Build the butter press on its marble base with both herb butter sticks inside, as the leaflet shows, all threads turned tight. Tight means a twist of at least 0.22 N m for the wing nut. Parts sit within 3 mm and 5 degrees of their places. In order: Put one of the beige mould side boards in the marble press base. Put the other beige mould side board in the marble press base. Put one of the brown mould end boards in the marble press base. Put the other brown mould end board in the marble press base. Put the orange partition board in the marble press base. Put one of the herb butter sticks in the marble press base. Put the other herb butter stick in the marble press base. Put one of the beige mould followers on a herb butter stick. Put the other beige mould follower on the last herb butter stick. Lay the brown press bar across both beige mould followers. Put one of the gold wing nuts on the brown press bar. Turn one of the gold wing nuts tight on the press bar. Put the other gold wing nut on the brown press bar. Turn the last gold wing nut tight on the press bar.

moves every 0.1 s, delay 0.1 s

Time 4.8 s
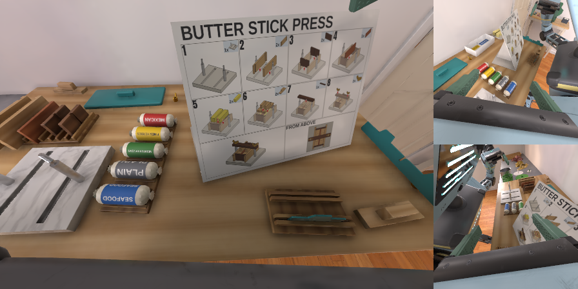C551 R540509289410543488487499599110e620552274 L426512277577549541544506410110e357553232

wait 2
L500501500
R500501500e501499498 Le502502502
Re502499496 Le502502503
Re502498495 Le503502504
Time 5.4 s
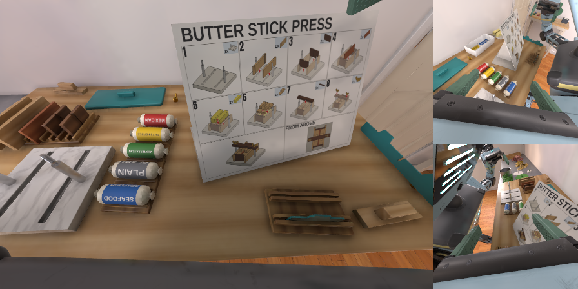C551 R539510289410543488487499599110e620553274 L426513277577549541544506410110e357555232

R500501501e502498495 Le504503505
Re502497494 Le505503505
Re503497493 L500501501e505504504
Re503496492 Le506504504
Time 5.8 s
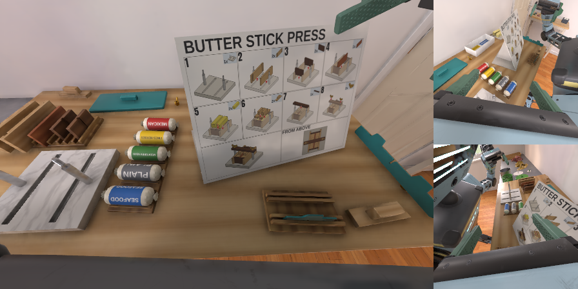C551 R539515291410543488487499599110e621557273 L426518279577549541544506410110e359561235

Re503496491 Le508504504
R500501501e503494489 L500501501e509504503
Re504494489 Le510504502
Re504494488 Le510503501
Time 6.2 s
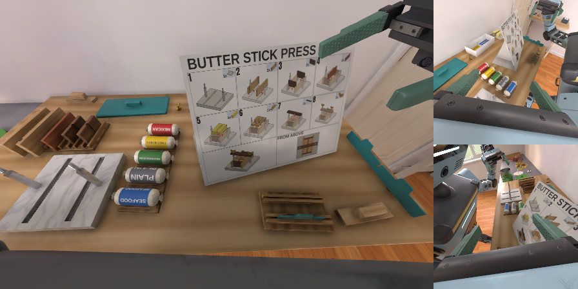C551 R540523293410543488487499599110e622563271 L426527281577549541544506410110e362571239

Re503493488 Le511503500
R500501500e503492487 Le512502499
Re503491486 Le513502498
R501501501e502491486 L499501501e514502496
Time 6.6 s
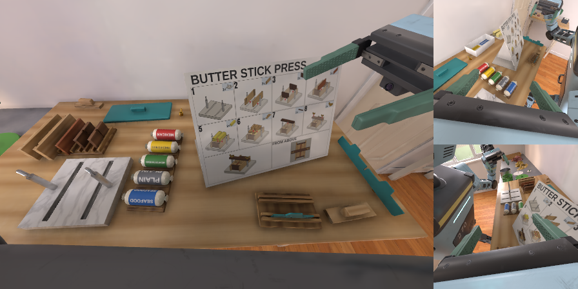C551 R540533296410543488487499599110e624569269 L426536284577549541544506410110e367582242

Re502490486 Le514501494
Re502489486 Le515500494
Re501488485 Le515499493
Re501488485 Le516498491
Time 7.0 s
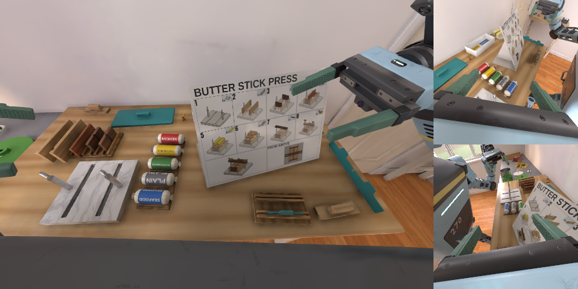C551 R540543300410543488486499599110e625575267 L426547288577549541544506410110e374593245

R500501501e500487485 Le517497490
Re499486485 Le517496489
Re499486484 L500500501e517495488
R500500500e498485484 Le517494487
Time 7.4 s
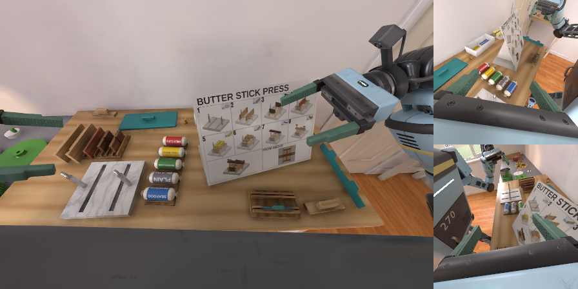C551 R540554307410543488486499599110e625580267 L426557295577549541544506410110e381603247

Re497484484 L500500500e518493487
Re497486486 Le516493488
Re497489489 L500500500e512494490
R500501500e498492492 Le508495492
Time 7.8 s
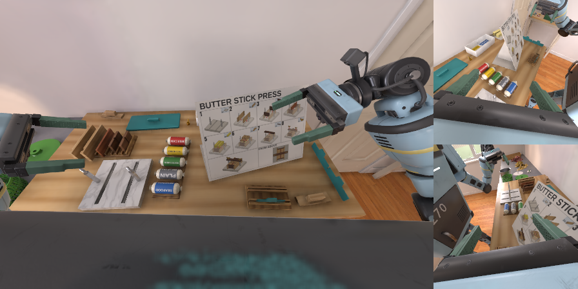C551 R540564316410542488487499599110e624584269 L427567304577549541544506410110e389610251

R500498500e498493495 Le505495495
Re498494496 L499498500
hold
hold
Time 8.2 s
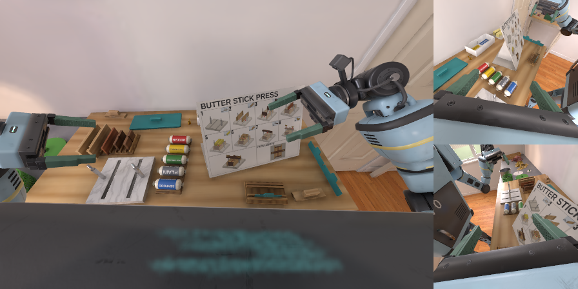C551 R540567321410543488486499599110e623584272 L427571309577549541544506410110e392612253

hold
hold
hold
hold
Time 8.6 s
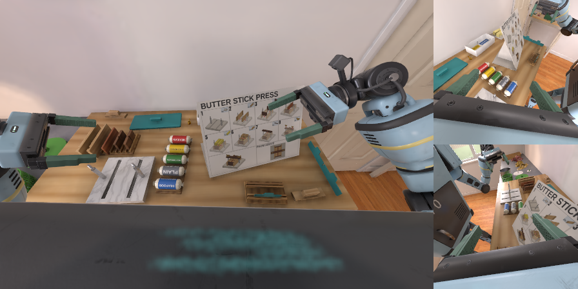C551 R540567321410543488486500599110e623584271 L427571309577549541544506410110e392612252

hold
B500503500
B500507501
B499512502
B499517503
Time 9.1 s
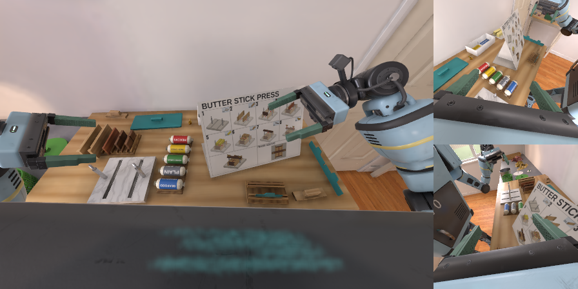C551 R540567321410543488486499599110e623584271 L426571309577549541544506410110e392612252

B499522504
B499525504
B498529504
B498532505
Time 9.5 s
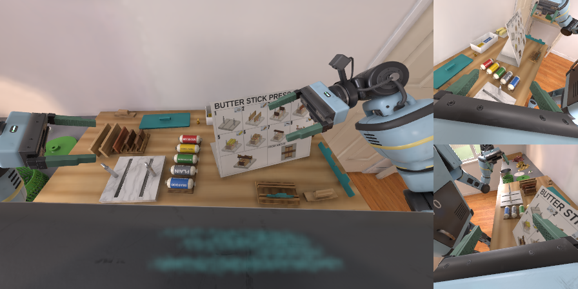C551 R540567321410543488487499599110e625584271 L427571309577549541544506410110e394611253

B498534506
B498535506
B498536506
B498537506
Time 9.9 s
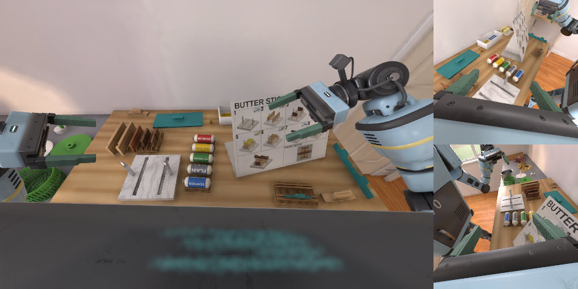C551 R540567321410543488487499599110e625584271 L427571309577549541544506410110e394611253

B498537506
B498535505
B498533505
B499531505
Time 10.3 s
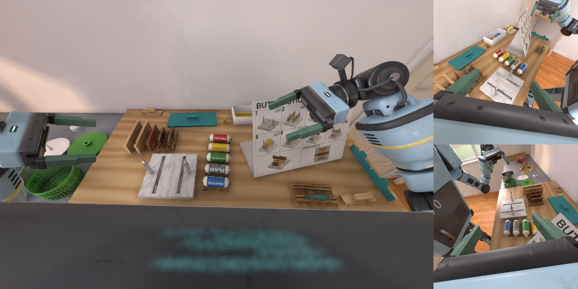C551 R540567321410543488487499599110e626584271 L427571309577549541544506410110e394611253

B499528505
L501500500 B499524504
B499520503
B499515503
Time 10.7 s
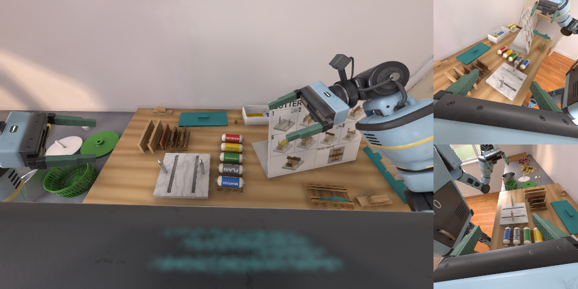C551 R540567321410543488487499599110e625584271 L427571309577549541544506410110e394612253

B499511502
B499506501
hold
hold
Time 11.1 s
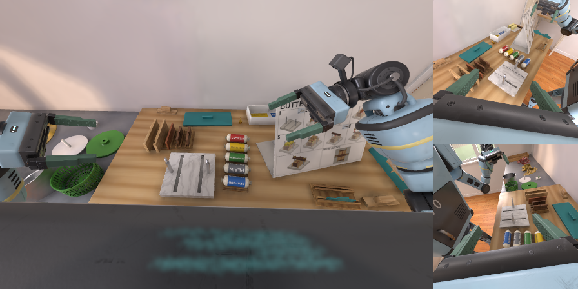C551 R540567321410543488487499599110e624584271 L427571309577549541544506410110e393612253

hold
hold
hold
L499494509498496503460e485488501
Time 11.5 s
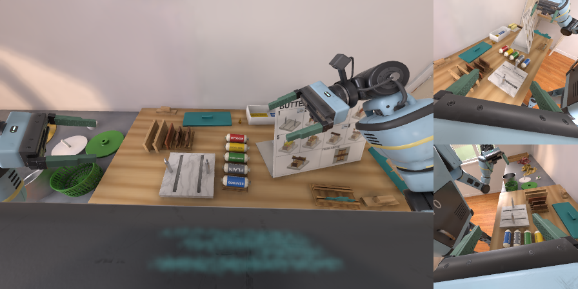C551 R540567321410543488487499599110e623584271 L427571309577549541544506410110e392612252

L499488519496491507460e467473503
L498490533492485512460e454455506
L497496544488480514460e458446517
L496499547487478514460e474448529
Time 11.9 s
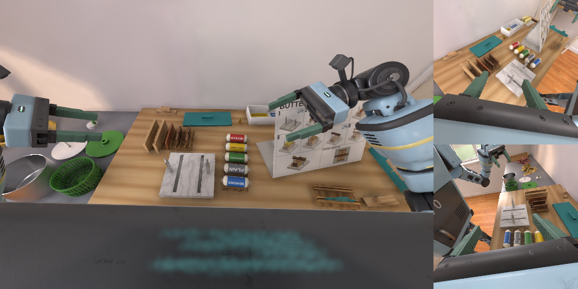C551 R540567321410543488487499599110e623584271 L426567319562563547557505418066e380600254

L495502546486478514470e490455538
L495504545485478513500e504463545
L495508547483476512500e517470550
L496515549481475511500e526475551
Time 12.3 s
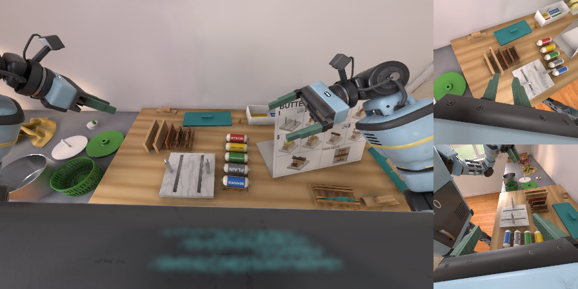C551 R540567321410543488486499599110e623584271 L424569339532583545579503439028e374581270

L498523547480476510500e524473542
L499534542481478508500e518472531
L499543536483481506500e513475522
L499551531486484503500e513482517
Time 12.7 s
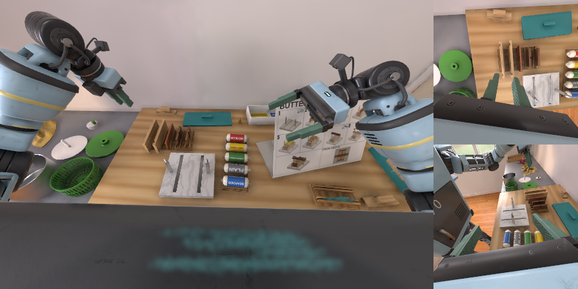C551 R540567321410543488487499599110e623584271 L423581358507596525595501469028e383569287

L500555527488486502500e518496515
L500555523490488501500
L502554520491490501500
L502545517492491501500
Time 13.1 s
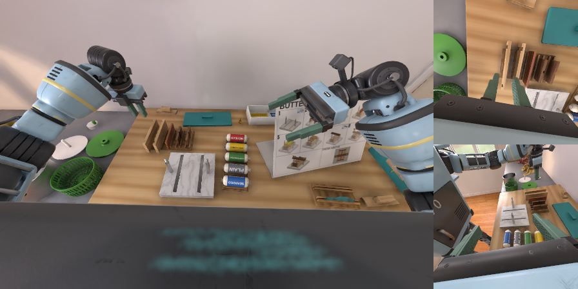C551 R540567321410543488487499599110e623584271 L423605369501600508599500488028e391566295

L502533513494493500500
L501521508496496500500
L501510503
hold
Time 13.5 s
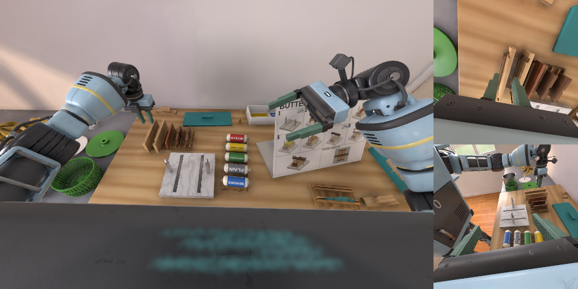C551 R540567321410543488487499599110e623584271 L423617374500600500600500497028e401569300

hold
hold
L500506500
L501512500
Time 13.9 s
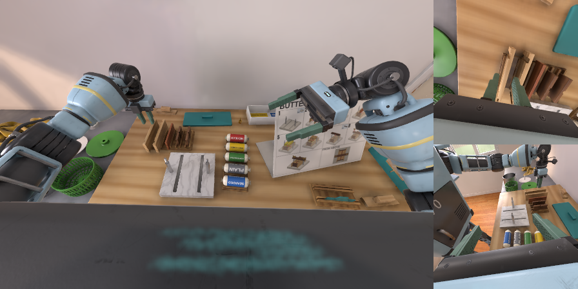C551 R540567321410543488487499599110e623584271 L424618374500600500600500497028e402569300

L501518501
L501520501
L501522500
L500520500
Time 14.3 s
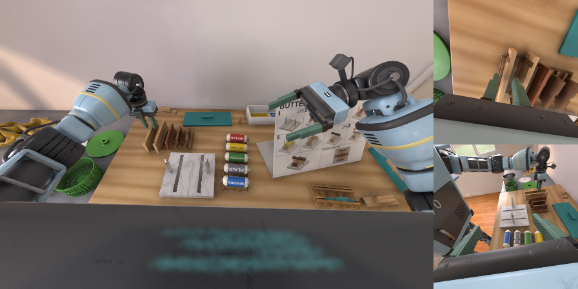C551 R540567321410543488487499599110e623584271 L424626374500600500600500497028e403571300

L500515500
L500510500
L500505500
hold
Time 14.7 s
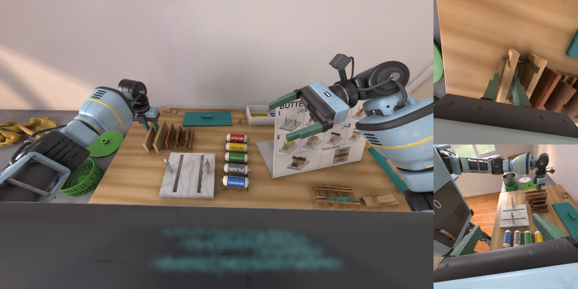C551 R540567321410543488487499599110e623584271 L424632374500600500600500497028e404574300

L500500500
hold
L500500500500500500472
hold
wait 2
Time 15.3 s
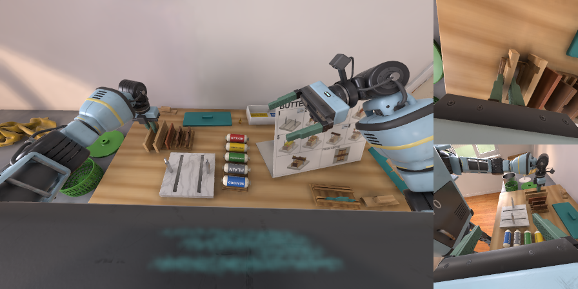C551 R540567321410543488487499599110e623584271 L424632374500600500600500496012e404574300

hold
hold
L500489500
L500476500
L500462500
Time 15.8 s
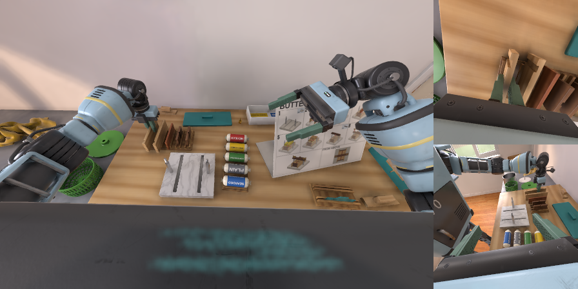C551 R540567321410543488487499599110e623584271 L424629374500600500600500496011e404574300

L500453499
L501446498500502500500
L503444495500506500500
L507452489500516500500
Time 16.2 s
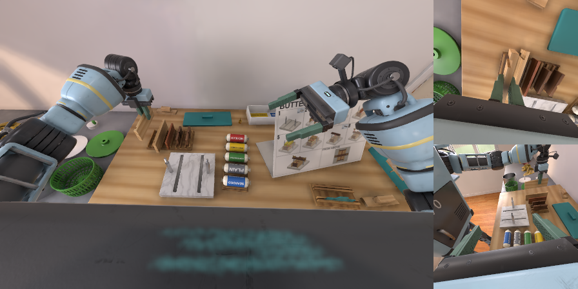C551 R540567321410543488486499599110e623584271 L424608374500600501600500494011e401566301

L511464483500527500500e486479496
L513479479500532500500e481477493
L514490478499533500500e483483492
L514498478499533500500e487494493
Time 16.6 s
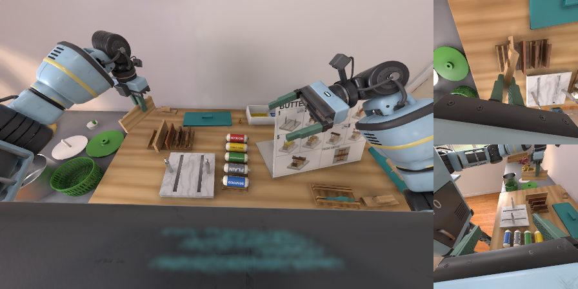C551 R540567321410543488486499599110e623584272 L429594366499600501590501456011e395556300

L514500479500533500500
L514500479500533500500
L515500478499533500500
L514500478500532500500e492493495
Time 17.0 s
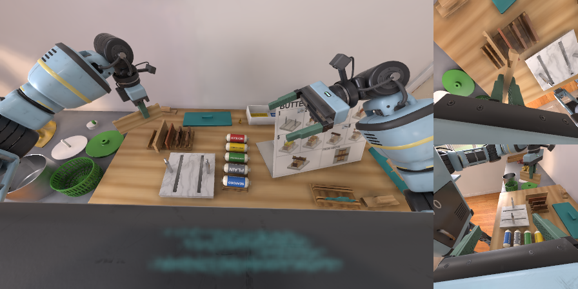C551 R540567321410543488487499599110e623584271 L435594357500600501557501418011e390555296

L514501479500532500500e492492495
L514500479500532500500e494496496
L514500478499533500500
L514500479500533500500
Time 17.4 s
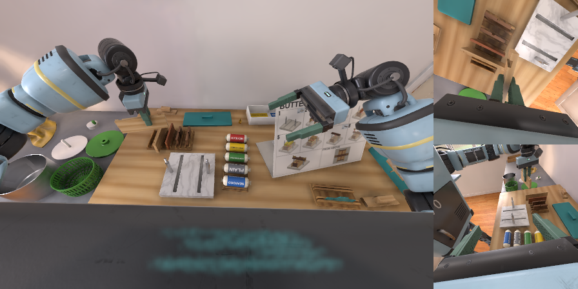C551 R540567321410543488487499599110e623584271 L441594347500600501512501401011e387553294

L514500479500533500500
L514500479500533500500
L514500479500533500500
L514500479500532501500
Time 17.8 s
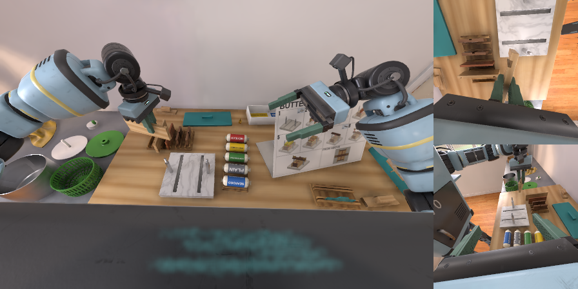C551 R540567321410543488487499599110e623584271 L447594338500600501462501408011e386554293

L514500479500532501500
L514500478499533500500
L514501478499533500500
L514501479500532500500
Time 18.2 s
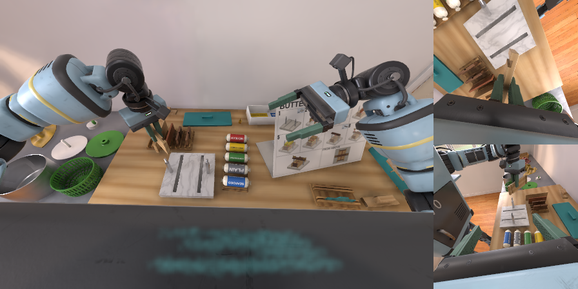C551 R540567321410543488487499599110e623584271 L454594328500600500422501437011e386554293

L514503479500532500500
L514508479500533501500
L514516480500532501500
L511532485500524500500e502513499
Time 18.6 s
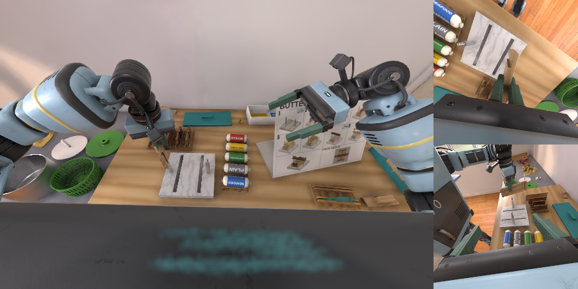C551 R540567321410543488487499599110e623584271 L460597319500600501402500482011e387556294

L507546491500515500500e500519496
L503552496500508500500
L501547499
L500534500
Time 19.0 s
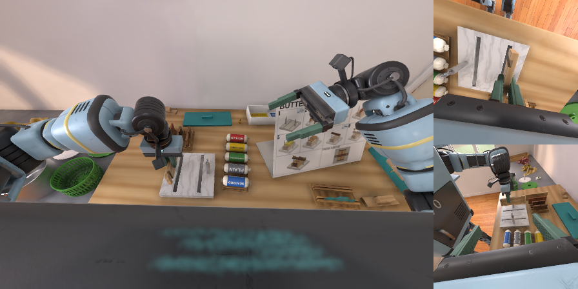C551 R540567321410543488487499599110e623584271 L463616315500600500400500503011e388564293

L500521501
L500512500
L500507500
hold
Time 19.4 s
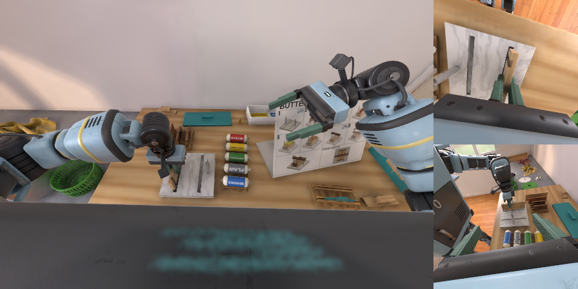C551 R540567321410543488487499599110e623584271 L463625315500600501400500503011e388569292

hold
hold
L501500499
L502502498499501500500
L502504498499502500500
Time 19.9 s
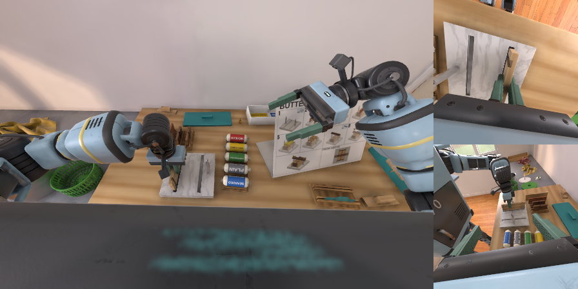C551 R540567321410543488487499599110e623584271 L463625315500600500400500503011e389569292

L501505500
L500505500
L500504500
L500503500
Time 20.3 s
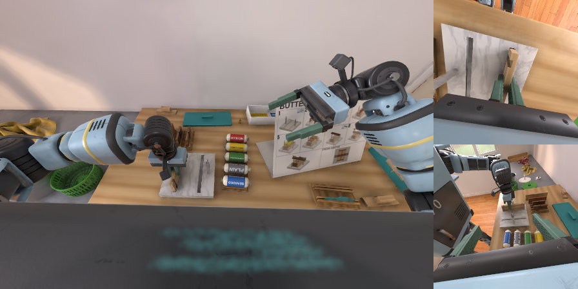C551 R540567321410543488487499599110e623584271 L463628315500600500400500504011e389570292

L500503500
L500504500
L500505500
L500505500
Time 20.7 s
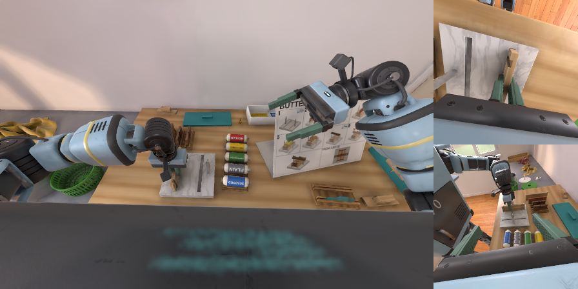C551 R540567321410543488487499599110e623584272 L463629315500600501400500504011e389571292

hold
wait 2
L500500501500500500500
hold
hold
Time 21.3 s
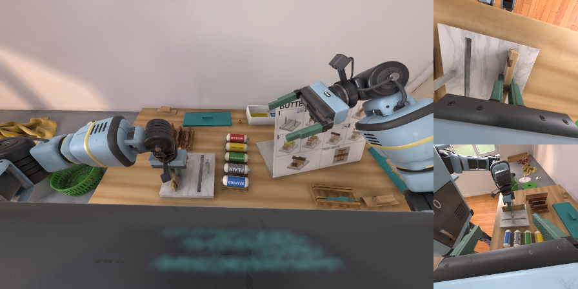C551 R540567321410543488487499599110e623584272 L463629315500600501400500504011e389571292

hold
L500500500
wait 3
L500500500500500500515
hold
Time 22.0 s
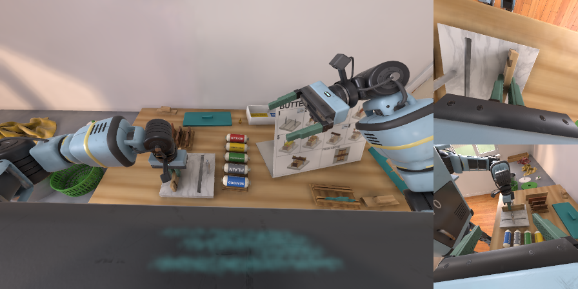C551 R540567321410543488487499599110e623584271 L463629314500600501400500504011e389571291

hold
hold
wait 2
L500488500499500500500
L500475500500500500500
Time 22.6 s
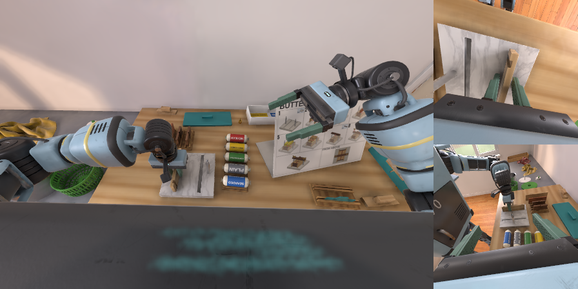C551 R540567321410543488487499599110e623584271 L463629314500600501400500504026e389571291

L500462499
L500452499500499500500
L499445501499496500500
L498445502498491500500
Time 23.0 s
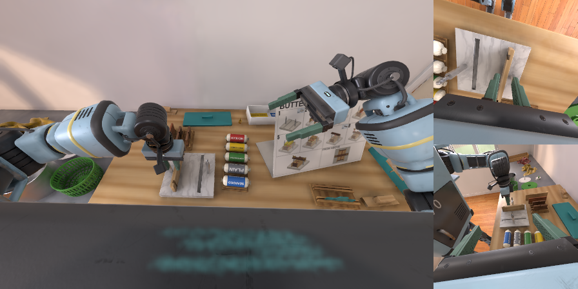C551 R540567321410543488487499599110e623584271 L463614314500600501400500504026e388564293

L494459505496481499500
L491475509494472499500e495481500
L490488511494468498500e493482497
L491494512494467498500e492490495
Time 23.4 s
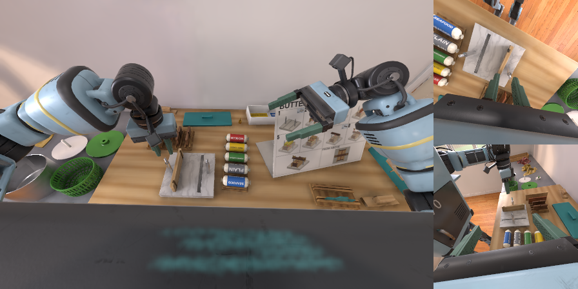C551 R540567321410543488486499599110e623584271 L461595317502600496403501477026e388555295

L491498512494467497500
L491500512495467496500
L491500512496467496500
L491499513496467495500
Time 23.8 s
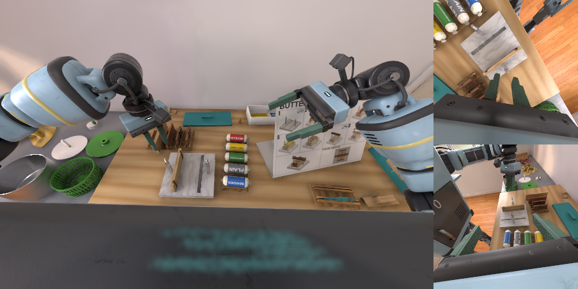C551 R540567321410543488487499599110e623584271 L457594322509599490426500433026e384553292

L492500513497468494500
L492500514498467494500
L491500514498467494500
L491500514499467494500
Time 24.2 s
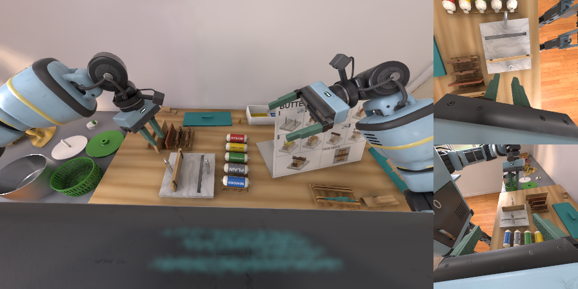C551 R540567321410543488487499599110e623584271 L453594328522597493468501405026e379554287

L491499515500468494500
L491499515500468494500
L491500515501467494500
L490500516502467494500
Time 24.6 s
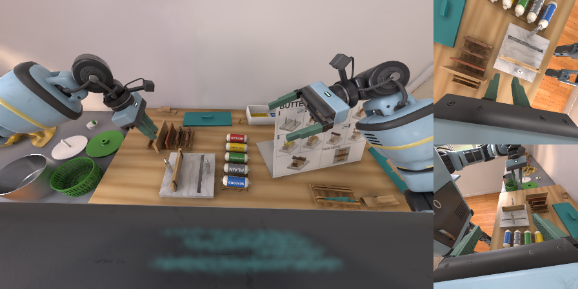C551 R540567321410543488487499599110e623584271 L449594334531595505517500401026e374555282

L489499516503467494500
L489499516504467495500
L488499517504467495500
L488500516504467495500
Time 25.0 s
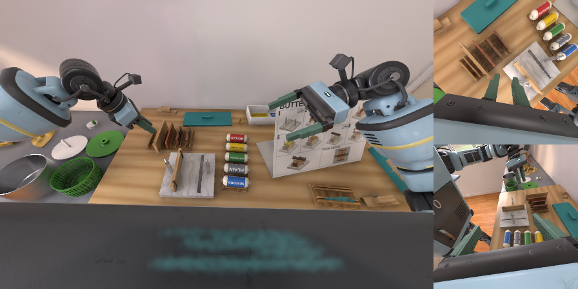C551 R540567321410543488487499599110e623584271 L445593341532591526562500422026e370555276

L487502516505467496500
L486505516506467497500
L486515515506467498500
L487527514505468499500
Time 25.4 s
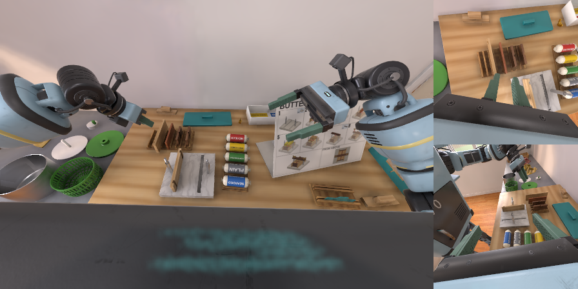C551 R540567321410543488487499599110e623584271 L439594349519587545592500461026e369557274

L490538511504476499500
L493544507503486500500
L496538503502493500500
L499526501e502507499
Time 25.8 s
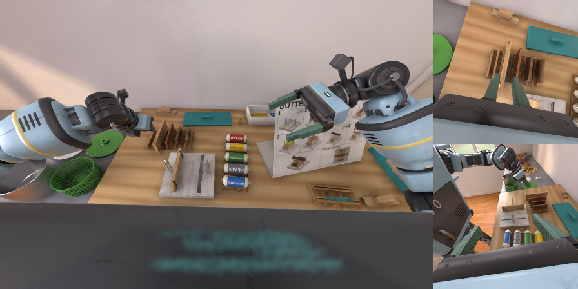C551 R540567321410543488487499599110e623584271 L434609353502584555600500496026e372564276

L499513500
hold
hold
hold
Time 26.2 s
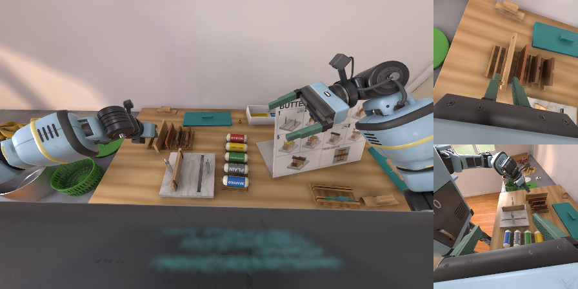C551 R540567321410543488487499599110e623584272 L434617354501583555600500498026e372566276

L501505503
L502511507500501500500
L503517511
L502520514500501500500
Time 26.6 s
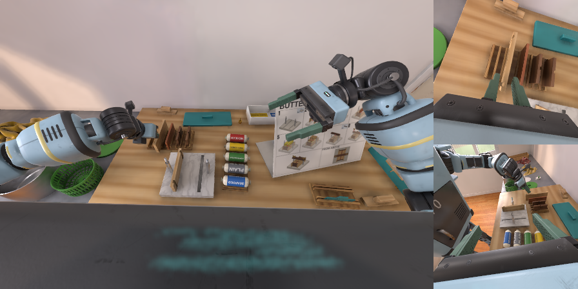C551 R540567321410543488487499599110e623584272 L434619355502583555600500497026e373567277

L502521514
L501520512
L500515510
L500510507
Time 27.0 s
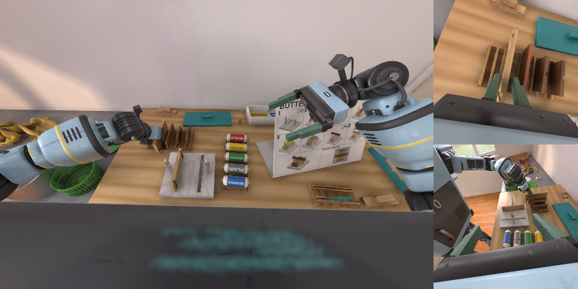C551 R540567321410543488487499599110e623584271 L435628361502583555600500496026e377572279

L500505503
hold
hold
hold
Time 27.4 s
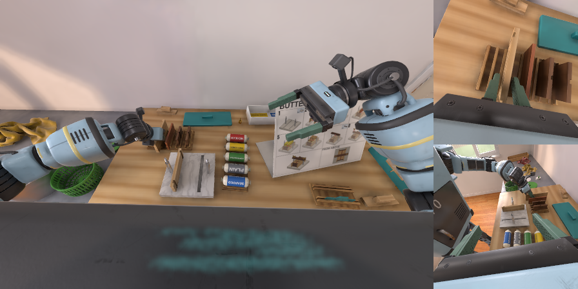C551 R540567321410543488487499599110e623584271 L435631362502583555600500496026e378573280

L500499500500500500474
hold
hold
hold
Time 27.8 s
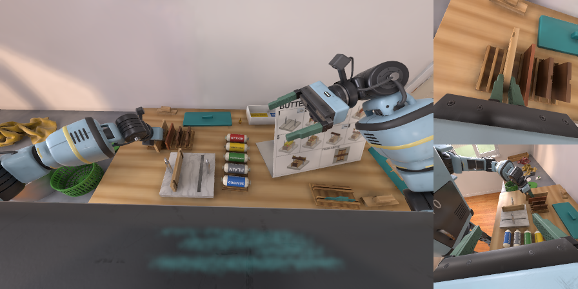C551 R540567321410543488487499599110e623584271 L435630362502583555600500496011e378573280

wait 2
L501489499
L502477497
L507465492
L514459487e497484505
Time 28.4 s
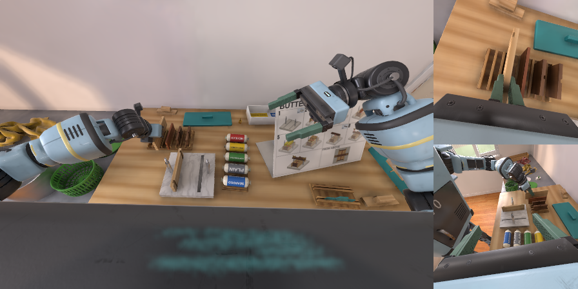C551 R540567321410543488487499599110e623584271 L436624361502583555600500496011e377571280

L519454482e500482507
L523453478e503484509
L527454475
L530461471
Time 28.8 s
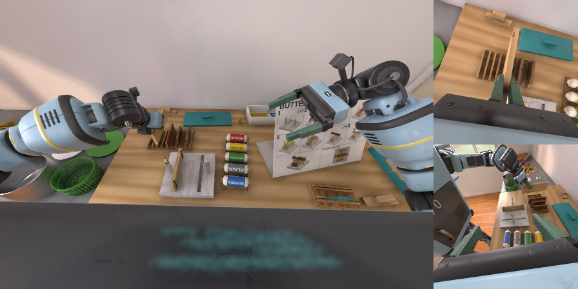C551 R540567321410543488487499599110e623584272 L445604353502583556600500496011e377564283

L534469468
L539479464499501500500
L541493462
L541506462
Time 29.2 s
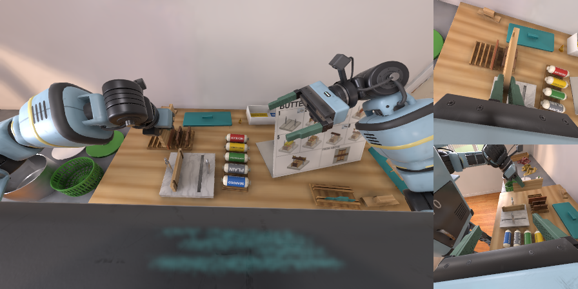C551 R540567321410543488486499599110e623584271 L460592338503583555600500496011e383561290

L539520464e533513521
L536530467e532508519
L533537470500500500500e531502517
L529541474e530500515
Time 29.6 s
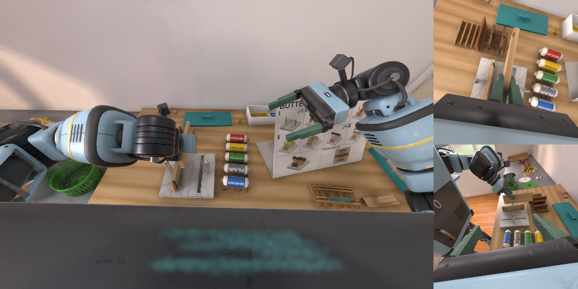C551 R540567320410543488486500599110e623584271 L476601323503584555600500496011e397565299

L522543479e526506510
L516540484e520515505
L509529491
L504520496
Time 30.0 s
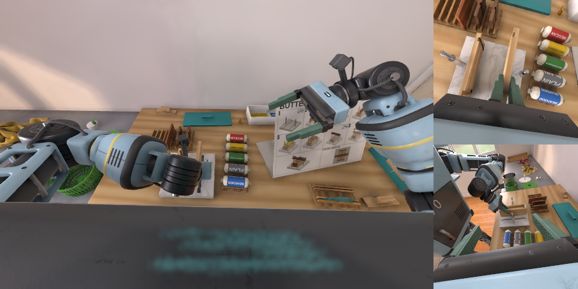C551 R540567321410543488486499599110e623584271 L485619314503584555600500496011e408568303

L501512499
L500507500
L499503500500500501500
hold
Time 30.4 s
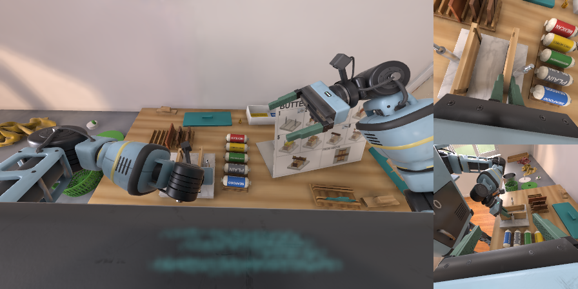C551 R540567321410543488487499599110e623584271 L486623314503584555600500496011e409572303

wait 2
L500500501
L500502501
L500503501
L500505500
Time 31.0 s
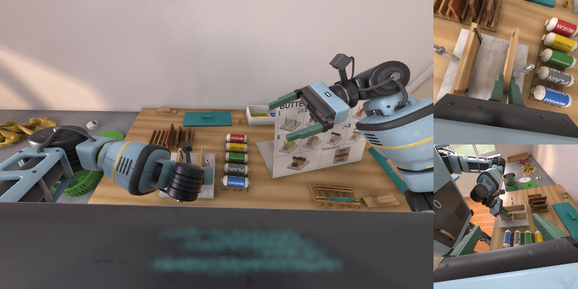C551 R540567321410543488487499599110e623584271 L486624314502584555600500496011e410572303

L501505500
L501504500
L500503500
L500504499
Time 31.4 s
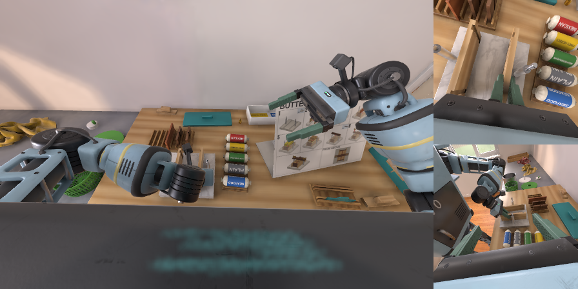C551 R540567321410543488487499599110e623584271 L486626314502584555600500495011e410573302

L500504500
L500504500
L500503500
hold
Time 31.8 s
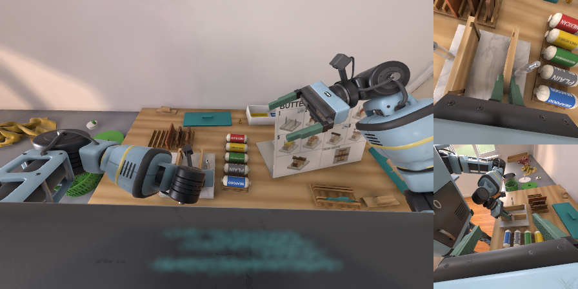C551 R540567321410543488487499599110e623584271 L486628314502584554600500495011e410574302

hold
L500500500500500499515
hold
hold
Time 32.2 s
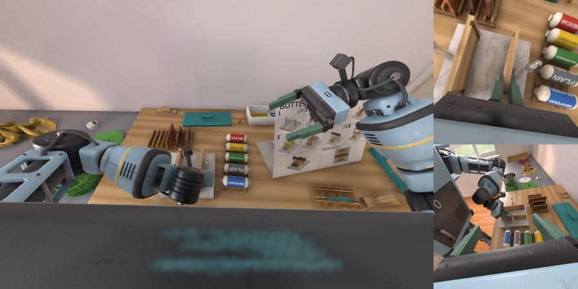C551 R540567321410543488487499599110e623584271 L486628314503584555600500495018e409574302

hold
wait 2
L500491494
L499481490e503483507
L494474497497500501500e497469508
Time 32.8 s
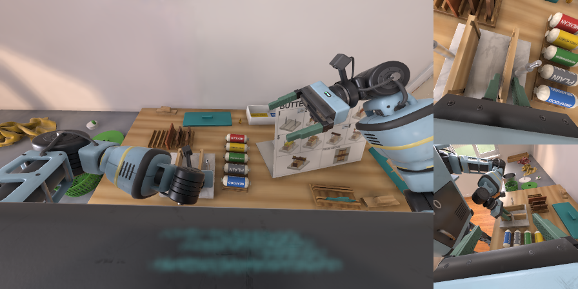C551 R540567321410543488487499599110e623584271 L486627313503584554600499495026e409574302

L488474508493500501500e486468503
L482482526489499501500
L478492542487499500500
L477495549486500500500e475490489
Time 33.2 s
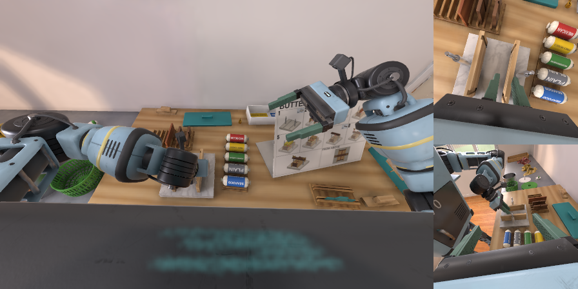C551 R540567321410543488487499599110e623584271 L481617317501589546600501496026e404562303

L477496550486500500500
L477497549486500500500
L477496550487499500500
L477496549487499500500
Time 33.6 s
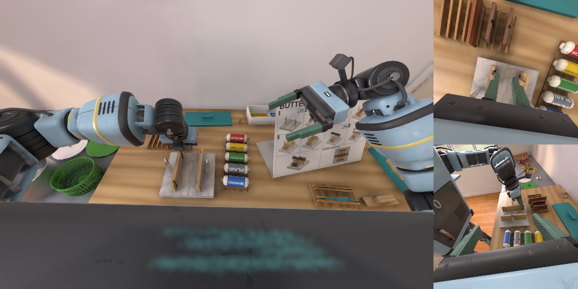C551 R540567321410543488487499599110e623584271 L471616339501596527600500496026e397558300

L478498548487500500500
L479502545488500500500
L482506539490500500500
L487511526493500500500
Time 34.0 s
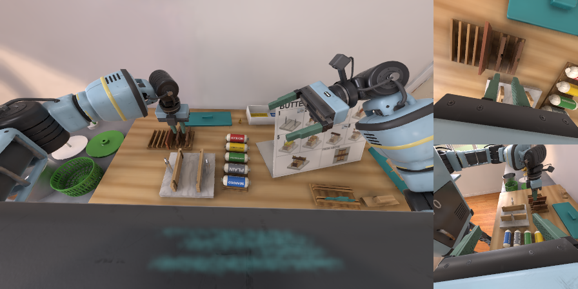C551 R540567321410543488487499599110e623584271 L461615360501600507600500497026e403556304

L493514514
L497510505499500501500
L499503501
hold
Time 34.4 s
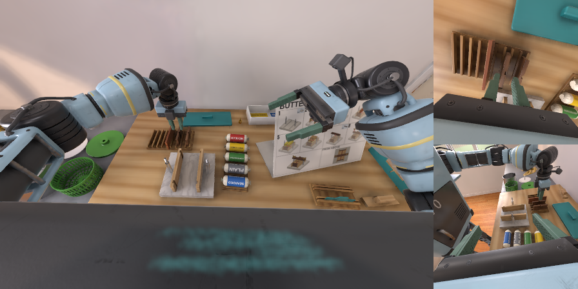C551 R540567321410543488487499599110e623584271 L458620367500600500600500497026e410558306

hold
L498508501
L497515501500501500500
L498522501
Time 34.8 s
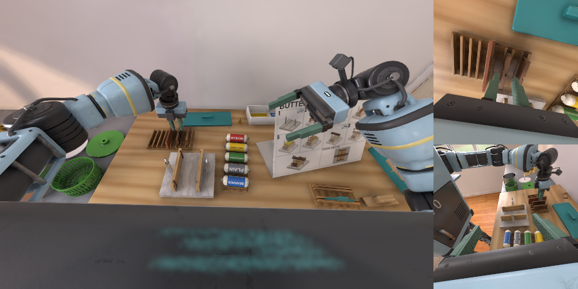C551 R540567321410543488487499599110e623584272 L457622367500600500600500497026e410559307

L499524501501501500500
L500521500
L500515500
L500507500
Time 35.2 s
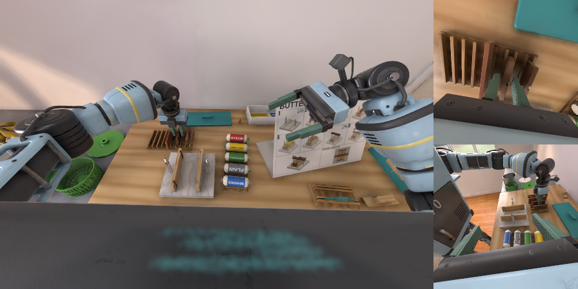C551 R540567321410543488487499599110e623584271 L457631367500600500600500496026e411563306

hold
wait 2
L500500500500500500474
hold
hold
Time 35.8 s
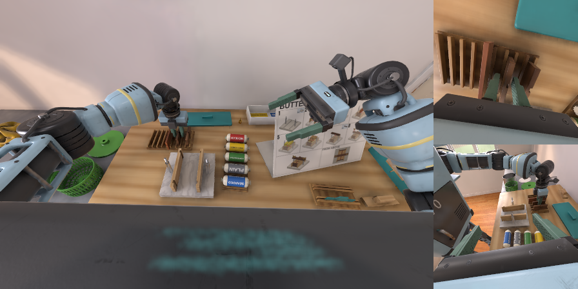C551 R540567321410543488487499599110e623584271 L457632367500600500600500496025e411564306

hold
hold
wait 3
L501490500500501500500
L501478498500503500500
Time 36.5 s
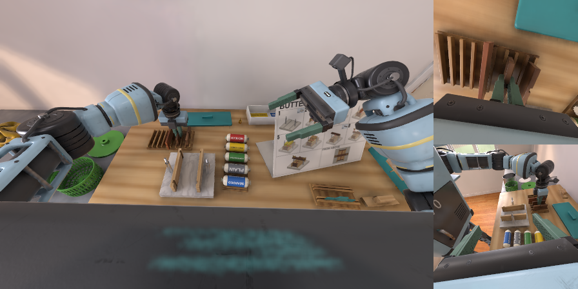C551 R540567321410543488487499599110e623584271 L457632367500600500600500496009e411564306

L504467493500510500500
L507462487500518500500
L511461482500525500500
L513464479500530500500
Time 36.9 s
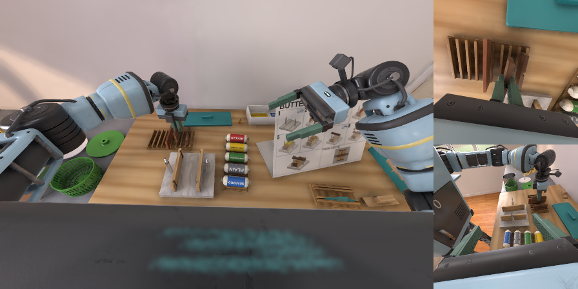C551 R540567321410543488486499599110e623584271 L459620365500600501598500481009e408558306

L513473478499531500500
L513482479499531500500
L513491479499531500500
L513496479500531500500e497495499
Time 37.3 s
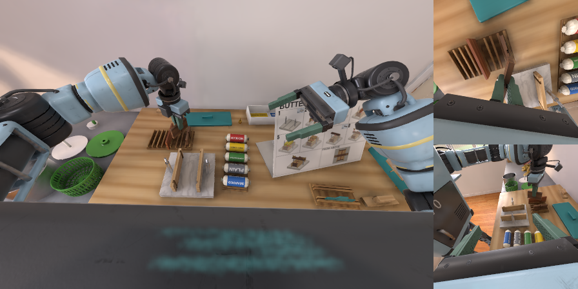C551 R540567321410543488486499599110e623584271 L464607356501600500579500439009e405553305

L513499478500531500500
L513499479500531500500
L513501479500532500500
L513502479500531500500
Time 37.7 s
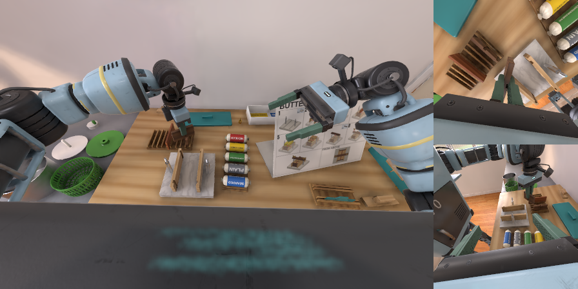C551 R540567321410543488486499599110e623584271 L470606346501600500543500410009e404551305

L512507481499527500500
L511512484499523500500
L507514490500515500500
L502513496500507500500
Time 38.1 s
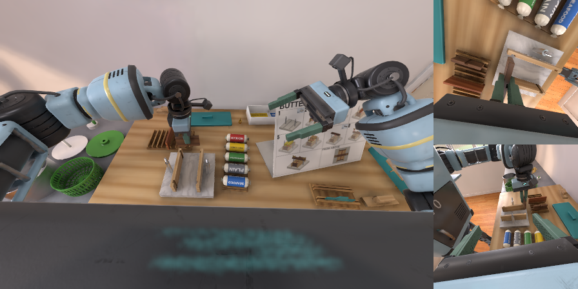C551 R540567321410543488486499599110e623584271 L475609338501600499502499400009e405553305

L500510499
L500507500
L500503500
L500501500
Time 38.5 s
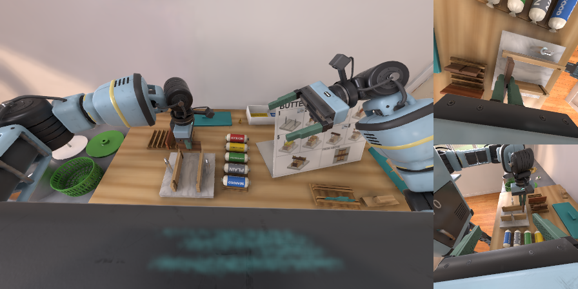C551 R540567321410543488487499599110e623584271 L476613337501600499495499400009e405555305

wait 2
L499501501
L498502501501500500500
L497503501
L498505501
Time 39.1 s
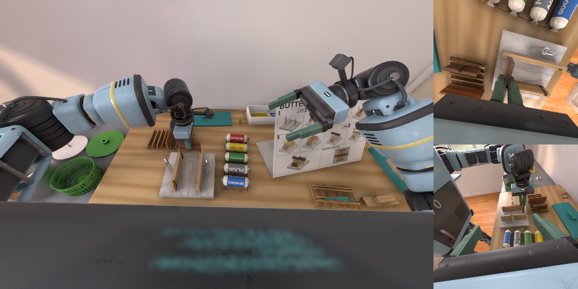C551 R540567321410543488487499599110e623584271 L475614337501600500496500400009e405555305

L500505500
L501504500
L500504500
L500505500
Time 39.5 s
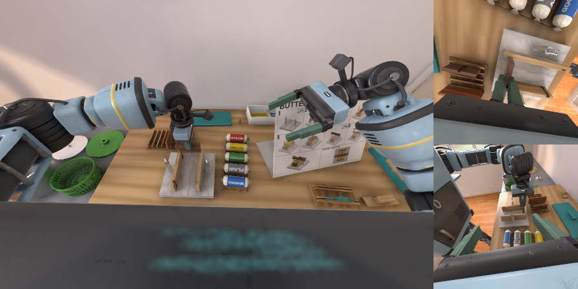C551 R540567321410543488487499599110e623584271 L475616337501600500496500400009e404556305

L500506500
L500506500
L500505500
L500505500
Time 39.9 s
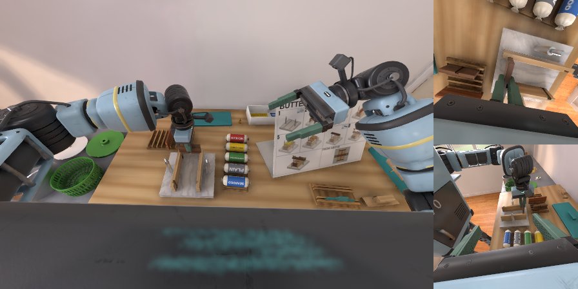C551 R540567321410543488487499599110e623584271 L475619337500600500496500400009e405558304

L500505500
L500505500
L500506500
L500506500
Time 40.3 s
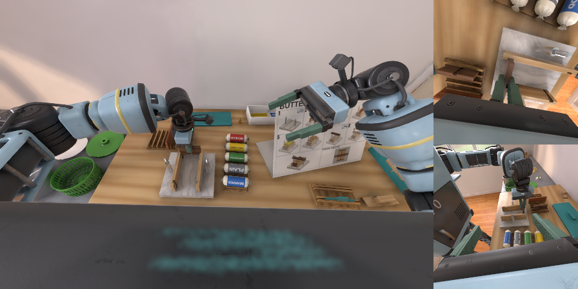C551 R540567321410543488487499599110e623584271 L475621337501600500496500400009e405559304

L500506500
L500506500
L500505500
L500505501
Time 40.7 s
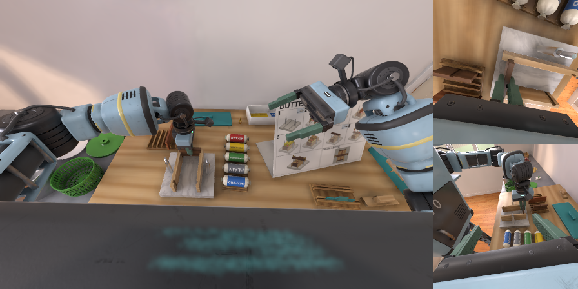C551 R540567321410543488487499599110e623584271 L475623337501600500496500400009e405560304

L500505501
L499506500
L499506500
L500506500
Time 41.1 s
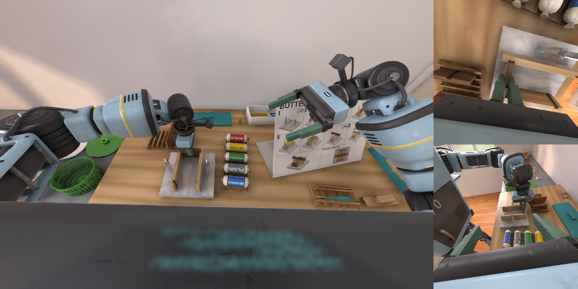C551 R540567321410543488487499599110e623584271 L475626337501600500495500400009e405561304

L500505500
L500505500
L500504500
hold
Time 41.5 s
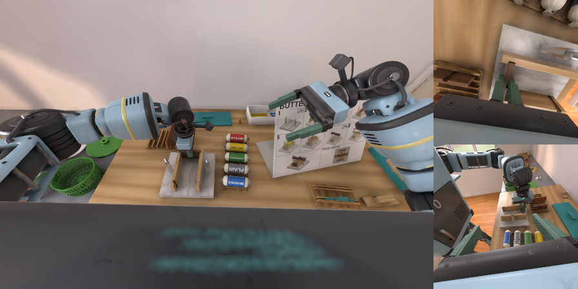C551 R540567321410543488487499599110e623584271 L475628337501600500496500400009e405562304

L500501500
hold
hold
L500501500500500499515
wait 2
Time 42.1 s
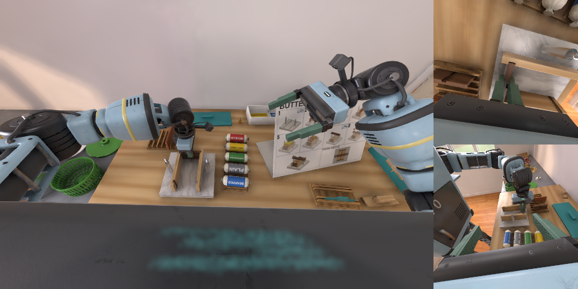C551 R540567321410543488487499599110e623584271 L475629337501600500496500400013e405563304

hold
hold
hold
L500488501
L499477502500503501500
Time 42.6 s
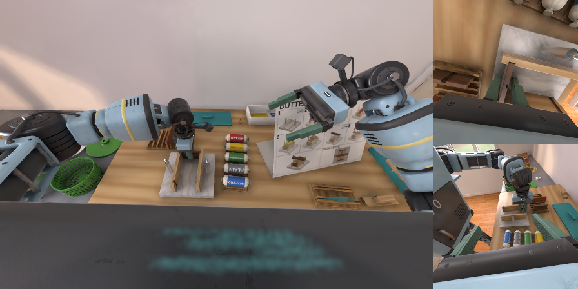C551 R540567321410543488487499599110e623584271 L475629337501600500496500400024e405563304

L498476508500512501500
L496483514500523501500
L495490520500530500500
L495497523500533500500
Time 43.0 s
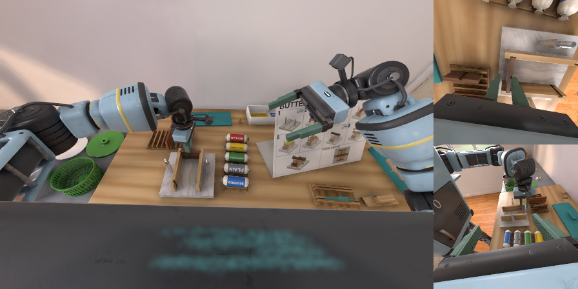C551 R540567321410543488487499599110e623584272 L474620341500600500478500402024e405558305

L495500523500534500500
L495501522500534500500
L494501523500534500500
L494501523501534500500
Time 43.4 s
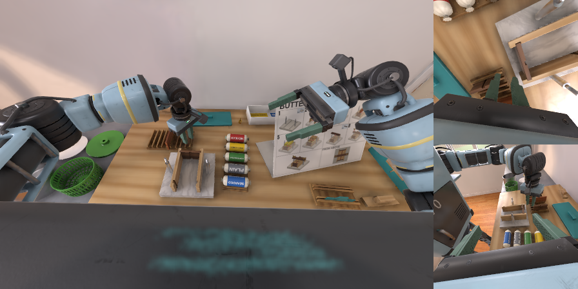C551 R540567321410543488487499599110e623584271 L472619350500600500433500425024e408557306

L495500523501534500500
L495500523501534500500
L495500521501532500500
L495501518500528500500
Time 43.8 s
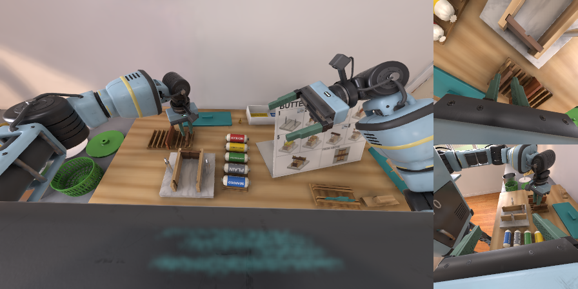C551 R540567321410543488487499599110e623584271 L469620361500600500405500467024e413556308

L497500514500522501500
L498500510501515501500
L499500505501508500500
hold
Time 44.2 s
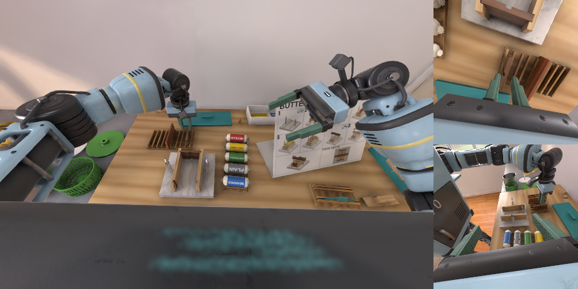C551 R540567321410543488487499599110e623584271 L468620367500600500400500501024e417556309

hold
L500500500
L500501500500500500503
L500508501500501500500
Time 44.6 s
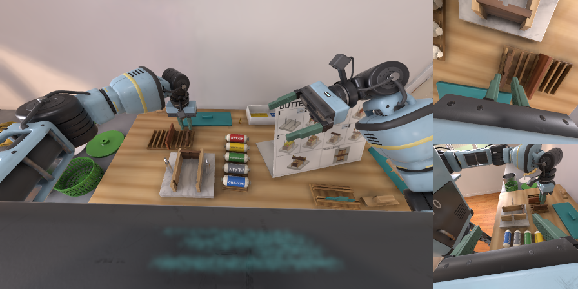C551 R540567321410543488487499599110e623584271 L467620367500600500400500503024e417556309

L500516501500502500500
L500523501
L500526501500501500500
L500522500
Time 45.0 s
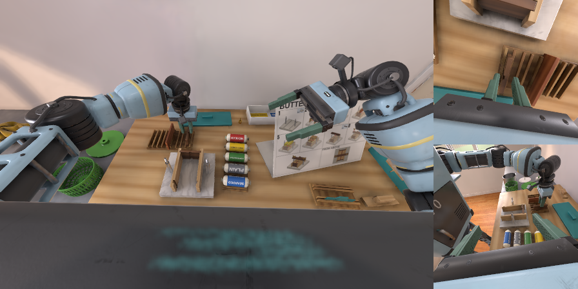C551 R540567321410543488487499599110e623584271 L467628368500600500400500505027e418559309

L501515500
L500507500
L500503500
hold
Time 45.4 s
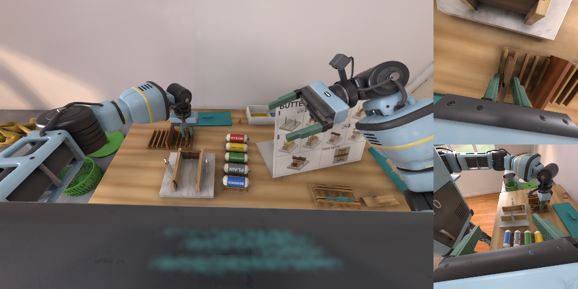C551 R540567321410543488487499599110e623584271 L468633368500600500400500505027e420562309

hold
L500500500500500500473
hold
hold
hold
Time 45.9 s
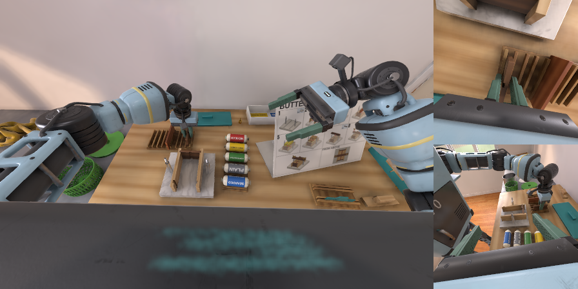C551 R540567321410543488487499599110e623584271 L468633368500600500400500505013e420562309

hold
hold
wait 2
L500489499500499500500
L500477496500497500500
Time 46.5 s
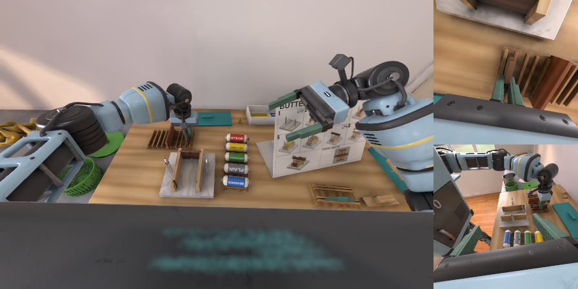C551 R540567321410543488487499599110e623584271 L468633367500600500400500505009e420562309

L501467487500491500500e484480499
L502464476500483500500
L503462466500476500500
L504464459499472500500
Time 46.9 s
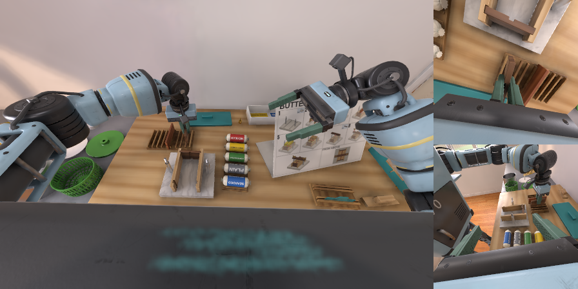C551 R540567321410543488486499599110e623584271 L468618360500600501401500486009e413555308

L504472456499469500500
L504481455499468500500
L504489454499467500500
L504495454499467500500
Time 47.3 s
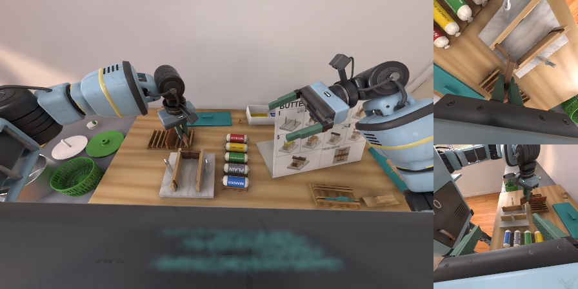C551 R540567321410543488486499599110e623584271 L470607341500600501417500443009e403550304

L504499455499468500500
L504501455499468500500
L504501455499467500500
L504502456499468500500
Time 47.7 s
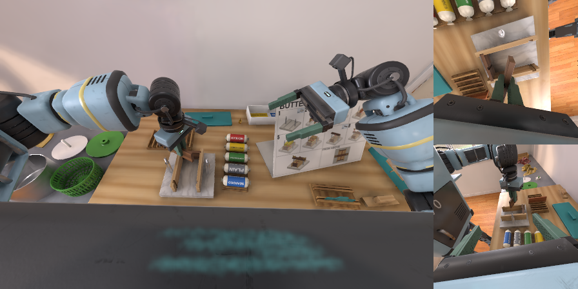C551 R540567321410543488486499599110e623584271 L471607321499600500454500411009e397550302

L504506459500471500500
L503512466500475500500
L502515479499484500500e501506500
L501514491499493500500
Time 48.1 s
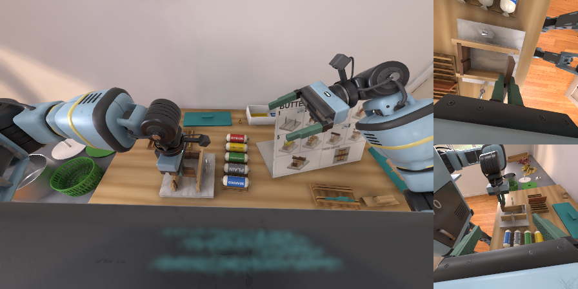C551 R540567321410543488486499599110e623584271 L473610305499600500492500400009e396553301

L501510498
L500507500
hold
L500501500
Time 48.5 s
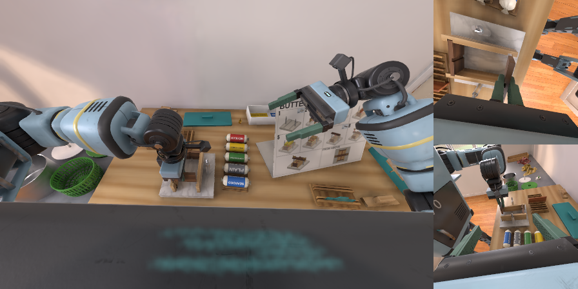C551 R540567321410543488487499599110e623584271 L473614304499600499495499400009e396555300

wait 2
L501501501
L501502501501499499500
L501503500
L501504500
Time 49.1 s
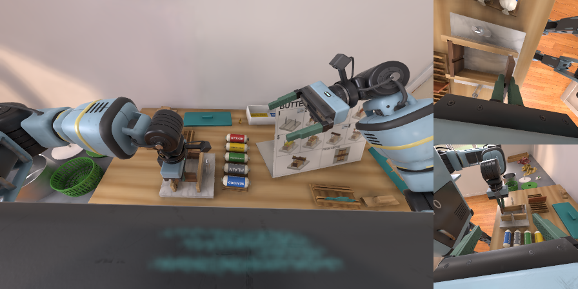C551 R540567321410543488487499599110e623584271 L473614304500600500496500400009e396555300

L500504500
L500504500
L500504500
L500505500
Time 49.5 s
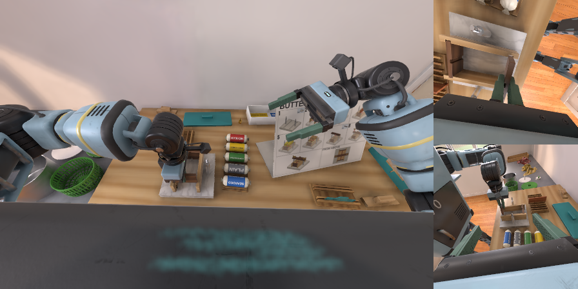C551 R540567321410543488487499599110e623584271 L474616304500600500496500400009e396556300

L500505500
L500506500500500500500
L500506500
L500506500
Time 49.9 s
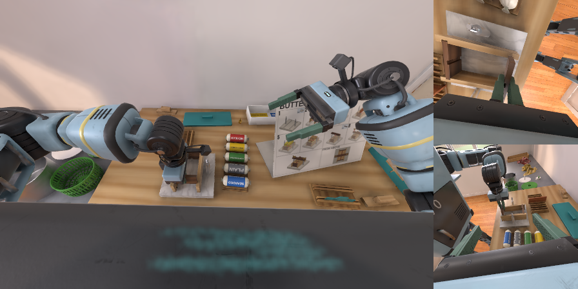C551 R540567321410543488487499599110e623584271 L474618304500600500496500400009e396557300

L500505501
L500505501
L500506500
L500506500
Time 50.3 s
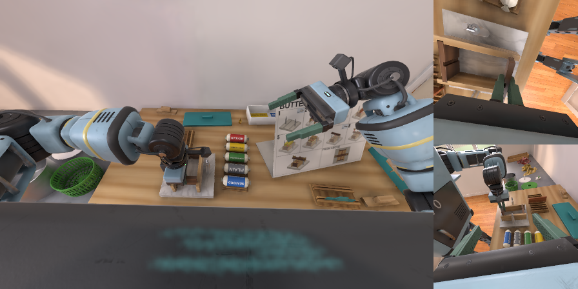C551 R540567321410543488487499599110e623584271 L474621304501600500495500400009e396559300

L500505500
L500505501
L500506501
L500506501
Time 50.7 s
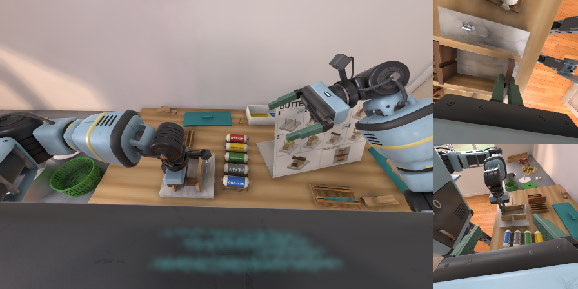C551 R540567321410543488487499599110e623584271 L474623304500600500496500400009e396560300

L500506500
L500506500
L500505501
L500505501
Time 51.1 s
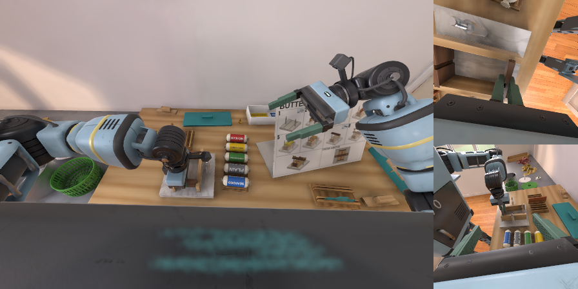C551 R540567321410543488487499599110e623584271 L474626304500600500496500400009e396562299

L500506501
L500506501
L500504501
hold
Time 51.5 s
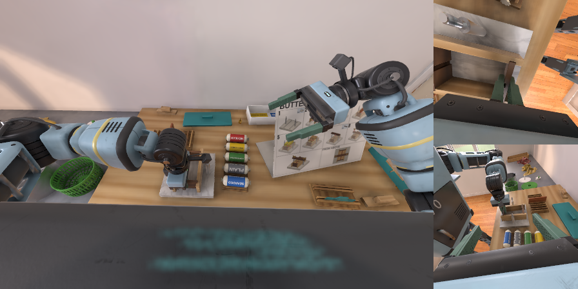C551 R540567321410543488487499599110e623584271 L474628304501600500495500400009e397563299

hold
hold
L500500501500500500515
hold
hold
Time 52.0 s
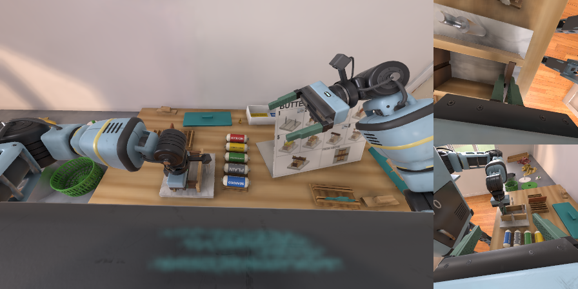C551 R540567321410543488487499599110e623584271 L474629304501600500495500400012e397563299

hold
L500500499
hold
hold
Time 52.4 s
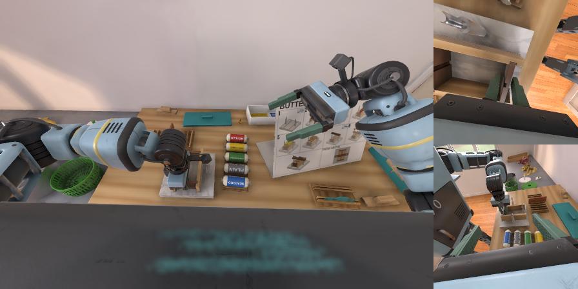C551 R540567321410543488487499599110e623584271 L474629304501600500495500400024e397563299

hold
L500489500
L499477502500498499500
L495471511501490496500
L490472521501482493500
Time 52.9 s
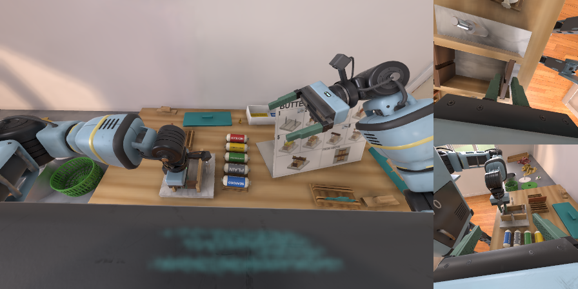C551 R540567321410543488487499599110e623584271 L474624304501600500497500400024e396561299

L486476529501475491500
L484482534502471490500
L484489536503470490500e478495483
L484492537505470490500
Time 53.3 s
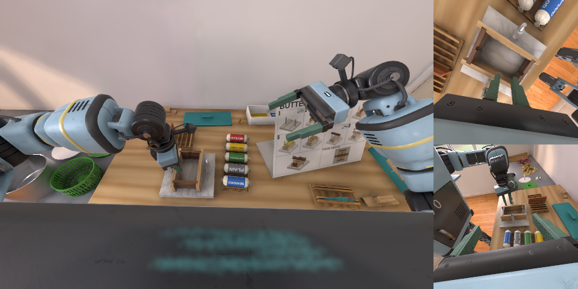C551 R540567321410543488487499599110e623584271 L468614316513599505531500405024e386557293

L483494538507470490500
L481499538507470491500
L481501539508470492500
L481505538509470493500
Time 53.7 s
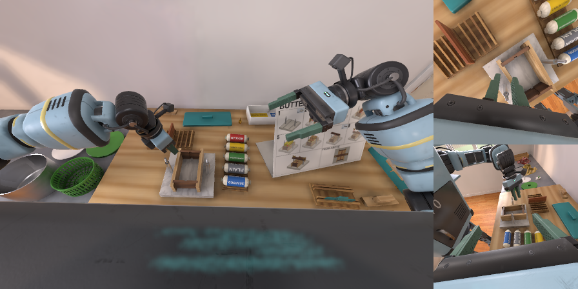C551 R540567321410543488487499599110e623584272 L461611333521595521570500429024e379557287

L480508538510470495500
L479510538510470496500
L481511535510472497500
L483512530509475498500e506509504
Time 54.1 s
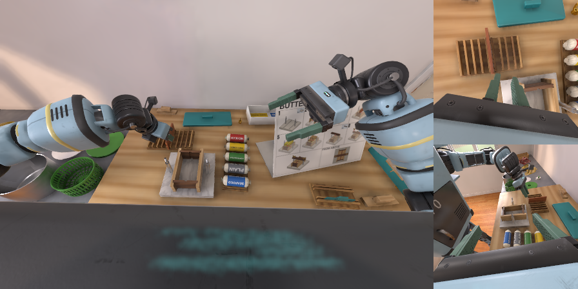C551 R540567321410543488487499599110e623584272 L452615350515589542594500467024e378561285

L486510523507481499500e506506505
L490507516505487500500
L496504508503494500500
hold
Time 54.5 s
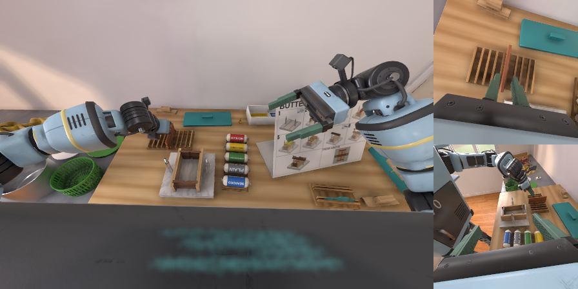C551 R540567321410543488487499599110e623584271 L446619360502584554600500496024e381564287

hold
L500500499
L500501500
L500505503
L501510507
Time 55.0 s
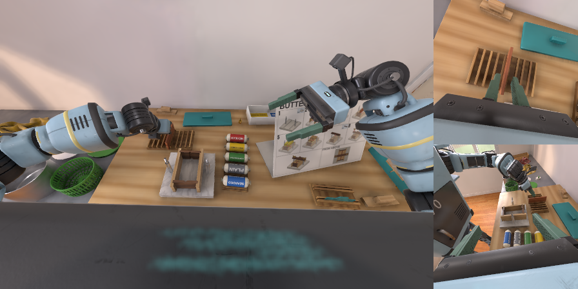C551 R540567321410543488487499599110e623584271 L446619361502584555600500497024e381565287

L502515510500501500500
L502519512500502500500
L501520513
L500518512
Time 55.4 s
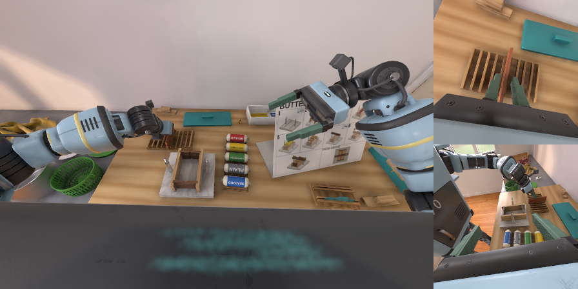C551 R540567321410543488487499599110e623584271 L446625364503584555600500496024e384567288

L500513509
L500509506
L501505503
hold
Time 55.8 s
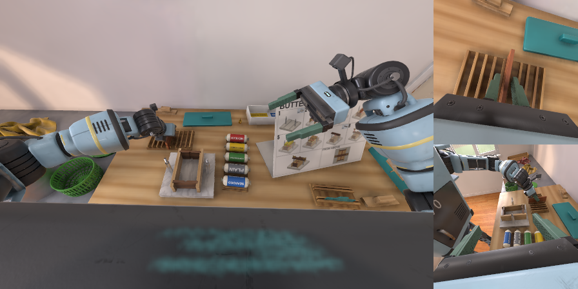C551 R540567321410543488487499599110e623584271 L446632369503584555600500495024e386570290

hold
L499500500
hold
hold
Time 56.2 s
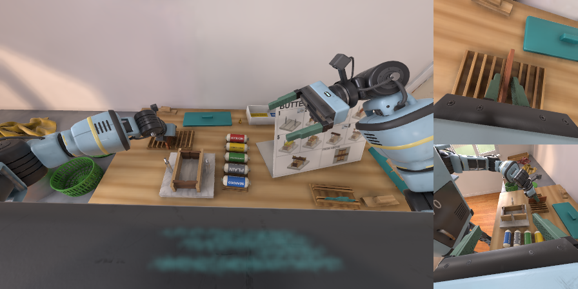C551 R540567321410543488487499599110e623584271 L446632369503584555600500495024e387571290

L500500500500500500476
hold
hold
hold
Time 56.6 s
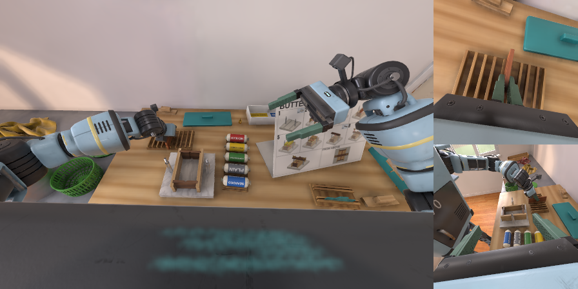C551 R540567321410543488487499599110e623584271 L446632369503584555600500495007e387571290

hold
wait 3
L500488499
L502475496
L508464487
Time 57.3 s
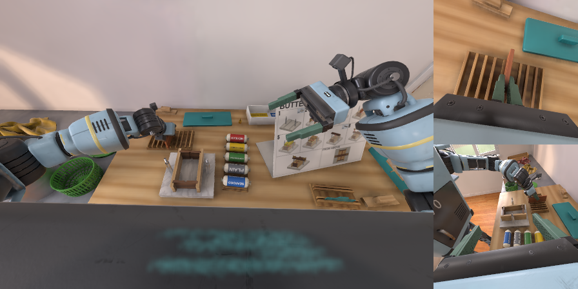C551 R540567321410543488487499599110e623584271 L446629368503584555600500495007e386570290

L514460477e494482501
L519459468
L524463461
L528475455
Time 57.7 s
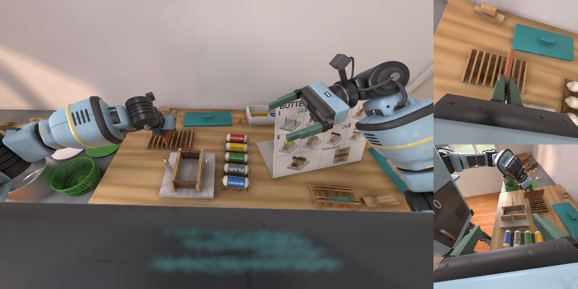C551 R540567321410543488486499599110e623584271 L453611357503583555600500495007e384563290

L530487451
L532495449e515503511
L532500449e520506514
L529506453e523511514
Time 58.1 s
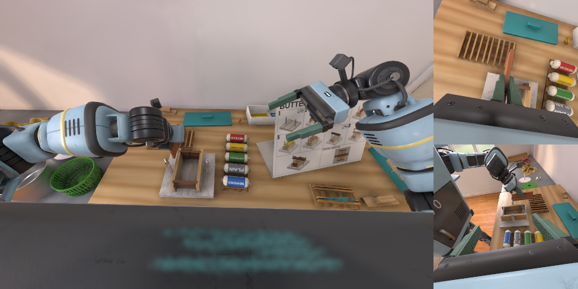C551 R540567321410543488486499599110e623584271 L466605336503583555600500495007e387563293

L524513460499499500500e524515512
L515514476
L507515490
L502513497
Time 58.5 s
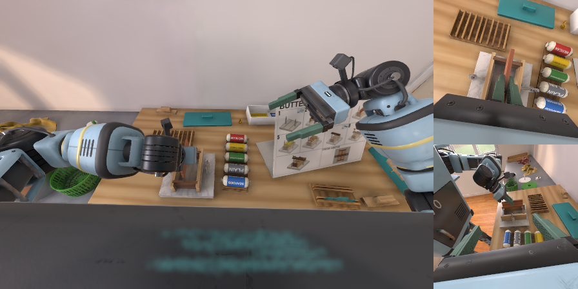C551 R540567321410543488486499599110e623584271 L474610322502584555600499496007e395568297

L500508499
L500503500
hold
hold
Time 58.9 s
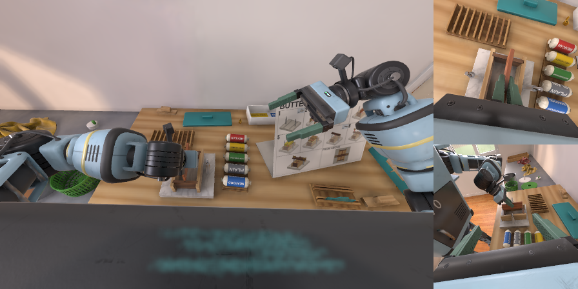C551 R540567321410543488487499599110e623584271 L475613321503584554600499496007e396570297

hold
L500501501500501501500
L500503501
L500503501
L500504500
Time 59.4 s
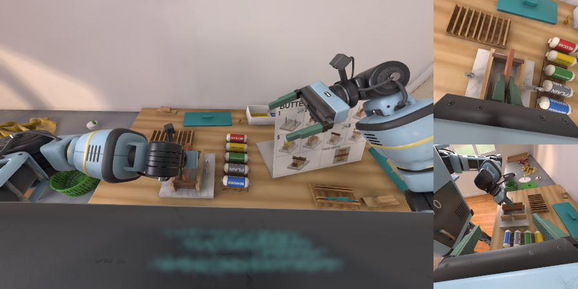C551 R540567321410543488487499599110e623584271 L475614322502584554600500495007e396570297

L500504500
L500504500
L500504500
L500505500
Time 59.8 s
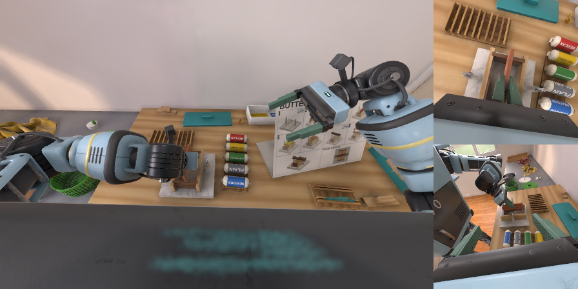C551 R540567321410543488487499599110e623584271 L475616322502584554600500495007e396571297

L500505500
L500505500
L500505500
L500506500
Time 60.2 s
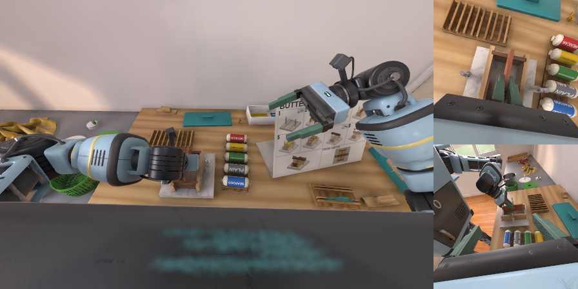C551 R540567321410543488487499599110e623584271 L475618322502584554600500495007e396572296

L500506500
L500506500
L500505500
L500505500
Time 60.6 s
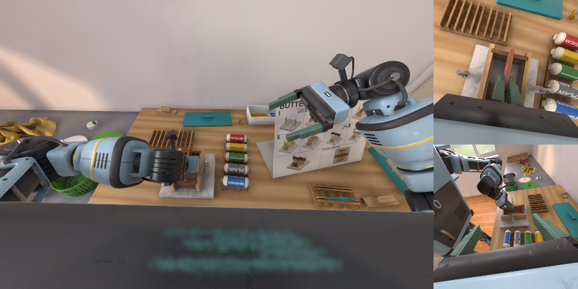C551 R540567321410543488487499599110e623584271 L475621322502584554600500495007e396574295

L500506500
L500506500
L500505500
L500505500
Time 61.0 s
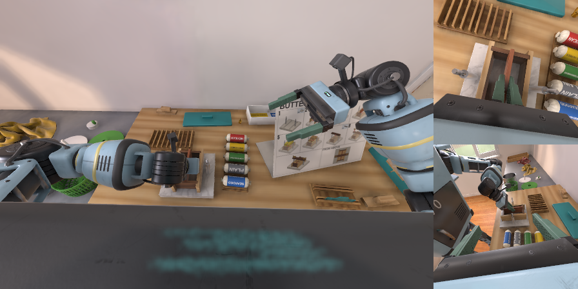C551 R540567321410543488487499599110e623584271 L475623322502584554600500495007e396575295

L500506500
L500506500
L500505500
L500505500
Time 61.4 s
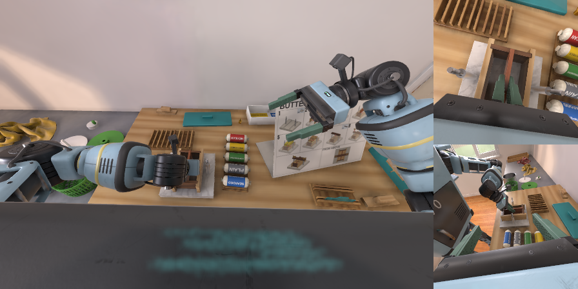C551 R540567321410543488487499599110e623584271 L475626322502584554600500495007e396576294

L500506500
L500505500
L500503500
hold
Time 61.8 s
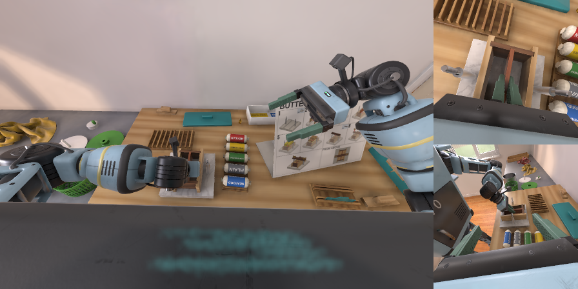C551 R540567321410543488487499599110e623584271 L475628322502584554600500495007e396577294

hold
hold
L500500500500500500515
hold
hold
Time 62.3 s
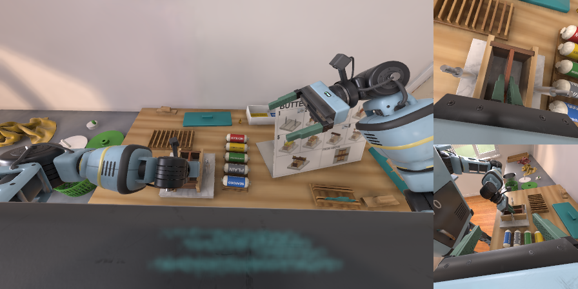C551 R540567321410543488487499599110e623584271 L475628322502584555600500495015e396577294

hold
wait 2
R500489500 L500491494e500494503
R500476500 L499481490e499490504
R500466500 L495470490500501500500e495485502
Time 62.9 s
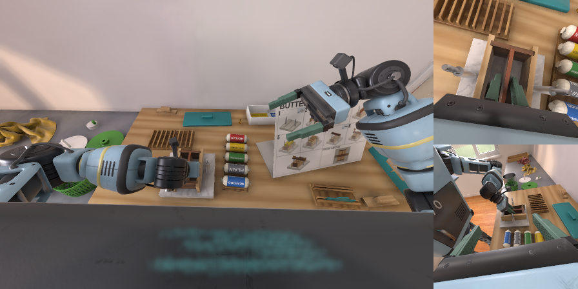C551 R540565321410543488487500599110e623583272 L475626320502584554600500495022e396576294

R500462499 L490464493500503500500e488480500
R500466499 L482460507500505500500e477472494
R500476500 L475462521500506500500e469469486
R499486500 L472462527501507500500e466468480
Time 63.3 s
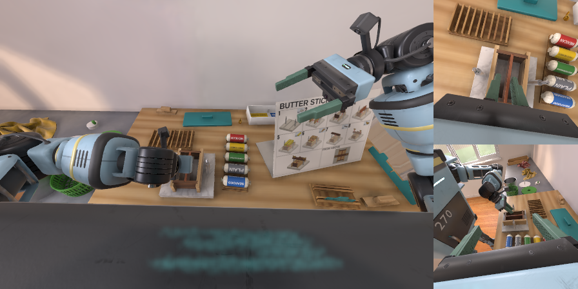C551 R540551321410543488487499599110e622576278 L470612319505584555600500491022e390568294

L470463527501508500500
L466466525500509500500
L462469521500510500500
L456475516501511499500
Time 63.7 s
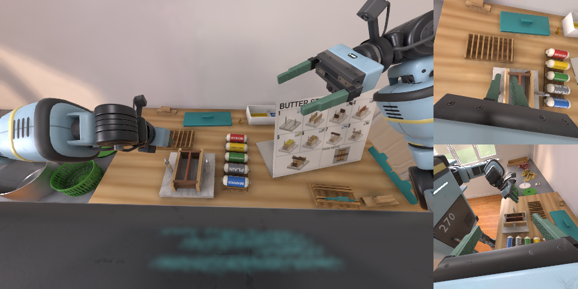C551 R540547321410543488487499599110e622574280 L457596331511583554598501479022e376555283

L453482511502511499500
L454489505501511500500
L459494501501510500500
L469497499501508500500
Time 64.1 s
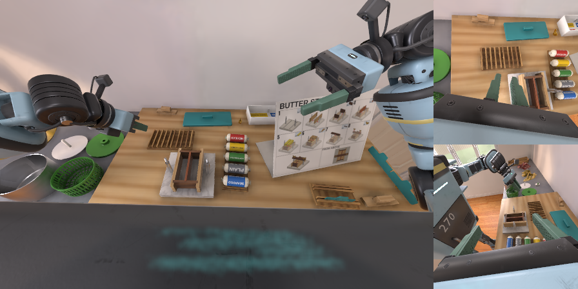C551 R540547321410543488487499599110e622574280 L437588337520582553593500464022e363550264

L479499499501505500500
L489500499500503500500
hold
hold
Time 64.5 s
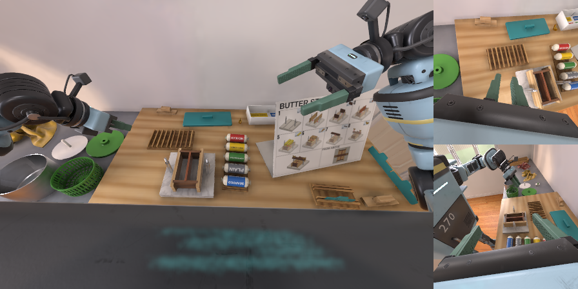C551 R540547321410543488487499599110e622574280 L427587336525582552590500456022e358548253

hold
hold
hold
B500498500
B501495500
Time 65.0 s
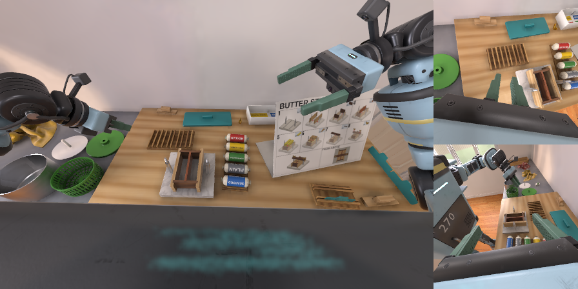C551 R540547321410543488487499599110e622574280 L427587336525582551590500456022e358548253

B502492500
B503489500
B504485500
R501500500 B505482500
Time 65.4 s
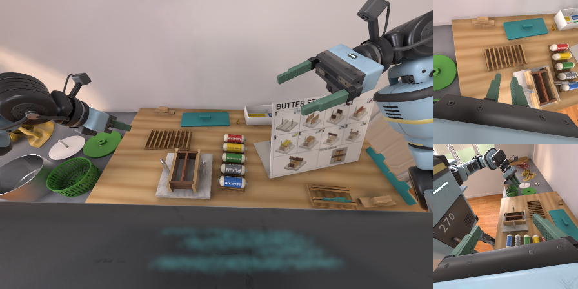C551 R540547321410543488487499599110e621574279 L427587336525582551590500456022e358548253

B506479500
B506477500
B507474500
B508472500
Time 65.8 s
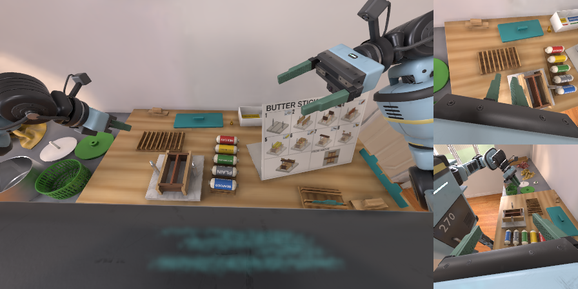C551 R540547321410543488487499599110e621574279 L427587336525582551590500456022e357548253

B508469500
B508467500
B509466500
B510465500
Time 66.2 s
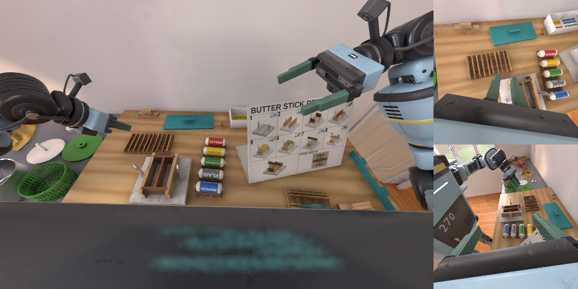C551 R540547321410543488487499599110e620574279 L427587336525582551590500456022e357548253

B510463500
B510462500
L501500500 B510462500
B510461500
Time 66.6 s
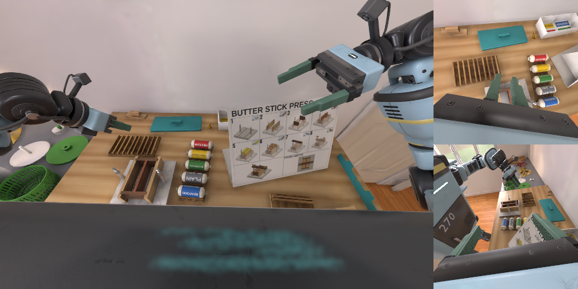C551 R540547321410543488487499599110e620574279 L427587336525582551590500456022e356548253

B510461500
B511461500
B511462500
B510463500
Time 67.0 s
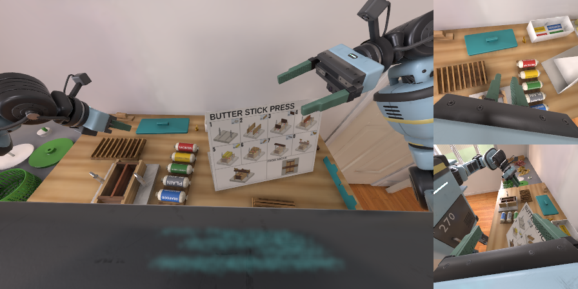C551 R540547321410543488487499599110e620574279 L427587336525582551590500456022e356548253

B509464500
B509465500
B509467500
B508469500
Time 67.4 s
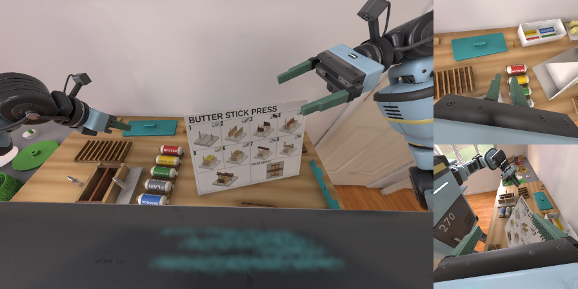C551 R540547321410543488487499599110e620574279 L427587336525582551590500456022e356548253

B508471501
B507473501
B506476500
B506478499
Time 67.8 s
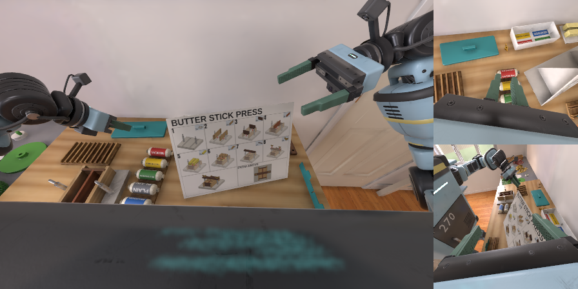C551 R540547321410543488487499599110e620574279 L427587336525582551590500456022e357548253

B505481500
B504484500
B503488500
B503491500
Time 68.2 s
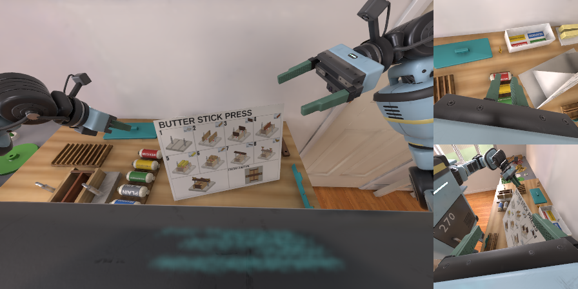C551 R540547321410543488487499599110e621574279 L427587336525582551590500456022e357548253

B502494500
hold
hold
hold
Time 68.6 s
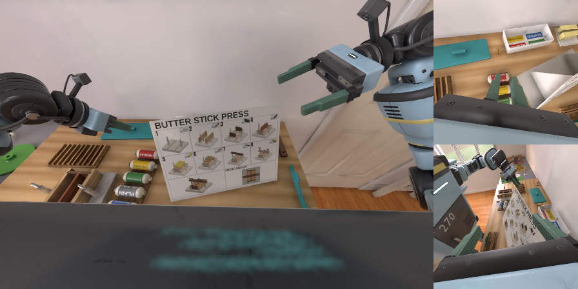C551 R540547321410543488487499599110e622574279 L427587336525582551590500456022e358548253

hold
hold
hold
R500503501 L500503500
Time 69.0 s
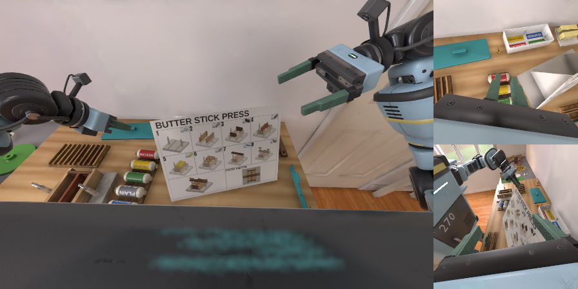C551 R540547321410543488487499599110e622574279 L427587336525582551590500456022e358548253

R500511502499500500500e501510503 L500512500498500500500e500513504
R500522503498500500500e503522507 L500523500e499526507
R500529503498500500500e505530509 L500530500498500500500e498533506
R500524500e505529508 L500525501e497530503
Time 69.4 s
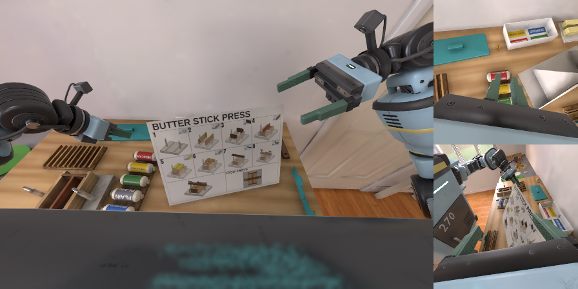C551 R540551316410543487487502599110e622575274 L427591330525584549590499456022e358550249

R500520498e504526507 L500521500e498526502
R500519498e504525507 L500518499e498524501
R500516498501500500500e503523507 L500515500502500500500e498523501
R500512498501500500500e502521508 L500512500e498522501
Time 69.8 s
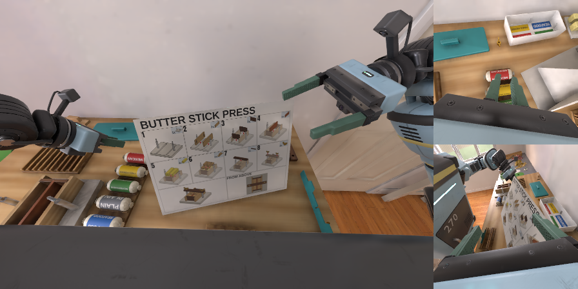C551 R540549306410543487487501599110e624576268 L427589320525583550590499456022e357550240

R500504497502500500500e501514509 L500505500502500500500e499518502
R500499498 L500498500e500510501
R500498499 L500498500e500502500
hold
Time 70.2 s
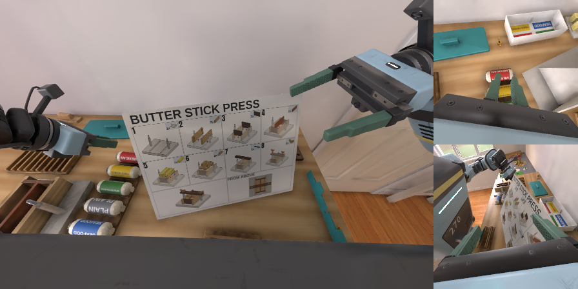C551 R540543301411543489487499599110e625575267 L427583316525582552590500456022e356551236

hold
hold
R500490503500500499460
R501478507500500499460
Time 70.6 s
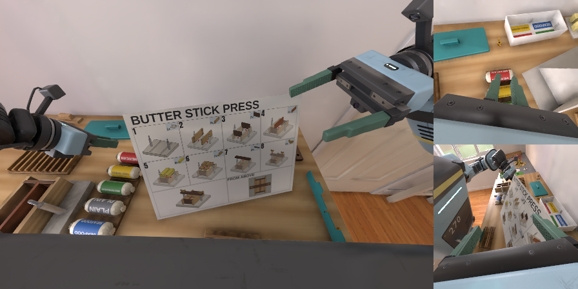C551 R540543301411543488487500599110e624575267 L427584316525582552590500456022e356551237

R501465512500501498460
R502456515500501496460
R502451519501501495460
R503450525501502494500
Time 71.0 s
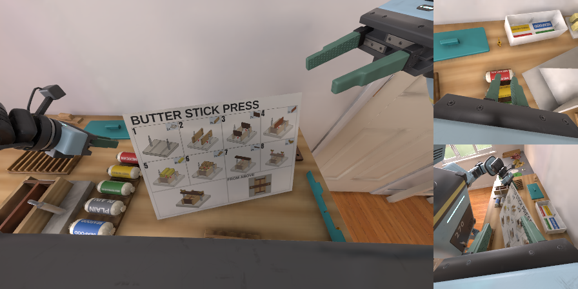C551 R541527307413547489488500599057e621564276 L427584316525582552590500456022e356551237

R504457534501503491500
R504465543501503489500
R505481552501504487500e477446513
R506496557501504486500e482445504
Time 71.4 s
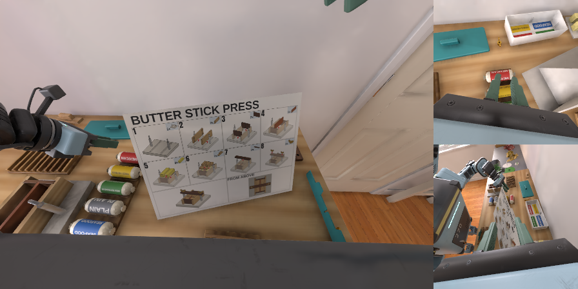C551 R543509323420559493491500600039e610542287 L427584316525582552590500456022e356551237

R508514556501505486500e482458504
R508530551501504488500e481481506
R506546540501504490500e489505508
R503552528501503493500
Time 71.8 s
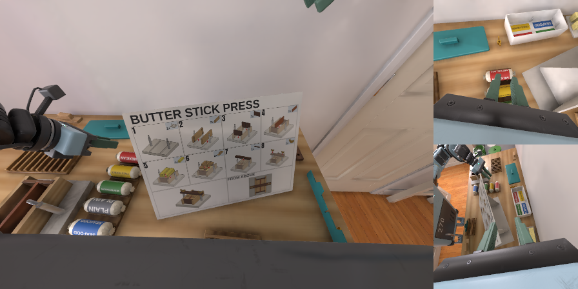C551 R546516345432574497496501600039e602525290 L427583316525582551590500456022e356551237

R503562519500502495500
R502560512
R502560509501501498500
R501559508
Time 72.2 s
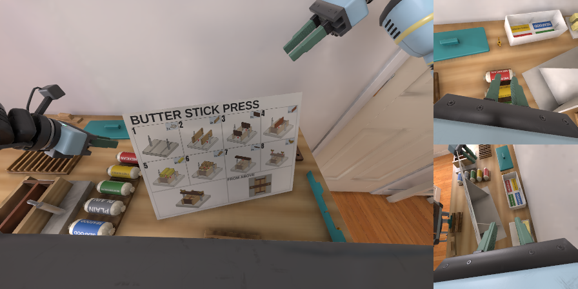C551 R546542353437578499499500600039e603536291 L427583316525582551590500456022e356551236

R501554507500501498500
R501550506
R501548506500500498500
R501547507500500498500
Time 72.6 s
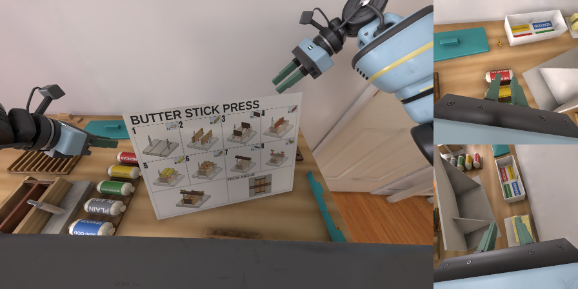C551 R547565355439579500500500600039e607548289 L427583316525582551590500456022e356551236

R501546507
R500544506500501499500
R500540505500501498500
R501536504
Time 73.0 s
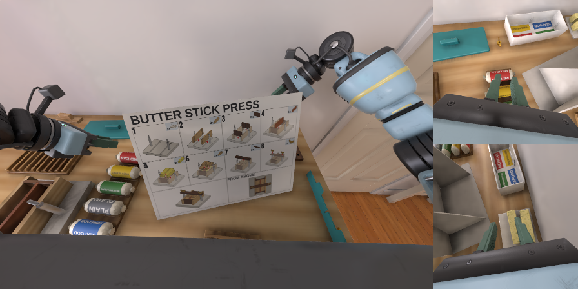C551 R547585358441581500500500600039e607557288 L427583316525582551590500456022e356551236

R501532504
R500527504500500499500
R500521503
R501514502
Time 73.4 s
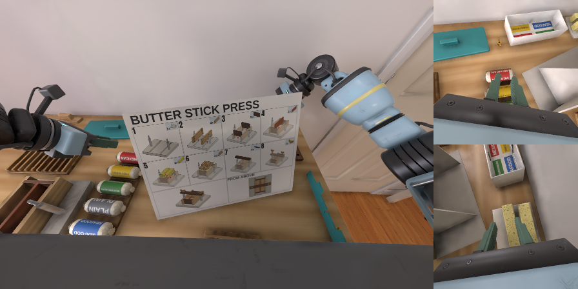C551 R547598359442581500500500600039e605563288 L427583316525582551590500456022e356551236

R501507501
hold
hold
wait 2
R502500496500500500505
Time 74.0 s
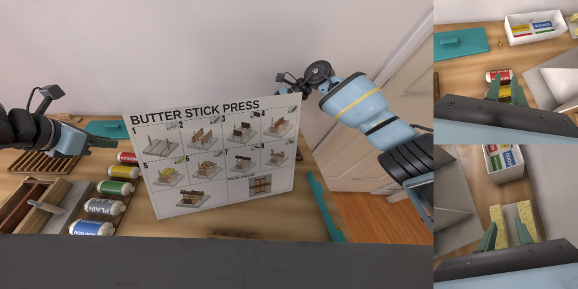C551 R547601360442582500500500600039e605564288 L427583316525582551590500456022e356551236

R504500492
R506500490
R508500489
R507500489500500499500
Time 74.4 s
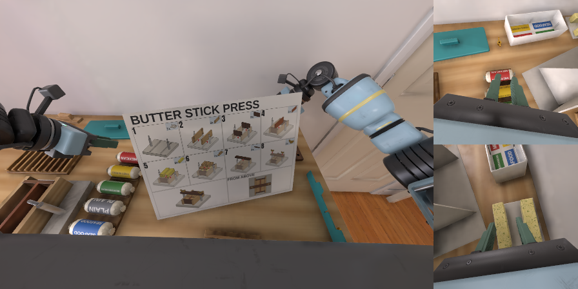C551 R549601357442582500500500600044e608565286 L427583316525582551590500456022e356551236

R505499492
hold
R500500499
hold
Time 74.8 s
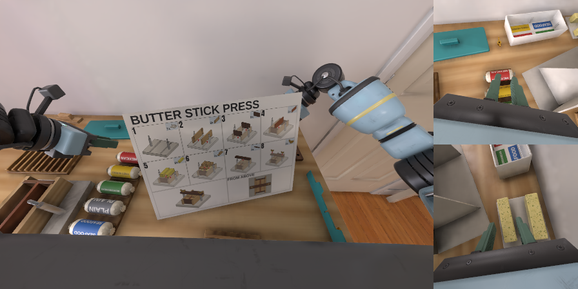C551 R551600354443582500500500600044e611565283 L427583316525582551590500456022e356551236

hold
R497506500
R494512500
R491517500500499500500
R489517500
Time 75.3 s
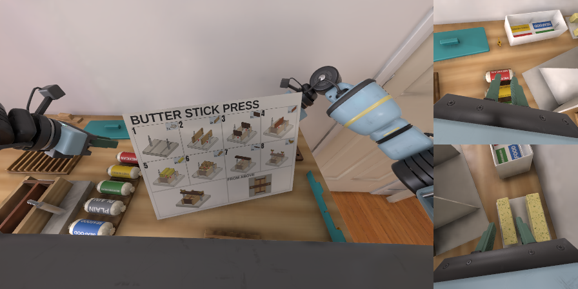C551 R550603354443582500500500600044e611567283 L427583316525582551590500456022e356551236

R490514500
R493510500
hold
hold
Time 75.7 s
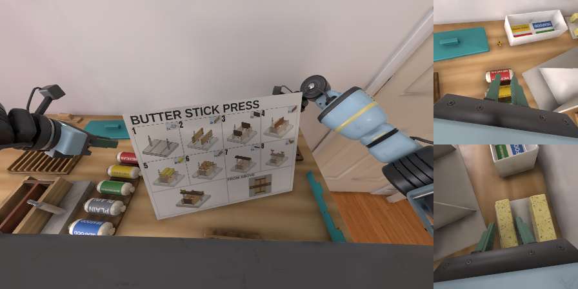C551 R546609353443582499499500600044e609570284 L427583316525582551590500456022e356551236

R500500501
hold
R500500500500500500497
R501500500500500500496
hold
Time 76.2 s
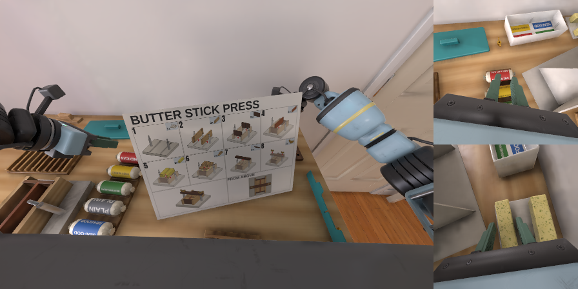C551 R545609354443582500499500600041e608570284 L427583316525582551590500456022e356551236

R500500500500500500497
hold
R500500500500500500497
hold
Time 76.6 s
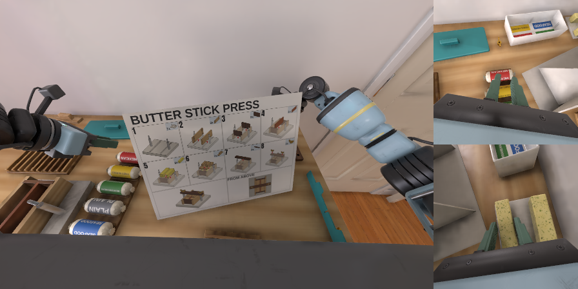C551 R546609354443582500499500600037e608570284 L427583316525582551590500456022e356551236

R500500500500500500497
hold
R500500500500500500497
hold
hold
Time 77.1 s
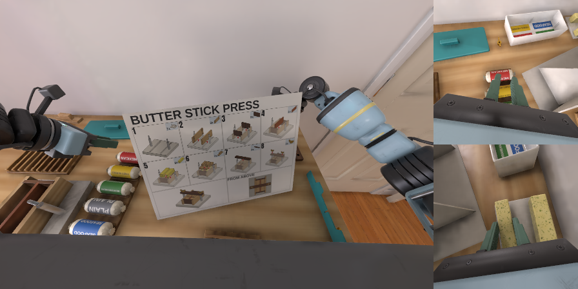C551 R546609354443582500499500600030e608570284 L427583316525582551590500456022e356551236

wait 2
R500489500 L500495500
R500476500 L500489500
R500462500 L500483499
R500453499 L500481499
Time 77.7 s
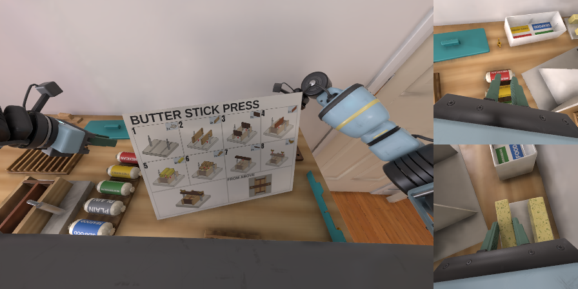C551 R546604354443582500499500600030e609568284 L427581316525582552590500456022e356551237

R500447499 L500483500
R500447499 L500487500
R499450499 L500493500
R499452500
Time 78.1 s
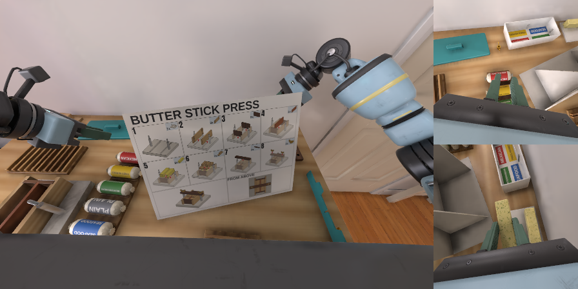C551 R546583354443582500499500600030e609558287 L427574316525582551590500456022e357552239

R500454500
R500451499 L500500500
R500446497
R501444495500502501500
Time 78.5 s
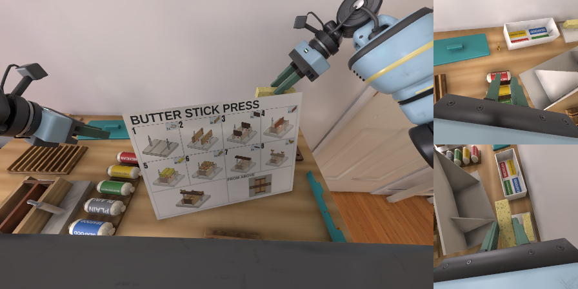C551 R546562354443582500499500600030e606547290 L427573316525582551590500456022e357552240

R503446486500509501500
R505452476500515500500e520478486
R507467466500520500500
R509481459500524500500
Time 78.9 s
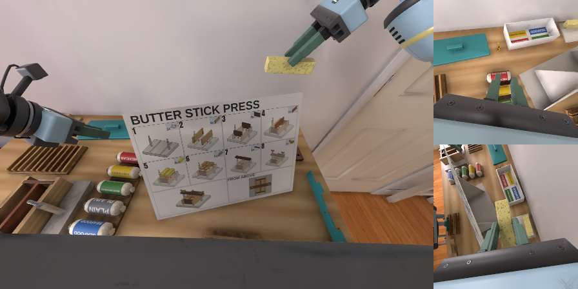C551 R547539348443582507512500599030e609536288 L427573316525582551590500456022e357552239

R510493455500527501500
R511499452500530501500
R512505449499531501500
R513505446499532501500
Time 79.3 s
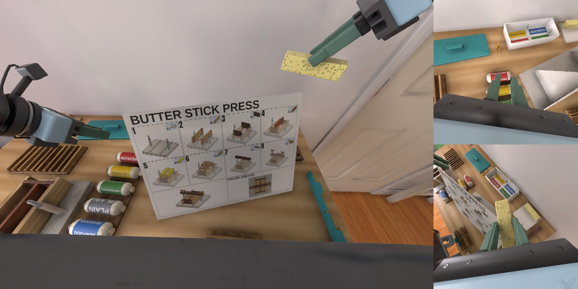C551 R551534329450582529550499587030e625536274 L427573316525582551590500456022e357552239

R512505448499531500500
R511505452499528500500
R510504461500523500500
R508503471500517500500
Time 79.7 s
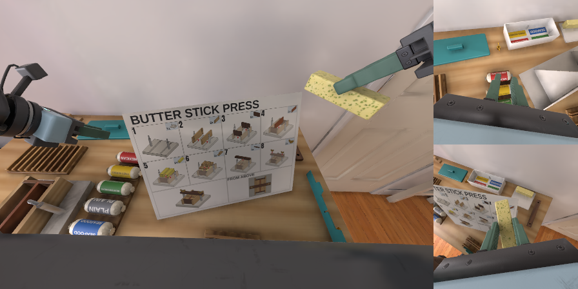C551 R556536306468582548583500556030e635533260 L427573316525582552590500456022e357552240

R505502482499511501500
hold
hold
hold
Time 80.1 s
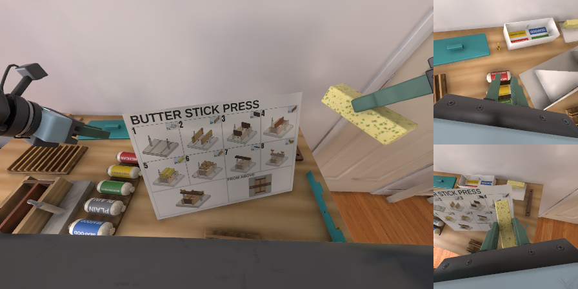C551 R559537298477582553592500540030e637531256 L427573316525582551590500456022e357552240

R500500500
B500501501
B499504503
B497507507
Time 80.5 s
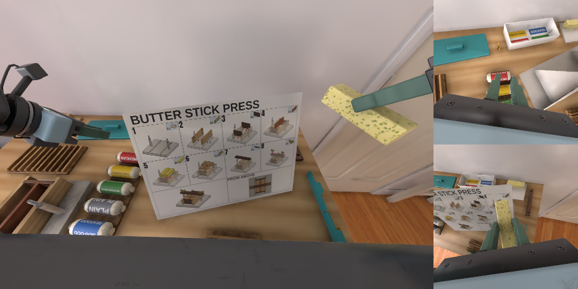C551 R559537298476582553592501540030e637531256 L427573316525582551590500456022e357552240

B496511511
B495515515
B494519519
B493522522
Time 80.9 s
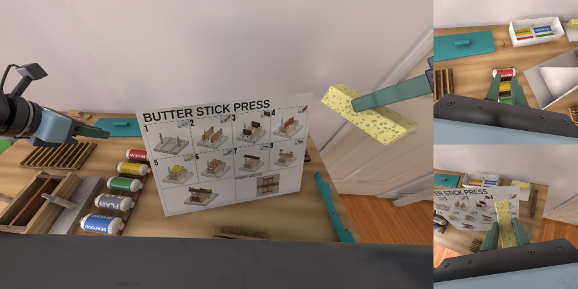C551 R559537298476582552592501540030e637531256 L427573316525582552590500456022e357552240

B491525525
B490528528
B489530530
B489532532
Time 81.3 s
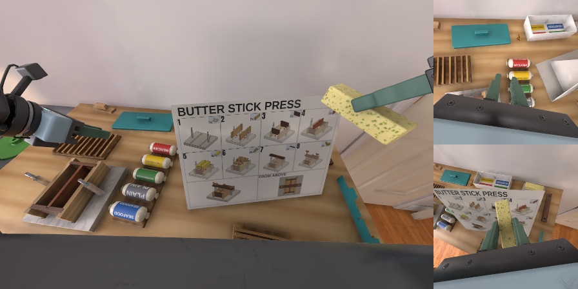C551 R559537298476582552592501540030e637531256 L427573316525582551590500456022e357552239

B488534534
B487536536
B487536537
B487537538
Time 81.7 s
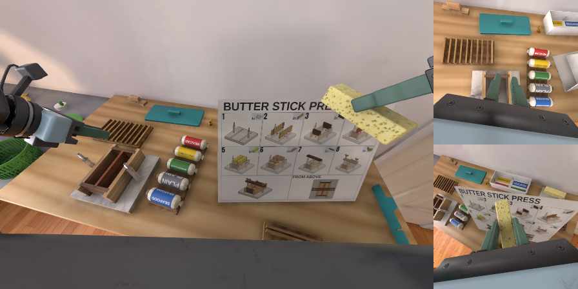C551 R559537298476582552592501540030e637531256 L427573316525582551590500456022e357552239

B487538538
B486538537
B486537537
B487536537
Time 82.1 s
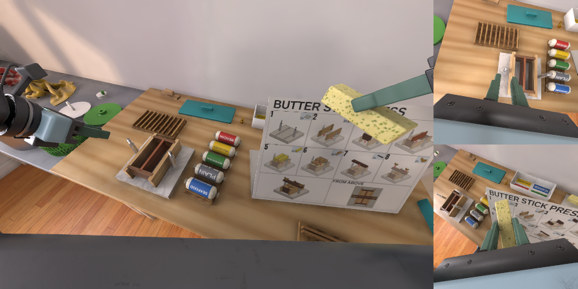C551 R559537298476582552592501540030e637531256 L427573316525582551590500456022e357552239

B488535536
B488534534
B489532532
B490530530
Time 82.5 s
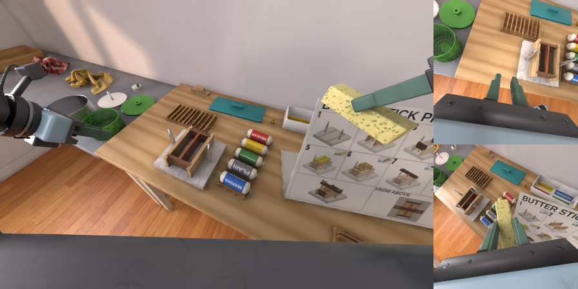C551 R559537298476582552592501540030e637531256 L427573316525582551590500456022e357551239

B490527527
B491524524
B493520521
B494517518
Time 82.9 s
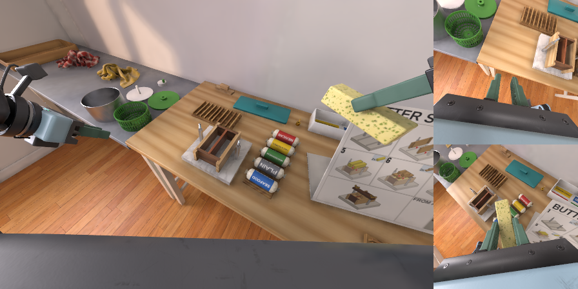C551 R559537298477582552592501540030e637531256 L427573316525582552590500456022e357552240

B496514514
B497511510
B498507506
hold
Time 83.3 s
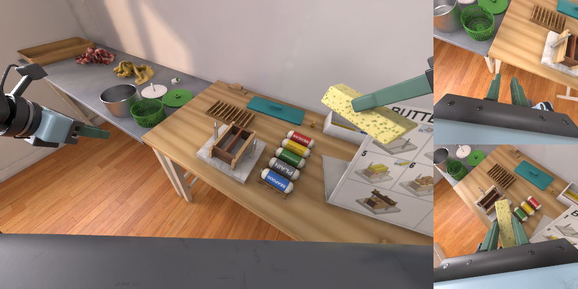C551 R559537298477582552592500540030e637531256 L427573316525582552590500456022e357552240

hold
hold
hold
hold
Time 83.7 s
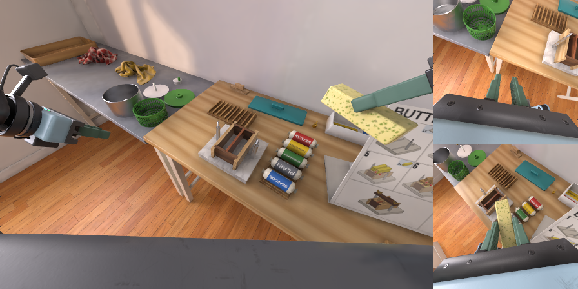C551 R559537298476582552592501540030e637531256 L427573316525582551590500456022e357552239

R496506507500501500500
R493513516500503500500
R488521524500505500500
R483526529500507500500
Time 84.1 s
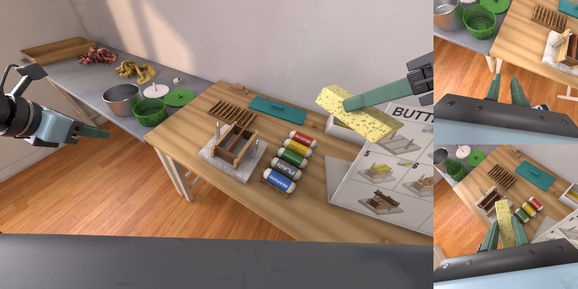C551 R557540301477582553592501538030e636532259 L427573316525582552590500456022e357552240

R480528531500510500500
R478527530500512500500
R477527527500514500500
R475527525500516500500
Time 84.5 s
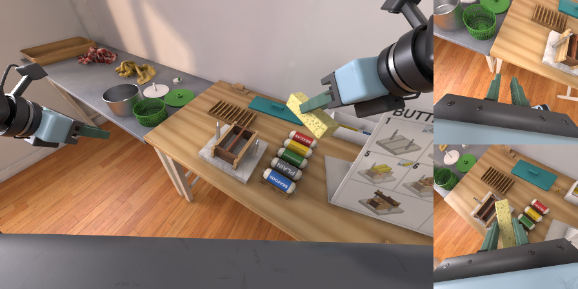C551 R549552314485582555597501525030e628535271 L427573316525582551590500456022e357552240

R471528524501520500500
R466530524501524500500e451496537
R463531523500526500500e446483533
R462529522500527500500e442476528
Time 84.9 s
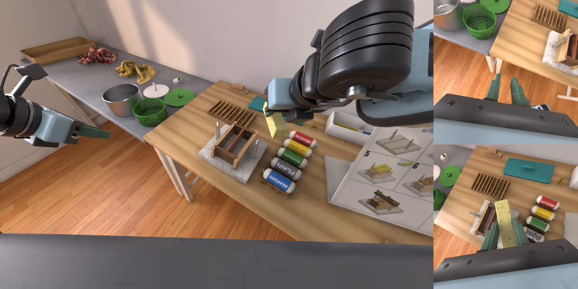C551 R537565324502582557600500496030e610537287 L427573316525582551590500456022e357552240

R462530521500527500500e438476523
R464529519500526500500e436479517
R470530516500523500500e443490512
R478530512500517500500e459504508
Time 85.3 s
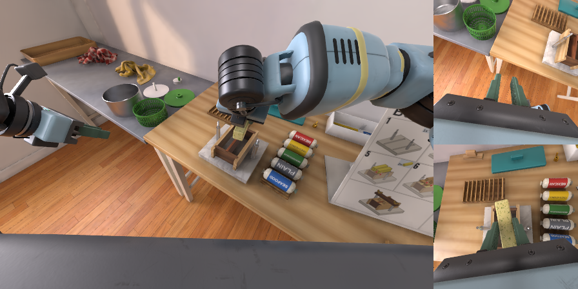C551 R521578334525582552590500457030e584527297 L427573316525582552590500456022e357552240

R487524507500509501500
R495517503500504501500
R499510500
R500506500501500500500
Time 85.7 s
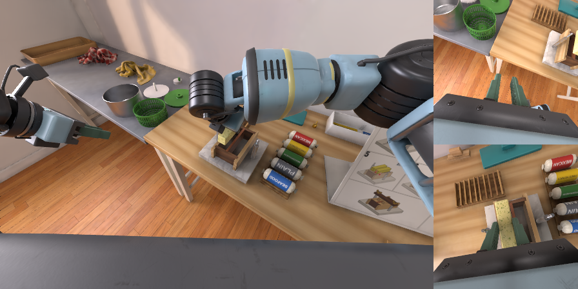C551 R514589337533582546582500443030e571531300 L427574316525582551590500456022e357552240

hold
hold
hold
hold
R500500500
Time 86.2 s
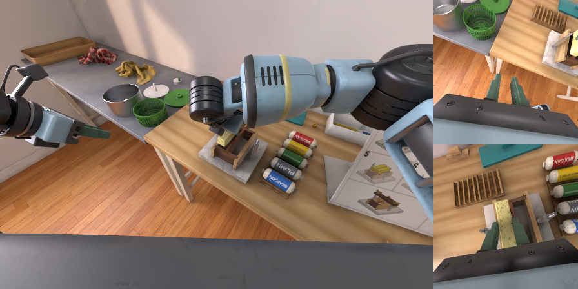C551 R514591337533582547582500443030e571532300 L427574316525582551590500456022e357552240

R500501501499499500500
R501503502498497500500
R501504502
R500505500
R500504500
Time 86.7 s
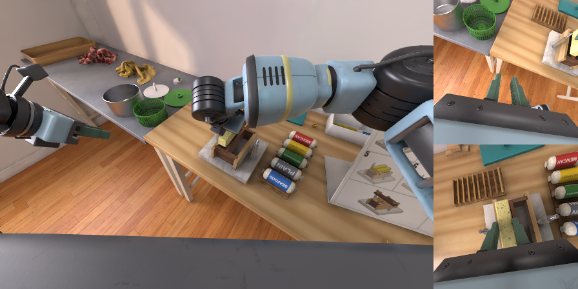C551 R515592338532583547583499445030e572532300 L427574316525582551590500456022e357552240

R500503500
R500504500
R500505500
R500504500
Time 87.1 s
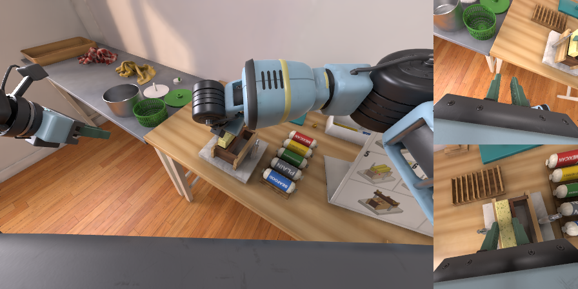C551 R515594338532583546583499445030e572533300 L427574316525582551590500456022e357552240

R500504500
R500505500
R500505500
R500505500
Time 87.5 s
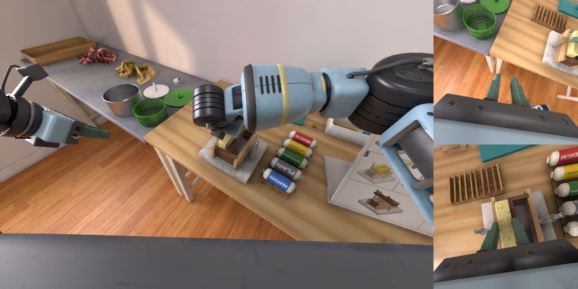C551 R515596338532583547583499445030e572534300 L427574316525582551590500456022e357552240

R500505499
R500504499
R499504500
hold
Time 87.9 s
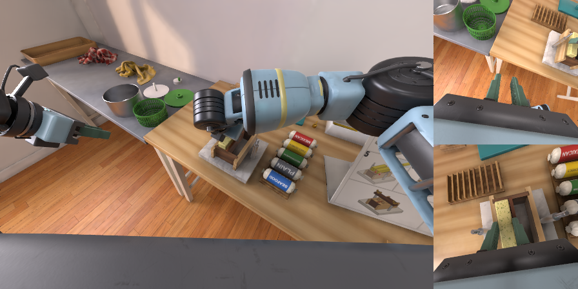C551 R515598338532583546583499445030e572536301 L427574316525582551590500456022e357552240

R500501500
hold
hold
R500500500500500499513
hold
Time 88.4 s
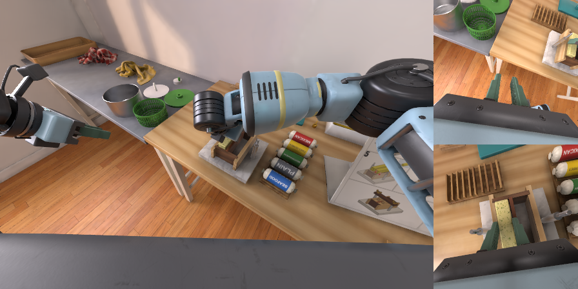C551 R515599338532583547583499445030e572536301 L427574316525582551590500456022e357552240

R500499500500500500500
hold
R500500500
hold
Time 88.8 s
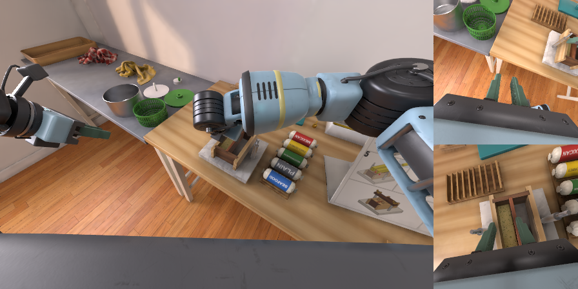C551 R515599338532583547583499445043e571536301 L427574316525582551590500456022e357552240

hold
R499492495500499500500
R499483490500497500500
R507474487500492500500
R518470485500487500500
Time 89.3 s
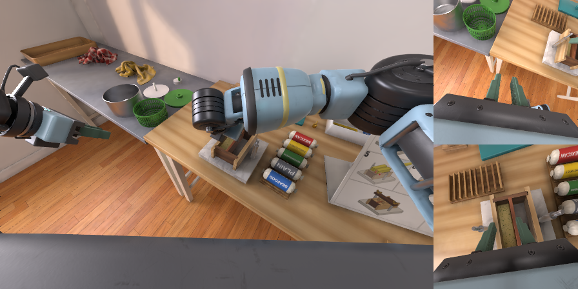C551 R514595336531582547584499447043e572534300 L427574316525582551590500456022e357552239

R529468485500482500500
R535467484500479500500e557479479
R536466484500478500500e561479472
R536466484500478500500
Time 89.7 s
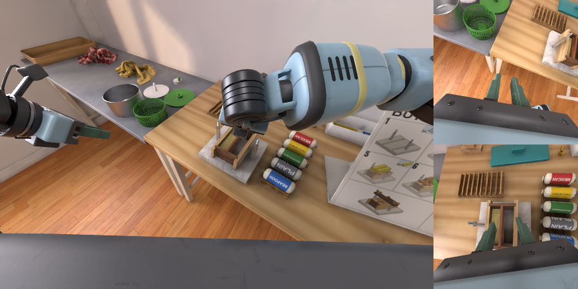C551 R525581329518582554595499470043e592525294 L427574316525582551590500456022e357552239

R536467484500478500500
R537467483500478500500
R537466483500478500500
R536467483500478499500
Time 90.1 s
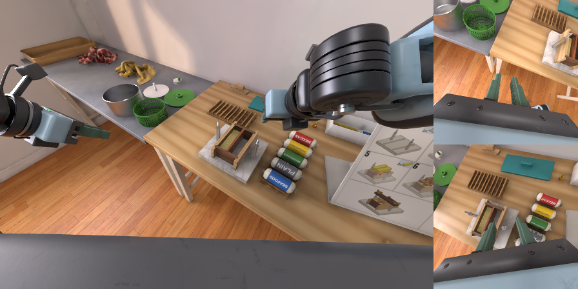C551 R541566322498582557600500503043e618521277 L427573316525582552590500456022e357552239

R532470484500480499500
R528474486500483500500
R521481490500487500500
R515487494500491500500
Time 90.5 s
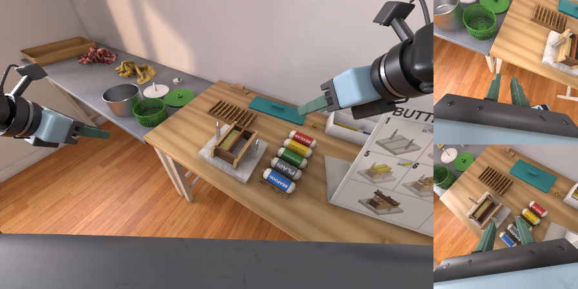C551 R555553315481582554595500532043e635525257 L427573316525582552590500456022e357552239

R507493497500495500500
R502498499
R500500500
hold
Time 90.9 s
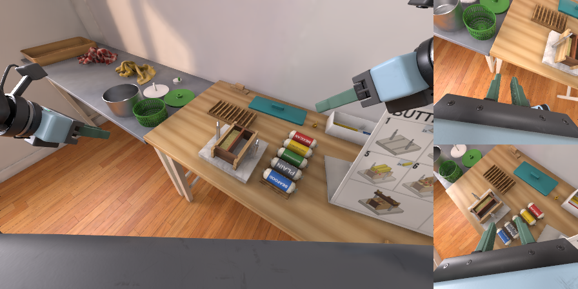C551 R559549313476582552591500541043e638527252 L427573316525582551590500456022e357552240

hold
B501498498
B502494494
B503490490
B504487486
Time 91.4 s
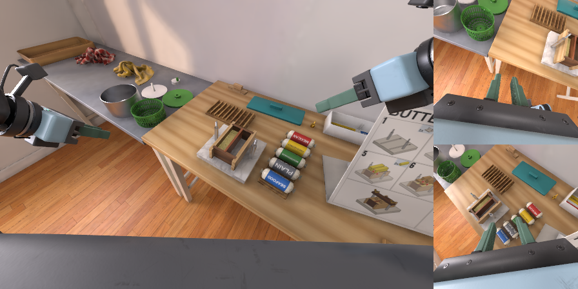C551 R559549313477582552591500541043e638527252 L427573316525582552590500456022e357552239

B505483483
B506479479
B507476475
B508473472
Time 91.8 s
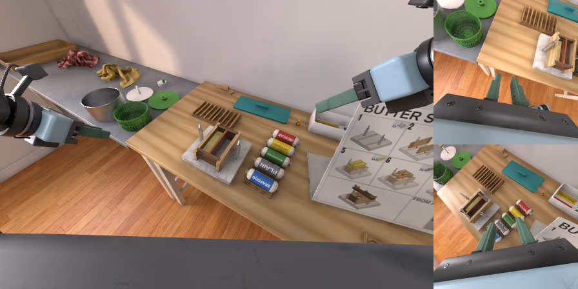C551 R559549313477582552591500540043e637527253 L427573316525582551590500456022e356552238

B508470470
B509468468
B510466465
B510464463
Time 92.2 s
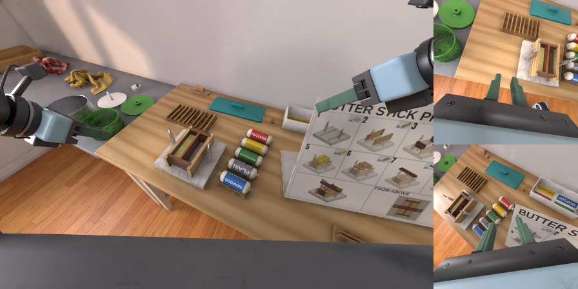C551 R559549313476582552591500541043e636527253 L427573316525582551590500456022e355552237

B510463461
B510462461
B511462460
B511462461
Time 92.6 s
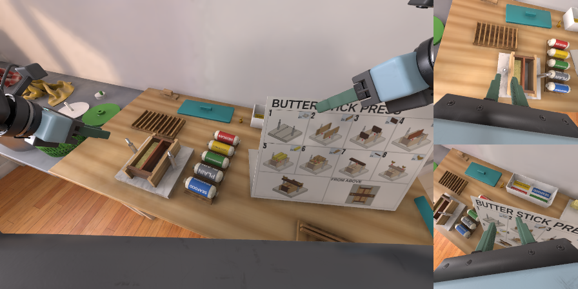C551 R559549313476582552591500541043e635527253 L427573316525582551590500456022e355552237

B511462461
B510462461
B510463462
B510465464
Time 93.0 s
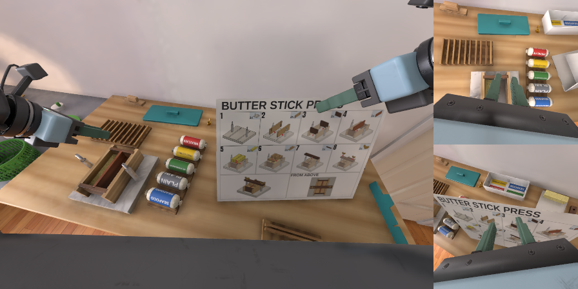C551 R559549313476582552591501541043e635527253 L427573316525582551590500456022e354552237

B509467466
B509469468
B508472471
B507475474
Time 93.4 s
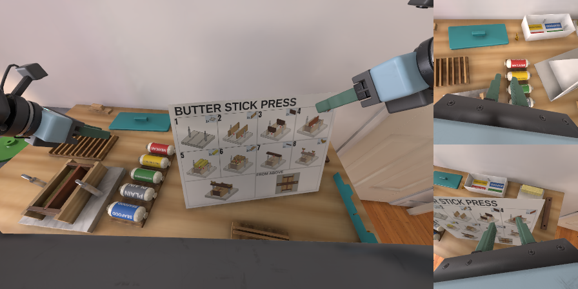C551 R559549313476582552591501541043e636527253 L427573316525582551590500456022e355552237

B506478477
B506481481
B505485485
B503489489
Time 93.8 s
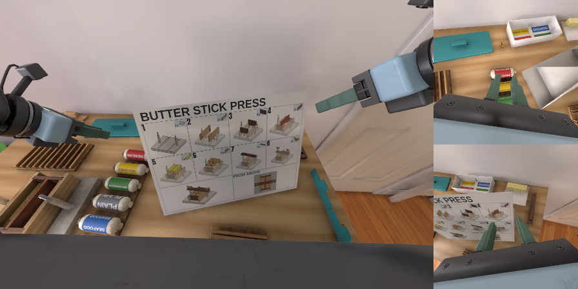C551 R559549313476582552591501541043e637527252 L427573316525582551590500456022e356552239

B502493492
hold
hold
hold
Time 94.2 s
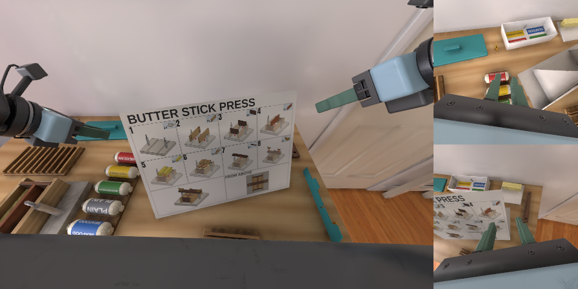C551 R559549313476582552591501541043e638527252 L427573316525582551590500456022e357552240

hold
hold
R499497511500494500540
R496494523500487500540
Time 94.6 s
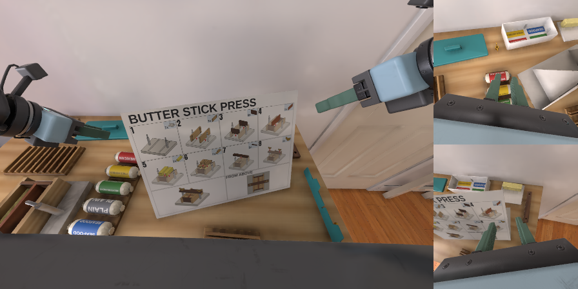C551 R559549313476582552591500542043e638527252 L427573316525582552590500456022e357552240

R493492536500479500540
R491491544500474500536
R491492549500471500500
R491494550501470499500
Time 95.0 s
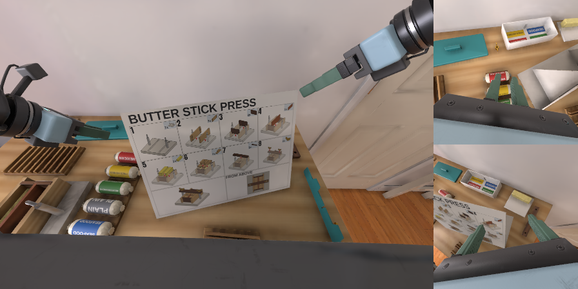C551 R556546330460582541572501569099e634527260 L427573316525582552590500456022e357552240

R492497546501472499500e472499536
R493501542501475500500e471499532
R495508539501477500500
R495516539501477500500
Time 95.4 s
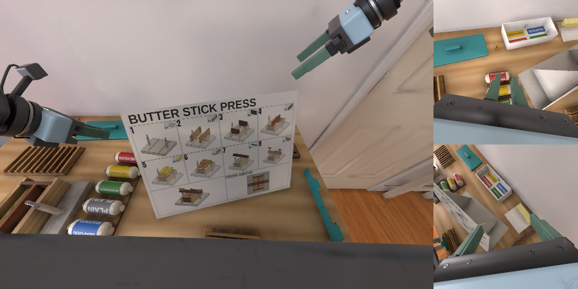C551 R552545350447582521539501592100e622527275 L427573316525582552590500456022e357552240

R495527534501480500500
R497538526501485500500
R499543516501491500500
R500540507501496499500
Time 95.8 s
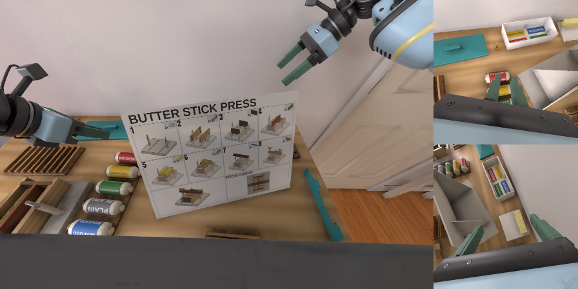C551 R551559362443582506512501599100e608533288 L427574316525582551590500456022e357552239

R501537503
R500535501
R500535501500500500500
R501535500
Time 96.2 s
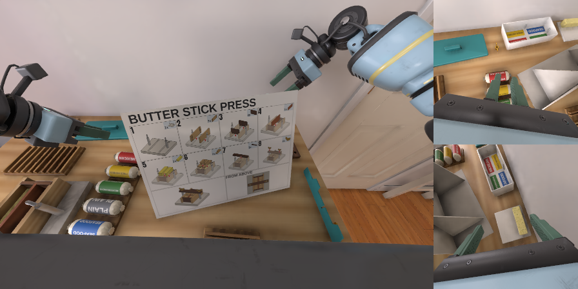C551 R550575364443582506510500600100e607541289 L427573316525582552590500456022e357552240

R501535500
R500535501
R500534501
R500530500
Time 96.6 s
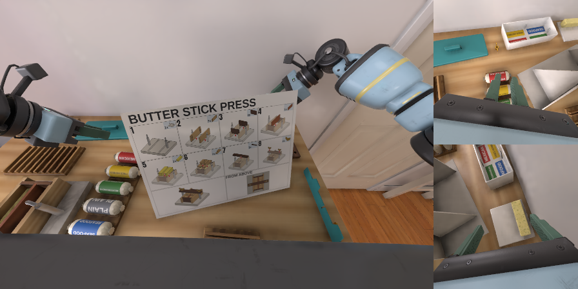C551 R550590364443582505510500600100e608548289 L427573316525582551590500456022e357552240

R500524500
R500518500
R500511500
hold
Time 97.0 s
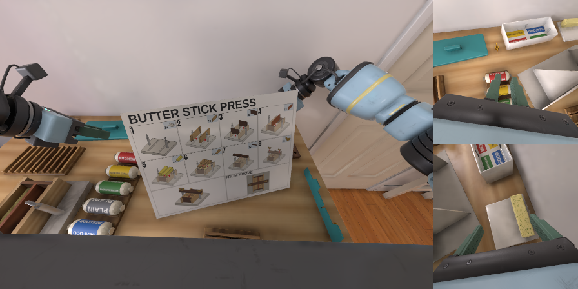C551 R550600364443582506510500600100e608554288 L427573316525582551590500456022e357552240

hold
R499500501
R496505504
R492510507
R488515507e488503506
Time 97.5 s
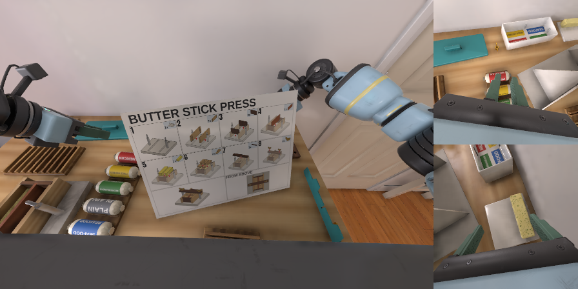C551 R550601364443582506510500600100e607555289 L427573316525582552590500456022e357552240

R486517506
R489515504500501500500
R492511502
R496506501
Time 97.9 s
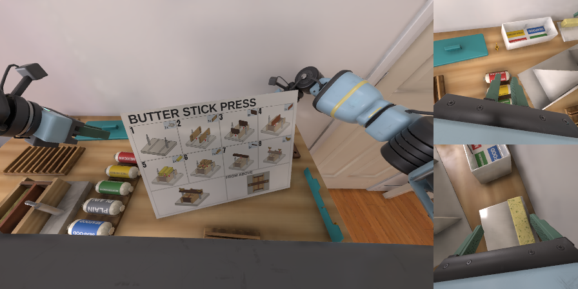C551 R545608367443582506510500599100e602557291 L427573316525582551590500456022e357552240

hold
hold
hold
R500500500500500500497
R500500500500500500496
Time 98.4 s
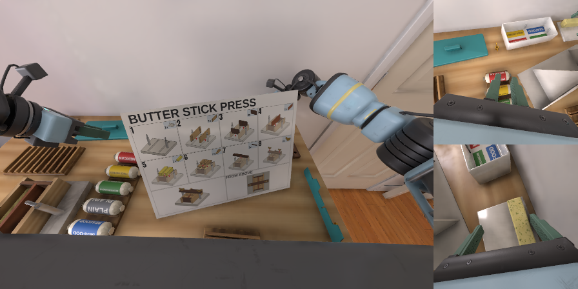C551 R544609367443582506511500599100e601557292 L427573316525582552590500456022e357552240

hold
R500500500500500500497
hold
R500500500500500500497
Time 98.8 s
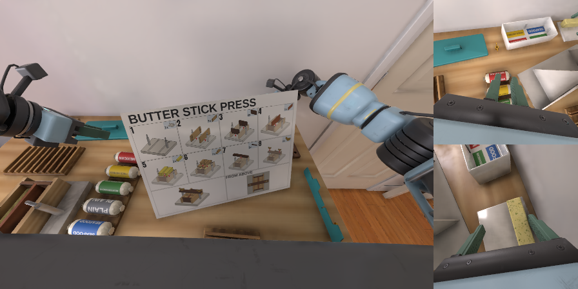C551 R544609367443582506511500599093e601557292 L427573316525582551590500456022e357552240

hold
R500500500500500500497
hold
R500500500500500500497
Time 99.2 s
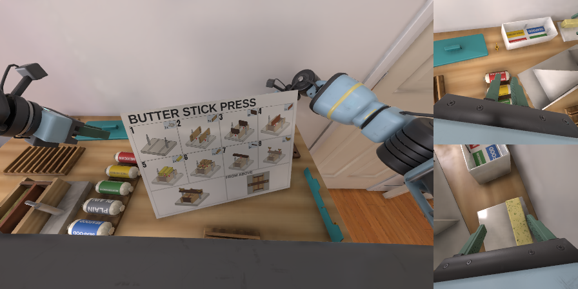C551 R544609367443582506511500599087e601557292 L427573316525582551590500456022e357552240

hold
R500500500500500500497
hold
R500500499500500500497
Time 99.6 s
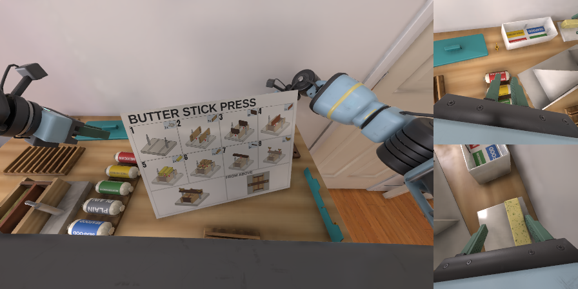C551 R544609367443582506511500599081e601557292 L427573316525582551590500456022e357552240

hold
R501500500500500500497
hold
R500500500500500500497
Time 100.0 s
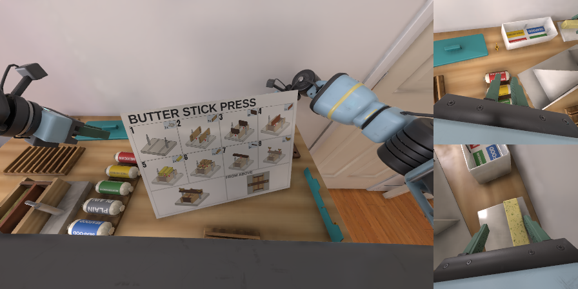C551 R544609367443582506511500599075e601557292 L427573316525582552590500456022e357552240

hold
R500500500500500500497
hold
R500500500500500500497
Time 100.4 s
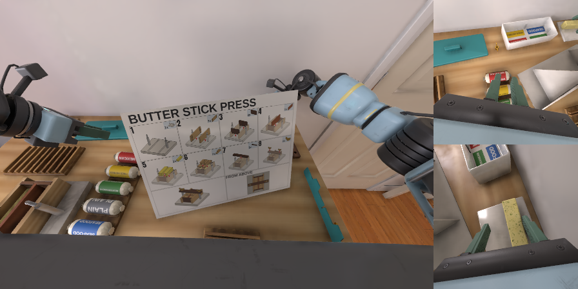C551 R544609367443582506511500599069e601557292 L427573316525582551590500456022e357552240

hold
R499500500500500500497
hold
R500500500500500500497
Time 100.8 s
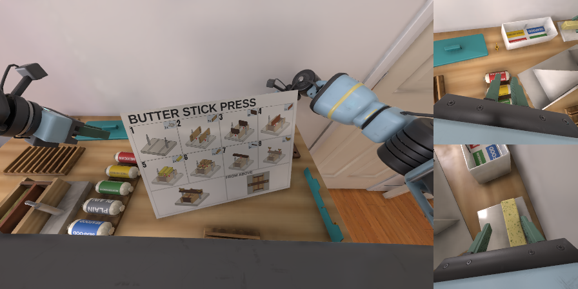C551 R544609367443582506511500599063e601557292 L427573316525582551590500456022e357552240

hold
R500500500500500500497
hold
R500500500500500500497
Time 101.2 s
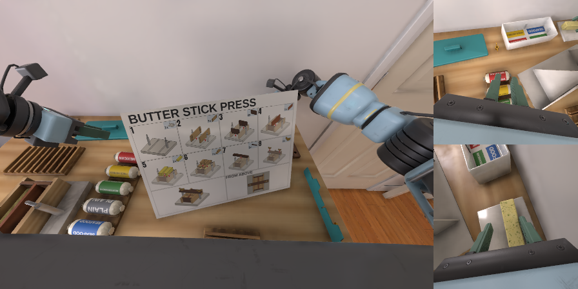C551 R544609367443582506511500599057e601557292 L427573316525582551590500456022e357552240

hold
R500500500500500500497
hold
R500500500500500500497
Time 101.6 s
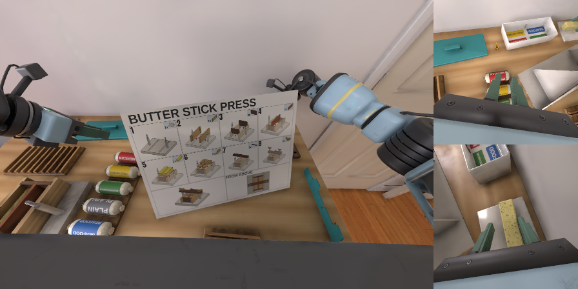C551 R544609367443582506511500599051e601557292 L427573316525582551590500456022e357552240

hold
R500500500500500500497
hold
R500500500500500500497
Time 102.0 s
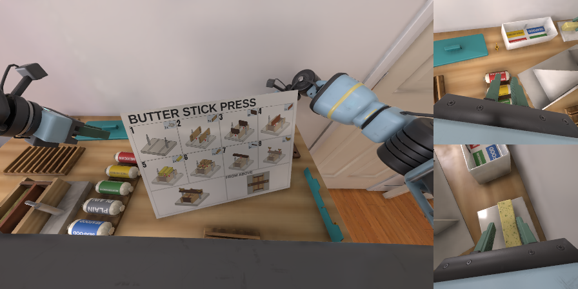C551 R544609367443582506511500599046e601557292 L427573316525582551590500456022e357552240

hold
R500500500500500500497
hold
R500500500500500500497
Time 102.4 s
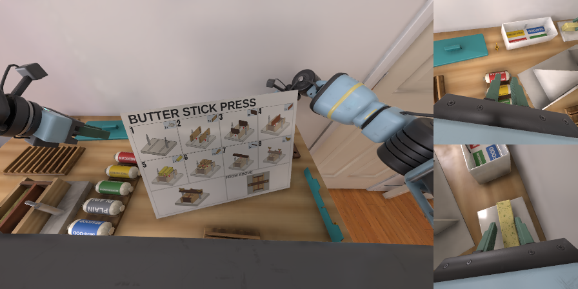C551 R544609367443582506511500599040e601557292 L427573316525582551590500456022e357552240

hold
R500500500500500500497
hold
R500500500500500500497
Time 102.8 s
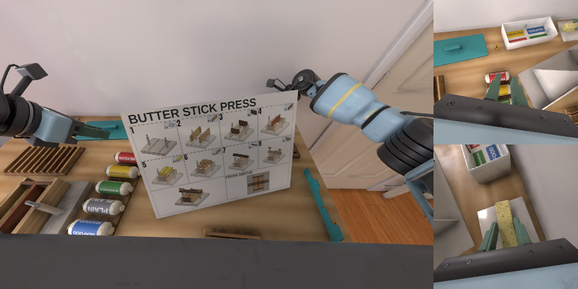C551 R544609367443582506511500599034e601557292 L427573316525582551590500456022e357552240

hold
R500500500500500500497
hold
hold
hold
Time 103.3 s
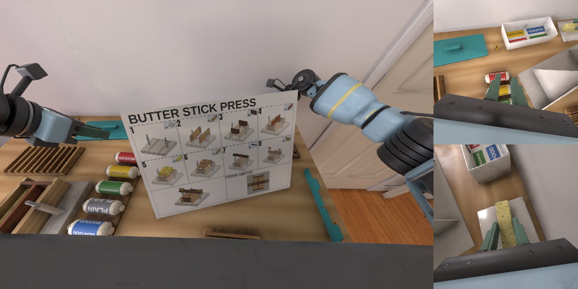C551 R544609367443582506510500599030e601557292 L427573316525582551590500456022e357552240

hold
R500494499
R500487497
R500479496
R500474495
R501469494
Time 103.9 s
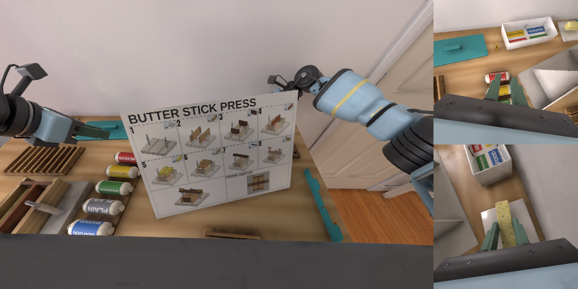C551 R544604366443582506511500599030e603555291 L427573316525582551590500456022e357552239

R501466493
R501461492
R502457492
R501452490
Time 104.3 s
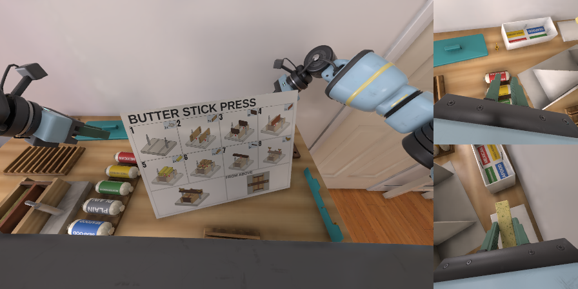C551 R544590363443582506511500599030e607549289 L427573316525582551590500456022e357552239

R501447489
R502445489e504472496
R502445489
R501444489
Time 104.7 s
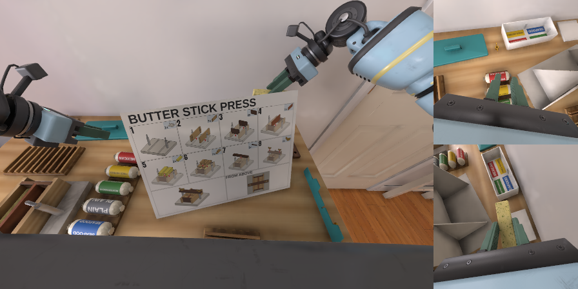C551 R545567359443582506511500599030e609538288 L427573316525582551590500456022e357552239

R501444488
R502445482
R504448475
R506455465
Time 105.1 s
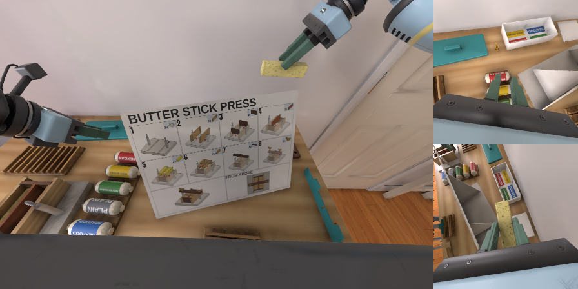C551 R546543353443582506511500599030e609527286 L427573316525582551590500456022e357552239

R508466456e524488477
R509480449e530494473
R510492446e533503470
R510504444e534510468
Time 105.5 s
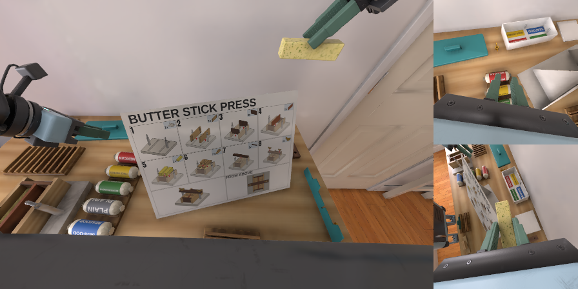C551 R549528335443582507511500599030e618521277 L427573316525582552590500456022e357552240

R510514446e533512465
R509525450
R507537456500499500500
R506545466
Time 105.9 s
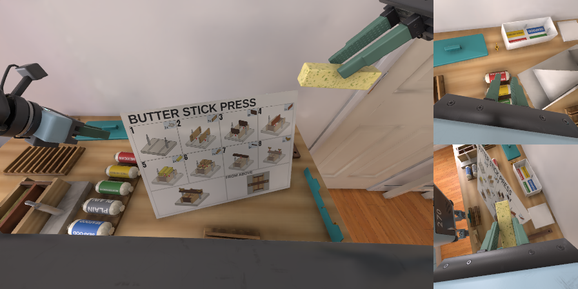C551 R553533311443582507511500599030e633526262 L427573316525582551590500456022e357552240

R505551473
R504550479
R503544483
R502534487
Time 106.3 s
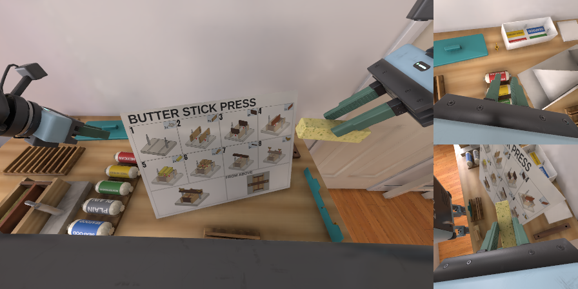C551 R555553298443582507510499599030e641536249 L427573316525582551590500456022e357552239

R502523491
R501512496
hold
R500500500
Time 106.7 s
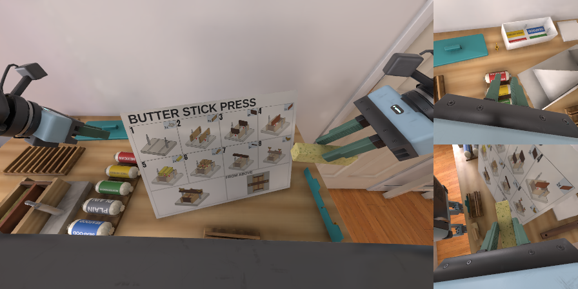C551 R556564294443582506510499599030e644540243 L427573316525582552590500456022e357552240

hold
hold
B500502500
B499505500
B499508500
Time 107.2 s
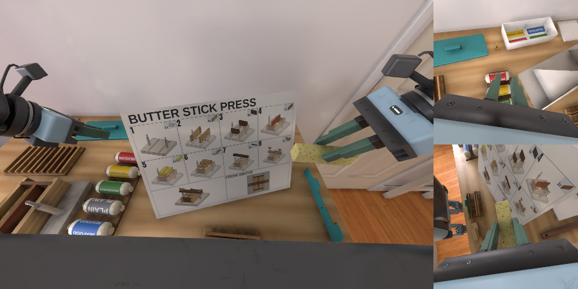C551 R556564294443582506510500599030e643540243 L427573316525582551590500456022e357552239

B498511500
B497514500
B497517500
B497520500
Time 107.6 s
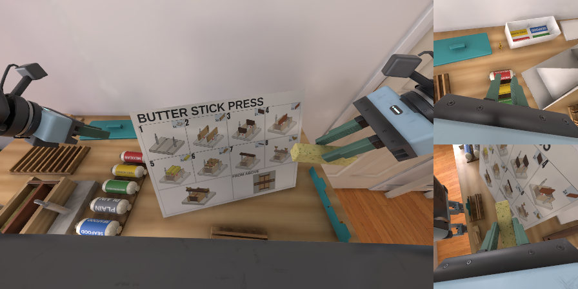C551 R556564294443582506510500599030e644540243 L427573316525582551590500456022e358552240

B497523500
B496526500
B495528500
B495530500
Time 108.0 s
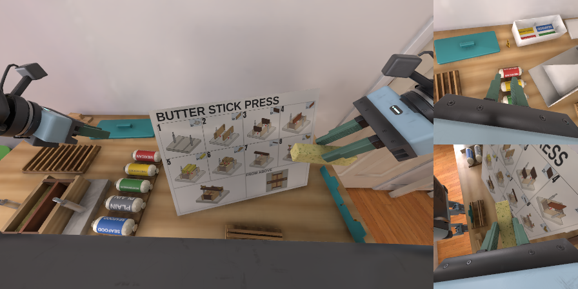C551 R556564294443582506510500599030e645540243 L427573316525582551590500456022e358552240

B495532501
B495534501
B494535500
B494536500
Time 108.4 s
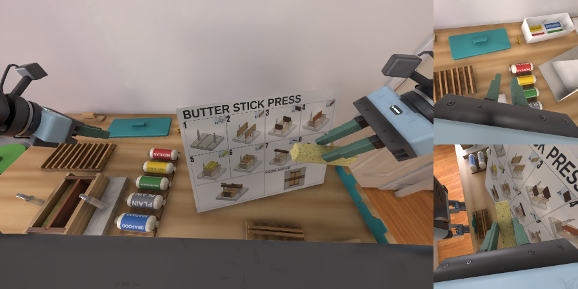C551 R556564294443582506510500599030e645540243 L427573316525582551590500456022e359552240

B494538500
B494539500
B494539500
B494539500
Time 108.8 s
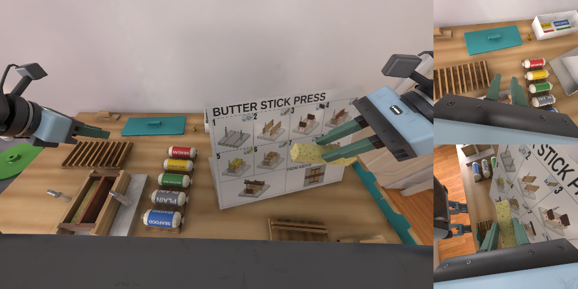C551 R556564294443582506510500599030e646540243 L427573316525582551590500456022e359552240

B494538500
B493538500
B494538500
B494537500
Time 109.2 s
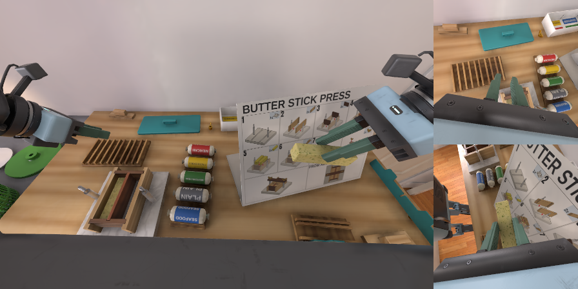C551 R556564294443582506510500599030e646540243 L427573316525582551590500456022e359552240

B494536500
B494534500
B495533500
B495531501
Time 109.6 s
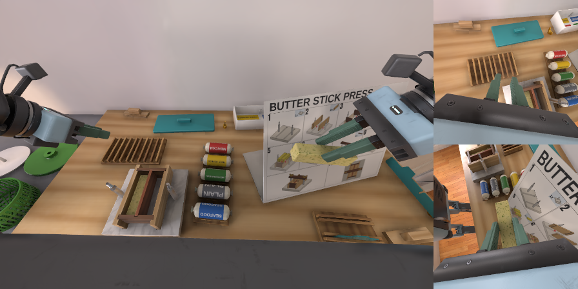C551 R556564294443582506510500599030e646540243 L427573316525582551590500456022e359552240

B495529501
B496526500
B497523500
B497521500
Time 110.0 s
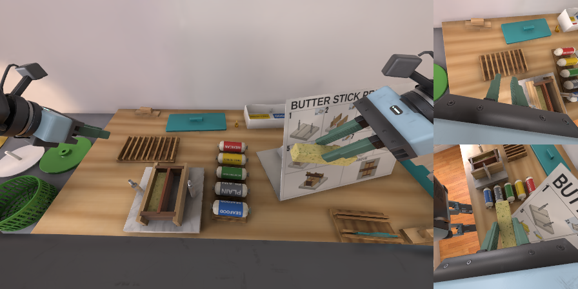C551 R556564294443582506510500599030e645540243 L427573316525582552590500456022e359552240

B497519500
B497515500
B498512500
B499509500
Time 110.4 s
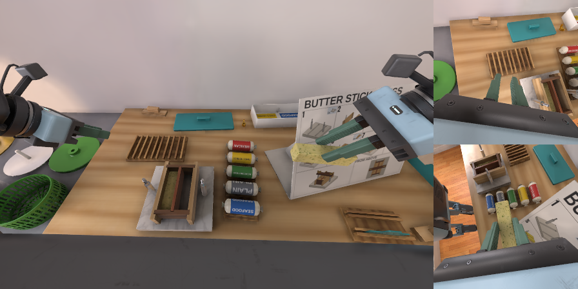C551 R556564294443582506510500599030e645540243 L427573316525582551590500456022e358552240

B499506500
hold
hold
hold
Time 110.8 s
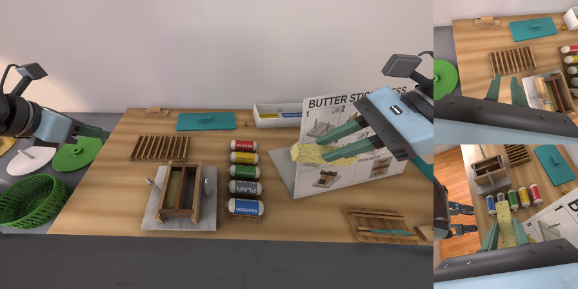C551 R556564294443582506510500599030e644540243 L427573316525582551590500456022e357552240

hold
hold
hold
hold
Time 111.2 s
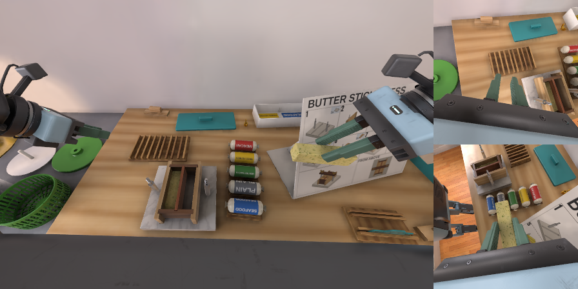C551 R556564294443582506510500599030e644540243 L427573316525582551590500456022e357552239

hold
L500503507500499500540
L500506515500498500540
L500509523500497500540
L500510528500497500530
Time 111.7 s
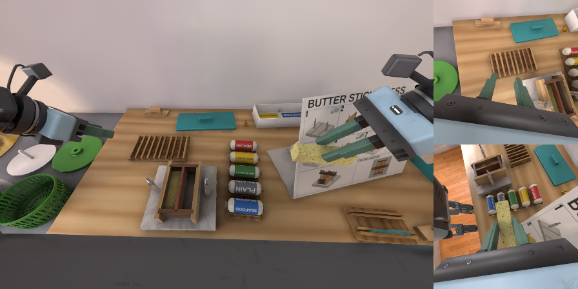C551 R556564294443582506510500599030e644540243 L427575319525582552590500457045e358554243

L501511529500497500500
L501512530500496500500
L500512530500496500500
L500512530500496500500
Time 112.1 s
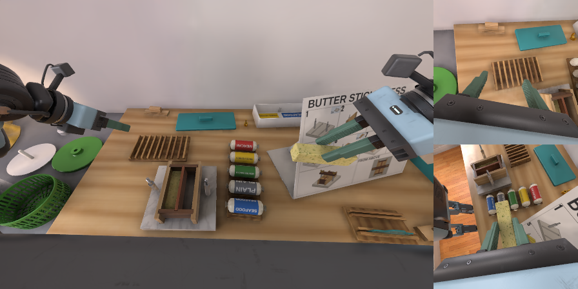C551 R556564294443582506510500599030e644540243 L427579332522582553592500462075e363563253

L500512531501496500500
L500511531501496500500
L500511530500496500500
L501512530500496500500
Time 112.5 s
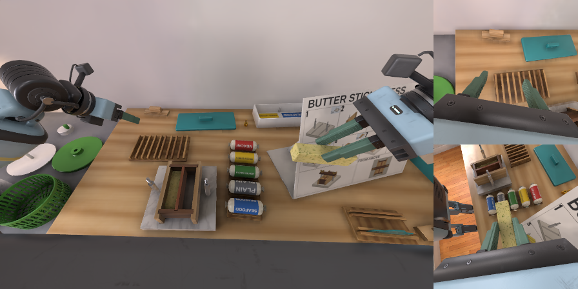C551 R556564294443582506510500599030e644540243 L427585345519582554595500467075e369568262

L501512531500496500500
L500511531501496500500
L500511530501496500500
L500512530500496500500
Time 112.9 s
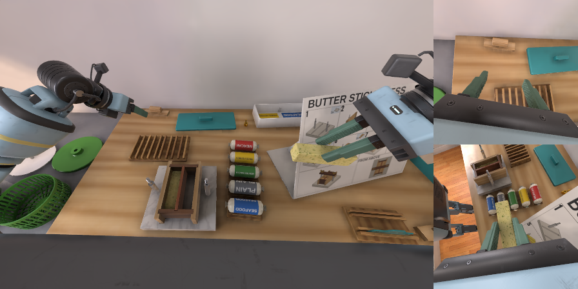C551 R556564294443582506510500599030e644540243 L427590359516582555596500473075e377572270

L500512532500496500500
L500513534501496500500
L500513536501495500500
L501514537500495500500
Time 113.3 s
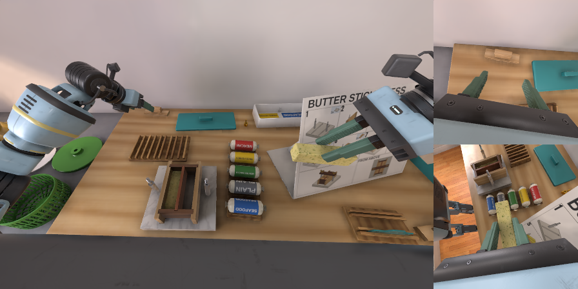C551 R556564294443582506510500599030e644540243 L427596373512582556598500479075e385574278

L501512531500496500500
L500509523501497500500
L500504512501498500500
hold
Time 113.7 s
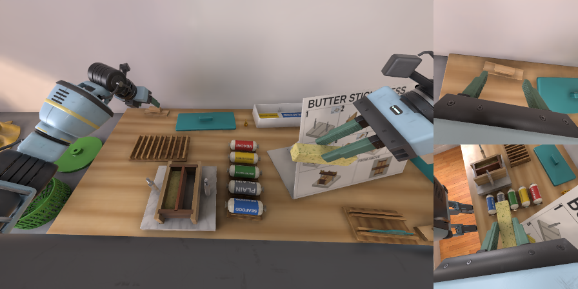C551 R556564294443582506510500599030e644540243 L428601386509582556599500484075e394574285

hold
hold
L500507504
L500514509500501500500
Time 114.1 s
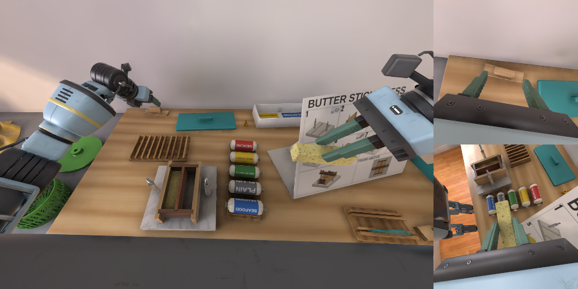C551 R556564294443582506510500599030e644540243 L428601387509582557599500485075e395573286

L501519513
L501520514500501500500
L502517511
L501512508
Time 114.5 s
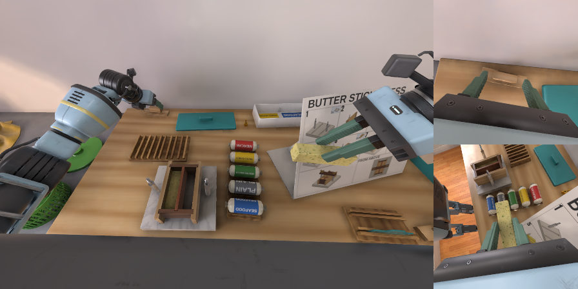C551 R556564294443582506510500599030e644540243 L428609392509582557599500484075e400575288

L500506504
L500502501
hold
hold
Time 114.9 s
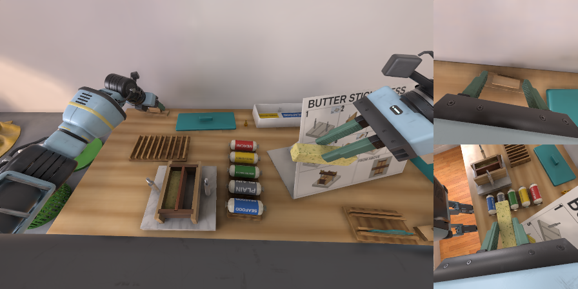C551 R556564294443582506510500599030e644540243 L428612394509582557599500484075e402575289

L500500500500500500460
L500500500500500500460
L500500500500500500460
L500500500500500500460
L500500500500500500490
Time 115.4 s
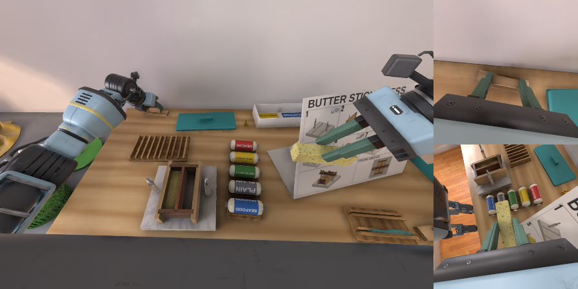C551 R556564294443582506510500599030e644540243 L428612394509582557599500484055e402575289

L500500500500500500490
L500500500500500500490
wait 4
L500492500
L501484497
L504475488500502500500
L507469477500503500500
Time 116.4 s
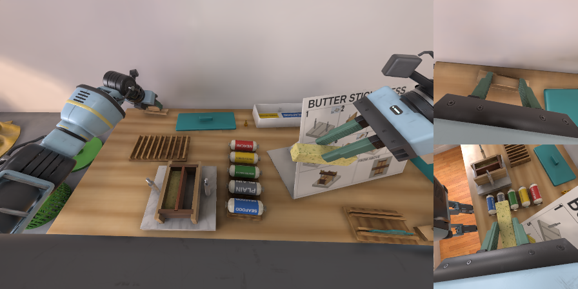C551 R556564294443582506510500599030e644540243 L428609394509582557599500484055e401574289

L511466464500505500500
L514468454500506500500
L516469449500507500500
L516469449499507500500
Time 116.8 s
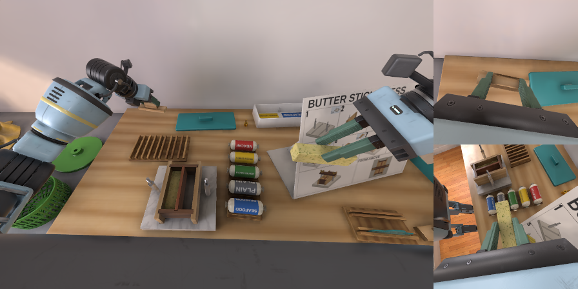C551 R556564294443582506510500599030e644540243 L433595379513581556597500477055e391573283

L516469450499507500500
L516469451499507500500
L516469450499507500500
L516469449499507500500
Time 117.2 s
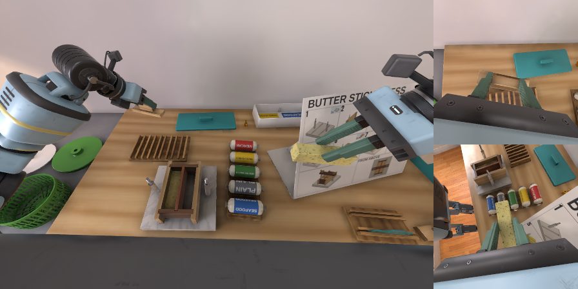C551 R556564294443582506510500599030e644540243 L440581358519582555594501467055e382570277

L516471452499507500500
L514473458500506500500
L511479467500505500500
L507486477
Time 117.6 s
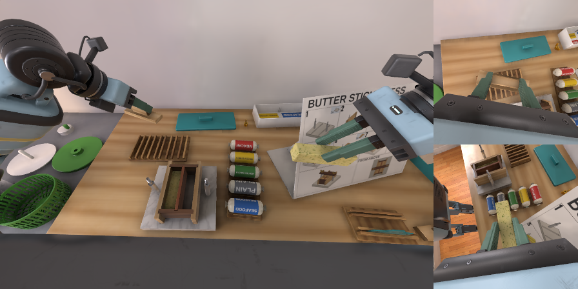C551 R556564294443582506510500599030e644540243 L447568337524582553591501458055e379566275

L504493489
L501498497499501500500
hold
hold
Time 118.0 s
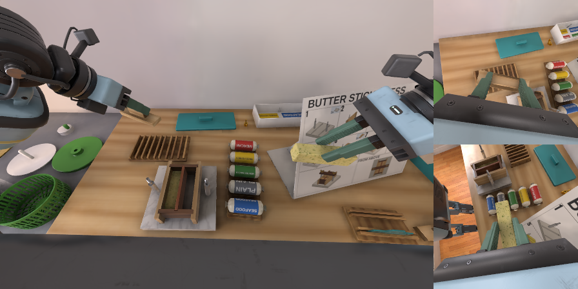C551 R556564294443582506510500599030e644540243 L449565331525582551590500456055e378564275

R500499500 L500499500
R500493499501500500500e499500501 L500492500501500500500e499493498
R500483499e498498502 L500482499502500500500e500483496
R500475499501500500500e497492502 L500473499e501475494
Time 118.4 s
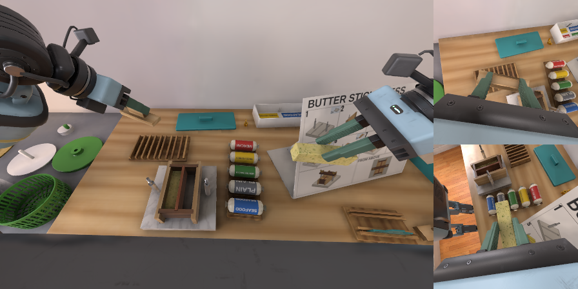C551 R556564294443582507510499599030e644541243 L449564332525582551589501455055e378564276

R500472499501500500500e496488502 L500470499501500500500e502471494
R500473499e495488501 L500471499e502472493
R500477499e495488500 L500477499e502475491
R500480500e494489499 L500480500e502476489
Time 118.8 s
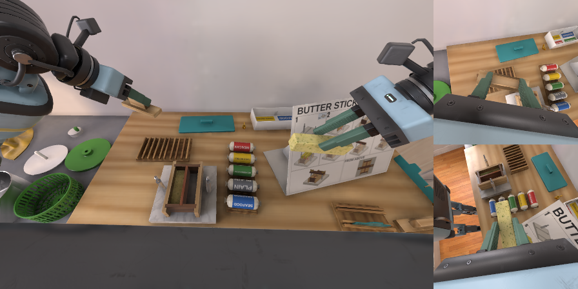C551 R556563301443582508510497599030e642547251 L449562338525581553589502455055e379562280

R500483501e493491498 L500484500e502478487
R500490502499500500500e492494497 L500492501499500500500e502481485
R500501502498500500500e493502499 L501504502498500500500e502491489
R500505502498500500500e496506501 L500507502498500500500
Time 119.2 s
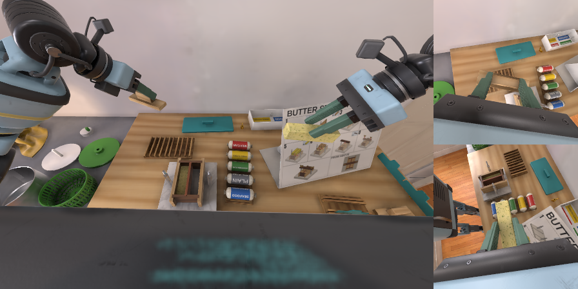C551 R556565313443582508510498599030e639554262 L449565349525581553589501455055e381563286

Re499505503
hold
L500496499
hold
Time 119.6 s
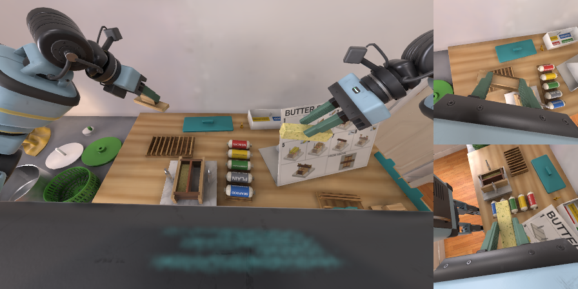C551 R556568315443582506510500600030e638556264 L449569351525582551589500455055e381564287

B497498500
B494496500
B494496500
hold
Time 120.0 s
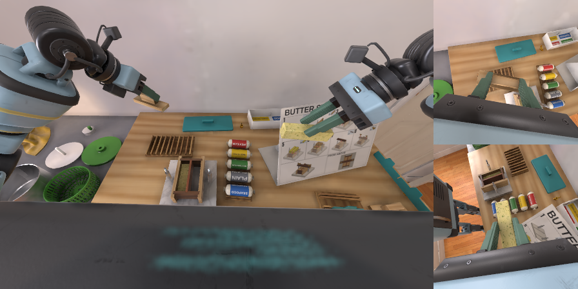C551 R556568314443582506510500600030e638556263 L449568351525582551589500455055e381564286

hold
hold
hold
hold
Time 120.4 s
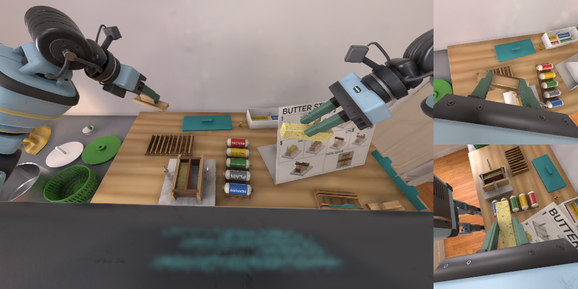C551 R556568315443582506510500600030e638556264 L449568352525582551589501455055e381564287

hold
hold
hold
R489502501500506500500
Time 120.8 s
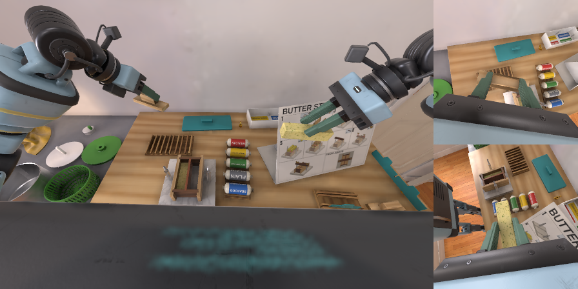C551 R556568315443582506510499600030e638556264 L449568352525582552589501455055e381564287

R477505501500512500500
R464508501500519500500
R455510501500525500500
R450513501500527500500
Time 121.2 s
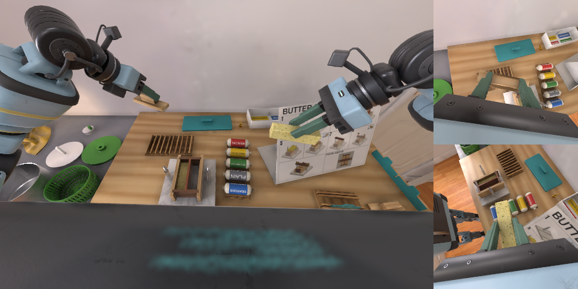C551 R547570315445582516527499596030e635557268 L449568352525582552589501455055e381564287

R448514502500528501500
R447517501500530501500 L500500500
R448520500500530501500
R449523500500529501500
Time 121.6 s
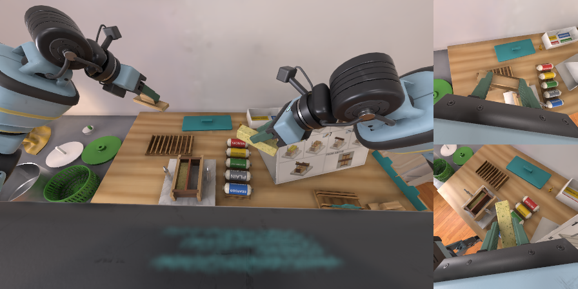C551 R525577315457582537564499577030e619560287 L449568352525582551589501455055e381564287

R450527500500529501500
R452530500500528501500e426505530
R454532499500527500500e431488524
R455533498500526500500e430475518
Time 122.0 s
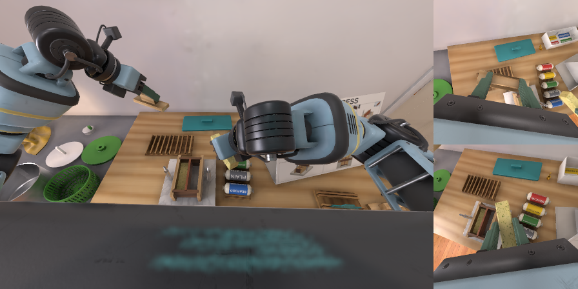C551 R503588315475582552590500544030e589564304 L449568351525582551589501455055e381564287

R456533498500525501500e431473511
R463535499500522501500e440483504
R472534499499517501500e452491499
R484527499499510501500e471498497
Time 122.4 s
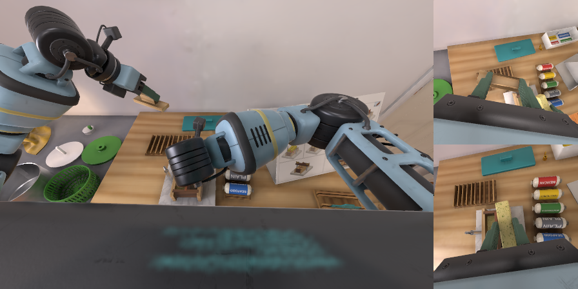C551 R485604315495582558600499509030e560555309 L449568352525582551589501455055e381564287

R494517499500504500500
R499510499500501500500
R500507500
hold
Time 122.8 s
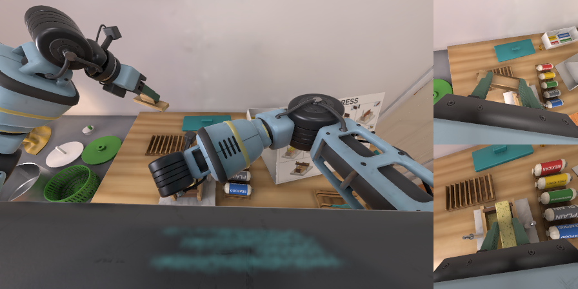C551 R480613314501582558600500499030e551555308 L449568352525582552589501455055e381564287

hold
hold
hold
R501501498499500500500
R502502497499499500500
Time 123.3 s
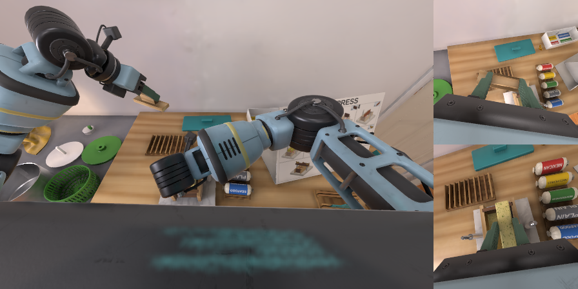C551 R480613315501582558600500499030e552556308 L449568352525582552589501455055e381564287

R502503498499499500500
R501503499
R500503499
R500503500
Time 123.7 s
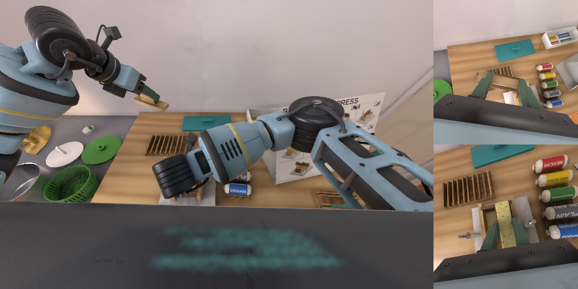C551 R481615314500583556600500500030e552557308 L449568352525582552589501455055e381564287

R500503500
R500504500
R500505500
R500505500
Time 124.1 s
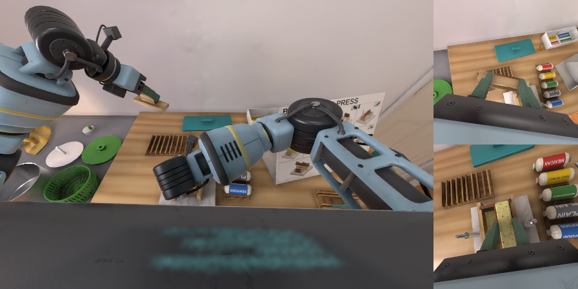C551 R481616314500583556600500500030e552558308 L449568352525582552589501455055e381564287

R500504500
R500504500
R500505500
R500505500
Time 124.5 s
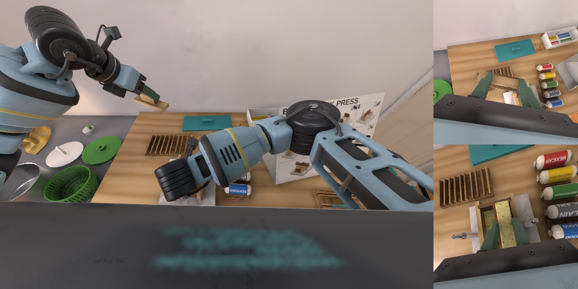C551 R481618314500583556600500500030e552559308 L449568352525582552589501455055e381564287

R500505500
R500505500
hold
hold
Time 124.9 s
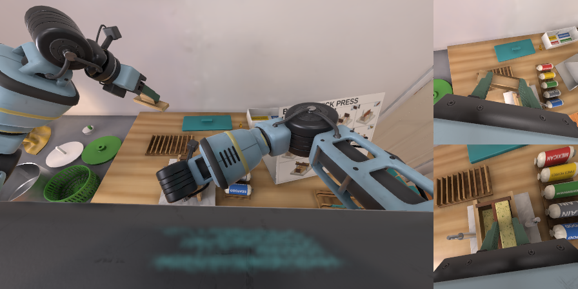C551 R481621314500583556600500500030e552560308 L449568352525582552589501455055e381564287

hold
R500500500500500500513
hold
hold
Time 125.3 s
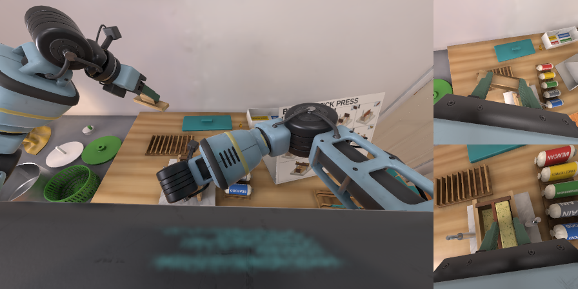C551 R481621314500583556600500500039e552560308 L449568352525582552589501455055e381564287

hold
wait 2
R502491495 L506506493500505500500
R505480490 L513514486500512500500
R513470490 L520522478500518500500
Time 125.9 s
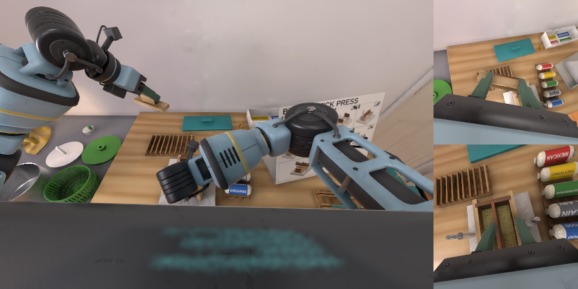C551 R481620313500583556600500500043e552560308 L450569350527582551588501453055e381564286

R522464493e519470505 L525528472500523500500
R530460497e527458505 L529533467500527500500
R534458499e532452502 L531535465499529500500
R536458499499500500500e536453498 L532536464499530500500
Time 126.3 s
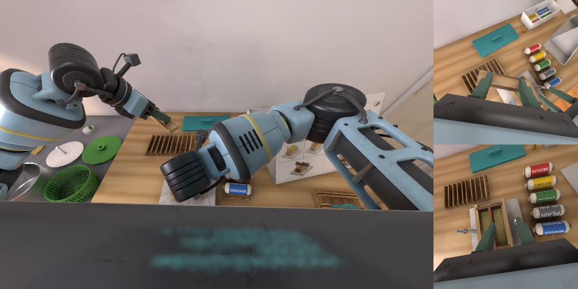C551 R490605310500582557600500500043e560548310 L460581339542582540568501427055e379571282

R537457500e540461494 L532535463500530500500
R538461503e545472491 L530536463500530500500
R540466508500499500500 L529536463499529500500
R543480519500497500500 L524536470499524500500
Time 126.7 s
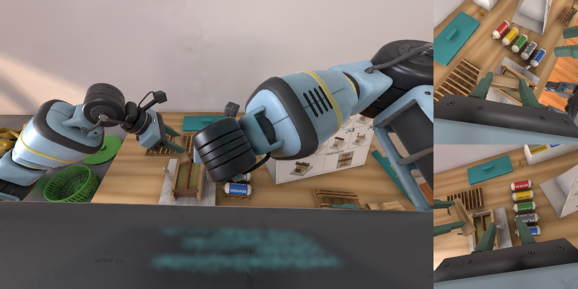C551 R506586310500583556600500500043e577531307 L474596323555582517528501404055e381579280

R547492528500496499500 L518535478500518500500
R550499530500495499500 L510527488500510500500
R551500527500494500500 L503517495500504500500
R554500519501494500500 L500510498
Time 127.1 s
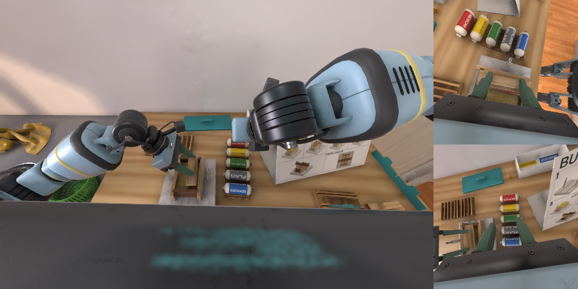C551 R526581321497583556600500506043e604531298 L482611312557582501501500400055e384587278

R557499511501494500500 L500507500
R558500503500494500500
R558501496500494499500
R557500492501494499500
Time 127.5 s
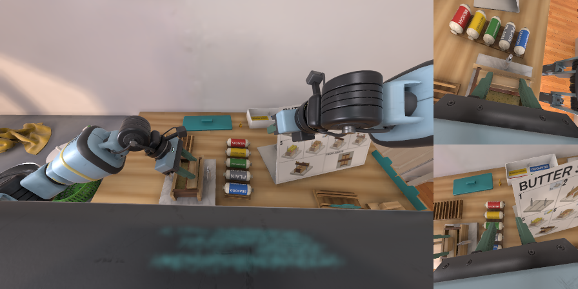C551 R550581326491583555599501516043e630537277 L482614312557582500500500400055e384588277

R557500489501494500500
R557503486500494500500
R556506483500494499500
R553510480500494499500
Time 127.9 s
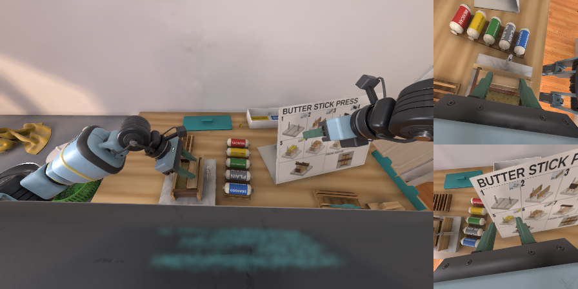C551 R574582321485582555597501525043e645543247 L482614312557582500500500400055e384588277

R550515475500495500500
R546519470500495500500e497510430
R542523467500495499500e491512435
R538527465500496499500e486510440
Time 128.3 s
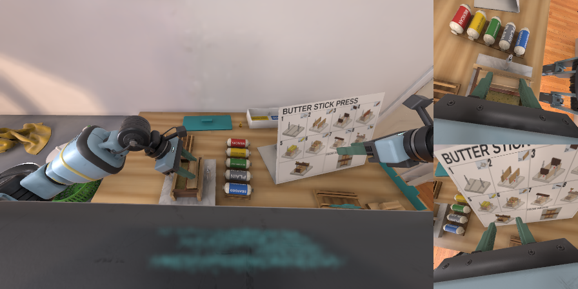C551 R596588311481582554595501533043e647547216 L482614312557582500500500400055e384588277

R535528463500496499500e482505445
R531528465500496500500e481503452
R527525469500497500500
R521519476499498499500
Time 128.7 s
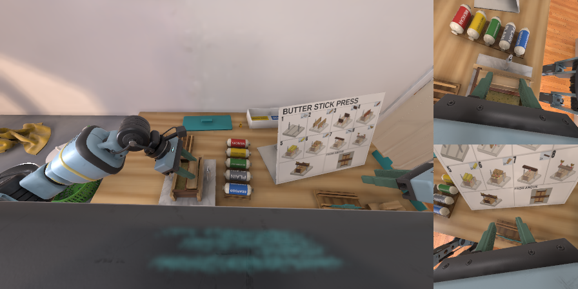C551 R611599295478582553592501538043e640550191 L482614312557582500500500400055e384588277

R515513484499498499500
R507507492
R502502498 L500500500
R500500500500500500500
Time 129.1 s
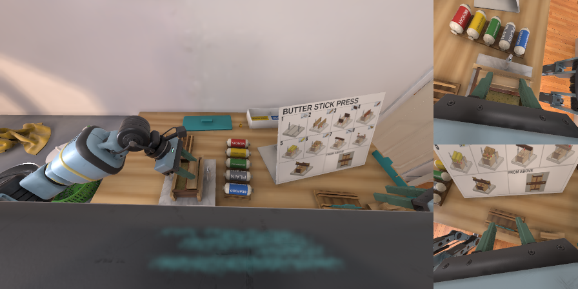C551 R618605288477582552591500541043e636550183 L482614312557582500500500400055e384588277

hold
L500500500500501500500
L500501501500502499500
L500502501500503498500
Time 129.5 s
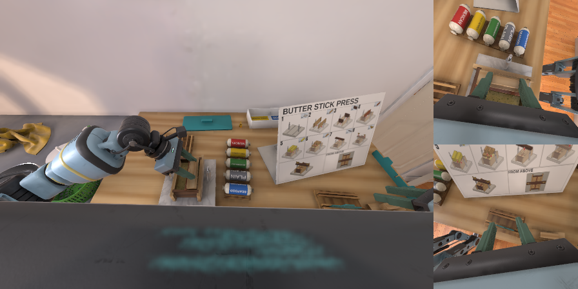C551 R618605288477582552591500541043e636550183 L482614312557582500499500400055e384588277

L500502501
L500502501
L501503500
L500504500
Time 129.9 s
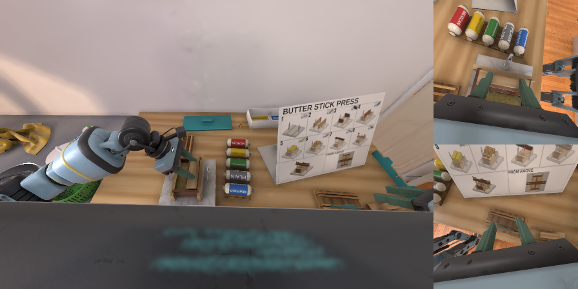C551 R618605288477582552591500541043e636550183 L482615312559581498497500400055e384588277

L500504500
L500504500
L500505500
L500505500
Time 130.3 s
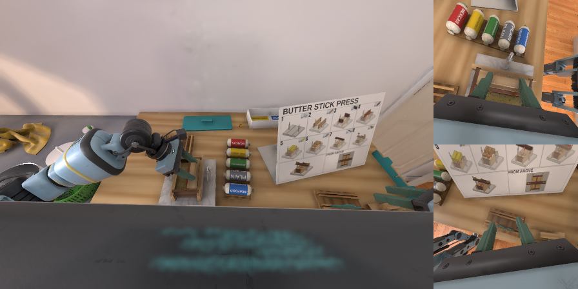C551 R618605288477582552591500541043e636550183 L482617312559581498497500400055e384589276

L500505500
L500505500
L500504500
L500504500
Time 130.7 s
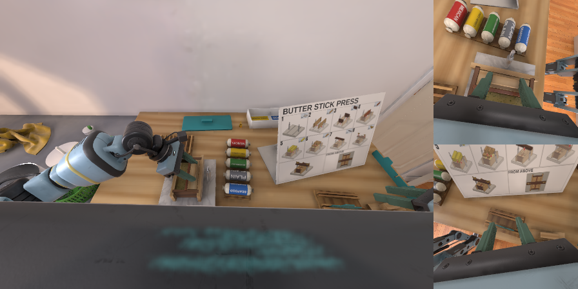C551 R618605288477582552591500541043e636550183 L482619312559581498497500400055e384590275

hold
hold
hold
L500500500500500500512
hold
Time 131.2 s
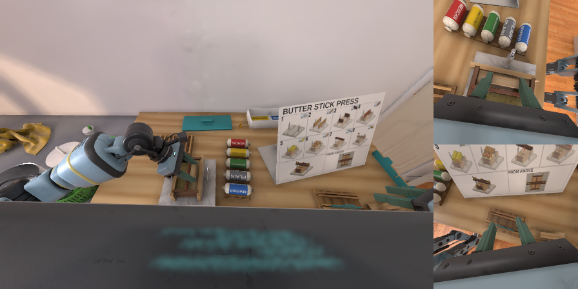C551 R618605288477582552591500541043e636550183 L482620312559581498497500400055e384590275

hold
hold
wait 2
R511500502500502500532 L493492500
R524501504499504500500 L484484501
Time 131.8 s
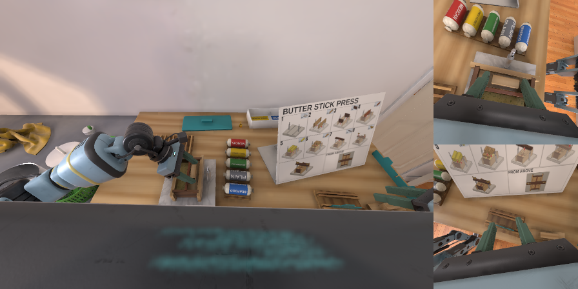C551 R618605288477582552591500541043e636550183 L482620312559581498497500400067e384590275

R536503504499507500500e502503504 L471481502
R545507503499509500500e502505503 L459483503
R550516499499511500500e501504502 L450485505
R549525494499513499500e500502501 L445488506
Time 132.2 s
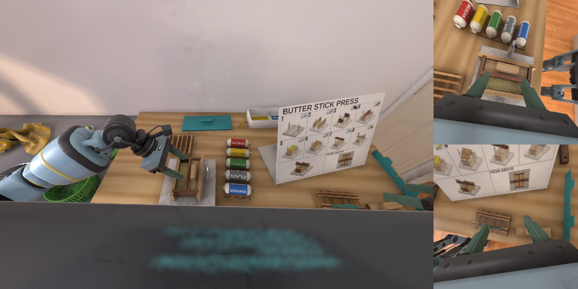C551 R633607290482583553595501532075e636551184 L470613313559581499497500400067e376583270

R540531488499513499500e498503497 L443490506
R529532484499511499500e497503495 L444488506
R518527485499508499500 L449490505500501500500
R510520489499506500500 L455492504
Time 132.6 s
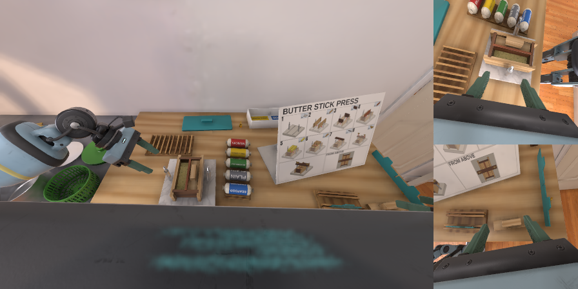C551 R650619285492584554599500514075e636552184 L446608316559581499497500400067e364571258

R505510495 L466493504500500500500
L476496503
L488499501
hold
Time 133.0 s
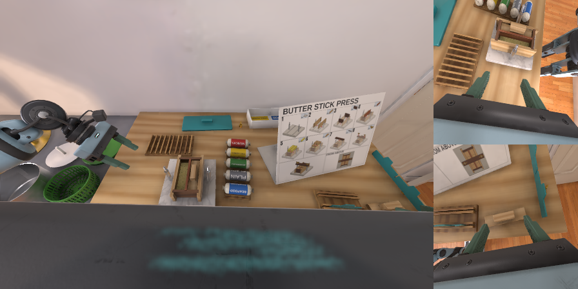C551 R653625282495584554600501509075e636552183 L430605317559581498497500400067e360564251

R500500500
hold
R500501501
R498505504
R496511509500499500500
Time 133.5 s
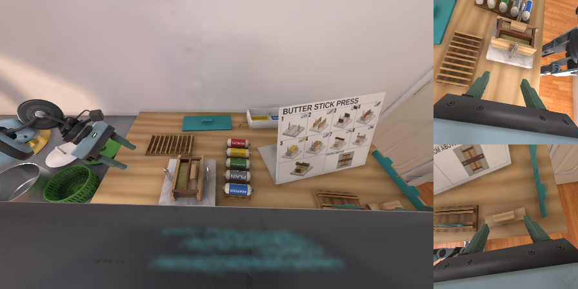C551 R653625282495584554600501509075e636552183 L429605317559581498497500400067e359563251

R496516513500498499500
R497518513
R497515511e506505513
R499511507
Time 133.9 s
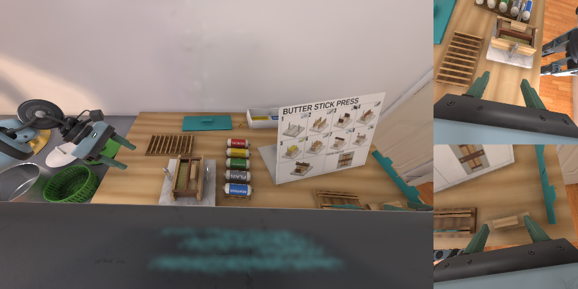C551 R651631287494584554599500511075e639552189 L429605317559581498497500400067e359563251

R500506504 L500499500
hold
hold
hold
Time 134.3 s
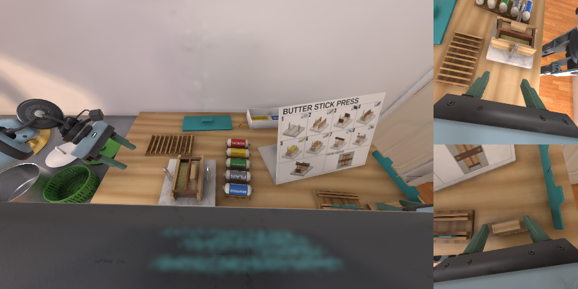C551 R651634289495584554599500511075e640554192 L429604317559581498497500400067e359563251

R500500499500500500460
R500500499500500500460
R500500500500500500460
R500500500500500500460
R500500500500500500490
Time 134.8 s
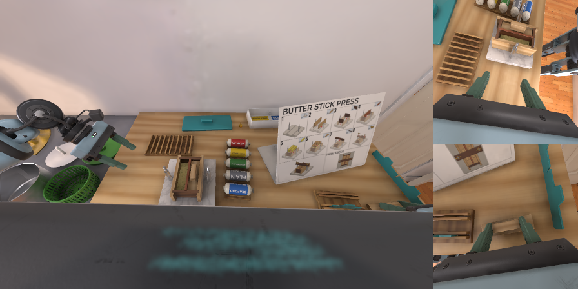C551 R651634289495584554599500511055e640554192 L429605317559581498497500400067e359563251

R500500500500500500490
R500500500500500500490
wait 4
R498488500
R495476502500499500500
R485466506500496500500
R474461511500494500500e499496497
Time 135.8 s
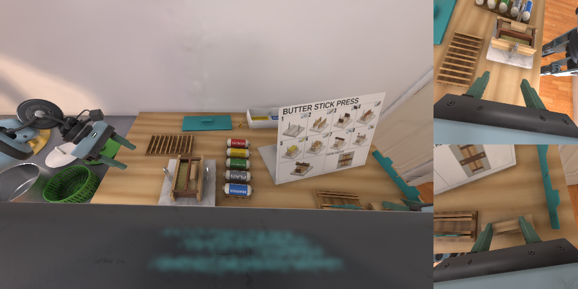C551 R650629289494584554599499511055e639552190 L429605317559581498497500400067e359563251

R465458514500492500500e500498500
R460457517500491500500e503498505
R458457517500491500500e505499511
R458456517500491501500
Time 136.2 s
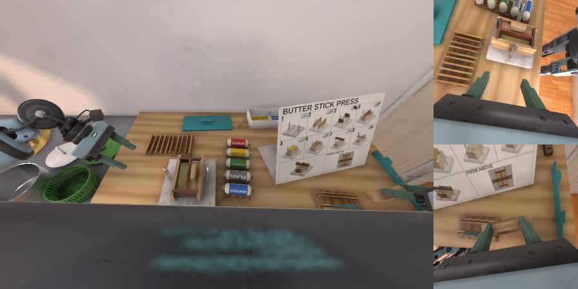C551 R636611295489584553597499522055e640551190 L429605317559581498497500400067e360563251

R458458517500490501500
R458459517500490501500
R454461517500490500500
R450466516500489500500
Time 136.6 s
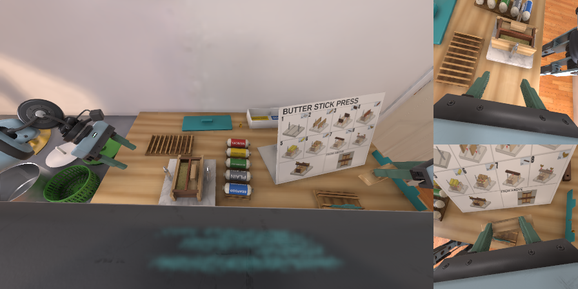C551 R618593302481584550593500536055e643549199 L429605317559581498497500400067e360563251

R446473515500487501500
R443479514500487501500
R441487512501487500500
R439493510500486500500
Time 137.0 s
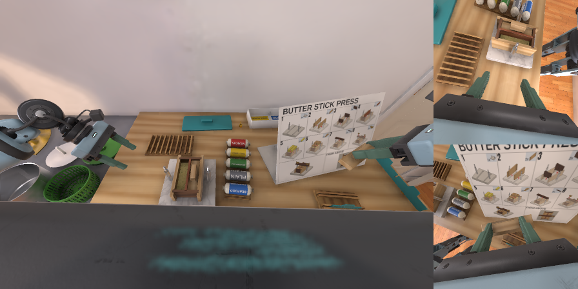C551 R595580308472584546585500552055e647546217 L429605317559581498497500400067e360563251

R438497509500485501500
R437499508500486501500e493490558
R438500508500486500500
R439499508500486500500
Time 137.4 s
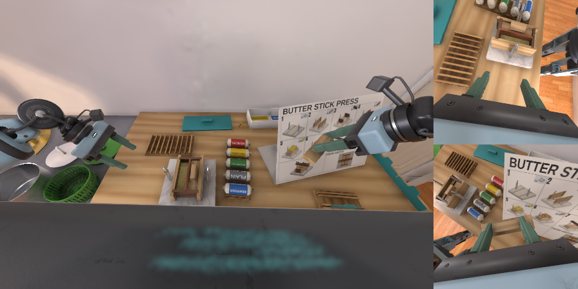C551 R568579312463584539572500569055e646543241 L429605317558581498497500400067e359563251

R438500508500486501500
R438500508500486501500e470490559
R438501507500485500500e465490556
R439502506501486500500e461493552
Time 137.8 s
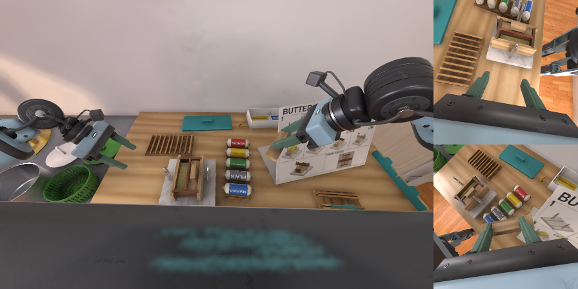C551 R541579315455585529556501583055e636538268 L429605317558581498497500400067e359563251

R439507504501486500500e458499548
R440512501500486501500e455503544
R441516499500486501500e454506538
R443522497500487500500e452511534
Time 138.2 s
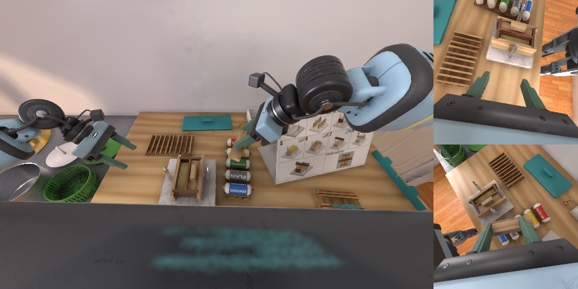C551 R515582317450585519537500593055e617537290 L429605317559581498497500400067e360563251

R445526495500487500500e452514529
R447531494500488500500e453517524
R449532493500488500500e453519520
R450532492500488501500e453520516
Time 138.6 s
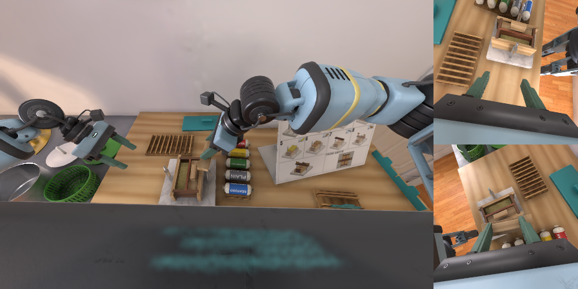C551 R490593315448585509518501598055e596543304 L429605317558581498497500400067e360563251

R456534493500490501500
R465533495501492500500
R480527498501495500500
R493521500500498500500
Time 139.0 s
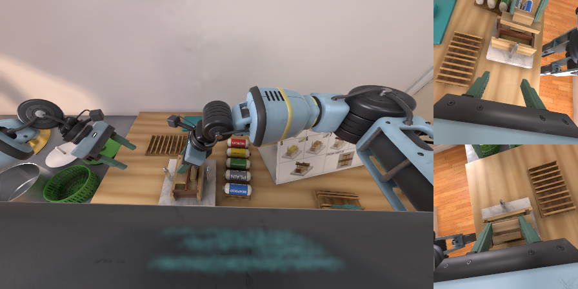C551 R471607311447584500502501600055e577551309 L429605317559581498497500400067e360563251

R499513501
R500508500
hold
hold
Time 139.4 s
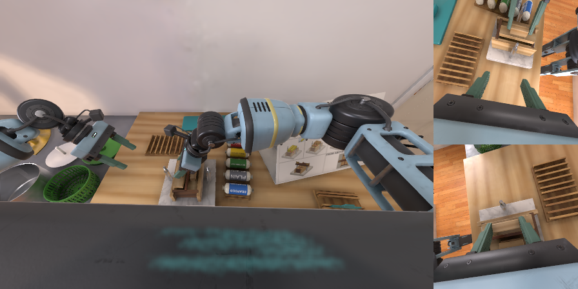C551 R468613311446584499500501600055e574556309 L429605317559581498497500400067e359563251

hold
hold
R501501500
R500503500500499499500
R500504500500499498500
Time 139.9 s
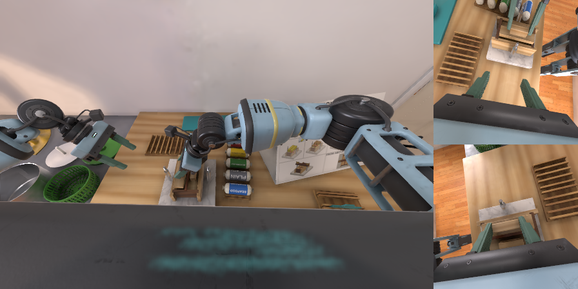C551 R469614311447585499500501600055e574556309 L429605317559581498497500400067e360563251

R500504500
R500503500
R500503500
R500503500
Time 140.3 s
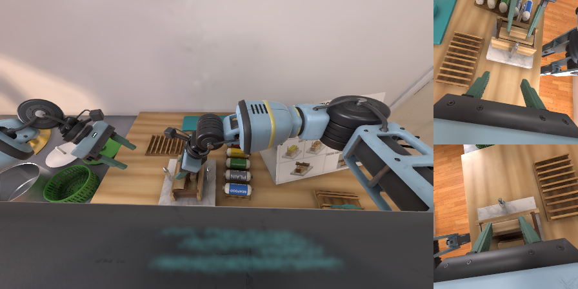C551 R469616311448585499500501600055e573556309 L429605317559581498497500400067e360563251

R500504500
R500505500
R500505500
R500505500
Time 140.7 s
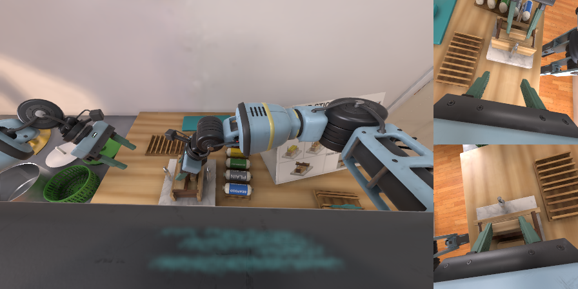C551 R469618311448585499500501600055e573557308 L429605317559581498497500400067e360563251

R500504500
R501504500
R501505500
R500504501
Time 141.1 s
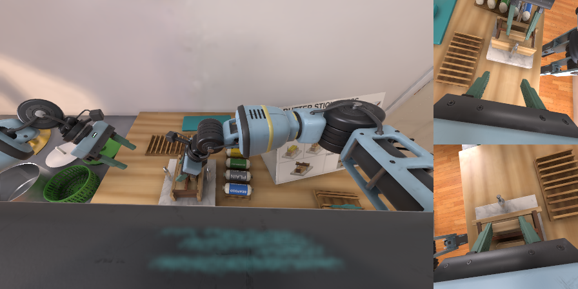C551 R469619311448585499500501600055e573558308 L429605317559581498497500400067e360563251

hold
R500501500
hold
hold
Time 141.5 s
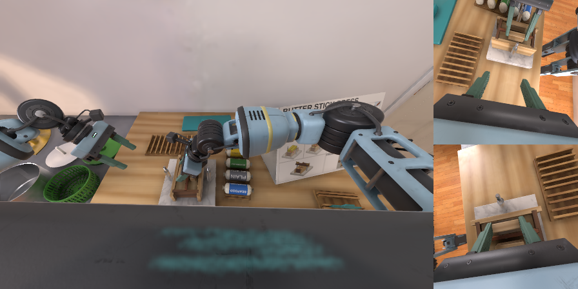C551 R469620312448585499500500600055e573559308 L429605317559581498497500400067e360563251

R500500499499500500512
hold
R500500500
hold
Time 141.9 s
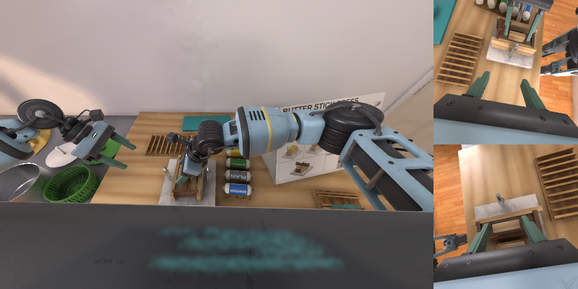C551 R469620311448585499500501600067e573559308 L429605317559581498497500400067e360563251

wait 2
R506492500
R514484500
R526479498501500500500 L500500500
R537478496
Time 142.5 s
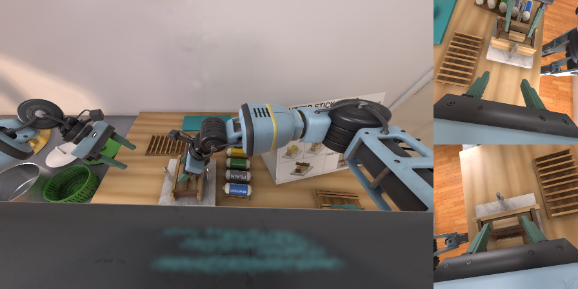C551 R472617311448585499500501600067e576557308 L429605317559581498497500400067e360563251

R547479494e546483489
R552483493e551484484
R555488492e553489478
R556492492e553493473
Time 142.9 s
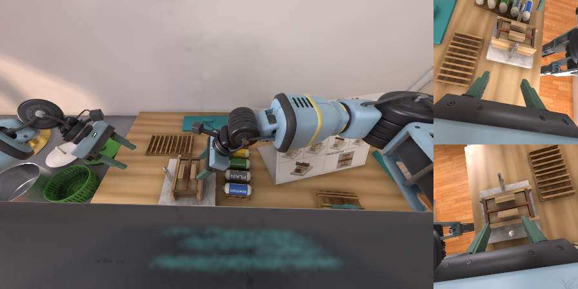C551 R491608309448585500500500600067e596551303 L429605317559581498497500400067e360563251

R557495492
R556498492
R557500492
R557501492
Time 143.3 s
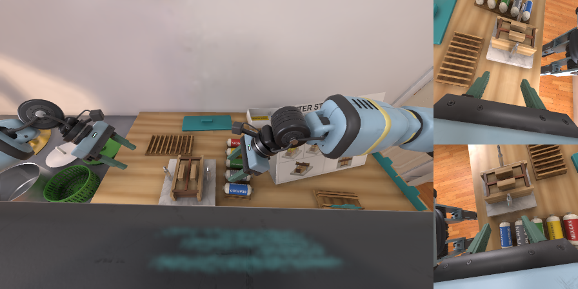C551 R515605306447585500500500600067e619549290 L429605317559581498497500400067e359563251

R557501492500499499500e540496451
R556500492
R551500492
R545501493
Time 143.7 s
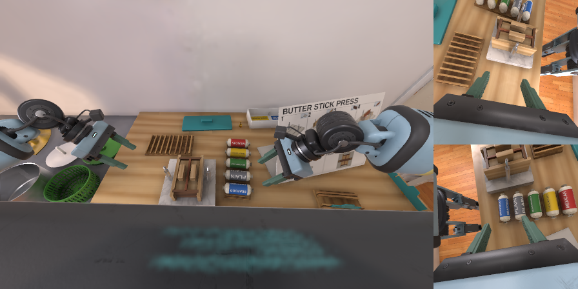C551 R540605302448585499499500600067e636548268 L429605317559581498497500400067e359563251

R534501495
R523500498
R512500499
hold
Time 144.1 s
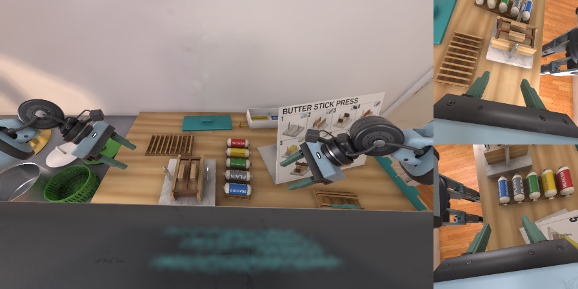C551 R555605300448585499499500600067e643548253 L429605317559581498497500400067e359563251

hold
hold
B500499501
B498495505
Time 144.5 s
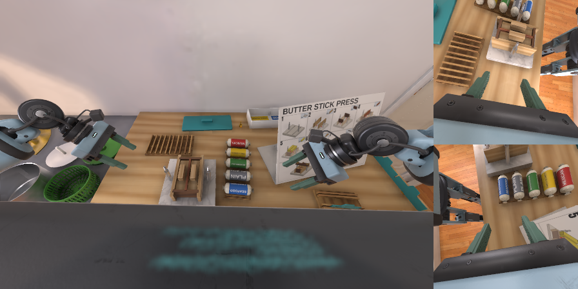C551 R556605300448585499499500600067e644548252 L429605317559581498497500400067e360563251

B496489510
B495484514
B494479519
B492474523
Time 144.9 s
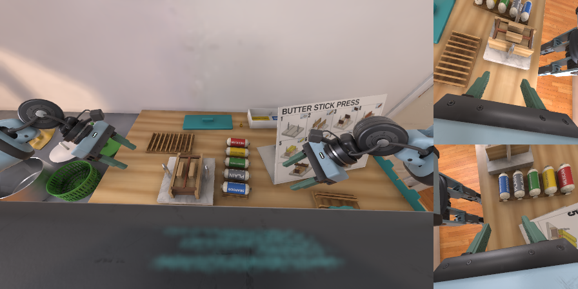C551 R556605300448585499499500600067e643548252 L429605318559581498497500400067e359563252

B491470527
B491467529
B490465531
B490464532
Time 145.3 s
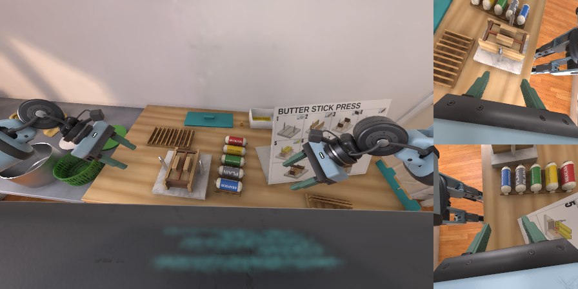C551 R556605300448585499499500600067e642548251 L429605318559581498497500400067e358563253

B490464533
B490464532
B490466531
B490468529
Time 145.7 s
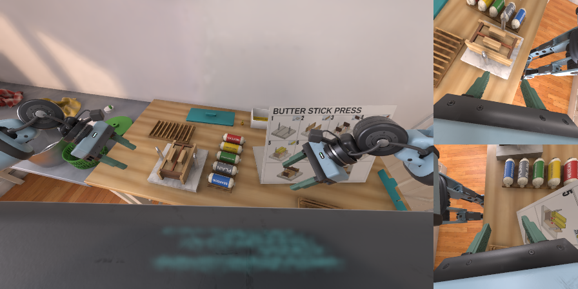C551 R556605300448585499499500600067e642548251 L429605317559581498497500400067e358563253

B491471526
B493475522
B494480518
B495485514
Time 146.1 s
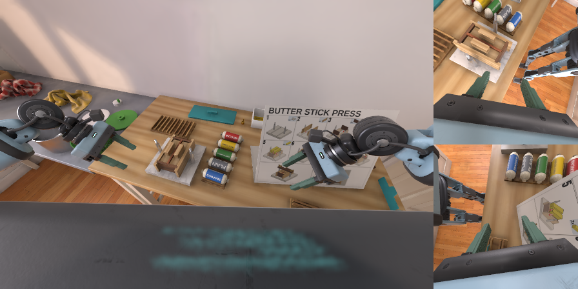C551 R556605300448585499499500600067e642548252 L429605318559581498497500400067e358563253

B497490509
B499495505
hold
hold
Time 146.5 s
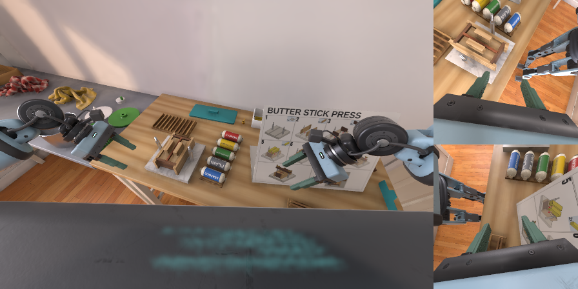C551 R556605300448585499499500600067e643548252 L429605317558581498497500400067e359563251

hold
hold
hold
hold
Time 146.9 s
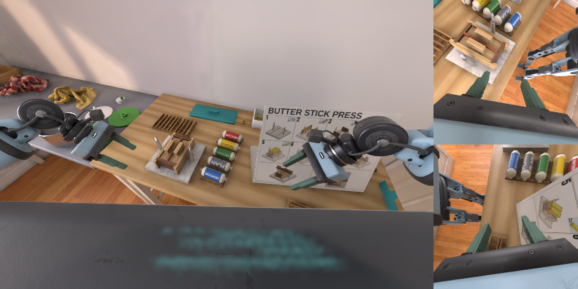C551 R556605300448585499499500600067e644548252 L429605317559581498497500400067e360563251

hold
R509494502500504500481
R521487505500508501500
R533479507500513501500
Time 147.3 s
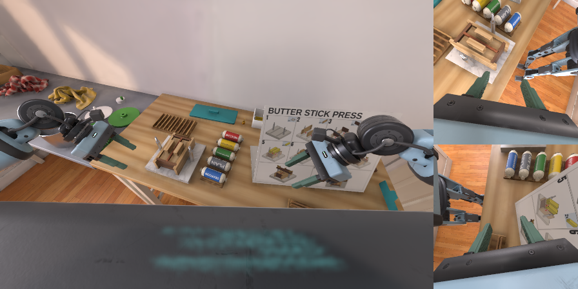C551 R559603300448585501503500600054e644548250 L429605317559581498497500400067e360563251

R542474509500516501500
R547471511500518501500
R550470512500520501500
R553472512501521501500
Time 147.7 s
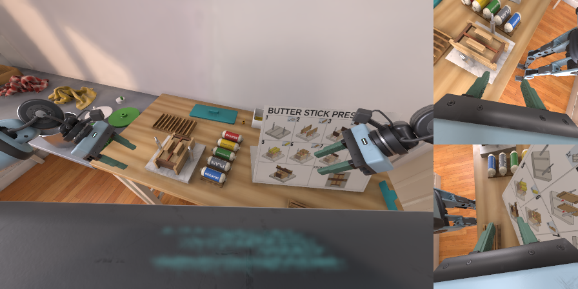C551 R577592305448584514528500596048e647546235 L429605317559581498497500400067e360563251

R556476512501521502500
R557480513501522502500
R559484514501523501500
R560490514501523501500e499505483
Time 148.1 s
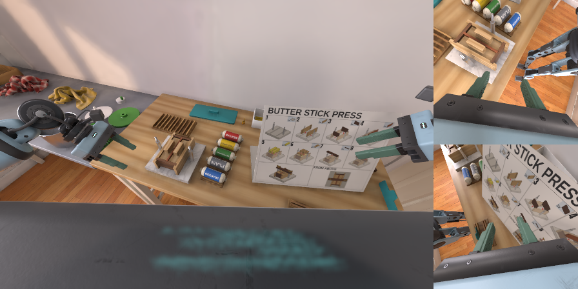C551 R601582311454583532557500582048e648546221 L429605317559581498497500400067e359563251

R560494513501523501500
R561497513501524501500
R560501513501523500500
R556504513501521500500
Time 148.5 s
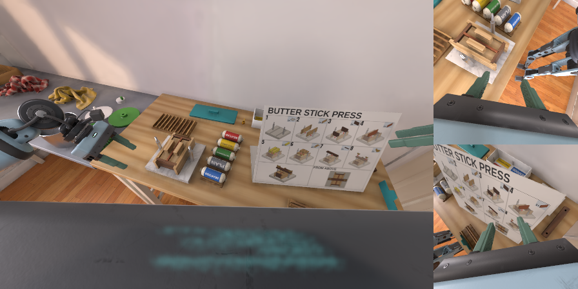C551 R628580317467582547582501557048e647547215 L429605318559581498497500400067e360563251

R553507512501520500500
R553512511501521500500
R554518511502521500500
R550523511502519500500
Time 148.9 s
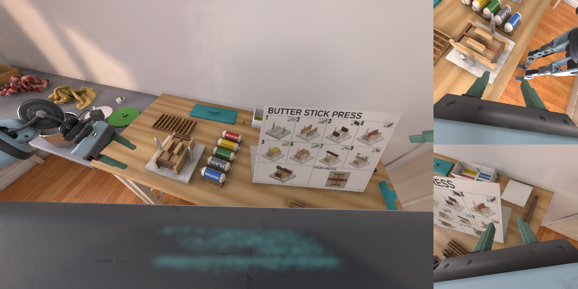C551 R652584322483581556596501528048e647546216 L429605318559581498497500400067e360563251

R546526510501517500500
R545532509501517500500
R546538509501518499500
R546540510501518499500
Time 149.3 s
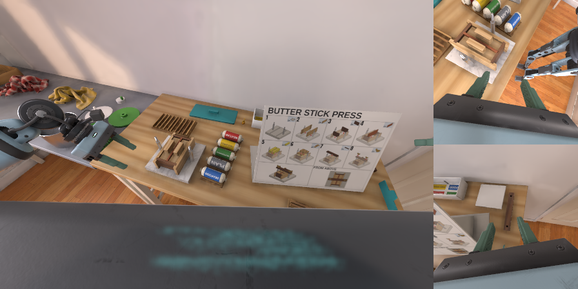C551 R673596326498580560600501502048e648546220 L429605318559581498497500400067e360563251

R544541510501517500500
R533543512501516500500
R516543515501514499500
R487538518501509499500
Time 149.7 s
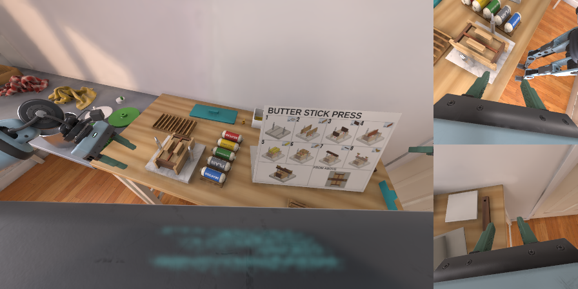C551 R689614331513579560597501477048e647548231 L429605318559581498497500400067e359563251

R462531519
R457524516
R464518513
R477512508
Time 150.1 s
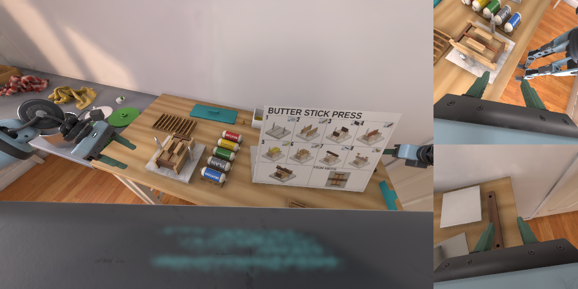C551 R676627338517579559596500472048e647551238 L429605318559581498497500400067e360563251

R486508505e499498506
R493504502
hold
hold
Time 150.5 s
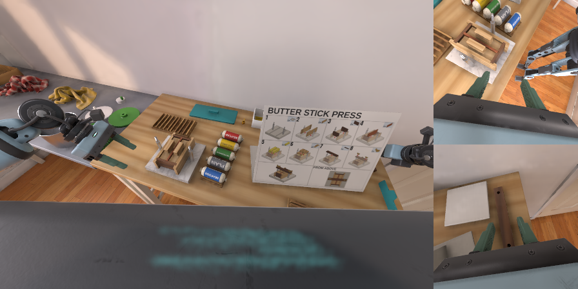C551 R670630340517579560596500472048e646551240 L429605318559581498497500400067e360563251

hold
R500505506
R499512512500499500500
R499518516
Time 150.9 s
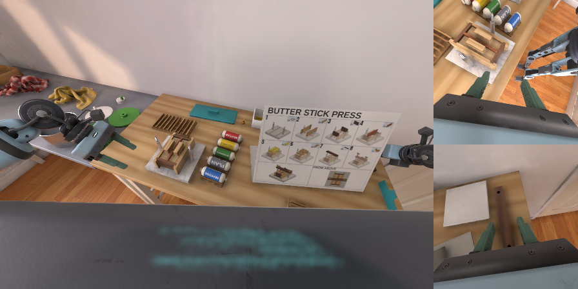C551 R670631341517579559596500472048e646551242 L429605318559581498497500400067e360563251

R501519516
R502516513
R502511509
R502506505
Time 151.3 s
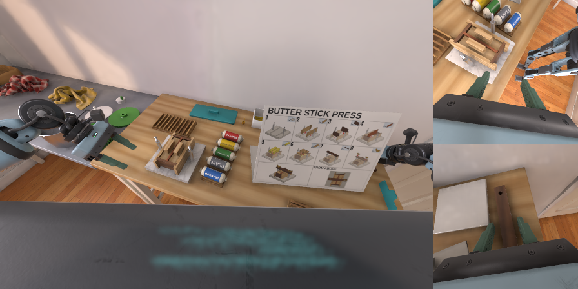C551 R671639347516579559596500473048e644555250 L429605318559581498497500400067e360563251

hold
hold
hold
R500500499500500500460
R500500500500500500460
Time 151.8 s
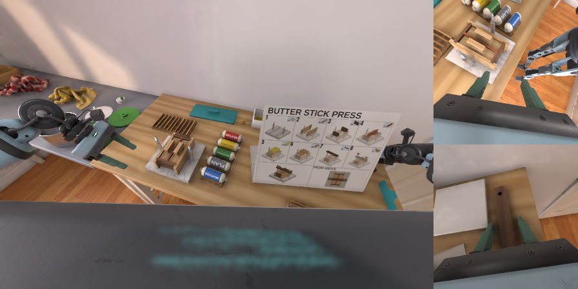C551 R671640348517579560596500473048e643556253 L429605318559581498497500400067e360563251

R500500500500500500461
hold
hold
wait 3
R500493500 L500500491
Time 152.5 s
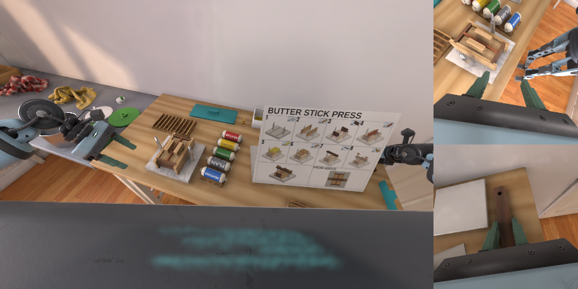C551 R671640348517579560596500473027e643556252 L429605318559581498497500400067e360563251

R502486499 L501500481
R507479497 L501500473
R513476495 L501500469
R525475491 L500500472
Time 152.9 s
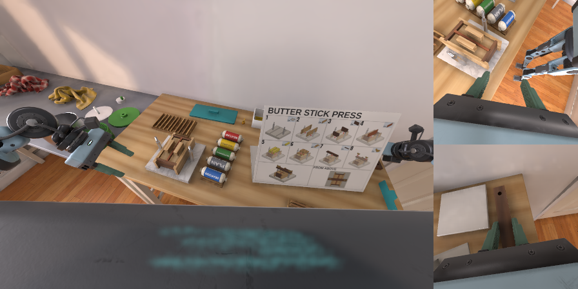C551 R673633347517579560596500473027e644554250 L430605309559581498497500400067e357558246

R535475487 L500501480
R535469486500499500500 L501501490
R526461487500498500500 L500500497
R501455492500496500500
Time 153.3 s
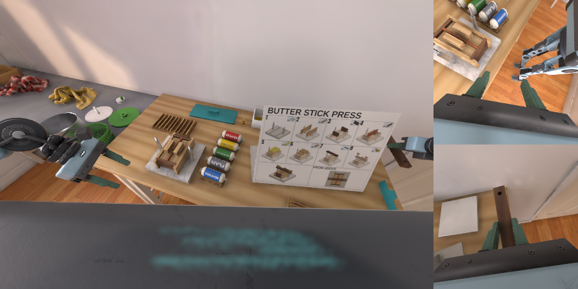C551 R687620342516579560597500474027e645552245 L430605302559581498497500400067e355548239

R478451498500494500500
R468450501500494499500
R466450501500494500500
R467452501500494500500
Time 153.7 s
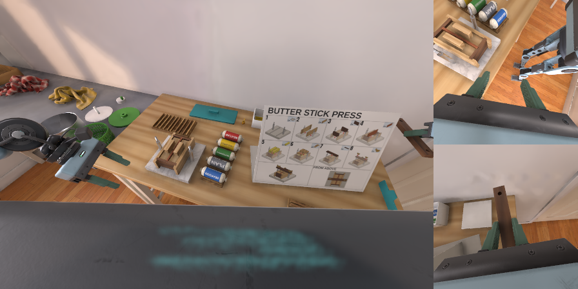C551 R678599341512579561598499482027e647547236 L430605302559581498497500400067e355548239

R469453500500494500500
R469454500500494501500
R468453501500494501500
R468455501500494500500
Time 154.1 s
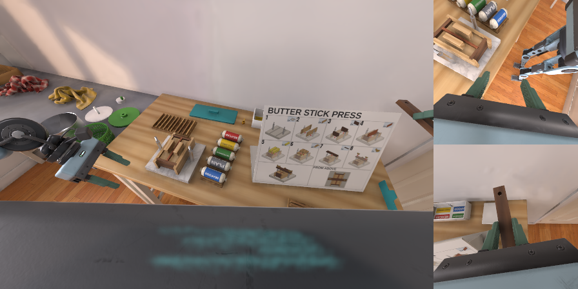C551 R664578341506578562600500491027e648545232 L430605302559581498497500400067e355548239

R468457501500494500500
R464459501500493500500
R457460501500492500500
R450467501500491500500
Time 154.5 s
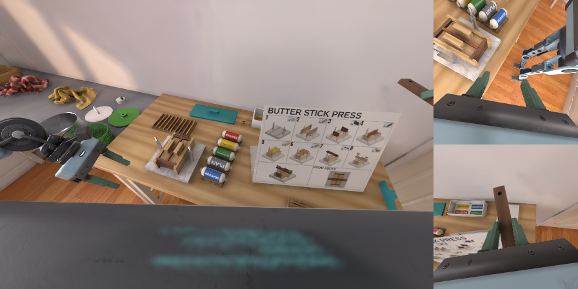C551 R649559341500578562600499501027e647543234 L430605302559581498497500400067e355548239

R445475501499490501500e499491513
R442484502500489501500
R440491501500489500500
R439497501500489500500
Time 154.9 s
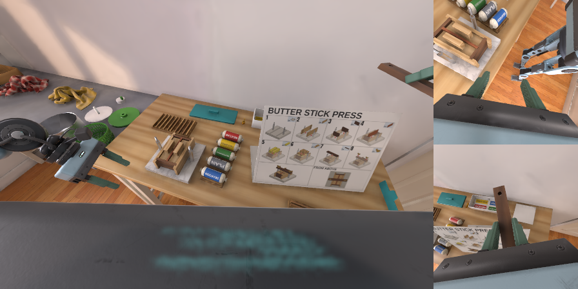C551 R625549341490578561599500516027e646540240 L430605301559581498497500400067e355548238

R438499501500488500500
R438500501500488500500
R438501501500488500500e493491522
R439501501500488501500e491489524
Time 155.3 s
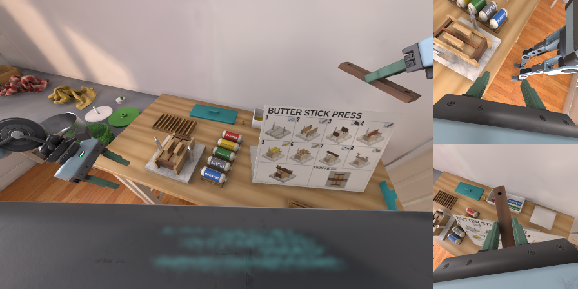C551 R598549342480579558595499533027e645538248 L430605301559581498497500400067e355548239

R439499500500489501500 L500500500
R439500500500489500500
R438500500500488500500
R439500500500488500500
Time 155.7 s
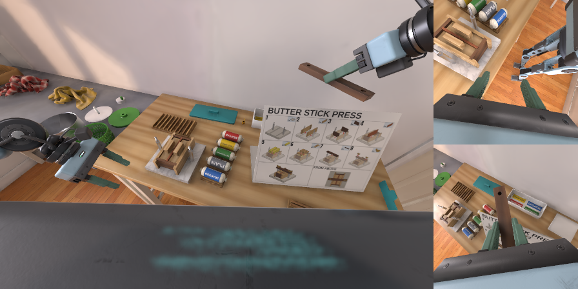C551 R571549342471579554588500548027e640533260 L430605301559581498497500400067e355548239

R439500500500489500500e478488534
R439500500500489500500e475486533
R439499500500488501500
R438498500500488501500
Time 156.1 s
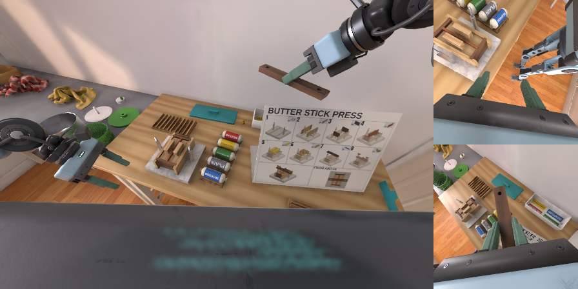C551 R544549341462579548578500563027e630528275 L430605301559581498497500400067e355548238

R439502500500489500500
R439504500501489500500
R440507499500489500500e462496529
R442514499500489500500e461499526
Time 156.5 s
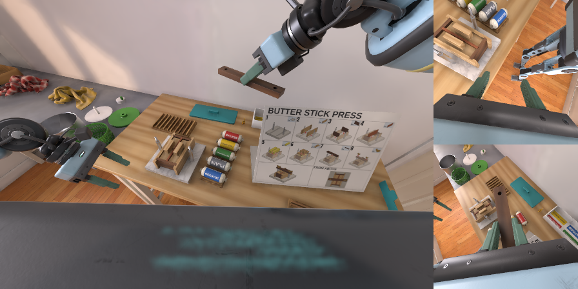C551 R517550341454579541566500575027e614525290 L430605301559581498497500400067e355548238

R445520500500490501500e462505524
R448527500500490501500e464511521
R452536500500491500500
R455538500501492500500
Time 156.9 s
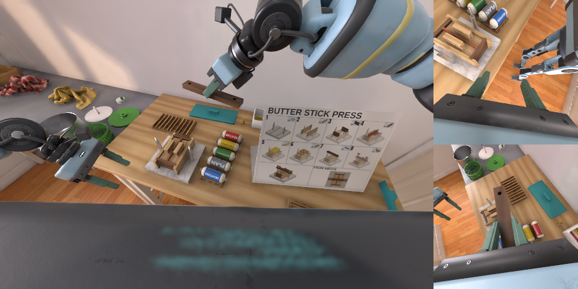C551 R494561341448579532553501585027e597527301 L430605301559581498497500400067e355548239

R458543500501492500500
R460544500501492501500
R461544500500493501500
R460544500500493500500
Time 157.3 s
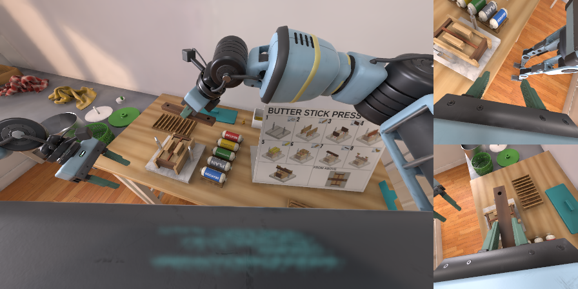C551 R475579341444579526543500590027e582537307 L430605301559581498497500400067e355548239

R461543500500493500500
R466543500500493500500
R475541500501495500500e475521501
R486531501501497500500
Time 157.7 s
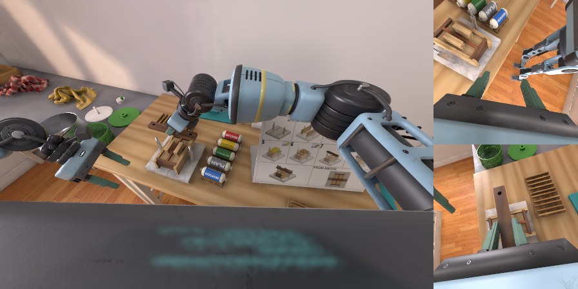C551 R459598340442579520533501594027e567549310 L430605301559581498497500400067e355548239

R495521501
R499512500
R500507500
R501503500
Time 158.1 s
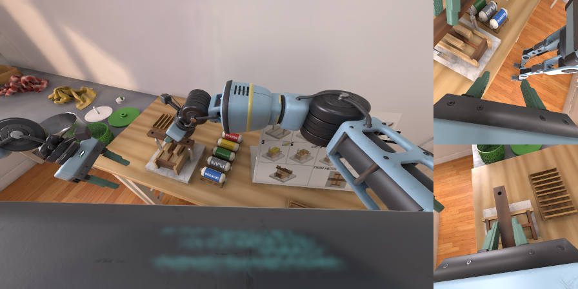C551 R456606340441579519531500595027e562554309 L430605301559581498497500400067e355548238

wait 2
R500500500
hold
R500501501499500500500
R500503501
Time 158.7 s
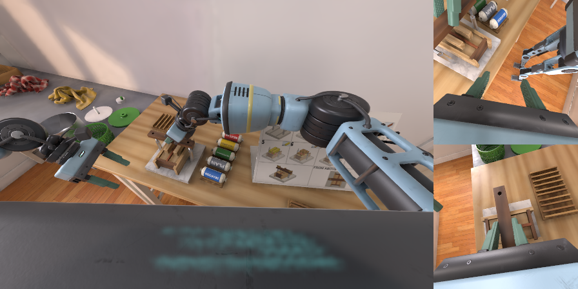C551 R456607340442579519531500595027e562554309 L430605301559581498497500400067e355548238

R500505500499501500500
R500505500
R500504500
R500504500
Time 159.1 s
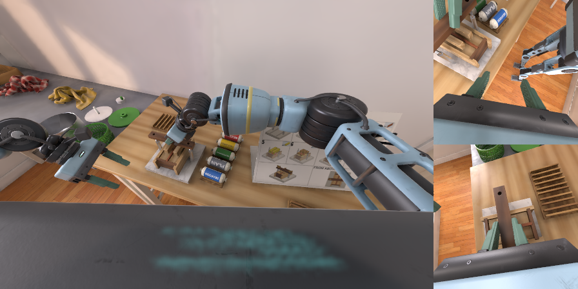C551 R456609340442579519532501595027e562555309 L430605301559581498497500400067e355548238

R500504500
R500505500
R500505500
R500505500
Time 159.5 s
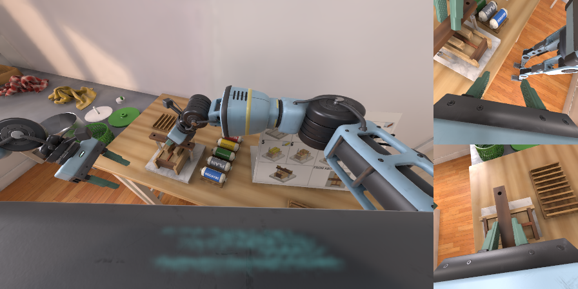C551 R456611340442579519532501595027e562556309 L430605301559581498497500400067e355548238

R500505500
R500505500
R500505500
R500505500
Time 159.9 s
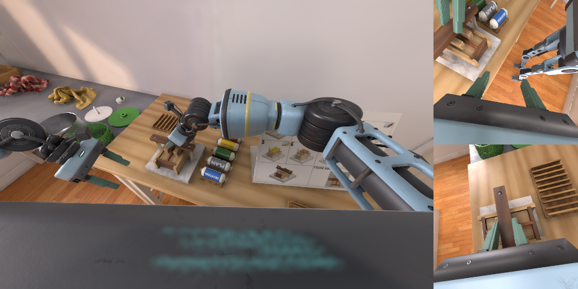C551 R456613340442579519532501595027e561558309 L430605301559581498497500400067e355548238

R500505500
R500505500
R500505500
R500505500
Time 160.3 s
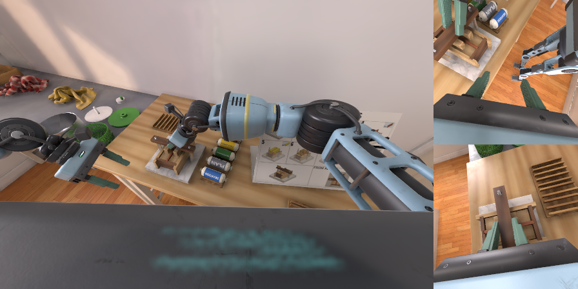C551 R456615340442579519532501595027e561559309 L430605301559581498497500400067e355548238

hold
R500502500
hold
hold
R500501500500500499515
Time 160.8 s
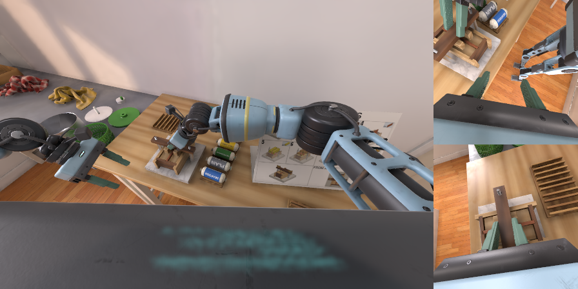C551 R456616341441578519532501595027e561560309 L430605301559581498497500400067e355548239

hold
hold
hold
hold
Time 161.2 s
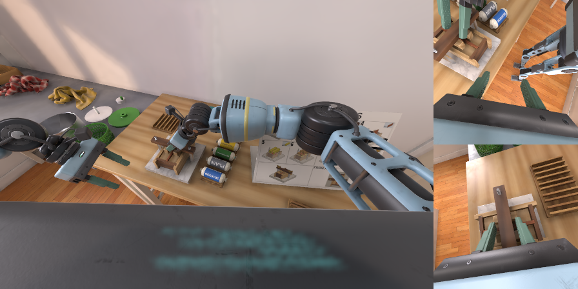C551 R456617340441579519532501595042e561560308 L430605301559581498497500400067e355548238

hold
R507492498
R515483495500499501500
R528477491500497500500
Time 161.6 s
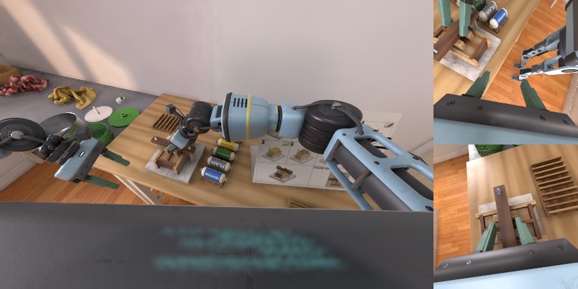C551 R458614340441579519532501595042e563559309 L430605301559581498497500400067e355548238

R539476486499496499500
R547476484499494499500
R551478482499492499500e552483491
R554478482500492498500
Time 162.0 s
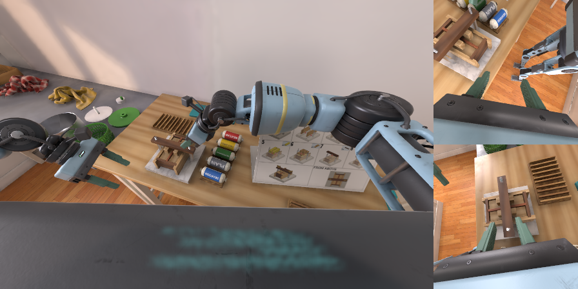C551 R476604334441579514525501597042e580553308 L430605301559581498497500400067e355548238

R554478482500492498500
R554478481499492498500
R554479481499492498500
R554481481500491498500
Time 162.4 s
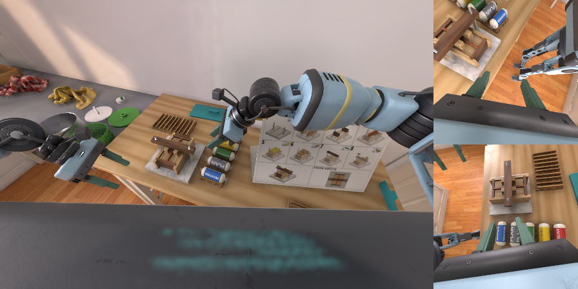C551 R499594326441581508514501599042e602547301 L430605301559581498497500400067e355548238

R555483481500491498500
R556487481499492498500e542495464
R557490480499492498500e540496461
R557493480500491498500e537499459
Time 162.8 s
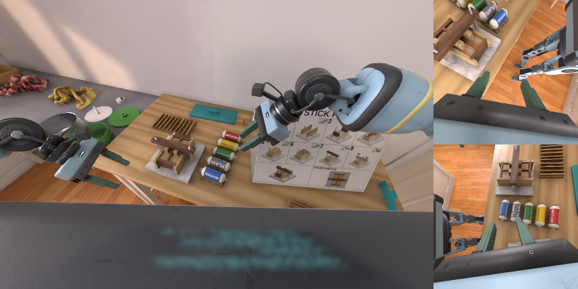C551 R523587318443582501502500600042e622545287 L430605301559581498497500400067e355548239

R558496480500491498500e533501457
R558498480500491498500e530501454
R559500480500491498500
R559501480499491498500
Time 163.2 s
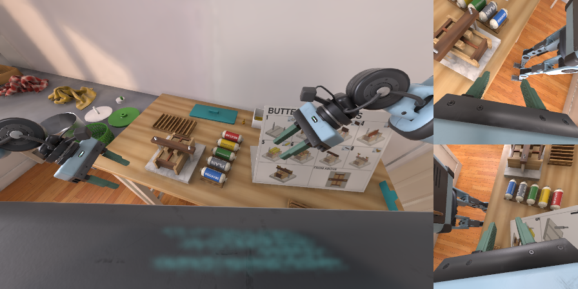C551 R548585309445583494489500599042e637544268 L430605301559581498497500400067e355548238

R559501480499491498500
R558501481500491498500
R559501481500491498500
R559503480500491498500
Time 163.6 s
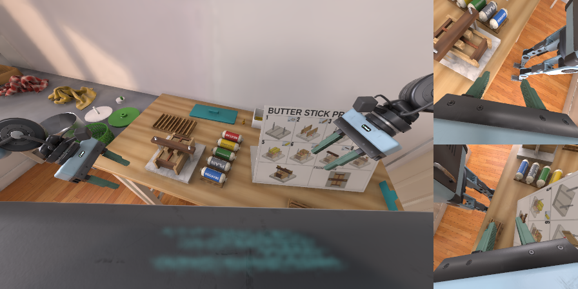C551 R573585301448585487476500597042e645545247 L430605301559581498497500400067e355548238

R559506480500491498500
R558511480500492498500
R558515481500492497500
R556520481500492497500
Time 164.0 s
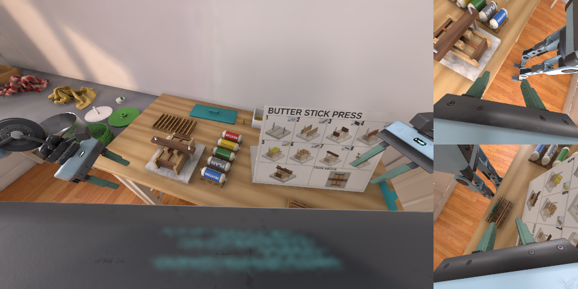C551 R598588292452586482464500593042e648545231 L430605301559581498497500400067e355548238

R554525482500492498500
R552529483500492498500
R551531484501492498500e500504488
R550532483501493498500
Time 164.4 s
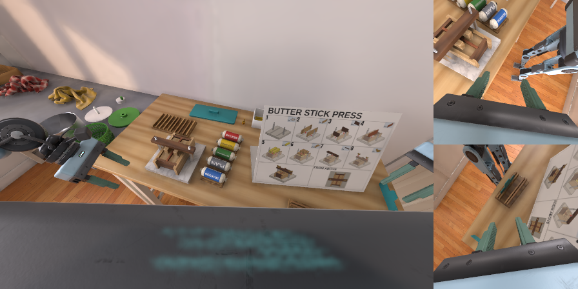C551 R621599285456587477453500589042e648545221 L430605301559581498497500400067e355548238

R549532484501493498500
R549533483500493498500
R548532485501493498500
R545530486501493498500
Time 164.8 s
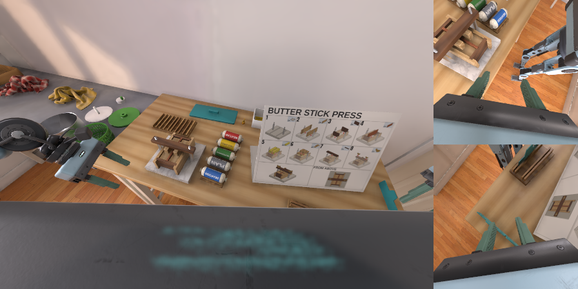C551 R642613277460588474445500583042e647546219 L430605301559581498497500400067e355548239

R540526487501494498500
R531520490500495499500
R522514493500497499500
R511507497
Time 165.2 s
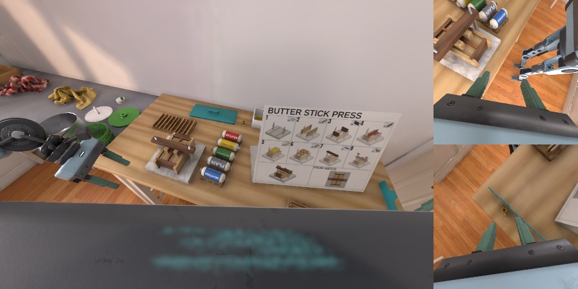C551 R658624272464589471438500578042e648547223 L430605301559581498497500400067e355548239

hold
hold
R500500501
hold
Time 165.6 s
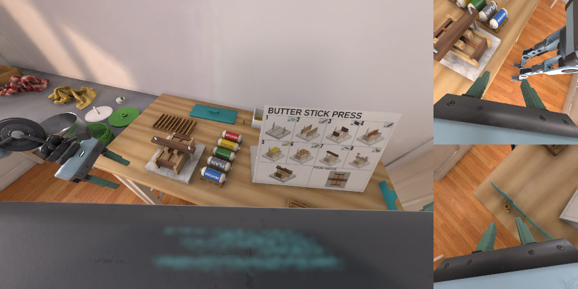C551 R660625272464589471438500578042e648547224 L430605301559581498497500400067e355548239

R500500500500499500472
hold
hold
hold
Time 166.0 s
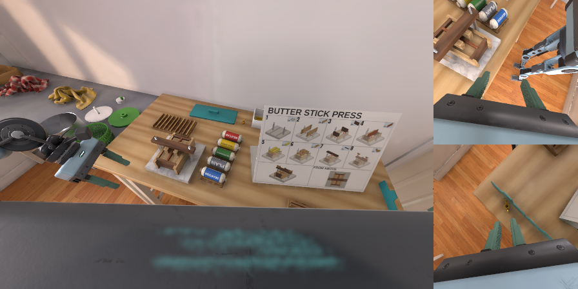C551 R660625272465589471437500578014e648547224 L430605301559581498497500400067e355548239

R499501500
R497506500
R495512499
R492518499500499500500
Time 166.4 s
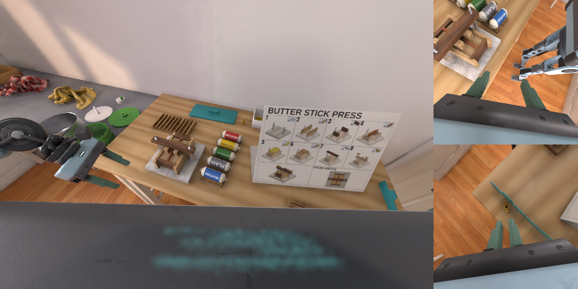C551 R659627272465589471437500578014e648547224 L430605301559581498497500400067e355548239

R490521498500498500500
R491521495
R492520494
R494516495
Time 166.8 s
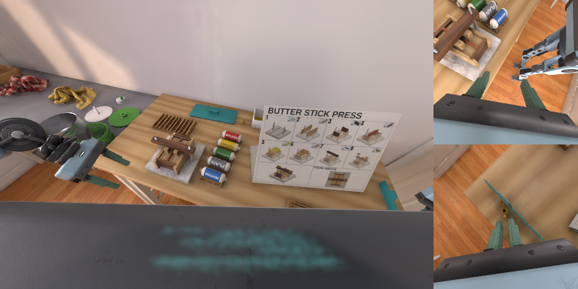C551 R655635270465589470436500576014e648548225 L430605301559581498497500400067e355548239

R496510497
R498505499
hold
R500500500
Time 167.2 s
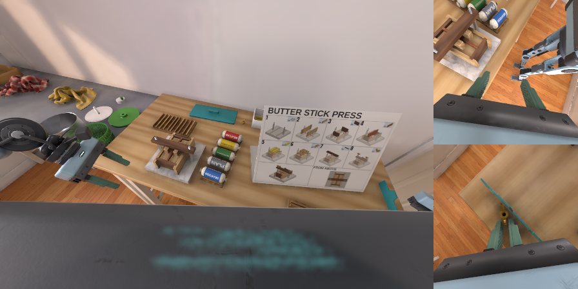C551 R654639269465589470436500577014e648549226 L430605301559581498497500400067e355548239

hold
R500500500501500500486
hold
hold
hold
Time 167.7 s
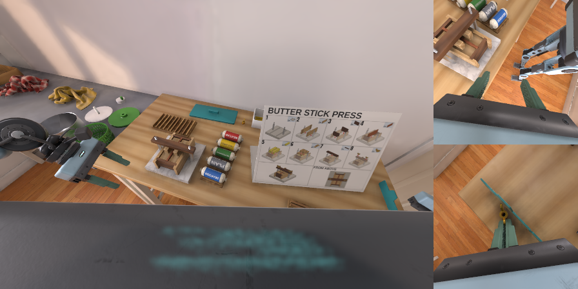C551 R654639269465589471436500577003e648548225 L430605301559581498497500400067e355548239

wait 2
R506490502
R512478505
R515465510
R512457513500501500500
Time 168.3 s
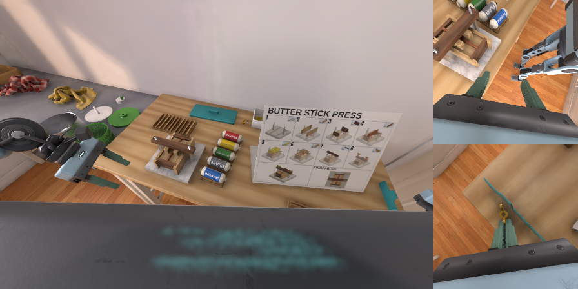C551 R656635270465589471436499577003e648548225 L430605301559581498497500400067e355548239

R491457516500504500500
R468462518499506500500
R453468518499507500500e500500490
R448471517500508501500
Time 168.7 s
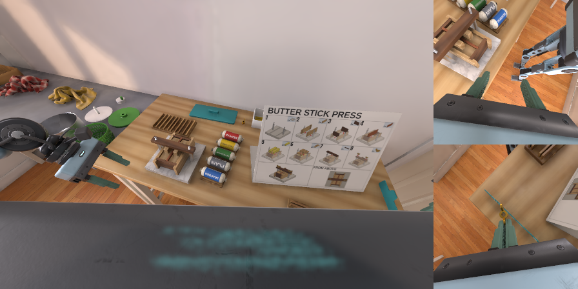C551 R653617277464589473439500580003e648546222 L430605301559581498497500400067e355548239

R446472517500509501500
R446472517500509501500
R445473518500509501500
R445475518500509501500
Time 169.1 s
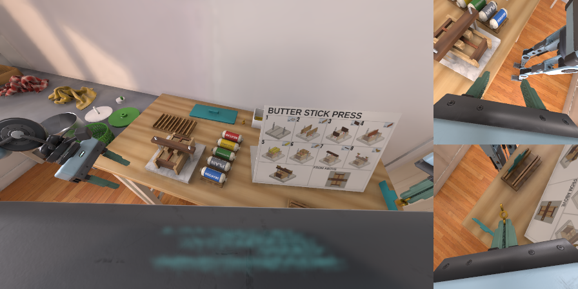C551 R630605284462590477450500587003e648546220 L430605301559581498497500400067e355548239

R444479518500509501500
R442483519500509501500
R441487519500509501500
R441491520500510501500
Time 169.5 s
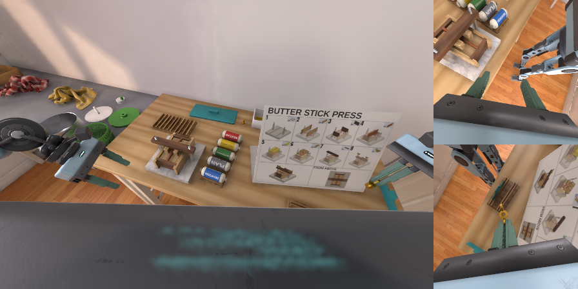C551 R605595292459590483462500592003e648546227 L430605301559581498497500400067e355548239

R440495520500510501500
R441498520500510501500e494500539
R441500520500510501500e492498541
R440500520501510501500
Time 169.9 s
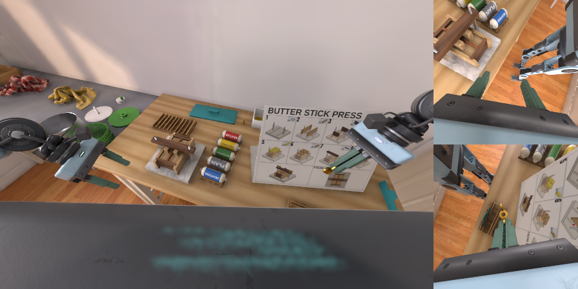C551 R580593300457589488476501597003e646546243 L430605301559581498497500400067e355548239

R440501520500510500500
R440500520500510500500
R440501520500509501500
R441502520500509501500e469498550
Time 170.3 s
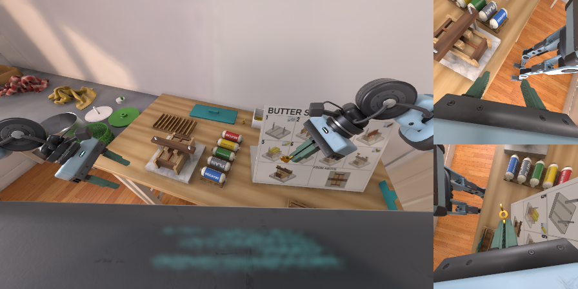C551 R554593309456590495490501600003e639546264 L430605301559581498497500400067e355548239

R442504520500510501500e465496548
R442504519501510500500
R446505518501509500500
R450505518500508501500
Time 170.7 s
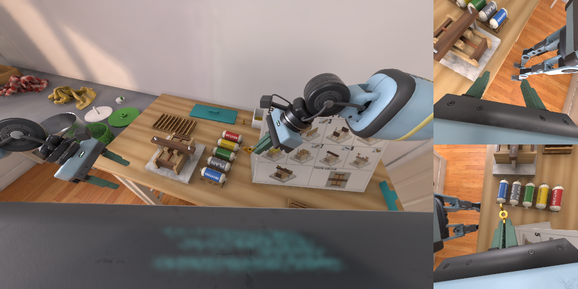C551 R528594316456590501504501600003e623545285 L430605301559581498497500400067e355548238

R448507518500509501500
R445508519500509500500
R443508519500509500500e446499528
R443510519501510500500e445499523
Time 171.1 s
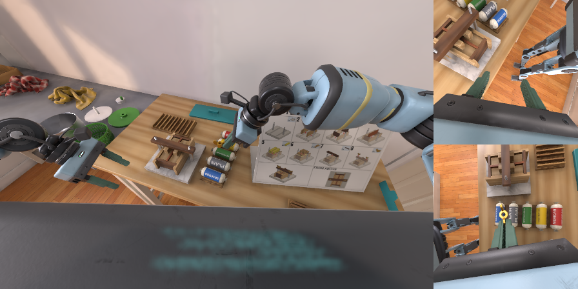C551 R505596324456589506517501599003e604546300 L430605301559581498497500400067e355548238

R448513518501509500500e449504517
R456517515500507501500e455509512
R473518511500505501500
R489517506
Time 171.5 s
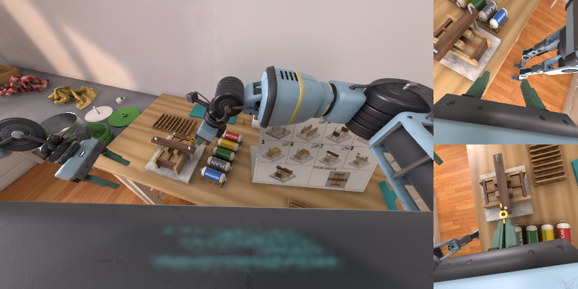C551 R483602331457590511529502596003e582547308 L430605301559581498497500400067e355548239

R498514503501501500500
R500509501
hold
hold
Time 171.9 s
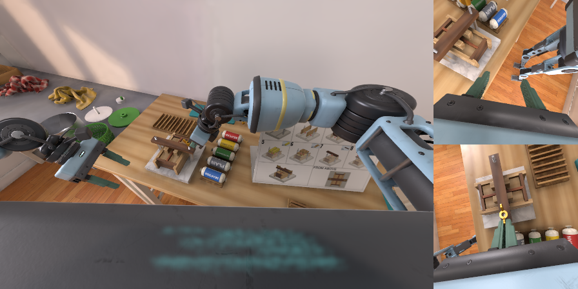C551 R480608333457589513531501595003e578550309 L430605301559581498497500400067e355548239

hold
hold
R501502500
R500504500500500499500
R500505500
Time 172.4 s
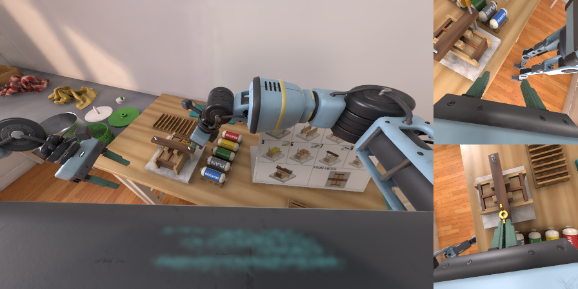C551 R480608333457589513531501595003e578550309 L430605301559581498497500400067e355548239

R500504500
R500504500
R500503500
R500503500
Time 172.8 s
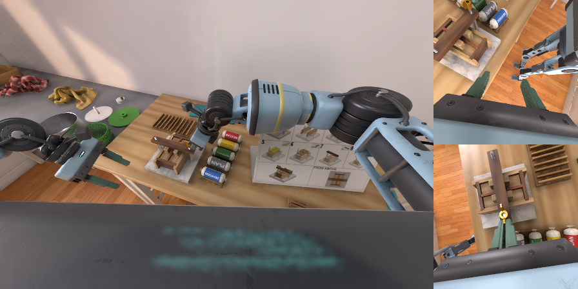C551 R480610333458590513531501595003e578551309 L430605301559581498497500400067e355548239

R500504500
R500504500
R500504500
R500503500
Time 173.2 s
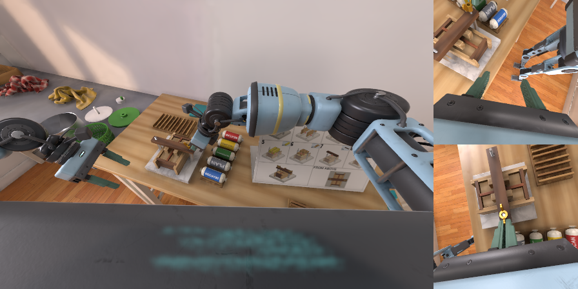C551 R480612333458590513531501595003e578552308 L430605301559581498497500400067e355548239

R500503500
R500503500
R500504500
R500505500
R500500500
hold
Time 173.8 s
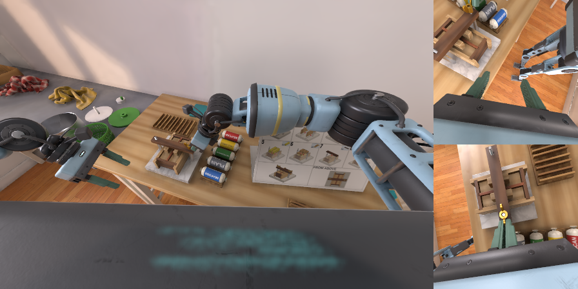C551 R480612333458590513531501595003e577553309 L430605301559581498497500400067e355548239

hold
hold
hold
hold
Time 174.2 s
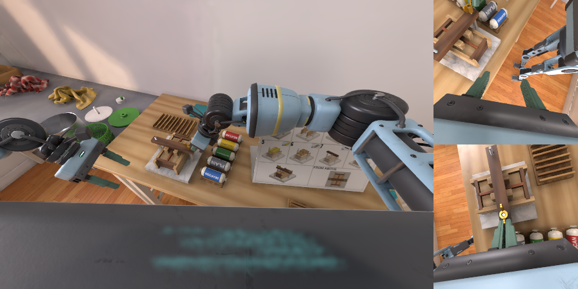C551 R480612332458590513531501595003e578553308 L430605301559581498497500400067e355548239

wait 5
R500501500500500500531
hold
hold
hold
hold
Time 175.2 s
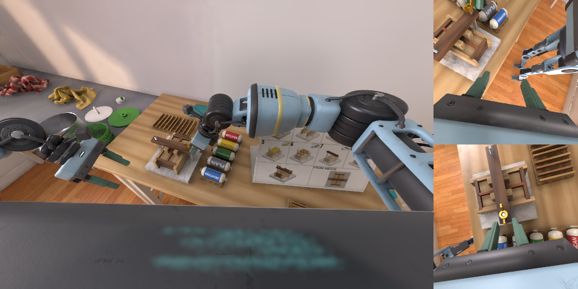C551 R480613332458590513531501595034e578553308 L430605301559581498497500400067e355548239

hold
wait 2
R503489499
R506478498499500498500
R504475499498500492500
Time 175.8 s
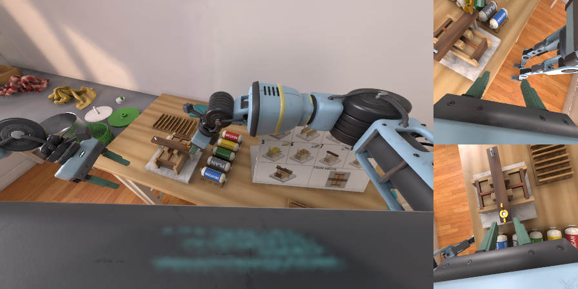C551 R481609332458590513531501595034e578552308 L430605301559581498497500400067e355548239

R498480500495500485500
R489487503493500479500
R484496504492500476500
R485509503494500479500
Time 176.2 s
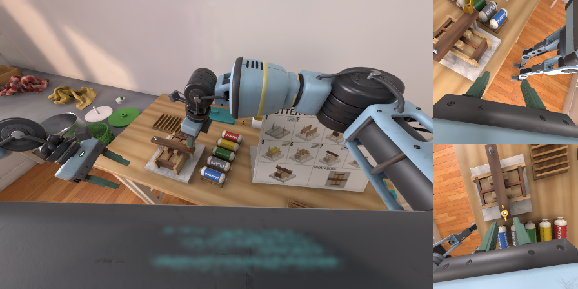C551 R479602333481598505531501595034e567543310 L430605301559581498497500400067e355548239

R490519502496500485500
R496520502498500492500
R500514501
R501509500
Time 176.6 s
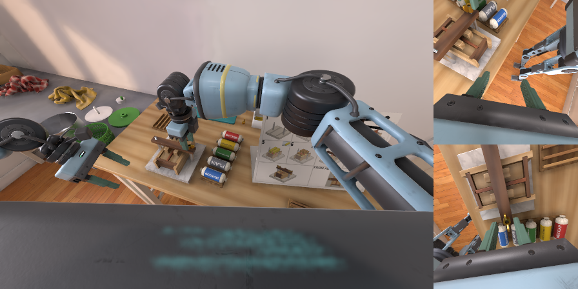C551 R475609334501600500531500595034e547543308 L430605301559581498497500400067e355548239

R500506500
hold
hold
R500501500
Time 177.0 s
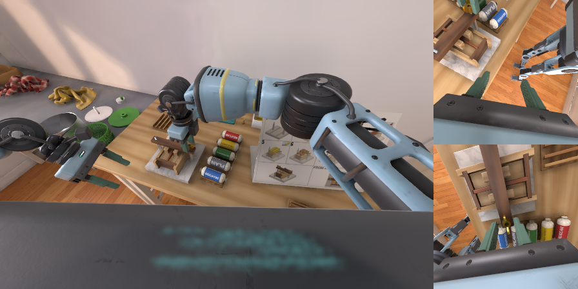C551 R475611334500600500531500595034e547545308 L430605301559581498497500400067e355548239

hold
hold
hold
R500500500500500500512
hold
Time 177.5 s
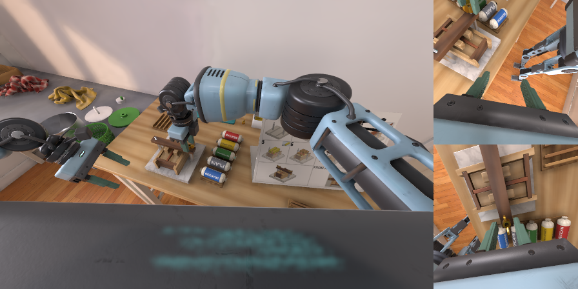C551 R475611334500600500531500595034e547545308 L430605301559581498497500400067e355548239

hold
hold
R505501496500499500500
R513503488500497500500
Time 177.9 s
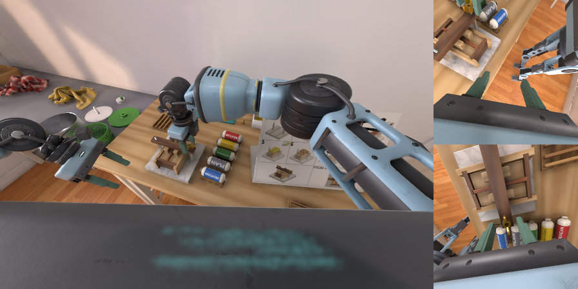C551 R475611334500600500531500595046e547545308 L430605301559581498497500400067e355548239

R514503480500495501500
R506502475500494501500
R494501478500495500500
R482500485499495499500
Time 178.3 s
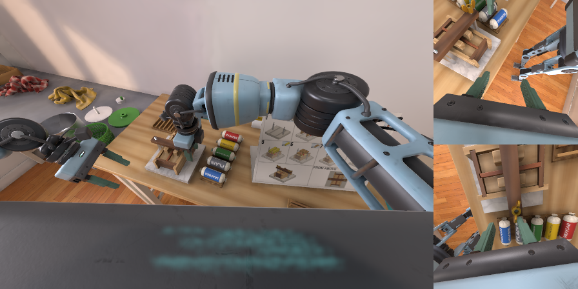C551 R479612325499600501524500597046e554545309 L430605301559581498497500400067e355548238

R475500494499494499500
R474500502500494500500
R480500511500494501500
R491500521500494500500
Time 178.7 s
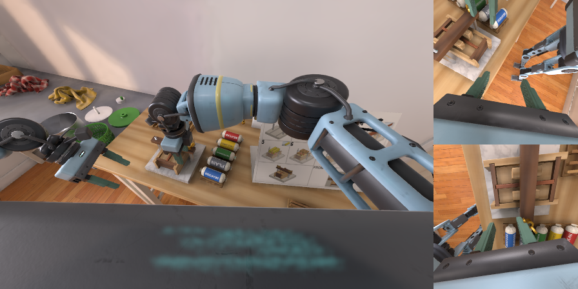C551 R470612324500600500516500599046e545545308 L430605301559581498497500400067e355548239

R504500523500495500500
R515500518500495501500
R524501511500495500500
R527501504500494500500
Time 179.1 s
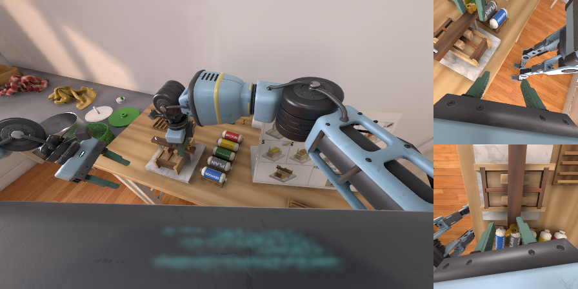C551 R473612332499600500508501600045e544546307 L430605301559581498497500400067e355548239

R525500494501494500500
R517500482500495500500
R505500477500495500500
R492501479500495499500
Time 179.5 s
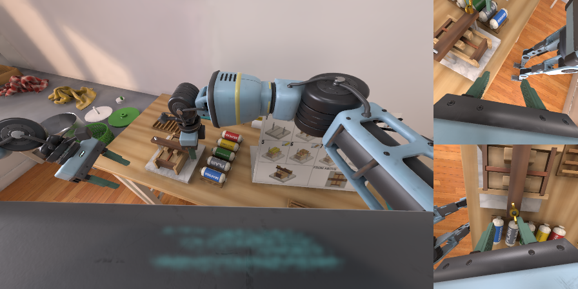C551 R481613328499600500499500600046e555545309 L430605301559581498497500400067e355548238

R482500484500494499500
R477500491499494500500
R477500502499495500500
R481500513500495500500
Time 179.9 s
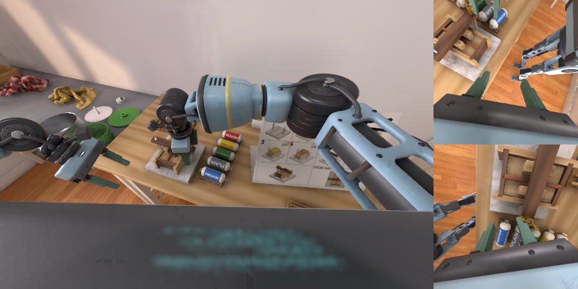C551 R474613323500600500491500600046e550545309 L430605301559581498497500400067e355548239

R492500520500494500500
R505500523500494501500
R515500521501495501500
R522500514501495500500
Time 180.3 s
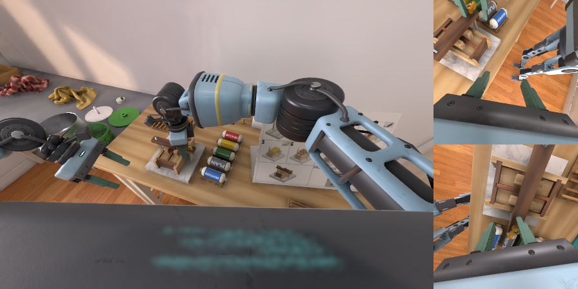C551 R473613331500600499483501598045e545547308 L430605301559581498497500400067e355548239

R525500504500495500500
R525501493500495500500
R517501484500494500500
R505500477500494500500
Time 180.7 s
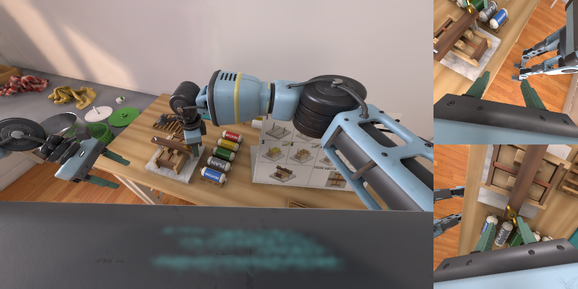C551 R482613330499600500475500597046e554546309 L430605301559581498497500400067e355548238

R493500478500495499500
R483500484500495499500
R478500493500494500500
R476500502499494501500
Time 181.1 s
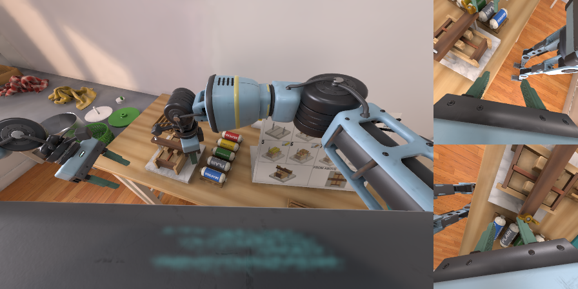C551 R479613323500600500467500594046e554545309 L430605301559581498497500400067e355548239

R482500512499494500500
R492500521500495500500
R503500524501495500500
R515500520501495500500
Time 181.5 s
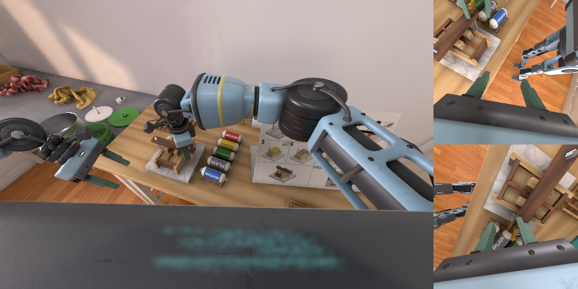C551 R473613329500600499459501591045e546547308 L430605301559581498497500400067e355548239

R523501512500494500500
R528500506500494500500
R525500495501495500500
R516500483501495500500
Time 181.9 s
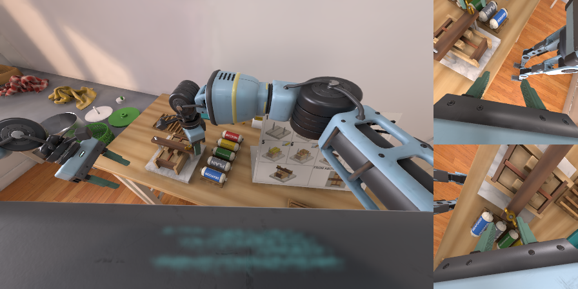C551 R482613333500600500451500587046e553547309 L430605301559581498497500400067e355548238

R504501478500495500500
R491501480499495500500
R482500485499494500500
R476500490500494500500
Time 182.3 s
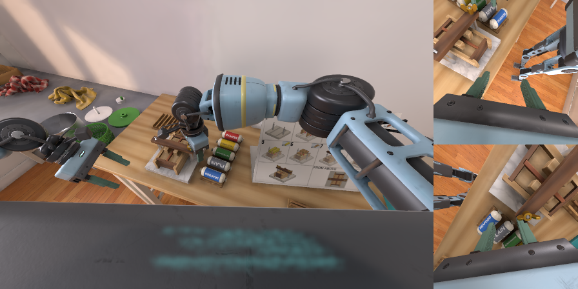C551 R482613325500600500445500584046e558546310 L430605301559581498497500400067e355548239

R476500500500494500500
R482500514500495500500
R493500522500495500500
R506500524500494500500
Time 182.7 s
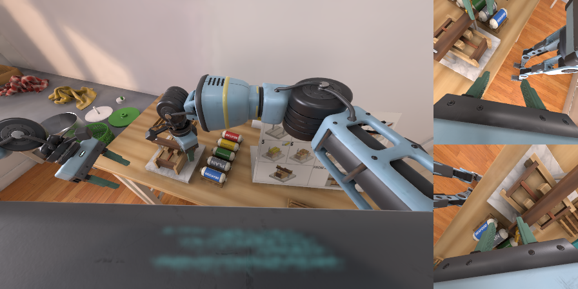C551 R474613327500600500438500579045e549547308 L430605301559581498497500400067e355548239

R516500520500494500500
R523500515500495500500
R517500511500497500500
R501500508
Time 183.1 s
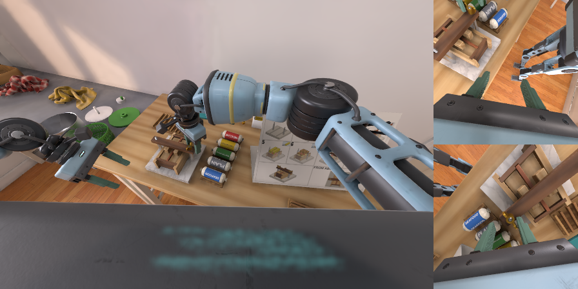C551 R481613335500600499432500573046e552547309 L430605301559581498497500400067e355548239

R487500503
R483501496
R488501494
R495500496
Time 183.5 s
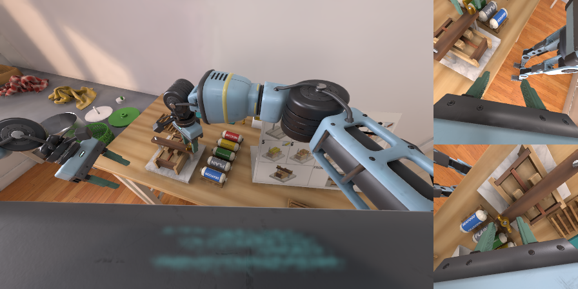C551 R476614335500600499431500573046e548548308 L430605301559581498497500400067e356548239

hold
hold
hold
R500500500500500500460
R501500500500499500460
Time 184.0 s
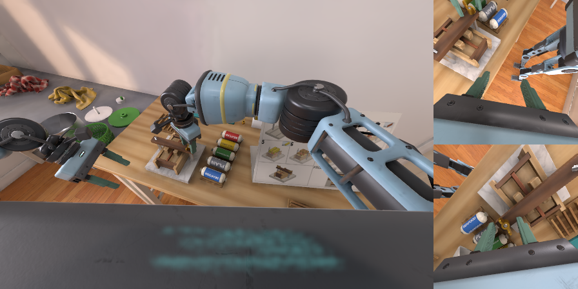C551 R475613334500600499432500573046e547548308 L430605301559581498497500400067e355548239

R501500501500500500460
R500500501500500500471
hold
hold
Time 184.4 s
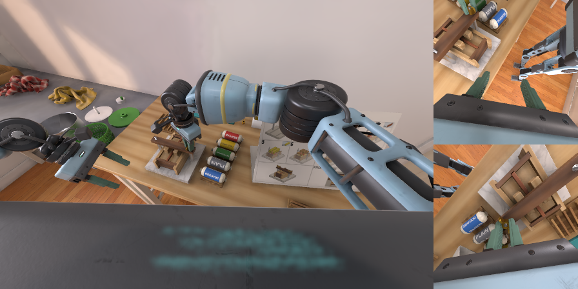C551 R475613335500600499431500573015e547548308 L430605301559581498497500400067e355548239

R499500500500512500500
R499501500500534500500
R499501500500549500500
R499501501500553500500e499495500
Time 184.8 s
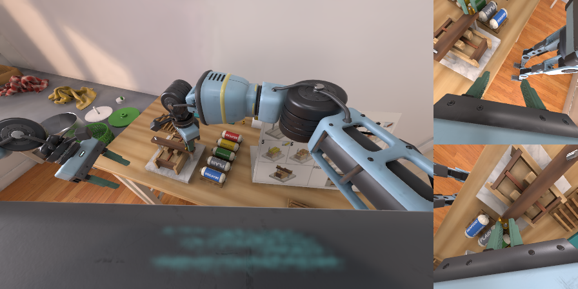C551 R475614335500600499450500586015e547548308 L430605301559581498497500400067e355548239

R499501501500554501500
R499501501500555501500
R499501501500547500500
R499501501500534500500
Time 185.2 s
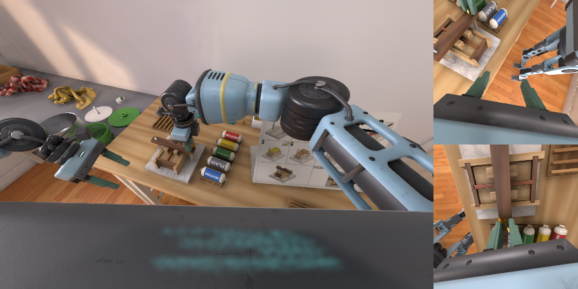C551 R476613334500600500527500596015e547546308 L430605301559581498497500400067e355548239

R499501501500525500500
R499501501500521500500
R499501501500521501500
R499501501500522501500
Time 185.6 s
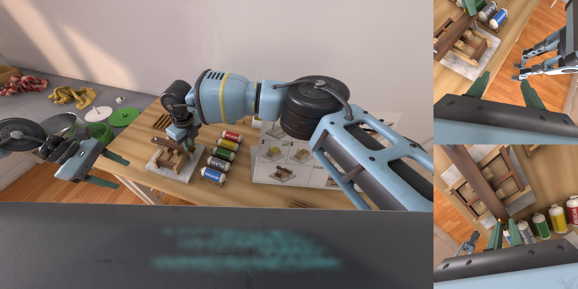C551 R475613334500600499564500577015e546546308 L430605301559581498497500400067e355548239

R499501501500522500500
R499501501500522500500
R499501501500519500500
R500500500500495500500
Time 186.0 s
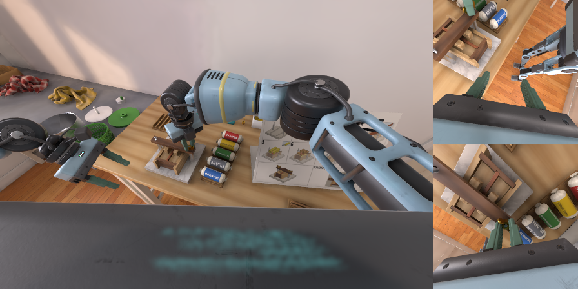C551 R475613334500600500584500554015e546546308 L430605301559581498497500400067e355548239

R500500500500489500500
hold
hold
hold
R500500500500500500519
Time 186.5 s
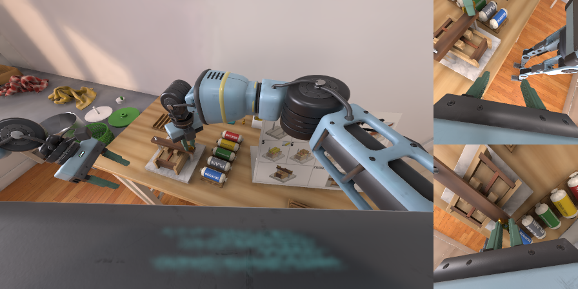C551 R475613334500600500582500557015e546546308 L430605301559581498497500400067e355548238

hold
hold
hold
hold
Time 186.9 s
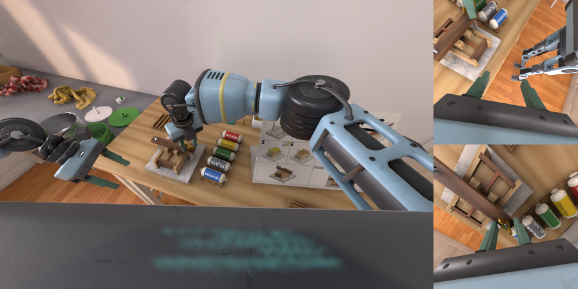C551 R475613334500600500582500557034e546546308 L430605301559581498497500400067e355548238

hold
R501489500 L500490500
R504478499 L500479499
R518474495 L500476499
R534478491 L501480500
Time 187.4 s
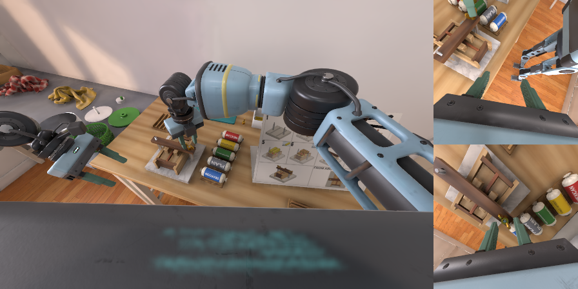C551 R477607334500600500582500557034e548543308 L430599301559581498497500400067e355546238

R547483490 L501488500
R554487488
R557489486
R557490486
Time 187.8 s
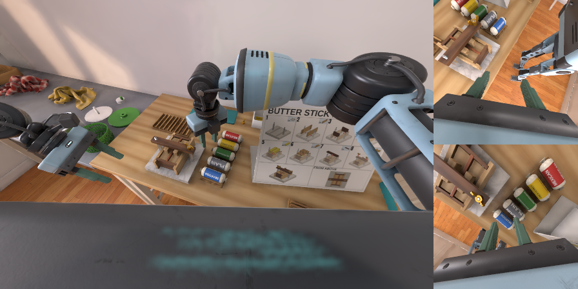C551 R498600329500600500582500557034e568537309 L430595301559581498497500400067e355545237

R557490486
R557490486
R557490486e553492478
R557490486e552493474
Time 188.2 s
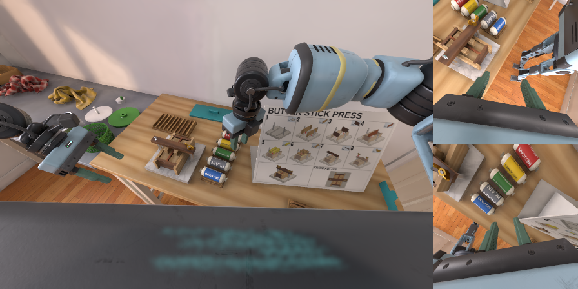C551 R522596323500600500582500557034e594534303 L430595301559581498497500400067e355545237

R557490486e551496469
R557491487e548499466
R553491488
R546493488
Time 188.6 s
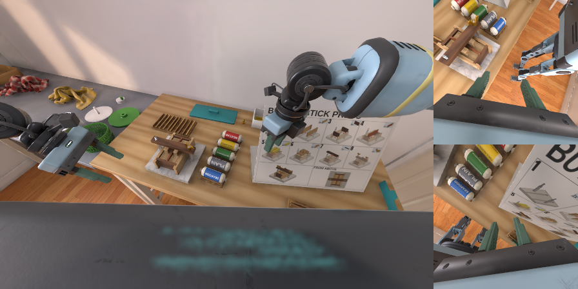C551 R547591317499600500582501557034e616532290 L430595301559581498497500400067e355545237

R534493491
R524496494500500499500
R512498498
hold
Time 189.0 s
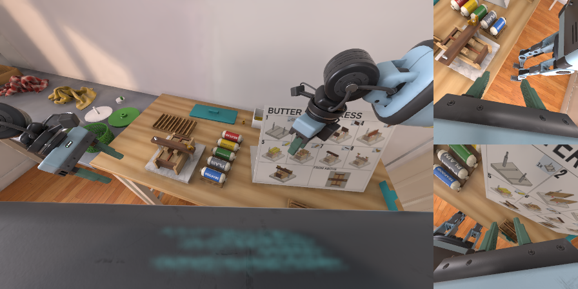C551 R561589313500600500582500557034e628533278 L430595301559581498497500400067e355545237

hold
hold
hold
B502497496
B505491490
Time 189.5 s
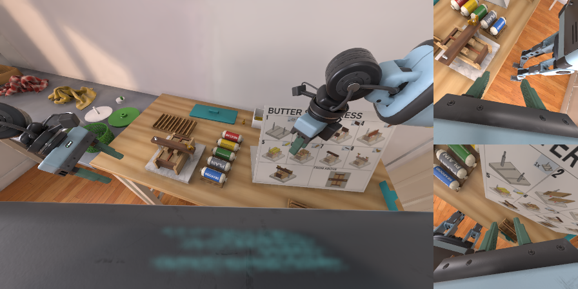C551 R561589314500600499582500557034e629533278 L430595301559581498497500400067e355545237

B508484482
B510478476
B513474470
B515470465
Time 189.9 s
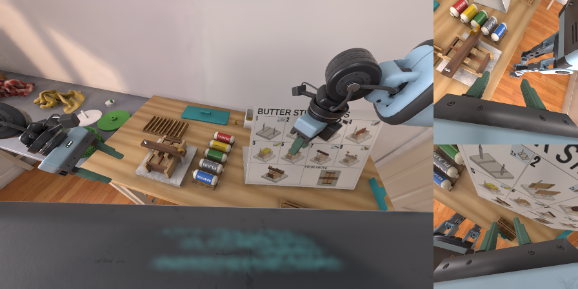C551 R561589314500600499582500557034e629533278 L430595301559581498497500400067e356545237

R500500500 B516467462
B517465460
B517465460
B516466461
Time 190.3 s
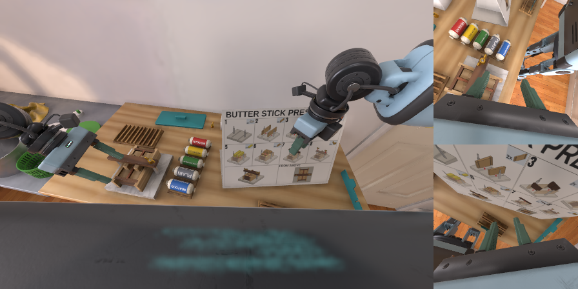C551 R561589313500600499582500557034e629533278 L430595301559581498497500400067e355545237

B515468464
B514471467
B512476472
B509482479
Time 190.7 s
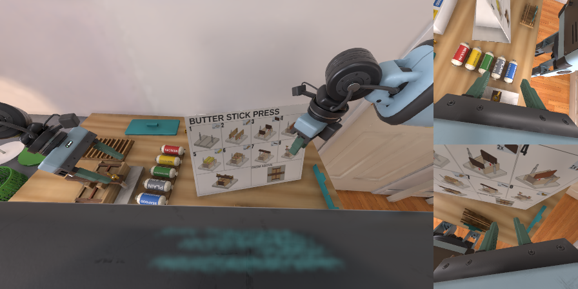C551 R561589313500600499582500557034e628533278 L430595301559581498497500400067e355545237

B506488486
B503494492
hold
hold
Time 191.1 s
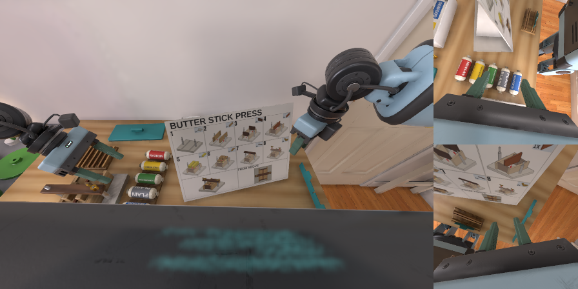C551 R560589313500600499582500557034e628533278 L430595301559581498497500400067e355545237

hold
hold
hold
L502505511500494502469
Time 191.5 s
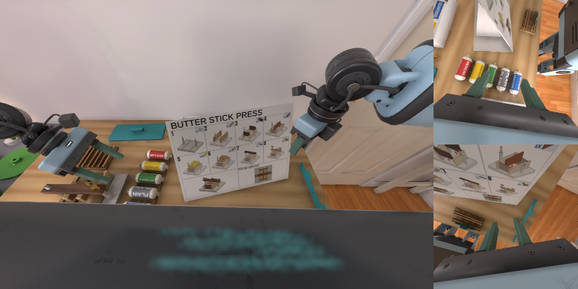C551 R561589314500600499582500557034e629533278 L430595301559581498497500400067e355545237

L504510523500487505500
L507516535499481508500
L509520546498475510500
L510522552497471511500
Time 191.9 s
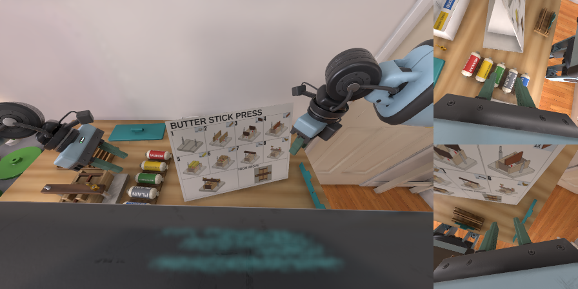C551 R561589314500600499582500557034e629533278 L431599310552585507514500401036e357555244

L510523554496469512500
L511524555494469512500
L511524554493468511500
L511524553492468510500
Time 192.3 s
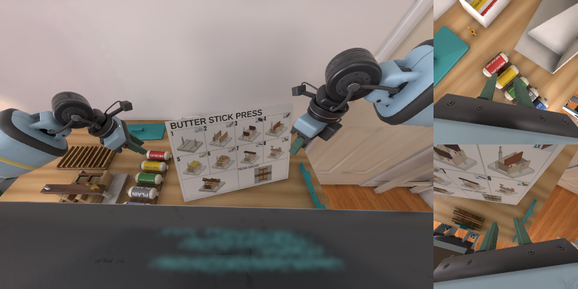C551 R561589314500600499582500557034e629533278 L436609333531593519555499417036e369574266

L511523551491469509500
L511522549490470508500
L511522547490471506500
L510520542491474504500
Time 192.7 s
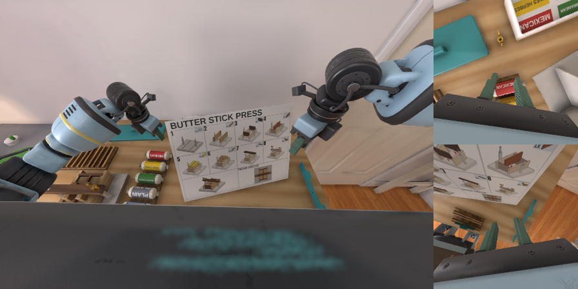C551 R561589314500600499582500557034e629533278 L441619355510598515587499451036e389581287

L509517537492477503500
L508514531492481503500
L507511524494485502500
L505507516497490501500
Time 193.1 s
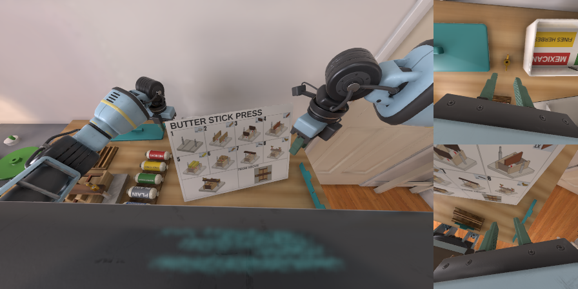C551 R561589313500600499582500557034e629533278 L445627371501600503599500484036e410578301

L502503507499495500500
hold
L499500500
hold
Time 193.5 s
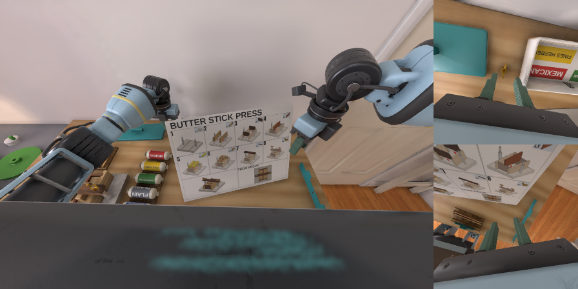C551 R561589314500600499582500557034e629533278 L446629376500600500600500493036e417576304

hold
L499507501
L498515501
L498521501
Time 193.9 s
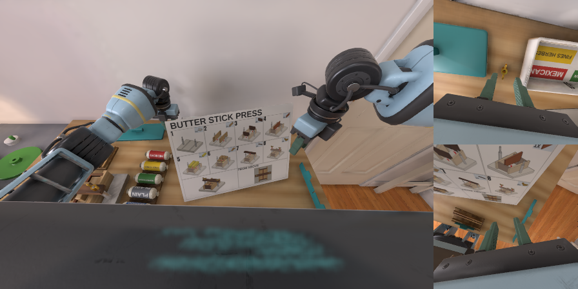C551 R561589314500600499582500557034e628533278 L446630376500600500600500493036e417576304

L498521501
L499519501
L500514500
L500507500
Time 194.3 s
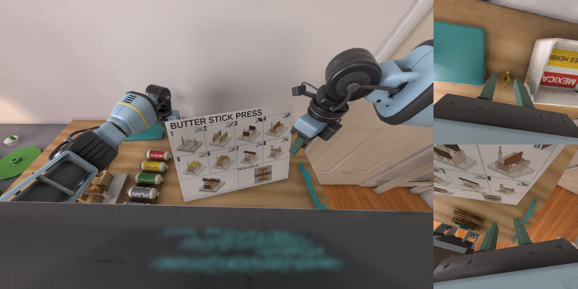C551 R561589313500600499582500557034e629533278 L445639376500600500600500493036e419578304

hold
hold
hold
L500500500500501500464
hold
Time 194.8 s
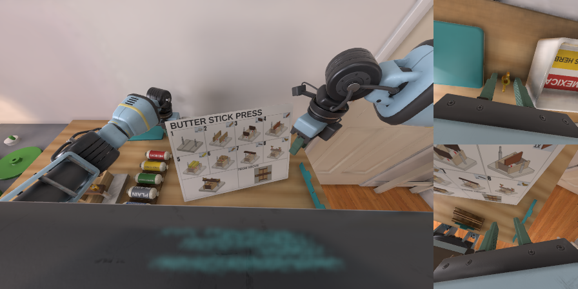C551 R561589314500600499582500557034e629533278 L445641376500600500600500493036e420579303

L500500500500500500500
hold
hold
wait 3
L500491499
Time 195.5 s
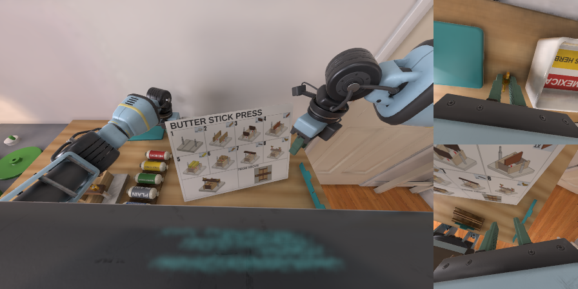C551 R561589314500600499582500557034e629533278 L445641376500600500600500492016e420579303

L497482496500502500500
L486476486500505500500
L475476474499509500500
L465478465499512500500
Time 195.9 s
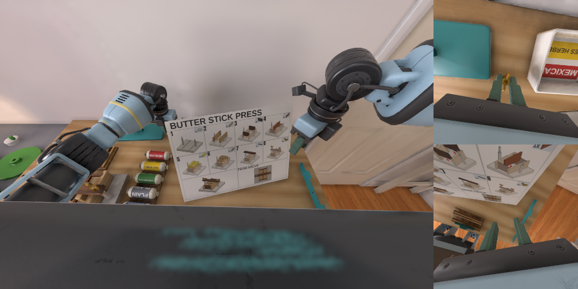C551 R561589314500600499582500557034e628533278 L441633372500600500599500487016e413578302

L460481459499514500500
L459483456500515500500
L459483456500515500500
L459483456499515500500
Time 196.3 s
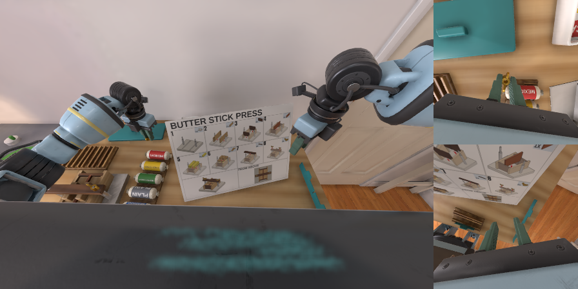C551 R561589313500600499582500557034e629533278 L425624354499600501594501467016e390579289

L459483456499515500500
L459483457499515500500
L459483457499515499500
L458483457499515499500
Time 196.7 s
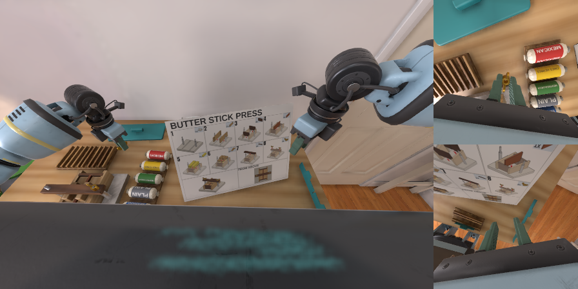C551 R561589314500600499582500557034e629533278 L407617336499600501585501447016e371572271

L459483457499515500500
L459482457500515500500
L459482457500515500500
L459482458500514500500
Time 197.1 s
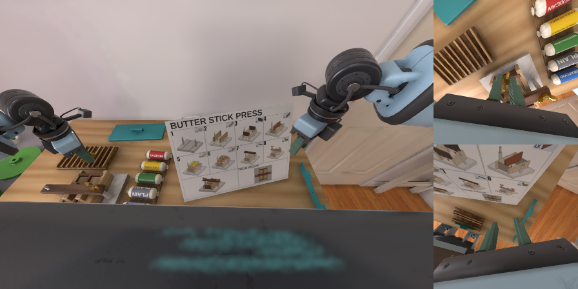C551 R561589313500600499582500557034e629533278 L389609317500600500570500429016e358557249

L461484459499514500500
L463489461499513500500
L467495466500512500500
L478504478500508500500
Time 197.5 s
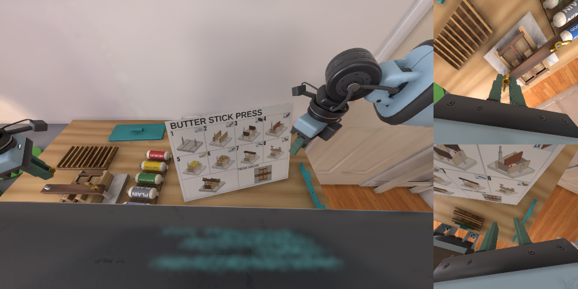C551 R561589314500600499582500557034e629533278 L372603300500600500554500416016e356534228

L490511490
L497512498500501500500
L499508500
hold
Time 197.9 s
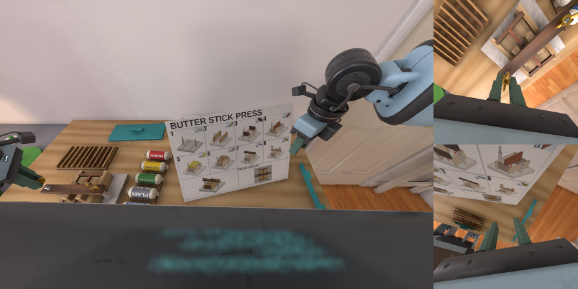C551 R561589313500600499582500557034e629533278 L368607295500600500549500413016e357528222

hold
hold
L500500501
hold
hold
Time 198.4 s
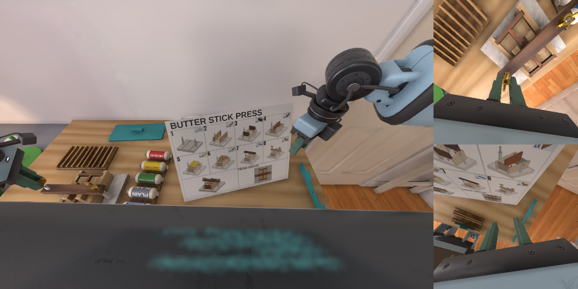C551 R561589314500600499582500557034e629533278 L368608295500600500549500413016e357528222

L500501500
L501504499499501500500
L501505499499502501500
L500505499
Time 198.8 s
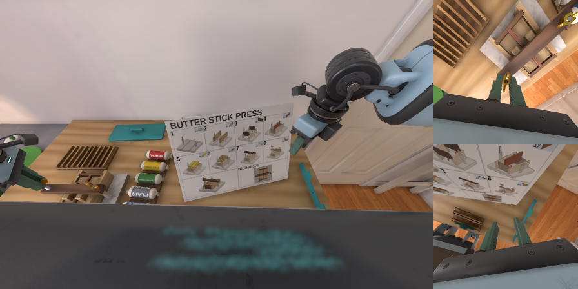C551 R561589314500600499582500557034e629533278 L368609295500600499549499413016e357528223

L500504500
L501503500
L500503500
L500504500
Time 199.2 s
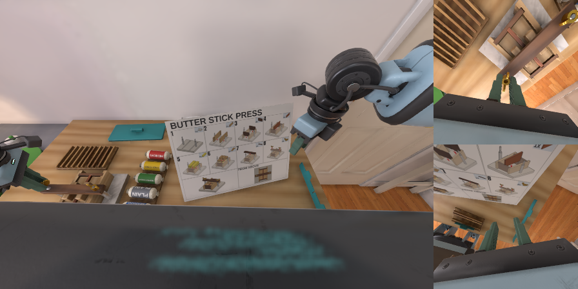C551 R561589314500600499582500557034e629533278 L368610295499600499548500412016e357529223

L500505500
L500506500
L499505500
L500503500
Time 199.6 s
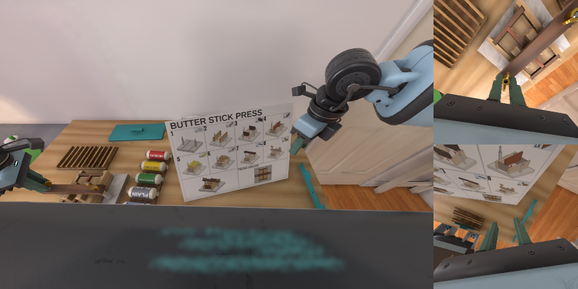C551 R561589313500600499582500557034e629533278 L368612295499600499548499412016e357529224

L500502501
L500503501
L500504501
L500500501
hold
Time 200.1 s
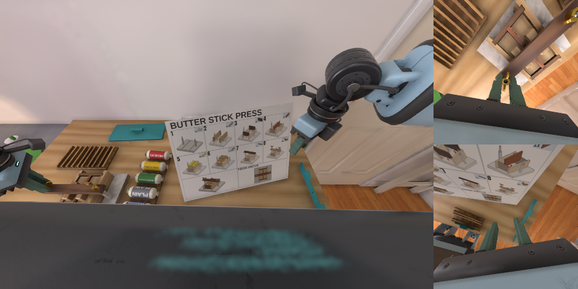C551 R561589314500600499582500557034e628533278 L368613295499600499548499412016e356530224

hold
hold
L499500501
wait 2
L499500501500515500500
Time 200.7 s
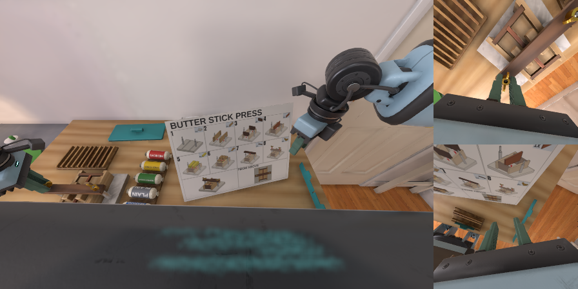C551 R561589314500600499582500557034e628533278 L368613295500600499548499412016e356529224

L499501500500537500500
L499501500500551500500
L499501500500555500500
L499501500500542501500
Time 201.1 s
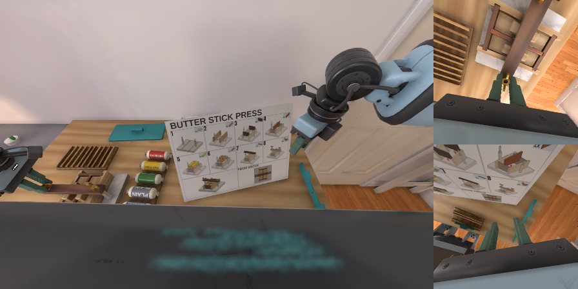C551 R561589314500600499582500557034e628533278 L368613295500600499504499400016e356529224

L499501500500519501500
hold
L499501500500500500500
hold
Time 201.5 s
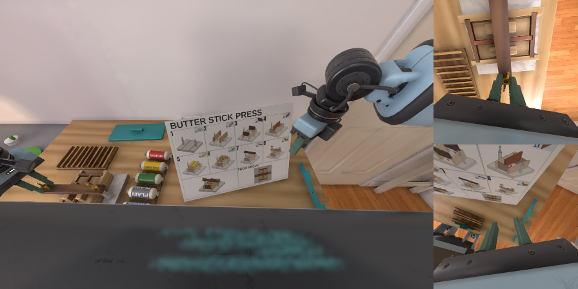C551 R561589314500600499582500557034e628533278 L368613295499600499466499406016e356529224

L499501500500500500530
hold
hold
hold
hold
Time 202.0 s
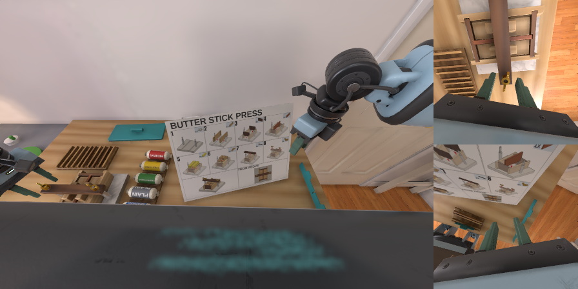C551 R561589313500600499582500557034e629533278 L368613295499600499466499406046e357529224

L495497506500497500500
L486494516500493499500
L487495524501491499500
L495498527500490500500
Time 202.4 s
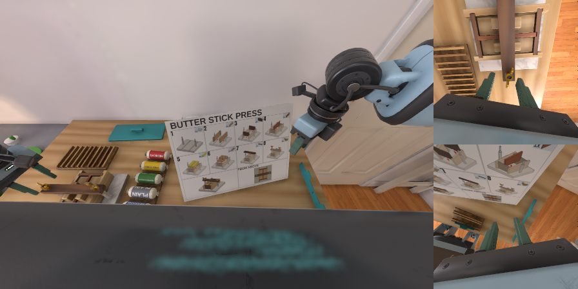C551 R561589314500600499582500557034e628533278 L365612298500600499471499404046e356531226

L507500521500490500500
L517500512501490500500
L523500503501490500500
L524500496500490500500
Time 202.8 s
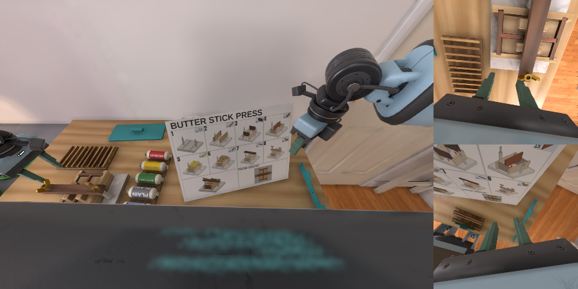C551 R561589313500600499582500557034e629533278 L367611306500600500486500401046e355539232

L518501487500489500500
L506501477500489500500
L493500477500490500500
L482500482499490499500e503484485
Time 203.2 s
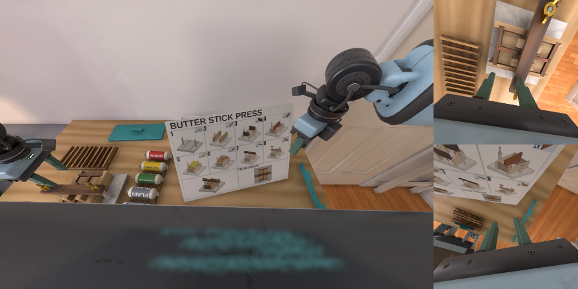C551 R561589313500600499582500557034e629533278 L374611301499600500501500400045e355535229

L474500491499490499500e502491491
L470500498500490500500e501497495
L474500508500490501500
L484500519500490500500
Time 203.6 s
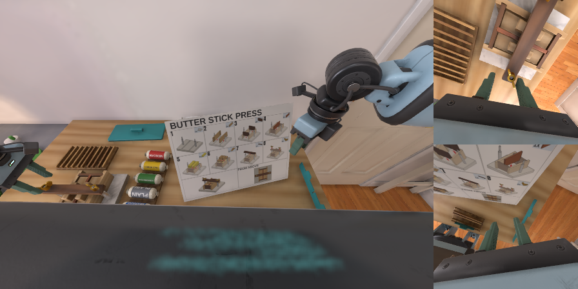C551 R561589313500600499582500557034e628533278 L364611297500600500517500401046e356530224

L497500522500490500500
L509500519500490500500
L519501513500490501500
L523501507500490501500
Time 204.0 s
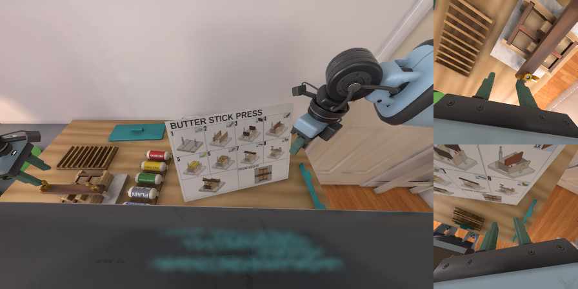C551 R561588313500600499582500557034e629533278 L362611304500600499532499405046e355537230

L521500496501490500500
L516500483501490499500
L504500476500490499500
L491501476499489500500
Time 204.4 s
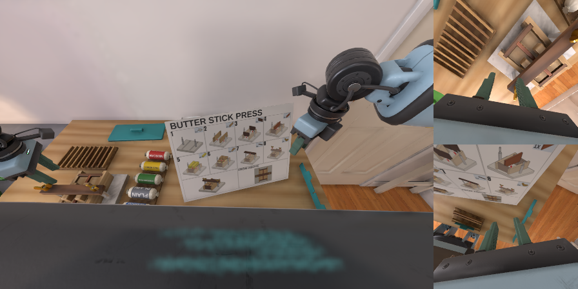C551 R561589313500600499582500557034e629533277 L370611303499600500546501411045e355536229

L481500481500489500500
L475500486500490500500
L473500496500490500500
L476500510500490500500
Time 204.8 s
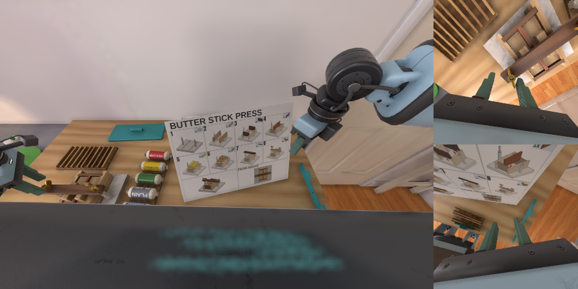C551 R561589313500600499582500557034e628533278 L364612295500600500559500419046e357528223

L487500519500490500500
L500500522500491500500
L511500520500490500500
L518500515500490500500
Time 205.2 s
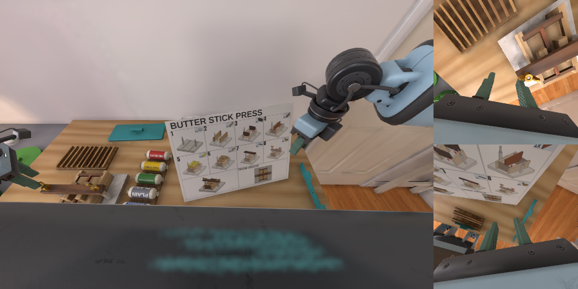C551 R561589313500600499582500557034e629533278 L358612301500600500571500429046e356533227

L521500505500490500500
L521501491500490500500
L514501481500490500500
L503501475500490500500
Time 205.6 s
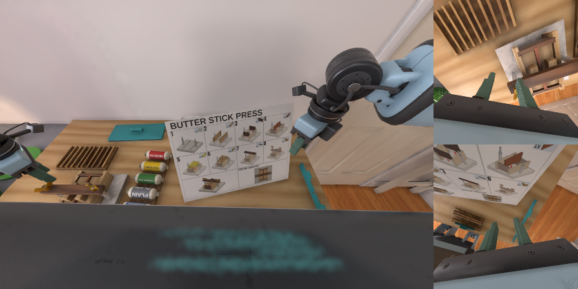C551 R561589313500600499582500557034e629533278 L366612303500600500581500441045e356535229

L491500474500490500500
L484500476500490500500e505482481
L478500485500490500500
L474500499500490500500
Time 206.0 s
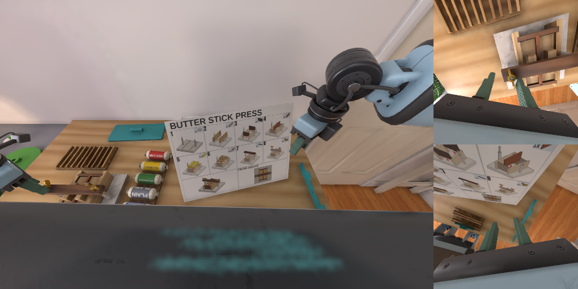C551 R561589313500600499582500557034e628533278 L364612293500600500589500454046e357526222

L480500511499490500500
L491500520500490500500
L502500523500490500500
L509500522500490500500
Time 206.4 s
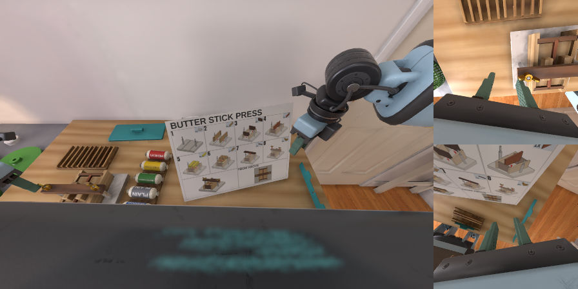C551 R561589314500600499582500557034e629533278 L356612296500600500595500468046e357529224

L516500514500490500500
L523501501500490500500
L521501488500490500500
L513500478500490500500
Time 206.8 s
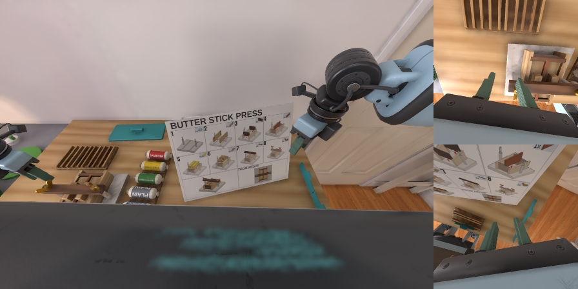C551 R561589314500600499582500557034e629533278 L363612301500600499598500483045e356534228

L503500474500490500500
L496500473500490500500
L498501481500492500500
L506500495
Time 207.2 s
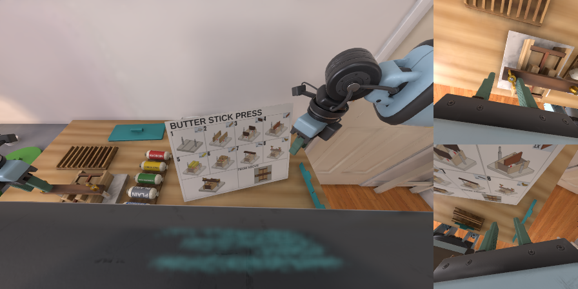C551 R561589314500600499582500557034e628533278 L365612292499600500600501498046e358525221

L509500508
L507500515
L504500513
hold
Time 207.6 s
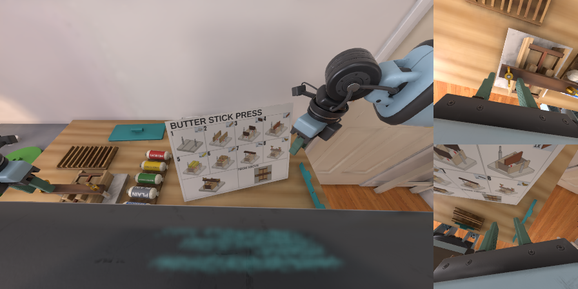C551 R561589314500600499582500557034e628533278 L368612293499600500600501501046e357526223

hold
hold
hold
L500499500500503500506
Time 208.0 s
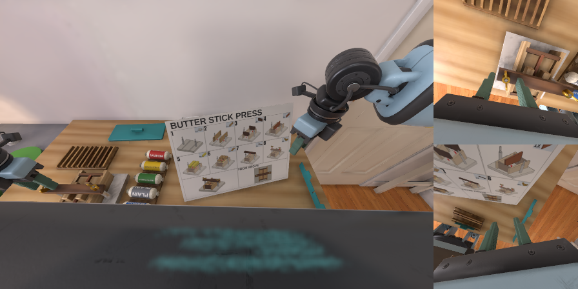C551 R561589314500600499582500557034e629533278 L368612295499600500600501501046e357527224

L500498500500505500500
L500499500500505500500
L500502500500504500500
hold
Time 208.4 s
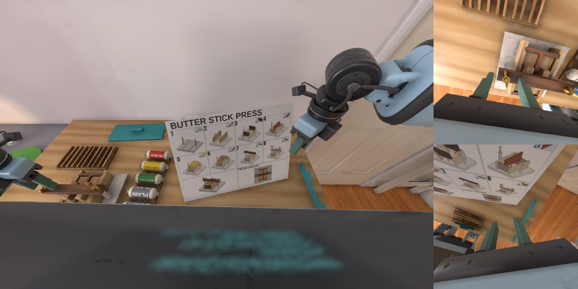C551 R561589314500600499582500557034e629533278 L368612295499600500600501496052e357527224

L500501500500501500500
hold
hold
L500500500500500500460
L500500500500500500460
L500500500500500500460
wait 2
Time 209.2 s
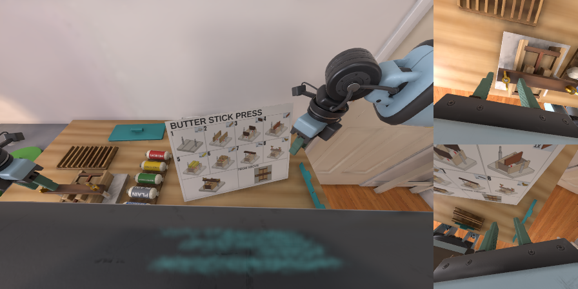C551 R561589314500600499582500557034e629533278 L368613295499600500600501493052e357527224

hold
L500500500500500500462
hold
hold
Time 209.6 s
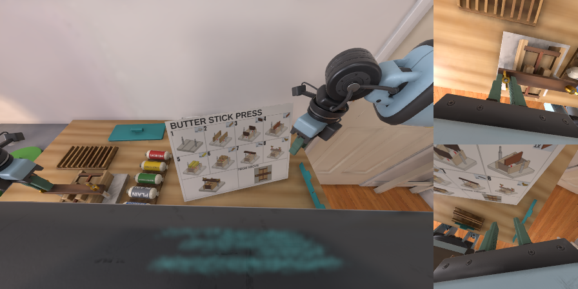C551 R561589314500600499582500557034e628533278 L368612295500600500600500493015e357527224

hold
L500501500500511500500
L500503499500531500500
L500504499500544500500
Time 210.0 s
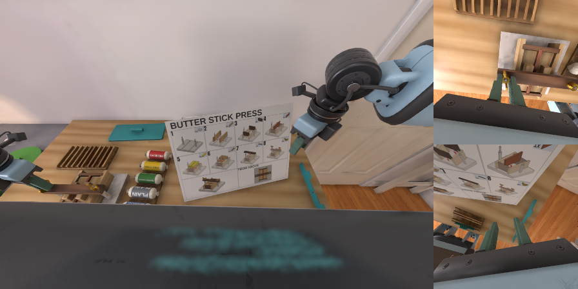C551 R561589314500600499582500557034e628533278 L368613295500600500598500481015e357527224

L500504499499549500500e499505500
L500504499499550500500e499506500
L500504499500550500500
L500504499500543500500
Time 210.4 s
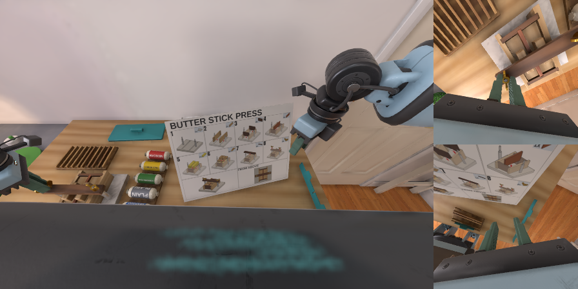C551 R561589313500600499582500557034e628533278 L368612294500600500561500421015e357528223

L500504499499532500500
L500504499499524500500
L500504499500521500500
L500504499500521500500
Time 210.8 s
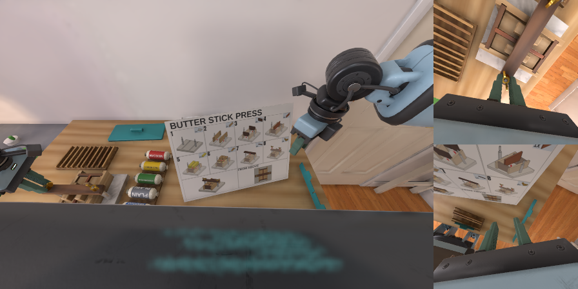C551 R561589313500600499582500557034e628533278 L368612294500600500519500402015e357528223

L500504499499522500500
L501504499499522500500
L501504499500522500500
L500504499500519500500
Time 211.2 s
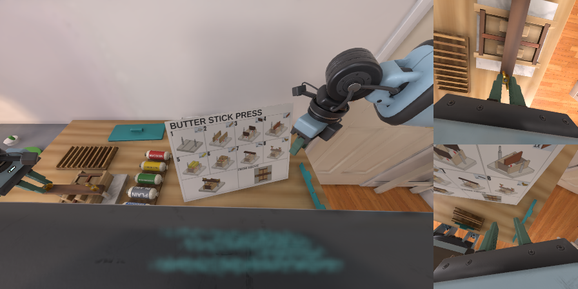C551 R561589313500600499582500557034e628533278 L368612294500600500489500401015e357528223

L500504499499513500500
L500500500500496500500
hold
hold
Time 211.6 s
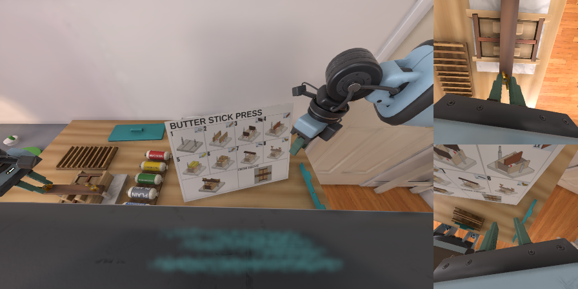C551 R561589313500600499582500557034e629533278 L368612294500600500482500402015e357528223

hold
hold
L499500500500500500519
hold
L500500500
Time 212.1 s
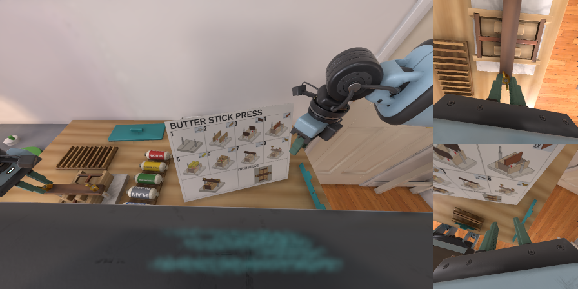C551 R561588313500600499582500557034e629533278 L368612294500600500482500402023e357528223

hold
hold
hold
L500489500500500500540
L500477500501500501540
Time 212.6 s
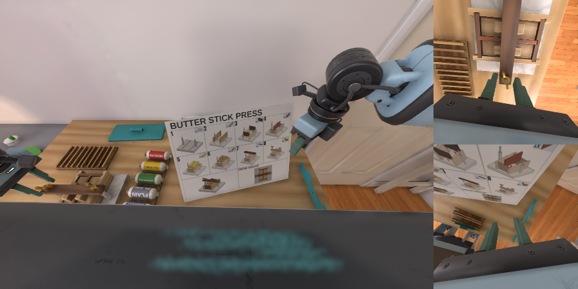C551 R561588313500600499582500557034e629533278 L368612294500600500482500402034e357528223

L500463500503500503540
L499454501506500506500
L498447501509500509500
L498443502510500512500
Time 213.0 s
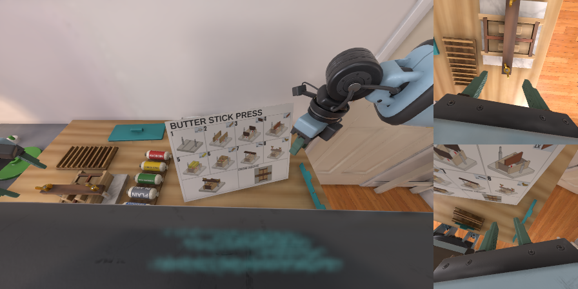C551 R561588313500600499582500557034e629533278 L368598295495600505482504402079e359522218

L497446501510500512500e510486478
L497454502510500510500
L498470502508500508500
L499485501506500506500
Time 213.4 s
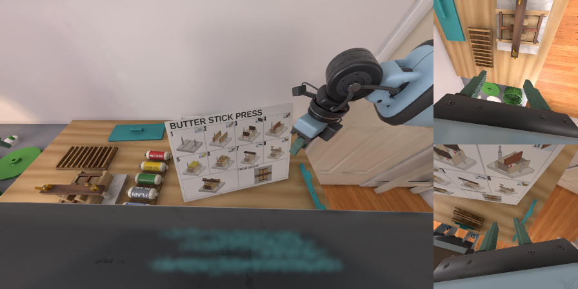C551 R561588313500600499582500557034e628533278 L366574296479595521480517403079e363515208

L499495501504500504500
hold
L500500501500500500500
hold
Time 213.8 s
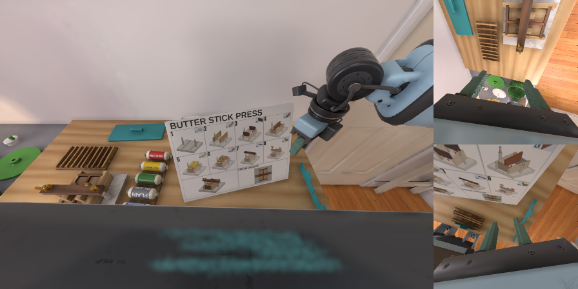C551 R561588313500600499582500557034e629533278 L366570296472592527479521405079e365513206

hold
hold
hold
hold
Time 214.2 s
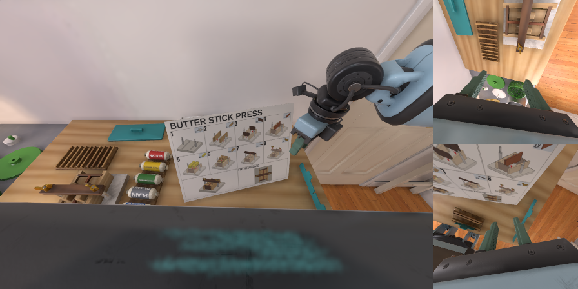C551 R561588313500600499582500557034e629533278 L366570296473593526479521405079e365513206

hold
hold
hold
hold
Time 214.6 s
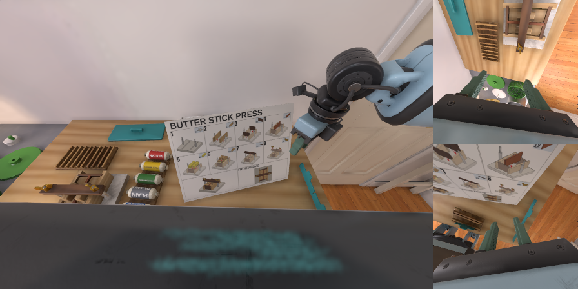C551 R561588313500600499582500557034e629533278 L366570296473593526479521405079e365513206

hold
hold
hold
hold
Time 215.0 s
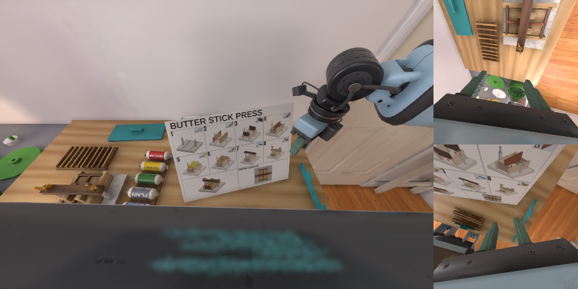C551 R561588313500600499582500557034e629533278 L366570296473593526479521405079e365513206

done
